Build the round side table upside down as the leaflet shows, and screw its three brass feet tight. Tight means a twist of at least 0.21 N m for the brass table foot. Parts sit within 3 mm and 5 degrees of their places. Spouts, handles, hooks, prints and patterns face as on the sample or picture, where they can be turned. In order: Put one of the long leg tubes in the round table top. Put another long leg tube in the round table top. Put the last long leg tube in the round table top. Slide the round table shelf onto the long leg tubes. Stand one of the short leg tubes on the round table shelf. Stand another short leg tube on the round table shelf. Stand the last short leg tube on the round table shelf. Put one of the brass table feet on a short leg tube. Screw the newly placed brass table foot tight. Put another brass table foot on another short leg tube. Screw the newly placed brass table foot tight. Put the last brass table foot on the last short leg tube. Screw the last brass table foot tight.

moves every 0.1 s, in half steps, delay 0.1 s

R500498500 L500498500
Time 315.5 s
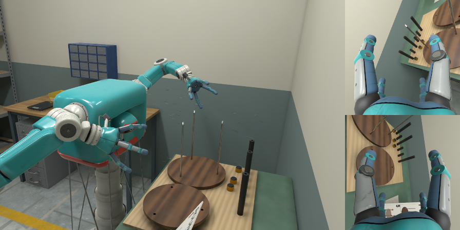C519 R473596432585544530545473415126t500427623i572500623m500572623r428500623e370611400 L542583557546538420412507453126t500573623i573500623m500427623r427500623e487567667

R500492500e510508500 L498492501
R498476501e524514501 L497478500e505494503
R497460500e531508503 L499460498e511488504
R498452501e531494503 L499450498e514482501
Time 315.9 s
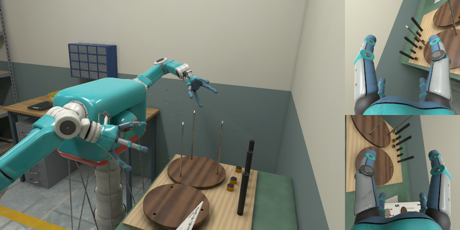C519 R473592432585544530544473415126t500427623i572500623m500572623r428500623e372613399 L542580558546537420412507453126t500573623i573500623m500427623r427500623e487566667

R500454500e528486503 L499454498e513480503
R500462500e522488505 L499462498e514490501
R500478500e519500505 L499478498e518514500
Re513508503 L500492500500502500500e516524500
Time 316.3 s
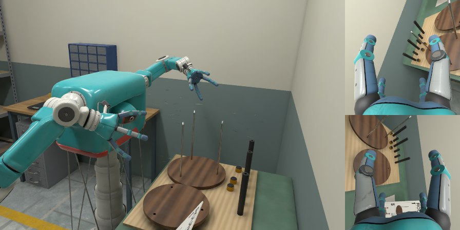C519 R473584432584544530545473415126t500427623i572500623m500572623r428500623e378610400 L542571558547538420412507453126t500573623i573500623m500427623r427500623e490562667

Le506516501
hold
hold
hold
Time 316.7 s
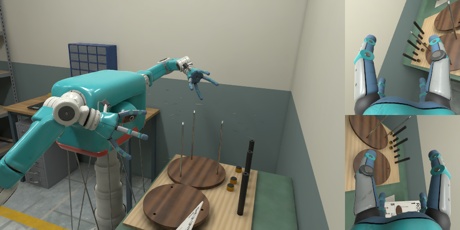C519 R473584432584544530545473415126t500427623i572500623m500572623r428500623e380611400 L542571558546538419412507453126t500573623i573500623m500427623r427500623e492566667

L500498500 E511493
E536477
E568457
E592442
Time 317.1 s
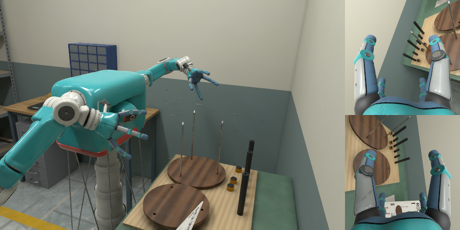C519 R473584432584544530545473415126t500427623i572500623m500572623r428500623e380611400 L542571557546538419412507453126t500573623i573500623m500427623r427500623e492565667

E597438
E579450
hold
hold
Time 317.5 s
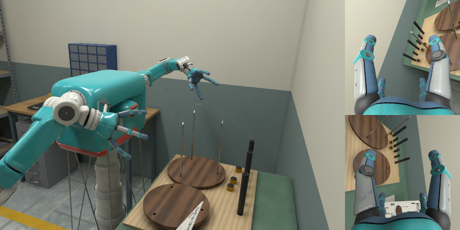C519 R473584432584544530545473415126t500427623i572500623m500572623r428500623e380611400 L542571558546538419412507453126t500573623i573500623m500427623r427500623e492565667

hold
hold
hold
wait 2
L500490500491500508500t500493500i493500500m500507500r507500500
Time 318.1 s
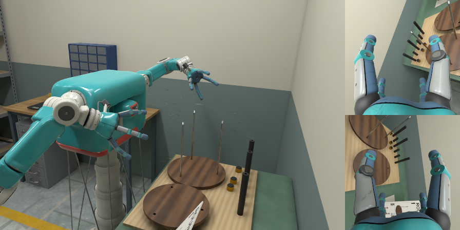C519 R473584432584544530545473415126t500427623i572500623m500572623r428500623e380611400 L542571558546538419412507453126t500573623i573500623m500427623r427500623e492565667

L504482497481500516500t500489501i491500501m500509501r509500501
L506472497468500524500t500491503i486500504m500514504r514500504
L507464497459500532500t500500499i499500499m500501499r501500499
L510458498452500539500t500500499i498500499m500501499r501500499
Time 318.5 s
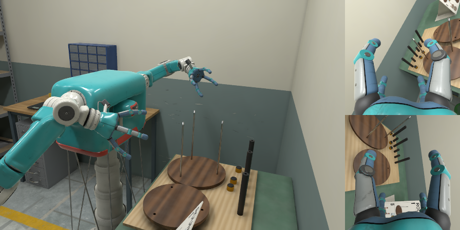C519 R473584432584544530545473415126t500427623i572500623m500572623r428500623e380611400 L543567557541529414412487454112t500563625i563500625m500437625r437500625e492569667

L514454499449502542500t500501498i501500498
L519452503447502542500t500497499i498500499m500502499r502500499
L521452506447502542500t500495501i494500501m500506501r506500501
L527454511447502542500t500481502i473500501m500527501r527500501
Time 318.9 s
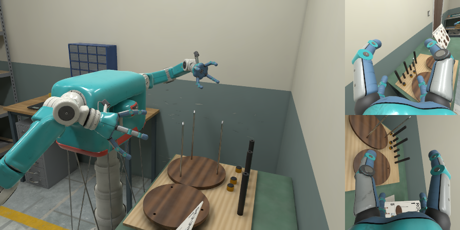C519 R474584432584544530545473415126t500427623i572500623m500572623r428500623e380611400 L546557557535506406423445468111t500563623i561500624m500438624r438500624e495580666

L531454515447502542500t500496501i495500501m500505501r505500501
L536458520447502544500t500489500i484500500m500516500r516500500
L539460523447502544500t500509498i514500498m500487498r487500498
L544466526447502544500m500488498r488500498
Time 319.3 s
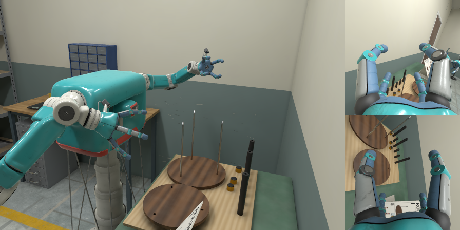C519 R473584432584544530545473415126t500427623i572500623m500572623r428500623e380611400 L554547560535480409446416497085t500551625i547500625m500453625r453500625e498590663

L546470530447502544500
L551478531449504544500
L553482531449504544500
L557490532450502546500
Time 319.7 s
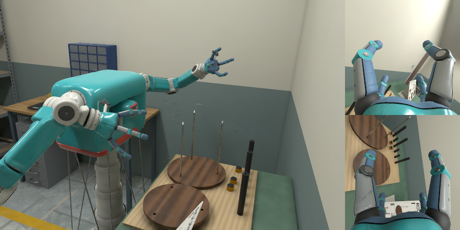C519 R473584432584544530545473415126t500427623i572500623m500572623r428500623e380611400 L564541567543460420476409533107t500560623i560500623m500440623r440500623e501596660

L559498532450502546500
L561506531450504546500
L562516527450504548500
L564524525452504550500
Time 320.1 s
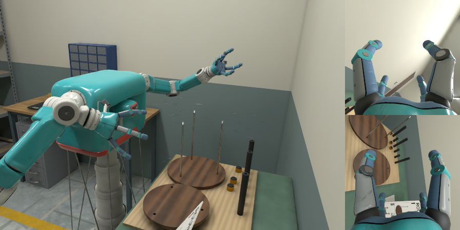C519 R473584432584544530545473415126t500427623i572500623m500572623r428500623e380611400 L578542574558450436507425566108t500561623i561500623m500440623r440500623e503600658

L563532521454504549500
L562542515454504549500
L561548509454504549500
L557556502455506551500
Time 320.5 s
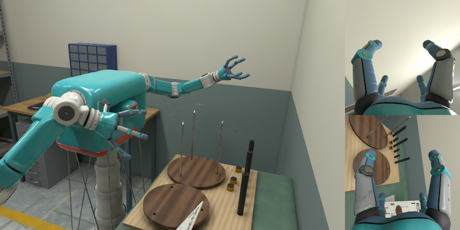C519 R473584432584544530545473415126t500427623i572500623m500572623r428500623e380611400 L592550579574454451531460586108t500561623i561500623m500440623r440500623e506602654

L552562496457506553500
L548570487459506554500
L543576480459506554500
L537582471462508556500
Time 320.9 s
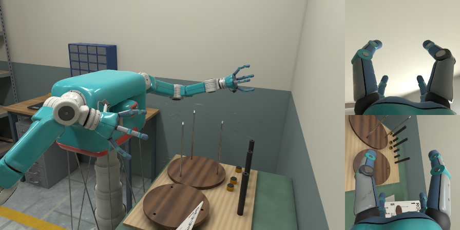C519 R473584432584544530545473415126t500427623i572500623m500572623r428500623e380611400 L604565577587472460543504590108t500561623i561500623m500440623r440500623e510604650

L530584462462508558500
L520586454464508558500
L512588445468510557500
L503586440470510556500
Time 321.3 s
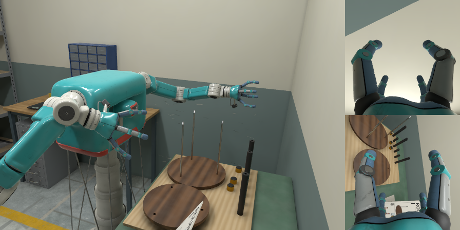C519 R473584432584544530545473415126t500427623i572500623m500572623r428500623e380611400 L610585569591499459537546581108t500561623i561500623m500440623r440500623e515606643

L494582436472512556500
L485576430474512556500
L478572427477512553500
L470568424479514553500
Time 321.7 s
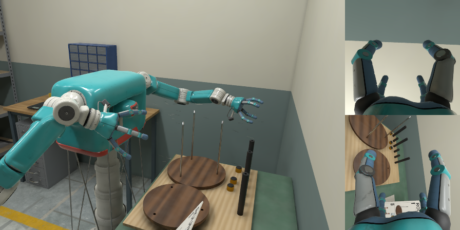C519 R474584432584544530545473415126t500427623i572500623m500572623r428500623e380611400 L609604554582526450517573566108t500561623i561500623m500440623r440500623e519607637

L462564426481514552500
L453556423483514552500
L447552424485514552500
L448542430486514547500
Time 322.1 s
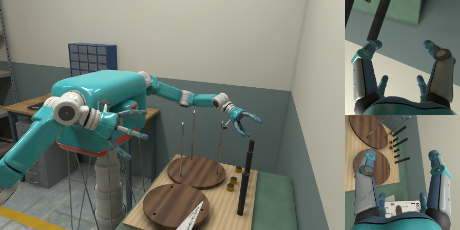C519 R474584432584544530545473415126t500427623i572500623m500572623r428500623e380611400 L600618537563546437492584554108t500561623i561500623m500440623r440500623e523608628

L452532440489514539500
L463524456491510530500
L476514470493506520500
L487506484498504511500
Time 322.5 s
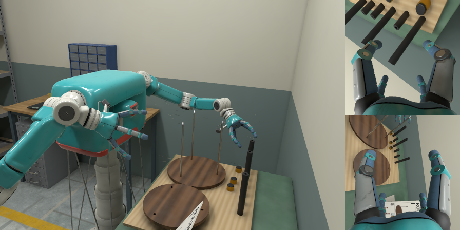C519 R474584432584544530545473415126t500427623i572500623m500572623r428500623e380611400 L591626525544555429474583549108t500561623i561500623m500440623r440500623e525610621

L493502495
hold
L498498500500500500500
hold
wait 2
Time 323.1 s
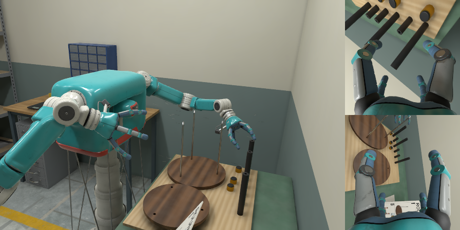C519 R474584432584544530545473415126t500427623i572500623m500572623r428500623e380611400 L589626524541556428472583549108t500561623i561500623m500440623r440500623e526610620

hold
hold
L498496500
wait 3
L504506491
L512514479
L515520473
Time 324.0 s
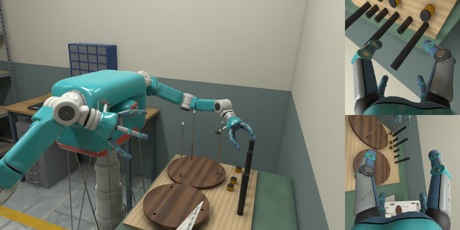C519 R473584432584544530545473415126t500427623i572500623m500572623r428500623e380611400 L590628523541556428472583549108t500561623i561500623m500440623r440500623e526611619

L515520473500498500500
L514520475
L512516477
hold
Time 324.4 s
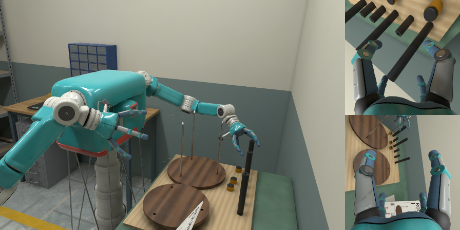C519 R474584432584544530545473415126t500427623i572500623m500572623r428500623e380611400 L594632517541556428471583548108t500561623i561500623m500440623r440500623e527612612

L502500498
hold
hold
Li491500500r509500500
Li482500501r518500501
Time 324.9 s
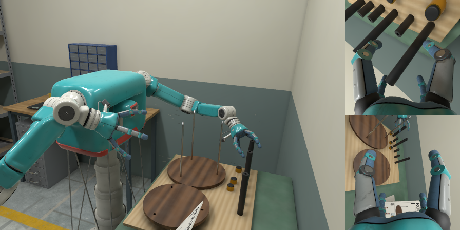C519 R474584432584544530545473415126t500427623i572500623m500572623r428500623e380611400 L594633516542556428472583548108t500561623i561500623m500440623r440500623e527612610

Li487500503r513500503
Li493500503r507500503
Li493500503r507500503
Li491500502r509500502
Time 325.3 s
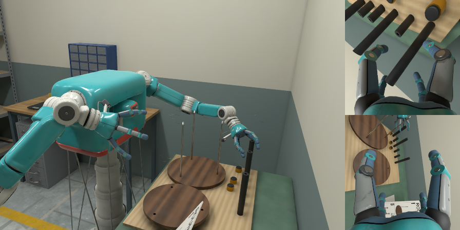C519 R474584432584544530545473415126t500427623i572500623m500572623r428500623e380611400 L594633516542556428472583548108t500561623i547500626m500440623r453500626e527612610

Li489500501r511500501
Li488500501r512500501
Li488500500r512500500
Li488500500r512500500
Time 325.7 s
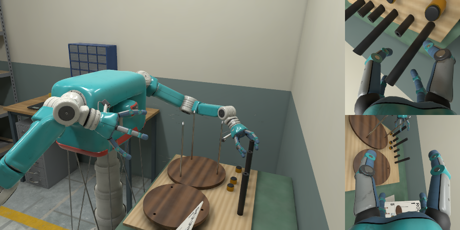C519 R474584432584544530545473415126t500427623i572500623m500572623r428500623e380611400 L594633516542556428472583548108t500561623i535500628m500440623r465500628e527612610

Li487500499r513500499
Li487500498r513500498
Li487500497r513500497
Li487500497r513500497
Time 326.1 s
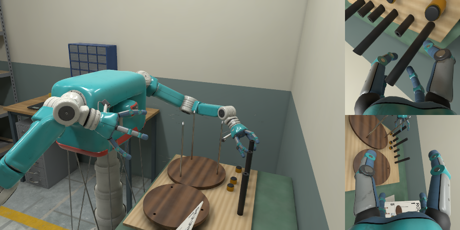C519 R474584432584544530545473415126t500427623i572500623m500572623r428500623e380611400 L594633516542556428472583548108t500561623i521500627m500440623r479500627e527612610

Li488500496r512500496
Li488500496r512500496
Li487500495r513500495
hold
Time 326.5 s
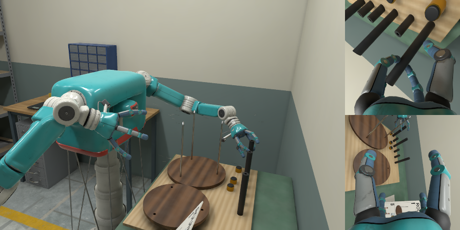C519 R474584432584544530545473415126t500427623i572500623m500572623r428500623e380611400 L594633516542556428472583548108t500561623i515500626m500440623r485500626e527612610

hold
L498492500
L500488500
L500478500
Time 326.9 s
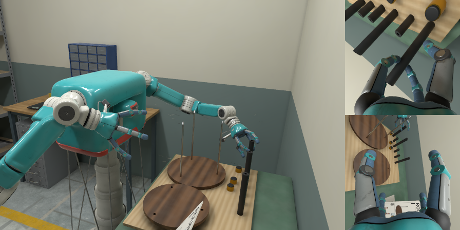C519 R474584432584544530545473415126t500427623i572500623m500572623r428500623e380611400 L594633516541556429471583549108t500561623i514500626m500440623r485500626e527612610

L498470500
L496458501500502500500
L494452503
L485442505500504500500
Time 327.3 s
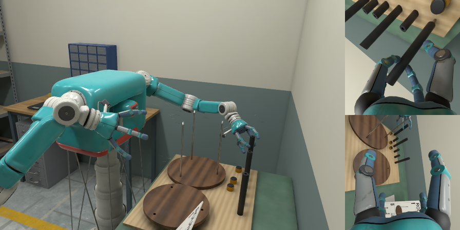C519 R474584432584544530545473415126t500427623i572500623m500572623r428500623e380611400 L594626516541556428472583549108t500561623i514500626m500440623r484500626e529610610

L474436511500506500500
L464426517500508500500
L455422521502510500500
L448416524502512500500
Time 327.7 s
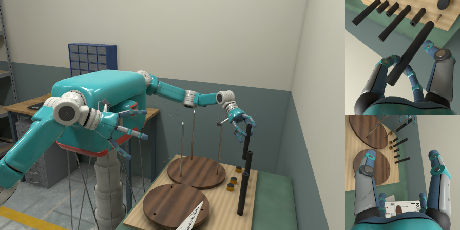C519 R474584432584544530545473415126t500427623i572500623m500572623r428500623e380611400 L588613518537557427474582550108t500561623i514500626m500440623r484500626e530605614

L444414527500512500500
L442412527500514500500
L440414527500514500500
L436416526500516500500
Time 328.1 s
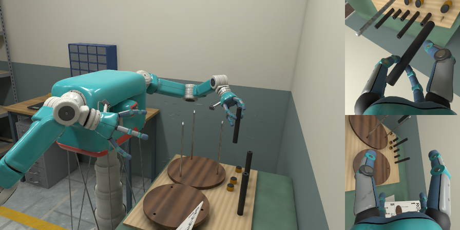C519 R474584432584544530545473415126t500427623i572500623m500572623r428500623e380611400 L576594524531557424479582553108t500561623i514500626m500440623r484500626e530597622

L434418527500516500500
L429422525500516500500
L426426526500518500500
L421430525500520500500
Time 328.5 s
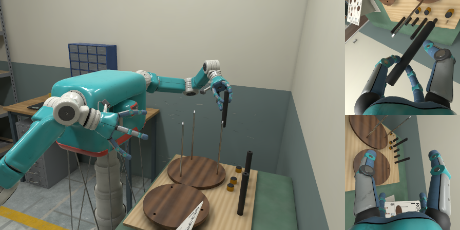C519 R474584432584544530545473415126t500427623i572500623m500572623r428500623e380611400 L561578529521557421485582555108t500561623i514500626m500440623r484500626e530589627

L419434523500520500500
L419440523500520500500
L421446523498520500500
L428458519498518500500
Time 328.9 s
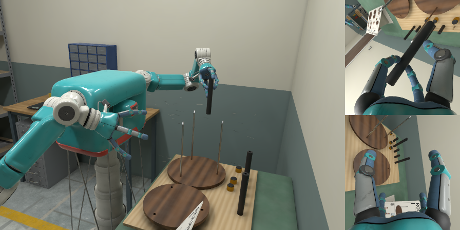C519 R474584432584544530545473415126t500427623i572500623m500572623r428500623e380611400 L543565534510557418494582557108t500561623i514500626m500440623r484500626e529582631

L438468516498516500500
L456484512500512500500
L469496508500508500500
L482504503
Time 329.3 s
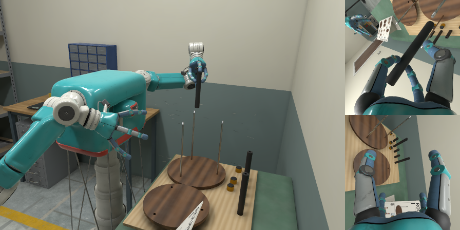C519 R473584432584544530545473415126t500427623i572500623m500572623r428500623e380611400 L531560537501556417499583556108t500561623i514500626m500440623r484500626e529580633

L492504501
hold
hold
hold
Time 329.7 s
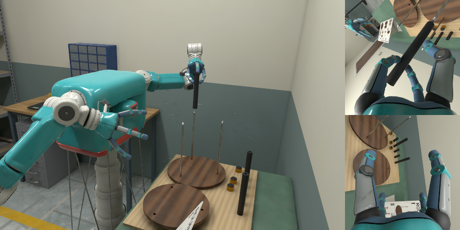C519 R474584432584544530545473415126t500427623i572500623m500572623r428500623e380611400 L530561537500556417500583556108t500561623i514500626m500440623r484500626e528580634

hold
hold
hold
L498500502
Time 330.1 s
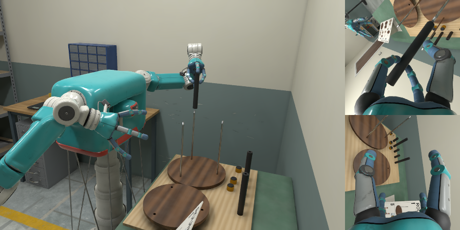C519 R474584432584544530545473415126t500427623i572500623m500572623r428500623e380611400 L530561537500556417500583556108t500561623i514500626m500440623r484500626e528580634

L496502503
L496502503
L498504502
L498508500
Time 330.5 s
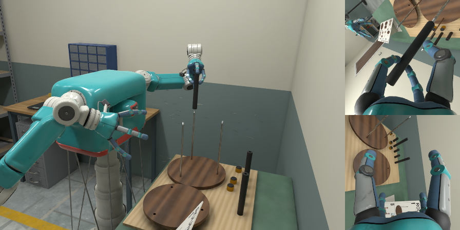C519 R474584432584544530545473415126t500427623i572500623m500572623r428500623e380611400 L529562537500556417500583556108t500561623i514500626m500440623r484500626e528581634

L498510500
L498510500
L498508500
L498506500
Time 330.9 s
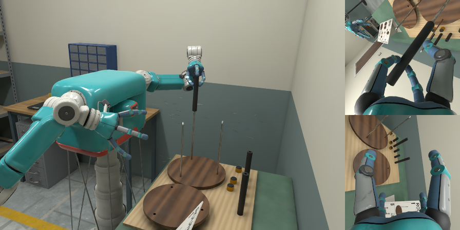C519 R474584432584544530545473415126t500427623i572500623m500572623r428500623e380611400 L529564537500556417500583556108t500561623i514500626m500440623r484500626e527583635

hold
hold
L500498502
hold
hold
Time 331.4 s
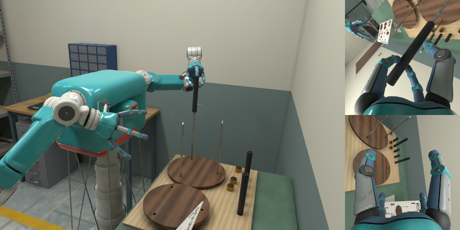C519 R474584432584544530545473415126t500427623i572500623m500572623r428500623e380611400 L529565537500556417500583556108t500561623i514500626m500440623r484500626e527583635

L498496500
hold
hold
hold
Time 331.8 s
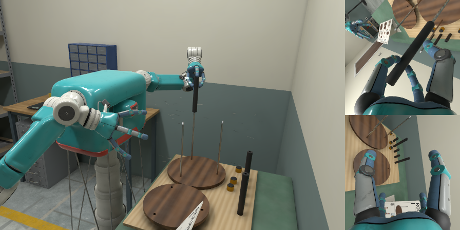C519 R474584432584544530545473415126t500427623i572500623m500572623r428500623e380611400 L530565537500556417500583556108t500561623i514500626m500440623r484500626e527583635

L498514500
L498534498500502498500
L498552500499504494500
L498562500500508490500
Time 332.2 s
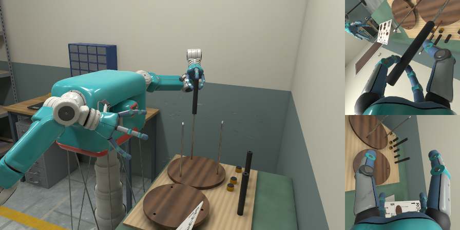C519 R473584432584544530545473415126t500427623i572500623m500572623r428500623e380611400 L529569537500556417501583556108t500561623i514500626m500440623r484500626e526586636

L498572500501512484500
L498580500500514478500
L498582500499516474500
L498582500499516474500
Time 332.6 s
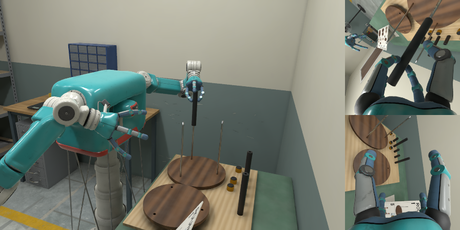C519 R474584432584544530545473415126t500427623i572500623m500572623r428500623e380611400 L529585537500556417515582556108t500561623i514500626m500440623r484500626e521597640

L498582500500516478500
L498582500500514480500
L498582500499508486500
L498582500
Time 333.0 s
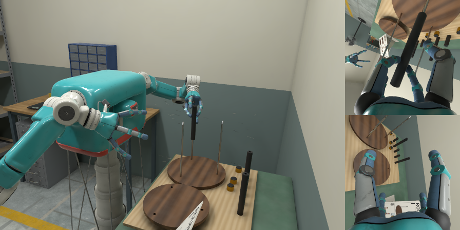C519 R474584432584544530545473415126t500427623i572500623m500572623r428500623e380611400 L529603537500556417535578553108t500561623i513500625m500440623r484500627e514608643

L498580500
L500574500
L500558500
L498542500
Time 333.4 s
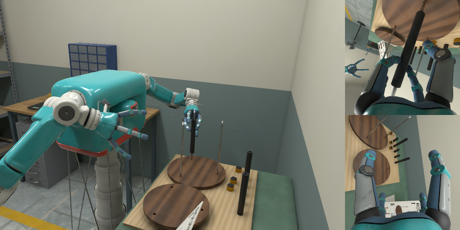C519 R474584432584544530545473415126t500427623i572500623m500572623r428500623e380611400 L529621537500556417537577552108t500561623i513500625m500440623r483500627e506617645

L498530500
L500520500
L500510500
hold
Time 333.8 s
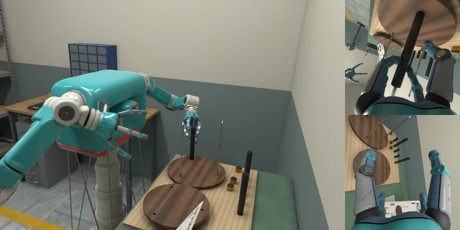C519 R474584432584544530545473415126t500427623i572500623m500572623r428500623e380611400 L529629537500556417537577552108t500561623i513500625m500440623r483500627e503620646

hold
Li492500497r511500496
Li497500499r504500499
L500498502t500501500i501500500m500499500r499500500
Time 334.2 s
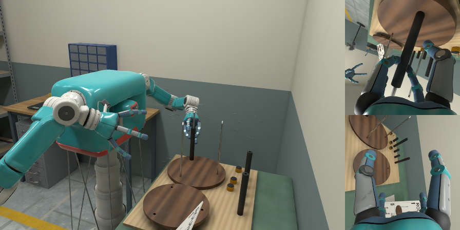C519 R473584432584544530545473415126t500427623i572500623m500572623r428500623e380611400 L529629537500556417537577552108t500561623i513500625m500440623r483500627e503620646

L499496504t500503500i502500500m500497500r498500499
L498488513t500504500i504500500m500496500r497500499
L500480522502502498500t500505499i504500499m500495500r496500499
L500472535t500508499i518500498m500490500r484500497
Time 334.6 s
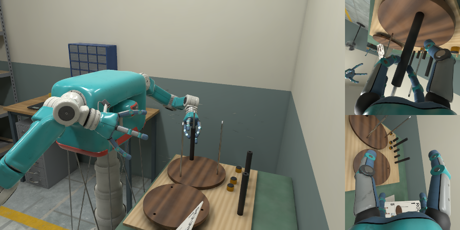C519 R474584432584544530545473415126t500427623i572500623m500572623r428500623e380611400 L529629538500556417537577552113t500564623i515500625m500437623r480500627e503619647

L500468543t500510500i531500498r472500496
L499470539i536500499r468500497
L499476529t500501501i533500499r470500498
L499486514t500496500
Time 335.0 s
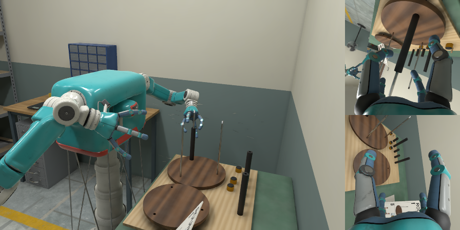C519 R473584432584544530545473415126t500427623i572500623m500572623r428500623e380611400 L529623546500557418538576553126t500574623i540500624m500427623r458500624e500613653

Lt500493500i511500499r490500499
L500498500t500492500m500502500
Lt500492500m500504500
Lt500493500m500505500
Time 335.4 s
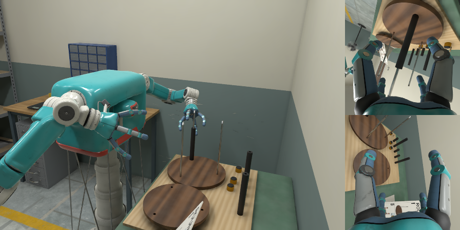C519 R473584432584544530545473415126t500427623i572500623m500572623r428500623e380611400 L529621548500557418538576553124t500566623i560500623m500428623r440500623e499612655

Lm500506500
Lm500506500
Lm500506500
R502492500506500497500t500508500i492500500m500492500r508500500
R506480501515498493500t500510501i492500502m500492502r508500502
R511464502529496491500t500514504i479500505m500479505r521500505
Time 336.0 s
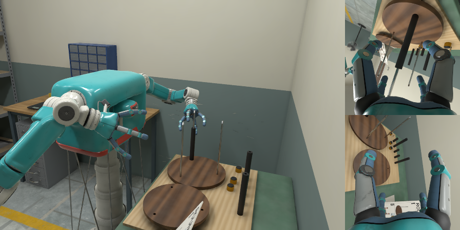C519 R474583432585543531544474414126t500429623i571500624m500571624r429500624e380612401 L529621548500557418538576553109t500560623i561500623m500438624r439500623e499612654

R515450503542494486500t500502499i497500499m500497499r503500499
R519438503552492482500i501500498m500501498r499500498
R519430503559492479500i506500497m500506497r494500497
R520428496563490478500t500501499i501500498m500501498r499500498
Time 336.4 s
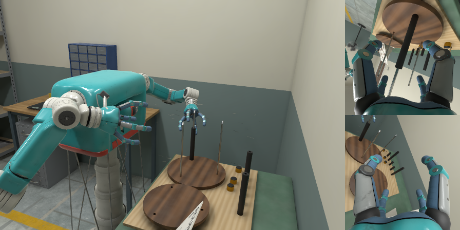C519 R477573433587524544546495412109t500438624i560500625m500560625r440500625e386617401 L529621548500557418538576553108t500560623i561500623m500439624r439500623e499612654

R516428489565490480500t500508501i488500501m500488501r512500501
R515428483565488480500t500522501i468500499m500468499r532500499
R512428475563488480500t500501500i501500500m500501500r499500500
R511432470564486482500t500494499
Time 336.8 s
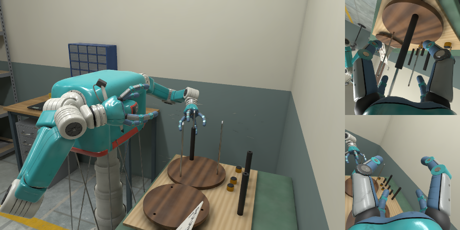C519 R481557431584486553555528421093t500445624i551500625m500551625r449500625e397625405 L529621548500557418538576553108t500560623i561500623m500439624r439500623e499612654

R510436464564484484500
R510440457564484484500i508500498m500508498r492500498
R511446451565482486500m500503499
R512454447565480486500
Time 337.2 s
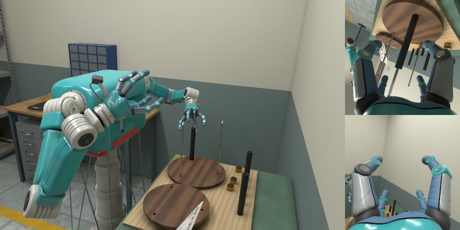C519 R483543423574452547567553448107t500440623i560500624m500560624r440500624e409630409 L529621548500557418538576553108t500560623i561500623m500439624r439500623e499612654

R514458443563480486500
R515466440563480488500
R519472437563478490500
R523480437563478490500
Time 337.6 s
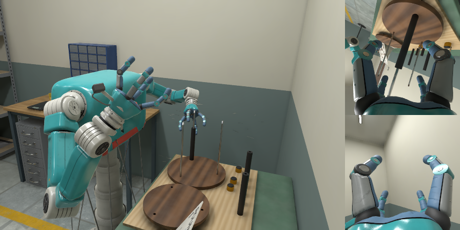C519 R486534410562427528578561487108t500439623i561500623m500561623r439500623e419633414 L529621548500557418538576553108t500560623i561500623m500439624r439500623e499612654

R529488438563476490500
R535498437563476490500
R540504440562476493500
R544510443562474493500
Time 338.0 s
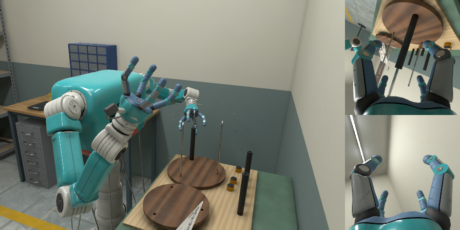C519 R493532396554416501581552529108t500439623i561500623m500561623r439500623e428634418 L529621548500557418538576553108t500560623i561500623m500439624r439500623e499612654

R549518448562472495500
R557526455562472497500
R564532460562472497500
R569538469562472497500
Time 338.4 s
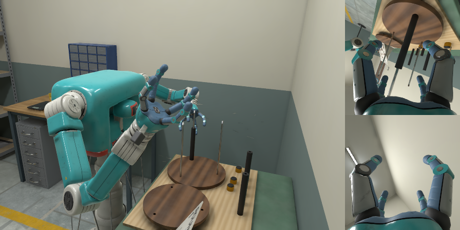C519 R504536384553420472573526563108t500439623i561500623m500561623r439500623e433633419 L530621548500557418538576553108t500560623i561500623m500439624r439500623e499612654

R576544480561472499500
R579548489561470501500
R582552501562470503500
R584552513560470505500
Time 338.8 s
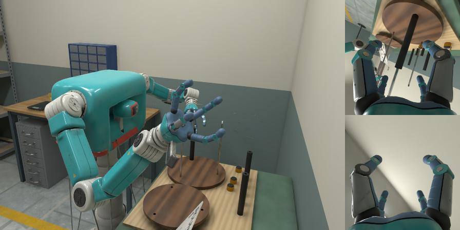C519 R520546378560437451557491581108t500439623i561500623m500561623r439500623e440631422 L530621548500557418538576553108t500560623i561500623m500439624r439500623e499612654

R586554523556472506500
R565542522542478504500
R531518513521490502500
hold
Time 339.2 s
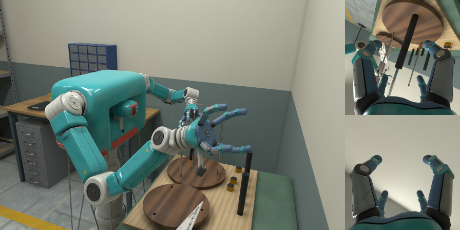C519 R538558382572460443542459581108t500439623i561500623m500561623r439500623e448628426 L530622548500557418538576553108t500560623i561500623m500439624r439500623e499612654

R496496501
hold
R516510511511494502500
R546530530530484507500
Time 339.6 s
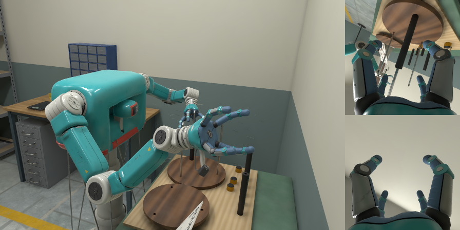C519 R538559382573462443541457581108t500439623i561500623m500561623r439500623e449628427 L529621548500557418538576553108t500560623i561500623m500439624r439500623e499612654

R568544550543476510500
R573548562547474512500
R567548567545476512500
R562544572543478512500
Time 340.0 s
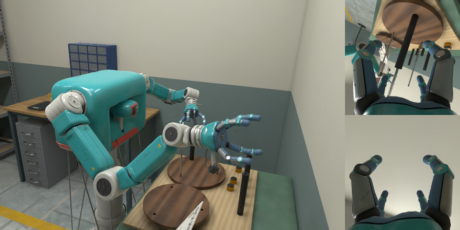C519 R551568391583482447533439572108t500439623i561500623m500561623r439500623e455626431 L530621548500557418538576553108t500560623i561500623m500439624r439500623e499612654

R557542577539478515500
R552540582537478515500
R547538587536478518500
R542536592534478520500e531484545
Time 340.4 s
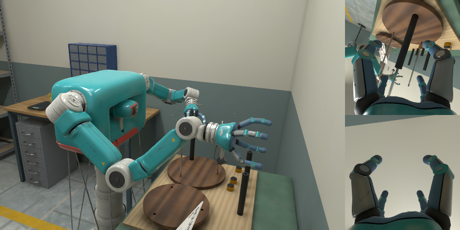C519 R564579408591506459530422556108t500439623i561500623m500561623r439500623e462623440 L530621548500557418538576553108t500560623i561500623m500439624r439500623e499612654

R534534595532480520500
R530534596532480518500
R524536595530480519500
R520542594526482522500
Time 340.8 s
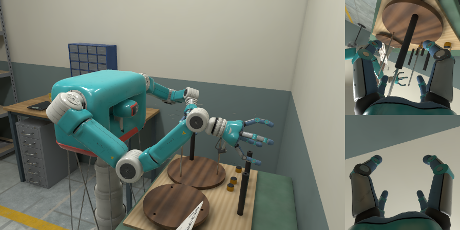C519 R573588429594527478534415540108t500439623i561500623m500561623r439500623e469620449 L530621548500557418538576553108t500560623i561500623m500439624r439500623e499612654

R515548593524482522500
R509554592522482520500
R502560587520484521500
R497566584518486521500
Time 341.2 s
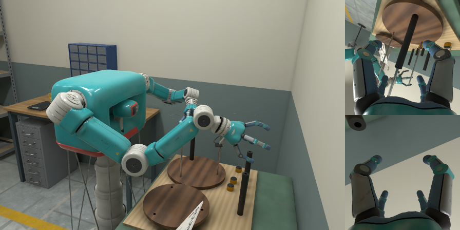C519 R576599449590544497543414529108t500439623i561500623m500561623r439500623e471619457 L530622548500557418538576553108t500560623i561500623m500439624r439500623e499612654

R495566582516486521500
R493568581516486521500
R492566575516486519500e495510517
R492560567513488518500e496508509
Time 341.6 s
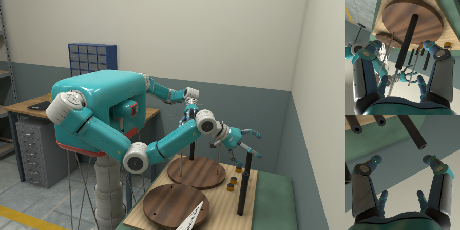C519 R575614468581557512553419523108t500439623i561500623m500561623r439500623e470621465 L530621548500557418538576553108t500560623i561500623m500439624r439500623e499612654

R494548554509490515500e497504505
R496532542506492509500e499502496
R496518523505496505500e500500490
R498508509
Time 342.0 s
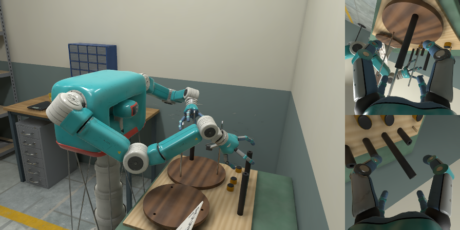C519 R574625480574564523560423521108t500439623i561500623m500561623r439500623e470622465 L530621548500557418538576553108t500560623i561500623m500439624r439500623e499612654

hold
hold
hold
hold
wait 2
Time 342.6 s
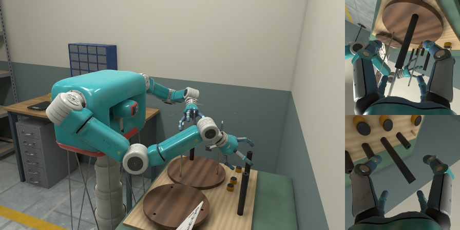C519 R574627481573564524561423520108t500439623i561500623m500561623r439500623e469622465 L530621548500557418538576553108t500560623i561500623m500439624r439500623e499612654

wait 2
R498496502
hold
R498494500
R498496500
hold
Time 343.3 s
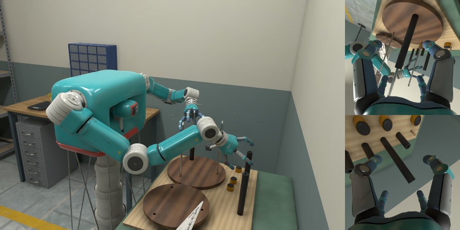C519 R574626481573564524561423520108t500439623i561500623m500561623r439500623e469622465 L530621548500557418538576553108t500560623i561500623m500439624r439500623e499612654

R500500502500500502500
R507508505500498502500
R516518509
R525528512500498500500
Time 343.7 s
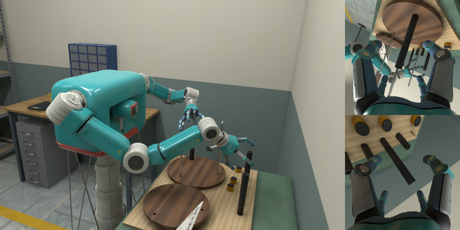C519 R575628482572565525561424521108t500439623i561500623m500561623r439500623e470621465 L529621548500557418538576553108t500560623i561500623m500439624r439500623e499612654

R527528511
R524522510
R520518509
R511510506
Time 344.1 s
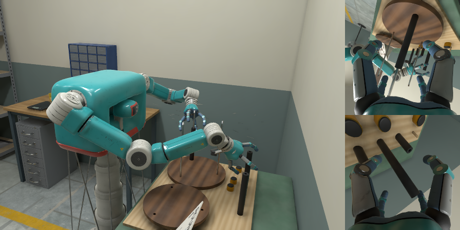C519 R581634484572565525561424521108t500439623i561500623m500561623r439500623e472618466 L530621548500557418538576553108t500560623i561500623m500439624r439500623e499612654

R503502504
hold
hold
Ri491500500r509500500
Ri482500501r518500501
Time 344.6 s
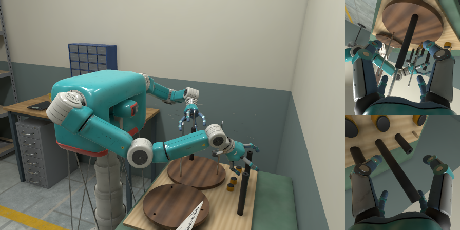C519 R582635485572565525561424521108t500439623i561500623m500561623r439500623e473617466 L530621548500557418538576553108t500560623i561500623m500439624r439500623e499612654

Ri488500503r512500503
hold
Ri493500503r507500503
Ri492500502r508500502
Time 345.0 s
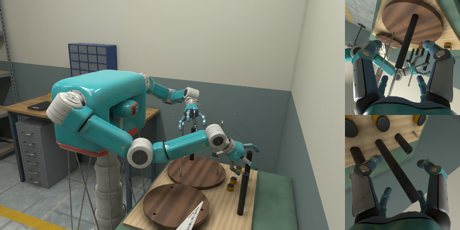C519 R582635485572565525561424521108t500439623i548500625m500561623r452500625e473617466 L530621548500557418538576553108t500560623i561500623m500439624r439500623e499612654

Ri490500502r510500502
Ri489500501r511500501
Ri489500501r511500501
Ri488500500r512500500
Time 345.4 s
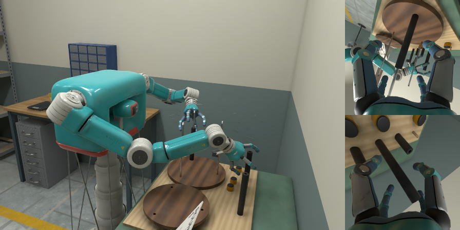C519 R582635485572565525561424521108t500439623i537500628m500561623r463500628e473617466 L530621548500557418538576553108t500560623i561500623m500439624r439500623e499612654

Ri487500499r513500499
Ri487500498r513500498
Ri487500498r513500498
Ri487500497r513500497
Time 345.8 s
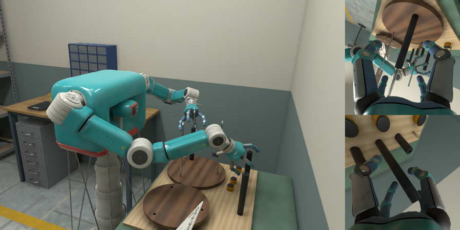C519 R582635485572565525561424521108t500439623i523500627m500561623r477500627e473617466 L530621548500557418538576553108t500560623i561500623m500439624r439500623e499612654

Ri488500497r512500497
Ri488500496r512500496
Ri487500495r513500495
hold
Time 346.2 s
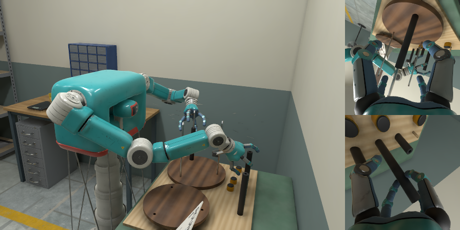C519 R582635485572565525561424521108t500439623i515500626m500561623r485500626e473617466 L530621548500557418538576553108t500560623i561500623m500439624r439500623e499612654

hold
R498492500
R500486500
R500476500r513500495
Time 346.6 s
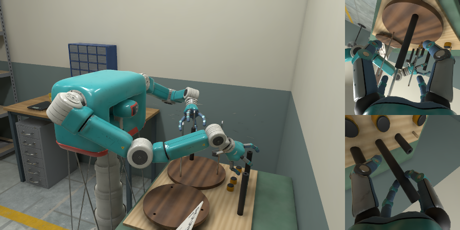C519 R582635485572565525561424521108t500439623i515500626m500561623r485500626e473617466 L530621548500557418538576553108t500560623i561500623m500439624r439500623e499612654

R498468500
R496458501500498500500
R494448501500496500500
R488438500500492500500
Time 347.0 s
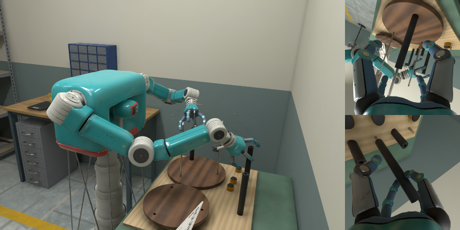C519 R582628485572565526561424522108t500439623i515500626m500561623r485500626e474615466 L530621548500557418538576553108t500560623i561500623m500439624r439500623e499612654

R482428499500486500500
R474416501500480500500
R470406502500474500500
R464400503498470500500
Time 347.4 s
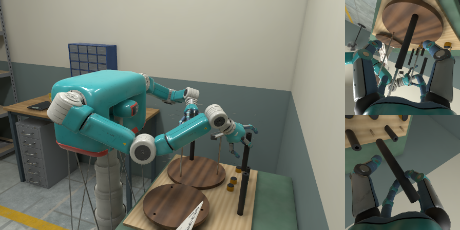C519 R577612485568565534558424529108t500439623i515500626m500561623r485500626e476611463 L530621548500557418538576553108t500560623i561500623m500439624r439500623e499612654

R462396501498470502500
R460394501500468502500
R460394503500468500500
R459398510500468500500
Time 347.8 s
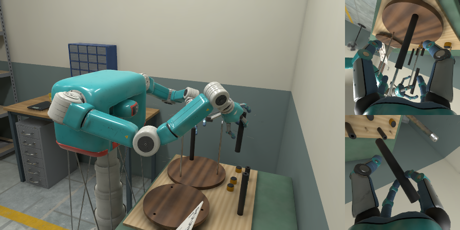C519 R569590485558566548551425542108t500439623i515500626m500561623r485500626e480600458 L530621548500557418538576553108t500560623i561500623m500439624r439500623e499612654

R460400516500470500500
R460406528500472500500
R463416540500474500500
R466434547500478500500
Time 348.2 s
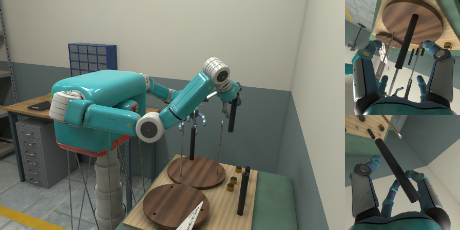C519 R561570490546566560540424552108t500439623i515500626m500561623r485500626e484586457 L530621548500557418538576553108t500560623i561500623m500439624r439500623e499612654

R472452546502484500500
R479476539502490500500
R485492529502494500500
R491502518500496500500e501508518
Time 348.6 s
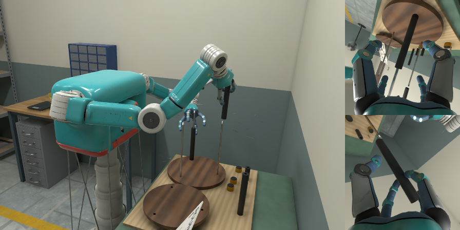C519 R556562499540565565535424555108t500439623i515500626m500561623r485500626e485579460 L530621548500557418538576553108t500560623i561500623m500439624r439500623e499612654

R495504507e502506510
hold
hold
hold
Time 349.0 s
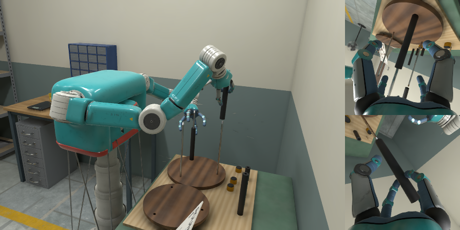C519 R555563501539565565534424556108t500439623i515500626m500561623r485500626e485581462 L530621548500557418538576553108t500560623i561500623m500439624r439500623e499612654

hold
hold
hold
hold
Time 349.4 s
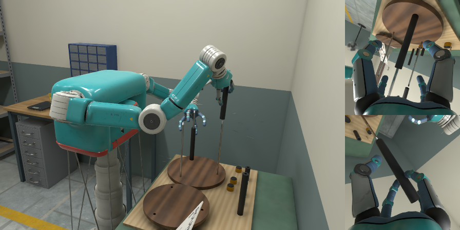C519 R555563501539565565534424556108t500439623i515500626m500561623r485500626e485580462 L530621548500557418538576553108t500560623i561500623m500439624r439500623e499612654

R498498502
R500500502
hold
R500500500
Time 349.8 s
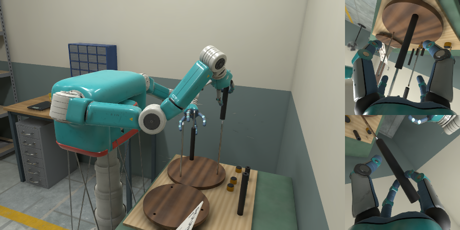C519 R555564501539565565534424555108t500439623i515500626m500561623r485500626e485581462 L530621548500557418538576553108t500560623i561500623m500439624r439500623e499612654

R500500502
R500500502
R500504500
R498508500
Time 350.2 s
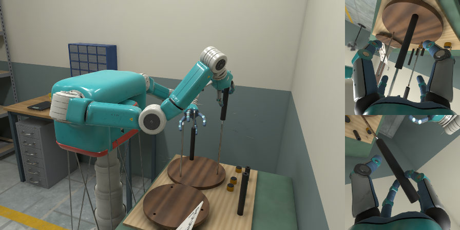C519 R556564501539565565534424556108t500439623i515500626m500561623r485500626e485581462 L530621548500557418538576553108t500560623i561500623m500439624r439500623e499612654

R498508500
R498506500
R498504500
R498502500
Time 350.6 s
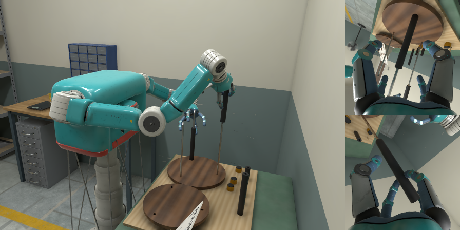C519 R556567501539565565534424556108t500439623i515500626m500561623r485500626e485583462 L530621548500557418538576553108t500560623i561500623m500439624r439500623e499612654

hold
hold
hold
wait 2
R496514501
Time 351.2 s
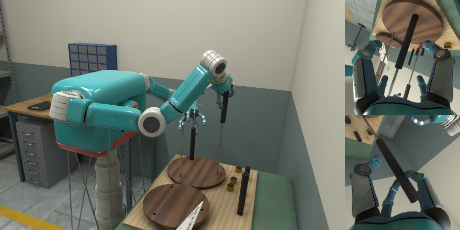C519 R556567501539565565534424556108t500439623i515500626m500561623r485500626e485583462 L530621548500557418538576553108t500560623i561500623m500439624r439500623e499612654

R494532501500498498500
R494550503497494494500
R494562503494492491500
R496574501492486487500
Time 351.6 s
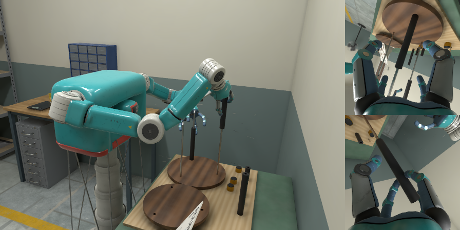C519 R555576501539565565530424558108t500439623i515500626m500561623r485500626e484590462 L530621548500557418538576553108t500560623i561500623m500439624r439500623e499612654

R496580501491482483500
R498582500488480480500
R498582500488480480500
R498580500488482482500
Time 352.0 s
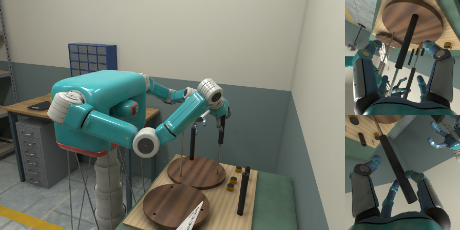C519 R555593501539565566512426566108t500439623i514500626m500561623r484500627e480603461 L530621548500557418538576553108t500560623i561500623m500439624r439500623e499612654

R498582500491486483500e474554503
R498582500494490489500
R498582500
R498578500
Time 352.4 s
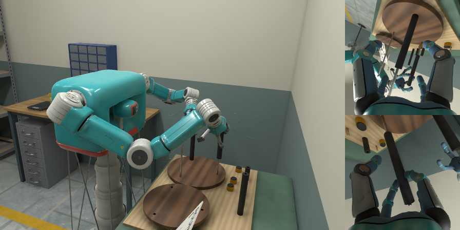C519 R555612501539565566499429571108t500439623i514500625m500561623r484500627e474614461 L530621548500557418538576553108t500560623i561500623m500439624r439500623e499612654

R498572500
R498558502
R500544502
R498530500500500498500
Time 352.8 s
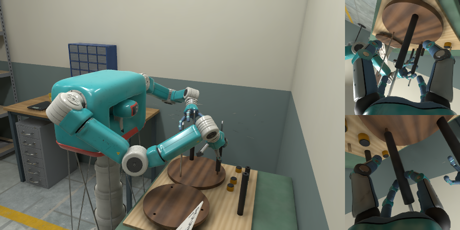C519 R555627501538565566499429571108t500439623i514500625m500561623r484500627e469622461 L530622548500557418538576553108t500560623i561500623m500439624r439500623e499612654

R498520500
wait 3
Ri495500498r507500497
Ri499500500r501500500
Rt500498500i502500500m500502500r499500500
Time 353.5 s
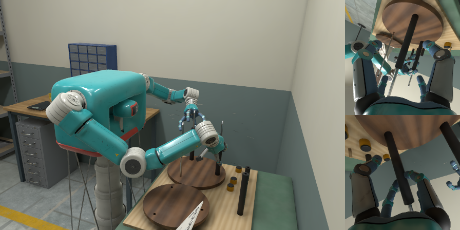C519 R555630501539565566499429571108t500439623i513500625m500561623r483500627e468624461 L529621548500557418538576553108t500560623i561500623m500439624r439500623e499612654

R498496498t500497500i503500500m500503500r498500500
R494488491500500500500t500495499i504500499m500505500r497500499
R488478482t500494499i511500499m500508500r491500497
R483468473t500489499i525500498m500509500r478500496
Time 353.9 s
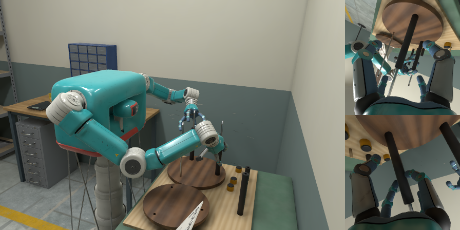C519 R554630500539565565499429571114t500436623i516500625m500563623r481500627e468624461 L530621548500557418538576553108t500560623i561500623m500439624r439500623e499612654

R478464468t500493501i534500499r470500497
R480466471500500502500t500497501i536500499r467500498
R486474478t500503501i526500499m500501500r474500499
R494484489t500506500r484500499
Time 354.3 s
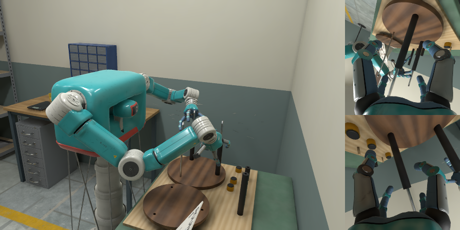C519 R550623494538565566499429571126t500427623i546500625m500572623r455500624e467624457 L529621548500557418538576553108t500560623i561500623m500439624r439500623e499612654

Rt500507500r493500499
R498496500t500507500m500497500
Rt500507500m500495500
R498498500m500494500
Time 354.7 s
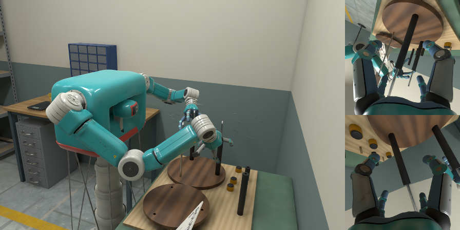C519 R550622493538565566500429571122t500436623i560500623m500571623r440500623e467623456 L530621548500557418538576553108t500560623i561500623m500439624r439500623e499612654

Rm500494500
Rm500494500
R498498498m500495500
R490498488500504500500e492512501
R481500473502508502500e483520497
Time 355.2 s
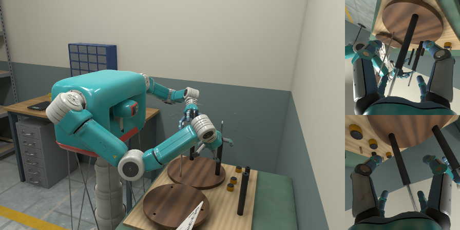C519 R550622492538565566500429571109t500440623i560500623m500562624r439500623e467624456 L530621548500557418538576553108t500560623i561500623m500439624r439500623e499612654

R472502456505510503500
R464506440507514503500
R464508425509518504500
R468508414509522506500
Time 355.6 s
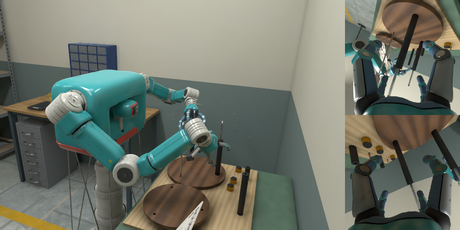C519 R544623483542564564506427568108t500440623i560500623m500561624r439500623e462629453 L530621548500557418538576553108t500560623i561500623m500439624r439500623e499612654

R479508406512524508500
R492510404514526508500e479512473
R513510406514528508500
R528510409514528508500
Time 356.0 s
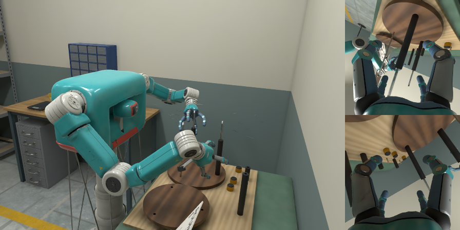C519 R540625464550561562521422559108t500440623i560500623m500561624r439500623e456633446 L529621548500557418538576553108t500560623i561500623m500439624r439500623e499612654

R543506417513528506500
R551506423513526506500
R553504435511524504500
R547502448509520504500
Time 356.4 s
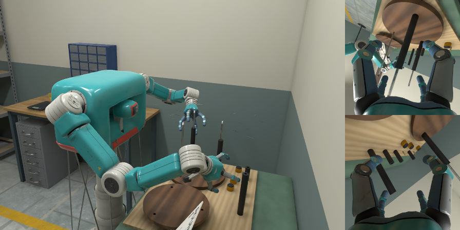C519 R549628445559557557536418545108t500440623i560500623m500561624r439500623e458629441 L529621548500557418538576553108t500560623i561500623m500439624r439500623e499612654

R536500465507514503500
R524498477504510501500
R512498488
R505498495502502500500
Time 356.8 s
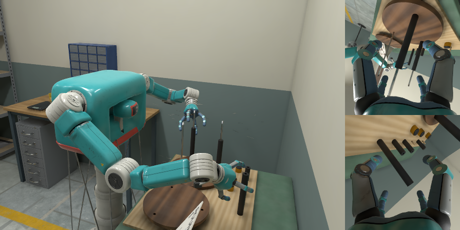C519 R557628437564556553543417536108t500440623i560500623m500561624r439500623e462623438 L530621548500557418538576553108t500560623i561500623m500439624r439500623e499612654

hold
hold
R498496500
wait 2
R510506508498500502500
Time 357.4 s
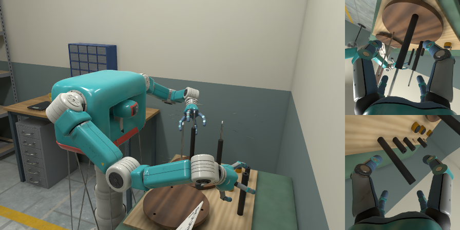C519 R558628436564555553543417535108t500440623i560500623m500561624r439500623e462622437 L530621548500557418538576553108t500560623i561500623m500439624r439500623e499612654

R519514517
R525518524
R525520524
R524518520498502500500
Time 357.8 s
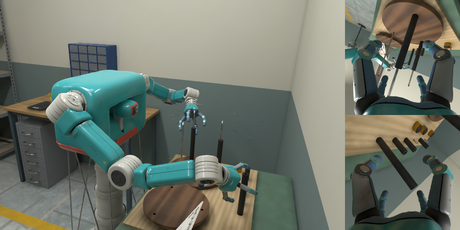C519 R562631439564556553544417535108t500440623i560500623m500561624r439500623e464621439 L530621548500557418538576553108t500560623i561500623m500439624r439500623e499612654

R519514517
R510506510500500500500
hold
R498498500
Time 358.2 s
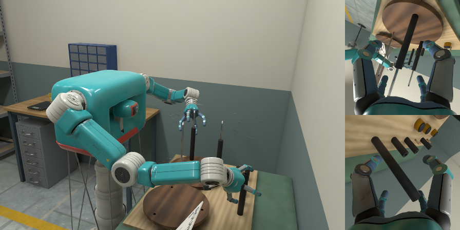C519 R566635442564557552544418536108t500440623i560500623m500561624r439500623e466619441 L530621548500557418538576553108t500560623i561500623m500439624r439500623e499612654

hold
Ri492500500r509500500
Ri482500502r518500502
Ri487500503r513500503
Ri492500503r507500503
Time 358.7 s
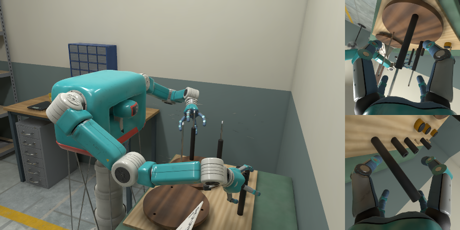C519 R566635442564557552544418535108t500440623i554500624m500561624r446500624e466619441 L530621548500557418538576553108t500560623i561500623m500439624r439500623e499612654

Ri492500503r508500503
Ri490500502r510500502
Ri488500501r511500501
Ri487500500r513500500
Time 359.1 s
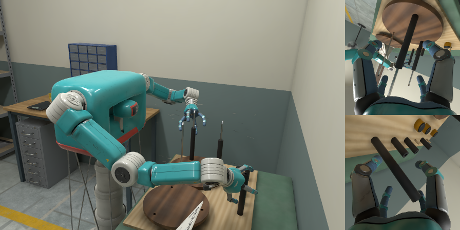C519 R566635442564557552544418535108t500440623i543500627m500561624r457500627e466619441 L530621548500557418538576553108t500560623i561500623m500439624r439500623e499612654

Ri487500500r513500500
Ri487500499r513500499
Ri487500499r513500499
Ri487500498r513500498
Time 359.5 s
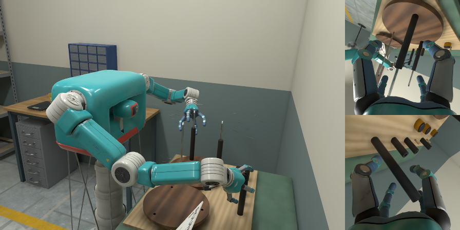C519 R566635442564557552544418535108t500440623i528500628m500561624r471500628e466619441 L530621548500557418538576553108t500560623i561500623m500439624r439500623e499612654

Ri487500497r513500498
Ri487500496r513500497
Ri488500496r513500496
Ri487500495r514500494
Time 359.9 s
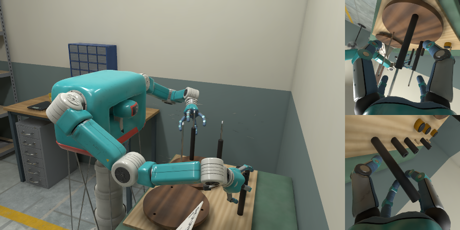C519 R566635442564557552544418535108t500439623i515500626m500561624r484500626e466619441 L530621548500557418538576553108t500560623i561500623m500439624r439500623e499612654

Ri486500495r514500494
Ri486500494
hold
hold
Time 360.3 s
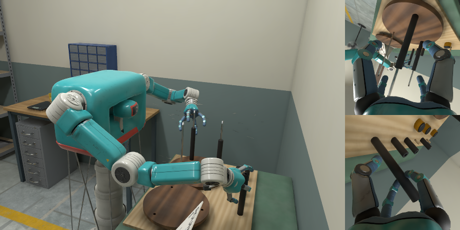C519 R566635442564557552544418535108t500439623i515500626m500561624r486500626e466619441 L530621548500557418538576553108t500560623i561500623m500439624r439500623e499612654

R498492500
R498488500
R500478500
R498470500
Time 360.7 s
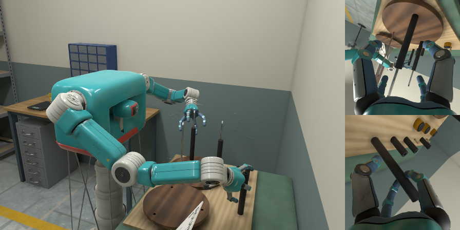C519 R566634442564557552545418535108t500439623i515500626m500561624r485500626e466619441 L530621548500557418538576553108t500560623i561500623m500439624r439500623e499612654

R496460501
R492452499
R482444499
R471440497500498500500e498500498
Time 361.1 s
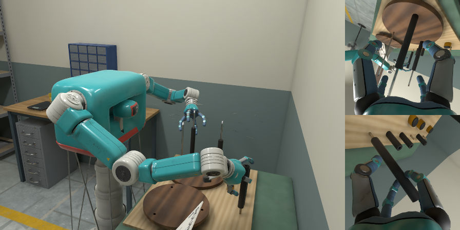C519 R565626442564557552545418535108t500439623i515500626m500561624r485500626e467617440 L530621548500557418538576553108t500560623i561500623m500439624r439500623e499612654

R455436498500496500500
R445430500500496500500
R435426502500494500500
R430422509502494500500
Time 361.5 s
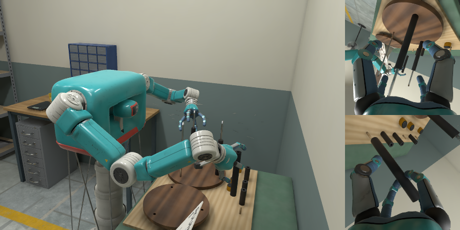C519 R555612442562557553544418537108t500439623i515500626m500561624r485500626e466618439 L530622548500557418538576553108t500560623i561500623m500439624r439500623e499612654

R433424521500494500500e491502485
R437424534500494500500e486496470
R442428549500494500500e484490458
R444432559500494500500e483482454
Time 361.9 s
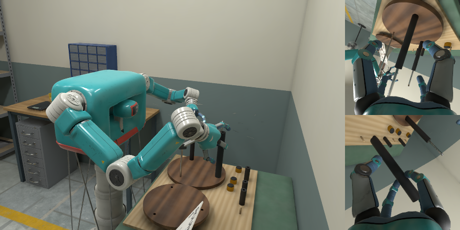C519 R542596447560557556542418538108t500439623i515500626m500561624r485500626e464618435 L530621548500557418538576553108t500560623i561500623m500439624r439500623e499612654

R450436570502494500500e488474456
R453436576502494500500e494464456
R455438575500494500500e505462471
R455438575500494500500e519460492
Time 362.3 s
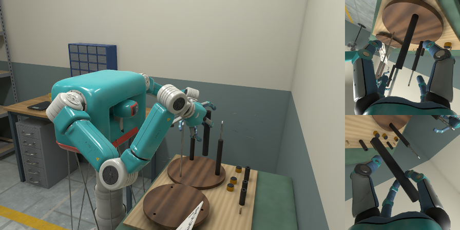C519 R531583462558557558541418540108t500439623i515500626m500561624r486500626e461613425 L529622548500557418538576553108t500560623i561500623m500439624r439500623e499612654

R455438577502494500500e519456494
R456440579502494500500e524454500
R457442573500496500500e530452509
R460444570500496500500e525444503
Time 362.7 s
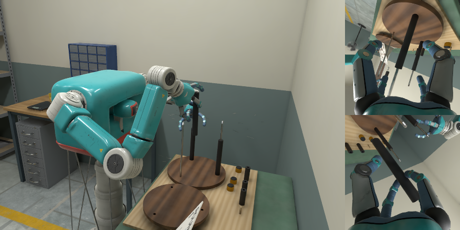C519 R522570478556557560539418541108t500439623i515500626m500561624r486500626e465604423 L529622548500557418538576553108t500560623i561500623m500439624r439500623e499612654

R465452563500496500500e521448504
R467466553500496500500e518466509
R475484539
R485494527502498500500
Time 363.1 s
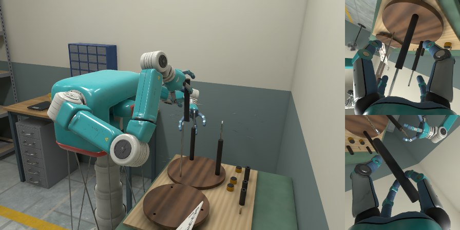C519 R515562491555557561538418542108t500439623i515500626m500561624r486500626e470594425 L529622548500557418538576553108t500560623i561500623m500439624r439500623e499612654

R490502514502498500500
R495504505
hold
hold
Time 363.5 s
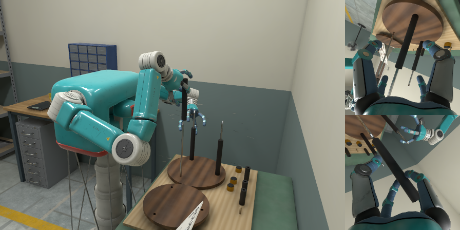C519 R513562494554557562538418542108t500439623i515500626m500561624r486500626e471594426 L529621548500557418538576553108t500560623i561500623m500439624r439500623e499612654

hold
hold
hold
hold
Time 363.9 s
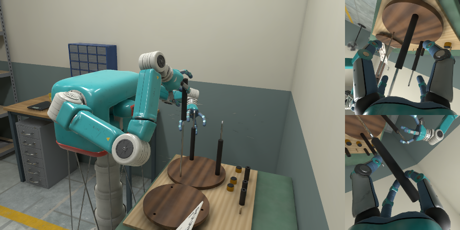C519 R513562494554556562538417542108t500439623i515500626m500561624r486500626e471594426 L529621548500557418538576553108t500560623i561500623m500439624r439500623e499612654

R498498500
R496500501
hold
R494500501
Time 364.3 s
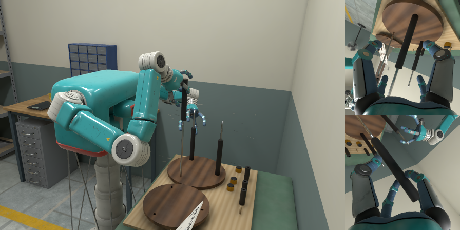C519 R513563494554556562538417542108t500439623i515500626m500561624r486500626e471594426 L530621548500557418538576553108t500560623i561500623m500439624r439500623e499612654

hold
R496502499
R498506498
R498508500
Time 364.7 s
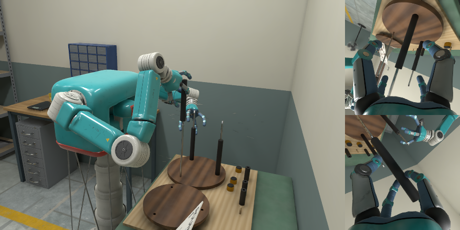C519 R513564494554556562538417542108t500439623i515500626m500561624r486500626e470595426 L530621548500557418538576553108t500560623i561500623m500439624r439500623e499612654

R498510500
R498508500
R498504500
hold
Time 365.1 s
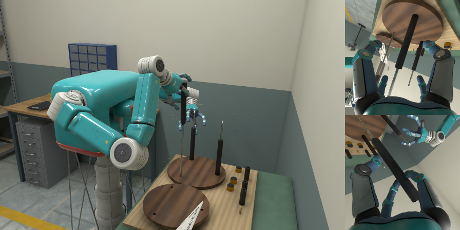C519 R513566494554556562538417542108t500439623i515500626m500561624r486500626e469597426 L530621548500557418538576553108t500560623i561500623m500439624r439500623e499612654

R498500502
hold
hold
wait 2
R498514500i488500495r512500495
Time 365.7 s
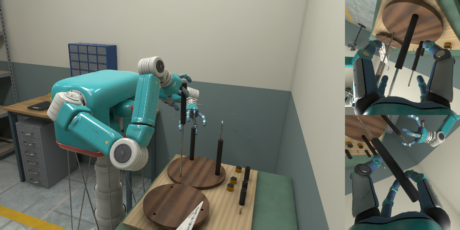C519 R513567494554556562538417542108t500439623i515500626m500561624r486500626e469597426 L530621548500557418538576553108t500560623i561500623m500439624r439500623e499612654

R500532502498498498500
R502550502495496495500
R502562500492494491500
R498574500490488488500
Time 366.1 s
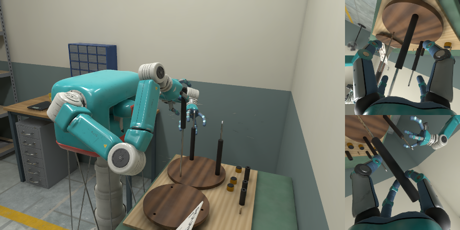C519 R513573494554557562536418544108t500439623i515500626m500561624r486500626e467603425 L530621548500557418538576553108t500560623i561500623m500439624r439500623e499612654

R498578500487484484500
R498582500484484481500e452564495
R498582500482484481500e451560497
R498582500485484483500e451554497
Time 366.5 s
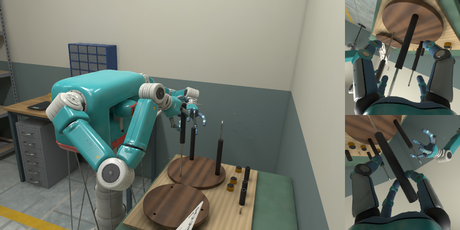C519 R513590494554556562522419554108t500439623i515500626m500561624r485500626e458616423 L529621548500557418538576553108t500560623i561500623m500439624r439500623e499612654

R498580500487486484500e448550495
R498582500490490490500e447548500
R498582500
R498578500
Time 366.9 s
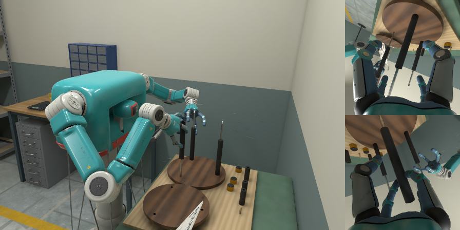C519 R513609494554557562507423563108t500439623i515500626m500561624r485500627e447627423 L530621548500557418538576553108t500560623i561500623m500439624r439500623e499612654

R498572500
R498558500
R498544500
R498530500
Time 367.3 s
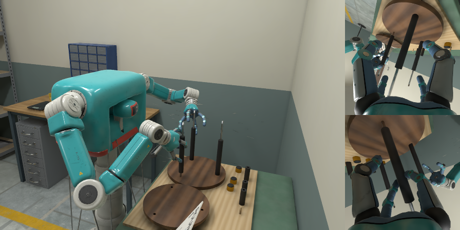C519 R513625494554557562507423564108t500439623i514500626m500561624r484500627e437634424 L529621548500557418538576553108t500560623i561500623m500439624r439500623e499612654

R498522500
hold
R498500500500500498500
hold
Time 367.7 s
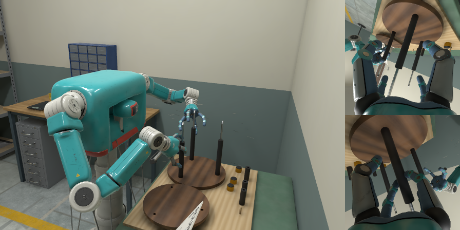C519 R513630494554557562507423564108t500439623i514500626m500561624r484500627e434636425 L529621548500557418538576553108t500560623i561500623m500439624r439500623e499612654

hold
Ri494500498r507500497
Ri500500501r501500500
R500498500500500500500t500498500i502500500m500502500r499500500
R498496498t500497499i503500499m500503500r498500499
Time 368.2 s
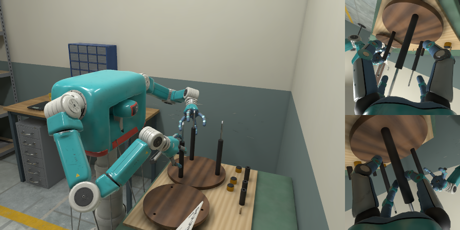C519 R513630494554557562507423564108t500439623i514500626m500561624r483500627e434636425 L529621548500557418538576553108t500560623i561500623m500439624r439500623e499612654

R492488491t500495500i504500499m500505500r497500499
R485480484t500494499i510500498m500508500r490500497
R477472476t500489500i524500498m500508500r476500496
R472468471t500493501i532500498r469500497
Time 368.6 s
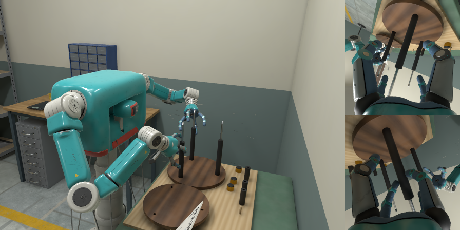C519 R511628492554557562507423564119t500434623i519500625m500567624r479500626e433636423 L529621548500557418538576553108t500560623i561500623m500439624r439500623e499612654

R476472472t500496500i534500498m500503500r468500498e485494483
R482478479t500503500i527500499r475500499
R490486490t500506500i516500499r485500499
R495494497t500507500
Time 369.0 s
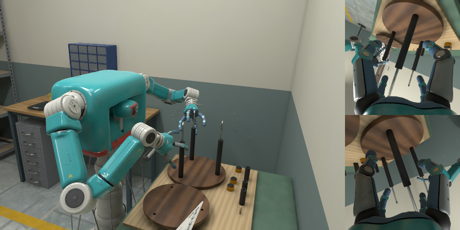C519 R507623487554556562507423564126t500428623i553500624m500573623r446500624e430634419 L529622548500557418538576553108t500560623i561500623m500439624r439500623e499612654

Rt500507500m500498500
Rt500506500m500496500
Rt500504500m500495500
Rm500494500 B492500500
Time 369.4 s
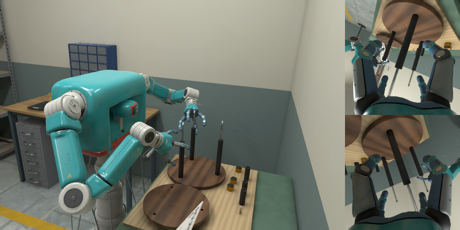C519 R506622486554557562507423564119t500438623i560500623m500570624r439500623e429634418 L529621548500557418538576553108t500560623i561500623m500439624r439500623e499612654

Rm500494500 B478500500
R493494503500500500500m500494499 B464500500
B453500500
B447500500
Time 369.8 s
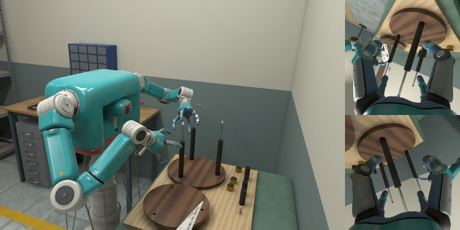C519 R496622490554557562507423564110t500439624i560500623m500562623r439500623e421634422 L519621552500557418538576553108t500560623i561500623m500439624r439500623e491612658

Rm500499500 B446500500
B450500500
B460500500
B474500500
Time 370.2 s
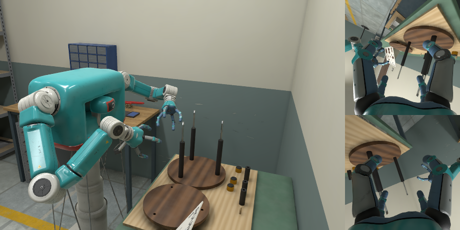C519 R475622499554557562507423564108t500439624i560500623m500561623r439500623e401634430 L498621561500557418538576552108t500560623i561500623m500439624r439500623e471612666

hold
hold
hold
hold
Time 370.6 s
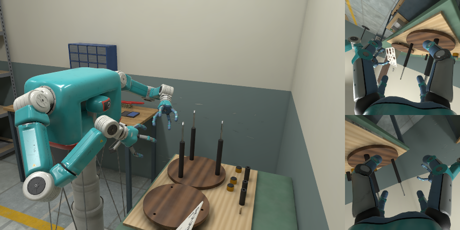C519 R472623500554557562507423564108t500439624i560500623m500561623r439500623e395634433 L495622562500557418538576553108t500560623i561500623m500439624r439500623e465612669

hold
hold
R499506486505510503500t500501500i499500500m500498500r502500500 B500500500
R495514471509522506500t500510500i491500500m500490500r510500500
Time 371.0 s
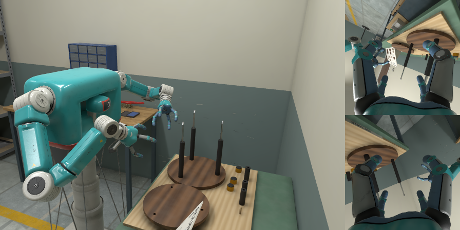C519 R472623500554557562508423563108t500439624i560500623m500561623r439500623e395634433 L495622562500557418538576553108t500560623i561500623m500439624r439500623e465612669

R491524453514534512500t500512500i489500500m500488500r512500500
R493534438519542515500i489500500m500488500r512500500
R492540426525552516500t500506500i489500500m500488500r512500500
R490542423530558517500i489500500m500488500r512500500e417538534
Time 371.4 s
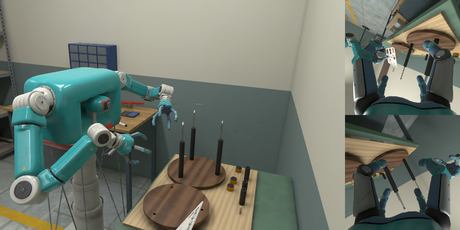C519 R471629489565555553530418548085t500450624i550500623m500549623r451500623e384638433 L495622562500557418538576553108t500560623i561500623m500439624r439500623e465612669

R490540427531558515500t500504500i488500500m500488500r512500500e423540547
R493540432532558510500t500506500i488500500m500488500r512500500
R495540440536556506500t500508500i493500500m500495500r505500500
R494538446539556503500t500511500i494500500m500495500r505500500
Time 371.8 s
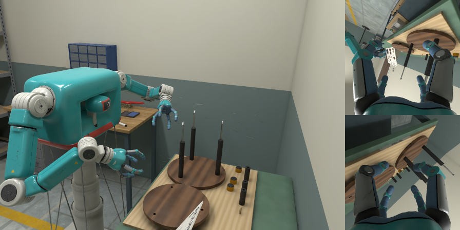C519 R469638473579551534552415509066t500456624i537500624m500535623r464500623e367646442 L495621562500557418538576553108t500560623i561500623m500439624r439500623e465612669

R495536450541554501500t500506500i498500500m500498500r502500500
R495536450540554499500t500508498i486500496m500485496r515500496
R495534452540556499500t500504500i498500500m500499500r502500500
R497532454538554499500t500509498i489500497m500489497r510500497
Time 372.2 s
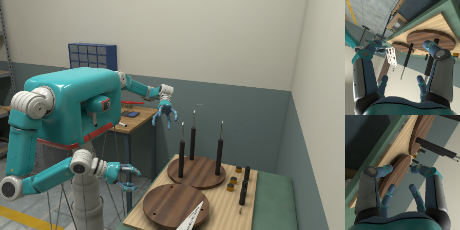C519 R468647461589544514546419463049t500466623i529500622m500528622r472500622e357653460 L495621562500557418538576553108t500560623i561500623m500439624r439500623e465612669

R498530458536548499500t500502500i504500501m500505501r495500501
R497526464530542498500i504500501
R497518472522532500500t500498501r494500502
R499512482516522499500m500504501e515502548
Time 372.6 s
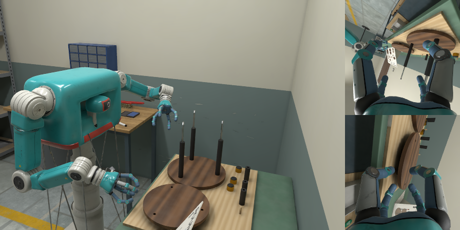C519 R468653452590542494527432432047t500469623i530500623m500529622r470500622e356656479 L495621562500557418538576553108t500560623i561500623m500439624r439500623e465612669

R498506490508512499500
R499500496502506500500
hold
R500498500500500500500
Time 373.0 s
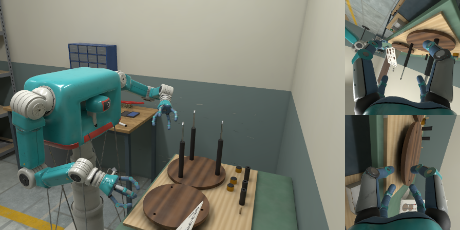C519 R467655450590543489521436426050t500468623i531500623m500532623r468500623e358656485 L495621562500557418538576553108t500560623i561500623m500439624r439500623e465612669

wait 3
R508504501
R518512501500500502500
R526514499
R528508499
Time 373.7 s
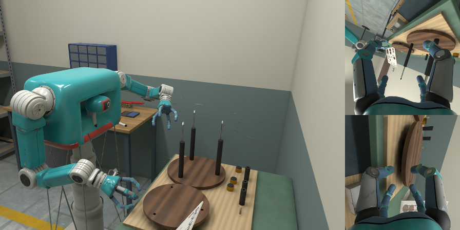C519 R469656450590543489522436426050t500468623i531500623m500532623r468500623e360656485 L495621562500557418538576553108t500560623i561500623m500439624r439500623e465612669

R530502498
R532498498
R532498496
R530498496
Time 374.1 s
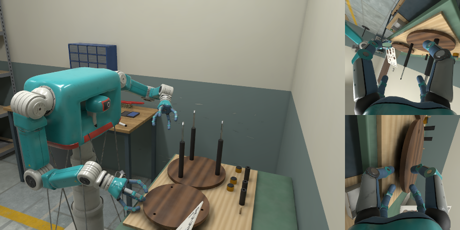C519 R476658450589543489522437426050t500468623i531500623m500532623r468500623e366657484 L495621562500557418538576553108t500560623i561500623m500439624r439500623e465612669

R528498497
R526498497
R516496497
hold
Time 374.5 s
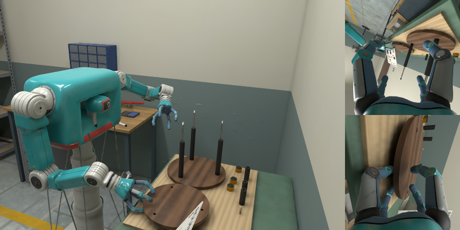C519 R482658449590543489522437426050t500468623i531500623m500532623r468500623e372657483 L495621562500557418538576553108t500560623i561500623m500439624r439500623e465612669

hold
hold
Rt500505500i495500500m500495500r505500500
hold
Rt500505500i495500500m500495500r505500500
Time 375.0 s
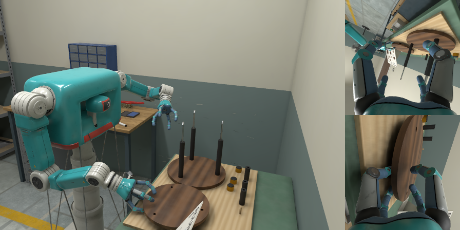C519 R483658449589543489522437426046t500471623i530500623m500530623r470500623e373657482 L495621562500557418538576553108t500560623i561500623m500439624r439500623e465612669

Rt500501500i495500500m500495500r505500500
Rt500499500i495500500m500495500r505500500
Rt500499500i495500500m500495500r505500500
Ri495500500m500495500r506500500
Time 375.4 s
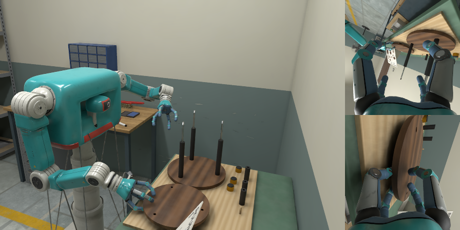C519 R483658449589543489522437426039t500472623i524500623m500524623r476500623e372657482 L495621562500557418538576553108t500560623i561500623m500439624r439500623e465612669

Ri495500500m500495500r501500500
Ri495500500m500495500
Ri495500500m500495500
Ri495500500m500495500
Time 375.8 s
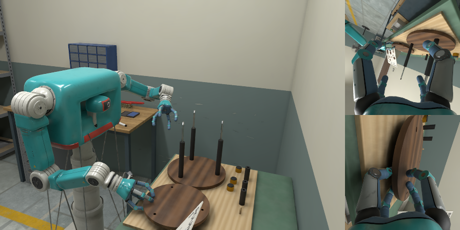C519 R483658449589543489522437426034t500472623i519500623m500519623r477500624e372657482 L495621562500557418538576553108t500560623i561500623m500439624r439500623e465612669

Ri494500500m500495500
Ri494500500m500495500
Ri494500500m500495500
Ri499500500m500494500
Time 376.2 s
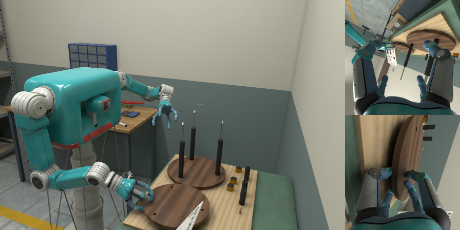C519 R483658449590543489522437426028t500472623i513500624m500514623r476500624e372657482 L495621562500557418538576553108t500560623i561500623m500439624r439500623e465612669

R500498500m500494500
Rt500512496i483500490m500485491r518500492
Rt500522490i470500478m500472478r532500482
Rt500522490i470500478m500471476r533500481
Rt500521489i469500475m500470475r534500478
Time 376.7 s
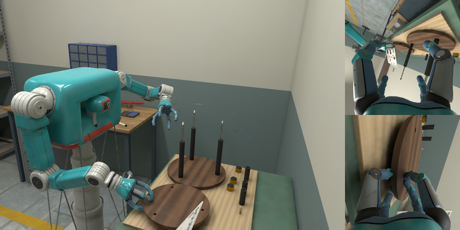C519 R483657449590542489521436426022t500475622i511500623m500511623r477500624e372657482 L495621562500557418538576553108t500560623i561500623m500439624r439500623e465612669

Rt500523488i466500472m500467472r536500475
Rt500526486i464500467m500465468r539500471
Rt500526485i463500465m500464466r540500469
hold
Ri463500466
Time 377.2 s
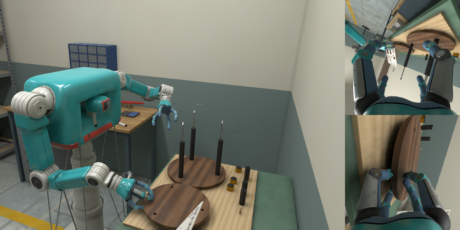C519 R483657449591541489520436426021t500476622i510500623m500510623r478500623e372657483 L495621562500557418538576553108t500560623i561500623m500439624r439500623e465612669

R498502500503500504500
R498500500502500498500
R498496500500498490500
R498490498499498482500t500524487i463501465r539501470
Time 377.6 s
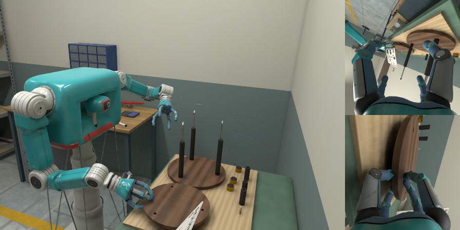C519 R483657449592537489517435426020t500477621i510500623m500510623r479500623e371657483 L495621562500557418538576553108t500560623i561500623m500439624r439500623e465612669

R498484498497500474500i463501464r538501470
R498480500496500468500i463501464r538501471
R496476501496500466500t500520489i463501464r537502472
R496472501496500466500i464502465r535502474
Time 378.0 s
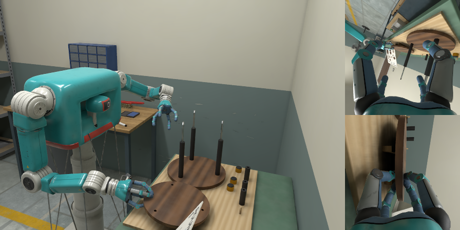C519 R483653449598515489502431428015t500481620i508500622m500509622r481500621e365657480 L495621562500557418538576553108t500560623i561500623m500439624r439500623e465612669

R498468500496500470500i465502466r536502473
R498464500498500476500t500518490i465502465m501467468r535502473
R498458500499500482500i465502467r535503474
R498454500498500488500i465502466m501466469r535503474
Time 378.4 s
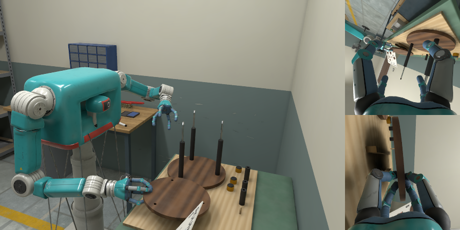C519 R483647448599497488489430429014t500482619i508500622m500509622r481500621e360656472 L495621562500557418538576553108t500560623i561500623m500439624r439500623e465612669

R500450500499500492500t500517491i465503466m501466469r535503474
R500456500i465503465m501466468r535503474
R500468500499500496500i465503465m501466468r535503474
R500482500499500496500i465503465m501466468r535504474
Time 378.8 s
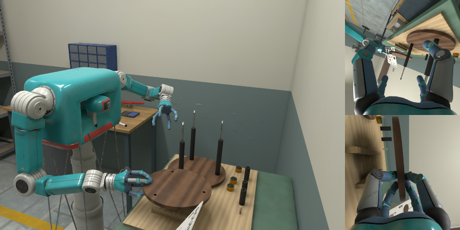C519 R483638448599493488487430429014t500482619i508500622m500509622r481500621e362656473 L495621562500557418538576553108t500560623i561500623m500439624r439500623e465612669

R498490502i465503465m501466468r535504474
R498494502499500496500i465503465m501466468r535504474
Rt500516492i465503465m501466468r535504474
Ri465504465m501466468r535504474
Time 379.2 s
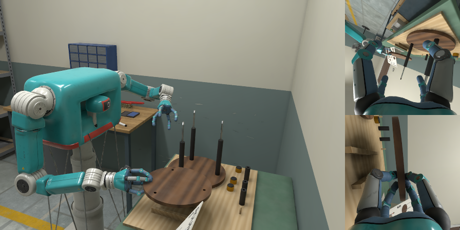C519 R483637448599492488486430430014t500481619i508500622m500509622r481500621e362656473 L495621562500557418538576553108t500560623i561500623m500439624r439500623e465612669

Ri465504464m501466468r535504474
Ri464504463m501466467r535504473
Ri464504464m501466468r535505474
Ri465504464m501466468r535505474
Rt500515493i465504464m501466468r535505474
R495486495i464504463m501466467r535505474
R489472484i464504463m501466467r535505474
R482454471i464504463m501466467r535505474
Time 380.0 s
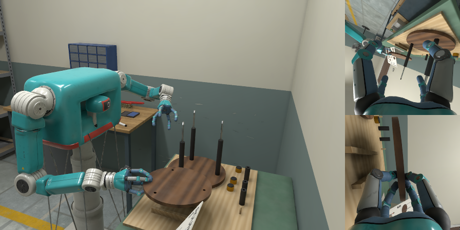C519 R483637448599492488486430430014t500481620i508500622m500509622r481500621e362656473 L495621562500557418538576553108t500560623i561500623m500439624r439500623e465612669

R476438458i464504462m501466467r535505474
R475420454i464504463m501466467r535506474
R477404453t500514493i464505462m501466467r535506474
R488394468i464505462m501466467r535506474
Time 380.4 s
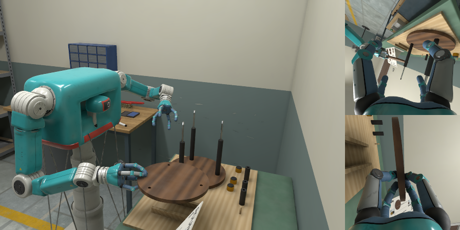C519 R478625439599492489486430430014t500481620i508500622m500509622r481500621e362655469 L495621562500557418538576553108t500560623i561500623m500439624r439500623e465612669

R506388487t500514494i464505462m501466467r535506474
R521392514i464505461m501466467r535506474
R534402540i464505462m502466467r535506474
R538422560i463505459m502466466r535506474
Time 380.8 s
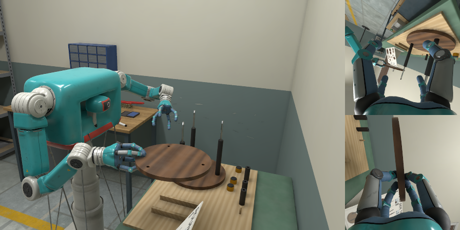C519 R479603436599492489486430430014t500481620i508500622m500509622r481500621e377654464 L495621562500557418538576553108t500560623i561500623m500439624r439500623e465612669

R534450573i464505460m502466466r535506474
R527474568t500514494i464505460m502466466r534507474
R520484553i464505461m502466466r534507474
R512490534t500513494i464505461m502466467r534507474
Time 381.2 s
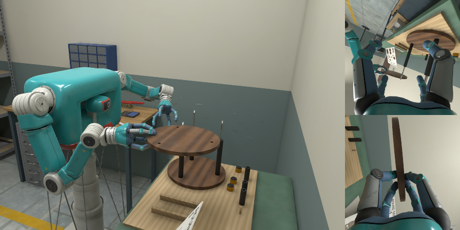C519 R487592450599492488486430429014t500481620i508500622m500509622r481500621e393652473 L495622562500557418538576553108t500560623i561500623m500439624r439500623e465612669

Ri464505461m502466467r534507475
R499496504i464505461m502466467r534507475
Ri464505461m502466467r534507475
Rt500513495i464505460m502466467r534507475
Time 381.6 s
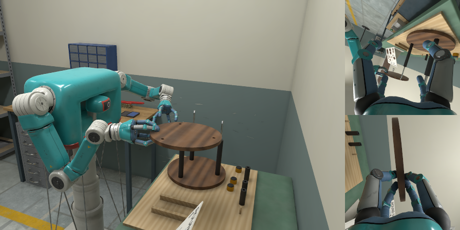C519 R489591454599492488486430430014t500481620i508500622m500509622r481500621e395652477 L495621562500557418538576553108t500560623i561500623m500439624r439500623e465612669

Rt500512495i464505460m502466467r534507475 B496500500
Ri464506460m502466467r534508475 B484500500
Ri463505459m502466466r534508475 B472500500
Ri463506459m502466466r534508475 B468500500
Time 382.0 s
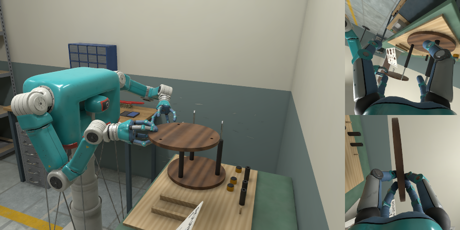C519 R486591456599493489487430429015t500481620i508500622m500509622r481500621e392652478 L491622564500557418538576553108t500560623i561500623m500439624r439500623e462612670

Ri464506460m502466466r534508475 B476500500
Ri464506460m502466467r534508475
Ri464506460m502466467r534508475
Ri464506459m502466466r534508475
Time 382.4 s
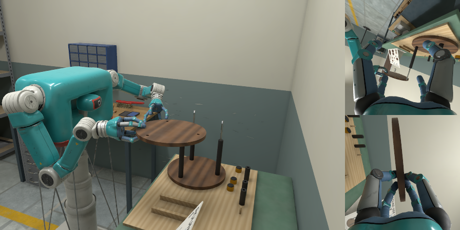C519 R477591459599492489486430430015t500481620i508500622m500509622r481500621e383652481 L483621567500557418538576553108t500560623i561500623m500439624r439500623e453612674

Rt500511495i464506459m502466466r534508475
Ri464506459m502466466r534509475
Ri464506460m502466467r534509476
Rt500511496i464506460m502466467r534509476
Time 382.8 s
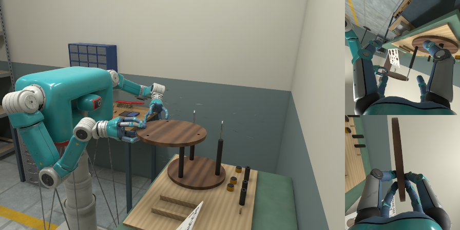C519 R477591459599492489486430430015t500481620i508500622m500509622r481500621e383652481 L483621567500557418538576553108t500560623i561500623m500439624r439500623e453612674

Ri464506459m502466466r534509475
Ri464506459m502466466r534509475
Ri463506458m502466466r534509476
R498490498i464506459m502466467r533509476
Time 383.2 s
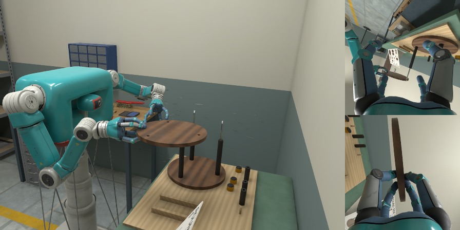C519 R477591459599492489486430430015t500480621i508500622m500509622r481500621e383652481 L483621567500557418538576553108t500560623i561500623m500439624r439500623e453612674

R497474493i464506459m502466466r533510476
R493452483i464506459m502466466r533510476
R491430473i464506459m502466466r533510476
R490414467t500511496i464506459m502466466r533510476
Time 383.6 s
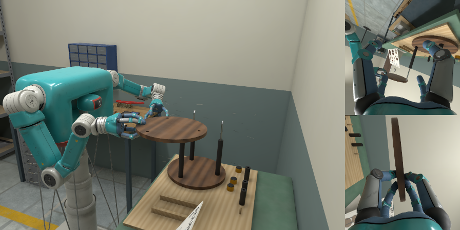C519 R476585456599492489486430429015t500480621i508500622m500509622r481500621e387650478 L483621567500557418538576553108t500560623i561500623m500439624r439500623e453612674

R489400463i464506459m502466466r533510476
R488394459i464506459m502466466r533510476
R486392458i464506459m502466466r533511476
R487392464i464506459m502466466r533511476
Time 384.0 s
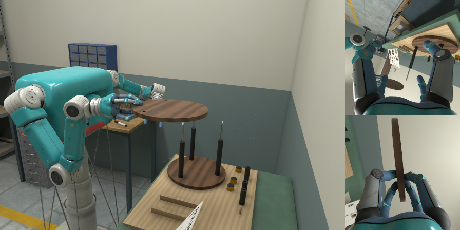C519 R475564448599492489486431429015t500480621i508500622m500509622r481500621e402639465 L483621567500557418538576553108t500560623i561500623m500439624r439500623e453612674

R487390474i464506459m502466466r533511476
R487388494i464506459m502466466r533511476
R486394525i464506459m502466466r533511476
R488408555i464506458m502466465r533511476
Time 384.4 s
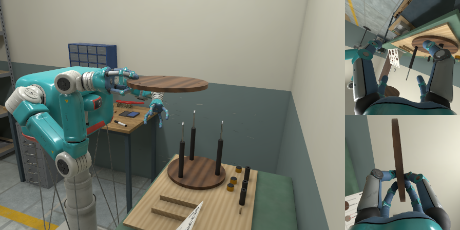C519 R472541444599492489486431429015t500480621i507500622m500509622r481500621e415620452 L483621567500557418538576553108t500560623i561500623m500439624r439500623e453612674

R491432583498498498500i464506459m502466466r533511476
R494454601i464506459m502466466r533511476
R496472611i464506459m502466466r533511476
R497484614i464506459m502466466r533511476
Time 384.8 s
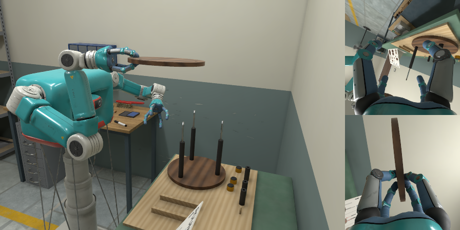C519 R471529462599493490487430430015t500480621i507500622m500509622r481500621e426604454 L483622567500557418538576553108t500560623i561500623m500439624r439500623e453612674

R501492614i464506459m502466466r533511476
R504502611i464506459m502466466r533511476
R514516607i464506459m502466466r533511476
R525532599i464506459m503466466r533511476
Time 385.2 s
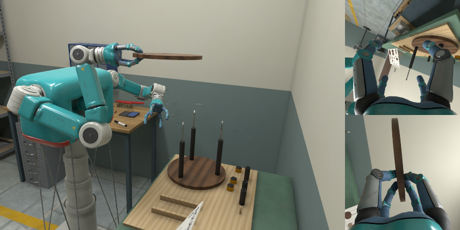C519 R472529486599492489487430430015t500480621i507500622m500509622r481500621e432599466 L483621567500557418538576553108t500560623i561500623m500439624r439500623e453612674

R534550585i464506459m503466466r533511476e490542534
R543568569500498498500i464506459m503466466r533511476e478558522
R548578550i464506459m503466466r533511476e469568510
R552584537i464506459m503466466r533511476e464570501
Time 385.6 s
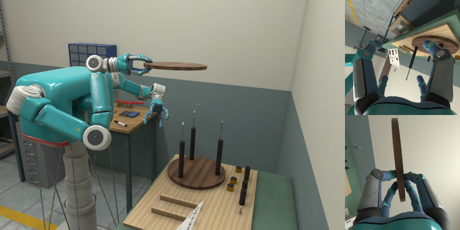C519 R481542504599493490488430430015t500480621i507500622m500509622r481500621e431607475 L483621567500557418538576553108t500560623i561500623m500439624r439500623e453612674

R554588527i464506459m503466466r533511476e459566497
R555590520i464506459m503466466r533511476e458562494
R554590518i464506460m503466467r533511477e460554493
R554590518i464506460m503466467r533511477e463546497
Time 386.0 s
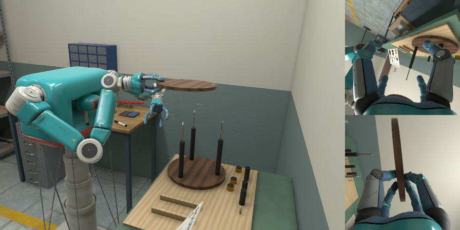C519 R493562509599493490488430430015t500480621i507500622m500509622r481500621e423621475 L483622567500557418538576553108t500560623i561500623m500439624r439500623e453612674

R554588518i464506460m503466467r533511477e465538500
R552586517i464506460m503466467r533511477e470532504
R546578516i464506460m503466466r533511477e477526506
R533566514i464506460m503466466r533511477e481522508
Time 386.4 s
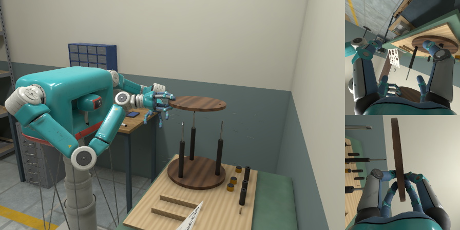C519 R505582513599493490488429430015t500480621i507500622m500509622r481500621e416630475 L483621567500557418538576553108t500560623i561500623m500439624r439500623e453612674

R518548509i464506460m503466466r532511477
R505530503i464506459m503466466r532511477
R500512500i464506459m503466466r532511477
R498502500i464506459m503466466r532511477
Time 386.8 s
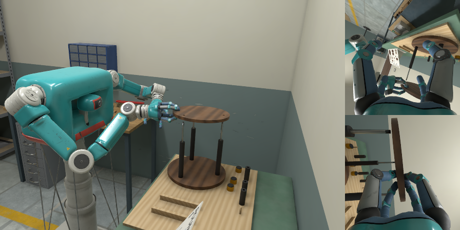C519 R508592514599493490488430430015t500480621i507500622m500509622r481500621e412634476 L483621567500557418538576553108t500560623i561500623m500439624r439500623e453612674

Ri464506459m503466466r532511477
Ri464506459m503466466r532511477
Ri464506459m503466466r532511477
Ri464506459m503466466r532511477
Ri464506459m503466466r532511477
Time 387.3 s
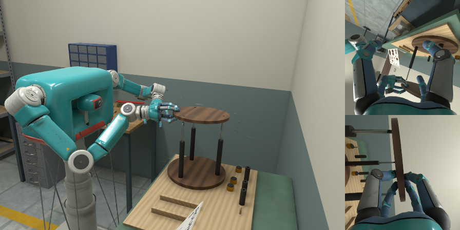C519 R509592514599493490488429430015t500480621i507500622m500509622r481500621e412634476 L483621567500557418538576553108t500560623i561500623m500439624r439500623e453612674

Ri464506459m503466466r532511477
Ri464506459m503466466r532511477
Ri464506459m503466466r532511477
R498496500502500498500i464506459m503466466r532511477
R496496501504500497500i464506459m503466466r532511477
R496498501506500499500t501511495i464506459m503466466r532511477
R496496499508500499500t501511495i464506459m503466466r532511477
R496496499510498498500i464506459m503466466r532511477
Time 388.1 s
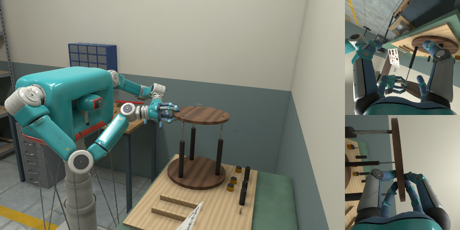C519 R508593514599493490488431428015t500480621i507500622m500509622r481500621e412634477 L483622567500557418538576553108t500560623i561500623m500439624r439500623e453612674

R496496501508498499500t501510496i464506460m503466466r532511478
R496498501t501511496i464506460m503466466r532511478
R496498501502500498500t501511496i464506460m503466466r532511478
Rt501511496i464506460m503466466r532511478
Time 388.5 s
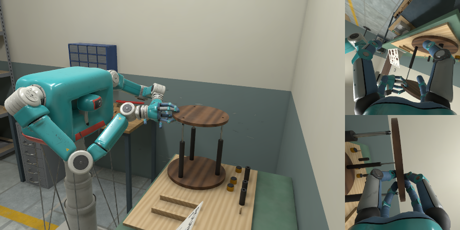C519 R508593514599495491489435425015t500480621i507500622m500509622r481500621e411635478 L483621567500557418538576553108t500560623i561500623m500439624r439500623e453612674

Ri464506459m503466466r532511478
Rt501511495i464506459m503466466r532511477
Rt501511495i464506459m503466466r532511478
Rt501511495i464506460m503466466r532511478
Rt501511496i464506460m503466466r532511478
Rt501511496i464506460m503466466r532511478
Rt501511496i464506460m503466466r532511478
Rt501511495i464506459m503466466r532511478
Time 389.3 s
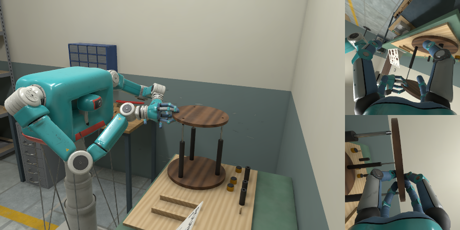C519 R508593514599495490489436424015t500480621i507500622m500509622r481500621e411635478 L483621567500557418538576553108t500560623i561500623m500439624r439500623e453612674

Rt501511495i464506459m503466466r532511478
R498496500500502498500t501511495i464506459m503466466r532511478
R498496500500502500500t501511496i464506460m503466466r532511478
R500496500t501510496i464506460m503466466r532511478
R500498500500500500500t501511496i464506460m503466466r532511478
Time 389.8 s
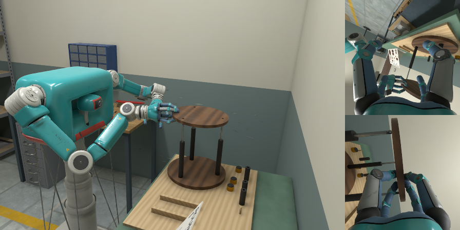C519 R508593514599496490489436424015t500480621i507500622m500509622r481500621e411635478 L483622567500557418538576553108t500560623i561500623m500439624r439500623e453612674

R498504500t501511495i464506459m503466466r532511478
R496508501t501511495i464506459m503466466r532511478
R498508500t501511495i464506459m503466466r532511478
R498504500t501510496i464506460m504466466r532511478
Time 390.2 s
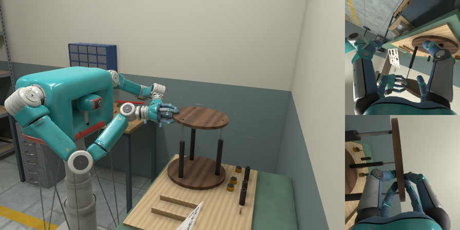C519 R508595514599497490490436424015t500480621i507500622m500509622r481500621e410636479 L483622567500557418538576553108t500560623i561500623m500439624r439500623e453612674

R498500500t501510496i464506460m504466466r532511478
Rt501510496i464506460m504466466r532511478
R498496500t501511496i464506460m504466466r532511478
Rt501511496i464506459m504466466r531511478
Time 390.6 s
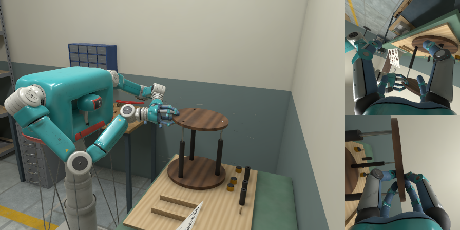C519 R508596514599497490490435424015t500480621i507500622m500509622r481500621e410636479 L483621567500557418538576553108t500560623i561500623m500439624r439500623e453612674

Rt501511496i464506459m504466466r531511478
Rt501511495i464506459m504466466r531511478
Rt501511496i464506460m504466466r531511479
Rt501511496i464506460m504466466r531511479
Rt501511496i464506460m504466466r531511479
Rt501511495i464506459m504466465r531511478
R498498500499500496500t501511495i464506459m504466465r531511478
R498508498499498492500t501511496i464506460m504466466r531511479
R496520499496498491500t501511496i464506460m504466466r531511479e483510485
R496528499497498493500t501511496i464506460m504466466r531511479e481512487
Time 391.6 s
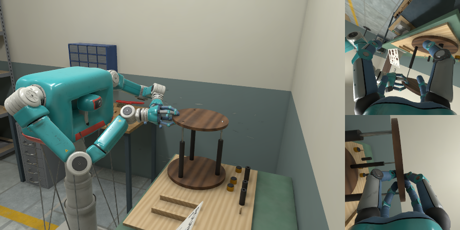C519 R508597514599495490489435424015t500480621i507500622m500508622r481500621e409637478 L483622567500557418538576553108t500560623i561500623m500439624r439500623e453612674

R498532500499498494500t501511495i464506459m504466466r531511479
R498536500t501511495i464506459m504466466r531511479
R498536500t501511495i464506459m504466466r531511479
R498536500t501511495i464506460m504466466r531511479
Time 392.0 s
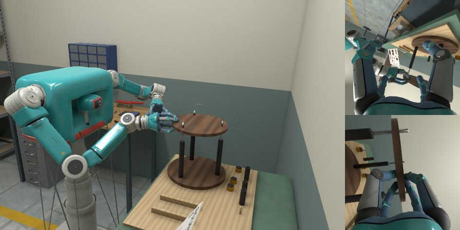C519 R508605514599492491488435425015t500480621i507500622m500508622r481500621e405640477 L483622567500557418538576553108t500560623i561500623m500439624r439500623e453612674

R498534500t501511495i464506459m504466466r531511479
R498532500t501511496i464506460m504466466r531511479
R498528500t501511496i464506460m504466466r531511479e487508498
R498522500t501511496i464506460m504466466r531511479
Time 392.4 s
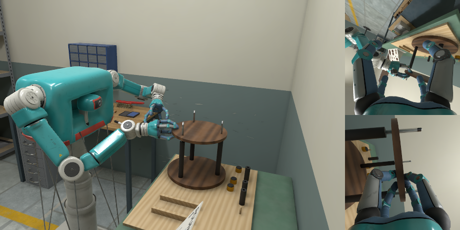C519 R508613514599492491488435425015t500480621i507500622m500508622r481500621e401643478 L483622567500557418538576553108t500560623i561500623m500439624r439500623e453612674

R498514500t501511495i464506459m504466466r531511479
Rt501511495i464506458m504466466r531511479
Rt501511495i463506457m504466466r531511479
R498498500t501511495i464506458m504466466r531511479
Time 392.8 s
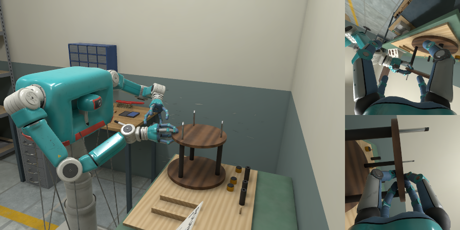C519 R508617514599492492488435425015t500480621i507500622m500508622r481500621e399644478 L483621567500557418538576553108t500560623i561500623m500439624r439500623e453612674

Rt501511495i464506460m504466466r531511479
R498500500500500502500t501507497i473503477m502476482r522505488
Rt500501500i495501498m501495498r504501499
R498500498t500499500i501500500m500501500r499500500
Rt500497500i502500500m500502500r497500500
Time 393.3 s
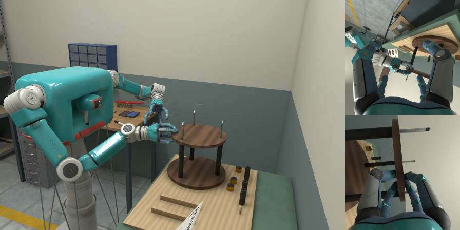C519 R508617514599493492489434425017t500479621i509500623m500510623r481500621e399644478 L483621567500557418538576553108t500560623i561500623m500439624r439500623e453612674

Rt500496500i503500499m500503499r496500500
Rt500493500i508500499m500508499r493500500
Rt500485501i524500499m500523499r487500501
R498498500t500489501i527500499m500525498r490500501
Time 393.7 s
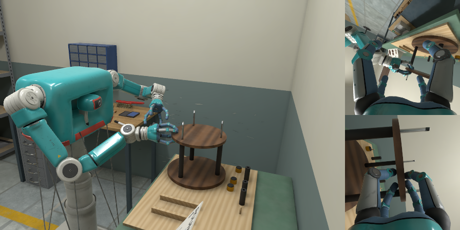C519 R507617514599493492489435425029t500473621i514500622m500516623r476500621e399644478 L483621567500557418538576553108t500560623i561500623m500439624r439500623e453612674

Rt500495502i517500501m500518500
Rt500502501i506500501m500506501r498500501
Ri499500501m500499501r499500501
hold
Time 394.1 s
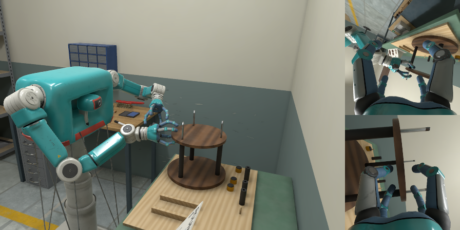C519 R507617514599493491489435425056t500466623i534500623m500535623r468500623e399644478 L483621567500557418538576553108t500560623i561500623m500439624r439500623e453612674

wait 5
R496496501
R490496500
R478498500
R462498501
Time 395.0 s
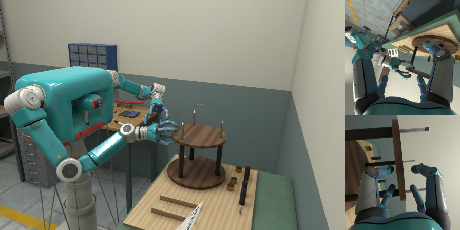C519 R507617514599493491489435425053t500467623i533500623m500533623r467500623e399644478 L483621567500557418538576553108t500560623i561500623m500439624r439500623e453612674

R443494498496498503500
R435486490491494508500e470510459
R445478476484490513500e487492431
R463472464477488517500e505474418
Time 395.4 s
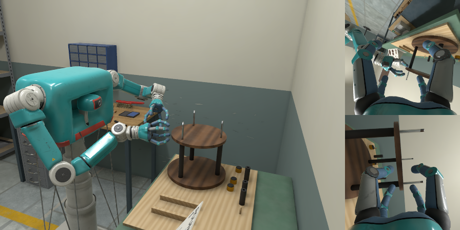C519 R496616513600495494492432427053t500467623i533500623m500533623r467500623e392647473 L483621567500557418538576552108t500560623i561500623m500439624r439500623e453612674

R479470461473488519500e519460415
R486468460471486520500
R490466457471486522500
R492466457471486522500
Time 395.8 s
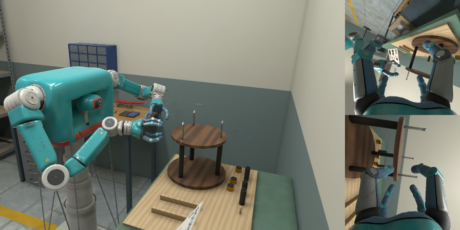C519 R490611505600508503508420441053t500467623i533500623m500533623r467500623e395639455 L483621567500557418538576553108t500560623i561500623m500439624r439500623e453612674

R490468459471486520500
R490468459471486520500
R490468459473488521500
R490468459473488521500
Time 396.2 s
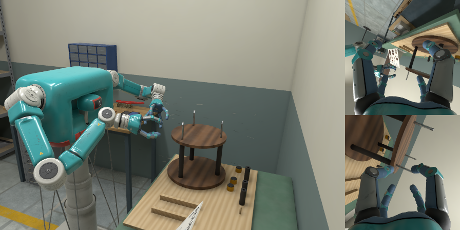C519 R488604496596525509526412461052t500467623i533500623m500533623r467500623e400624439 L483621567500557418538576553108t500560623i561500623m500439624r439500623e453612674

R490468459471486522500
R492468459471486522500
R492468459473486521500e500414457
R491468461473488519500
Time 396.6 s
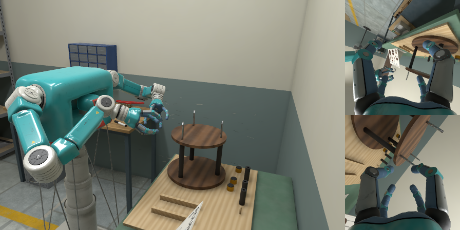C519 R487598487590542512543411483052t500467623i533500623m500533623r467500623e401607427 L483621567500557418538576553108t500560623i561500623m500439624r439500623e453612674

R491470465477488517500
R493476471480490514500
R494482479486492511500
R495488487491496508500
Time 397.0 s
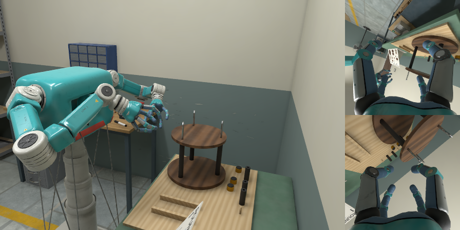C519 R485593479583554511555416502052t500467623i533500623m500533623r467500623e400593421 L483621567500557418538576553108t500560623i561500623m500439624r439500623e453612674

R497492494
R498496498498500500500
hold
hold
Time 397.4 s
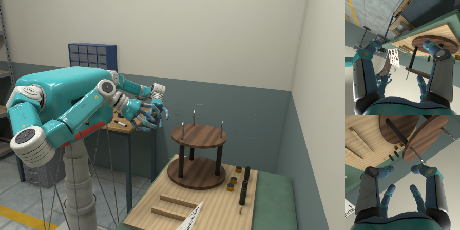C519 R484591477581558510557418507052t500467623i533500623m500533623r467500623e400590420 L483621567500557418538576553108t500560623i561500623m500439624r439500623e453612674

hold
hold
R500498502
R500500502
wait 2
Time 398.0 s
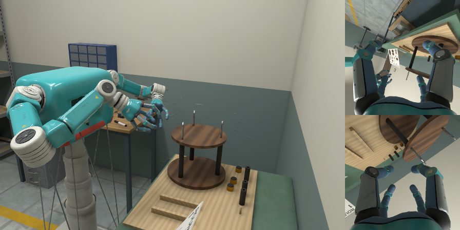C519 R485592477581558510557418507052t500467623i533500623m500533623r467500623e400590420 L483621567500557418538576553108t500560623i561500623m500439624r439500623e453612674

hold
L501486506501496504500
L505474513499490508500
L506460521498484511500
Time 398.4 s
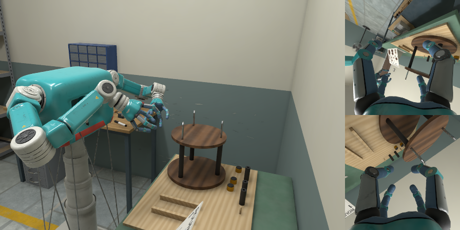C519 R485592477581558510557418507052t500467623i533500623m500533623r467500623e400590420 L484620568501557418536577553108t500560623i561500623m500439624r439500623e453611674

L507450529499480514500
L511438535499476516500
L513432536500474520500
L513430538498472521500
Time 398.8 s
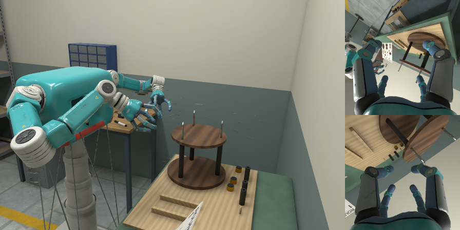C519 R485592477581558510557418507052t500467623i533500623m500533623r467500623e400590420 L486609574508557418518580557108t500560623i561500623m500439624r439500623e452605678

L513432538498472521500
L510438533499474518500
L509444529499478514500
L508458521498484513500
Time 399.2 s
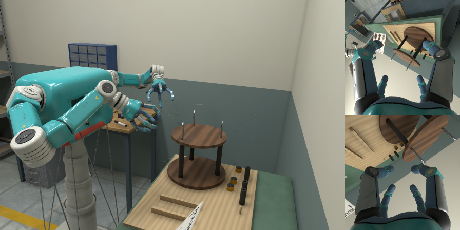C519 R485592477581558510557418507052t500467623i533500623m500533623r467500623e400590420 L489595581516557420495582557108t500560623i561500623m500439624r439500623e450594683

L505472515499490508500
L501484508501494504500
hold
hold
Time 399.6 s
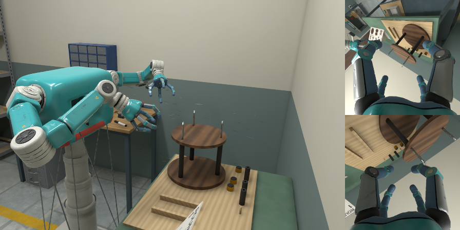C519 R485592477581558510557418507052t500467623i533500623m500533623r467500623e400590420 L490590584518558421486581556108t500560623i561500623m500439624r439500623e449590684

hold
B503500500
B513500500
L502498500 B526500500
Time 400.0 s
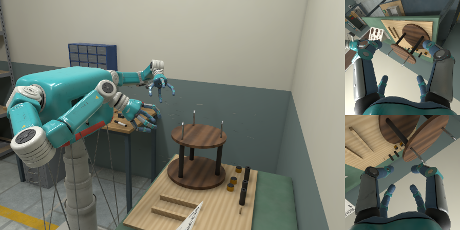C519 R485591477581557510557418507052t500467623i533500623m500533623r467500623e401590420 L490590584518558421486581556108t500560623i561500623m500439624r439500623e449590684

R506502497500500502500 B539500500
B550500500
R502498500 B557500499
B560500499
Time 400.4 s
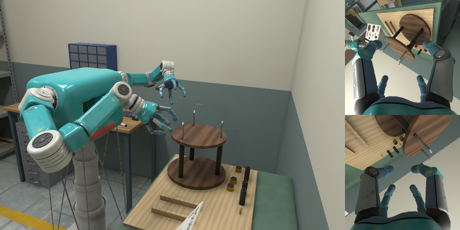C519 R502592470581558510558419507052t500467623i533500623m500533623r467500623e415590414 L508590577518558421486581556108t500560623i561500623m500439624r439500623e464590678

B560500499
B557500499
B549500499
B538500499
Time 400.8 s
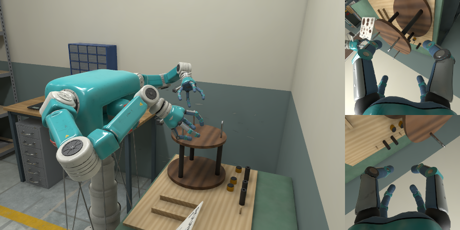C519 R526592460581558510558419507052t500467623i533500623m500533623r467500623e439590405 L531590567518558421486581557108t500560623i561500623m500439624r439500623e487590669

B526500499
hold
hold
hold
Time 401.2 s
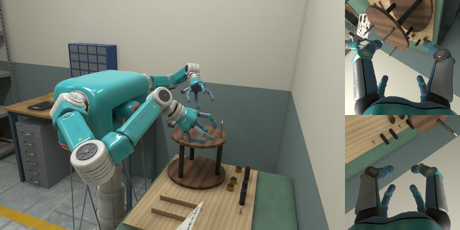C519 R534592457581558510558419507052t500467623i533500623m500533623r467500623e449590400 L539590564518558421486581557108t500560623i561500623m500439624r439500623e498590664

hold
hold
hold
hold
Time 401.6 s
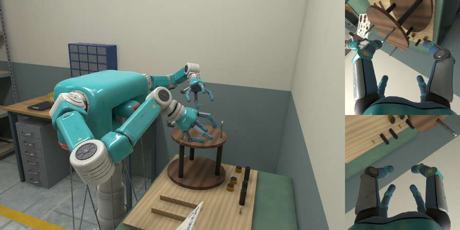C519 R533592457581558510558419507052t500467623i533500623m500533623r467500623e449590400 L539590564518558421486581557108t500560623i561500623m500439624r439500623e498590664

hold
hold
R511514502500496500500t500496500i504500500m500504500r495500500
R521530504500490502500t500493500i507500500m500507500r493500500
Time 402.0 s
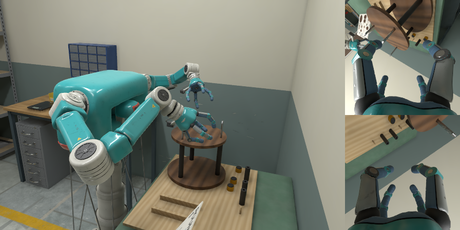C519 R533592457581558510558419507053t500467623i533500623m500533623r467500623e449590400 L539590564518558421486581556108t500560623i561500623m500439624r439500623e498590664

R536550507498484502500
R549564509498478502500
R557578510499476504500
R561584511499474504500
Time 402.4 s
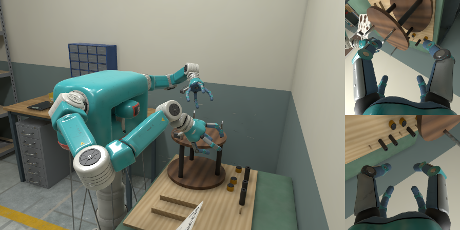C519 R542604459578560520558420515065t500461623i539500623m500539623r461500623e449595402 L539590564518558421486581557108t500560623i561500623m500439624r439500623e498590664

R563588511499472504500
R565588510498472502500
R565588512498472502500
R563586513499472504500
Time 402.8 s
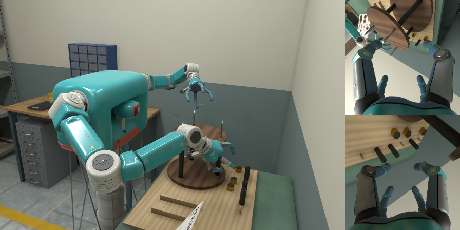C519 R556624461570562535556422528066t500460623i540500623m500540623r461500623e454602408 L539590564518558421486581557108t500560623i561500623m500439624r439500623e498590664

R557576510498474502500
R550568507498478502500
R538550505498484502500
R525532503498490500500
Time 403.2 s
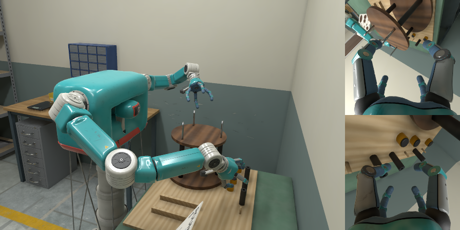C519 R567641464561564546552423538066t500460623i540500623m500540623r461500623e464606420 L539590564518558421486581557108t500560623i561500623m500439624r439500623e498590664

R513516502498494500500
hold
R500498500
hold
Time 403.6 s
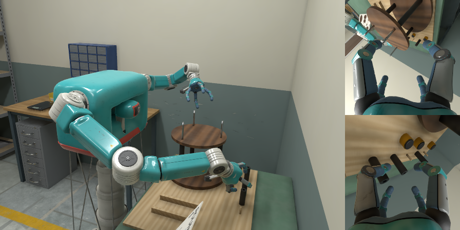C519 R570644464559565548551424540066t500460623i540500623m500540623r461500623e468607425 L539590564518558421486581557108t500560623i561500623m500439624r439500623e498590664

hold
hold
hold
hold
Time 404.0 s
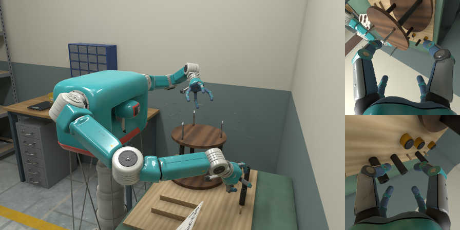C519 R570645464559565548551424540066t500460623i540500623m500540623r461500623e468607425 L539590564518558421486581556108t500560623i561500623m500439624r439500623e498590664

hold
R500496498
hold
hold
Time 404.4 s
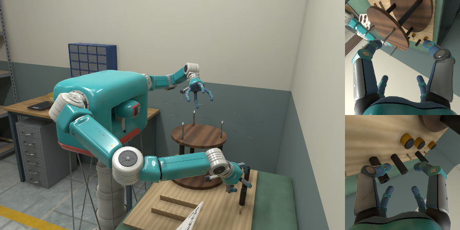C519 R570645464559565548551424540066t500460623i540500623m500540623r461500623e468607425 L539590564518558421486581556108t500560623i561500623m500439624r439500623e498590664

hold
R508508509
R515518515500500498500
R520524521
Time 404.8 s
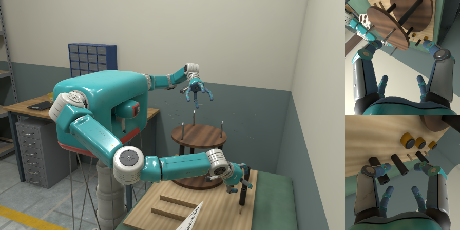C519 R571646465559565548551424540066t500460623i540500623m500540623r461500623e468607426 L539590564518558421486581557108t500560623i561500623m500439624r439500623e498590664

R522524518
R522520518
R517516515
R510510508
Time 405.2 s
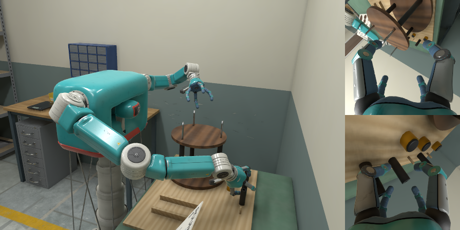C519 R576651469559565548551424540066t500460623i540500623m500540623r461500623e472608434 L539590564518558421486581557108t500560623i561500623m500439624r439500623e498590664

hold
hold
hold
Ri491500500r509500500
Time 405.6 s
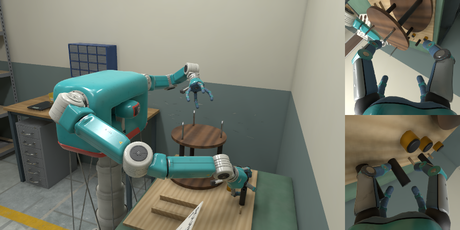C519 R577652470559565548551424540066t500460623i540500623m500540623r461500623e474608437 L539590564518558421486581557108t500560623i561500623m500439624r439500623e498590664

Ri493500502r507500502
Ri493500502r507500502
Ri493500502r507500502
Ri493500502r507500502
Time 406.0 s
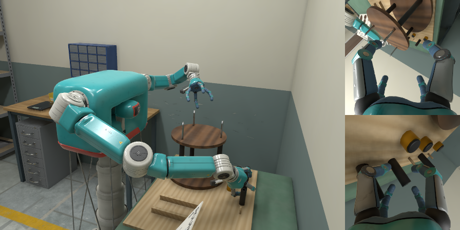C519 R577652470559565548551424540066t500460623i533500625m500540623r467500625e474608437 L539590564518558421486581557108t500560623i561500623m500439624r439500623e498590664

Ri493500501r507500501
Ri493500501r508500501
Ri491500500r510500499
Ri490500500r511500499
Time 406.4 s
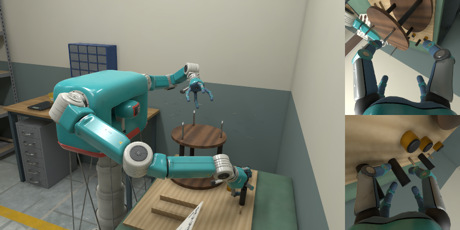C519 R577652470559565548551424540066t500460623i525500626m500540623r475500627e474608437 L539590564518558421486581556108t500560623i561500623m500439624r439500623e498590664

Ri489500498r512500497
R498496502i488500497r512500497
Ri488500496r511500496
R498494500i488500496r512500496
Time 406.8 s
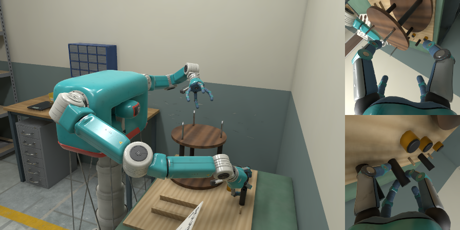C519 R577652470559565548551424540066t500460623i516500626m500540623r486500625e474608437 L539590564518558421486581556108t500560623i561500623m500439624r439500623e498590664

R498480500i487500495r512500495
R498464500
R500454500r512500495
R498450500
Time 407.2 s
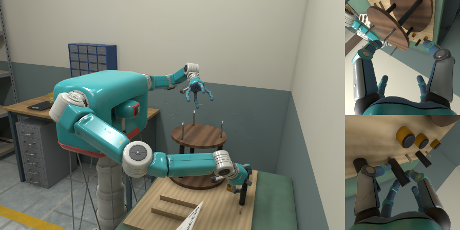C519 R577648470559565548551424540066t500460623i516500626m500540623r486500625e474607435 L539590564518558421486581556108t500560623i561500623m500439624r439500623e498590664

R493440507500498500500
R486430513e498468470
R480414522500496500500
R473402530500494500500
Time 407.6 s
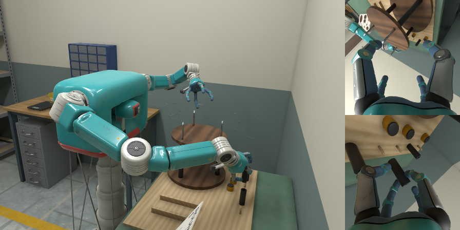C519 R575635471559565548550424541066t500460623i516500626m500540623r486500626e473601431 L539590564518558421486581556108t500560623i561500623m500439624r439500623e498590664

R472394534500494500500
R471394532500494500500
R469394532500492500500
R469394532500492500500
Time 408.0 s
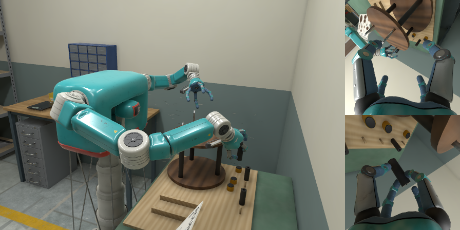C519 R570613478557565551548424543066t500460623i516500626m500540623r486500626e473592425 L539590564518558421486581556108t500560623i561500623m500439624r439500623e498590664

R471394532500494500500
R470396536500494500500
R468400547500492500500e509444506
R464410556500492500500e510446510
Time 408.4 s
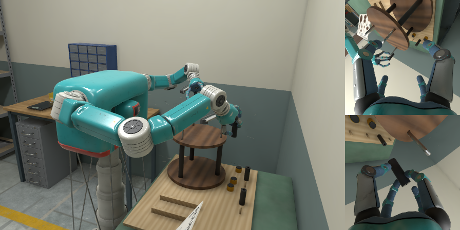C519 R564591486554565554546424546066t500460623i516500626m500540623r486500626e475582424 L539590564518558421486581556108t500560623i561500623m500439624r439500623e498590664

R462430560500492500500
R466452559500492500500
R478482545500494500500
R488506525500496500500
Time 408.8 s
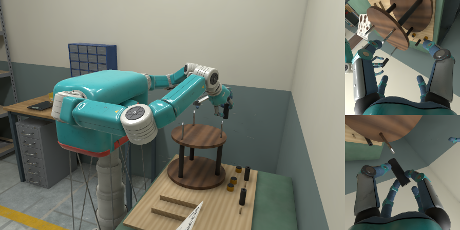C519 R557578498551565557543424548066t500460623i516500626m500540623r486500626e477573427 L539590564518558421486581556108t500560623i561500623m500439624r439500623e498590664

R494512511
R497504505
R496500503
hold
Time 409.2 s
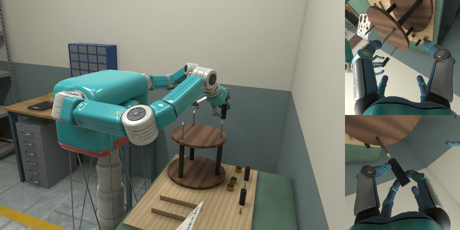C519 R556580501550565557543424549066t500460623i516500626m500540623r486500626e477573428 L539590564518558421486581556108t500560623i561500623m500439624r439500623e498590664

hold
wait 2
R498500500
R498506498
R498510498
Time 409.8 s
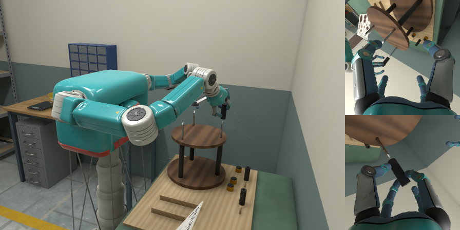C519 R555580501550565557543424549066t500460623i516500626m500540623r486500626e477574428 L539590564518558421486581556108t500560623i561500623m500439624r439500623e498590664

R498510500
R498510502
R498510502
hold
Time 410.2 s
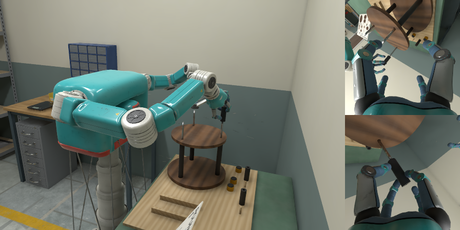C519 R555583500550565557543424549066t500460623i516500626m500540623r486500626e477576427 L539590564518558421486581557108t500560623i561500623m500439624r439500623e498590664

R498500500
R498498500
hold
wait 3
R498512500
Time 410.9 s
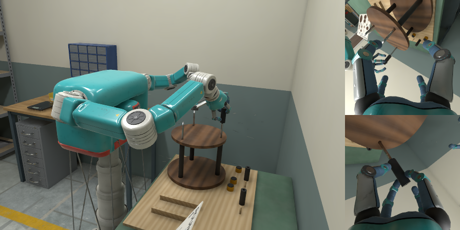C519 R555584500550565557543424549066t500460623i516500626m500540623r486500626e477576427 L539590564518558421486581557108t500560623i561500623m500439624r439500623e498590664

R498526500
R498536500
R498538502
R498542502
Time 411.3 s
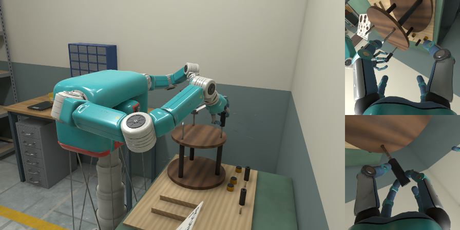C519 R555589500550565557543424549066t500460623i516500626m500540623r486500626e476579427 L539590564518558421486581557108t500560623i561500623m500439624r439500623e498590664

R498542500
R498536500
R498528500
R498522500
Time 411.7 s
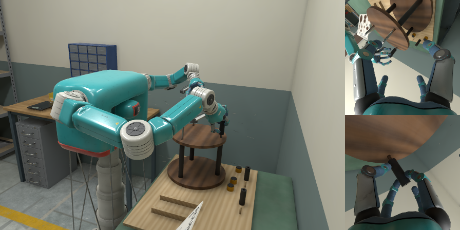C519 R555599501550565557543424549066t500460623i516500626m500540623r486500626e475585426 L539590564518558421486581557108t500560623i561500623m500439624r439500623e498590664

R498516500
hold
hold
Ri490500496r509500496
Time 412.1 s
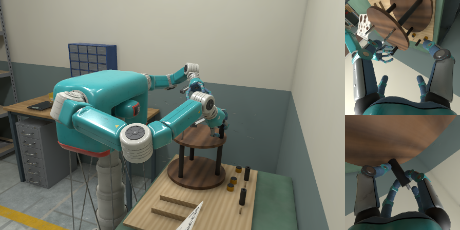C519 R555602501550565557543424549066t500460623i516500626m500540623r486500626e475587426 L539590564518558421486581557108t500560623i561500623m500439624r439500623e498590664

Ri497500499r503500499
Rt500499500i501500500m500501500r499500500
R498498498t500497500i502500500m500503500r498500500
R492490491t500496500i503500499m500504500r497500499
R485478485t500495500i504500499m500505500r496500499
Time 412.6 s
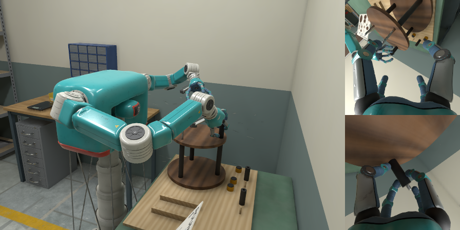C519 R555602500550565557543424549069t500459623i517500626m500541623r484500626e475587426 L539590564518558421486581556108t500560623i561500623m500439624r439500623e498590664

R477468476t500493500i513500498m500508500r486500498e487482474
R472462473t500496500i519500498m500504500r480500498
R477466476t500501500i520500498m500501500r479500498
R483472483t500504500i514500499m500496500r485500499
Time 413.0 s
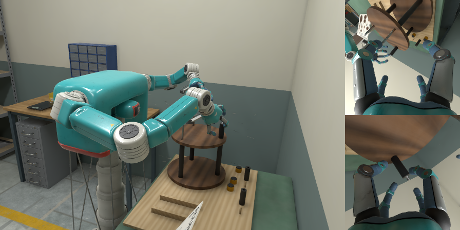C519 R551596495550565557543424549081t500453623i530500624m500547623r471500624e472585421 L539590564518558421486581556108t500560623i561500623m500439624r439500623e498590664

R490484492t500506500i507500499m500494500
Rt500505500m500493500r497500500
Rt500504500
R498498500
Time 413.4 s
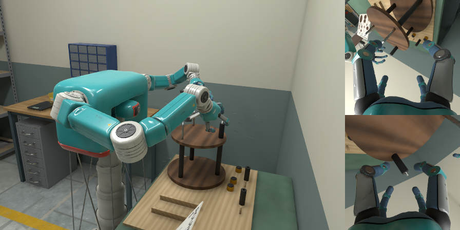C519 R549594493550565557543424549069t500459623i540500623m500541623r460500623e471583419 L539590564518558421486581556108t500560623i561500623m500439624r439500623e498590664

R500500498m500499500
R506508489
R516518479500502500500
R528530464500504500500
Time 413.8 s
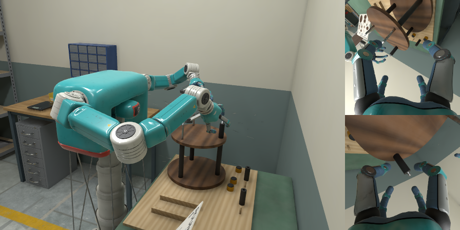C519 R550595492550565557543424549066t500460623i540500623m500540623r460500623e470584418 L539590564518558421486581556108t500560623i561500623m500439624r439500623e498590664

R536542453500506500500
R542554443500506500500
R545560439500508500500
R541564435500508500500
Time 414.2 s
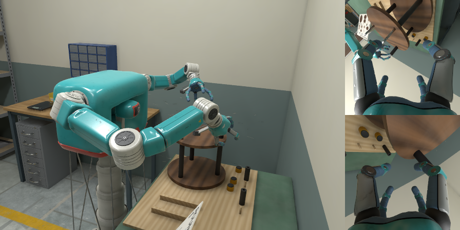C519 R559606481552565555545424547066t500460623i540500623m500540623r460500623e469588418 L539590564518558421486581557108t500560623i561500623m500439624r439500623e498590664

R534570433500508500500
R526574434502508500500
R516576436502508500500
R509578437500508498500
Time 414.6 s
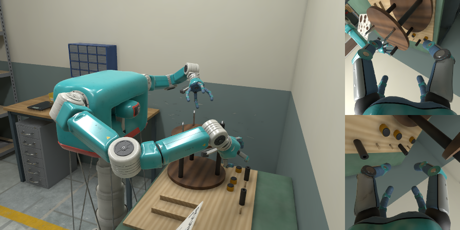C519 R566622466555565553548424543066t500460623i540500623m500540623r460500623e468596419 L539590564518558421486581557108t500560623i561500623m500439624r439500623e498590664

R501580439500508498500
R494574448500508500500e478530492
R490562457500506500500
R490546467500504500500
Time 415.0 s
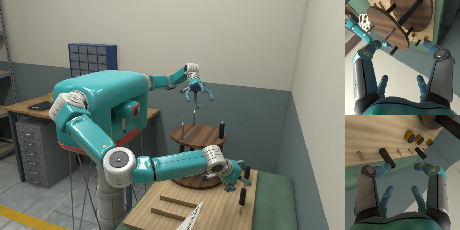C519 R566638454558564549550424541066t500460623i540500623m500540623r460500623e463604418 L539590564518558421486581557108t500560623i561500623m500439624r439500623e498590664

R492530479
R494514491500502500500
R498504498
R498498500
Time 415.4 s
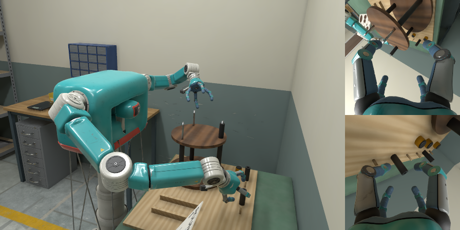C519 R564645450559564549551423540066t500460623i540500623m500540623r460500623e461607417 L539590564518558421486581557108t500560623i561500623m500439624r439500623e498590664

R498498500
hold
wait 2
R508506509
R519516515498500500500
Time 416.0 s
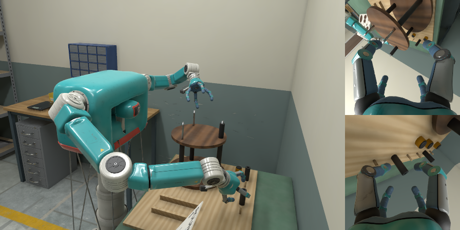C519 R564645450559564548551424540066t500460623i540500623m500540623r460500623e461608417 L539590564518558421486581557108t500560623i561500623m500439624r439500623e498590664

R524522522
R524522522
R520522519
R517516515
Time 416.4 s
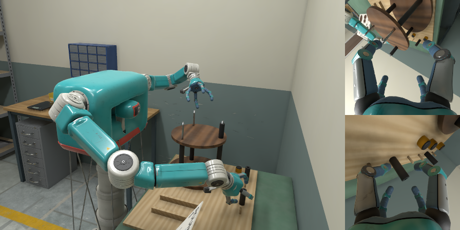C519 R569650454559565548551424541066t500460623i540500623m500540623r460500623e466609423 L539590564518558421486581556108t500560623i561500623m500439624r439500623e498590664

R510508508
R503500504
hold
hold
Ri491500500r510500500
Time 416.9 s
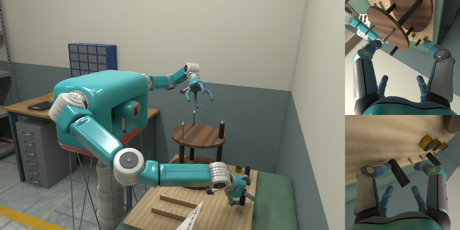C519 R571653456559565548551424540066t500460623i540500623m500540623r460500623e468609427 L539590564518558421486581557108t500560623i561500623m500439624r439500623e498590664

Ri493500502r507500502
Ri493500502r507500502
Ri493500502r507500502
Ri493500502r507500502
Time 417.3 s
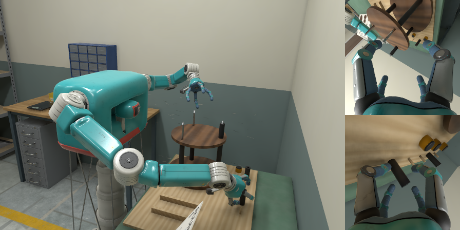C519 R571653456559565548551424541066t500460623i533500625m500540623r467500625e468609427 L539590564518558421486581557108t500560623i561500623m500439624r439500623e498590664

Ri493500501r507500501
Ri492500501r508500501
Ri491500500r510500499
Ri490500499r511500499
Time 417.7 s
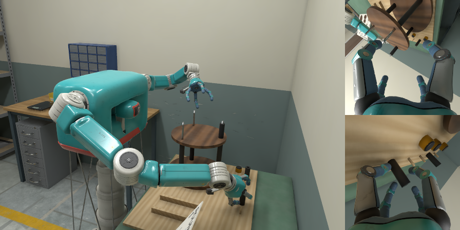C519 R571653456559565548551424541066t500460623i525500626m500540623r475500627e468609427 L539590564518558421486581557108t500560623i561500623m500439624r439500623e498590664

Ri489500498r512500498
Ri488500497r512500497
Ri488500497r511500496
R500494500i488500496r513500495
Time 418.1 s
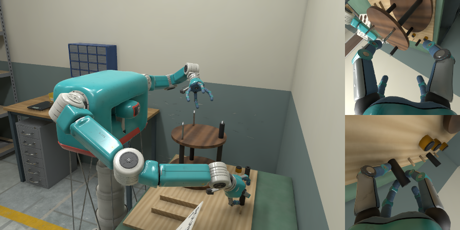C519 R571653456559565548551424541066t500460623i516500626m500540623r486500625e468609427 L539590564518558421486581556108t500560623i561500623m500439624r439500623e498590664

R500482500i487500495
R498466500r513500495
R498456500500502498500
R496452501
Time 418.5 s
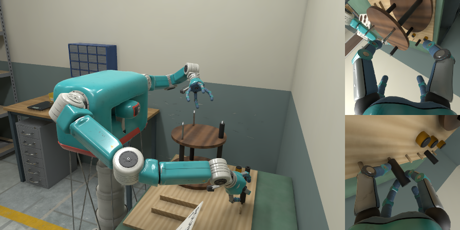C519 R572648456559565548551424540066t500460623i516500626m500540623r486500626e468608426 L539590564518558421486581556108t500560623i561500623m500439624r439500623e498590664

R487446507500498500500
R476438513
R461428522500496500500e478474457
R449420530500494500500e473468452
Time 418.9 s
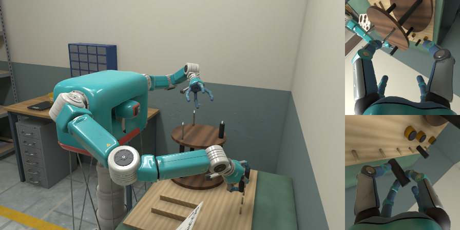C519 R568637458559565548550424541066t500460623i516500626m500540623r486500626e466604421 L539590564518558421486581556108t500560623i561500623m500439624r439500623e498590664

R441414533500494500500
R441416533500494500500
R441414533500494500500
R440414536500492500500
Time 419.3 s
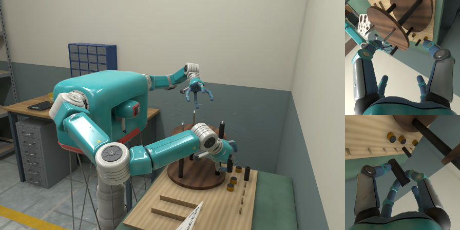C519 R556619465557565550548424543066t500460623i516500626m500540623r486500626e460597411 L539590564518558421486581556108t500560623i561500623m500439624r439500623e498590664

R438416538500492500500
R436420540500494500500
R435422543500494500500
R433426543500494500500
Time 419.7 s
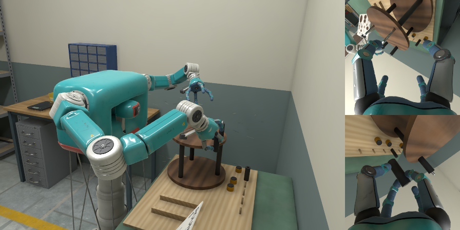C519 R543602473555565552546424545066t500460623i516500626m500540623r486500626e457590406 L539590564518558421486581556108t500560623i561500623m500439624r439500623e498590664

R430430548500494500500
R428434550502494502500
R426436553500494502500
R428442552500494500500e502456498
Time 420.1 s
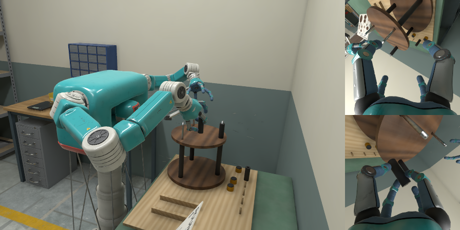C519 R528587483553565555545424547066t500460623i516500626m500540623r486500626e456582404 L539590564518558421486581556108t500560623i561500623m500439624r439500623e498590664

R434448549e504460501
R443460541500496500500
R462484527500496500500
R480506514
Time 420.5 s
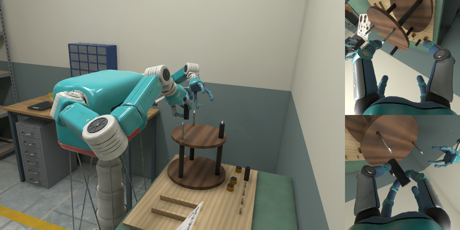C519 R515578493551565557543424548066t500460623i516500626m500540623r486500626e457574405 L539590564518558421486581556108t500560623i561500623m500439624r439500623e498590664

R491512506
R496506503
R498500502
hold
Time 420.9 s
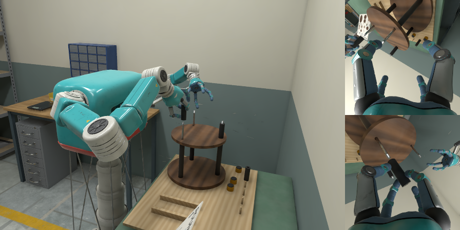C519 R514580494551565557543424548066t500460623i516500626m500540623r486500626e457575405 L539590564518558421486581556108t500560623i561500623m500439624r439500623e498590664

R498498500
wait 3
R498498500
R498500498
R498502498
R498504500
R498508500
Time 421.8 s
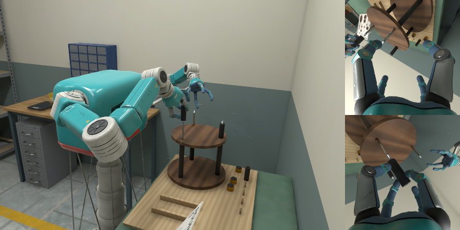C519 R513580494551565557543424548066t500460623i516500626m500540623r486500626e457575404 L539590564518558421486581557108t500560623i561500623m500439624r439500623e498590664

R498510500
R498510500
R498508500
R498506500
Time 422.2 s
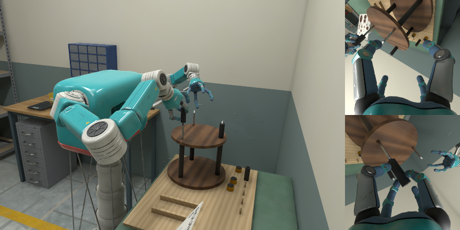C519 R513583494551565557543424548066t500460623i516500626m500540623r486500626e457577404 L539590564518558421486581557108t500560623i561500623m500439624r439500623e498590664

hold
hold
R498498500
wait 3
R500510500
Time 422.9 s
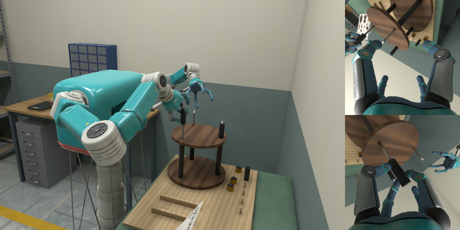C519 R513584494551565557543424548066t500460623i516500626m500540623r486500626e456577404 L539590564518558421486581557108t500560623i561500623m500439624r439500623e498590664

R500526500
R500536502
R500540502
R498542500
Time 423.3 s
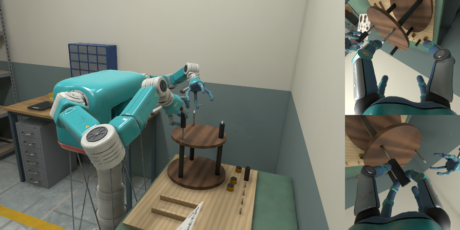C519 R514589494551565557543424548066t500460623i516500626m500540623r486500626e456581404 L539590564518558421486581557108t500560623i561500623m500439624r439500623e498590664

R498540500
R498536500
R498530500
R498522500
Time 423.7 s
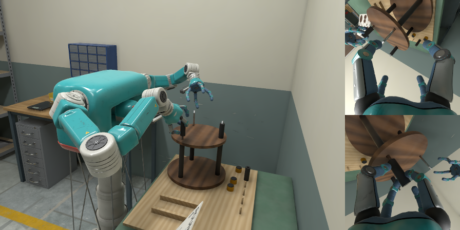C519 R514598494551565557543424548066t500460623i516500626m500540623r486500626e454587403 L539590564518558421486581557108t500560623i561500623m500439624r439500623e498590664

R498516500
R498508500
hold
hold
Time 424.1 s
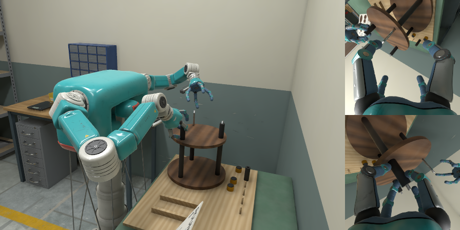C519 R514602494551564557543423548066t500460623i516500626m500540623r486500626e453589403 L539590564518558421486581557108t500560623i561500623m500439624r439500623e498590664

R500500500i493500498r506500498
Ri499500500r501500500
Rt500498500i501500500m500502500r499500500
R498498498t500497500i503500499m500503500r497500499
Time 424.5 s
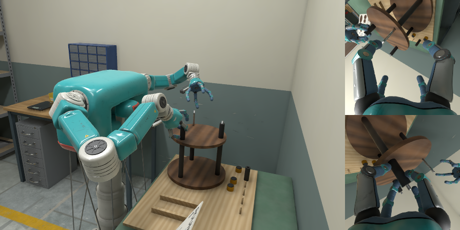C519 R514602494551564557543423548066t500460623i516500627m500540623r486500626e453589403 L539590564518558421486581557108t500560623i561500623m500439624r439500623e498590664

R492488491t500495500i504500499m500505500r496500499
R485478485t500492500i511500498m500508500r489500498
R478468478t500494500i516500498r483500498
R472464473t500498500i521500498m500502500r478500498
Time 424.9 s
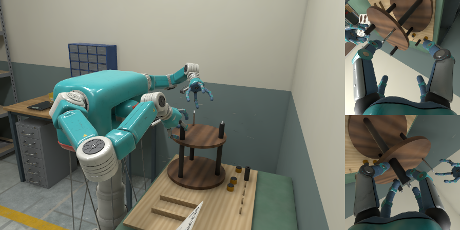C519 R512600492551565557543424548075t500455623i520500625m500544623r482500625e451588402 L539590564518558421486581556108t500560623i561500623m500439624r439500623e498590664

R477468474t500503500i516500499m500498500
R482474481t500506500i509500499m500495500
R490484490t500507500m500494500
Rm500494500
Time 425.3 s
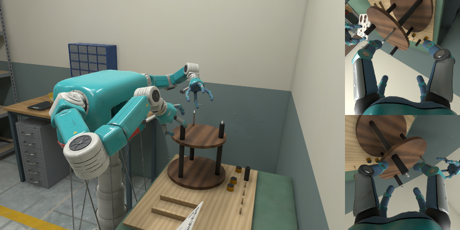C519 R508594487551565557543424548077t500455623i539500624m500545623r462500623e446584398 L539590564518558421486581556108t500560623i561500623m500439624r439500623e498590664

hold
hold
L513504493t500497500i497500500m500503500r504500500
L530512486500502500500t500490500i489500500m500511500r512500500
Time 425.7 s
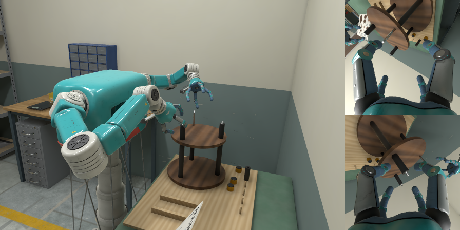C519 R507594486551565557543424548067t500460623i540500623m500540623r460500623e445583397 L539590564518558421486581556108t500560623i561500623m500439624r439500623e498590664

Rr501500500 L549522479502504500500t500490500i489500500r512500500
L562530470502506500500t500491500i489500500m500510500r512500500
L570538462502506500500t500495500i489500500m500510500r512500500
L573546456502506500500t500496500i489500500m500511500r505500500
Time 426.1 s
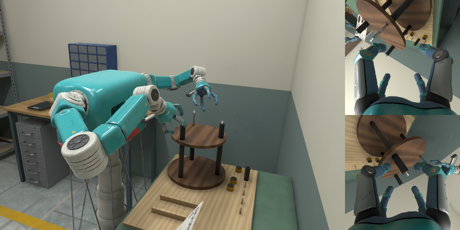C519 R507594486551565557543424548066t500460623i540500623m500540623r460500623e445583397 L548595560516559421488581558088t500550623i550500623m500449624r451500623e505591659

L572550448504506499500t500495500i495500500m500505500r505500500
L569554444504508499500t500493500i496500500m500505500r504500500
L562556441502508500500t500501500i495500499m500505499r505500500
L556558439502506500500t500490498i479500495m500522495r521500495
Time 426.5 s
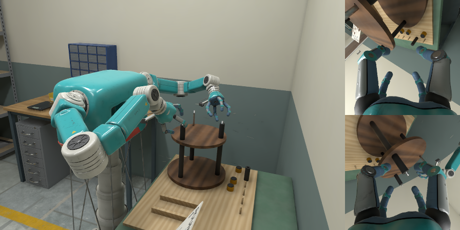C519 R507594486551565557543424548066t500460623i540500623m500540623r460500623e446583398 L564606549511561421491579560074t500544623i542500623m500457624r458500623e518599646

L549560436504506499500t500498500i497500500m500503500r503500500
L544562433504506499500t500485498i486500497m500514497r514500497
L540564431502508500500t500501501i510500502m500490502r490500502
L538564430502508500500m500492501
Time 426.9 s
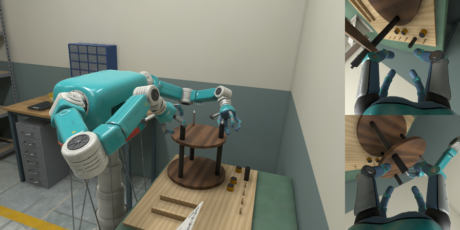C519 R507594486551565557543424548066t500460623i540500623m500540623r460500623e446583398 L576620535507562422494578562056t500538623i531500622m500468622r469500622e526606629

L538564430502506500500
L536562430502506500500t500502500
L533556439502506500500
L529548448504506499500
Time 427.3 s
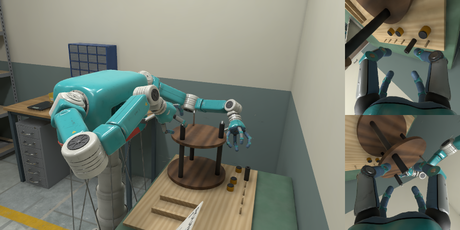C519 R507594486551565557543424548066t500460623i540500623m500540623r460500623e446583398 L584634520502563423498577563065t500540623i539500623m500461623r461500623e530610610

L519534462
L512522475502502500500
L506510489
L503502495
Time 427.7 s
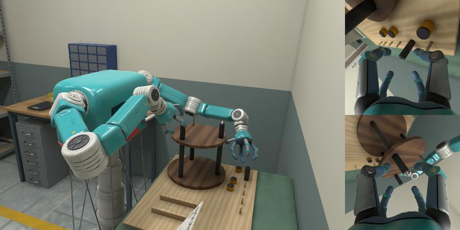C519 R507594486551565557543424548066t500460623i540500623m500540623r460500623e446583398 L589643511499565424500576565065t500539623i540500623m500461623r460500623e532610597

hold
hold
L498496500
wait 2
L498506490
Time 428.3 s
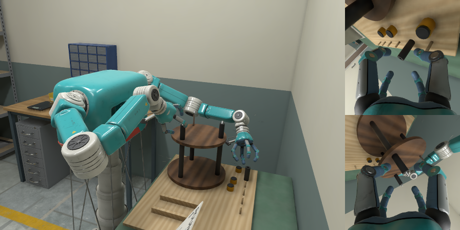C519 R507594486551565557543424548066t500460623i540500623m500540623r460500623e446583398 L590643511499565424500576565065t500539623i540500623m500461623r460500623e532610595

L500516478498500498500
L500522469
L500522469
L499520474
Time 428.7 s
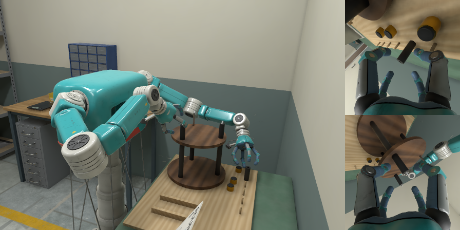C519 R507594486551565557543424548066t500460623i540500623m500540623r460500623e446583398 L590647507500564423500577564065t500539623i540500623m500461623r460500623e532611591

L498516478
L497508486
hold
hold
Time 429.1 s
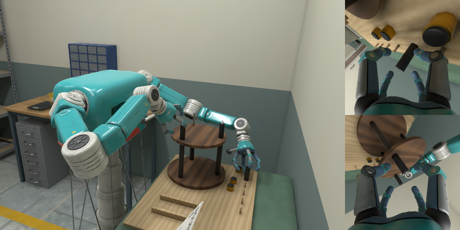C519 R507594486551565557543424548066t500460623i540500623m500540623r460500623e446583398 L590651502500564423500577564065t500539623i540500623m500461623r460500623e531611585

hold
hold
Li490500500r508500500
Li493500502r507500502
Li493500502r507500502
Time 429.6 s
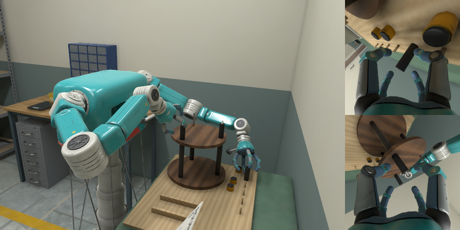C519 R507594486551565557543424548066t500460623i540500623m500540623r460500623e446583398 L590651502500564423500577564065t500539623i536500623m500461623r463500623e531611585

Li493500502r507500502
Li493500502r507500502
Li493500502r507500502
Li492500501r508500501
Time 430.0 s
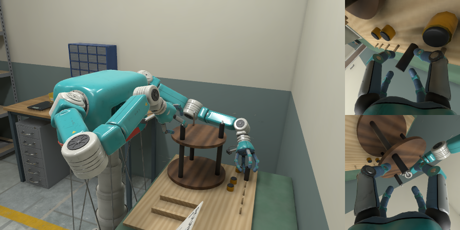C519 R507594486551565557543424548066t500460623i540500623m500540623r460500623e445583397 L590651502500564423500577564065t500539623i529500626m500461623r471500626e531611585

Li490500499r510500499
Li488500498r512500498
Li488500497r512500498
Li488500497r511500497
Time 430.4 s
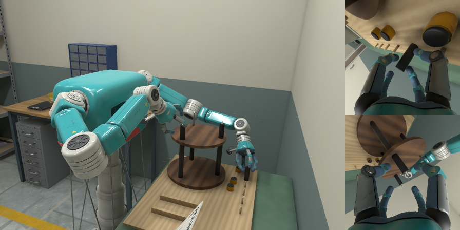C519 R507594486551565557543424548066t500460623i540500623m500540623r460500623e445583397 L590651502500564423500577564065t500539623i518500626m500461623r481500626e531611585

Li489500497r512500497
L498494500i488500496r513500496
L498480502i488500495
L498464502r512500495
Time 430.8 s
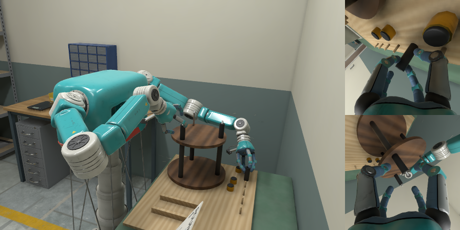C519 R507594486551565557543424548066t500460623i540500623m500540623r460500623e445583397 L590650502500564423500577564065t500539623i514500626m500461623r485500626e531611585

L498454500i487500495
L498450500
L493442507
L487432517
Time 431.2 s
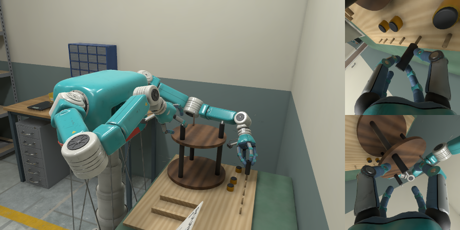C519 R507594486551565557543424548066t500460623i540500623m500540623r460500623e445583397 L590641502500564423500577564065t500539623i514500626m500461623r485500627e533608587

L477418529
L470408536e513474561
L467402539
L463402540
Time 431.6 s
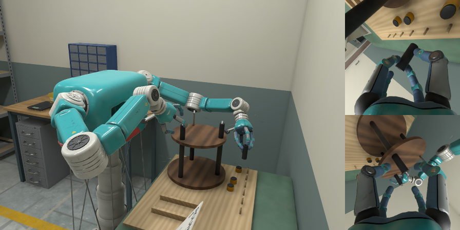C519 R507594486551565557543424548066t500460623i540500623m500540623r460500623e446583398 L585624508500564424500576564065t500539623i514500626m500461623r485500627e535605598

L455404541
L449408542
L439416542
L429422542
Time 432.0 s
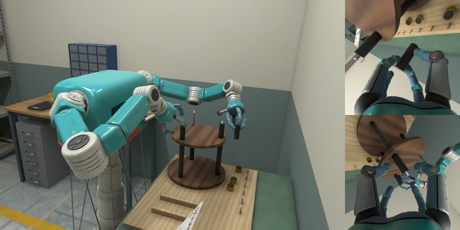C519 R507594486551565557543424548066t500460623i540500623m500540623r460500623e446583398 L575604517500564423500577564065t500539623i514500626m500461623r485500627e535598610

L420430541
L416438540
L412444539
L410446539
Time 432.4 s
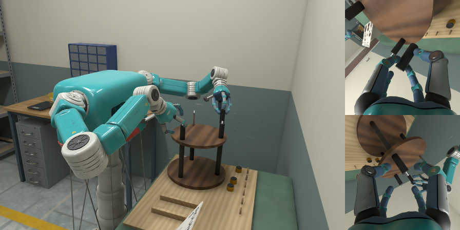C519 R507594486551565557543424548066t500460623i540500623m500540623r460500623e446583398 L558590525500564423500577564065t500539623i514500626m500461623r485500627e533593622

L408444540e485466548
L409446537
L417452534
L430464529
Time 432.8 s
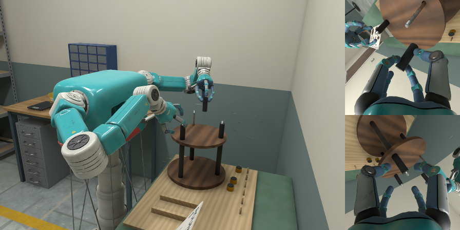C519 R507594486551565557543424548066t500460623i540500623m500540623r460500623e445583397 L538579533500564423500577564065t500539623i514500626m500461623r485500627e530587632

L453488521
L476510511
L489512504
L496504503
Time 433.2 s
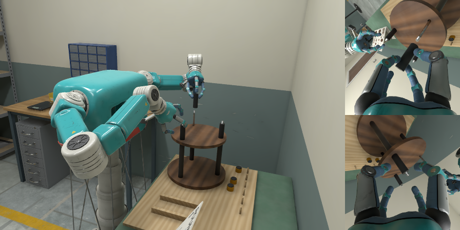C519 R507594486551565557543424548066t500460623i540500623m500540623r460500623e445583397 L530578537500564423500577564065t500539623i514500626m500461623r485500627e528584637

L498500500
hold
hold
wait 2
L498498500
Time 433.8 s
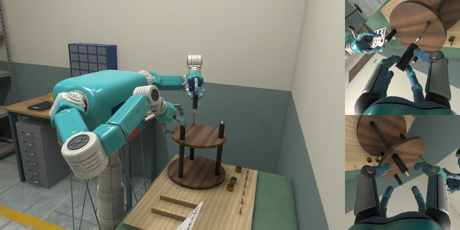C519 R507594486551565557543424548066t500460623i540500623m500540623r460500623e446583398 L530579537500564423500577564065t500539623i514500626m500461623r485500627e527585637

L496500503
L496502503
L496504503
L496506501
L498510500
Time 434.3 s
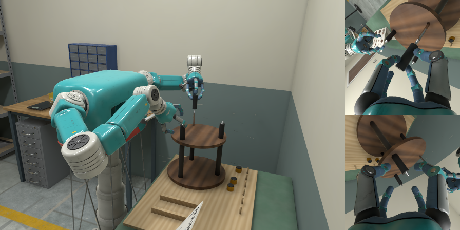C519 R507594486551565557543424548066t500460623i540500623m500540623r460500623e446583398 L529580537500564423500577564065t500539623i514500626m500461623r485500627e527586638

L498510500
L498510500
hold
L498502500
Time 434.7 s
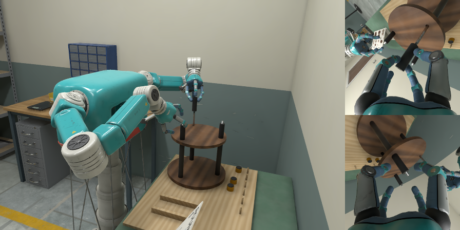C519 R507594486551565557543424548066t500460623i540500623m500540623r460500623e446583398 L529582537500564423500577564065t500539623i514500626m500461623r485500627e526587639

hold
hold
hold
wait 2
L500512502
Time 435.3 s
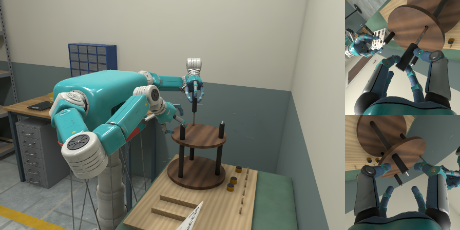C519 R507594486551565557543424548066t500460623i540500623m500540623r460500623e446583398 L529583537500564423500577564065t500539623i514500626m500461623r485500627e526587639

L500526502
L500536500
L500538500
L498542500
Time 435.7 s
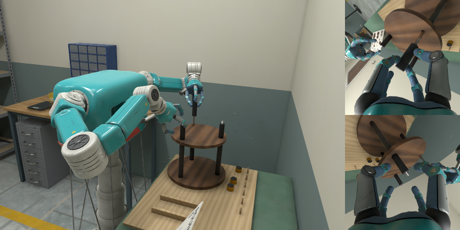C519 R507594486551565557543424548066t500460623i540500623m500540623r460500623e445583397 L530589537500564423500577564065t500539623i514500626m500461623r485500627e525590640

L498542500
L498536502
L498528502
L498522500
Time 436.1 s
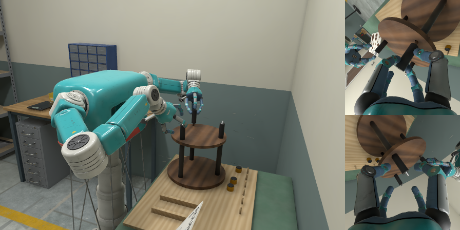C519 R507594486551565557543424548066t500460623i540500623m500540623r460500623e446583398 L530598537500564423500577564065t500539623i514500627m500461623r485500627e522596642

L498516500
L498508500
hold
hold
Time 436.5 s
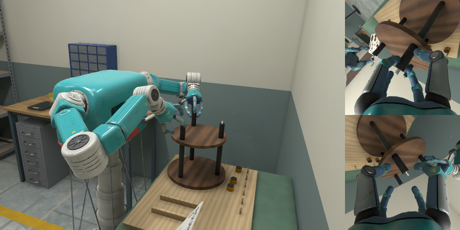C519 R507594486551565557543424548066t500460623i540500623m500540623r460500623e446583398 L530601537500564423501577564065t500539623i514500626m500461623r485500627e520598643

Li494500498r505500498
Li501500500r501500500
Lt500502500i502500500m500498500r499500500
L499498504t500503500i503500500m500497500r498500500
L500488512t500505500i503500499m500495500r496500499
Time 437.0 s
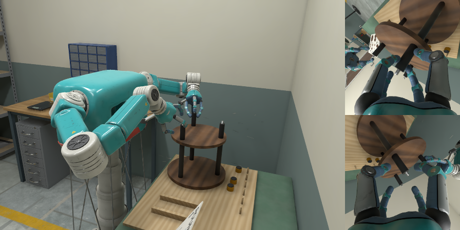C519 R507594486551565557543424548066t500460623i540500623m500540623r460500623e445583397 L530602537500564424500576564067t500540623i516500627m500460623r483500627e520598643

L501476524t500508500i509500498m500492500r490500498
L503468540500496500500i516500497m500493500r483500497
L508462555498492500500t500503500i522500498m500497500r478500498
L515464566496488501500t500498500m500502500r483500498
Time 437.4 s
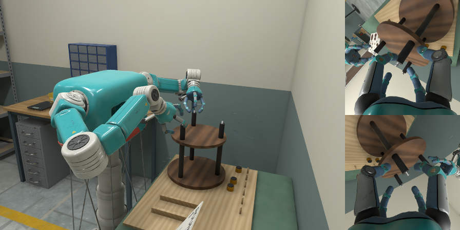C519 R507594486551565557543424548066t500460623i540500623m500540623r460500623e446583398 L530597543501564423499577564081t500548623i525500624m500453623r473500625e518595647

L522470573494482499500t500495500i511500499m500505500r490500499
L527478568492478500500t500493500m500506500
L528486560492478500500t500494500m500505500r499500500
L523490547494482501500m500504500
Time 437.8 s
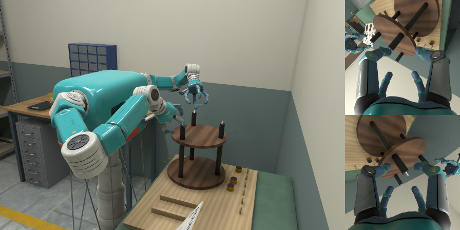C519 R507594486551565557543424548066t500460623i540500623m500540623r460500623e445583397 L536591558512560421491580559072t500542623i539500623m500457623r460500623e506591659

L516492532496488501500
L507496515498494498500
L501498506
hold
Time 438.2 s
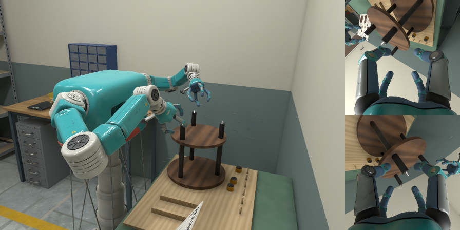C519 R507594486551565557543424548066t500460623i540500623m500540623r460500623e445583397 L539590564518558420487582556066t500540623i540500623m500460623r460500623e499594662

hold
R505496485502506500500
R512494467504512497500
R519490450503518495500
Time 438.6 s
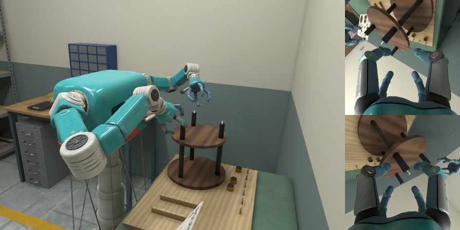C519 R508593484553564556544423546066t500460623i540500623m500540623r460500623e445583397 L539590564518558420487581556066t500540623i540500623m500460623r460500623e499594663

R525490436505524495500
R526490432505526495500
R524490434505524495500
R521492447505520495500
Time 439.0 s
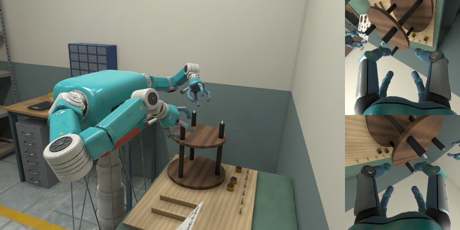C519 R514592471564560548548420536066t500460623i540500623m500540623r460500623e436583393 L539590564518558420487581556066t500540623i540500623m500460623r460500623e499594663

R515492463503514495500
R507496480
R501496496500502500500
hold
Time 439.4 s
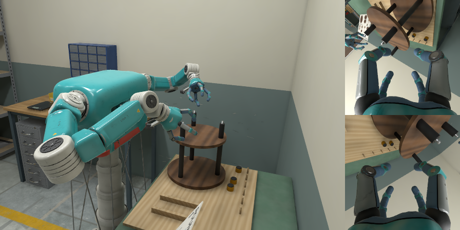C519 R517591464569558544549418530066t500460623i540500623m500540623r460500623e432583392 L539590564518558420487581556066t500540623i540500623m500460623r460500623e499594663

hold
R498498500
hold
R498502500 L500502500
R498514500e502520500 L500514500e505524495
R500532500e504542501 L500530500e507548495
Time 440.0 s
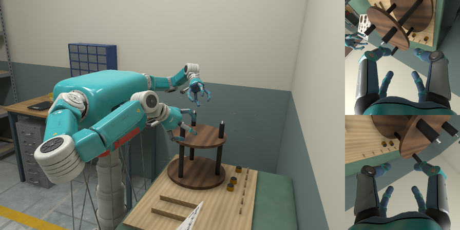C519 R517591464569558544549418530066t500460623i540500623m500540623r460500623e432583392 L539590564518558420487581557066t500540623i540500623m500460623r460500623e499594663

R500546500e504558501 L500544500e505560495
R500550500e502562502 L500552500e501560496
R498552502e502560502 L498552500e499560496
R498542502e504550499 L498542500e502550498
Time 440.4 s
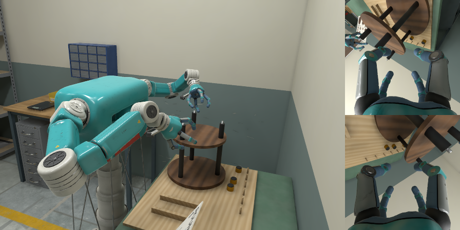C519 R517601463569558544549418530066t500460623i540500623m500540623r460500623e432594392 L539600563517558420487581556066t500540623i540500623m500460623r460500623e500606661

R498538500e504548499 L498538500e504546497
R498538498e504550499 L498538500e504548497
R498530500e506544499 L498532500e506544497
R498516502e506530499 L498516500e507530497
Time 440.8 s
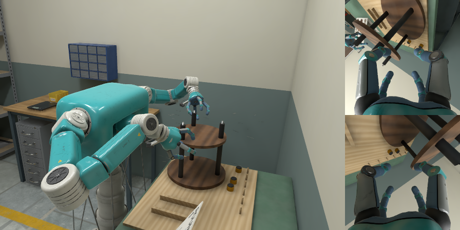C519 R517610464569558544549418530066t500460623i540500623m500540623r460500623e433606392 L539610563518558420487581557066t500540623i540500623m500460623r460500623e501616661

hold
R498496500
hold
hold
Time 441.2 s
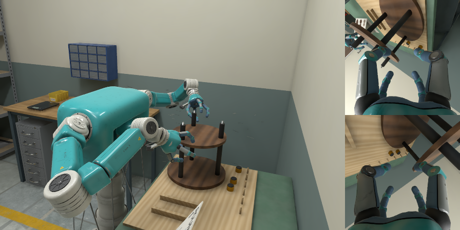C519 R517612464569558544549418530066t500460623i540500623m500540623r460500623e434609392 L539611563518558420487581556066t500540623i540500623m500460623r460500623e502620660

hold
E502490
E505470
E509450
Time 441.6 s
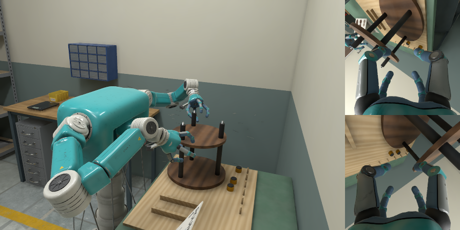C519 R517612464569558544549418530066t500460623i540500623m500540623r460500623e434609392 L539612563518558420487581556066t500540623i540500623m500460623r460500623e501620660

E509446
E507461
hold
hold
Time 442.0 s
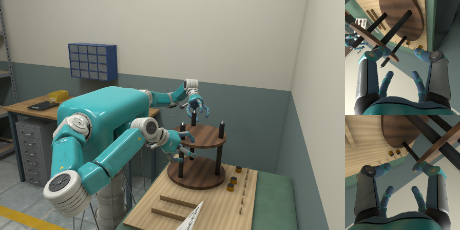C519 R517613464569558544549418530066t500460623i540500623m500540623r460500623e434609392 L539612563518558420487581556066t500540623i540500623m500460623r460500623e501620660

hold
hold
hold
hold
L511506490506500501500t500495500i495500500m500505500r505500500
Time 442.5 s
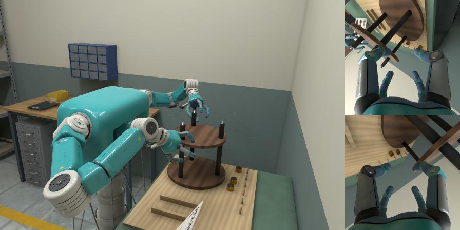C519 R517613464569558544549418530066t500460623i540500623m500540623r460500623e434609392 L539612563518558420487581556066t500540623i540500623m500460623r460500623e501620660

L523516476513500504500
L539526460519502505500t500495500i495500500m500505500r505500500
L549534450525504506500t500495500i495500500m500505500r506500500
R500498500 L558542441529504508500t500499500i498500500m500502500r502500500e588484425
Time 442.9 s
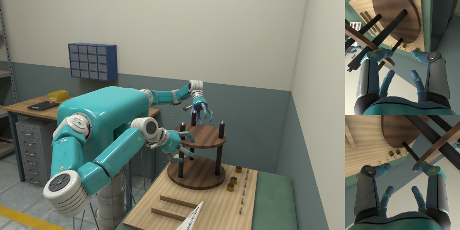C519 R516612464569558544549418530066t500460623i540500623m500540623r460500623e434609392 L545617558515567427485574565057t500535623i535500623m500465623r464500624e508614657

L565548434531502508500t500491498i487500497m500513497r513500497e591502404
L567550430534504509500t500498500i497500500m500503500r503500500e587506388
L567548432536504509500t500493498i490500497m500510497r511500497
L565548432535504507500t500502501i503500501m500497501r497500501
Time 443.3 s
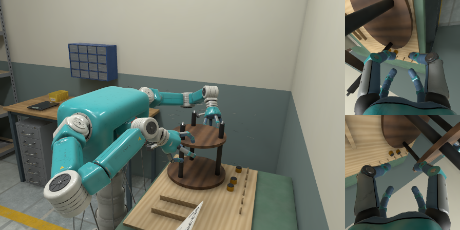C519 R517613464569558544549418530066t500460623i540500623m500540623r460500623e434609392 L559628544508583445482556581044t500529622i528500622m500472622r472500623e527613638

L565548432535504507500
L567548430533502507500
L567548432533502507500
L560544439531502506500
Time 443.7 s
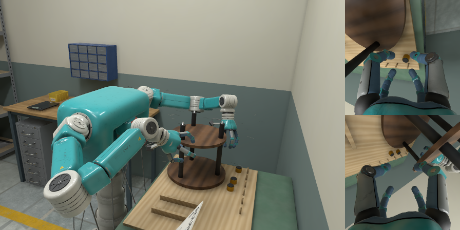C519 R517613464569558544549418530066t500460623i540500623m500540623r460500623e434609392 L574639530501595468482532593047t500530623i530500623m500470623r470500623e539611611

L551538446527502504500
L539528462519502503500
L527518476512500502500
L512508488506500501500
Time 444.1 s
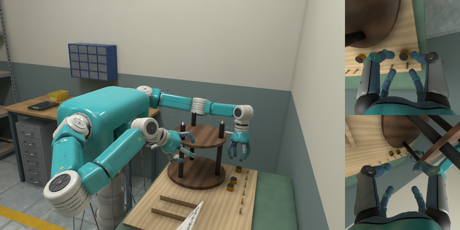C519 R517613464569558544549418530066t500460623i540500623m500540623r460500623e434609392 L584647520496599485482514597047t500531623i530500623m500470623r470500623e541606585

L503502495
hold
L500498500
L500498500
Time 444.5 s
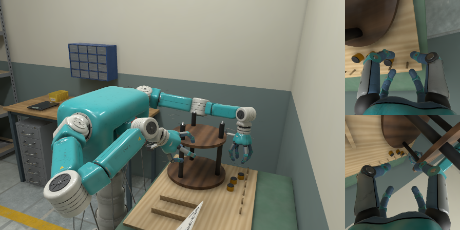C519 R517613464569558544549418530066t500460623i540500623m500540623r460500623e434609392 L585648519496599487483512598047t500531623i530500623m500470623r470500623e540605580

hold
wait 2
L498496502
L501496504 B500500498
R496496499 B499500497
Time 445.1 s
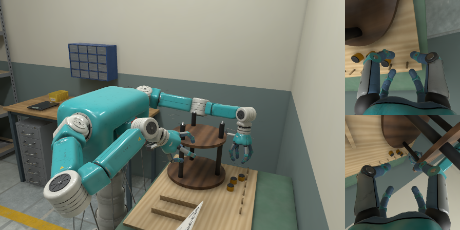C519 R517613464569558544549418530066t500460623i540500623m500540623r460500623e434609392 L586648519496599487482512598047t500531623i530500623m500470623r470500623e540605580

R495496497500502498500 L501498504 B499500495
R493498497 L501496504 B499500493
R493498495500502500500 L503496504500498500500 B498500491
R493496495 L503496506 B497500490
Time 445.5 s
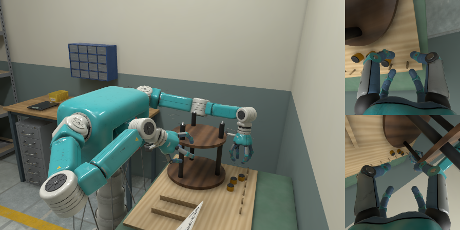C519 R515613462570557542549418529066t500460623i540500623m500540623r460500623e432609392 L586648519496599487483512598047t500531623i530500623m500470623r470500623e541605580

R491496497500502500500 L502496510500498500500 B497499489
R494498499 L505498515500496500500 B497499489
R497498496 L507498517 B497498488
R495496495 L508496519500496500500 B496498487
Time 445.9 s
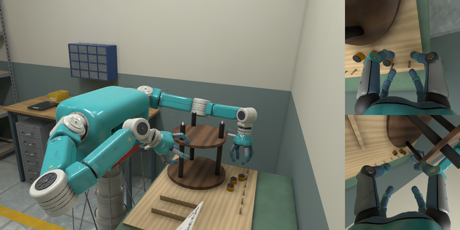C519 R511613460571558540551418527066t500460623i540500623m500540623r460500623e425609392 L586648517496599487484512598047t500531623i530500623m500470623r470500623e541605578

R495496495 L508496519500496500500 B496497485
R493498497500502500500 L508496521500496498500 B496497483
R495498495 L508498521500496498500 B495496482
R493498495 L509498525500494500500 B495496481
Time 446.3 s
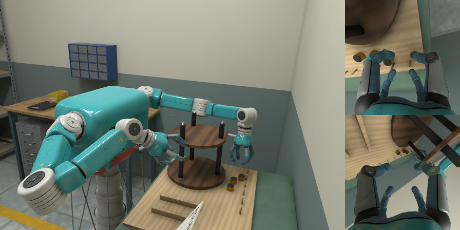C519 R506613457573558536552418525066t500460623i540500623m500540623r460500623e417608393 L586648516496599487485512598047t500531623i530500623m500470623r470500623e542606578

R491496496 L510496526500494500500 B495495479
R492496494500502500500 L510496524500494500500 B494495478
R495498495 L511498526500494500500 B494494476
R491496496 L510496528500494500500 B494493473
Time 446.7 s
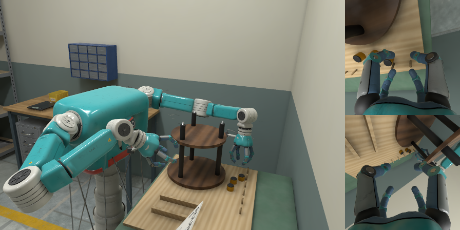C519 R499613453575558532553418522066t500460623i540500623m500540623r460500623e407608395 L585648516496599487485512598047t500531623i530500623m500470623r470500623e543606579

R492498494500502500500 L512498528500494500500 B494492473
R492498494 L513498531500492500500 B494492471
R492496494 L513496534500492500500 B494491470
R492496494 L513496534500492500500 B494490469
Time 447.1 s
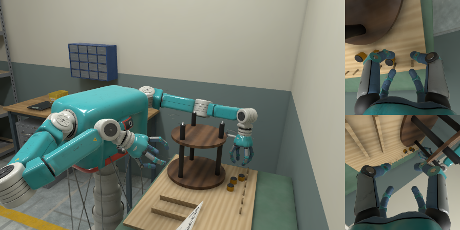C519 R491613450577558527555418518066t500460623i540500623m500540623r460500623e395607398 L585648515496599487485512598047t500531623i530500623m500470623r470500623e544606578

R492498496500502500500 L514496535500492500500 B494489467
R492498496 L515498535500492500500 B494489466
R492498495500502500500 L517498539500492500500 B494488465
R491496495 L516496539500492500500 B495487463
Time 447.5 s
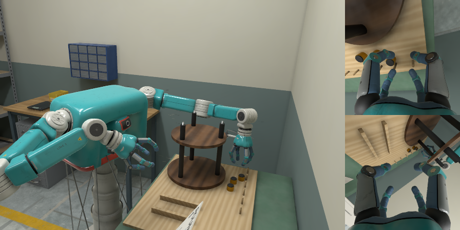C519 R481613447579558521556418514066t500460623i540500623m500540623r460500623e382607402 L585648514495599487486512598047t500531623i530500623m500470623r470500623e545607579

R492496497 L514496540500492500500 B495486462
R494498496 L515498539500492500500 B495485462
R495498498 L516498545500490500500 B495485460
R491496495499502498500 L515496541500490500500e505496533 B495484459
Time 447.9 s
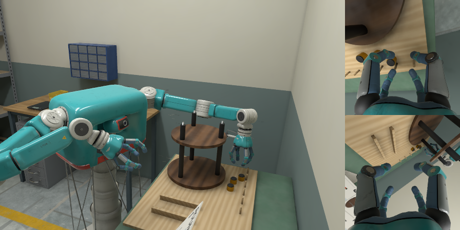C519 R471613444580558516557418510066t500460623i540500623m500540623r460500623e368606408 L585648514495599487486512598047t500531623i530500623m500470623r470500623e546607579

R491498496 L516496541500492500500e505494533 B496483459
R494498497 L516496544500492500500e506496533 B496482458
R496498497 L517498543500490500500 B496481460
L520500551500488500500 B496480459
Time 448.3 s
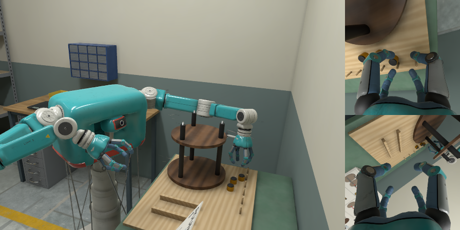C519 R461613442582557509557418505066t500460623i540500623m500540623r460500623e354606415 L584648513495599487487512598047t500531623i530500623m500470623r470500623e548607579

R494496501 L514496547500490500500 B496479458
L516498547502490499500 B495478461
R497496499 L517496548500490500500 B495478459
R493496500 L515496548500490500500 B495477456
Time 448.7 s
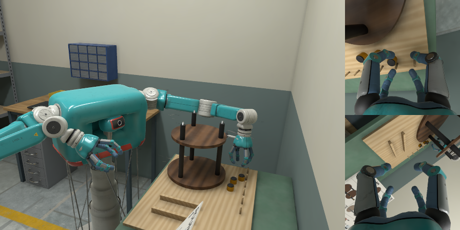C519 R452613441582557503557418501066t500460623i540500623m500540623r460500623e343606422 L585648514496599488486512598047t500531623i530500623m500470623r470500623e550607581

R490498497500502500500 L515496538500492500500 B496476457
L515500541500492500500 B496475458
R499496498500500500500 L517498545500492500500 B495474462
R503496500500498500500 L518498555500490500500 B495474463
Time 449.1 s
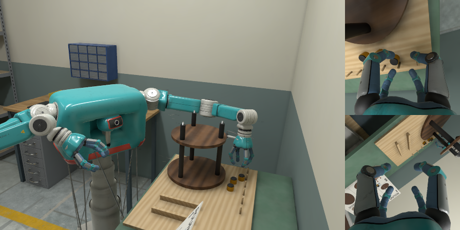C519 R441613440582557496557418496066t500460623i540500623m500540623r460500623e330606431 L584648512496599487487512598048t500531623i530500623m500470623r470500623e552607580

R497494503 L515494550500490500500 B495473457
R492498499 L511496535500492500500 B496472459
R497500497 L516500537500492500500 B496472461
L515498543500492500500 B496471465
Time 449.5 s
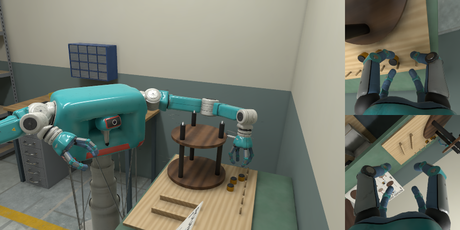C519 R431612441581557491557418493066t500460623i540500623m500540623r460500623e321605440 L584648510495599487488512599048t500531623i530500623m500470623r470500623e554606582

R506496503500498500500 L516498551500490500500 B496470467
R503496503 L512496547500490500500 B496470465
R499498499 L513496538500492500500 B496469467
R499498499 L512498537500494500500e500486531 B496468468
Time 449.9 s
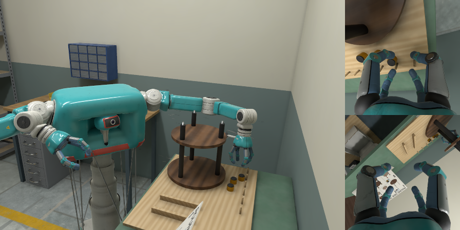C519 R425613442581557487557418490066t500460623i540500623m500540623r460500623e315606447 L584648513496599487486512598048t500531623i530500623m500470623r470500623e555604584

L509498537500494500500 B496467469
R500496503 L510496536500492500500 B496467471
R501498501500498500500 L510498533500492500500 B497466471
L508498531500494500500 B497465472
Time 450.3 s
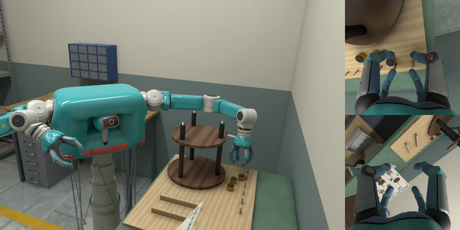C519 R420612443580557484556418488066t500460623i540500623m500540623r460500623e309606453 L585648514496599487486512598048t500531623i530500623m500470623r470500623e556602586

R501498498500498500500 L508498528502494501500 B497465478
R507496501500498500500 L512498536500494500500 B497464480
R506496502 L508496535500494500500 B498464479
R503496503500498500500 L506496528500496500500 B498463482
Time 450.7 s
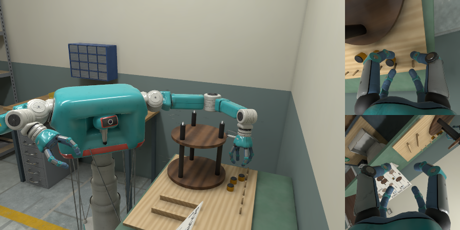C519 R416612444580557482556418486066t500460623i540500623m500540623r460500623e306606459 L585648514496599488485512598048t500531623i530500623m500470623r470500623e557600586

R503498500 L505498522500496500500 B498463487
R510498500500498500500 L508498529500494500500 B498462488
L503496525 B499462488
R503498502500498500500 L502496517500498500500 B499462490
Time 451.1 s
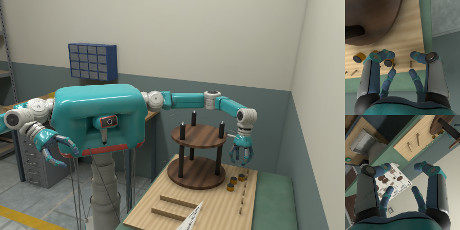C519 R414613444579558481556418485066t500460623i540500623m500540623r460500623e304607461 L585648515496599488484512598048t500531623i530500623m500470623r470500623e557597588

R504498501 L502498514500498500500
R510496503500496500500 L506498522500496500500
R509496502 L503498520
R506498502 L501498516500498500500
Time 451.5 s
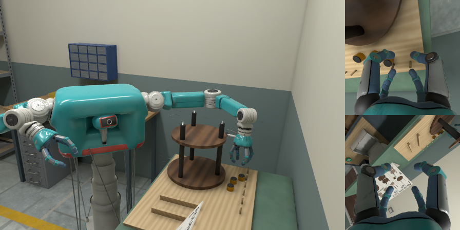C519 R414612444580558481556418485066t500460623i540500623m500540623r460500623e304607462 L585648516496599488484512598048t500531623i530500623m500470623r470500623e558595588

R504498501 L501496508
R502498501500498500500
L499498502
hold
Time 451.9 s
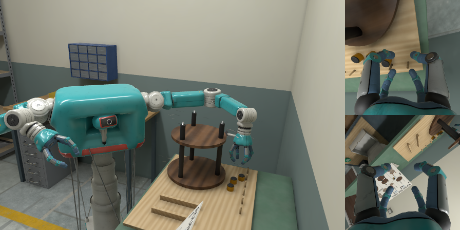C519 R415613444580558482556418486066t500460623i540500623m500540623r460500623e305608462 L586648517496599487483512598048t500531623i530500623m500470623r470500623e557594590

L499498502
hold
hold
B500500500
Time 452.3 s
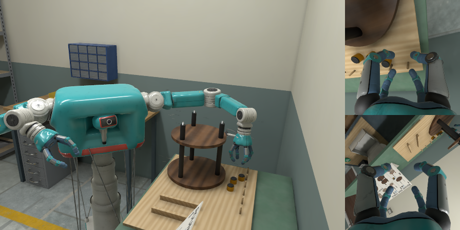C519 R415613444580558482556418486066t500460623i540500623m500540623r460500623e305608462 L585648517496599488483512598048t500531623i530500623m500470623r470500623e557594590

R499492502
R499486502e502492501 L499500502e500496500
R500480503e502488501 Le498492499
R500476503e502482501 Le500488500
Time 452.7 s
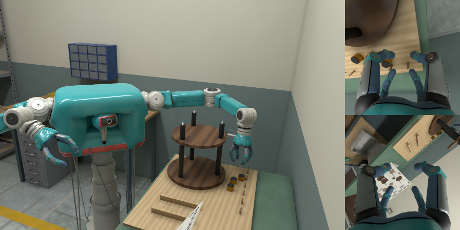C519 R415611444580558482556418486066t500460623i540500623m500540623r460500623e305607461 L585648518496599488483512598048t500531623i530500623m500470623r470500623e557594590

R499474502e500478503 Le501488498
R500466500e500472503 Le501484498
R499462502e500468503 Le500482497
R499460502e500466503 L499500502e501484498
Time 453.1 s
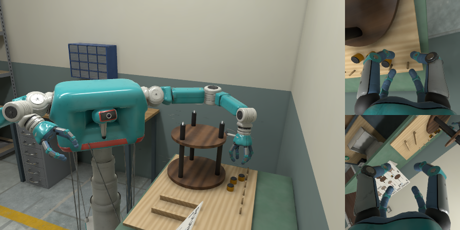C519 R415605444580557482556418486066t500460623i540500623m500540623r460500623e306602462 L585648518496599488483512598048t500531623i530500623m500470623r470500623e557591590

R499458502e500462503 Le500482497
R500456500e502460501 Le500478497
R500456500e502460501 L499498502e500478497
R499454502e502460501 Le498480496
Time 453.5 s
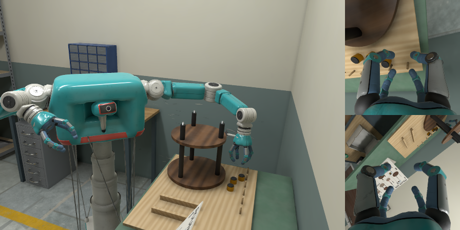C519 R415596444580558482556418486066t500460623i540500623m500540623r460500623e306594462 L586648518496599488483512598048t500531623i530500623m500470623r470500623e557587589

R499456502e500460503 Le498480496
R499458502e500462503 L499498502e498482496
R499462502e502466501 Le498484496
R500466500e500470500 Le498486496
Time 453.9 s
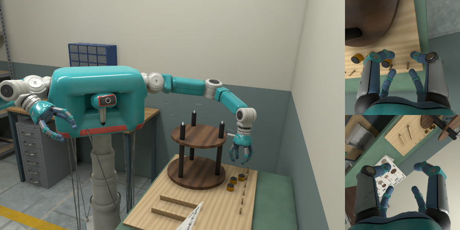C519 R415587444580558482556418486066t500460623i540500623m500540623r460500623e306585463 L585648518496599488483511598048t500531623i530500623m500470623r470500623e557582588

R500470500e502474501 L499496502e498486496
R500472503e502478501 Le498488499
R499478502e500484500
R499486502e500490500 L499496502
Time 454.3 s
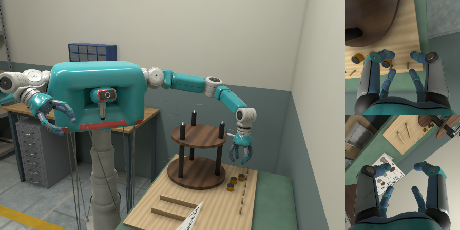C519 R415581444580558482556418486066t500460623i540500623m500540623r460500623e306579463 L585648518496599488483512598048t500531623i530500623m500470623r470500623e556579588

R500490500
hold
hold
hold
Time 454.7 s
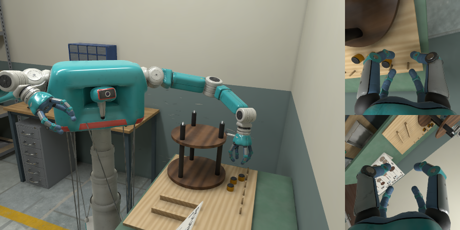C519 R415580444580558482556418486066t500460623i540500623m500540623r460500623e307578463 L585648518496599488483511598048t500531623i530500623m500470623r470500623e556579587

E503503
E520517
E550541
E584568
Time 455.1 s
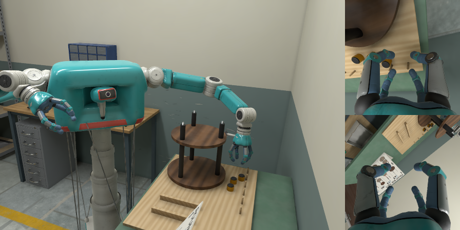C519 R415580444580558482556418486066t500460623i540500623m500540623r460500623e307578463 L585648518496599488483511598048t500531623i530500623m500470623r470500623e556579587

E609588
E619596
E609588
E583567
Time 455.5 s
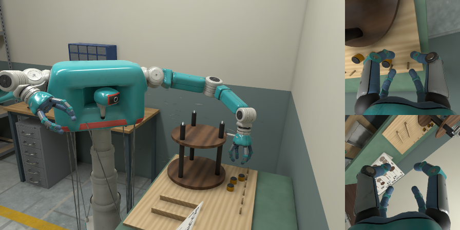C519 R415580444580558482556418486066t500460623i540500623m500540623r460500623e307578463 L585648518496599488483511598048t500531623i530500623m500470623r470500623e556579587

hold
hold
hold
hold
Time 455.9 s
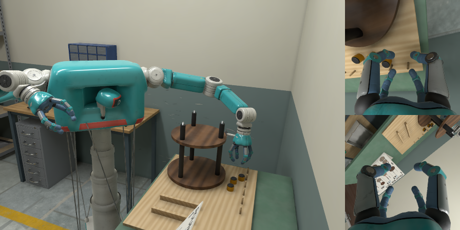C519 R415580444580558482556418486066t500460623i540500623m500540623r460500623e307578463 L585648518496599488483511598048t500531623i530500623m500470623r470500623e556579587

hold
hold
hold
L500498492498510500500t500499500i499500500m500501500r502500500
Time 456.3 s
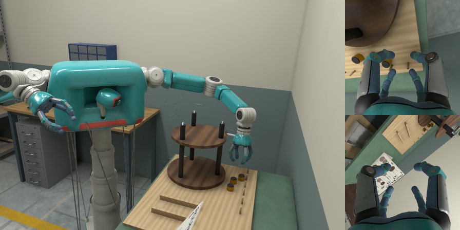C519 R415580444580558482556418486066t500460623i540500623m500540623r460500623e307578463 L585648518496599488483511598048t500531623i530500623m500470623r470500623e556579587

L500498484498522500500t500493498i491500497m500509497r510500497
L498498472498536500500t500497500i497500500m500503500r503500500
L498498466500546498500t500494498i491500497m500509497r509500497
L498496457498554498500t500501501i502500501m500498501r497500501
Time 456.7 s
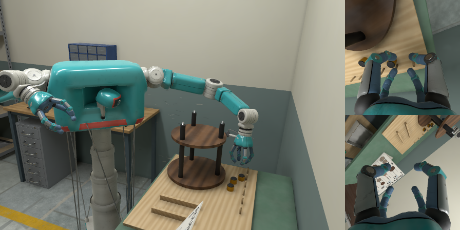C519 R415580444580558482556418486066t500460623i540500623m500540623r460500623e307578463 L585648513494599488503513599039t500526622i526500622m500474622r475500622e556581584

L499496453498558498500
L500498457498556498500i504500502
L500498463498548498500
L498496474498536498500
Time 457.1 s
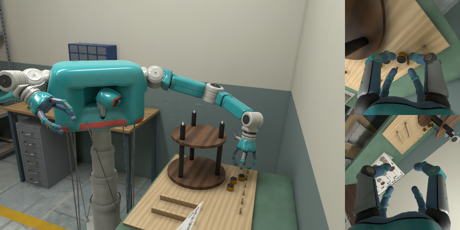C519 R415580444580558482556418486066t500460623i540500623m500540623r460500623e307578463 L585648504490599490542514590040t500527623i527500623m500473623r473500623e555584573

L498496482500524498500
L500498492500514500500
hold
L500496500
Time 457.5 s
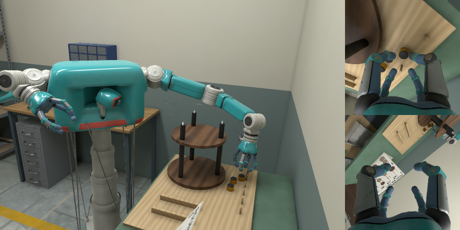C519 R415580444580558482556418486066t500460623i540500623m500540623r460500623e307578463 L585648500488599491556514582041t500527623i528500623m500473623r472500623e554585566

hold
hold
hold
hold
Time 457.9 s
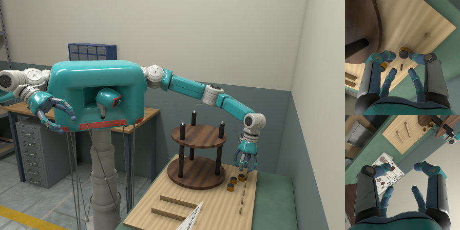C519 R415580444580558482556418486066t500460623i540500623m500540623r460500623e307578463 L585648500488599491556514582041t500527623i528500623m500473623r472500623e554585566

L498514502
L496530501502500498500
L496538501
L496534501
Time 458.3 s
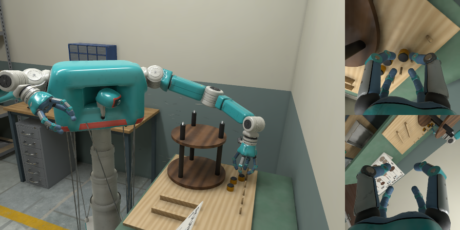C519 R415580444580558482556418486066t500460623i540500623m500540623r460500623e307578463 L585652500489599492556513582041t500527623i528500623m500473623r472500623e553587566

L496532501
L498526502
L498514502
hold
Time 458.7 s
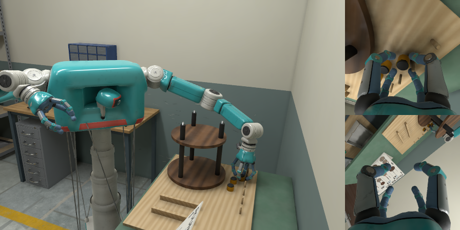C519 R415580444580558482556418486066t500460623i540500623m500540623r460500623e307578463 L584659500489599492556513582041t500527623i528500623m500473623r472500623e552590564

hold
L500496500
hold
Lt500496500i496500500m500503500r503500500
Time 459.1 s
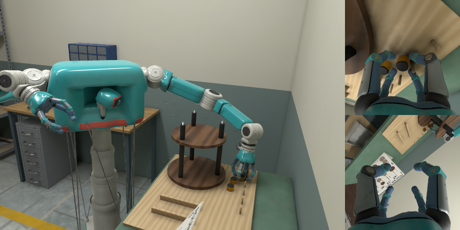C519 R415580444580558482556418486066t500460623i540500623m500540623r460500623e307578463 L585659500489599492556513582041t500527623i528500623m500473623r472500623e552591564

Lt500495500i495500500m500504500r504500500
Lt500495500i495500500r504500500
Lt500495500i495500500m500504500r504500500
Lt500495500i495500500m500504500r504500500
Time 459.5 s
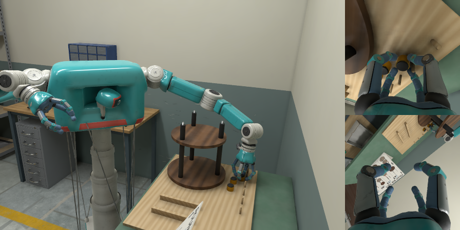C519 R415580444580558482556418486066t500460623i540500623m500540623r460500623e307578463 L584659500489599492556513582033t500522623i523500623m500476623r476500623e552591564

Lt500495500i495500500r504500500
Lt500495500i495500500m500504500r504500500
Lt500500499i499500499m500499500r505500500
Lt500496498i494500497m500505498r505500498
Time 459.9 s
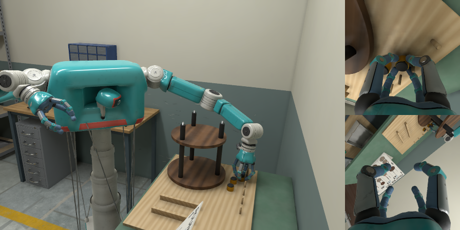C519 R415580444580558482556418486066t500460623i540500623m500540623r460500623e307578463 L584659500489599492556513582027t500519624i520500624m500478623r479500623e552591564

Lt500489495i485500493m500514494r513500494
Lt500485493i479500489m500521490r519500490
Lt500488495i483500492m500516493r515500493
Lr515500493
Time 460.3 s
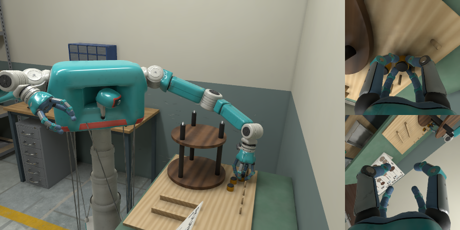C519 R415580444580558482556418486066t500460623i540500623m500540623r460500623e307578463 L585659500489599492556513582024t500517623i518500623m500480623r481500623e552591564

hold
Lt500489494
hold
hold
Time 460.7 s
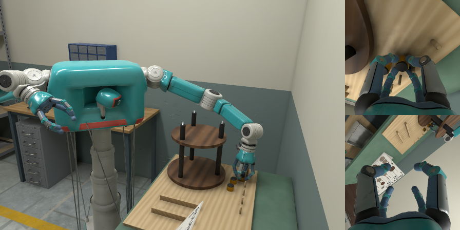C519 R415580444580558482556418486066t500460623i540500623m500540623r460500623e307578463 L584659500489599492556513582024t500517623i518500623m500480623r480500623e552591564

L500478502
L498458502500498498500
L497436505500490498500
L494422508502476502500t500488494i483500492m500516492r516500492e515458521
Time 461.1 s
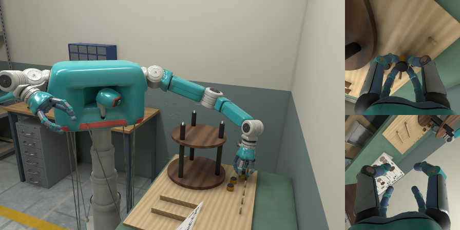C519 R415580444580558482556418486066t500460623i540500623m500540623r460500623e307578463 L584654500490599492555512583024t500517623i518500623m500480623r480500623e553589565

L492408510505456503500t500487493i481500490m500519490r518500490
R498498502 L489400513509440502500t500485493i479500489m500521490r520500489
L487396515509434502500t500484492i478500488m500522489r521500488
L487394515509432502500
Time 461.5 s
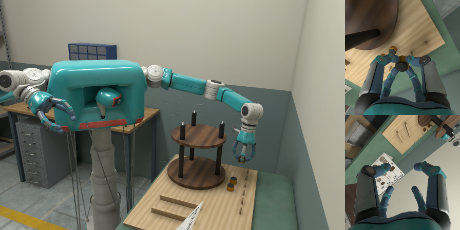C519 R415580444580558482556418486066t500460623i540500623m500540623r460500623e306578463 L582634502492599493523509597024t500517623i518500623m500480622r481500622e556579571

L487396515509432502500
L487396515509432502500
L487396515509430502500
L483400516506430501500
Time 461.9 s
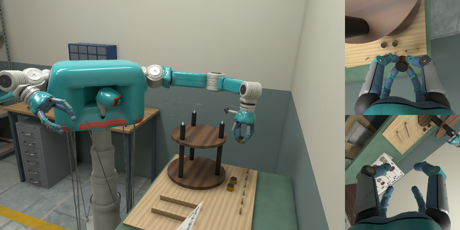C519 R415580444580558482556418486066t500460623i540500623m500540623r460500623e306578463 L580612506494600495473503596024t500517623i518500623m500480622r481500622e557569575

L475410518506432501500e499456515
L466422520506432501500
L454438525506430501500
L441456528504430501500
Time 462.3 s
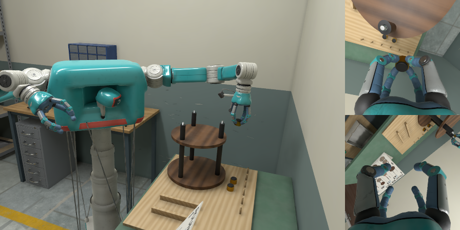C519 R415580444580558482556418486066t500460623i540500623m500540623r460500623e306577463 L573595509495600496430499571024t500517623i518500623m500480622r481500622e557560578

L429472531504430501500
L421482532504432501500
L417486531504430501500
L415486534504430499500
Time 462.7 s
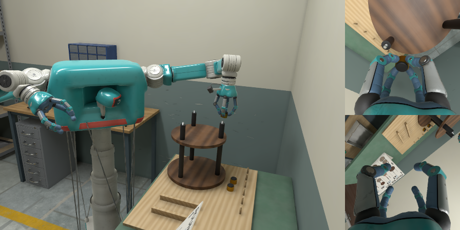C519 R415580444580558482556418486066t500460623i540500623m500540623r460500623e306577463 L558589515497600498404498528024t500517623i518500623m500480622r481500622e557555586

L420484537506430499500
L425480542504430501500
L433474546502430500500
L438470551504432499500
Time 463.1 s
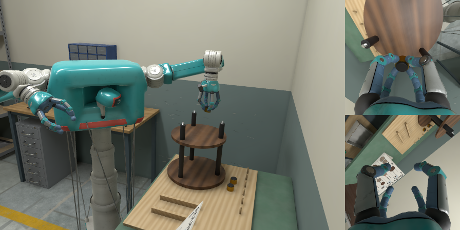C519 R415580444580558482556418486066t500460623i540500623m500540623r460500623e306577463 L541586523498600500403498477024t500517623i518500623m500480622r481500622e555549592

L448468549504438499500
L459470544502446500500
L472482531502462500500
L482494521502476500500
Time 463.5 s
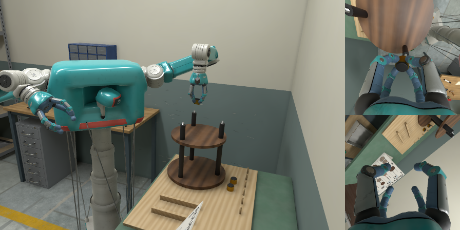C519 R415580444580558482556418486066t500460623i540500623m500540623r460500623e306577463 L531581533499600501421500438024t500517623i518500623m500480622r481500622e550540600

L490498510500488500500
L497498505500494500500
L498498502
hold
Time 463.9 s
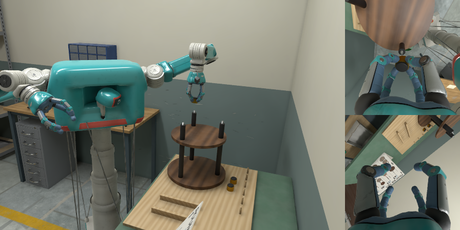C519 R415580444580558482556418486066t500460623i540500623m500540623r460500623e306577463 L529581535499600501427500432024t500517623i518500623m500480622r481500622e549538603

hold
hold
hold
L500506502
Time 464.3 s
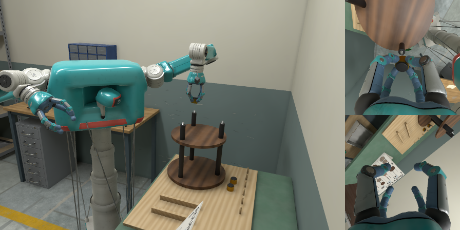C519 R415580444580558482556418486066t500460623i540500623m500540623r460500623e306577463 L529581535499600501427501432024t500517623i518500623m500480622r481500622e549538603

L500516502
L502522502498500500500
L503522503
L501520504498500500500
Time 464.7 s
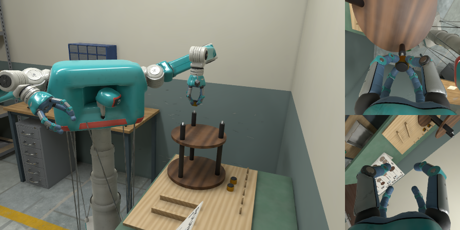C519 R415580444580558482556418486066t500460623i540500623m500540623r460500623e306577463 L529585535499600501427500432024t500517623i518500623m500480622r481500622e548538604

L500520502t500485492i478499489m501522488r521499489
L500518500
L500516500
L500512500
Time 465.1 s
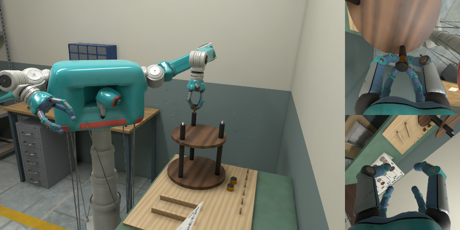C519 R415580444580558482556418486066t500460623i540500623m500540623r460500623e306577463 L530590535499600500427500432024t500517623i518500623m500480622r481500622e548537605

L498510502
L498506502
L498502502
L500502502
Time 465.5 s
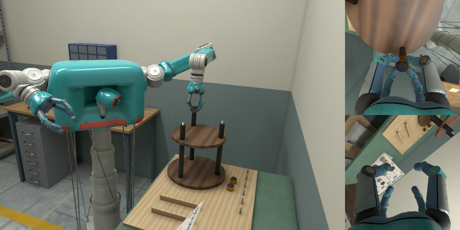C519 R415580444580558482556418486066t500460623i540500623m500540623r460500623e306577463 L530592535499600500427500432024t500517623i518500623m500480622r481500622e548537605

hold
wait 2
Li478499488m501521489r521499489
hold
hold
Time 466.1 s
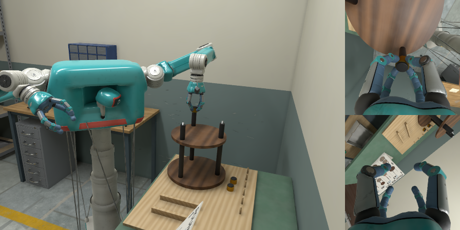C519 R415580444580558482556418486066t500460623i540500623m500540623r460500623e306577463 L530592535500600500427500432024t500517623i518500623m500480622r481500622e548537605

L498504502500506498500
L498506502500518498500
L498506502500552500500
L500504502500586500500m501520490
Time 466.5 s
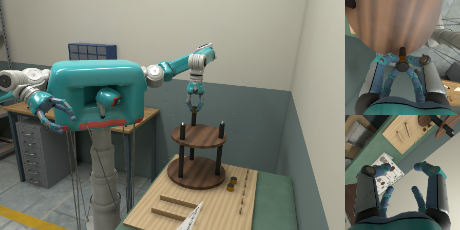C519 R415580444580558482556418486066t500460623i540500623m500540623r460500623e306577463 L529592535501600500420500440024t500518623i518500623m500481622r481500622e548537605

L500504502500604502500
L500502502500608502500
L500502502500608502500
L500502502500608500500
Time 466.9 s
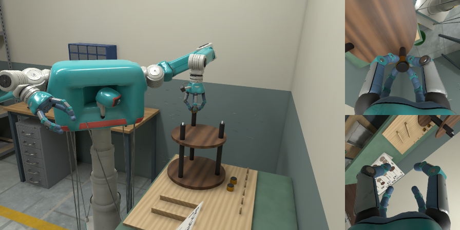C519 R415580444580558482556418486066t500460623i540500623m500540623r460500623e306577463 L529592535500600500400500510024t500518623i518500623m500481622r481500622e548537605

L500502502500608500500
L502502500500606502500
L502502500502608502500
L502502500500608500500m501520490
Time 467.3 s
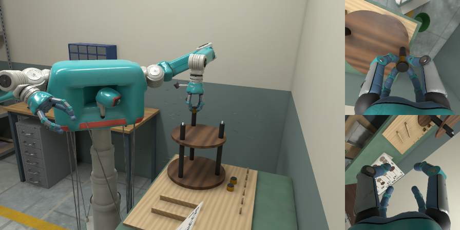C519 R415580444580558482556418486066t500460623i540500623m500540623r460500623e306577463 L529593535500600500436500577024t500518623i518500623m500481622r481500622e548537605

L500502500500608500500m501520490
L500502500500608500500m501519491
L500502500502608502500t500484491m501519490
L500502500502608502500m501519490
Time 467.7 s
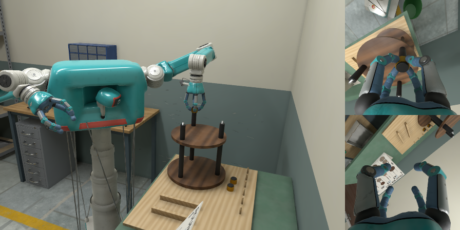C519 R415580444580558482556418486066t500460623i540500623m500540623r460500623e306577463 L529593535500600500509500600024t500518623i518500623m500481622r481500622e547537605

L500502498500608500500m501519490
L500502500500608500500m501519491
L500502500500608500500m501519491
L500502498500608500500m501519491
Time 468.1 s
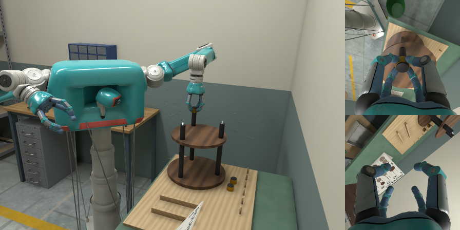C519 R415580444580558482556418486066t500460623i540500623m500540623r460500623e306577463 L530593535500600500577500564023t500518623i518500623m500481621r481500622e548537605

L500500498500608500500m501519491
L498500498500608500500m501519491
L498500498500610500500m501519491
L498500500500608500500i479501488m501519491
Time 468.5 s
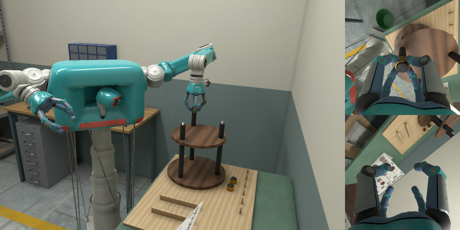C519 R415580444580558482556418486066t500460623i540500623m500540623r460500623e306577463 L530593535500600501600500490023t500518623i518500623m500481621r481500622e548537605

L498500500500608500500i479501488m501519491
L498500500500608500500i479501488m501519491r521501488
L498500500500608500500i479501488m501519491r521501488
L498500500500608502500i479501489m501519491r521501489
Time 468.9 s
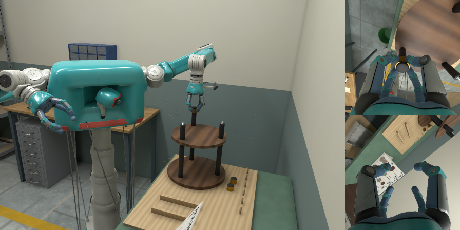C519 R415580444580558482556418486066t500460623i540500623m500540623r460500623e306577463 L530593535501600501564500423023t500518623i518500622m500481622r481500622e548538604

L498500500500608502500i479501489m501519491r521501489
L498500500498602502500i479501489m501519491r521501489
L498500502498566500500i479501489m501519491r521501489
L498500502i479501489m501519491r521501489
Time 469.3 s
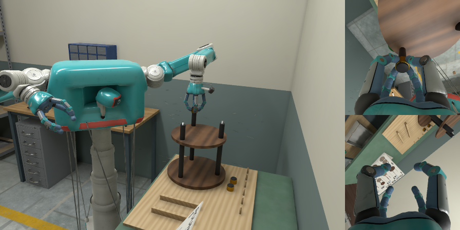C519 R415580444580558482556418486066t500460623i540500623m500540623r460500623e306577463 L530593535500600500496500400023t500517623i518500622m500481622r481500622e548538604

Li479501489m502519491r521501489
Li479501489m502519491r521501489
Lt500488494i484501492m501515494r516501492
L498500502500498500500t500496498i494500498m500505498r506500498
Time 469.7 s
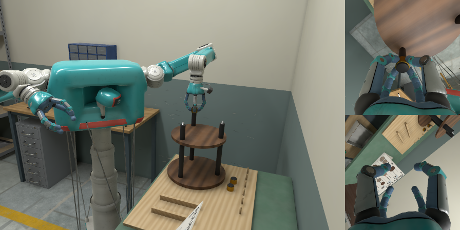C519 R415580444580558482556418486066t500460623i540500623m500540623r460500623e306577463 L530593535501600500492500400023t500517623i518500622m500481622r481500622e548537605

L498500502500490500500t500501500i501500500m500499500r499500500
L498500502500476502500t500502500i502500500m500498500r498500500
L498500502500458502500t500503500i503500500m500497500r497500500
L498498502500430500500t500503500i503500500m500496500r496500500
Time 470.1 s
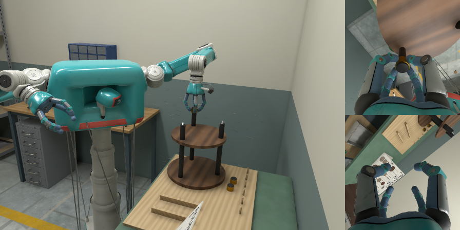C519 R415580444580558482556418486066t500460623i540500623m500540623r460500623e306577463 L530593535500600500504500400028t500520623i520500623m500479622r479500622e548537605

L498498502500404498500t500503500m500498500r497500500
L500498500498394500500t500503500i503500500
L500498500498392500500m500499501
L500496502500392500500t500502500i502500500r499500501
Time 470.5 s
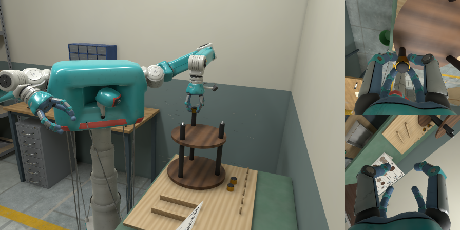C519 R415580444580558482556418486066t500460623i540500623m500540623r460500623e306577463 L529594535500600499567499425034t500524623i523500623m500476622r476500622e548537605

L500498502500392500500m500499501
L500498500498392500500i501500500
L498498500500392500500r499500500
L498496502500392500500
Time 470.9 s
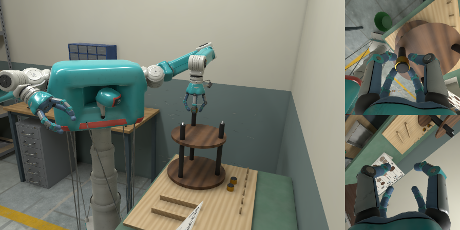C519 R415580444580558482556418486066t500460623i540500623m500540623r460500623e306577463 L530593535501600499600499496036t500525623i525500623m500475623r475500623e547536605

L500498502500392500500
L500498502500392500500
L500498500500392500500
L500498500498392498500
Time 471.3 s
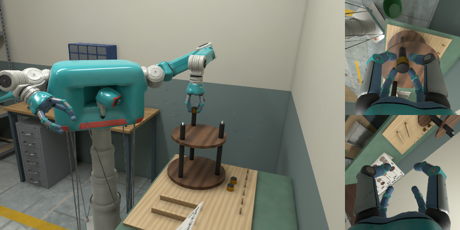C519 R415580444580558482556418486066t500460623i540500623m500540623r460500623e306577463 L530593535501600500573500568036t500525623i525500623m500475623r475500623e547536605

L500498500498392500500
L498498502500390500500
L498498502500390500500
L500498500500392500500
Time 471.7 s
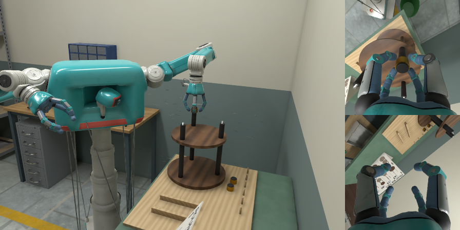C519 R415580444580558482556418486066t500460623i540500623m500540623r460500623e306577463 L529594535502600500501500600036t500525623i525500623m500475623r475500623e547537605

L500496500498392500500
L498496500498392500500
L498498502500392500500
L500498502500392500500
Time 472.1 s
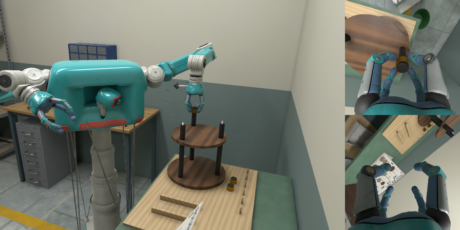C519 R415580444580558482556418486066t500460623i540500623m500540623r460500623e306577463 L529593535501600500429501571036t500525623i525500623m500475623r475500623e547537605

L500498500498392500500
L498498500498392500500
L498498502500392500500
L500498502500392500500
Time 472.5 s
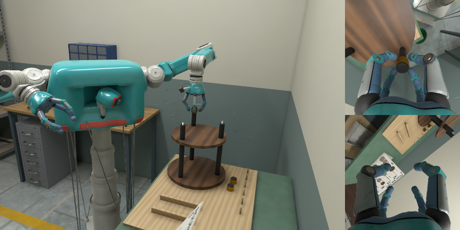C519 R415580444580558482556418486066t500460623i540500623m500540623r460500623e306577463 L529593535501600500400501499036t500525623i525500623m500475623r475500623e548537605

L500498500500392500500
L500498500500392500500
L500498502500400500500
L498498502500436498500
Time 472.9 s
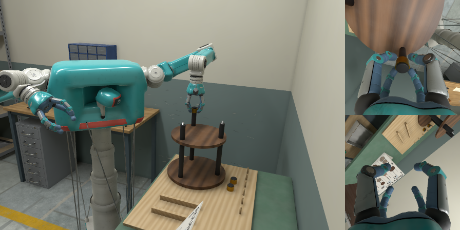C519 R415580444580558482556418486066t500460623i540500623m500540623r460500623e306577463 L530594535500600501431501428036t500525623i525500623m500475623r475500623e548537604

L498496502500476498500
hold
hold
L500498500498506502500t500496500i496500500m500504500r504500500
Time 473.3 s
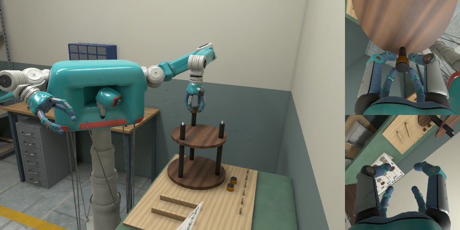C519 R415580444580558482556418486066t500460623i540500623m500540623r460500623e306577463 L529593535501600501446501416036t500525623i525500623m500475623r475500623e548537605

L500498500498516502500t500495500i495500500m500505500r505500500
L500498502498532500500t500495500m500505500r505500500
L498498502500550500500t500495500i495500500m500505500r505500500
L498498502500576500500t500495500i495500500m500505500r505500500
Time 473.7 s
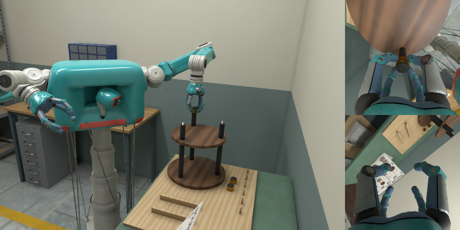C519 R415580444580558482556418486066t500460623i540500623m500540623r460500623e306577463 L530593535500600500432500427028t500520623i521500623m500480623r479500623e547536605

L500498500500596500500t500500499i499500500m500503500r505500500
L500498502500606500500t500498499i497500499m500503499r502500499
L500500500500608500500t500492496i489500495m500511495r510500495
L500498500500608500500t500486493i481500490m500519490r518500490
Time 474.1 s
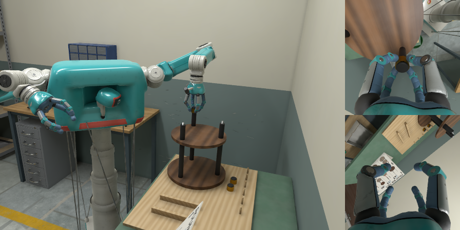C519 R415580444580558482556418486066t500460623i540500623m500540623r460500623e306577463 L530593535500600500401500488026t500520623i520500624m500481624r481500624e547536605

L498498500500608502500t500487494i483500491m500517491r516500491
L498498500500608502500i484500492r516500492
L498496500500608500500
L498496500500608500500i483500492m500517491r517500492
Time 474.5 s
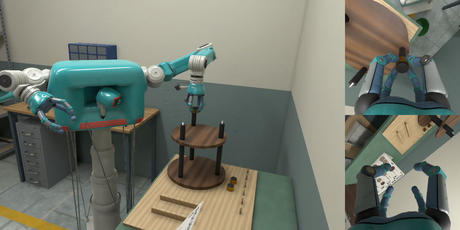C519 R415580444580558482556418486066t500460623i540500623m500540623r460500623e306577463 L530594535500600501422499562023t500518623i519500623m500482623r482500623e548537605

L498496500500608500500
L498496502500608500500t500486493i481500490m500520489r519500490
L498496502500608500500t500485492i479500489m500521488r521500488
L498496502500608502500t500484492i478500488m500523487r522500488
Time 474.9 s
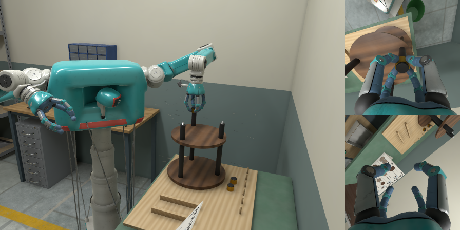C519 R415580444580558482556418486066t500460623i540500623m500540623r460500623e306577463 L530594535501600501490499599023t500518623i519500623m500482623r482500623e548537605

L498496502500608502500
L498496502500608500500
L498496502500608500500
L498496502500608500500
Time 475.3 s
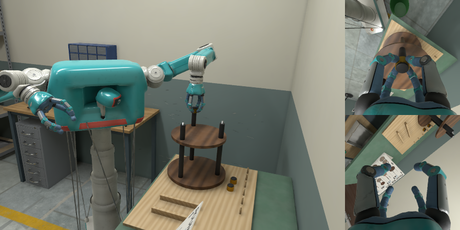C519 R415580444580558482556418486066t500460623i540500623m500540623r460500623e306577463 L530594535501600501564499577023t500518623i518500623m500482623r482500623e548537605

L498496502500608500500
L498496502500608500500
L498496502500608500500
L498496502500608500500
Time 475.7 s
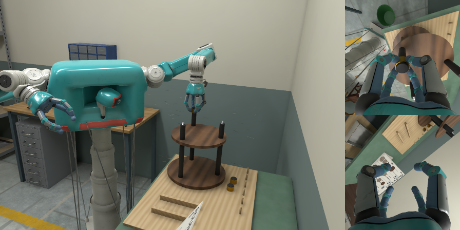C519 R415580444580558482556418486066t500460623i540500623m500540623r460500623e306577463 L530594535501600500600499508023t500518623i518500623m500482623r482500623e548537605

L498496502500608500500
L498496502500608502500
L498496502500610502500
L500496502500608500500
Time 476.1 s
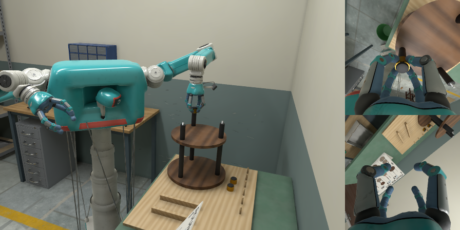C519 R415580444580558482556418486066t500460623i540500623m500540623r460500623e306577463 L529594535500600500575500434023t500518623i518500623m500482623r482500623e548537605

L500496502498608500500
L500496502500608500500
L500498502500600500500
L500496502500564500500
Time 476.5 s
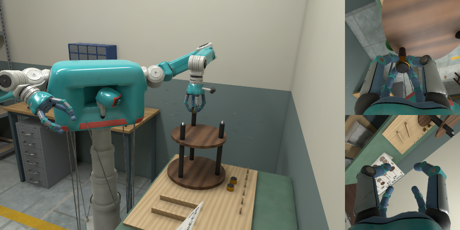C519 R415580444580558482556418486066t500460623i540500623m500540623r460500623e306577463 L529594535501600500506500400023t500518623i518500623m500482623r482500623e547537605

L500496502500526500500
hold
hold
L500496502500494500500t500488494i483500492m500517491r517500491
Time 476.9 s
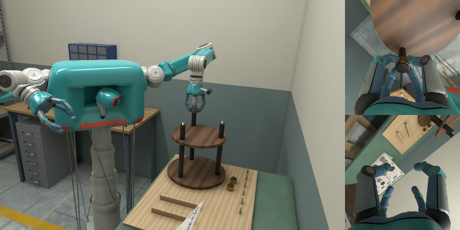C519 R415580444580558482556418486066t500460623i540500623m500540623r460500623e306577463 L529594535500600500486500401022t500518623i518500623m500482623r482500623e547537605

L500496502500488500500t500496499i494500498m500506498r506500498
L500496502500474500500t500501500i501500500m500499500r499500500
L500498502500458500500t500502500i502500500m500498500r498500500
L498498502500430500500t500503500i503500500m500497500r497500500
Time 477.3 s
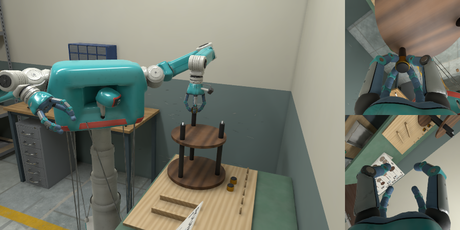C519 R415580444580558482556418486066t500460623i540500623m500540623r460500623e306577463 L530594535500600500500500400026t500520623i520500623m500481623r481500623e547537605

L498498500500406500500t500504500i504500500m500496500r496500500
L498498500500394500500t500504500i504500500m500495500r495500500
L500498500500390500500i503500500
L500498502500392498500i502500500
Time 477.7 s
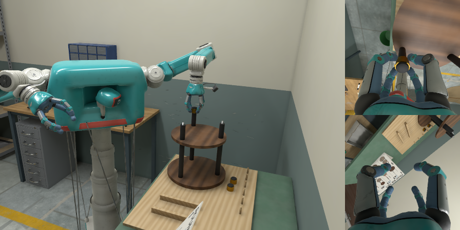C519 R415580444580558482556418486066t500460623i540500623m500540623r460500623e306577463 L529594535500600500564500423034t500524623i523500623m500477623r476500623e547537605

L500498502500392500500
L498498502500392500500
L498496500500390500500
L500498500500390500500
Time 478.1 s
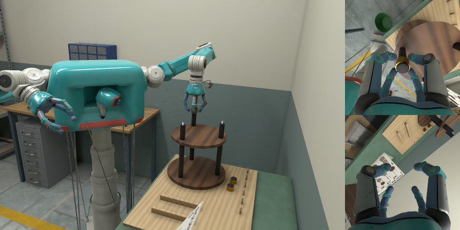C519 R415580444580558482556418486066t500460623i540500623m500540623r460500623e306577463 L529594535501600500600499492036t500525623i525500623m500475623r475500623e547536605

L500498502500392500500
L500498502500392500500
L498498502500392500500
L500498500500392500500
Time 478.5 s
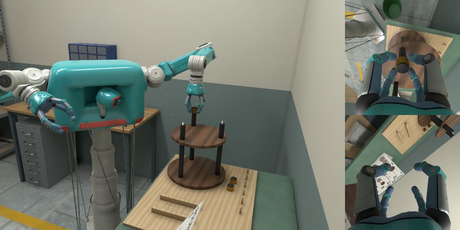C519 R415580444580558482556418486066t500460623i540500623m500540623r460500623e306577463 L530594535501600500575500566036t500525623i525500623m500475623r475500623e547536605

L500496500500392500500
L500496500500390500500
L498498502500390500500
L498498502500392500500
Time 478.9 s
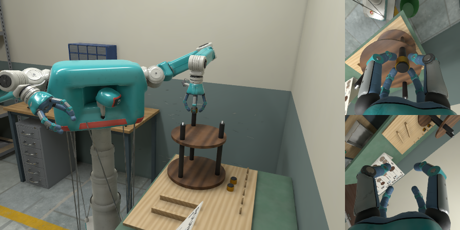C519 R415580444580558482556418486066t500460623i540500623m500540623r460500623e306577463 L530594535501600500504500600036t500525623i525500623m500475623r475500623e547536605

L500498502500392500500
L500498500500392500500
L500498500500390500500
L498498500500390500500
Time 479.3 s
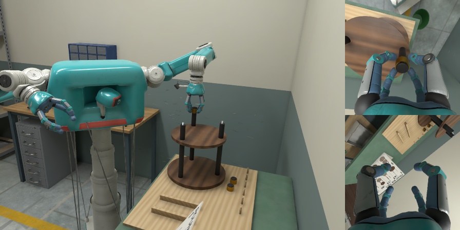C519 R415580444580558482556418486066t500460623i540500623m500540623r460500623e306577463 L529594535500600500432500573036t500525623i525500623m500475623r475500623e547536605

L498498502500392500500
L498498502500392500500
L500496502500392500500e502504500
L500496500500392500500
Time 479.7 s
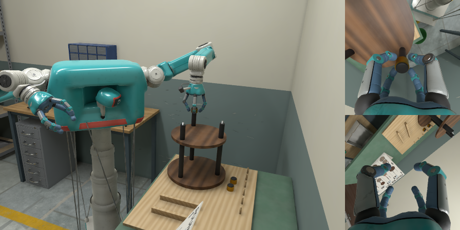C519 R415580444580558482556418486066t500460623i540500623m500540623r460500623e306577463 L529594535500600500400500501036t500525623i525500623m500475623r475500623e547536605

L500498500500392498500
L498500502500392500500
L498498502500398500500
L500496502500436500500
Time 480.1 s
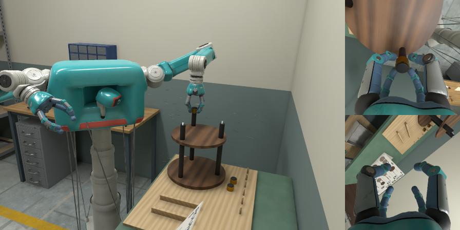C519 R415580444580558482556418486066t500460623i540500623m500540623r460500623e306577463 L529594535500600500429500430036t500525623i525500623m500475623r475500623e547537605

L500498500500476500500
hold
hold
L500496502500506498500t500496500i496500500m500504500r504500500
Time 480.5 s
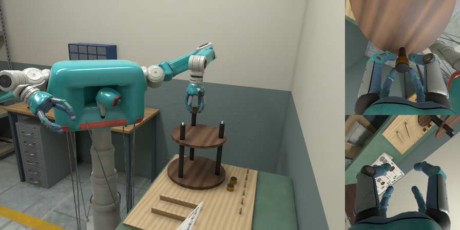C519 R415580444580558482556418486066t500460623i540500623m500540623r460500623e306577463 L529594535500600500444500417036t500525623i525500623m500475623r475500623e547537605

L500496502500516498500t500495500i495500500m500505500r505500500
L500498500500532500500t500495500i495500500m500505500r505500500
L498498500500550500500t500495500i495500500m500505500r505500500
L498498500500576500500t500495500i495500500m500505500r505500500
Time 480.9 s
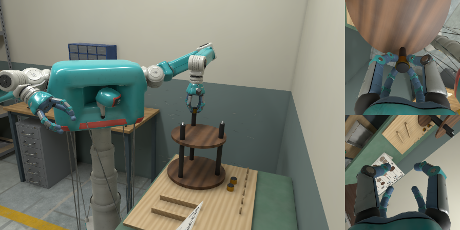C519 R415580444580558482556418486066t500460623i540500623m500540623r460500623e306577463 L530594535501600500431500428027t500520623i521500623m500479623r479500623e547537605

L498498502500596500500t500500499i499500500m500505500r505500500
L500498502500604500500t500496498i494500498m500506498r505500498
L500498502500606500500t500489495i485500493m500515493r514500493
L500498500500606502500t500484493i479500488m500520488r519500489
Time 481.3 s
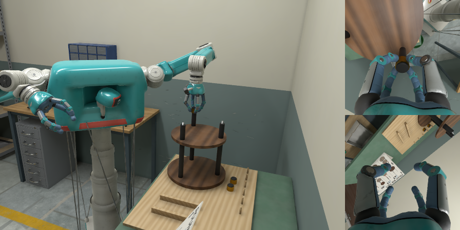C519 R415580444580558482556418486066t500460623i540500623m500540623r460500623e306577463 L530594535501600500401501489025t500519623i520500624m500481624r481500624e547537605

L498498500500606502500t500488494i483500491m500516491r515500492
L498498502500608500500r515500492
L498496502500608500500i484500492
L498496500500606500500t500489495
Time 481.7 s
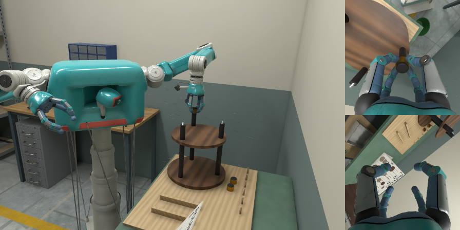C519 R415580444580558482556418486066t500460623i540500623m500540623r460500623e306577463 L530594535500600500422500563023t500518623i518500623m500482623r482500623e547537605

L498496500500606500500
L498496502500608500500
L498496502500608500500
L498496502500606502500
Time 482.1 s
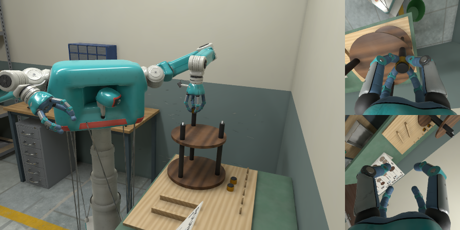C519 R415580444580558482556418486066t500460623i540500623m500540623r460500623e306577463 L530594535500600500490500599023t500518623i518500623m500482623r482500623e548537605

L498496502500606502500
L498498502500606500500t500488494i483500491m500517491r516500491
L498496502500608500500t500487493i481500490m500519490r518500490
L498496502500606500500t500486493i480500489m500520489r519500490
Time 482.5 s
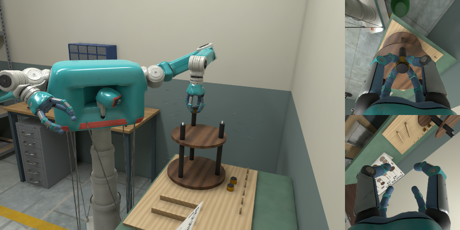C519 R415580444580558482556418486066t500460623i540500623m500540623r460500623e306577463 L530594535500600500563500578023t500518623i518500623m500482623r482500623e548537605

L498496502500606500500t500484492i478500487m500522487r521500488
L498496502500608500500
L498496502500608500500i478500488
L498496502500606502500m500522488
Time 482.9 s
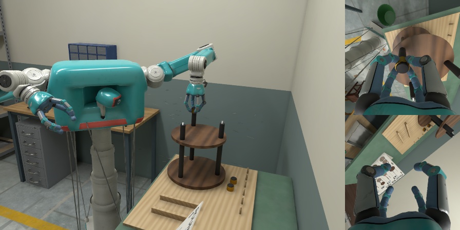C519 R415580444580558482556418486066t500460623i540500623m500540623r460500623e306577463 L530594535500600501599499510022t500518623i518500623m500482623r482500622e548538604

L498496502500606502500
L498496502500606500500
L498496502498606500500
L498496502500606500500
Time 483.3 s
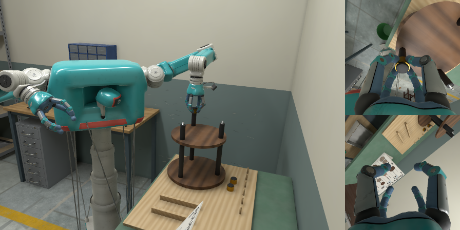C519 R415580444580558482556418486066t500460623i540500623m500540623r460500623e306577463 L530594535501600501578500437022t500518623i518500623m500482623r482500622e548538604

L498496502500608500500
L498496502500608502500
L498496502500600502500
L498496502500562500500
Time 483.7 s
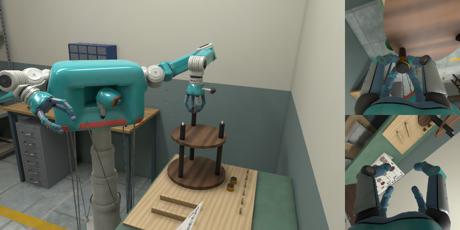C519 R415580444580558482556418486066t500460623i540500623m500540623r460500623e306577463 L530594535501600500511500401022t500518623i518500623m500482623r482500622e548537605

L498496502500524500500
hold
hold
L500496502500496500500t500488494i483500491m500517491r516500492
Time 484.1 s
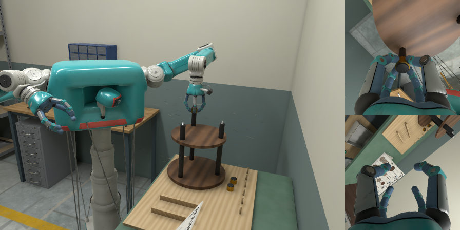C519 R415580444580558482556418486066t500460623i540500623m500540623r460500623e306577463 L530594535501600500492500400022t500518623i518500623m500482623r482500622e548537605

L500496502500488500500t500496499i494500498m500506498r506500498
L498496502500474500500t500501500i501500500m500499500r499500500
L498496502500458500500t500502500i502500500m500498500r498500500
L500498502500430500500t500503500i503500500m500497500r497500500
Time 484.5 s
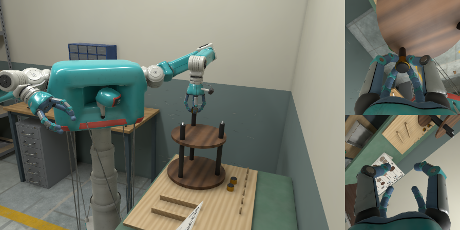C519 R415580444580558482556418486066t500460623i540500623m500540623r460500623e306577463 L529594535500600500505500400026t500520623i520500623m500481623r481500623e548537605

L500498500500406498500t500504500i504500500m500496500r496500500
L500498500500394498500t500504500i504500500m500495500r495500500
L498498500500392500500
L498498502500392500500i502500500
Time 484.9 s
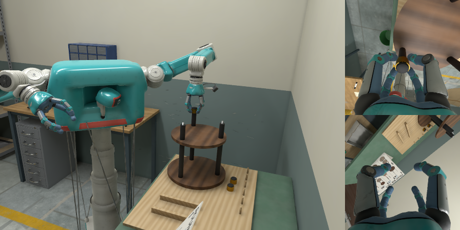C519 R415580444580558482556418486066t500460623i540500623m500540623r460500623e306577463 L530594535501600500568500426034t500524623i523500623m500477623r477500623e548537605

L498498502500392498500
L500496502500392498500
L500498500498392500500
L500498500498392500500
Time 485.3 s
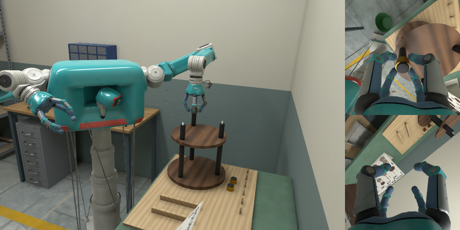C519 R415580444580558482556418486066t500460623i540500623m500540623r460500623e306577463 L530594535501600500600499496036t500525623i525500623m500475623r475500623e548537605

L498498502500392500500
L500498502500392500500
L500498500500392500500
L500496500500392500500
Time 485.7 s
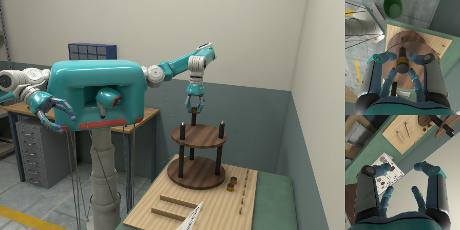C519 R415580444580558482556418486066t500460623i540500623m500540623r460500623e306577463 L530594535501600500572500569036t500525623i525500623m500475623r475500623e548537605

L498496502500394500500
L498498502500394498500
L498498500500392498500
L500498500500392500500
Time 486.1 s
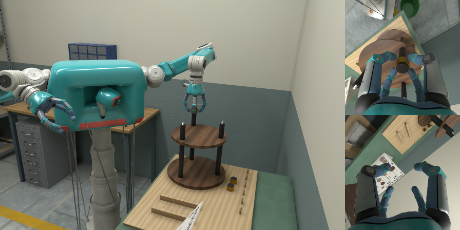C519 R415580444580558482556418486066t500460623i540500623m500540623r460500623e306577463 L529594535501600500502500600036t500525623i525500623m500475623r475500623e548537605

L500498500500392500500
L500498502500392500500
L500498502500392500500
L500496502500392498500
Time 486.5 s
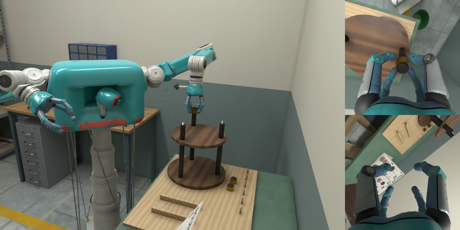C519 R415580444580558482556418486066t500460623i540500623m500540623r460500623e306577463 L530594535501600501430500571036t500525623i525500623m500475623r475500623e548538604

L498498500500394498500
L498498500498394500500
L500498502498392500500
L500498502500392498500
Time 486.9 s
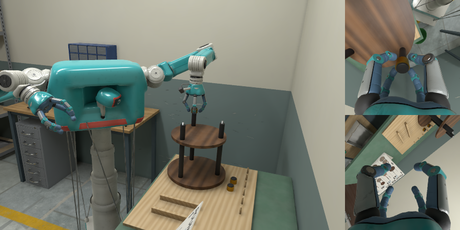C519 R415580444580558482556418486066t500460623i540500623m500540623r460500623e306577463 L530594535500600500400500500036t500525623i525500623m500475623r475500623e548537605

L498498502500392498500
L500498500500392500500
L500496500500398500500
L498498500500436500500
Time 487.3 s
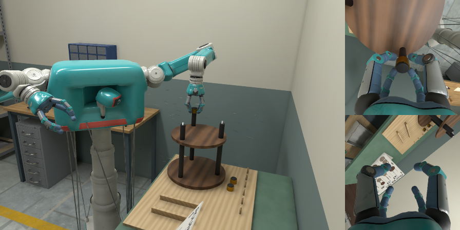C519 R415580444580558482556418486066t500460623i540500623m500540623r460500623e306577463 L530594535501600501430501429036t500525623i525500623m500475623r475500623e548537605

L498498502500476500500
hold
hold
L500498500498508500500t500495500i496500500m500504500r504500500
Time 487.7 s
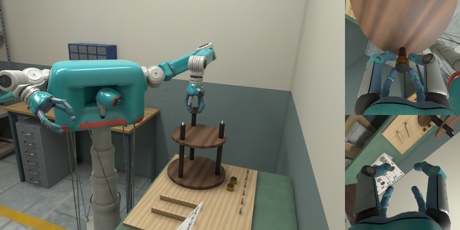C519 R415580444580558482556418486066t500460623i540500623m500540623r460500623e306577463 L529594535500600501445501416036t500525623i525500623m500475623r475500623e548537605

L500498500498516500500t500494500i495500500m500505500
L498498502500532500500i495500500r504500500
L498498502500550500500t500494500i495500500m500505500r505500500
L500498502500576500500t500499500i495500500m500505500r505500500
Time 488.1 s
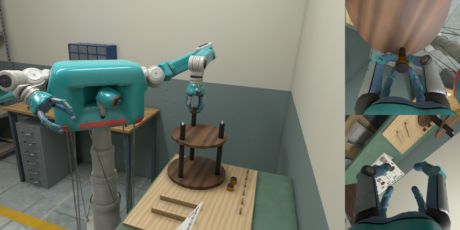C519 R415580444580558482556418486066t500460623i540500623m500540623r460500623e306577463 L529594535500600500431500427027t500520624i521500623m500479623r478500623e547536605

L500498502500596500500i499500499m500501500r505500500
L500498502500606500500t500496499i497500499m500502499r501500500
L500498502500606500500t500490496i488500495m500510495r509500496
L500498500500606500500t500484493i480500491m500519491r517500491
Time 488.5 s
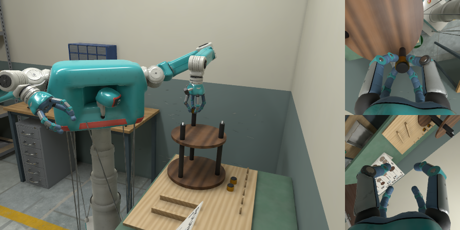C519 R415580444580558482556418486066t500460623i540500623m500540623r460500623e306577463 L529594535500600500401500489026t500519624i520500624m500480623r481500624e547536605

L500498500500608502500t500486493i482500491m500517492r516500492
L500498502500608502500
L500496502498608500500
L500496500498608500500
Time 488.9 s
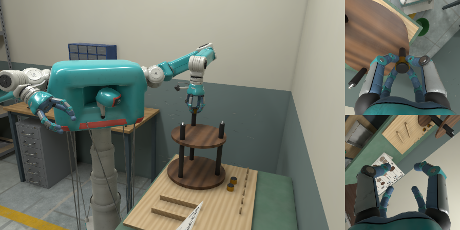C519 R415580444580558482556418486066t500460623i540500623m500540623r460500623e306577463 L529594535500600500422500563023t500518624i518500623m500481623r482500623e548537605

L500496500500608500500
L500496500500608500500
L498498500500608500500t500486493i482500491m500517491r516500491
L498496500500606500500i481500490m500518491r517500491
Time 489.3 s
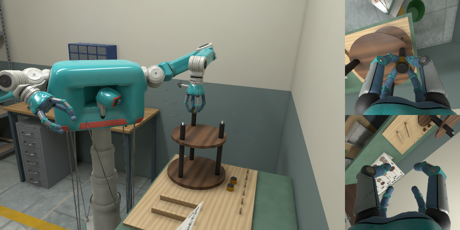C519 R415580444580558482556418486066t500460623i540500623m500540623r460500623e306577463 L530594535500600501490499600023t500518624i518500623m500481623r482500623e548537605

L498496500500608500500t500485492i480500489m500519490r518500490
L498496500500608500500t500483491i478500488m500521489r520500489
L498496500500608500500t500487494i484500492m500516493r515500493
L498496500500608502500t500486493i482500491m500518491r517500491
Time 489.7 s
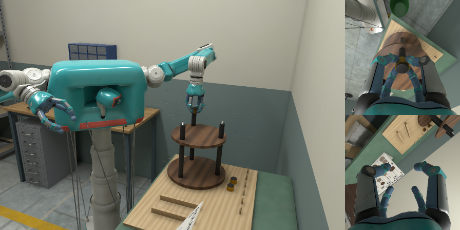C519 R415580444580558482556418486066t500460623i540500623m500540623r460500623e306577463 L530594535501600501564499577023t500517624i518500623m500481623r482500623e548537604

L498496500500608502500t500484492i479500489m500520490r519500490
L498498502500606500500t500483491i477500487m500522488r521500488
L498496502500608500500
L498496502500608500500t500485492i481500489m500519490r518500490
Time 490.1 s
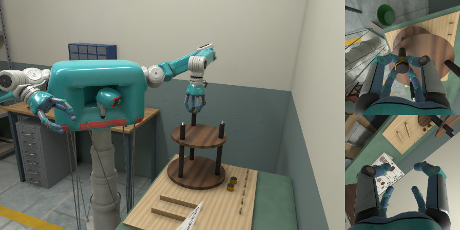C519 R415580444580558482556418486066t500460623i540500623m500540623r460500623e306577463 L530595535501600501600499509023t500517624i518500623m500482623r482500623e548538604

L498496502500608500500t500487493i483500491m500517492r516500492
L498496502500608500500t500487494i484500492m500516493r515500493
L498496502500606500500t500487493i483500491m500517492r516500492
L498496502500608500500t500485492i481500490m500519490r518500490
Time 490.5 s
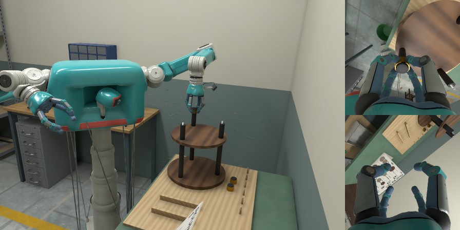C519 R415580444580558482556418486066t500460623i540500623m500540623r460500623e306577463 L530595535501600500576499435023t500518623i518500623m500481623r482500623e548537604

L498498502500608500500t500486493i483500491m500517491r516500492
L498498502500608502500t500485492i481500490m500519490r518500490
L498496502500600502500t500487493i483500491m500517492r516500492
L498496502500564500500
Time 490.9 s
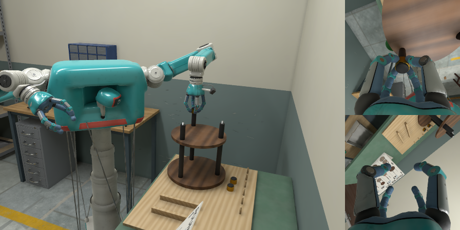C519 R415580444580558482556418486066t500460623i540500623m500540623r460500623e306577463 L529595535501600500508500400023t500518623i518500623m500482623r482500622e548537605

Lt500487494i484500492m500516493r515500493
hold
hold
L500496502500496500500t500493497i491500496m500508496r508500496
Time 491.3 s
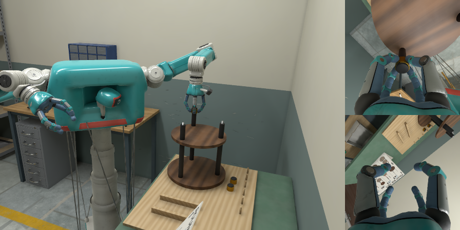C519 R415580444580558482556418486066t500460623i540500623m500540623r460500623e306577463 L529595535501600500489500401023t500518623i519500623m500481623r482500623e548537605

L500496502500490500500t500500499i499500500m500501500r501500500
L498498502500476500500t500501500i502500500m500499500r499500500
L498498502500456500500t500503500i503500500m500497500r498500500
L500498502500428500500t500503500i504500500m500496500r496500500
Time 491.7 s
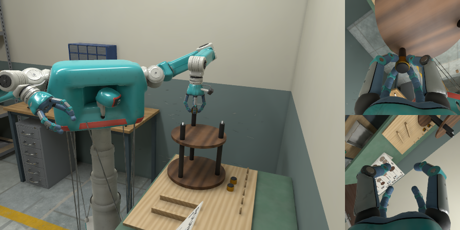C519 R415580444580558482556418486066t500460623i540500623m500540623r460500623e306577463 L529595535501600500502500400026t500520624i520500624m500480623r481500623e548537605

L500498502500406500500t500506500i505500500m500494500r494500500
L500496500498396500500m500496500
L498496500498392500500t500503500i502500500r497500500
L498498502500392500500
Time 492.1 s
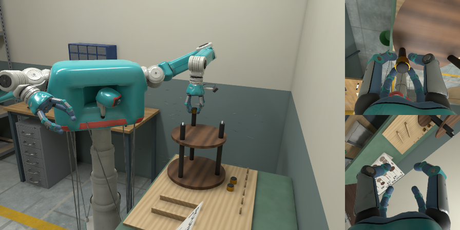C519 R415580444580558482556418486066t500460623i540500623m500540623r460500623e306577463 L530594535501600500565499424037t500525624i525500623m500475623r476500623e547536605

L500498502500392500500
L500498500500392500500
L500498500500392500500
L500498500500392500500
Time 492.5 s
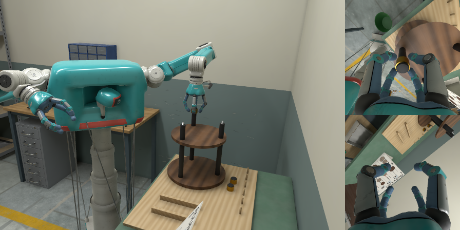C519 R415580444580558482556418486066t500460623i540500623m500540623r460500623e306577463 L529594535501600500600499493037t500526624i525500624m500475623r475500623e547536605

L500498502500390500500
L498498502500392500500
L498498502500392500500
L500498500500392500500
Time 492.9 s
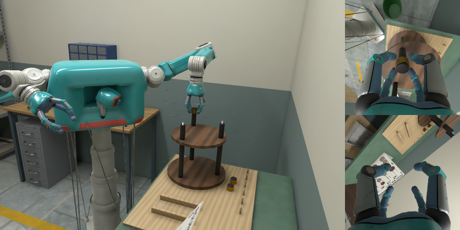C519 R415580444580558482556418486066t500460623i540500623m500540623r460500623e306577463 L529595535501600500574500567037t500526624i525500624m500475623r475500623e547536605

L500498500500392500500
L500498502500392500500
L498496502500392500500
L498496500500390500500
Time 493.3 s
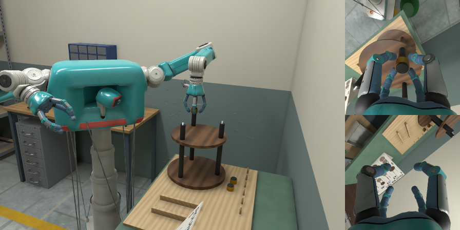C519 R415580444580558482556418486066t500460623i540500623m500540623r460500623e306577463 L530595535501600500504500600037t500526624i525500624m500475623r475500623e547536605

L500498500500392500500
L500498502500392498500
L500498502500392498500
L498498502498392500500
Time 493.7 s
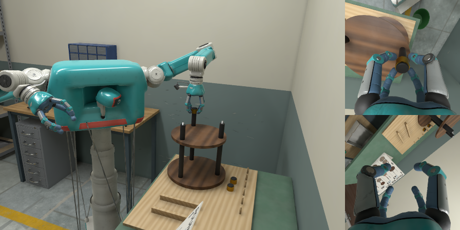C519 R415580444580558482556418486066t500460623i540500623m500540623r460500623e306577463 L530594535501600500431501573037t500526624i525500624m500475623r475500623e547536605

L498498500498390500500
L498498500500392500500
L500498500500392500500
L500498502500390500500
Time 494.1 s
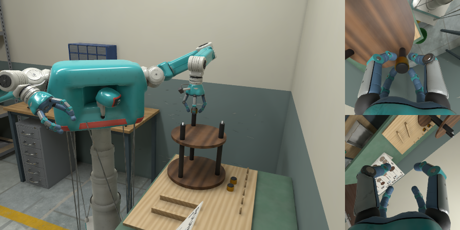C519 R415580444580558482556418486066t500460623i540500623m500540623r460500623e306577463 L529595535501600500400501501037t500526624i525500624m500475623r475500623e547536605

L500496502500392500500
L500496502498392500500
L500498500498400500500
L498498500500436500500
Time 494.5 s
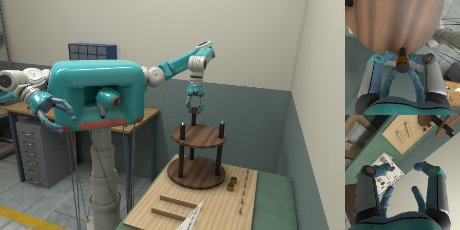C519 R415580444580558482556418486066t500460623i540500623m500540623r460500623e306577463 L530594535501600500429500429037t500526624i525500624m500475623r475500623e546535605

hold
L500498502
L498498502500500500500
hold
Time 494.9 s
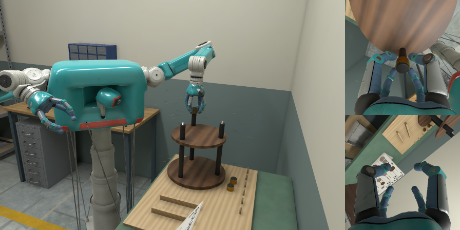C519 R415580444580558482556418486066t500460623i540500623m500540623r460500623e306577463 L530595535500600500444500417037t500526624i525500624m500475623r475500623e546534605

hold
L500498500500506500500t500494500i495500500m500504500r504500500
L500498500500514500500i494500500m500505500r505500500
L500498502500532498500t500494500i494500500m500505500
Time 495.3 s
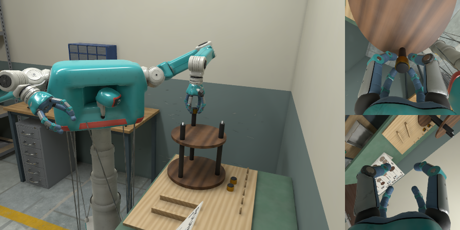C519 R415580444580558482556418486066t500460623i540500623m500540623r460500623e306577463 L529595535500600500442500419033t500523624i523500624m500476623r476500623e546535605

L500498502500552500500t500494499i494500499m500505500r505500500
L498496502500576500500t500497499i494500499m500505500r505500500
L498498502500596500500t500499499i499500499m500505500r505500500
L498498502500604500500t500495498i494500498m500506498r505500498
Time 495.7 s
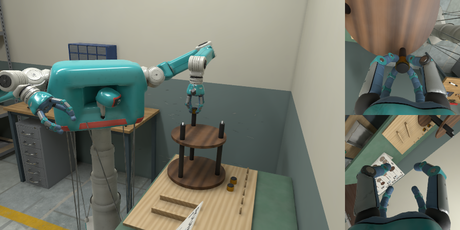C519 R415580444580558482556418486066t500460623i540500623m500540623r460500623e306577463 L530594535501600500412501452026t500519624i519500624m500480624r480500624e546535605

L498498502500608500500t500488495i485500493m500514493r513500494
L500498500500608500500t500486494i481500491m500517491r515500492
L500498500500608500500r515500492
L500498502500606500500t500488494
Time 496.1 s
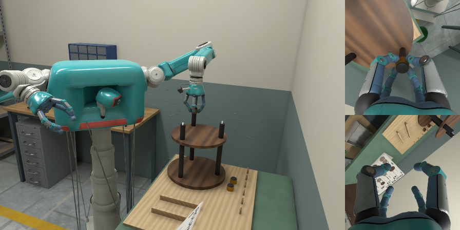C519 R415580444580558482556418486066t500460623i540500623m500540623r460500623e306577463 L530595535501600500404501529023t500518623i518500623m500482623r482500623e547535605

L498498502500606500500
L498498500500608500500
L498498500500608502500
L498496502500608500500t500487494i481500490m500518490r517500491
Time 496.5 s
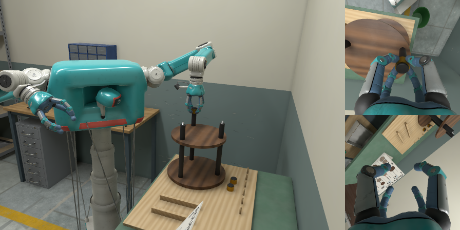C519 R415580444580558482556418486066t500460623i540500623m500540623r460500623e306577463 L530595535500600500453500588023t500518623i518500623m500482623r482500623e547535605

L498496500500608500500t500485492i479500488m500520488r519500489
L498498500500608500500t500487494i481500490m501518490r517500491
L498498502500608500500t500485493i479500489m501520489r519500490
L498496502500608500500t500484491i477500487m501522487r521500488
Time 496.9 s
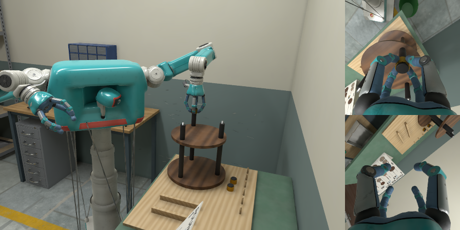C519 R415580444580558482556418486066t500460623i540500623m500540623r460500623e306577463 L530595535500600500530500595022t500518623i518500623m500482623r482500623e547536605

L498496500500606500500t500485493i479500489m501520489r519500490
L498496502500608500500t500484491i477500487m501522487r521500488
L498496502500608500500t500485493i479500489m501520489r519500490
L498496502500608500500t500489495i483500492m501516492r514500493
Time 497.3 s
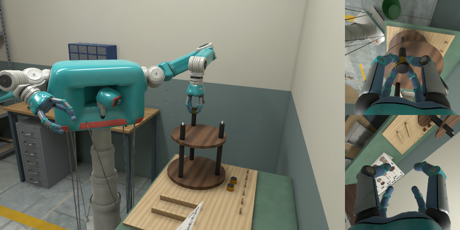C519 R415580444580558482556418486066t500460623i540500623m500540623r460500623e306577463 L530595535500600500589500545022t500518623i518500623m500482623r482500623e548537605

L498496502500608502500t500487493i481500490m501518490r517500491
L498498502500608500500t500488494i482500491m501517491r516500492
L498498502500608500500t500486493i480500489m501519490r518500490
L498496502500608500500t500484492i478500488m501521488r520500489
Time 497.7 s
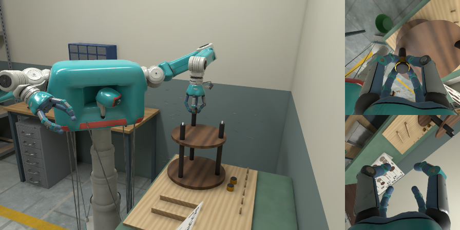C519 R415580444580558482556418486066t500460623i540500623m500540623r460500623e306577463 L530595535501600501595500469023t500518623i518500623m500482623r482500623e548537605

L498498502500602502500i477500487m501522487r521500488
L498498502500566500500m501522487
L498496502500526500500m501522487
hold
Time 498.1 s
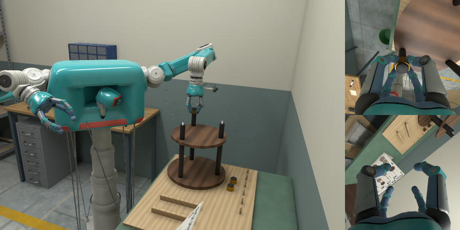C519 R415580444580558482556418486066t500460623i540500623m500540623r460500623e306577463 L530595535501600501563500423023t500518623i518500623m500482623r482500623e548537604

hold
Lt500487494i482500491m501517491r516500492
Lt500496499i494500498m500506498r506500498
Lt500501500i501500500m500499500r499500500
Lt500502500i502500500m500498500r498500500
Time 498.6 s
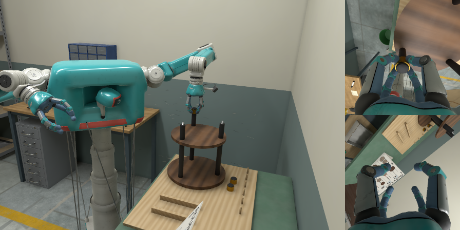C519 R415580444580558482556418486066t500460623i540500623m500540623r460500623e306577463 L530595535501600501563500422024t500519624i519500624m500481623r481500623e548537604

Lt500503499i503500499m500497499r497500499
Lt500503499i504500499m500496499r497500499
Lt500508499i508500500m500493500r492500500
Lt500506500r494500501
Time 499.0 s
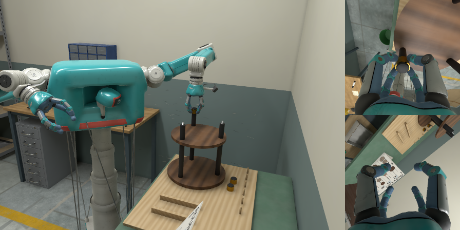C519 R415580444580558482556418486066t500460623i540500623m500540623r460500623e306577463 L529595535501600501562500422032t500523623i522500623m500478622r478500622e548537604

Lt500504500i504500500
hold
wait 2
L500496500
hold
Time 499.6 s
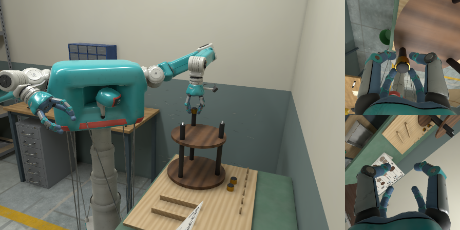C519 R415580444580558482556418486066t500460623i540500623m500540623r460500623e306577463 L529595535501600501562500421042t500528623i527500623m500473623r473500623e548537604

L500494500
L498486502
L498474502
L500462502
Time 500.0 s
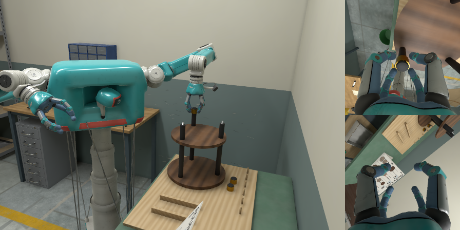C519 R415580444580558482556418486066t500460623i540500623m500540623r460500623e306577463 L529593535500600501562500422042t500528623i527500623m500473623r473500623e548537604

L500456502
L500460502
L498468500
L500482500
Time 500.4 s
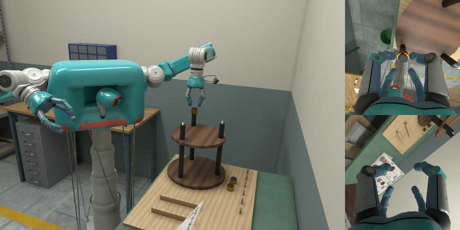C519 R415580444580558482556418486066t500460623i540500623m500540623r460500623e306577463 L529585535501600501562500421042t500528623i527500623m500473623r473500623e547536605

hold
hold
L498498502
L500498502500498500500
L505498503500488500500
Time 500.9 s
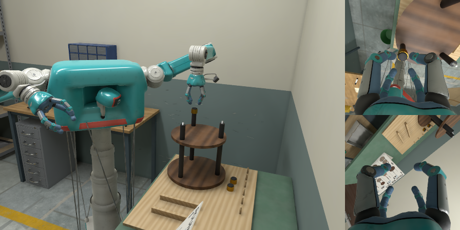C519 R415580444580558482556418486066t500460623i540500623m500540623r460500623e306577463 L529583535500600501562500422042t500528623i527500623m500473623r473500623e548537604

L512500506500478500500
L520500508500464502500
L527500508500452502500
L533500509500440502500
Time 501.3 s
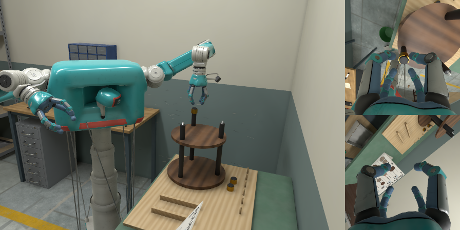C519 R415580444580558482556418486066t500460623i540500623m500540623r460500623e306577463 L533584536499600501577501436042t500528623i527500623m500473623r473500623e545533607

L535500510500436500500
L536500512500434500500
L536502512500434502500
L537502510500432502500
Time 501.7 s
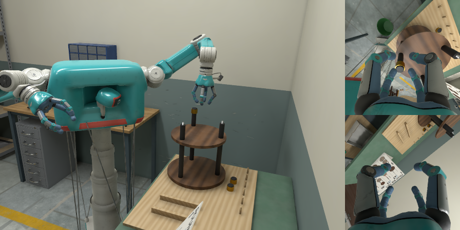C519 R415580444580558482556418486066t500460623i540500623m500540623r460500623e306577463 L540584538498600500598502479042t500528623i527500623m500473623r473500623e540526610

L538502506500432502500
L538504497500434502500
L539504489500434502500
L539506481500432502500
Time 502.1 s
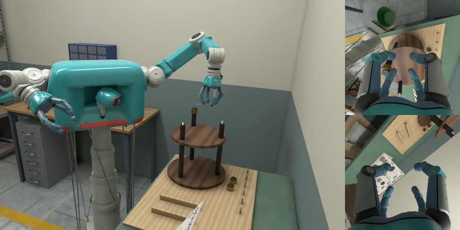C519 R415580444580558482556418486066t500460623i540500623m500540623r460500623e306577463 L548585539496600499596504528042t500528623i527500623m500473623r473500623e538524610

L541508474501432504500
L542508468503432503500
L541508466502432502500
L543508463500432502500
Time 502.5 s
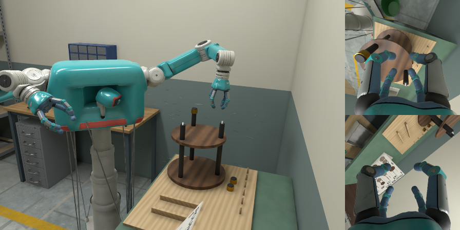C519 R415580444580558482556418486066t500460623i540500623m500540623r460500623e306577463 L557587532494600498570505571042t500528623i527500623m500473623r473500623e546534605

L541508462501432504500
L539508462503432503500
L539508462505432503500
L541508464503432503500
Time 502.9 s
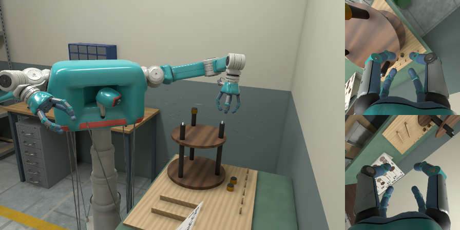C519 R415580444580558482556418486066t500460623i540500623m500540623r460500623e306577463 L566590524493600496527506596042t500528623i527500623m500473623r473500623e555554596

L541510464503432503500
L539510464503432503500
L539508462503432505500e504508454
L541508464505434505500
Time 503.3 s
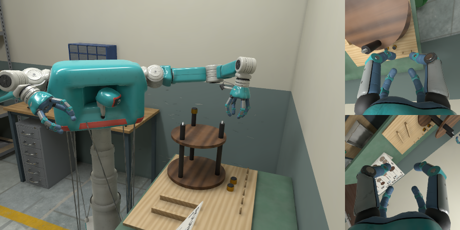C519 R415580444580558482556418486066t500460623i540500623m500540623r460500623e306577463 L575592516491599495476503597042t500528623i527500623m500473623r473500623e557561586

L541508464505434503500
L539510464505432503500
L539512464503432505500
L530530462503434505500
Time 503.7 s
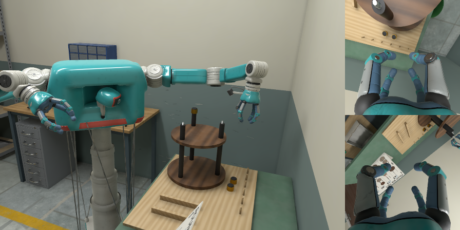C519 R415580444580558482556418486066t500460623i540500623m500540623r460500623e306577463 L584595509490599494432498574042t500528623i527500623m500473623r473500623e557563574

L518552463505434505500
L501574469505442503500
L486592475503450503500
L475600479503460503500
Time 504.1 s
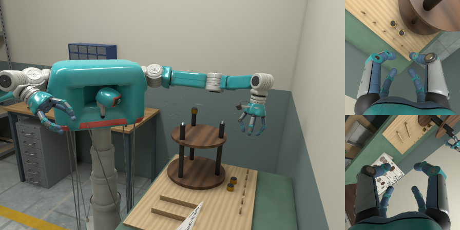C519 R415580444580558482556418486066t500460623i540500623m500540623r460500623e306577463 L587608501489599493407493536042t500528623i527500623m500473623r473500623e556568566

L469600482502468502500
L466600485502474502500e495542505
L466598487500476502500e492550502
L469588489500478502500
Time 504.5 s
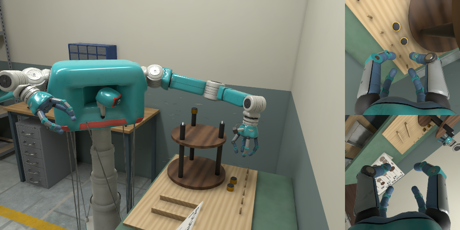C519 R415580444580558482556418486066t500460623i540500623m500540623r460500623e306577463 L581630497489599493401490513042t500528623i527500623m500473623r473500623e555579566

L473576490500482502500
L480556494500488502500
L485536497500492502500
L492518500500494500500
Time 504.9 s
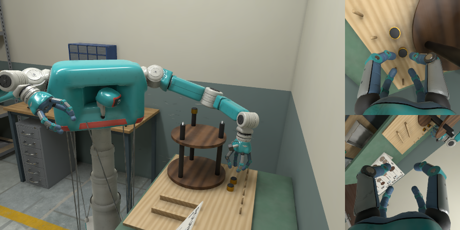C519 R415580444580558482556418486066t500460623i540500623m500540623r460500623e306577463 L576646495489599492401489502042t500528623i527500623m500473623r473500623e553588565

L496506501
hold
hold
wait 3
L498514500
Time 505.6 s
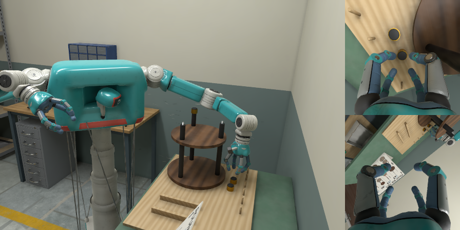C519 R415580444580558482556418486066t500460623i540500623m500540623r460500623e306577463 L575647494489599492401489500042t500528623i527500623m500473623r473500623e552590565

L498530498500502500500
L496538499
L496536499
L496534501
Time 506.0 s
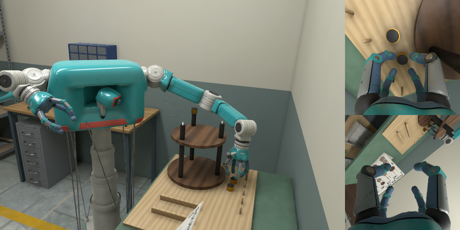C519 R415580444580558482556418486066t500460623i540500623m500540623r460500623e306577463 L574654494489599492401489501042t500528623i527500623m500473623r473500623e551592564

L498528500
L500514500
L500502500
hold
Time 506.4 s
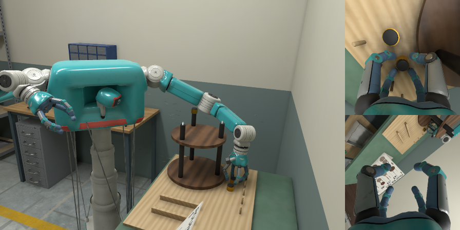C519 R415580444580558482556418486066t500460623i540500623m500540623r460500623e306577463 L574659494489599492401489501042t500528623i527500623m500473623r473500623e550595563

hold
Lt500495500i495500500m500505500r506500500
hold
Lt500495500m500505500
Lt500495500i495500500m500505500r506500500
Lt500495500i495500500m500505500r506500500
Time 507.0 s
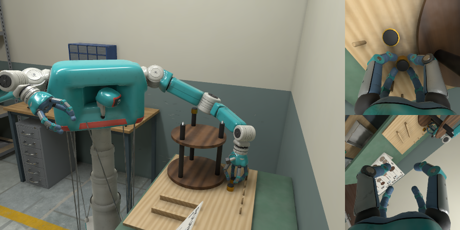C519 R415580444580558482556418486066t500460623i540500623m500540623r460500623e306577463 L574659494489599492401489501032t500523623i523500623m500477623r478500623e550595563

Lt500495500i495500500m500505500r506500500
Lt500499500i499500500m500501500r502500499
Lt500494497i491500496m500509496r510500495
Lt500488494i482500491m500518491r519500490
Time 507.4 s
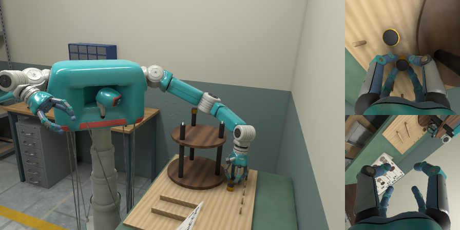C519 R415580444580558482556418486066t500460623i540500623m500540623r460500623e306577463 L574659494489599492401489501028t500520624i521500624m500479624r480500624e550595563

Lt500484491i477500487m500523487r524500486
Lt500485492
Lt500490495i485500493m500515493r516500492
hold
hold
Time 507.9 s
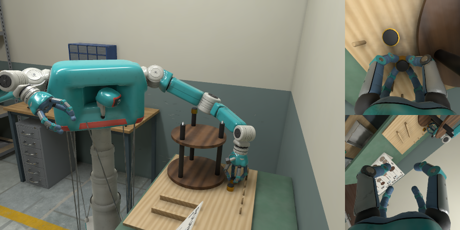C519 R415580444580558482556418486066t500460623i540500623m500540623r460500623e306577463 L574659494489599492401489501024t500519623i519500622m500481623r482500623e550595563

L498478502
L498458502
L505438505498498498500
L510422508500496498500t500489495i484500492m500516492r517500492
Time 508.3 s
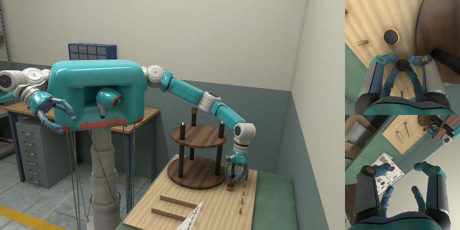C519 R415580444580558482556418486066t500460623i540500623m500540623r460500623e306577463 L574655494489599492401489501025t500519623i519500623m500481623r482500623e551594564

L517404512500494500500t500487494i482500491m500518491r519500490
L522394517502492500500t500486493i480500489m500520489r521500488
L527392518502490500500t500485492i479500488m500521488r523500487
L527392518502488500500
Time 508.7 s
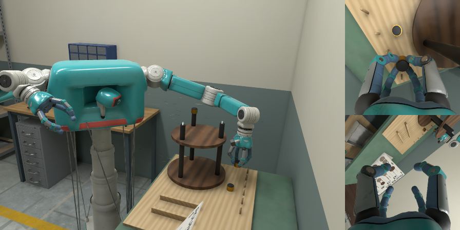C519 R415580444580558482556418486066t500460623i540500623m500540623r460500623e306577463 L577637496490599492401490496024t500519623i519500622m500481623r482500623e554585567

L522390517502486502500i479500489m500521489r522500488
L514390515502484500500e509446502
L498390509504478499500e506446499
L476392501506470499500e503452493
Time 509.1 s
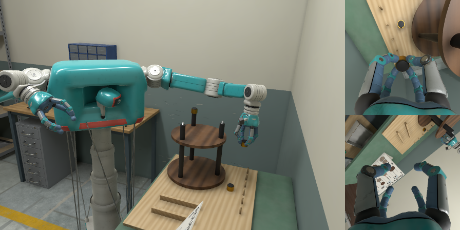C519 R415580444580558482556418486066t500460623i540500623m500540623r460500623e306577463 L582614500491599492402490486024t500519622i519500622m500481622r482500623e556574568

L448408489506464499500e501456494
L426426480505458497500e501454494
Re500500500 L408444474505454497500e497452488
L401456471506452499500e495458479
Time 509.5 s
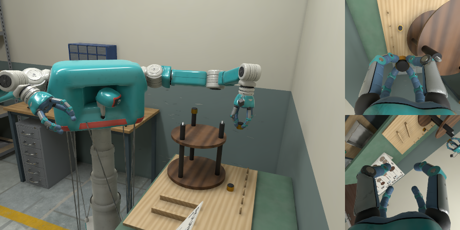C519 R415580444580558482556418486066t500460623i540500623m500540623r460500623e306577463 L572594498494600494408492461024t500519622i519500622m500481622r482500623e556564567

L408460482508446498500e494460481
L426456499507442496500e494454491
L469458528505444497500e498456517
L507462550503450497500e501464541
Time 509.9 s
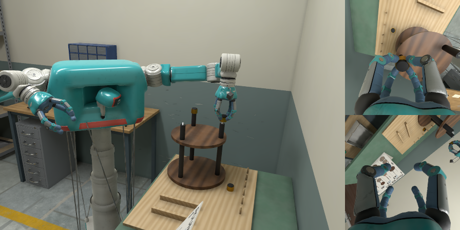C519 R415580444580558482556418486066t500460623i540500623m500540623r460500623e306577463 L554586494498600498430497429024t500519622i519500622m500481622r482500623e555554564

L521478548502464498500
L515492531502478498500
L507498515502488500500
L503496505
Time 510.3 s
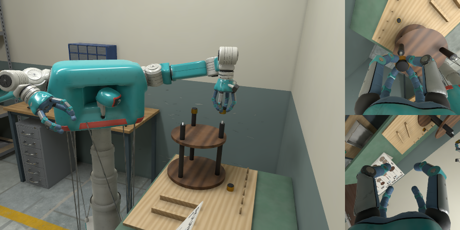C519 R415580444580558482556418486066t500460623i540500623m500540623r460500623e306577463 L556581502501600499452500412024t500519622i519500622m500481622r482500623e556549571

L503496503
hold
hold
hold
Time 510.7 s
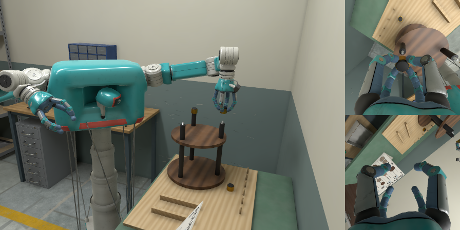C519 R415580444580558482556418486066t500460623i540500623m500540623r460500623e306577463 L556581503501600500454500411024t500519622i519500622m500481622r482500623e556549572

hold
L498506500
L498516500
L500522500
L500520500
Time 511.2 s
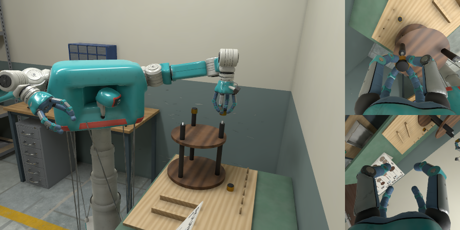C519 R415580444580558482556418486066t500460623i540500623m500540623r460500623e306577463 L556584503501600500454500411024t500519622i519500622m500481622r482500623e556550572

L500520500
L500520502
L500518502500500502500
L498514502
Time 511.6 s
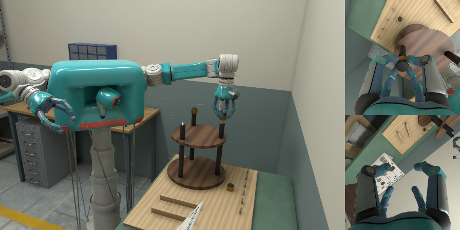C519 R415580444580558482556418486066t500460623i540500623m500540623r460500623e306577463 L557589503501600500454500411024t500519622i519500622m500481622r482500623e556551573

L498512500
L498510500
L498506502
L498502502
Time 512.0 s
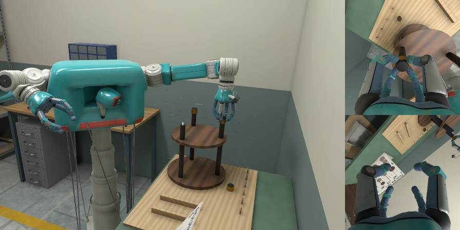C519 R415580444580558482556418486066t500460623i540500623m500540623r460500623e306577463 L557592503500600500454500411024t500519622i519500622m500481622r482500623e556553573

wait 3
L498500502500500500500
hold
hold
L498504500500506500500
L498504500500518500500
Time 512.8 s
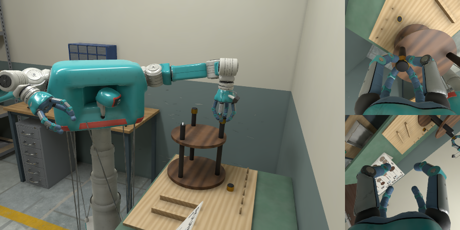C519 R415580444580558482556418486066t500460623i540500623m500540623r460500623e306577463 L557592503500600500454500411024t500519622i519500622m500481622r482500623e556553573

L498504502500552500500
L498504500502588502500
L498504500502606502500
L498504500500610500500
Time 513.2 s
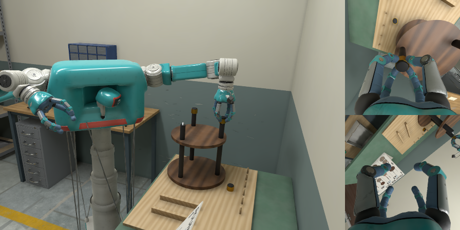C519 R415580444580558482556418486066t500460623i540500623m500540623r460500623e306577463 L557592503500600499426500433024t500518622i519500622m500481622r482500623e556553573

L498504500500610500500
L498504500500610500500
L500504500502610500500
L500504500502610500500e500500500
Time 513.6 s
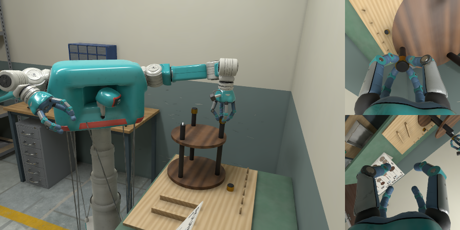C519 R415580444580558482556418486066t500460623i540500623m500540623r460500623e306577463 L556592503500600499400500506024t500518622i519500622m500481622r482500623e557554573

L498504500500612500500
L498502500500610500500
L498502498500610500500
L498502498500610500500
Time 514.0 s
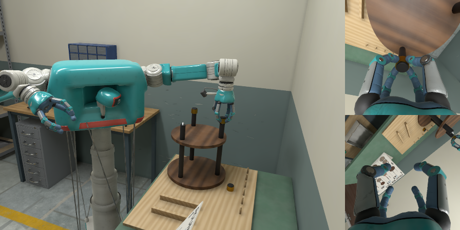C519 R415580444580558482556418486066t500460623i540500623m500540623r460500623e306577463 L557593503500600500435500576024t500518622i518500622m500481623r482500623e557555573

L498500498500610500500
L498500498500612500500
L498500498500612500500
L498500498500610500500
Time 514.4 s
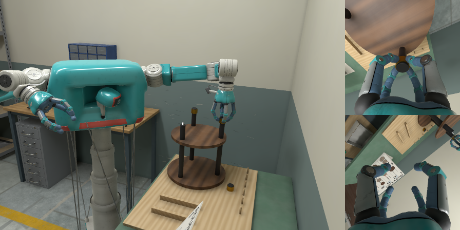C519 R415580444580558482556418486066t500460623i540500623m500540623r460500623e306577463 L557593503500600500510500600023t500518622i518500622m500482622r482500623e557556573

L498500498500610500500e500498498
L498500498500610500500
L498500500500610500500
L498500500500612500500
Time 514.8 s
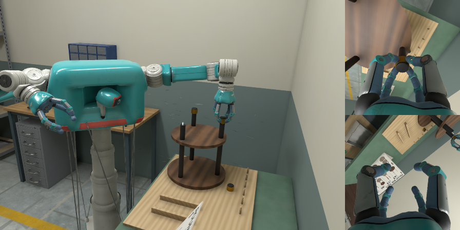C519 R415580444580558482556418486066t500460623i540500623m500540623r460500623e306577463 L557593503500600500578500563023t500518622i518500622m500482622r482500623e557556573

L498500500500612500500
L498500500500610500500
L498500500500610500500
L498500500500610500500
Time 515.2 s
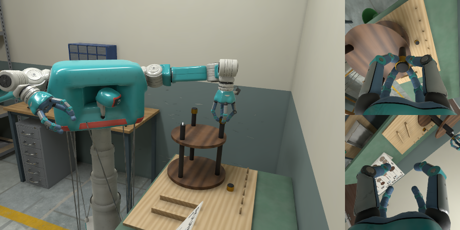C519 R415580444580558482556418486066t500460623i540500623m500540623r460500623e306577463 L557593503500600499599500487023t500518622i519500622m500482622r482500623e557557573

L498500500500610500500
L498500500500610500500e500498500
L498500500500610500500
L498500500500602500500i480501490m499521488r522501489
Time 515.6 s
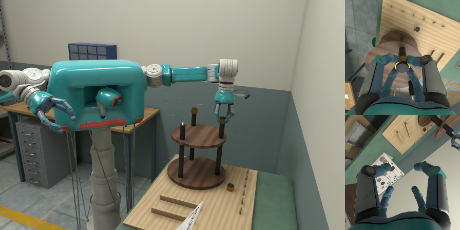C519 R415580444580558482556418486066t500460623i540500623m500540623r460500623e306577463 L557593503500600499559500420023t500518622i519500622m500482622r482500623e557558573

L498500500500564500500
L498500500500524500500
hold
hold
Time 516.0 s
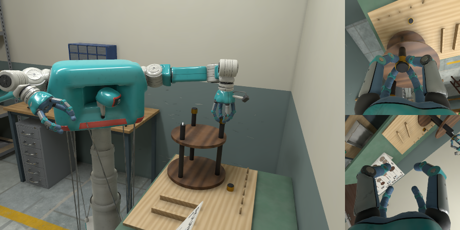C519 R415580444580558482556418486066t500460623i540500623m500540623r460500623e306577463 L557593503500600500515500401023t500518622i519500622m500482622r482500623e557558573

L498500500500496500500t500490495i484501492m500517491r516501492
L498500502500490500500t500496499i494500498m500506498r506500498
L498500502500474500500t500501500i501500500m500499500r499500500
L500500502500456500500t500502500i502500500m500498500r498500500
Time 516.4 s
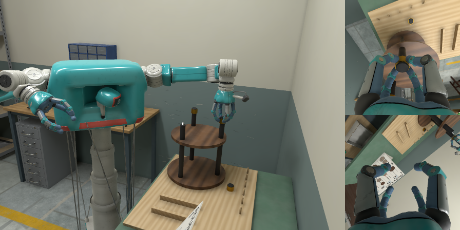C519 R415580444580558482556418486066t500460623i540500623m500540623r460500623e306577463 L557593503500600499517499401024t500519622i519500622m500481622r482500623e557558573

L500500502500428500500t500503500i503500500m500497500r497500500
L500500502500404500500t500503500m500497500r497500500
L498498500500394500500i502500500
L498496500500392500500m500498500r497500500
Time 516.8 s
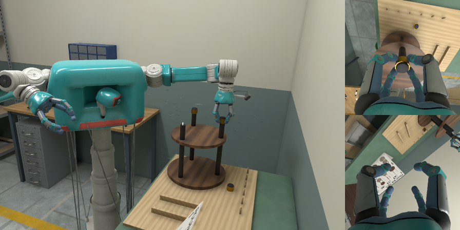C519 R415580444580558482556418486066t500460623i540500623m500540623r460500623e306577463 L557593503500600499562500421030t500522623i522500623m500478623r479500623e557558573

L500496502500392502500t500501500i502500500m500498500r497500500e499488504
L500496502500392502500t500502500
L500496502500390500500
L498498500500392500500
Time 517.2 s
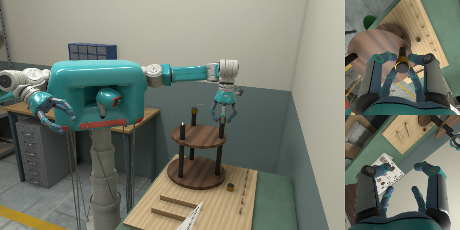C519 R415580444580558482556418486066t500460623i540500623m500540623r460500623e306577463 L557593503499600499599501489034t500524623i524500623m500476623r476500623e557556573

L498498500500392500500m500499500
L498498502500392500500
L500498502500392500500
L500498502500392500500
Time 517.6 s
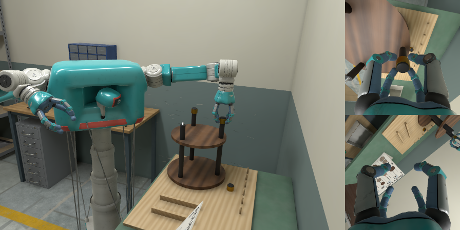C519 R415580444580558482556418486066t500460623i540500623m500540623r460500623e306577463 L556593503500600499577501564036t500525623i525500623m500475623r475500623e557556573

L500496502500392500500
L498496500500392500500
L498498500500392500500e499490504
L500498502500392502500
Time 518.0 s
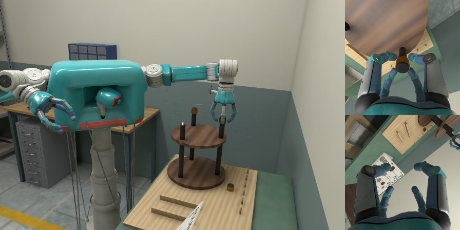C519 R415580444580558482556418486066t500460623i540500623m500540623r460500623e306577463 L556593503500600499508501600037t500525623i525500623m500475623r475500623e557556573

L500496502500392500500
L498498502500392500500
L498498502500392500500
L500498502500392500500
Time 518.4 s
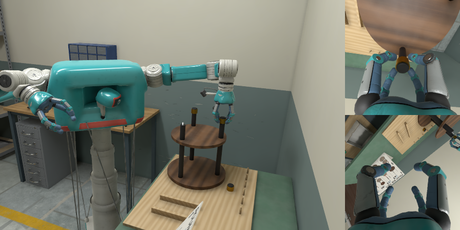C519 R415580444580558482556418486066t500460623i540500623m500540623r460500623e306577463 L556593503500600500434500576037t500525623i525500623m500475623r475500623e557555573

L500498502500392500500
L498498500498392500500
L498496500498392500500
L498496502500392500500
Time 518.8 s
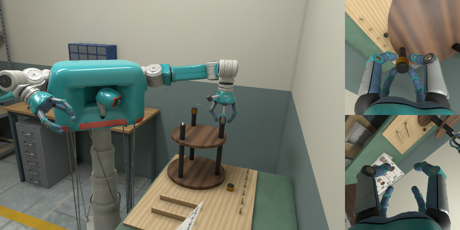C519 R415580444580558482556418486066t500460623i540500623m500540623r460500623e306577463 L556593503500600500400500506037t500525623i525500623m500475623r475500623e557554573

L500498502500390500500e500492498
L500498502500390500500
L500496502500392500500
L498498502500400500500
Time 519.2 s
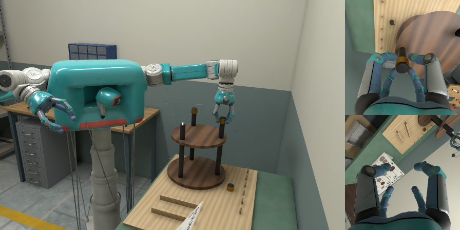C519 R415580444580558482556418486066t500460623i540500623m500540623r460500623e306577463 L557593503500600500427500432037t500525623i525500623m500475623r475500623e557553574

L498498500500436500500
hold
hold
hold
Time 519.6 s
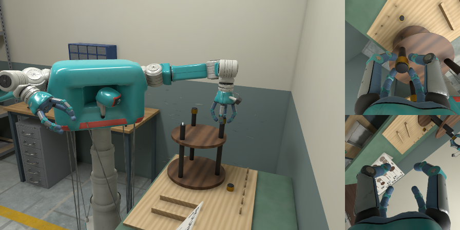C519 R415580444580558482556418486066t500460623i540500623m500540623r460500623e306577463 L556593503500600500466500406037t500525623i525500623m500475623r475500623e557553574

L500496502498506500500t500496500i496500500m500504500r505500500
L500496502498514500500
L498498502500530500500t500496501r505500500
L498498500500550500500t500496501i496500501m500504501r505500500
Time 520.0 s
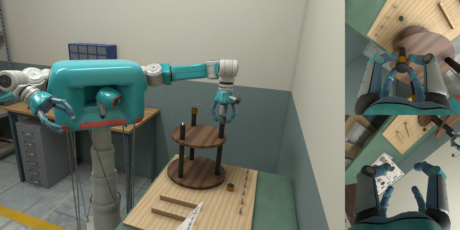C519 R415580444580558482556418486066t500460623i540500623m500540623r460500623e306577463 L557593503500600499462499408032t500522623i522500623m500477623r478500623e557553574

L500498500500576500500t500496500i496500500m500504500r505500500
L500498502500596500500t500495500i495500500m500505500r505500500
L500498502500606500500t500494500i499500500m500501500r501500500e500500498
L500498502500608500500t500494497i491500496m500509496r510500495
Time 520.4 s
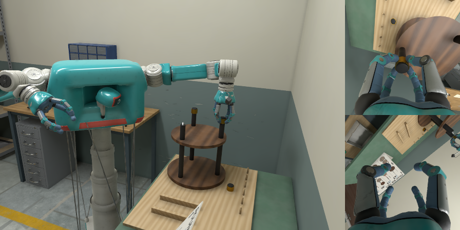C519 R415580444580558482556418486066t500460623i540500623m500540623r460500623e306577463 L556593503500600500421499439025t500519623i520500624m500480624r481500624e557554574

L500498502500606500500t500489494i483500491m500518491r518500490
L500498502500606500500t500484490i476500486m500525486r525500485
L500496500500608500500t500489494i484500492m500517492r517500491
L500496500500608500500t500488494i482500491m500518491r519500490
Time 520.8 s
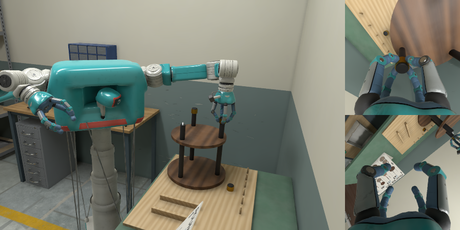C519 R415580444580558482556418486066t500460623i540500623m500540623r460500623e306577463 L556594503499600500401499513022t500517623i518500623m500481623r482500623e557555573

L500496500498608500500t500489494i483500492m500517492r518500491
L500496500498608500500t500487493i481500490m500519490r520500489e500498500
L500496500500608500500t500486492i479500489m500521489r522500488
L498496500500606500500t500485492i478500488m500522488r523500487
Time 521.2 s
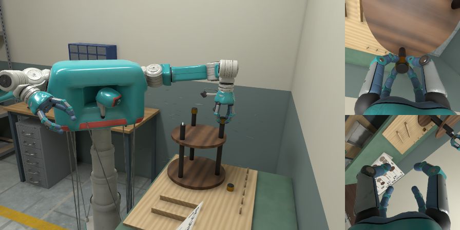C519 R415580444580558482556418486066t500460623i540500623m500540623r460500623e306577463 L557594503500600500440500580022t500517623i518500623m500481623r482500623e557555573

L498496500500606500500
L498496500500608500500
L498496498500608500500
L498496498500608500500t500487493i481500490m500520490r521500489
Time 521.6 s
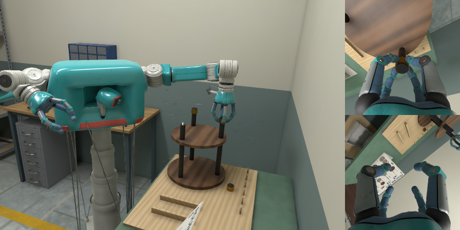C519 R415580444580558482556418486066t500460623i540500623m500540623r460500623e306577463 L557594503500600500515500599022t500517623i518500623m500481623r482500623e557556573

L498496500500608500500t500485492i479500488m500522488r523500487e500496498
L498496500500608500500
L496496501500608500500
L496496501500608500500t500486493i480500490m500520490r521500489
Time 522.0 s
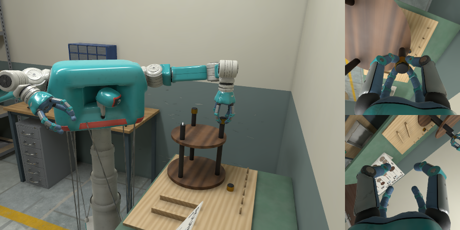C519 R415580444580558482556418486066t500460623i540500623m500540623r460500623e306577463 L557594503500600500581499559022t500517623i518500623m500481623r483500623e557556573

L496496501500608500500t500485492i479500488m500522488r523500487
L496496501500608500500
L496496501500606500500
L497496503500606500500
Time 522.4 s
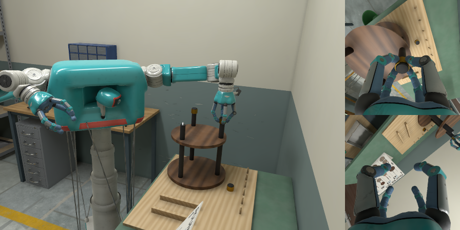C519 R415580444580558482556418486066t500460623i540500623m500540623r460500623e306577463 L557594503501600500599499483022t500517623i518500623m500481623r483500623e557557573

L497496503500608500500
L497496503500608500500e500498500
L498496502500608500500
L498496502500600500500
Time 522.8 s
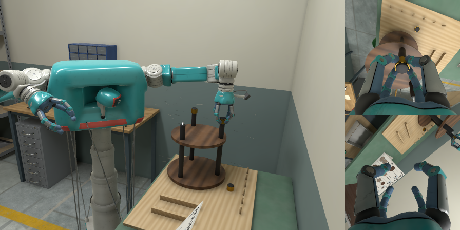C519 R415580444580558482556418486066t500460623i540500623m500540623r460500623e306577463 L557594503500600499558499418022t500517623i518500623m500481623r483500623e557558573

L498496502500564500500t500487493i482500490m500519490r520500489
Lt500489495i485500493m500516493r516500492
L498496502500504500500
hold
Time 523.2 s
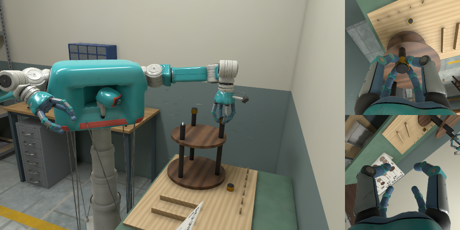C519 R415580444580558482556418486066t500460623i540500623m500540623r460500623e306577463 L557594503500600499513499401022t500517623i518500623m500481623r482500623e557558573

Lt500492496i488500495m500512494r513500494
L498496502500496500500t500497498i496500498m500504498r504500498
L498496502500490500500t500501500i501500500m500499500r499500500
L498496502500474500500t500502500i502500500m500498500r498500500
L498498502500456500500t500503500i503500500m500497500r497500500
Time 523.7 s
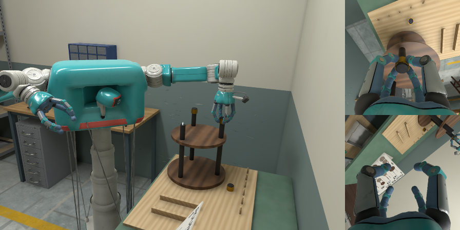C519 R415580444580558482556418486066t500460623i540500623m500540623r460500623e306577463 L557594503500600500516500401025t500518623i520500623m500480623r481500623e557558573

L498498502500430500500t500504500i504500500m500496500r496500500
L500498502500406500500t500505500i505500500m500496500r495500500
L500498502500394500500e499490504
L500498502500392500500i502500500r497500500
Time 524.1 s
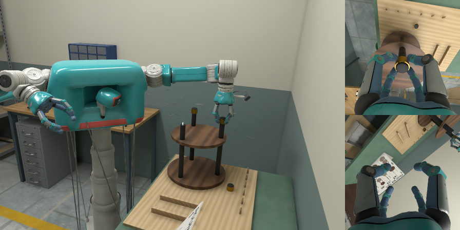C519 R415580444580558482556418486066t500460623i540500623m500540623r460500623e306577463 L556594503500600500561500421033t500523623i524500623m500476623r478500623e557558573

L498496502500392500500
L498496500500392500500
L498496500500392500500
L500498500500392500500
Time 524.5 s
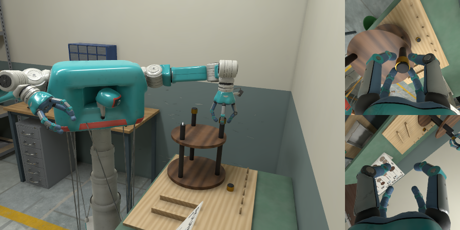C519 R415580444580558482556418486066t500460623i540500623m500540623r460500623e306577463 L556594503500600500599500489036t500525623i526500623m500475623r475500623e557557573

L500498502500392500500
L500498502500392500500
L498498502500392500500
L498496502500392500500
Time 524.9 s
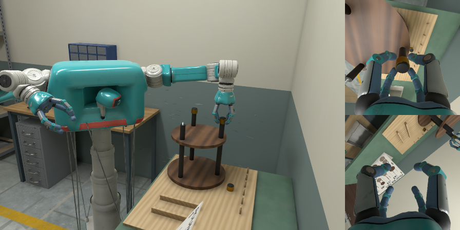C519 R415580444580558482556418486066t500460623i540500623m500540623r460500623e306577463 L557594503500600500578500563036t500525623i526500623m500475623r475500623e557557573

L498496502500392500500e499488504
L500498502500392500500
L500498500498392500500
L500498500498392500500
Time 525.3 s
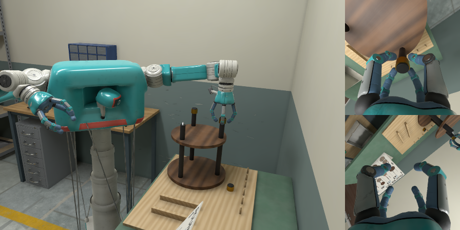C519 R415580444580558482556418486066t500460623i540500623m500540623r460500623e306577463 L557594503500600500509500600036t500525623i526500623m500475623r475500623e557555573

L498496502500392500500
L498496502500390500500
L498498502500392500500
L500498502500392500500
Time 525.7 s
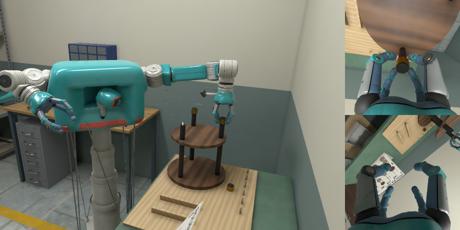C519 R415580444580558482556418486066t500460623i540500623m500540623r460500623e306577463 L556594503500600500435500576036t500525623i526500623m500475623r475500623e557555573

L500498502500392500500
L500498500500392500500
L498498500498392500500
L498496502498392500500e499490506
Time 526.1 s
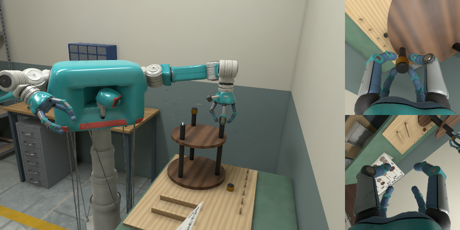C519 R415580444580558482556418486066t500460623i540500623m500540623r460500623e306577463 L557594503500600500400500506036t500525623i526500623m500475623r475500623e557555573

L498496502500392500500
L500496502500392500500
L500498500500392500500
L500498500500398500500
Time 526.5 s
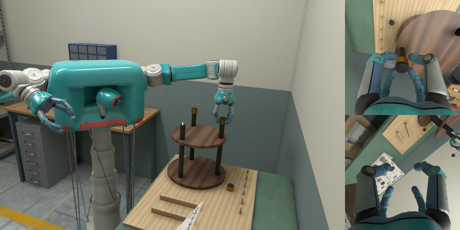C519 R415580444580558482556418486066t500460623i540500623m500540623r460500623e306577463 L556594503500600500426500433036t500525623i526500623m500475623r475500623e557554574

L498498502500436500500
L498498502500476500500
hold
hold
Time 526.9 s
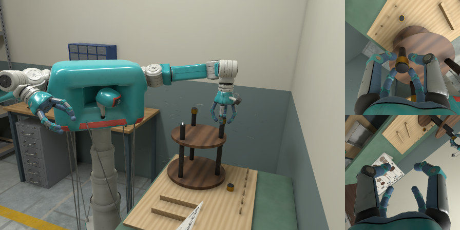C519 R415580444580558482556418486066t500460623i540500623m500540623r460500623e306577463 L556594503500600500466500406036t500525623i526500623m500475623r475500623e556554574

L500496500500506500500t500496500i496500500m500505500r505500500
L498496502498514498500t500495500i495500500r506500500
L498496502498532498500t500495500i495500500m500505500
L500498502500552500500t500495500i495500500m500506500r506500500
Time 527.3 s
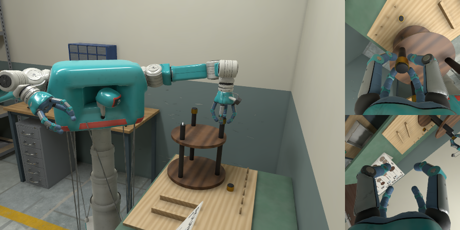C519 R415580444580558482556418486066t500460623i540500623m500540623r460500623e306577463 L556594503500600499462499408031t500522623i523500623m500478623r478500624e557554574

L500498500500576500500t500495500i495500500m500506500r506500500
L500498500500596500500t500499500i494500500m500501500r506500500
L498498502500604500500t500496498i495500498m500507497r506500497e500498500
L500498502500606500500t500490495i486500493m500516492r515500492
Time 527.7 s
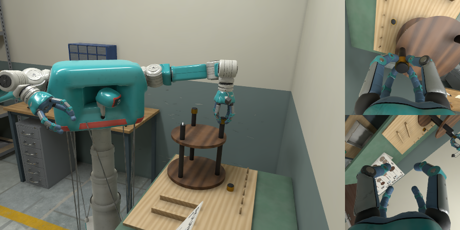C519 R415580444580558482556418486066t500460623i540500623m500540623r460500623e306577463 L557594503500600499420500440025t500519624i520500624m500480625r481500625e557554574

L500498500500608500500t500485492i479500488m500524487r522500487
L500498500500608500500t500489495i484500492m500518491r517500491
L500498500500608500500t500488494i483500491m500519490r518500490
L498496500500608500500t500487493i481500490m500520489r520500489
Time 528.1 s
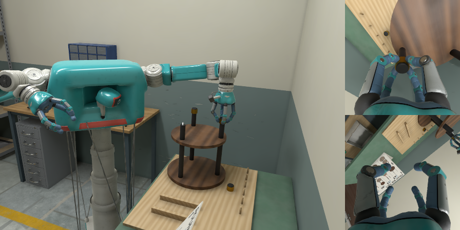C519 R415580444580558482556418486066t500460623i540500623m500540623r460500623e306577463 L557594503500600499401500514022t500517623i518500623m500482623r482500623e557555574

L498496500500608500500t500485492i479500488m500523487r522500487
L498496500500606500500i478500488r523500487
L498496500500608500500e500498498
L498496500500608500500
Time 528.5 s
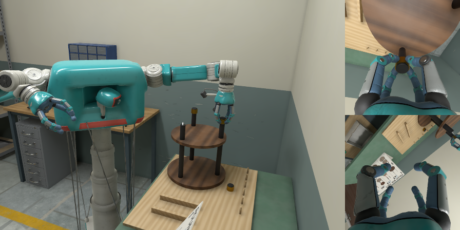C519 R415580444580558482556418486066t500460623i540500623m500540623r460500623e306577463 L557594503500600500440500580022t500517623i518500623m500482623r482500623e557556573

L498496500500606500500
L498496500500606500500
L498496500500608500500
L498496500500608500500
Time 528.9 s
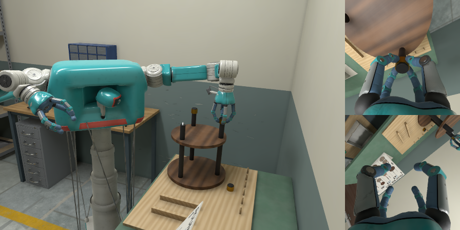C519 R415580444580558482556418486066t500460623i540500623m500540623r460500623e306577463 L557594503500600500515500599022t500517623i518500623m500482623r482500623e557556573

L498496500500608500500
L498496500500608500500
L498496500500608500500e500496498
L498496500500608500500
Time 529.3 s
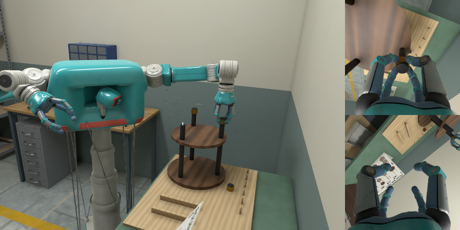C519 R415580444580558482556418486066t500460623i540500623m500540623r460500623e306577463 L557594503500600500581500559022t500517623i518500623m500482623r483500623e557557573

L498496500500608500500
L498496502500608500500t500490495i485500492m499517491r517500491
L498496502500606500500t500489495i484500492m499518491r518500491
L498498502500608500500i485500492m499517491r517500491
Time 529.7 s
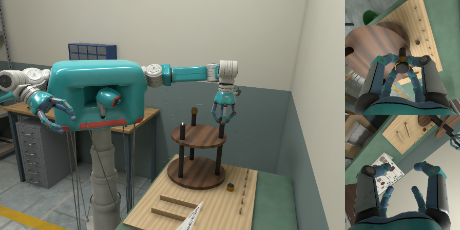C519 R415580444580558482556418486066t500460623i540500623m500540623r460500623e306577463 L557594503500600500599500483022t500517623i518500623m500482623r482500623e557557573

L498498502500608500500t500489495
L498496502500606500500
L498496502500606500500
L498498502500600500500
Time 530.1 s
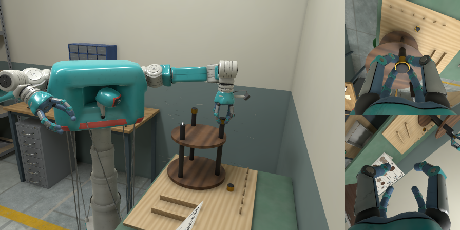C519 R415580444580558482556418486066t500460623i540500623m500540623r460500623e306577463 L557594503500600500558500418023t500518623i519500623m500482623r482500623e557558573

L498498502500564500500e499496506
L498496502500524500500
hold
Lm499517492
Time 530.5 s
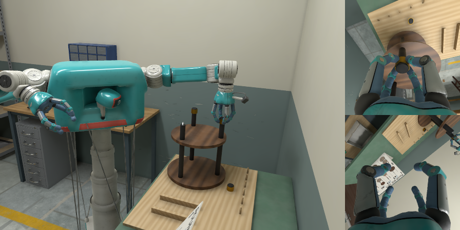C519 R415580444580558482556418486066t500460623i540500623m500540623r460500623e306578463 L557594503501600500513500401023t500518623i519500623m500482623r483500623e557558573

Lm499517492
Lm499517492
Lt500495497i492500496m500509496r509500496
L498496502500496500500t500501500i499500500m500501500r501500500
L498496502500484500500t500502500i501500500m500499500r499500500
L498498502500466500500t500502500i503500500m500497500r497500500
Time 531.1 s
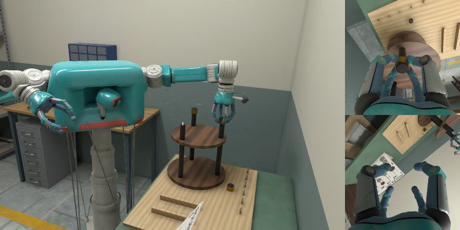C519 R415580444580558482556418486066t500460623i540500623m500540623r460500623e306578463 L557594503500600500515500401024t500519623i519500623m500481623r482500623e557558573

L500498502500442500500t500503500i504500500m500496500r496500500
L500498502500416500500t500505500i505500500m500495500r494500500
L500498500498400500500
L498498500498394498500i502500500
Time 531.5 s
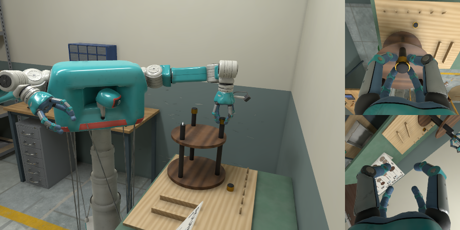C519 R415580444580558482556418486066t500460623i540500623m500540623r460500623e306578463 L557594503500600500553500415032t500522623i523500623m500477624r478500624e557558573

L498496502500392500500
L498496502500392500500
L500498500500392500500e500490498
L500498500500390500500
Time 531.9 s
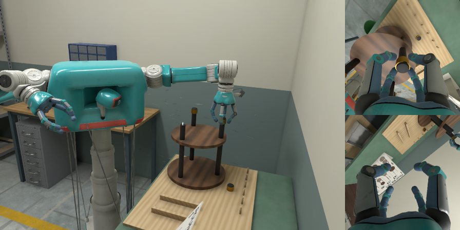C519 R415580444580558482556418486066t500460623i540500623m500540623r460500623e306578463 L556594503501600500598499478037t500525623i525500623m500475624r475500624e557558573

L500496502500390500500
L498498502500392500500
L498498502500392500500
L498498502498392500500
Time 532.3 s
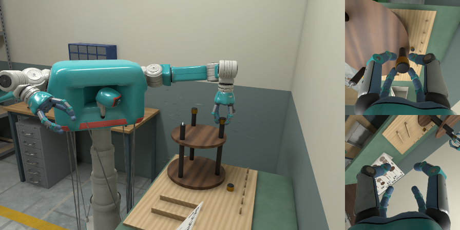C519 R415580444580558482556418486066t500460623i540500623m500540623r460500623e306577463 L557594503501600500583499555037t500525623i525500623m500475624r475500624e557556573

L500496502498392500500
L500496502500392500500
L500498500500392500500
L498498500500392500500
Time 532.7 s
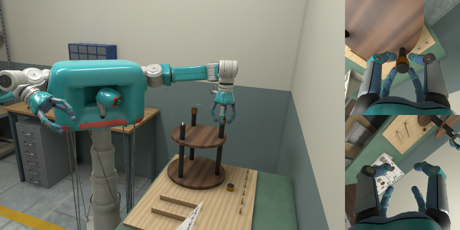C519 R415580444580558482556418486066t500460623i540500623m500540623r460500623e306577463 L557594503500600500519500598037t500525623i525500623m500475624r475500624e557556573

L498496502500392500500e499490504
L498496502500392500500
L500498502500392500500
L500498500498392500500
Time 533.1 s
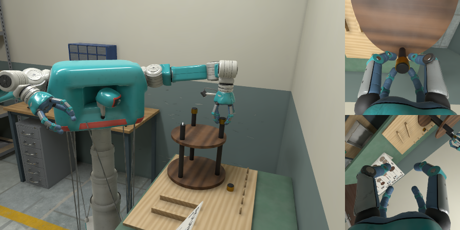C519 R415580444580558482556418486066t500460623i540500623m500540623r460500623e306577463 L556594503500600500443500582037t500525623i525500623m500475624r475500624e557555573

L500498502498392500500
L498498502500392500500
L498498502500390500500
L500496500500392500500
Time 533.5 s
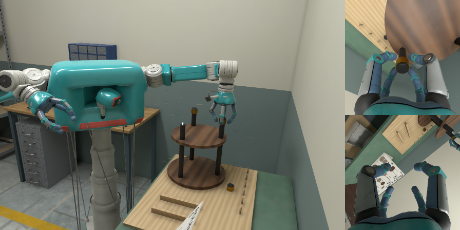C519 R415580444580558482556418486066t500460623i540500623m500540623r460500623e306577463 L556594503500600500401500516037t500525623i525500623m500475624r475500624e557555574

L500496502500392500500
L498498502500392500500e499488504
L498498502500392498500
L500496502500392498500
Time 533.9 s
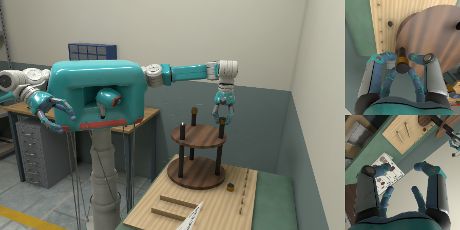C519 R415580444580558482556418486066t500460623i540500623m500540623r460500623e306577463 L556594503500600500419500441037t500525623i525500623m500475624r475500624e557554574

L500498502498416500500
L500498500498458500500
L498498500500488500500
hold
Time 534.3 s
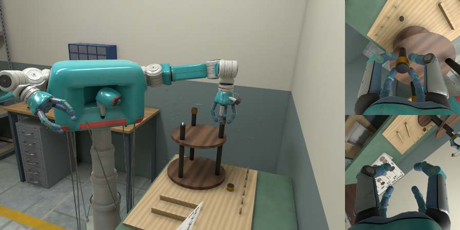C519 R415580444580558482556418486066t500460623i540500623m500540623r460500623e306577463 L557594503500600499465499406037t500525623i525500623m500475624r475500624e556553574

hold
L500498502500506500500t500495500i495500500m500506500r506500500
L500496502500516500500
L498496502500532500500t500495500i495500500m500506500r506500500
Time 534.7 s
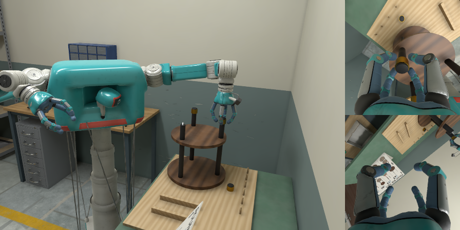C519 R415580444580558482556418486066t500460623i540500623m500540623r460500623e306577463 L557594503500600500465500407035t500524623i525500623m500476624r476500624e556553574

L498498502500550500500t500495500i494500500m500506500r507500500
L500498502500576500500t500495500i494500500m500502499r506500499
L500498500500596500500t500499500i498500499m500503499r502500499
L498498500500604500500t500494497i490500495m500511495r511500495
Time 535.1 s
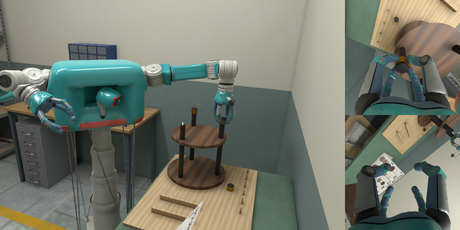C519 R415580444580558482556418486066t500460623i540500623m500540623r460500623e306577463 L557594503500600500433500426025t500519624i520500624m500481624r481500624e557554574

L498498500500606500500t500488493i482500490m500520490r519500489
L500498500500608500500t500484491i477500486m500525485r525500485
L500496500500608500500i478500487m500525486r524500486
L498496500500608500500i478500488
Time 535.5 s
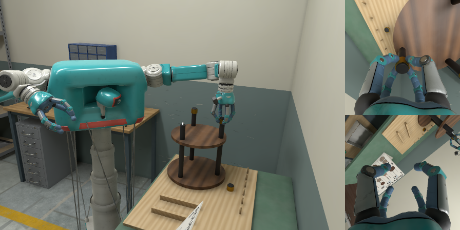C519 R415580444580558482556418486066t500460623i540500623m500540623r460500623e306577463 L557594503500600500400500494022t500517623i518500623m500482623r482500623e557555574

L498496500500608500500e500496498
L498496500500608500500
L498496500500608500500
L498496500500608500500
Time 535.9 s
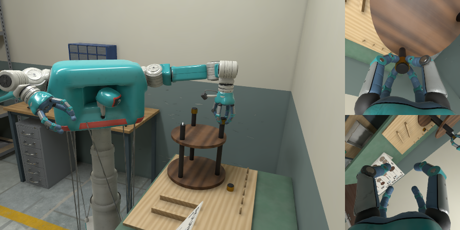C519 R415580444580558482556418486066t500460623i540500623m500540623r460500623e306577463 L557594503500600500426500567022t500517623i518500623m500482623r482500623e557555574

L498496500500608500500
L498496500500608500500
L498496500500606500500
L498496500500608500500
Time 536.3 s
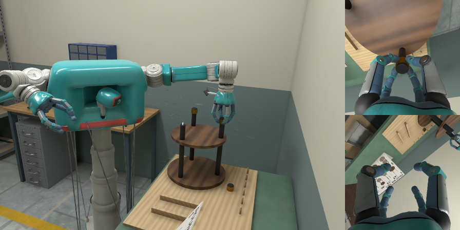C519 R415580444580558482556418486066t500460623i540500623m500540623r460500623e306577463 L557595503500600500496500600022t500517623i518500623m500482623r482500623e557556573

L498496500500608500500
L498496500500608500500
L498496500500608500500e500496498
L498496500500608500500
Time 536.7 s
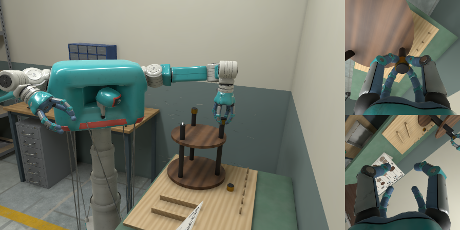C519 R415580444580558482556418486066t500460623i540500623m500540623r460500623e306577463 L557595503500600500568500573022t500518623i518500623m500482623r483500623e557557573

L498496500500608500500
L498496502500608500500
L498496502500606500500m499523487
L498496502500608500500
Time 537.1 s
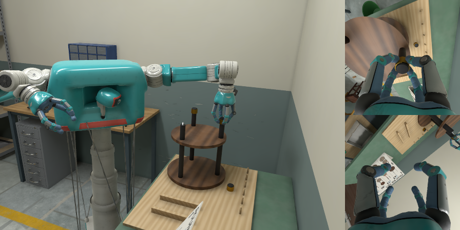C519 R415580444580558482556418486066t500460623i540500623m500540623r460500623e306577463 L557595503500600500600500503022t500517623i518500623m500482623r483500623e557557573

L498496502500608500500
L498496502500608500500
L498496502500606500500
L498496502500606500500
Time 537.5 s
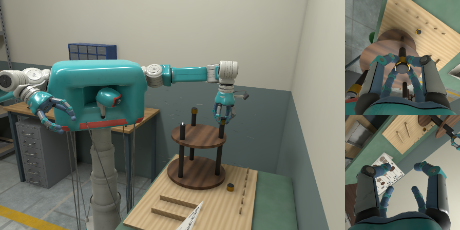C519 R415580444580558482556418486066t500460623i540500623m500540623r460500623e306577463 L557595503500600500572500431022t500517623i518500623m500482623r483500623e557558573

L498496502500600498500e500498500
L498496502500564498500
L498496502500524500500
hold
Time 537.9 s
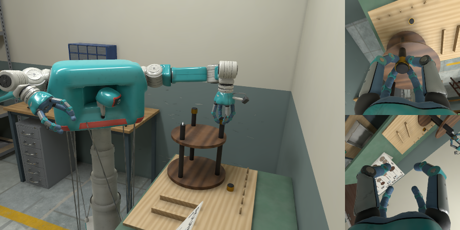C519 R415580444580558482556418486066t500460623i540500623m500540623r460500623e306577463 L557595503500600500515500401022t500517623i518500623m500482623r483500623e557559573

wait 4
L498494502
hold
hold
L498494502500496500500t500492496i489500495m499512494r512500494
L498494502500490500500t500501500i499500500m500501500r501500500
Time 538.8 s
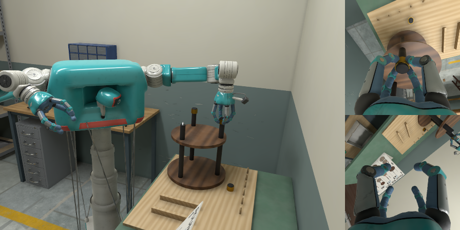C519 R415580444580558482556418486066t500460623i540500623m500540623r460500623e306577463 L557595503500600500513500401022t500518623i518500623m500482623r483500623e557559573

L498494502500476500500t500502500i501500500m500499500r499500500
L498496502500458500500t500503500i502500500m500498500r497500500
L498496502500430498500t500503499i503500499m500497499r497500499
L498498502500406498500t500505500i505500500m500494500r494500500
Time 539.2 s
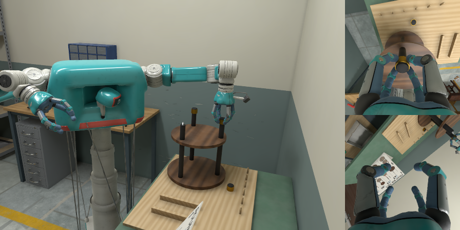C519 R415580444580558482556418486066t500460623i540500623m500540623r460500623e306577463 L556594503500600500537500407027t500521623i521500623m500480623r480500623e557558573

L498498502500394500500i505500500m500495500r495500500
L500498502500392500500e499490504
L500498502500392500500i501500500
L498496500500390500500
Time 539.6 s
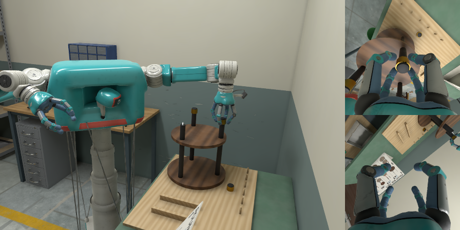C519 R415580444580558482556418486066t500460623i540500623m500540623r460500623e306577463 L557594503500600500591500459037t500525623i526500623m500475623r475500623e557558573

L498496500500390500500
L500498500500392500500
L500498502500392500500
L498498502500392500500
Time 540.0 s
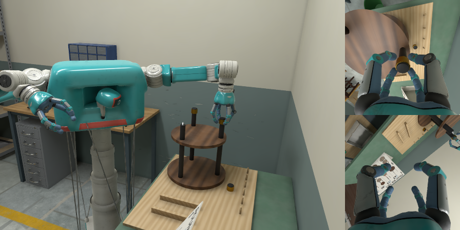C519 R415580444580558482556418486066t500460623i540500623m500540623r460500623e306577463 L556594503500600500593500537037t500525623i525500623m500475623r475500623e557557573

L498498502500392498500
L498498502502392500500
L500496500500392500500
L500496500500392500500e500492498
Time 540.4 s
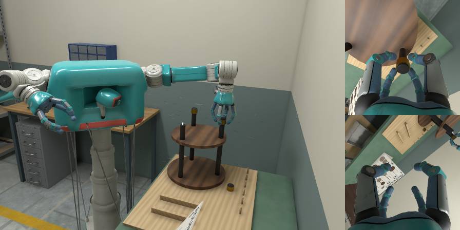C519 R415580444580558482556418486066t500460623i540500623m500540623r460500623e306577463 L556594503500600501538499592037t500525623i525500623m500475623r475500623e557557573

L500498502500392500500
L498498502500392500500
L498498502500392500500
L500496500500392498500
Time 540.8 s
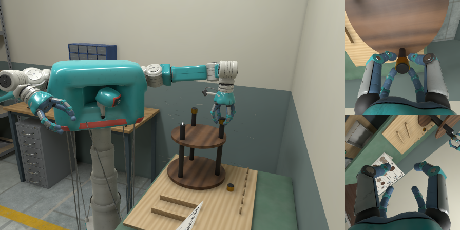C519 R415580444580558482556418486066t500460623i540500623m500540623r460500623e306577463 L556594503499600500460499592037t500525623i525500623m500475623r475500623e557556573

L500498502500392498500
L498498502500392500500
L498498502500392500500e499490504
L500496500500390500500
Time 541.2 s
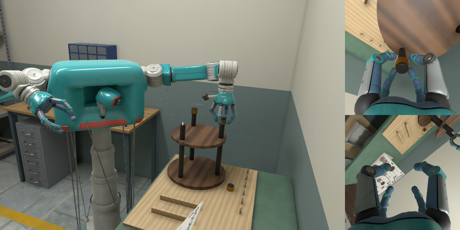C519 R415580444580558482556418486066t500460623i540500623m500540623r460500623e306577463 L556594503500600500407500536037t500525623i525500623m500475623r475500623e557556573

L500496502500390500500
L498498502500392500500
L498498502500392498500
L498496502500392498500
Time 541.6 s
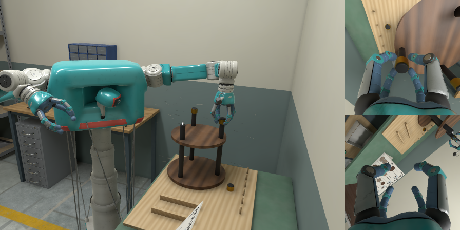C519 R415580444580558482556418486066t500460623i540500623m500540623r460500623e306577463 L556594503500600500409500458037t500525623i525500623m500475623r475500623e557554574

L500496502500392500500
L500498500500400500500
L500498500500436500500
hold
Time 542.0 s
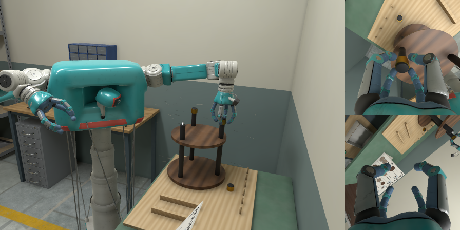C519 R415580444580558482556418486066t500460623i540500623m500540623r460500623e306577463 L556594503500600500461500408037t500525623i525500623m500475623r475500623e557554574

hold
hold
L498498502500506498500t500496500i495500500m500505500r505500500
L498498502500514498500
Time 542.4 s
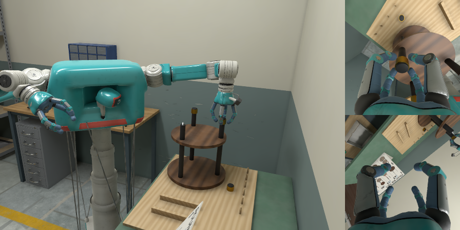C519 R415580444580558482556418486066t500460623i540500623m500540623r460500623e306577463 L556594503500600500465500406037t500525623i525500623m500475623r475500623e557554574

L498498502498532500500t500495500i495500500m500506500r506500500
L500498502498550500500t500496500i495500500m500506500r506500500
L500498502500574500500t500496500i495500500m500506500r506500500e500496498
L498496500500594500500t500499501i499500500m500506500r506500500
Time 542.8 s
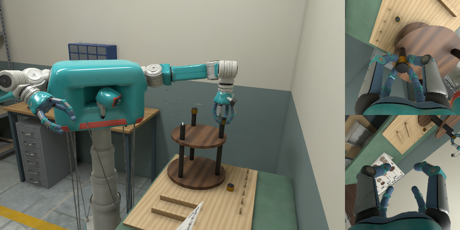C519 R415580444580558482556418486066t500460623i540500623m500540623r460500623e306577463 L557594503500600499440499420026t500520623i520500624m500481624r481500624e557554574

L498496500500602500500t500496498i494500497m500507497r506500497
L498498500500604500500t500490495i485500492m500516491r515500492
L498498500500606500500t500485492i476500487m500523486r522500486
L498496500500606500500t500485492i477500487m500524485r523500486
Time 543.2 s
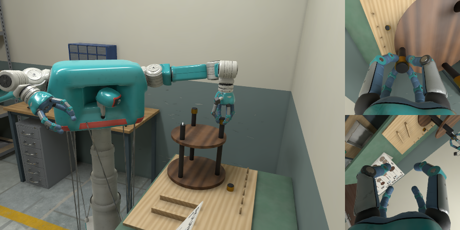C519 R415580444580558482556418486066t500460623i540500623m500540623r460500623e306577463 L557595503500600500402500482023t500518623i519500623m500482624r483500623e557554574

L498496500500606500500r522500487
L498496500500604500500m500523487
L496496501500604500500i478500488
L496496501500606500500e500500500
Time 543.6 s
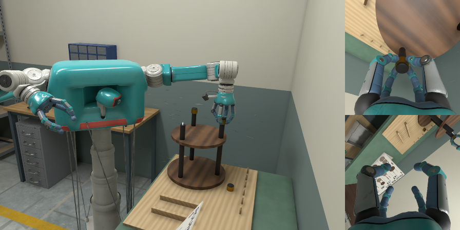C519 R415580444580558482556418486066t500460623i540500623m500540623r460500623e306577463 L557595503500600500417500556022t500518622i519500623m500482623r483500623e557556574

L496496501500606500500
L496496501500604500500
L496496501500604502500
L496496501500606500500
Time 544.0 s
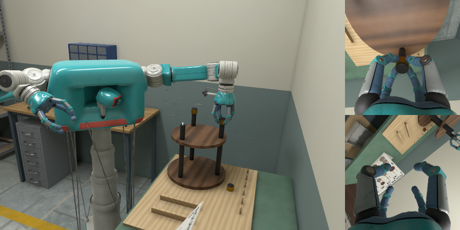C519 R415580444580558482556418486066t500460623i540500623m500540623r460500623e306577463 L557595503500600500480500598022t500518622i519500623m500482623r483500623e557556574

L496496501500606500500
L497496503500606500500e500496498
L497496503500604500500
L497496503500604500500
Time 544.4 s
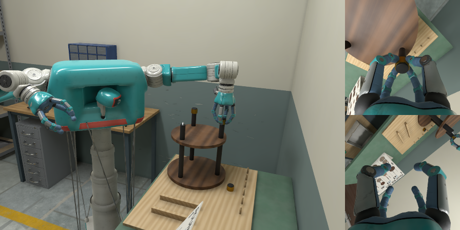C519 R415580444580558482556418486066t500460623i540500623m500540623r460500623e306577463 L557595503500600500554500584022t500518622i519500623m500482623r483500623e557557573

L497496503500606500500
L497496503500606500500
L497496503500606500500
L497496505500604500500
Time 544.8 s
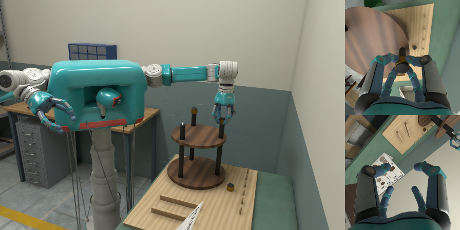C519 R415580444580558482556418486066t500460623i540500623m500540623r460500623e306577463 L557595503500600500597500522022t500518622i519500623m500482623r483500623e557557573

L497496505500604500500
L497496505500598500500
L499496504500562500500
L499496504500524500500
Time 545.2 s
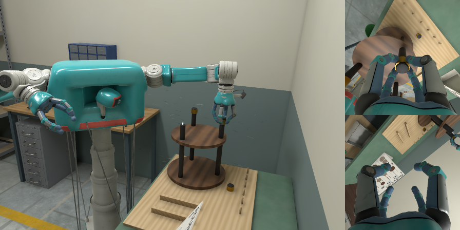C519 R415580444580558482556418486066t500460623i540500623m500540623r460500623e306577463 L556595503500600500588500453022t500518622i519500623m500482623r483500623e557558573

hold
hold
L499496504500504500500
L499496504500516498500
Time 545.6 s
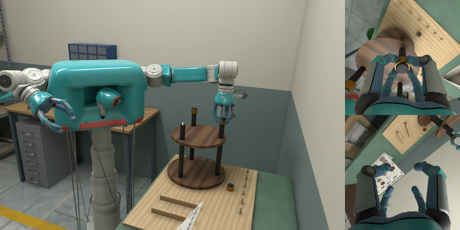C519 R415580444580558482556418486066t500460623i540500623m500540623r460500623e306577463 L556595503500600500586500448022t500518622i519500623m500482623r483500623e557558573

L499496504500544498500
L499496504500570500500e500494498
L498496502502584500500
L498496502500582500500
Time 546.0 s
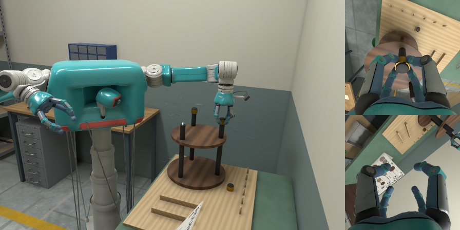C519 R415580444580558482556418486066t500460623i540500623m500540623r460500623e306577463 L556595503500600500560500420022t500518622i519500623m500482623r483500623e557558573

L498496502500552500500
hold
hold
hold
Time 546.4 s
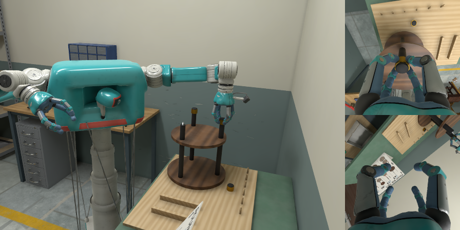C519 R415580444580558482556418486066t500460623i540500623m500540623r460500623e306577463 L556595503500600500533500406022t500518622i519500623m500482623r483500623e557558573

L498496502500496500500t500493496i488500495m500512494r512500494
L498496502500490500500t500499500i499500500m500501500r501500500
L498496502500476500500t500501500i501500500m500499500r499500500
L498496502500458500500t500503500i502500500m500497500r497500500
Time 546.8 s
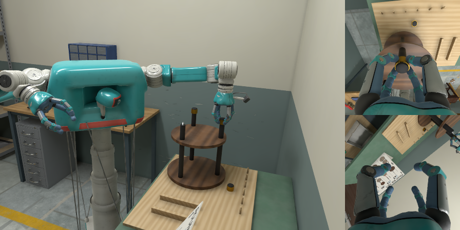C519 R415580444580558482556418486066t500460623i540500623m500540623r460500623e306577463 L556595503500600500539500408025t500519623i520500623m500481624r482500623e557558573

L500496502500428500500t500503499i503500499m500496499r496500499
L500498502498402500500t500505500i505500500m500494500r493500500
L498498502498392498500m500495500r495500500
L498498502500390498500i502500500e500494500
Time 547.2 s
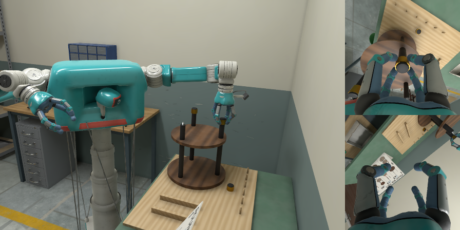C519 R415580444580558482556418486066t500460623i540500623m500540623r460500623e306577463 L556595503500600499583499444033t500524623i524500623m500477623r477500623e557558573

L500496502500388500500
L500498500500388500500
L498500502500388500500
L498498502500388500500
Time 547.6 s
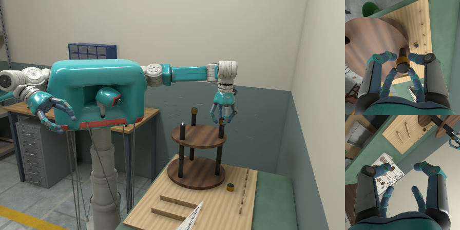C519 R415580444580558482556418486066t500460623i540500623m500540623r460500623e306577463 L556595503501600500597499522037t500525623i525500623m500475623r475500623e557557573

L500496502498388500500e499490504
L500496500500396500500
L498496500500434500500
hold
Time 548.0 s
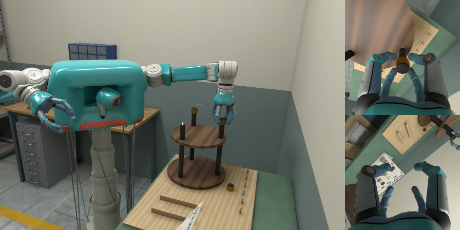C519 R415580444580558482556418486066t500460623i540500623m500540623r460500623e306577463 L556595503501600501555499584037t500525623i525500623m500475623r475500623e557556573

hold
L500498502500500500500
Lt500496500i496500500m500505500r504500500
Lr505500500
Lt500495500i496500500m500505500r505500500
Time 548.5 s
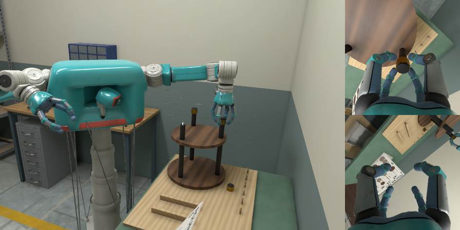C519 R415580444580558482556418486066t500460623i540500623m500540623r460500623e306577463 L556595503501600500551499586036t500525623i524500623m500475623r476500623e557556573

L498496502t500495500i496500500m500506500r505500500
Lt500496500i496500500m500505500r501500500
Lt500501500i496500500m500501499
Lt500501500i495500500
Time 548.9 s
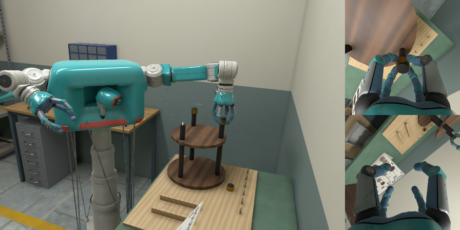C519 R415580444580558482556418486066t500460623i540500623m500540623r460500623e306577463 L556595503501600500551499586026t500520624i519500623m500480624r479500624e557556573

Lt500493497i493500497m500510496r511500496
Lt500487494i485500492m500519491r519500491
Li484500491
Lt500488494i484500491m500519491r519500490
Lt500487494i482500490m500521489r521500489
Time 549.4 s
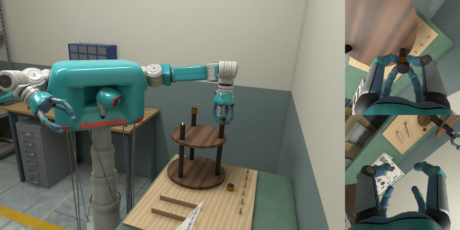C519 R415580444580558482556418486066t500460623i540500623m500540623r460500623e306577463 L556595503501600500551499586023t500518623i517500623m500482623r480500623e557556573

Lt500485493i480500489m500523488r523500488
Li479500488m500524487r524500487
Lt500485492
hold
L500496502500506500500
L500496502500518500500
L500496502500544500500
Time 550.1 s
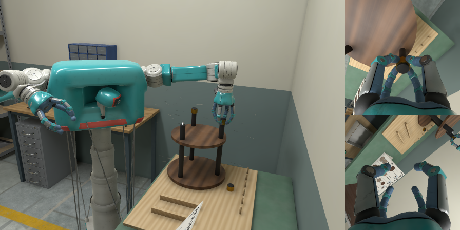C519 R415580444580558482556418486066t500460623i540500623m500540623r460500623e306577463 L556595503501600500553499584023t500518623i517500623m500482623r481500623e557556573

L500496502500572500500
L498496502500586500500
L498496500500582500500
L498496500500552500500
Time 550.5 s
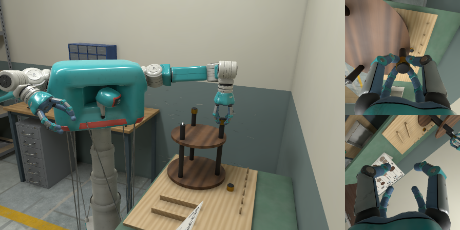C519 R415580444580558482556418486066t500460623i540500623m500540623r460500623e306577463 L556595503501600500588499547023t500518623i517500623m500482623r481500623e557557573

L498496500500520500500
hold
hold
L498496500500508500500t500482491i476500486m501527484r527500485
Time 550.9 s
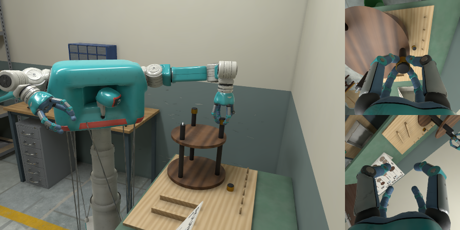C519 R415580444580558482556418486066t500460623i540500623m500540623r460500623e306577463 L556595503501600500594499534023t500518623i517500623m500482623r481500623e557557573

L498496500500518500500t500482490i476500485m501528483r527500484
L498496500500538500500m501528483
L498496500500554500500m501528483
L498496500500542500500
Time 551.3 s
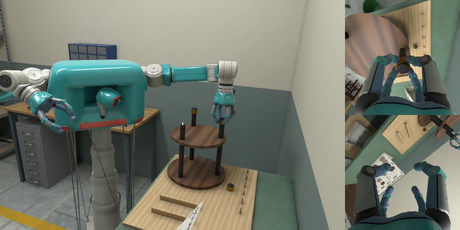C519 R415580444580558482556418486066t500460623i540500623m500540623r460500623e306577463 L556595503501600500599499516023t500518623i517500623m500482623r481500623e557557573

hold
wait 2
Lt500490496i487500494m501515493r515500493
Lt500501500i499500500m500501500r501500500
Lt500502500i501500500m500499500r499500500
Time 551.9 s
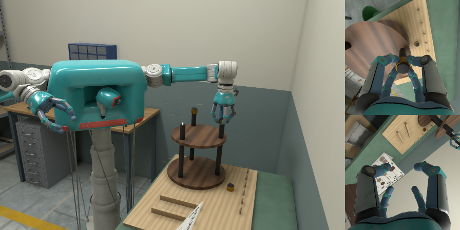C519 R415580444580558482556418486066t500460623i540500623m500540623r460500623e306577463 L556595503501600500600499504023t500519623i517500623m500482623r481500623e557558573

L498496500t500502500i502500500m500498500r498500500
Lt500502499i503500499m500496499r497500499
Lt500506499i508500499m500492499r493500499
Lt500507500i508500500m500493500
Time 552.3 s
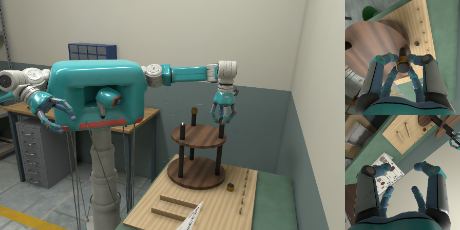C519 R415580444580558482556418486066t500460623i540500623m500540623r460500623e306577463 L556595503501600500600499503029t500522623i520500623m500480623r478500623e557558573

Lt500505500r496500500
Lt500501500
Li501500500
Lm500499500
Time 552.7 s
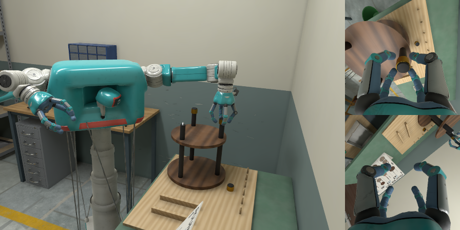C519 R415580444580558482556418486066t500460623i540500623m500540623r460500623e306577463 L556594503501600500600499503042t500528623i528500623m500473623r473500623e557558573

L500496502
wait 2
L500486502
L500472502
L498450502497496505500
L498430502494490508500
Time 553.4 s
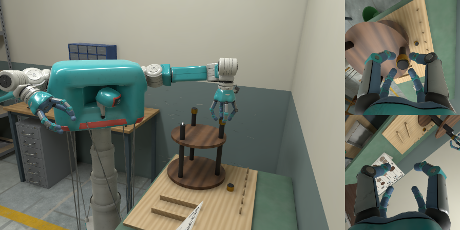C519 R415580444580558482556418486066t500460623i540500623m500540623r460500623e306577463 L556591503500600500600500503042t500528623i528500623m500472623r473500623e557557573

L500420502485478516500
L498424502475464526500
L499430504471456533500e497474550
L499432506470454538500
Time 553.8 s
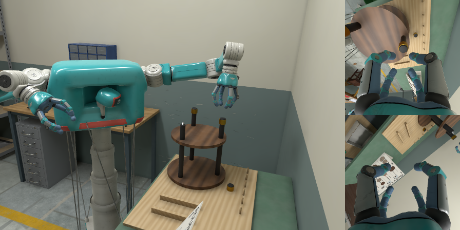C519 R415580444580558482556418486066t500460623i540500623m500540623r460500623e306577463 L556575503487598485596516521042t500528623i528500623m500472623r473500623e556552575

L499430504470454540500
L499432504473456543500
L499432504475458545500
L498432502476460549500
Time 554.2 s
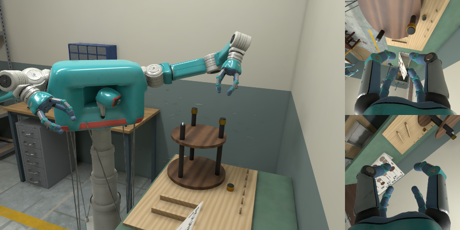C519 R415580444580558482556418486066t500460623i540500623m500540623r460500623e306577463 L555560503469585457575550544042t500528623i528500623m500472623r473500623e555548587

L498436502478464548500
L498444502483470543500
L498456502485476534500
L498466500489482525500
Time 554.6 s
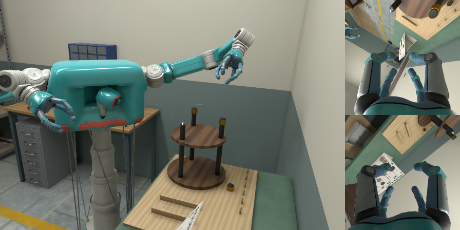C519 R415580444580558482556418486066t500460623i540500623m500540623r460500623e306577463 L555547503457564437542576549042t500528623i528500623m500472623r473500623e553544596

L497478503493490516500
L498490500498496509500
hold
hold
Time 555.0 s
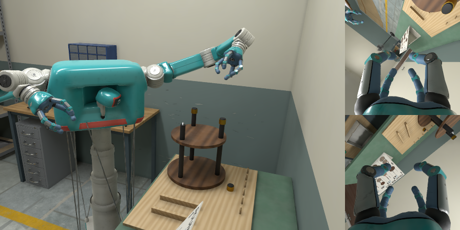C519 R415580444580558482556418486066t500460623i540500623m500540623r460500623e306577463 L554543502455557431530582549042t500528623i528500623m500472623r473500623e551542600

L498498502500500498500
hold
hold
B499500496
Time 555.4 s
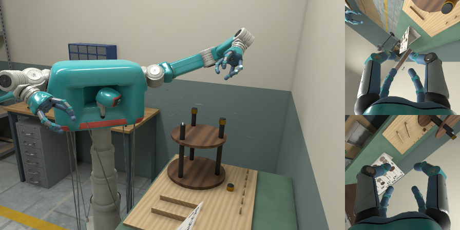C519 R415580444580558482556418486066t500460623i540500623m500540623r460500623e306577463 L554543502456557431530582548042t500528623i528500623m500472623r473500623e551542600

B495500484
B490500466
R495496505 L497496505 B486500450
R495496505 L497496503 B483499440
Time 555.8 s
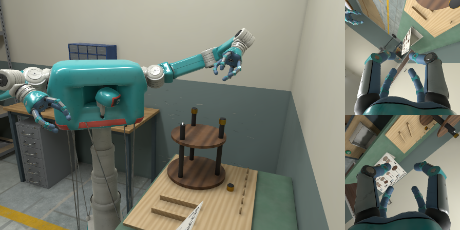C519 R407580447578558477555418482066t500460623i540500623m500540623r460500623e302577470 L550543497452557434533582547042t500528623i528500623m500472623r473500623e552542596

L499498496 B481498431
B481497426
R498498501 B482495427
L500498500 B484494432
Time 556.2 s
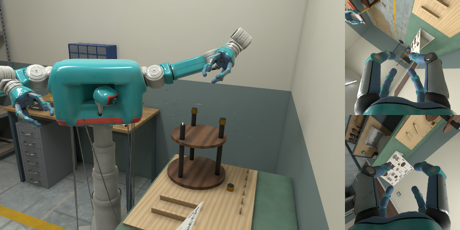C519 R387580457574558465551418474066t500460623i540500623m500540623r460500623e287577496 L537543483442557442540582541042t500528623i528500623m500472623r473500623e555542580

B488492441
R501498497 B493491458
L502500499 B501490478
R503498498 B512490494
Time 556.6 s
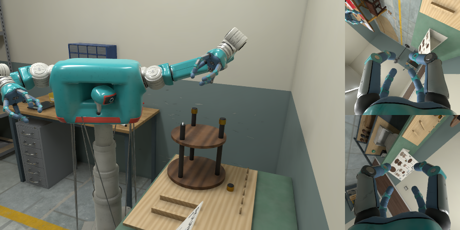C519 R373580464569557456548418468066t500460623i540500623m500540623r460500623e278577518 L524543471435557450545582535042t500528623i528500623m500472623r473500623e555542565

R502500496 L502498499 B526490507
L501498494 B539492520
B548493522
B553494522
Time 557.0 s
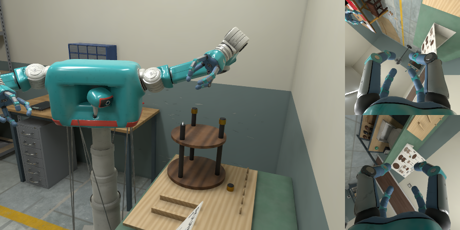C519 R369580451567557453546418466066t500460623i540500623m500540623r460500623e276577512 L521543453433557453547582533042t500528623i528500623m500472623r473500623e554542546

R500498500 B554495522
L499496506 B550496522
L501498504 B542496523
B530497523
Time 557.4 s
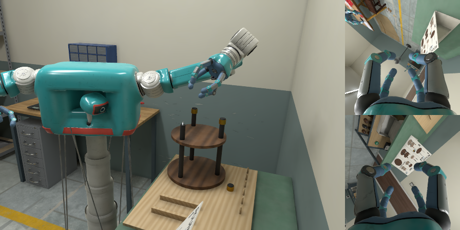C519 R369580427567558453546418466066t500460623i540500623m500540623r460500623e276577489 L521544429433557453547582534042t500528623i528500623m500472623r473500623e554541523

B515497523
B503497521
B498498513
B498499511
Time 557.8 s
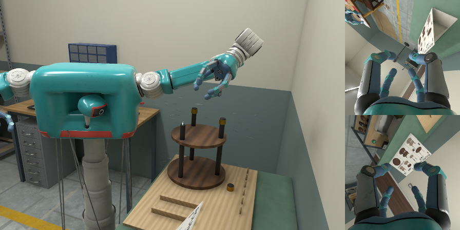C519 R373580421569558456548418468066t500460623i540500623m500540623r460500623e277577475 L525543429435557450545582535042t500528623i528500623m500472623r473500623e554541521

B498500517
B497500524
B497501529
B497502532
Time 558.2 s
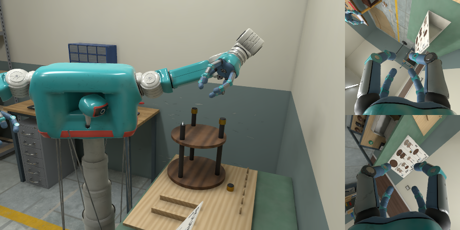C519 R379580419571558460550418471066t500460623i540500623m500540623r460500623e280577469 L530544436438557446543582538042t500528623i528500623m500472623r473500623e554541529

B497503538
R504498498 L502500499 B497504545
B497504551
B496506556
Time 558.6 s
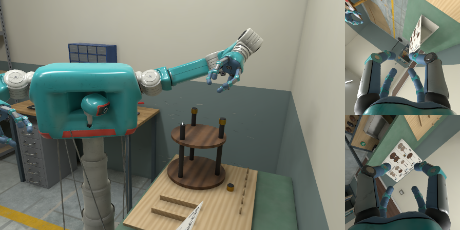C519 R392580418575558469553418477066t500460623i540500623m500540623r460500623e287577457 L539544452445557439538582543042t500528623i528500623m500472623r473500623e552541546

B496507561
L502498499 B496509567
L502498501 B495510572
B495511576
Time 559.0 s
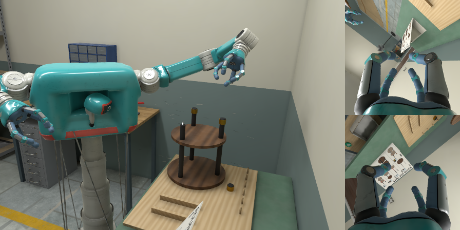C519 R410580418580558482556418486066t500460623i540500623m500540623r460500623e299577439 L550544476456557431531582548042t500528623i528500623m500472623r473500623e547541570

B495513582
R502498500 B496515584
B495516586
L500496502 B495518588
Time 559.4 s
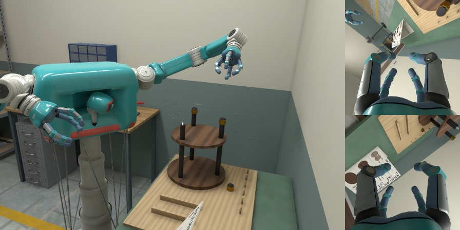C519 R433580422582558500558418498066t500460623i540500623m500540623r460500623e320577420 L557544510472557423519582554042t500528623i528500623m500472623r473500623e534541600

B494520588
R500498502 B494523591
R502498502 B494525592
B493527592
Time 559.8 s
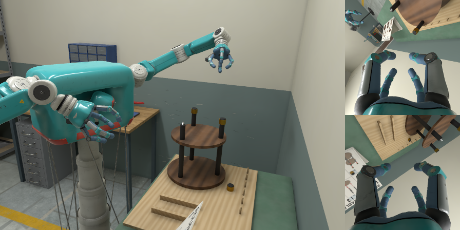C519 R458580432579558520556418512066t500460623i540500623m500540623r460500623e348577402 L556543548492557418505582557042t500528623i528500623m500472623r473500623e512541629

L500498500 B493529589
B493532591
B493535589
B493537581
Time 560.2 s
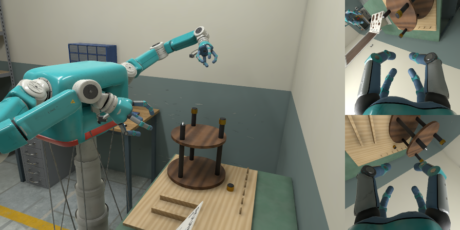C519 R482580450571558540551418527066t500460623i540500623m500540623r460500623e385577391 L546543587514557419490582556042t500528623i528500623m500472623r473500623e482541654

B492539580
B492542579
B492545578
R502498501 B492546584
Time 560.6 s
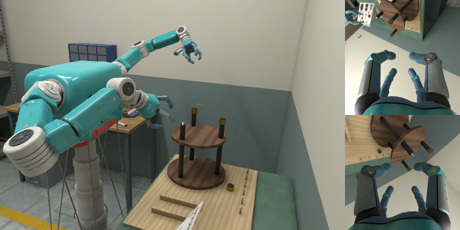C519 R497580467561558554544418537066t500460623i540500623m500540623r460500623e417577389 L530543616531557424478582553042t500528623i528500623m500472623r473500623e452541667

B493548588
B495550593
B498551595
R501498504 B501553589
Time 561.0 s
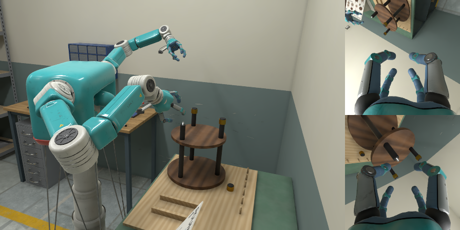C519 R506580487549558566536418545066t500460623i540500623m500540623r460500623e441577394 L508543638545557432468582548042t500528623i528500623m500472623r473500623e423541673

B504555568
R501498497 B506557539
L506500495 B504558528
R498498496 B503559525
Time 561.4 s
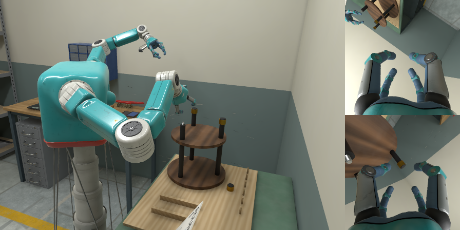C519 R516580513532558575524418552066t500460623i540500623m500540623r460500623e476577408 L482543661560557444458582539042t500528623i528500623m500472623r473500623e387541674

B501560530
L494494502 B501560534
B501561534
B501562530
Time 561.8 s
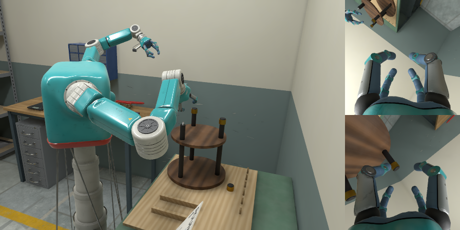C519 R517580522525558578519418554066t500460623i540500623m500540623r460500623e486577414 L471543666565557450454582535042t500528623i528500623m500472623r473500623e377542672

B503563508
L503500497 B502564501
B502564496
R497496497 L499498498
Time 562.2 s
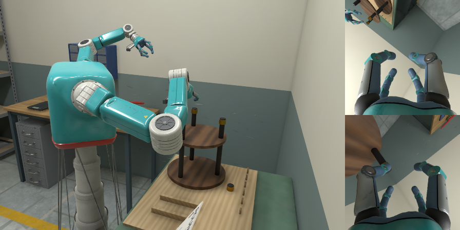C519 R519580528521558579516418555066t500460623i540500623m500540623r460500623e497577421 L465543670567557453453582532042t500528623i528500623m500472623r473500623e367541669

hold
hold
hold
L496496499
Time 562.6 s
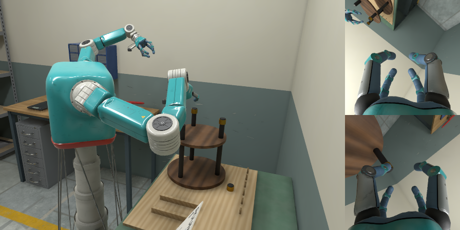C519 R518580528522558579517418555066t500460623i540500623m500540623r460500623e495577420 L466543670567557453453582533042t500528623i528500623m500472623r473500623e369542670

hold
hold
hold
B500500500
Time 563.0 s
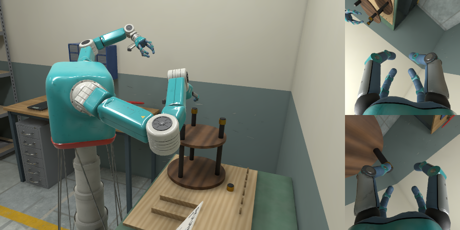C519 R518580528522558579517418555066t500460623i540500623m500540623r460500623e495577420 L466543670567557453453582533042t500528623i528500623m500472623r473500623e369542670

E490499
E468497
R497496497 L497496497 E438493
E407489
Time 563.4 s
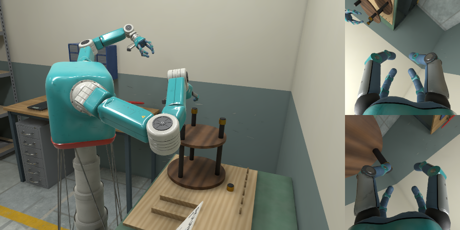C519 R518580528521558579516418555066t500460623i540500623m500540623r460500623e495577420 L465543670567557453453582532042t500528623i528500623m500472623r473500623e368542670

R501498497 L504498499 E380486
R499498498 E358484
E344483
E338482
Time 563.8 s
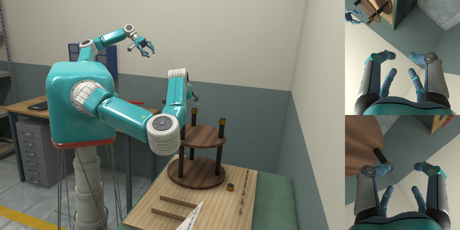C519 R518580528521558579516418555066t500460623i540500623m500540623r460500623e495577420 L466543670567557453453582532042t500528623i528500623m500472623r473500623e369542670

E341482
E352483
L496498501 E372485
E400489
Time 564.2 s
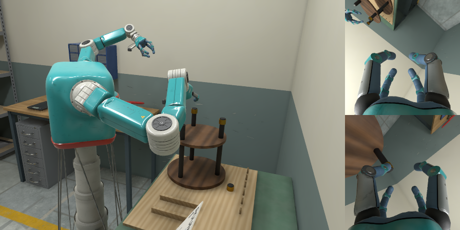C519 R518580527522558579517418555066t500460623i540500623m500540623r460500623e495577420 L466543670567557453453582533042t500528623i528500623m500472623r473500623e369542670

R498498502 L496498500 E432492
hold
hold
hold
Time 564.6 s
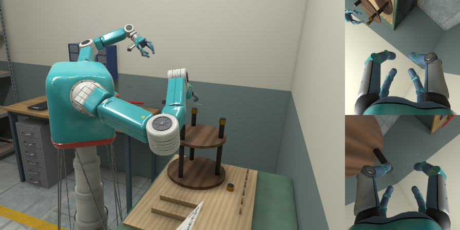C519 R518580528522558579517418555066t500460623i540500623m500540623r460500623e495577420 L466543670567557453453582533042t500528623i528500623m500472623r473500623e369542670

hold
hold
hold
hold
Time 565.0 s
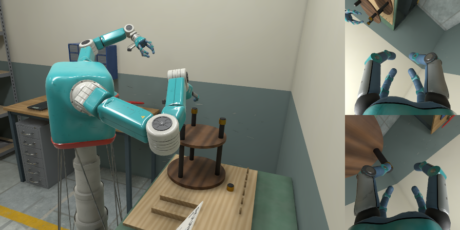C519 R518580528522558579517418555066t500460623i540500623m500540623r460500623e495577420 L466543670567557453453582533042t500528623i528500623m500472623r473500623e369542670

R502502483496498499500t500508500i492500500m500493500r508500500
R505510465491494496500t500503499i495500499m500495499r505500499
R513518447486492493500t500513497i480500495m500481495r520500495 L498496499
R519524433481490492500t500505500i495500500m500495500r505500500
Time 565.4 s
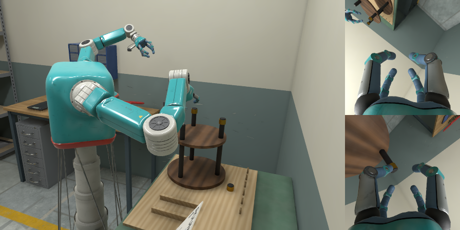C519 R519582523520561577514421559057t500465623i535500623m500535623r466500623e493576418 L466543670567557453453582533042t500528623i528500623m500472623r473500623e369542670

R529530422478486494500i497500501m500497501r503500501
R541536419475484492500t500501501i498500501m500498501r502500501
R551538420475482492500t500513496i480500493m500481494r519500493
R559540424476482494500t500504499i495500499m500495499r505500499
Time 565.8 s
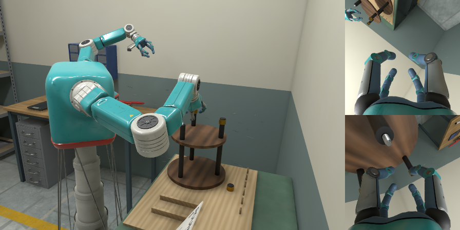C519 R527590506517572568502431573044t500471623i527500623m500528622r473500623e487573409 L466543670567557453453582533042t500528623i528500623m500472623r473500623e369542670

R565538431476482494500t500498501i505500502m500505502r494500502
R568540435476482494500i512500504r488500504
R568540437478482494500
R569540434478482494500
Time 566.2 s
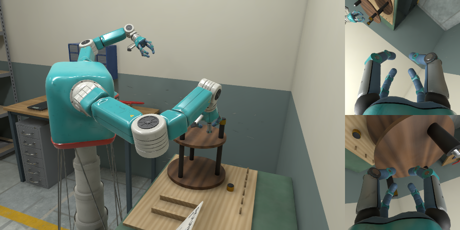C519 R541599491511582556490445583042t500472623i527500623m500527623r473500623e487574409 L466543670567557453453582533042t500528623i528500623m500472623r473500623e369542670

R568542437476482494500m500501500
R567546441473480493500
R563558450473478493500
R558568460472478495500
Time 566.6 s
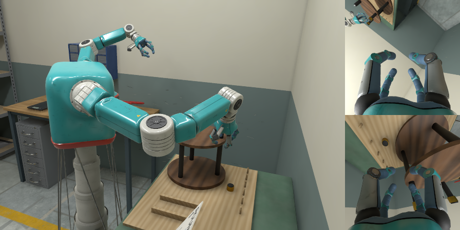C519 R555610477508591542475461589045t500471623i529500623m500529623r471500623e491575415 L466543670567557453453582533042t500528623i528500623m500472623r473500623e369542670

R547578475472478497500
R539584490472476497500
R526592505474476496500
R515592519475478498500
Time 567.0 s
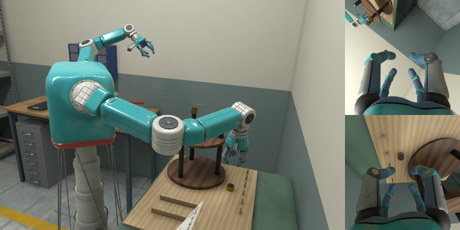C519 R565628472503597524458480589045t500471623i529500623m500529623r471500623e498580425 L466543670567557453453582533042t500528623i528500623m500472623r473500623e369542670

R507584525479482499500
R501570529483484498500
R498552523487488499500
R496534516492494500500
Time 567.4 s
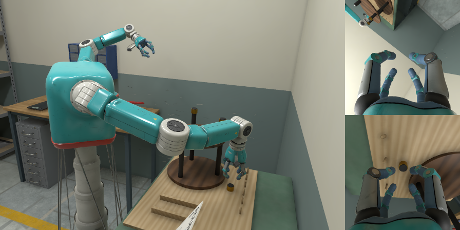C519 R566646477501600510446492584045t500471623i529500623m500529623r471500623e502586436 L466543670567557453453582533042t500528623i528500623m500472623r473500623e369542670

R496516507496498499500
R497506503
hold
R500498500500500500500
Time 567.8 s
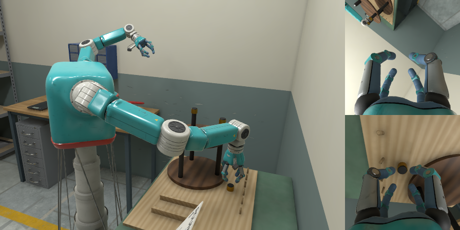C519 R566649479501600507445495583045t500471623i529500623m500529623r471500623e503588439 L466543670567557453453582533042t500528623i528500623m500472623r473500623e369542670

hold
hold
hold
R498514501
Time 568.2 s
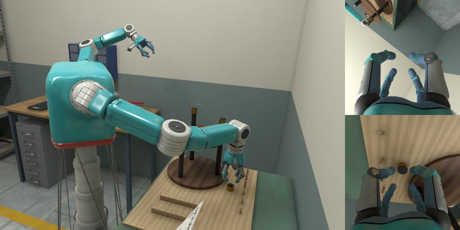C519 R566649479501600507445495583045t500471623i529500623m500529623r471500623e503588440 L466543670567557453453582533042t500528623i528500623m500472623r473500623e369542670

R500530500501498502500
R500540500
R501538502
R498534501
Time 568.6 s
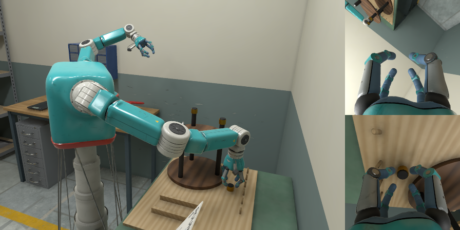C519 R566656479500600507444494583045t500471623i529500623m500529623r471500623e503591442 L466543670567557453453582533042t500528623i528500623m500472623r473500623e369542670

R498526501
R498514501
R498504501498500501500
hold
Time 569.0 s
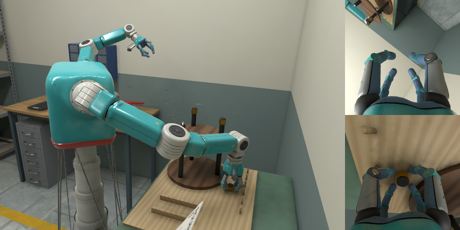C519 R566661479500600507444494583045t500471623i529500623m500529623r471500623e502594444 L466543670567557453453582533042t500528623i528500623m500472623r473500623e369542670

hold
Rt500504500i495500500m500496500r505500500
Rt500505500i494500500m500495500
Rt500505500m500495500r506500500
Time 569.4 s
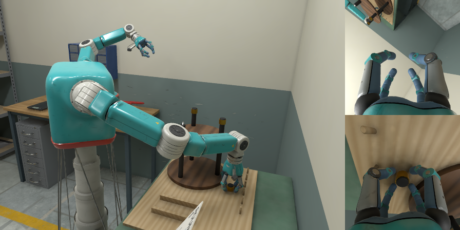C519 R566661479500600506444495583042t500473623i527500623m500528623r473500623e502594444 L466543670567557453453582533042t500528623i528500623m500472623r473500623e369542670

Rt500505500i494500500m500495500r506500500
Rt500505500i494500500m500495500r506500500
Rt500505500i494500500m500495500r506500500
Rt500505500i494500500m500495500r506500500
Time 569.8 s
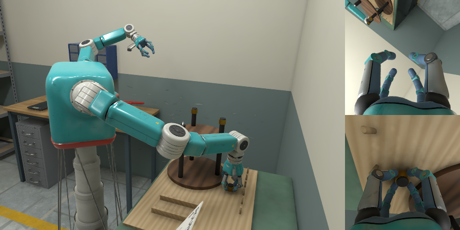C519 R566661479500600506444495583030t500479623i521500624m500522623r479500624e502594444 L466543670567557453453582533042t500528623i528500623m500472623r473500623e369542670

Rt500501500i499500500m500495500r501500500
Rt500504498i493500497m500494498r507500497
Rt500510495i484500492m500486493r516500492
Rt500516492i477500487m500479488r523500487
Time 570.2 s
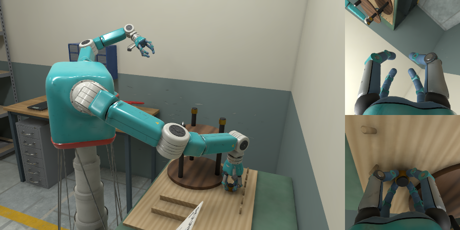C519 R566661479500600506444495583026t500481623i519500624m500520624r480500624e502593444 L466543670567557453453582533042t500528623i528500623m500472623r473500623e369542670

Rt500516492i476500486m500478487r524500486
Ri477500487m500479488r523500487
hold
Rm500480489
hold
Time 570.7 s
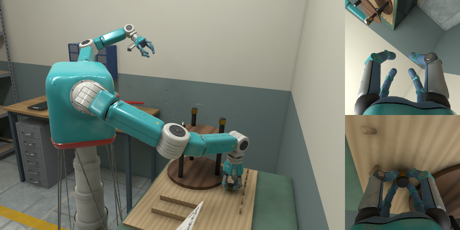C519 R566661479500600506444495583023t500482623i518500623m500518622r482500623e502594444 L466543670567557453453582533042t500528623i528500623m500472623r473500623e369542670

hold
R499480498
R499460498
R501442496501496498500e507470480
R500428492499488498500
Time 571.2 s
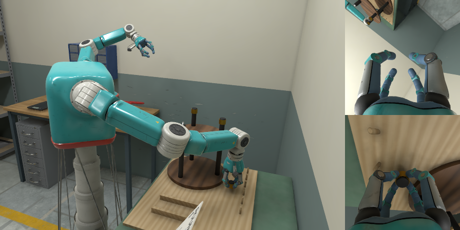C519 R566657479500600506444495583023t500482623i518500623m500518622r482500623e503592443 L466543670567557453453582533042t500528623i528500623m500472623r473500623e369542670

R500412485499474498500
R501402481499462498500
R503396479499456498500
R499396480498454499500
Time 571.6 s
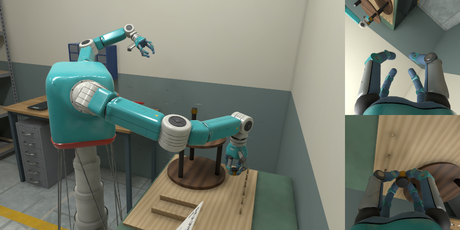C519 R567638476500600506428496569023t500482623i518500623m500518622r482500623e503583438 L466543670567557453453582533042t500528623i528500623m500472623r473500623e369542670

R487396483497450497500
R475398490499444496500
R459406502498440499500
R442420515498438499500
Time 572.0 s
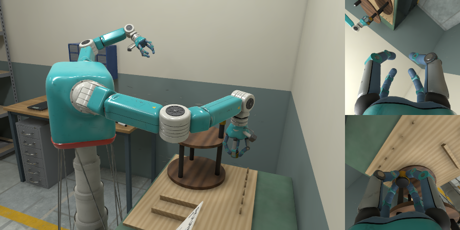C519 R564616473501600505407499536023t500482623i518500623m500518622r482500623e503573432 L466543670567557453453582533042t500528623i528500623m500472623r473500623e369542670

R427434528498438499500
R417444532498438499500t500515492i477499487r522499488e487476474
R414448535498438499500e488474478
R413450538500438500500e491462482
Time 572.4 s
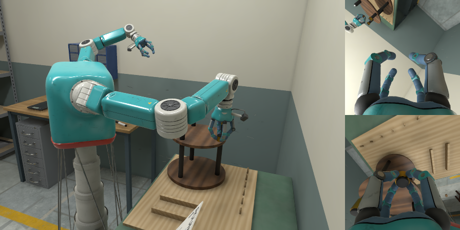C519 R548603479500600503401501490023t500482623i518500623m500518622r482500623e500567426 L466543670567557453453582533042t500528623i528500623m500472623r473500623e369541670

R413450540498438501500e493458489 Le500502500
R415450537498438501500e495456495
R415450537498436501500i477499487r522499488e499462502
R419448536500438500500i477499487r522499488e503470510
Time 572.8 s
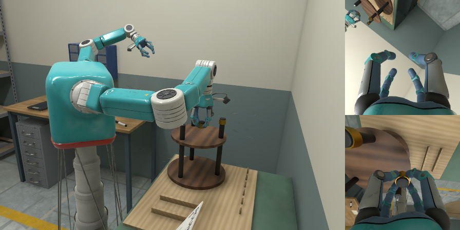C519 R530593488500600502416501446023t500482623i518500623m500518622r482500623e499558424 L466543670567557453453582533042t500528623i528500623m500472623r473500623e369542670

R432450532500444500500i477499487r522499488e504466514
R447456526498454501500i477499487r522499488e504466514
R465470517498468501500i477499487r522499488e503476512
R480488509500480500500i477499487r522499488
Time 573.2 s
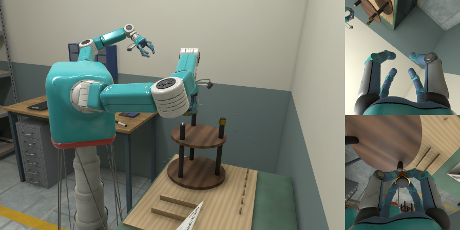C519 R516583494500600500443500418023t500482623i518500623m500518622r482500623e499551426 L466543670567557453453582533042t500528623i528500623m500472623r473500623e369541670

R489494505500490500500i477498487r522498488
R494496502500496500500i477498487r522498488
Ri477498487r522498488
Ri477498487r522498488
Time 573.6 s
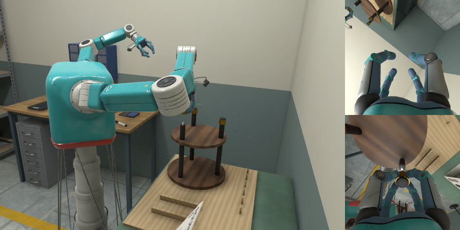C519 R514583495500600500449500414023t500482623i518500623m500518622r482500623e500550427 L466543670567557453453582533042t500528623i528500623m500472623r473500623e369542670

Ri477498487r522498488
Ri477498487r522498488
Ri477498487r522498488
Ri477498487r522498488
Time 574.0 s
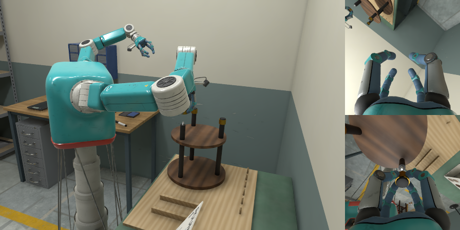C519 R514583495500600500449500414023t500482623i518500623m500518622r482500623e500550427 L466543670567557453453582533042t500528623i528500623m500472623r473500623e369542670

Ri477498487r522498488
Ri477498487r522498488
R498498501i477498487r522498488
R498506501i477498487r522498488
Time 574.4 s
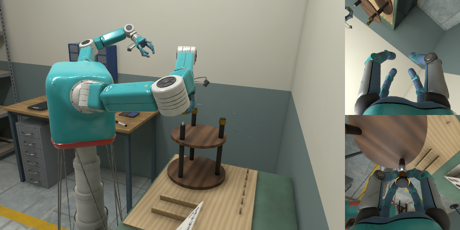C519 R514583495500600500449500414023t500482623i518500623m500518622r482500623e500550427 L466543670567557453453582533042t500528623i528500623m500472623r473500623e369542670

R498516501i477498487r522498488
R496522501i477498487r522498488
R496522501i477498487r522498488
R496522501i477498487r522498488
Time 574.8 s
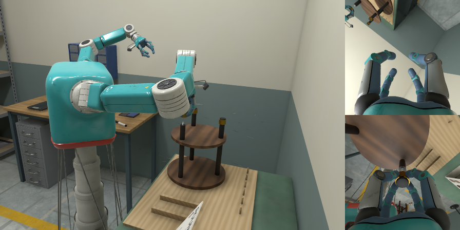C519 R514587495500600500449500414023t500482623i518500623m500518622r482500623e500552427 L466543670567557453453582533042t500528623i528500623m500472623r473500623e369542670

R498522499t500516491i477498487r522498488
R498518501502498501500i477498487r522498488
R500514500i477498487r522498488
R499512498500500500500t500515492i477498488r522498489
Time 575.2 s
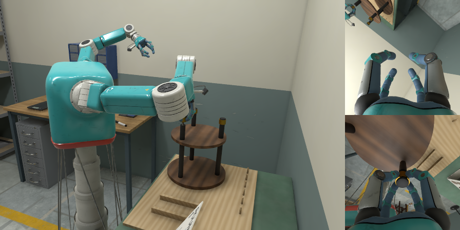C519 R514592496499600501449501414023t500482622i518500623m500518622r482500623e500554426 L466543670567557453453582533042t500528623i528500623m500472623r473500623e369542670

R498510499i477498488r522498489
R498506501i477498487r522498488
R498502501i477498487r522498488
Ri477498487r522498488
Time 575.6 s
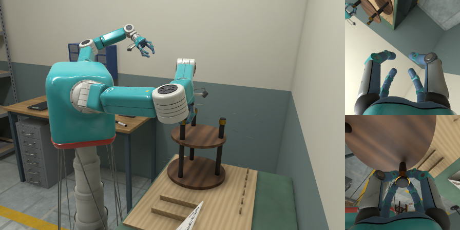C519 R514594495500600501449500414023t500482623i518500623m500518622r482500623e500555426 L466543670567557453453582533042t500528623i528500623m500472623r473500623e369542670

R498500501i477497487r522497488
Ri477497487r522497488
Ri477497487r522497488
Ri477497487r521497488
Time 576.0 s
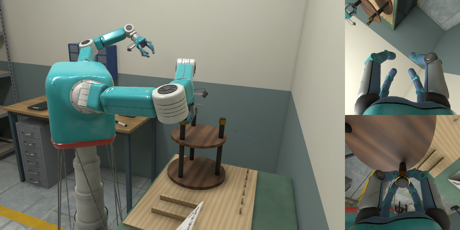C519 R514594496500600501449501414023t500482623i518500623m500518622r482500623e500555426 L466543670567557453453582533042t500528623i528500623m500472623r473500623e369542670

Ri477497487r521497488
Ri477497487r521497488
Ri477497487r521497488
Ri477497487r521497489
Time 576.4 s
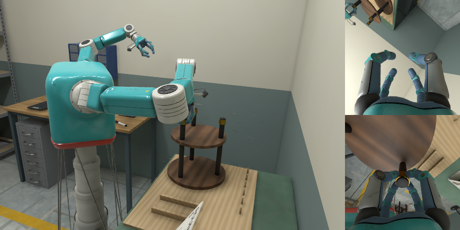C519 R514594496500600501449501414023t500482623i518500623m500518622r482500623e500555426 L466543670567557453453582533042t500528623i528500623m500472623r473500623e369542670

R498500501500506500500i477497487r521497489
R498500501500518500500i477497487r521497489
R498502501500552500500i477497487r521497489
R498502501500586500500i477497487r521497489
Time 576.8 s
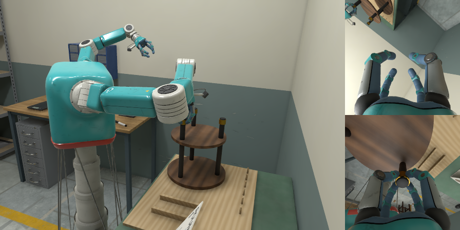C519 R514594496500600501440500420023t500482622i518500623m500518622r482500623e500555426 L466543670567557453453582533042t500528623i528500623m500472623r473500623e369542670

R498502501500604500500i477497487r521497489
R498502501500608500500i477497487r521497489e497490495
R498502501500610500500i477497487r521497489
R498502501501608502500t500516491i477497487r521497489
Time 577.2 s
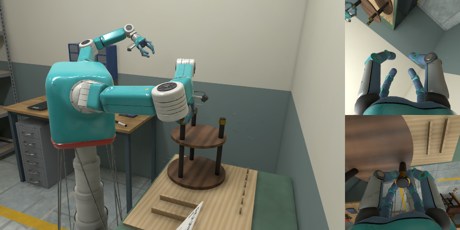C519 R514594496500600501402500482023t500482622i518500623m500518622r482500623e499554426 L466543670567557453453582533042t500528623i528500623m500472623r473500623e369542670

R498502501501608502500i477497487r521497489
R498502501500610500500i477497487r521497489
R498502501500610500500i478497487r521497489e498490501
R498502501501610502500i478497487r521497489
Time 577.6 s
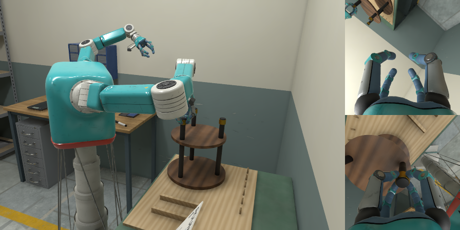C519 R514594496500600500418500557022t500482622i518500623m500518622r482500623e499552425 L466543670567557453453582533042t500528623i528500623m500472623r473500623e369542670

R498502501501608502500i478497488r521497489
R498502501500608500500i478497488r521497489
R498502501500610500500i478497488r521497489e498490501
R498502501501608502500i478497488r521497489
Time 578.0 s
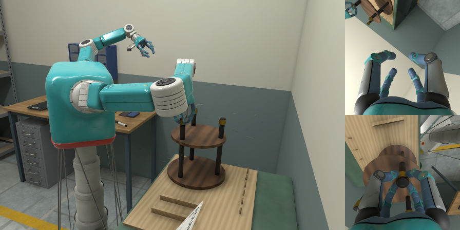C519 R514594496500600501483499599022t500482622i518500623m500518622r482500623e498550425 L466543670567557453453582533042t500528623i528500623m500472623r473500623e369541670

R498502501501608502500i478497488r521497489
R498502501501610502500i478497488r521497489
R498502501500610500500i478497488r521497489e495486497
R498502501500610500500i478497488r521497489
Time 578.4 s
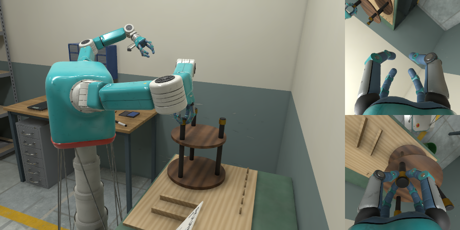C519 R514594496500600501559499581022t500482622i518500623m500518622r482500623e498548425 L466543670567557453453582533042t500528623i528500623m500472623r473500623e368541670

R498502501501608502500i478497488r521497489
R498502501501608502500i478497488r521497489
R498502501501608502500i478497488r521497489
R498502501501610502500i478497488r521497489
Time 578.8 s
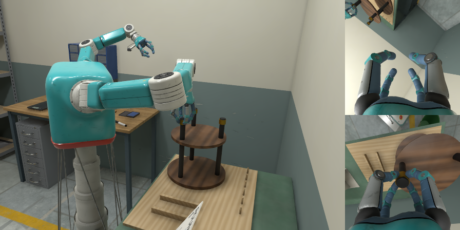C519 R514594496500600501599500515022t500482622i518500623m500518622r482500623e497546425 L466543670567557453453582533042t500528623i528500623m500472623r473500623e369542670

R498502501501610502500i478497488r521497489
R498502501501608502500i478497488r521497489
R498502501500610500500i478497488r521496489e496486499
R498502501500610500500i478497488r521496489
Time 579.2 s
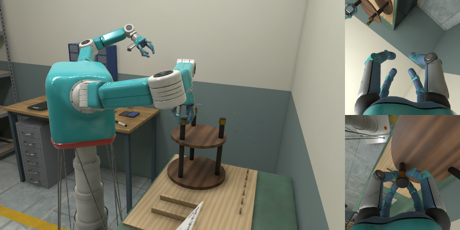C519 R514594496500600501580501440022t500482622i518500623m500518622r482500623e497545425 L466543670567557453453582533042t500528623i528500623m500472623r473500623e369542670

R498502501501608502500i478497488r521496489
R498502501501602502500i478497488r521496489
R498502501500566500500i478497488r521496489
R498502501500524500500i478497488r521496489
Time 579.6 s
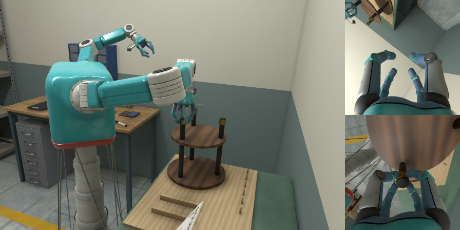C519 R514594496500600501519501402022t500482622i518500623m500518622r482500623e496542425 L466543670567557453453582533042t500528623i528500623m500472623r473500623e369542670

Ri478497488r521496489
Ri478497488r521496489
Rt500512494i483498492m500485493r516498493
R498502499500498500500t500504498i494499498m500494498r506499498
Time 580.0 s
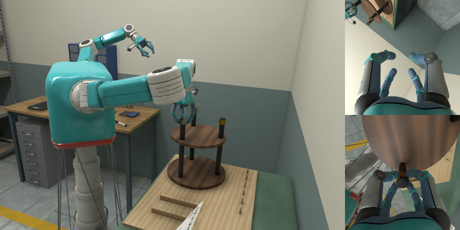C519 R514594496500600501515501401022t500482622i518500623m500518622r482500623e496542425 L466543670567557453453582533042t500528623i528500623m500472623r473500623e369542670

R498502499500490500500t500499500i501500500m500501500r499500500
R499502498500476500500t500498500i502500500m500502500r498500500
R499502498500458500500t500497500i503500500m500503500r497500500
R499500498500428500500t500496500i503500500m500503500r496500500
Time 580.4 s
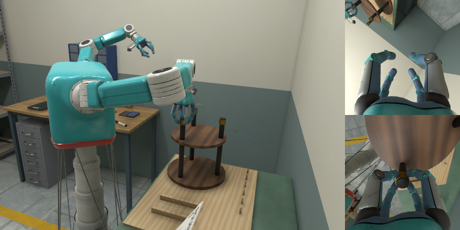C519 R514595496500600501527501404027t500480623i520500623m500521623r480500623e496543425 L466543670567557453453582533042t500528623i528500623m500472623r473500623e369542670

R498498499500404500500m500503500
R498498501500396500500i503500500m500502500r497500500e502504499
R500496500500392500500t500499500
R500496500500392500500t500499500m500501500
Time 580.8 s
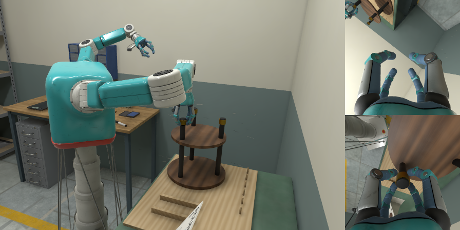C519 R514595496500600501582501443033t500477623i523500623m500524623r476500623e497544425 L466543670567557453453582533042t500528623i528500623m500472623r473500623e369542670

R499498498500392500500r499500500
R499498498499392498500t500499501i501500500
R498498501499392498500
R498498501500392500500m500501500e503506503
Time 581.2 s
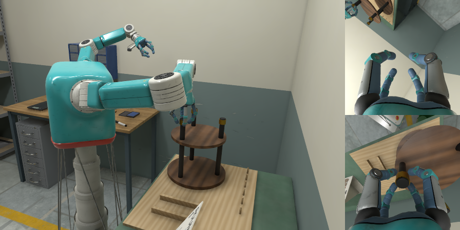C519 R514595495500600501598500519035t500476623i525500623m500524623r475500623e497546425 L466543670567557453453582533042t500528623i528500623m500472623r473500623e368541670

R498498501498392501500
R498498499500392500500
R498498499500392500500
R499496498499392498500
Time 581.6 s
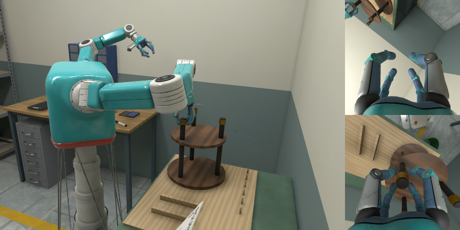C519 R514595495500600500555500584036t500475623i525500623m500525623r475500623e498548425 L466543670567557453453582533042t500528623i528500623m500472623r473500623e368541670

R500496500499392498500e500502500
R498498501500392500500
R498498501500392500500
R499498498499392498500
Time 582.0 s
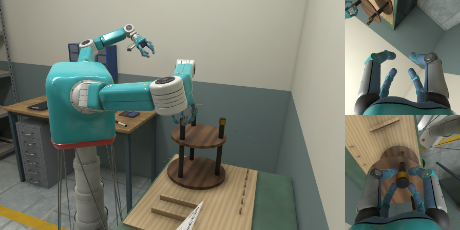C519 R514595496500600501478500598036t500475623i525500623m500525623r475500623e498549425 L466543670567557453453582532042t500528623i528500623m500472623r473500623e369542670

R499498498499392498500
R498498501500392500500
R498498501500392500500e501502502
R498498501499392498500
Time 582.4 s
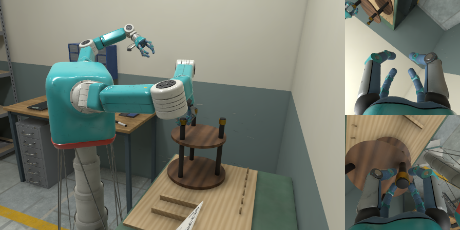C519 R514595496500600501415500553036t500475623i525500623m500525623r475500623e499552425 L466543670567557453453582533042t500528623i528500623m500472623r473500623e369542670

R498496499499392498500
R498496499500392500500
R500498500500392500500
R500498500499392498500
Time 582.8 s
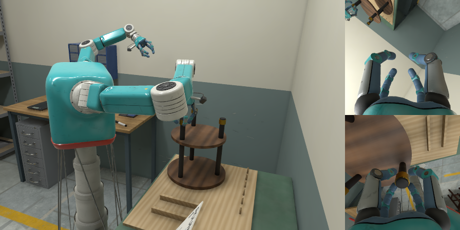C519 R514595495500600501403501476036t500475623i525500623m500525623r475500623e499553425 L466543670567557453453582533042t500528623i528500623m500472623r473500623e369542670

R498498499499392498500
R498498499499392498500e501502502
R500498500500400500500
R500496500500436500500
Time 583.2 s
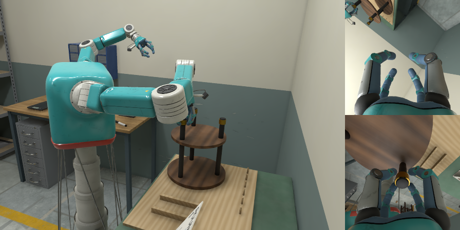C519 R514595495500600501449501414036t500475623i525500623m500525623r475500623e499555425 L466543670567557453453582533042t500528623i528500623m500472623r473500623e369542670

R498498501500476500500
R498498499
hold
hold
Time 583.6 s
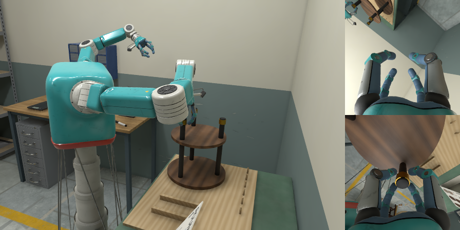C519 R514595495500600501466501406036t500475623i525500623m500525623r475500623e499556425 L466543670567557453453582533042t500528623i528500623m500472623r473500623e369542670

hold
R500498500498506501500t500506500i495500500m500496500r505500500
R500498500498514501500
R498498501500532500500t500506500i495500500r505500500
R498498499500550500500t500504500i494500500m500496501r505500500
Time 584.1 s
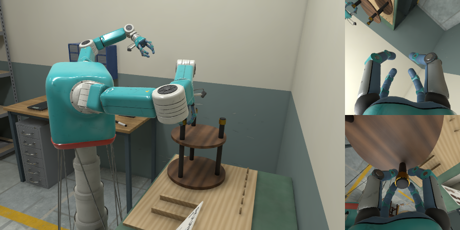C519 R514595496500600501462500408030t500479624i522500623m500523623r478500623e500556426 L466543670567557453453582533042t500528623i528500623m500472623r473500623e369542670

R498496499500576500500t500500499i494500500m500496501r505500500
R498496499500596500500i496500500m500495500r503500500
R498498499500606500500i500500499m500494499r500500499
R500498500500608500500t500506498i492500496m500494497r507500497
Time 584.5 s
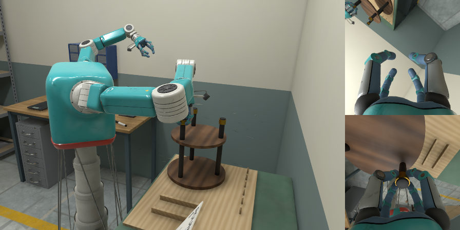C519 R514595495500600501420500439026t500480623i519500624m500520624r481500624e499555425 L466543670567557453453582533042t500528623i528500623m500472623r473500623e369542670

R500498500501608502500t500513495i483500492m500486493r516500492e498488499
R500498500501608502500t500518492i476500487m500479488r524500487
R500496500500610500500i475500486m500477487r524500486
R498496501500610500500
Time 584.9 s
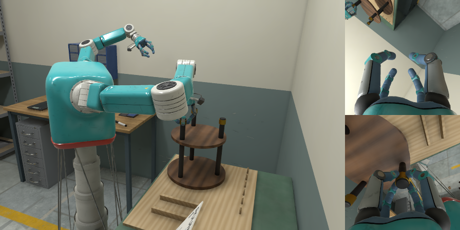C519 R514595495499600501401499514023t500482623i518500623m500518623r482500623e499553425 L466543670567557453453582533042t500528623i528500623m500472623r473500623e369542670

R498496501500608500500i476500487
R500496500500608500500e498488501
R500496500500608500500
R498496501500608500500
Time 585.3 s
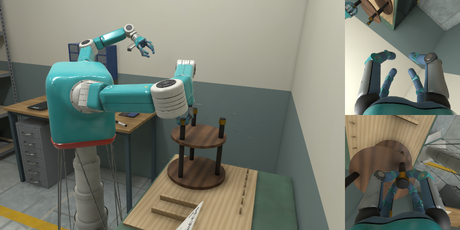C519 R514595495500600501441499581022t500482623i518500623m500518623r482500623e499551425 L466543670567557453453582533042t500528623i528500623m500472623r473500623e369541670

R499498498501608502500
R499498498501608502500
R499496498500610500500e495486497
R499496498500610500500
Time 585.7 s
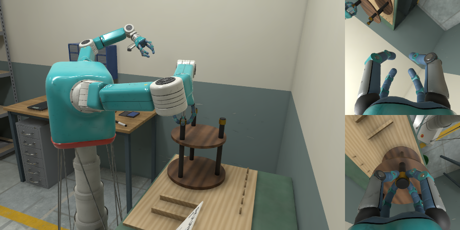C519 R514595496499600501517499599022t500482623i518500623m500518623r482500623e498550425 L466543670567557453453582533042t500528623i528500623m500472623r473500623e369541670

R498498499500608500500
R498498499500608500500
R499496498500608500500
R499496498500608500500
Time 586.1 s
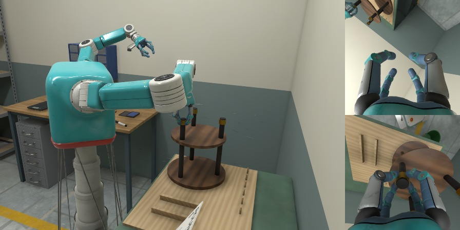C519 R514595496500600501583499556022t500482623i518500623m500518623r482500623e497547425 L466543670567557453453582533042t500528623i528500623m500472623r473500623e369541670

R498498499500610500500e496486499
R498498499500608500500
R498498499500608500500
R498498499500608500500
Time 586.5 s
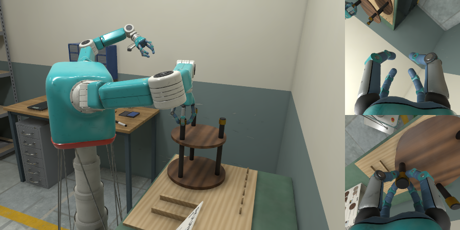C519 R514595496500600501598500480022t500482623i518500623m500518623r482500623e497545425 L466543670567557453453582533042t500528623i528500623m500472623r473500623e369542670

R498498499500608500500
R498498499500608500500
R498496499500608500500i476499486r523499487
R498498499500602500500e496486499
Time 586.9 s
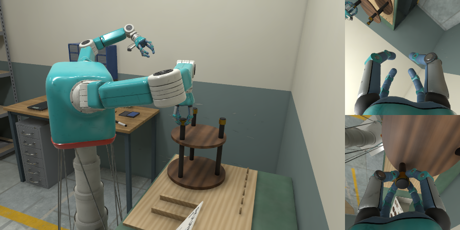C519 R514595496500600500554500416022t500482623i518500623m500518623r482500623e497544425 L466543670567557453453582533042t500528623i528500623m500472623r473500623e369542670

R498498499500566500500
hold
hold
hold
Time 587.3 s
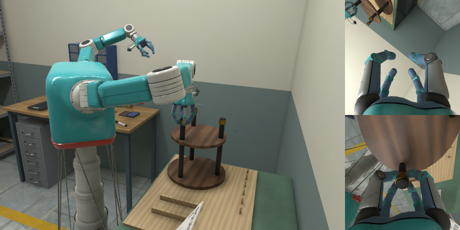C519 R514595496500600500509500400022t500482623i518500623m500518623r482500623e496542425 L466543670567557453453582533042t500528623i528500623m500472623r473500623e369542670

R498496499500496500500t500512494i481499490m500483491r518499491
R498496499500490500500t500504498i493500497m500494497r506500497
R498498499500476500500t500499500i501500500m500501500r499500500
R498498499500456500500t500498500i502500500m500502500r498500500
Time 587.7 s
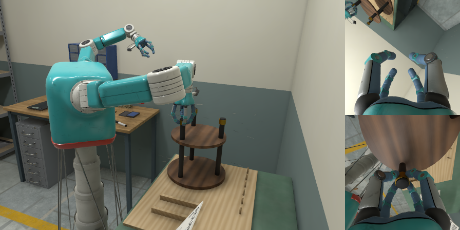C519 R514595495500600500512500401023t500482623i518500623m500518623r482500623e496542425 L466543670567557453453582533042t500528623i528500623m500472623r473500623e369542670

R498498501500428500500t500497500i503500500m500503500r497500500
R500498500500404500500t500496500i503500500m500504500r496500500
R500496500500394500500t500495500i506500499m500506500r495500500
R498496501500392500500t500497500m500504500
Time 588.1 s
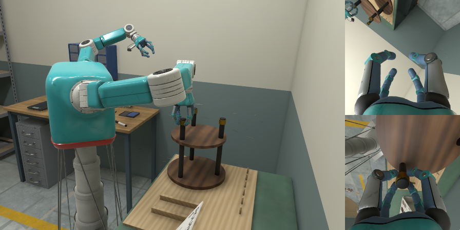C519 R514595495500600500558500418030t500478623i521500624m500521623r479500623e497544425 L466543670567557453453582533042t500528623i528500623m500472623r473500623e369542670

R498498501500390500500i503500500
R499498498500390500500i501500500e502506501
R499496498500392500500
R498498499500392500500
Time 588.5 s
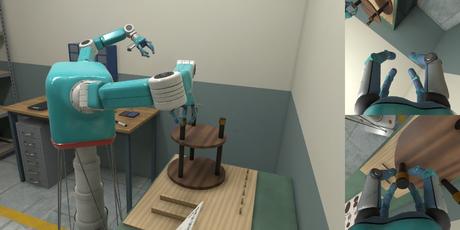C519 R514595496500600500599500485036t500475623i526500623m500525623r475500623e497546425 L466543670567557453453582533042t500528623i528500623m500472623r473500623e369542670

R498500501500392500500
R500498500500390500500e503506503
R500496500500390500500
R498496501500392500500
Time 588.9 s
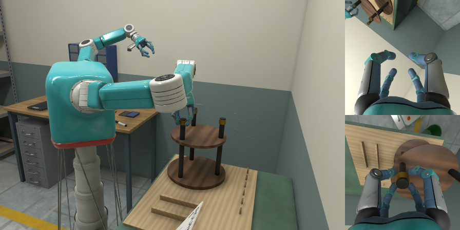C519 R514595495500600500579500561037t500475623i526500623m500525623r475500623e498547425 L466543670567557453453582533042t500528623i528500623m500472623r473500623e369541670

R498498499500392500500
R498498499500390500500
R498498499499390498500e500504500
R500498500499392498500
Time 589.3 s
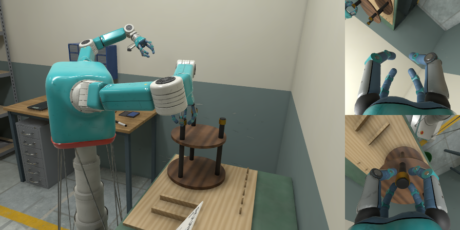C519 R514595495499600500511500599037t500475623i526500623m500525623r475500623e498550425 L466543670567557453453582533042t500528623i528500623m500472623r473500623e369541670

R500496500500392500500
R500496500500392500500
R498498499500390500500
R498498499500390500500e500502500
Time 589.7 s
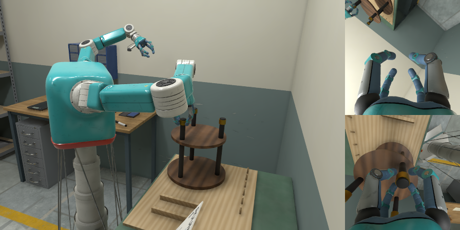C519 R514595495500600500437500577037t500475623i526500623m500525623r475500623e499551425 L466543670567557453453582533042t500528623i528500623m500472623r473500623e369542670

R498498501500390500500
R498498501499390498500
R498498501499392498500
R500498500500392500500
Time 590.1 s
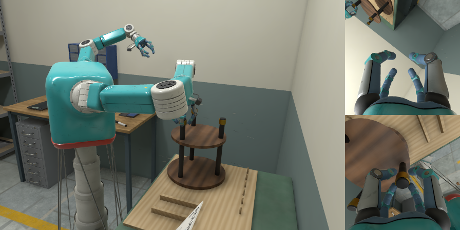C519 R514595496501600500400500507037t500475623i526500623m500525623r475500623e499553425 L466543670567557453453582533042t500528623i528500623m500472623r473500623e369542670

R499498498500390500500
R499498498500390500500
R498496499500390500500e500502500
R498496501499400498500
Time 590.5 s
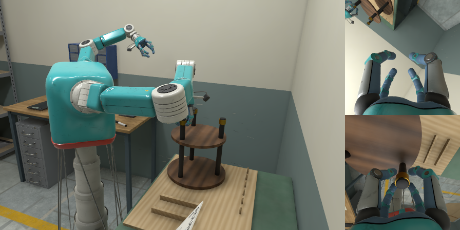C519 R514595495500600501426501433037t500475623i526500623m500525623r475500623e499555425 L466543670567557453453582533042t500528623i528500623m500472623r473500623e369542670

R498498501499436498500
hold
hold
hold
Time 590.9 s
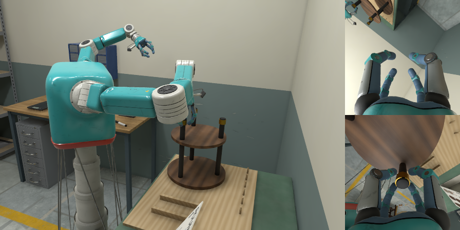C519 R514595496501600501466501406037t500475623i526500623m500525623r475500623e499556425 L466543670567557453453582533042t500528623i528500623m500472623r473500623e369542670

R499496498501506502500t500505500i495500500m500494500r505500500
R499496498501514502500
R500498500501532502500t500505500i495500500r505500500
R498498501500550500500t500505500i495500500m500494500r505500500
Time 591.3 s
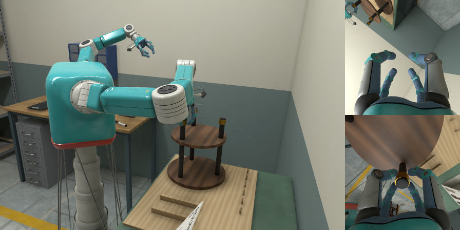C519 R514595495500600501461501408030t500479623i523500623m500522624r478500623e499555425 L466543670567557453453582533042t500528623i528500623m500472623r473500623e369542670

R498498501500576500500t500505500i495500500m500494500r505500500
R498498499500596500500t500501500i495500500m500499500r506500500
R498498499500606500500t500504498i495500498m500493497r505500498
R498498499500608500500t500510495i486500493m500484492r514500493
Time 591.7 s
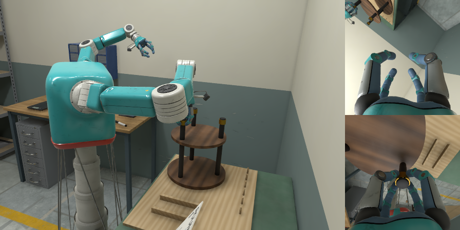C519 R514595496500600501420500440025t500481624i519500624m500520625r481500624e499555425 L466543670567557453453582533042t500528623i528500623m500472623r473500623e369542670

R499498498501608502500t500516491i479500487m500477487r521500487e497488497
R499498498501608502500t500517491i477500487m500476486r523500487
R498498501500608500500
R498496501500608500500i479500488
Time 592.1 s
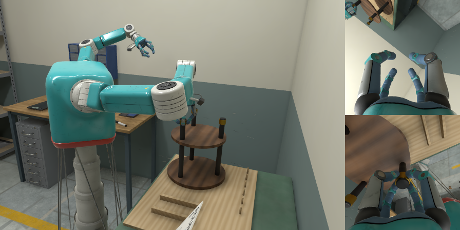C519 R514596495499600501401499514022t500482623i518500623m500518623r482500623e499553425 L466543670567557453453582533042t500528623i528500623m500472623r473500623e368541670

R498496501500608500500
R498496501500608500500e495484497
R498496501500608500500
R498496501501608502500
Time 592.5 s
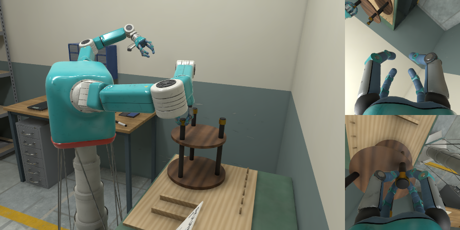C519 R514596495500600501441499581022t500482623i518500623m500518623r482500623e498551425 L466543670567557453453582533042t500528623i528500623m500472623r473500623e369541670

R500496500501608502500
R498496499500608500500
R498496501500608500500
R498496501500608500500
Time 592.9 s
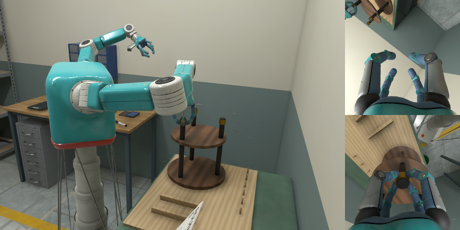C519 R514596495500600501517499599022t500482623i518500623m500518623r482500623e498549425 L466543670567557453453582533042t500528623i528500623m500472623r473500623e369542670

R498496499500608500500
R500496500500608500500e498488499
R500496500502608501500
R498496499502608499500
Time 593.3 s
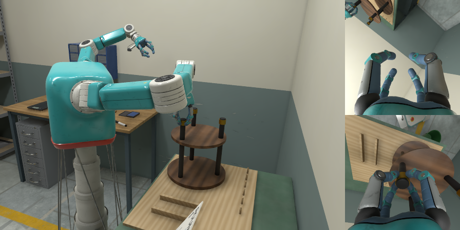C519 R514596496500600500582500557022t500482623i518500623m500518623r482500623e498547425 L466543670567557453453582533042t500528623i528500623m500472623r473500623e369542670

R498498499500608500500
R500498500501608502500
R499496498501608502500e496486499
R498496499500608500500
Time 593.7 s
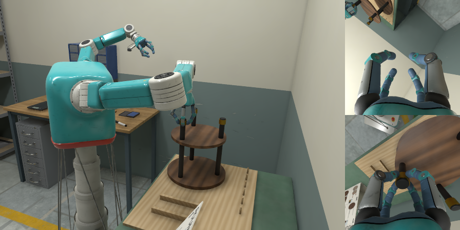C519 R514596496500600501598500481022t500482623i518500623m500518623r482500623e497546425 L466543670567557453453582533042t500528623i528500623m500472623r473500623e369542670

R498498501500608500500
R499498498500608500500
R499496498500608500500
R498496499500602500500
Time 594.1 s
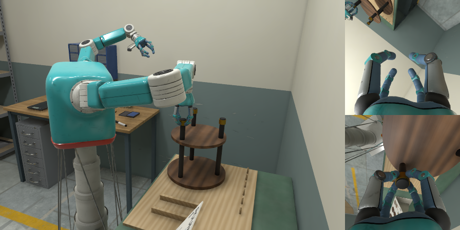C519 R514596496500600501556501417022t500482623i518500623m500518623r482500623e497544425 L466543670567557453453582533042t500528623i528500623m500472623r473500623e369542670

R498498499500564500500
R498498499500524500500
hold
hold
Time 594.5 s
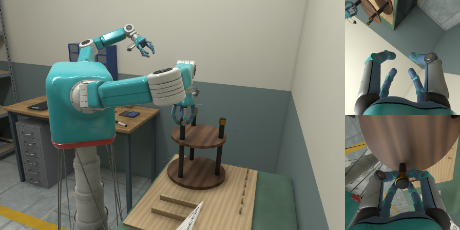C519 R514596496500600501510501401022t500482623i518500623m500518623r482500623e496543425 L466543670567557453453582533042t500528623i528500623m500472623r473500623e369542670

hold
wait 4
R498498499500496500500t500508497i488500495m500488495r512500495
R498498499500490500500t500500501i499500500m500499500r501500500
R498498499500476500500t500499500i501500500m500501500r499500500
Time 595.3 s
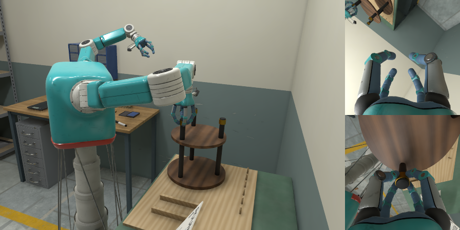C519 R514596496500600501511501401022t500482623i518500623m500518623r482500623e496543425 L466543670567557453453582533042t500528623i528500623m500472623r473500623e369542670

R498498499500456500500t500498500i502500500m500503500r497500500
R498498499500428500500t500497499i503500499m500504499r496500499e500500500
R498498501502404499500t500495499i505500499m500506499r494500499
R498496501502394499500t500495499i505500499m500505500r495500500
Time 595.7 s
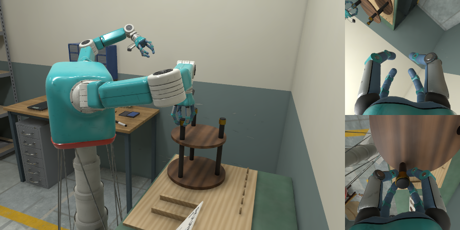C519 R514596495499600500543501410028t500479624i521500623m500521623r480500623e497543425 L466543670567557453453582533042t500528623i528500623m500472623r473500623e369542670

R498498499500392500500t500497500i504500500
R500498500499392498500i501500500
R500498500502392499500
R500496500500390500500e502506499
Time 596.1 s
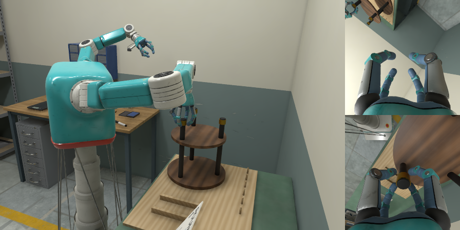C519 R514596495499600501594501467037t500475623i526500623m500525623r475500623e497546425 L466543670567557453453582533042t500528623i528500623m500472623r473500623e369542670

R499498498500390500500
R498496501500392500500
R498498501502392499500
R498498499502390499500e500504500
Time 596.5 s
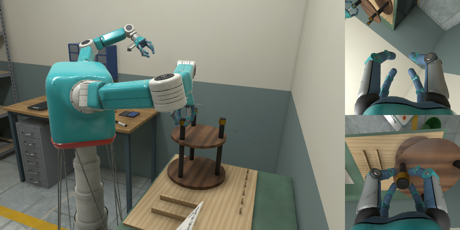C519 R514596495499600501590501545037t500475623i525500623m500525623r475500623e498547425 L466543670567557453453582533042t500528623i528500623m500472623r473500623e369542670

R498498499499390498500
R498496501499392498500
R500498500500392500500
R500498500500390500500
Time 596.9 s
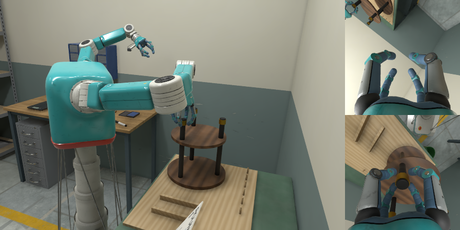C519 R514596495500600500530500595037t500475623i525500623m500525623r475500623e498549425 L466543670567557453453582533042t500528623i528500623m500472623r473500623e369542670

R499498498500390500500
R498496499500390500500e499502498
R498498501500392500500
R498498501502392499500
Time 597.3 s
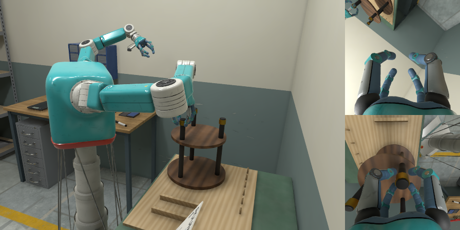C519 R514596495499600500451499587037t500475623i525500623m500525623r475500623e498551425 L466543670567557453453582533042t500528623i528500623m500472623r473500623e369542670

R500498500502390499500
R499498498499392498500
R498498499499392498500
R498496501500392500500
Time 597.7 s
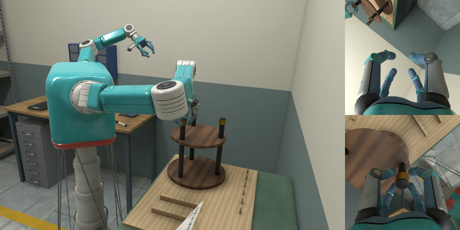C519 R514596495500600500403500526037t500475623i525500623m500525623r475500623e499553425 L466543670567557453453582533042t500528623i528500623m500472623r473500623e369542670

R498496501500390500500e502506499
R499498498500390500500
R498498499502390499500
R498498501502392499500
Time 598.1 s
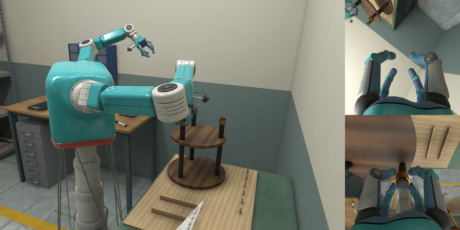C519 R514596495500600500414500448037t500475623i525500623m500525623r475500623e499555425 L466543670567557453453582533042t500528623i528500623m500472623r473500623e368541670

R500498500500398500500e499502498
R500498500500436500500
R498496501500476500500
hold
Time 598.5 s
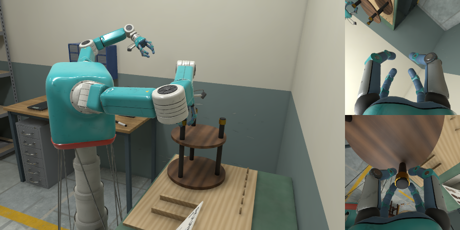C519 R514596495499600501465500406037t500475623i525500623m500525623r475500623e499556425 L466543670567557453453582532042t500528623i528500623m500472623r473500623e369542670

hold
R499498498499506498500t500504500i497500501m500495500r504500500
R499498498501516498500t500505500i496500501r505500500
R498498499502532499500t500505500m500494500r505500500
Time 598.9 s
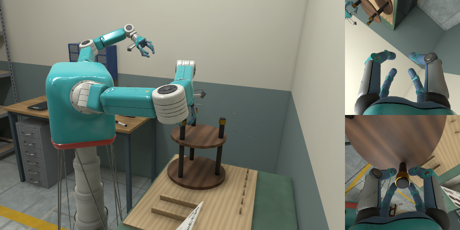C519 R514596495500600500465500406036t500475623i525500623m500525623r475500623e499556426 L466543670567557453453582533042t500528623i528500623m500472623r473500623e369542670

R498498499500550500500t500505500i494500500m500494500r505500500
R500498500500576500500t500505500i494500500m500494500r505500500
R500498500500596500500t500500499i494500500m500494500r505500500
R498498499500606500500t500504498i495500498m500495498r504500498
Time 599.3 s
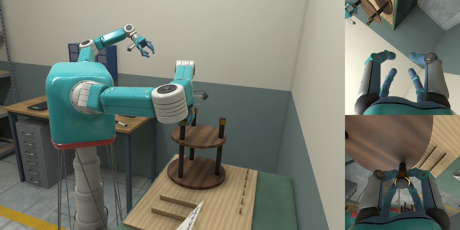C519 R514596495500600501434501425025t500480624i520500624m500519624r481500623e499555425 L466543670567557453453582533042t500528623i528500623m500472623r473500623e369542670

R498498499500608500500t500510495i487500493m500486492r513500493
R500498500501610502500t500516492i479500488m500479487r521500488
R499498498501608502500t500517492i477500487m500477486r523500487
R498496499500608500500e498486499
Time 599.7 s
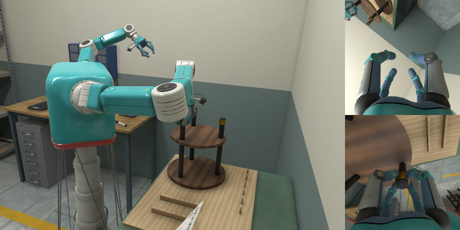C519 R514596495500600501400500494023t500481623i518500623m500517623r482500623e499554425 L466543670567557453453582533042t500528623i528500623m500472623r473500623e369542670

R498496499500608500500
R498496499500608500500
R498496499501610502500
R498496499501610502500
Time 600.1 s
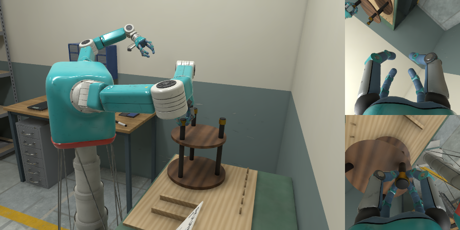C519 R514596496500600501426500567022t500482623i518500623m500517623r482500623e499552425 L466543670567557453453582533042t500528623i528500623m500472623r473500623e369541670

R498496499500608500500e496484499
R498496499500608500500
R497496497501608502500
R497496497501608502500
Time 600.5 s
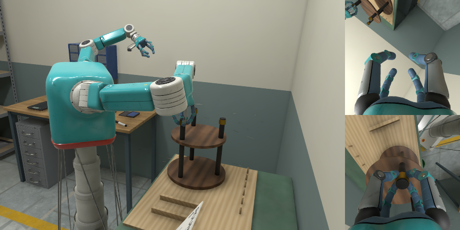C519 R514596496500600501497499600022t500482623i518500623m500517623r482500623e498549425 L466543670567557453453582532042t500528623i528500623m500472623r473500623e369542670

R498496499501608502500
R498496499500608500500
R497496497500608500500
R496496499500610500500
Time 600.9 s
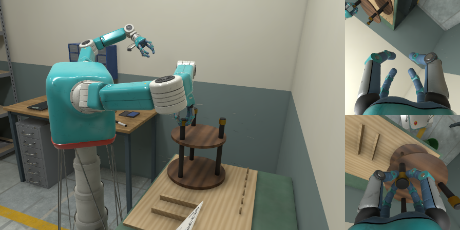C519 R514596496500600501569500572022t500482623i518500623m500517623r482500623e498548425 L466543670567557453453582533042t500528623i528500623m500472623r473500623e369542670

R496496499501608502500e495484495
R496496499501608502500
R496496499500608500500
R496496499500608500500
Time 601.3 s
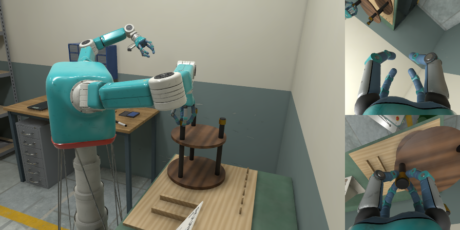C519 R514596495499600501600501500022t500482623i518500623m500517623r482500623e497546425 L466543670567557453453582533042t500528623i528500623m500472623r473500623e369542670

R496496499500608500500
R496496499500608500500
R496496499500608500500
R496496499502608499500
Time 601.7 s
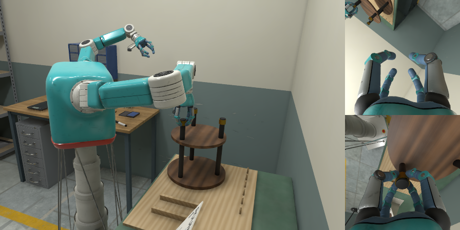C519 R514596495500600501570501429022t500482623i518500623m500517623r482500623e497545425 L466543670567557453453582533042t500528623i528500623m500472623r473500623e369542670

R496496499500602500500
R496496499500564500500
R498496501500524500500
hold
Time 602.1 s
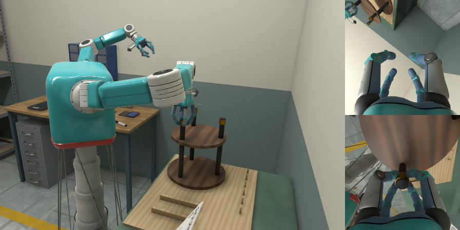C519 R514596495500600501511501401022t500482623i518500623m500517623r482500623e496544424 L466543670567557453453582533042t500528623i528500623m500472623r473500623e369542670

hold
hold
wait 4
R496494501500496500500t500508497i488500495m499488495r512500495
R496494501500490500500t500499500i499500500m500499500r501500500e499492502
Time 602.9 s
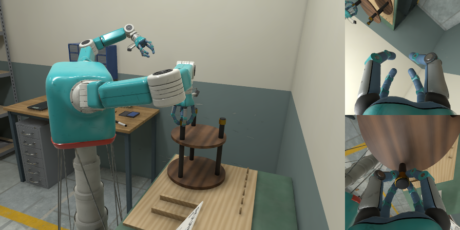C519 R514596495500600501509501400022t500482623i518500623m500517623r482500623e496544424 L466543670567557453453582533042t500528623i528500623m500472623r473500623e369542670

R498496501500474500500t500499500i501500500m500501500r499500500
R498496501500456500500t500497500i502500500m500502500r497500500
R498496501499430498500t500497499i503500499m500503499r496500499
R498498501499406498500t500495500i505500499m500506499r495500500
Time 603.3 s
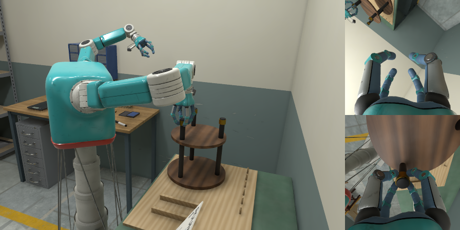C519 R514596496500600501534501406028t500479623i521500624m500520624r480500623e496543425 L466543670567557453453582533042t500528623i528500623m500472623r473500623e369542670

R498498501500394500500m500506499
R498498501500392500500r497500500
R499498498499390498500m500502500r498500500
R499498498499390498500e499502498
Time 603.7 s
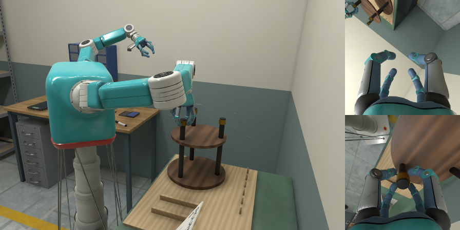C519 R514596496500600501590501456037t500475623i525500623m500526623r476500623e497545425 L466543670567557453453582533042t500528623i528500623m500472623r473500623e369542670

R498498499500390500500m500499500
R498498501500392500500
R500498500499392498500
R499496498499392498500
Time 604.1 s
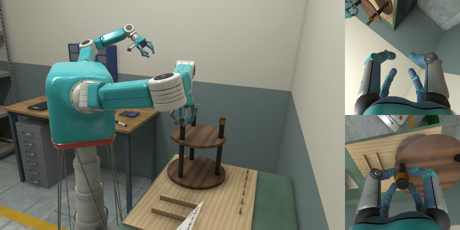C519 R514596496500600501594500535037t500475623i525500623m500525623r475500623e497547424 L466543670567557453453582533042t500528623i528500623m500472623r473500623e369542670

R498498499499390498500
R498498501499390498500e502506501
R500498500499390498500
R500496500500392500500
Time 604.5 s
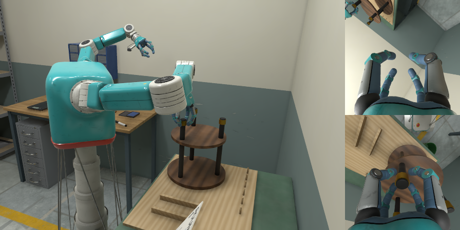C519 R514596496500600501540498592037t500475623i525500623m500525623r475500623e498549424 L466543670567557453453582533042t500528623i528500623m500472623r473500623e369542670

R498498499500392500500
R498498501499390498500
R500498500499390498500e503506503
R500496500499390498500
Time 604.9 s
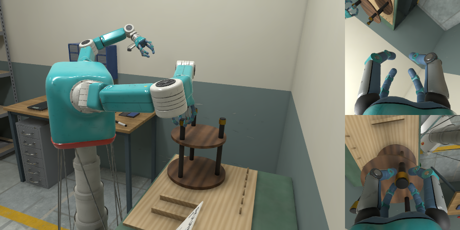C519 R514596496500600501461499592037t500475623i525500623m500525623r475500623e498551425 L466543670567557453453582533042t500528623i528500623m500472623r473500623e369542670

R498496499499392498500
R498498499499392498500
R498498499499392498500e501502502
R498498501499390498500
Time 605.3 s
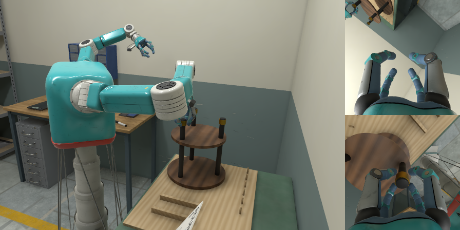C519 R514596496500600501407500537037t500475623i525500623m500525623r475500623e499553425 L466543670567557453453582533042t500528623i528500623m500472623r473500623e369541670

R498498501499390498500
R500498500500392500500
R499498498500392500500
R499498498499390498500
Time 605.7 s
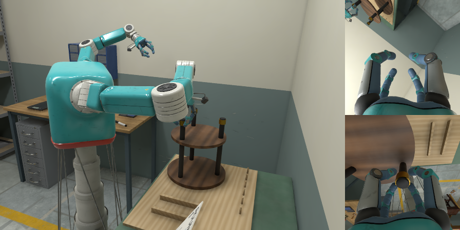C519 R514596496500600501409500459037t500475623i525500623m500525623r475500623e499554425 L466543670567557453453582533042t500528623i528500623m500472623r473500623e369542670

R498496499499390498500
R498496501499398498500e500500500
R498498501499436498500
R498498501500476500500
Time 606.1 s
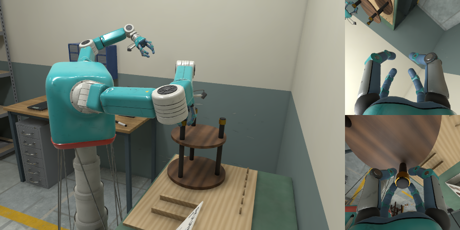C519 R514596496500600501462501408037t500475623i525500623m500525623r475500623e499556425 L466543670567557453453582533042t500528623i528500623m500472623r473500623e369542670

hold
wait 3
R499498498
hold
hold
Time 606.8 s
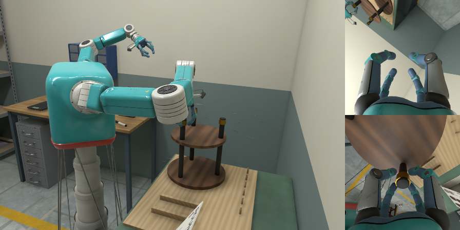C519 R514596496500600501466501406037t500475623i525500623m500525623r475500623e499556425 L466543670567557453453582533042t500528623i528500623m500472623r473500623e369542670

hold
R500498500500506500500t500505500i496500500m500496500r505500500
R500498500500514500500
R498498499500532500500t500505500i495500500m500496500
R498498499500552500500t500505500i495500500m500496500r505500500
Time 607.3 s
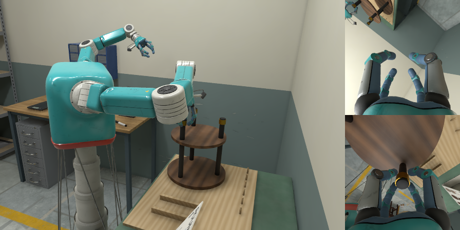C519 R514596496500600501461501408031t500478623i523500623m500523623r478500623e499556425 L466543670567557453453582533042t500528623i528500623m500472623r473500623e369542670

R498498501500578500500t500505500i495500500m500496500r505500500
R500498500500600500500t500500499i495500500m500496500r505500500
R499498498500610500500t500502499i498500499m500499500r502500499
R498498499500612500500t500508496i490500495m500490495r510500495
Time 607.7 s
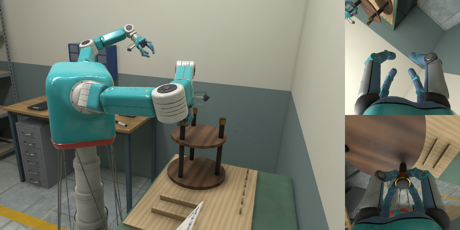C519 R514596496500600501419501441026t500481624i520500624m500520623r481500624e499555425 L466543670567557453453582533042t500528623i528500623m500472623r473500623e369542670

R498498499501612502500t500515494i482500491m500482491r519500490
R498498499501614502500t500518491i477500487m500478487r523500486e498488501
R498496499500614500500i478500488m500479488r523500487
R498496499500612500500
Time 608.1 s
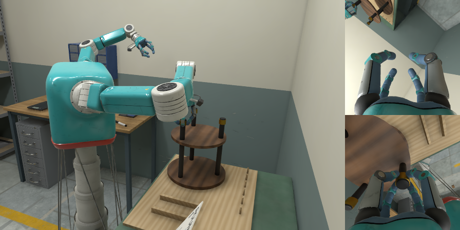C519 R514596496500600501402500520023t500483623i518500623m500519622r482500623e499553425 L466543670567557453453582533042t500528623i528500623m500472623r473500623e369542670

R498496499501612502500t500516492
R498496501501612502500
R498496501501614502500e499488502
R498496501500614500500
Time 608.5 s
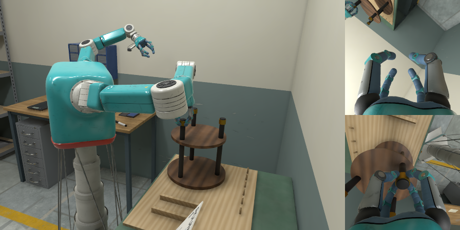C519 R514596495500600501448499586022t500483623i518500623m500518622r482500623e499552425 L466543670567557453453582533042t500528623i528500623m500472623r473500623e369542670

R498496501500614500500
R498496501501612502500
R498496501501612502500
R498496501500612500500e495484495
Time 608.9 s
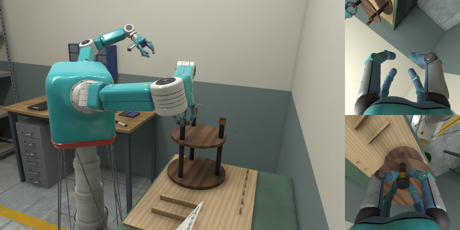C519 R514596495499600501529500596022t500483623i518500623m500518622r482500623e498550425 L466543670567557453453582533042t500528623i528500623m500472623r473500623e369542670

R498496501500614500500
R498496501500614500500
R498496501502612499500
R498496501502612499500
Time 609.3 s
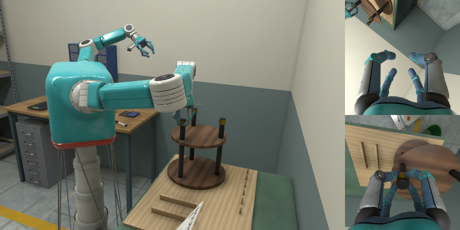C519 R514596495499600501590500543022t500483623i518500623m500518622r482500623e498547425 L466543670567557453453582533042t500528623i528500623m500472623r473500623e369542670

R498496501500614500500
R498496501500606500500
R498496501500568500500
hold
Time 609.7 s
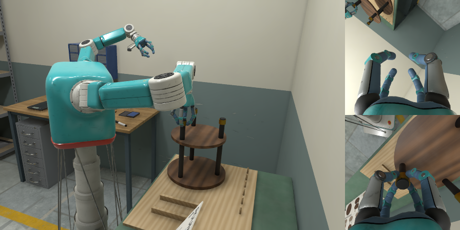C519 R514596495500600501594500465022t500483623i518500623m500518622r482500623e497546425 L466543670567557453453582533042t500528623i528500623m500472623r473500623e369542670

hold
hold
hold
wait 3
R498494501500508500500
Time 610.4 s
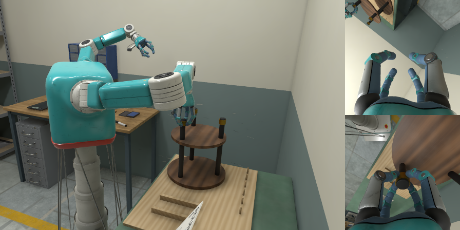C519 R514596495500600501589501455022t500483623i518500623m500518622r482500623e497546425 L466543670567557453453582533042t500528623i528500623m500472623r473500623e369542670

R498494501500518500500
R498496501500546500500
R498494501500574500500e495486497
R498494501500586500500
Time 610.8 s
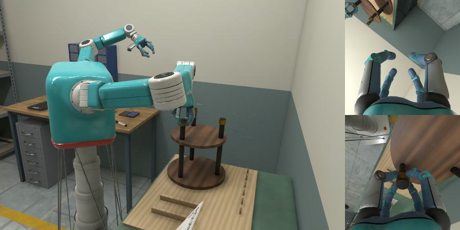C519 R514596496500600501581501441022t500483623i518500623m500518622r482500623e497546425 L466543670567557453453582533042t500528623i528500623m500472623r473500623e369542670

R498496501500582500500
R498494501500554500500
hold
hold
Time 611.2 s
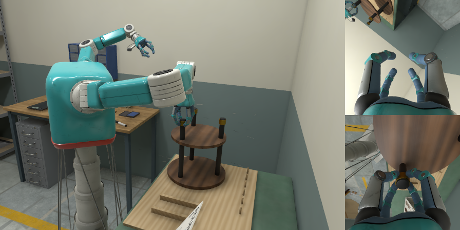C519 R514596496500600501542501409023t500482623i519500623m500519622r482500623e496544425 L466543670567557453453582533042t500528623i528500623m500472623r473500623e369542670

hold
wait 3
R498494501500506500500
hold
hold
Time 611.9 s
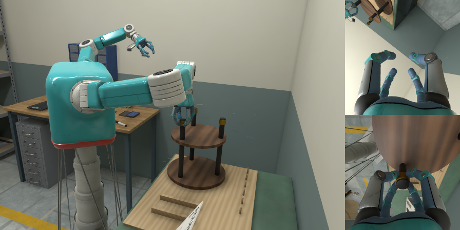C519 R514596496500600501541501409023t500482623i518500623m500519622r482500623e497544425 L466543670567557453453582533042t500528623i528500623m500472623r473500623e369542670

Rt500508496i488500494m500489495r512500494
Rt500499500i499500500m500499500r501500500
R498492499t500498500i501500500m500501500r499500500
Rt500497500i503500500m500502500r498500500
Rt500497499i503500499m500503499r497500499
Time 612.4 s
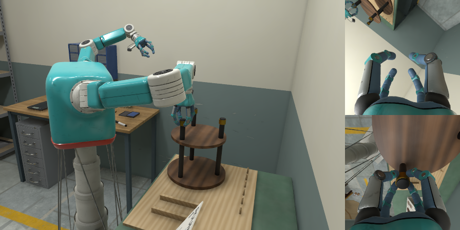C519 R514596496500600501540501408027t500480624i520500623m500521623r480500624e496544425 L466543670567557453453582533042t500528623i528500623m500472623r473500623e369542670

Rt500492499i507500499m500508499r492500499
Rt500492500i508500500m500509500r492500500
Ri506500500m500505500
Rm500502501
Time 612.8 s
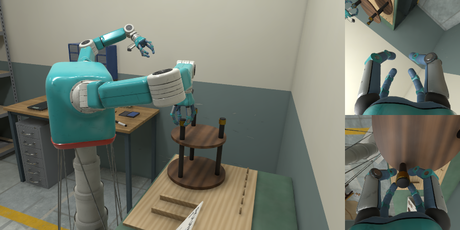C519 R514596496500600501539501408040t500474623i526500623m500527622r474500623e496543425 L466543670567557453453582533042t500528623i528500623m500472623r473500623e369542670

R500498500i501500500
Rr499500500
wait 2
R498496499
R498486499
R498472499
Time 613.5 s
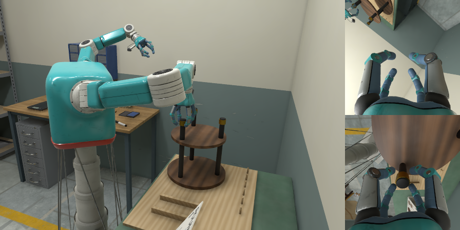C519 R514596496500600501539501408044t500471623i529500623m500529623r471500623e496544425 L466543670567557453453582533042t500528623i528500623m500472623r473500623e369542670

R493452498
R484434496
R475424492
R465426486
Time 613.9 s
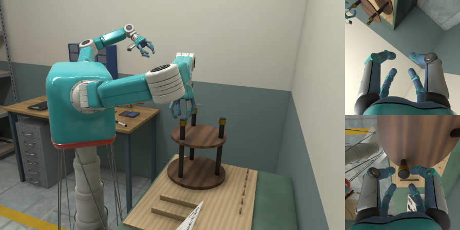C519 R513587495500600501539501408044t500471623i529500623m500529623r471500623e495540424 L466543670567557453453582533042t500528623i528500623m500472623r473500623e369542670

R463436485
R468454488
R480472493
R491486496
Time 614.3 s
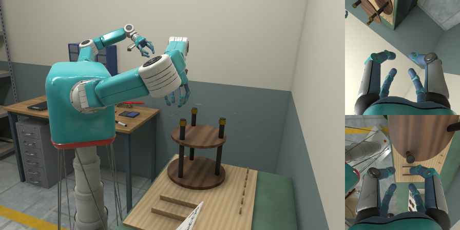C519 R506573493500600501539501408044t500471623i529500623m500529623r471500623e492535422 L466543670567557453453582533042t500528623i528500623m500472623r473500623e369542670

hold
hold
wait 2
R498500501
R498502501
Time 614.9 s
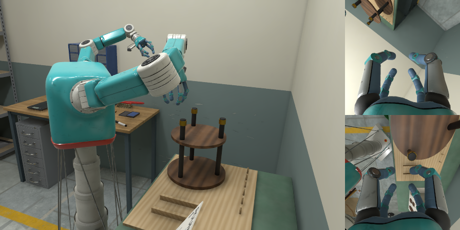C519 R505572492500600501539501408044t500471623i529500623m500529623r471500623e491534422 L466543670567557453453582533042t500528623i528500623m500472623r473500623e369542670

hold
hold
hold
hold
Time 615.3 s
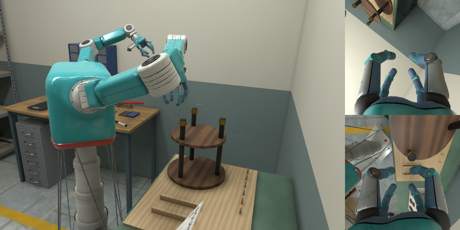C519 R504572492500600501539501408044t500471623i529500623m500529623r471500623e491534422 L466543670567557453453582533042t500528623i528500623m500472623r473500623e369542670

hold
hold
hold
hold
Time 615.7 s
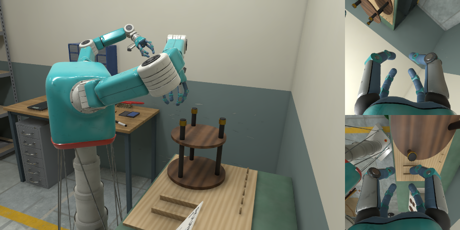C519 R504572492500600501539501408044t500471623i529500623m500529623r471500623e491534422 L466543670567557453453582533042t500528623i528500623m500472623r473500623e369542670

hold
hold
hold
hold
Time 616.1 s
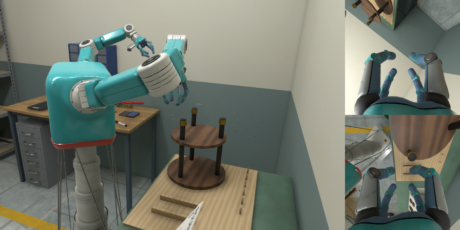C519 R504572492500600501539501408044t500471623i529500623m500529623r471500623e491534422 L466543670567557453453582533042t500528623i528500623m500472623r473500623e369542670

done
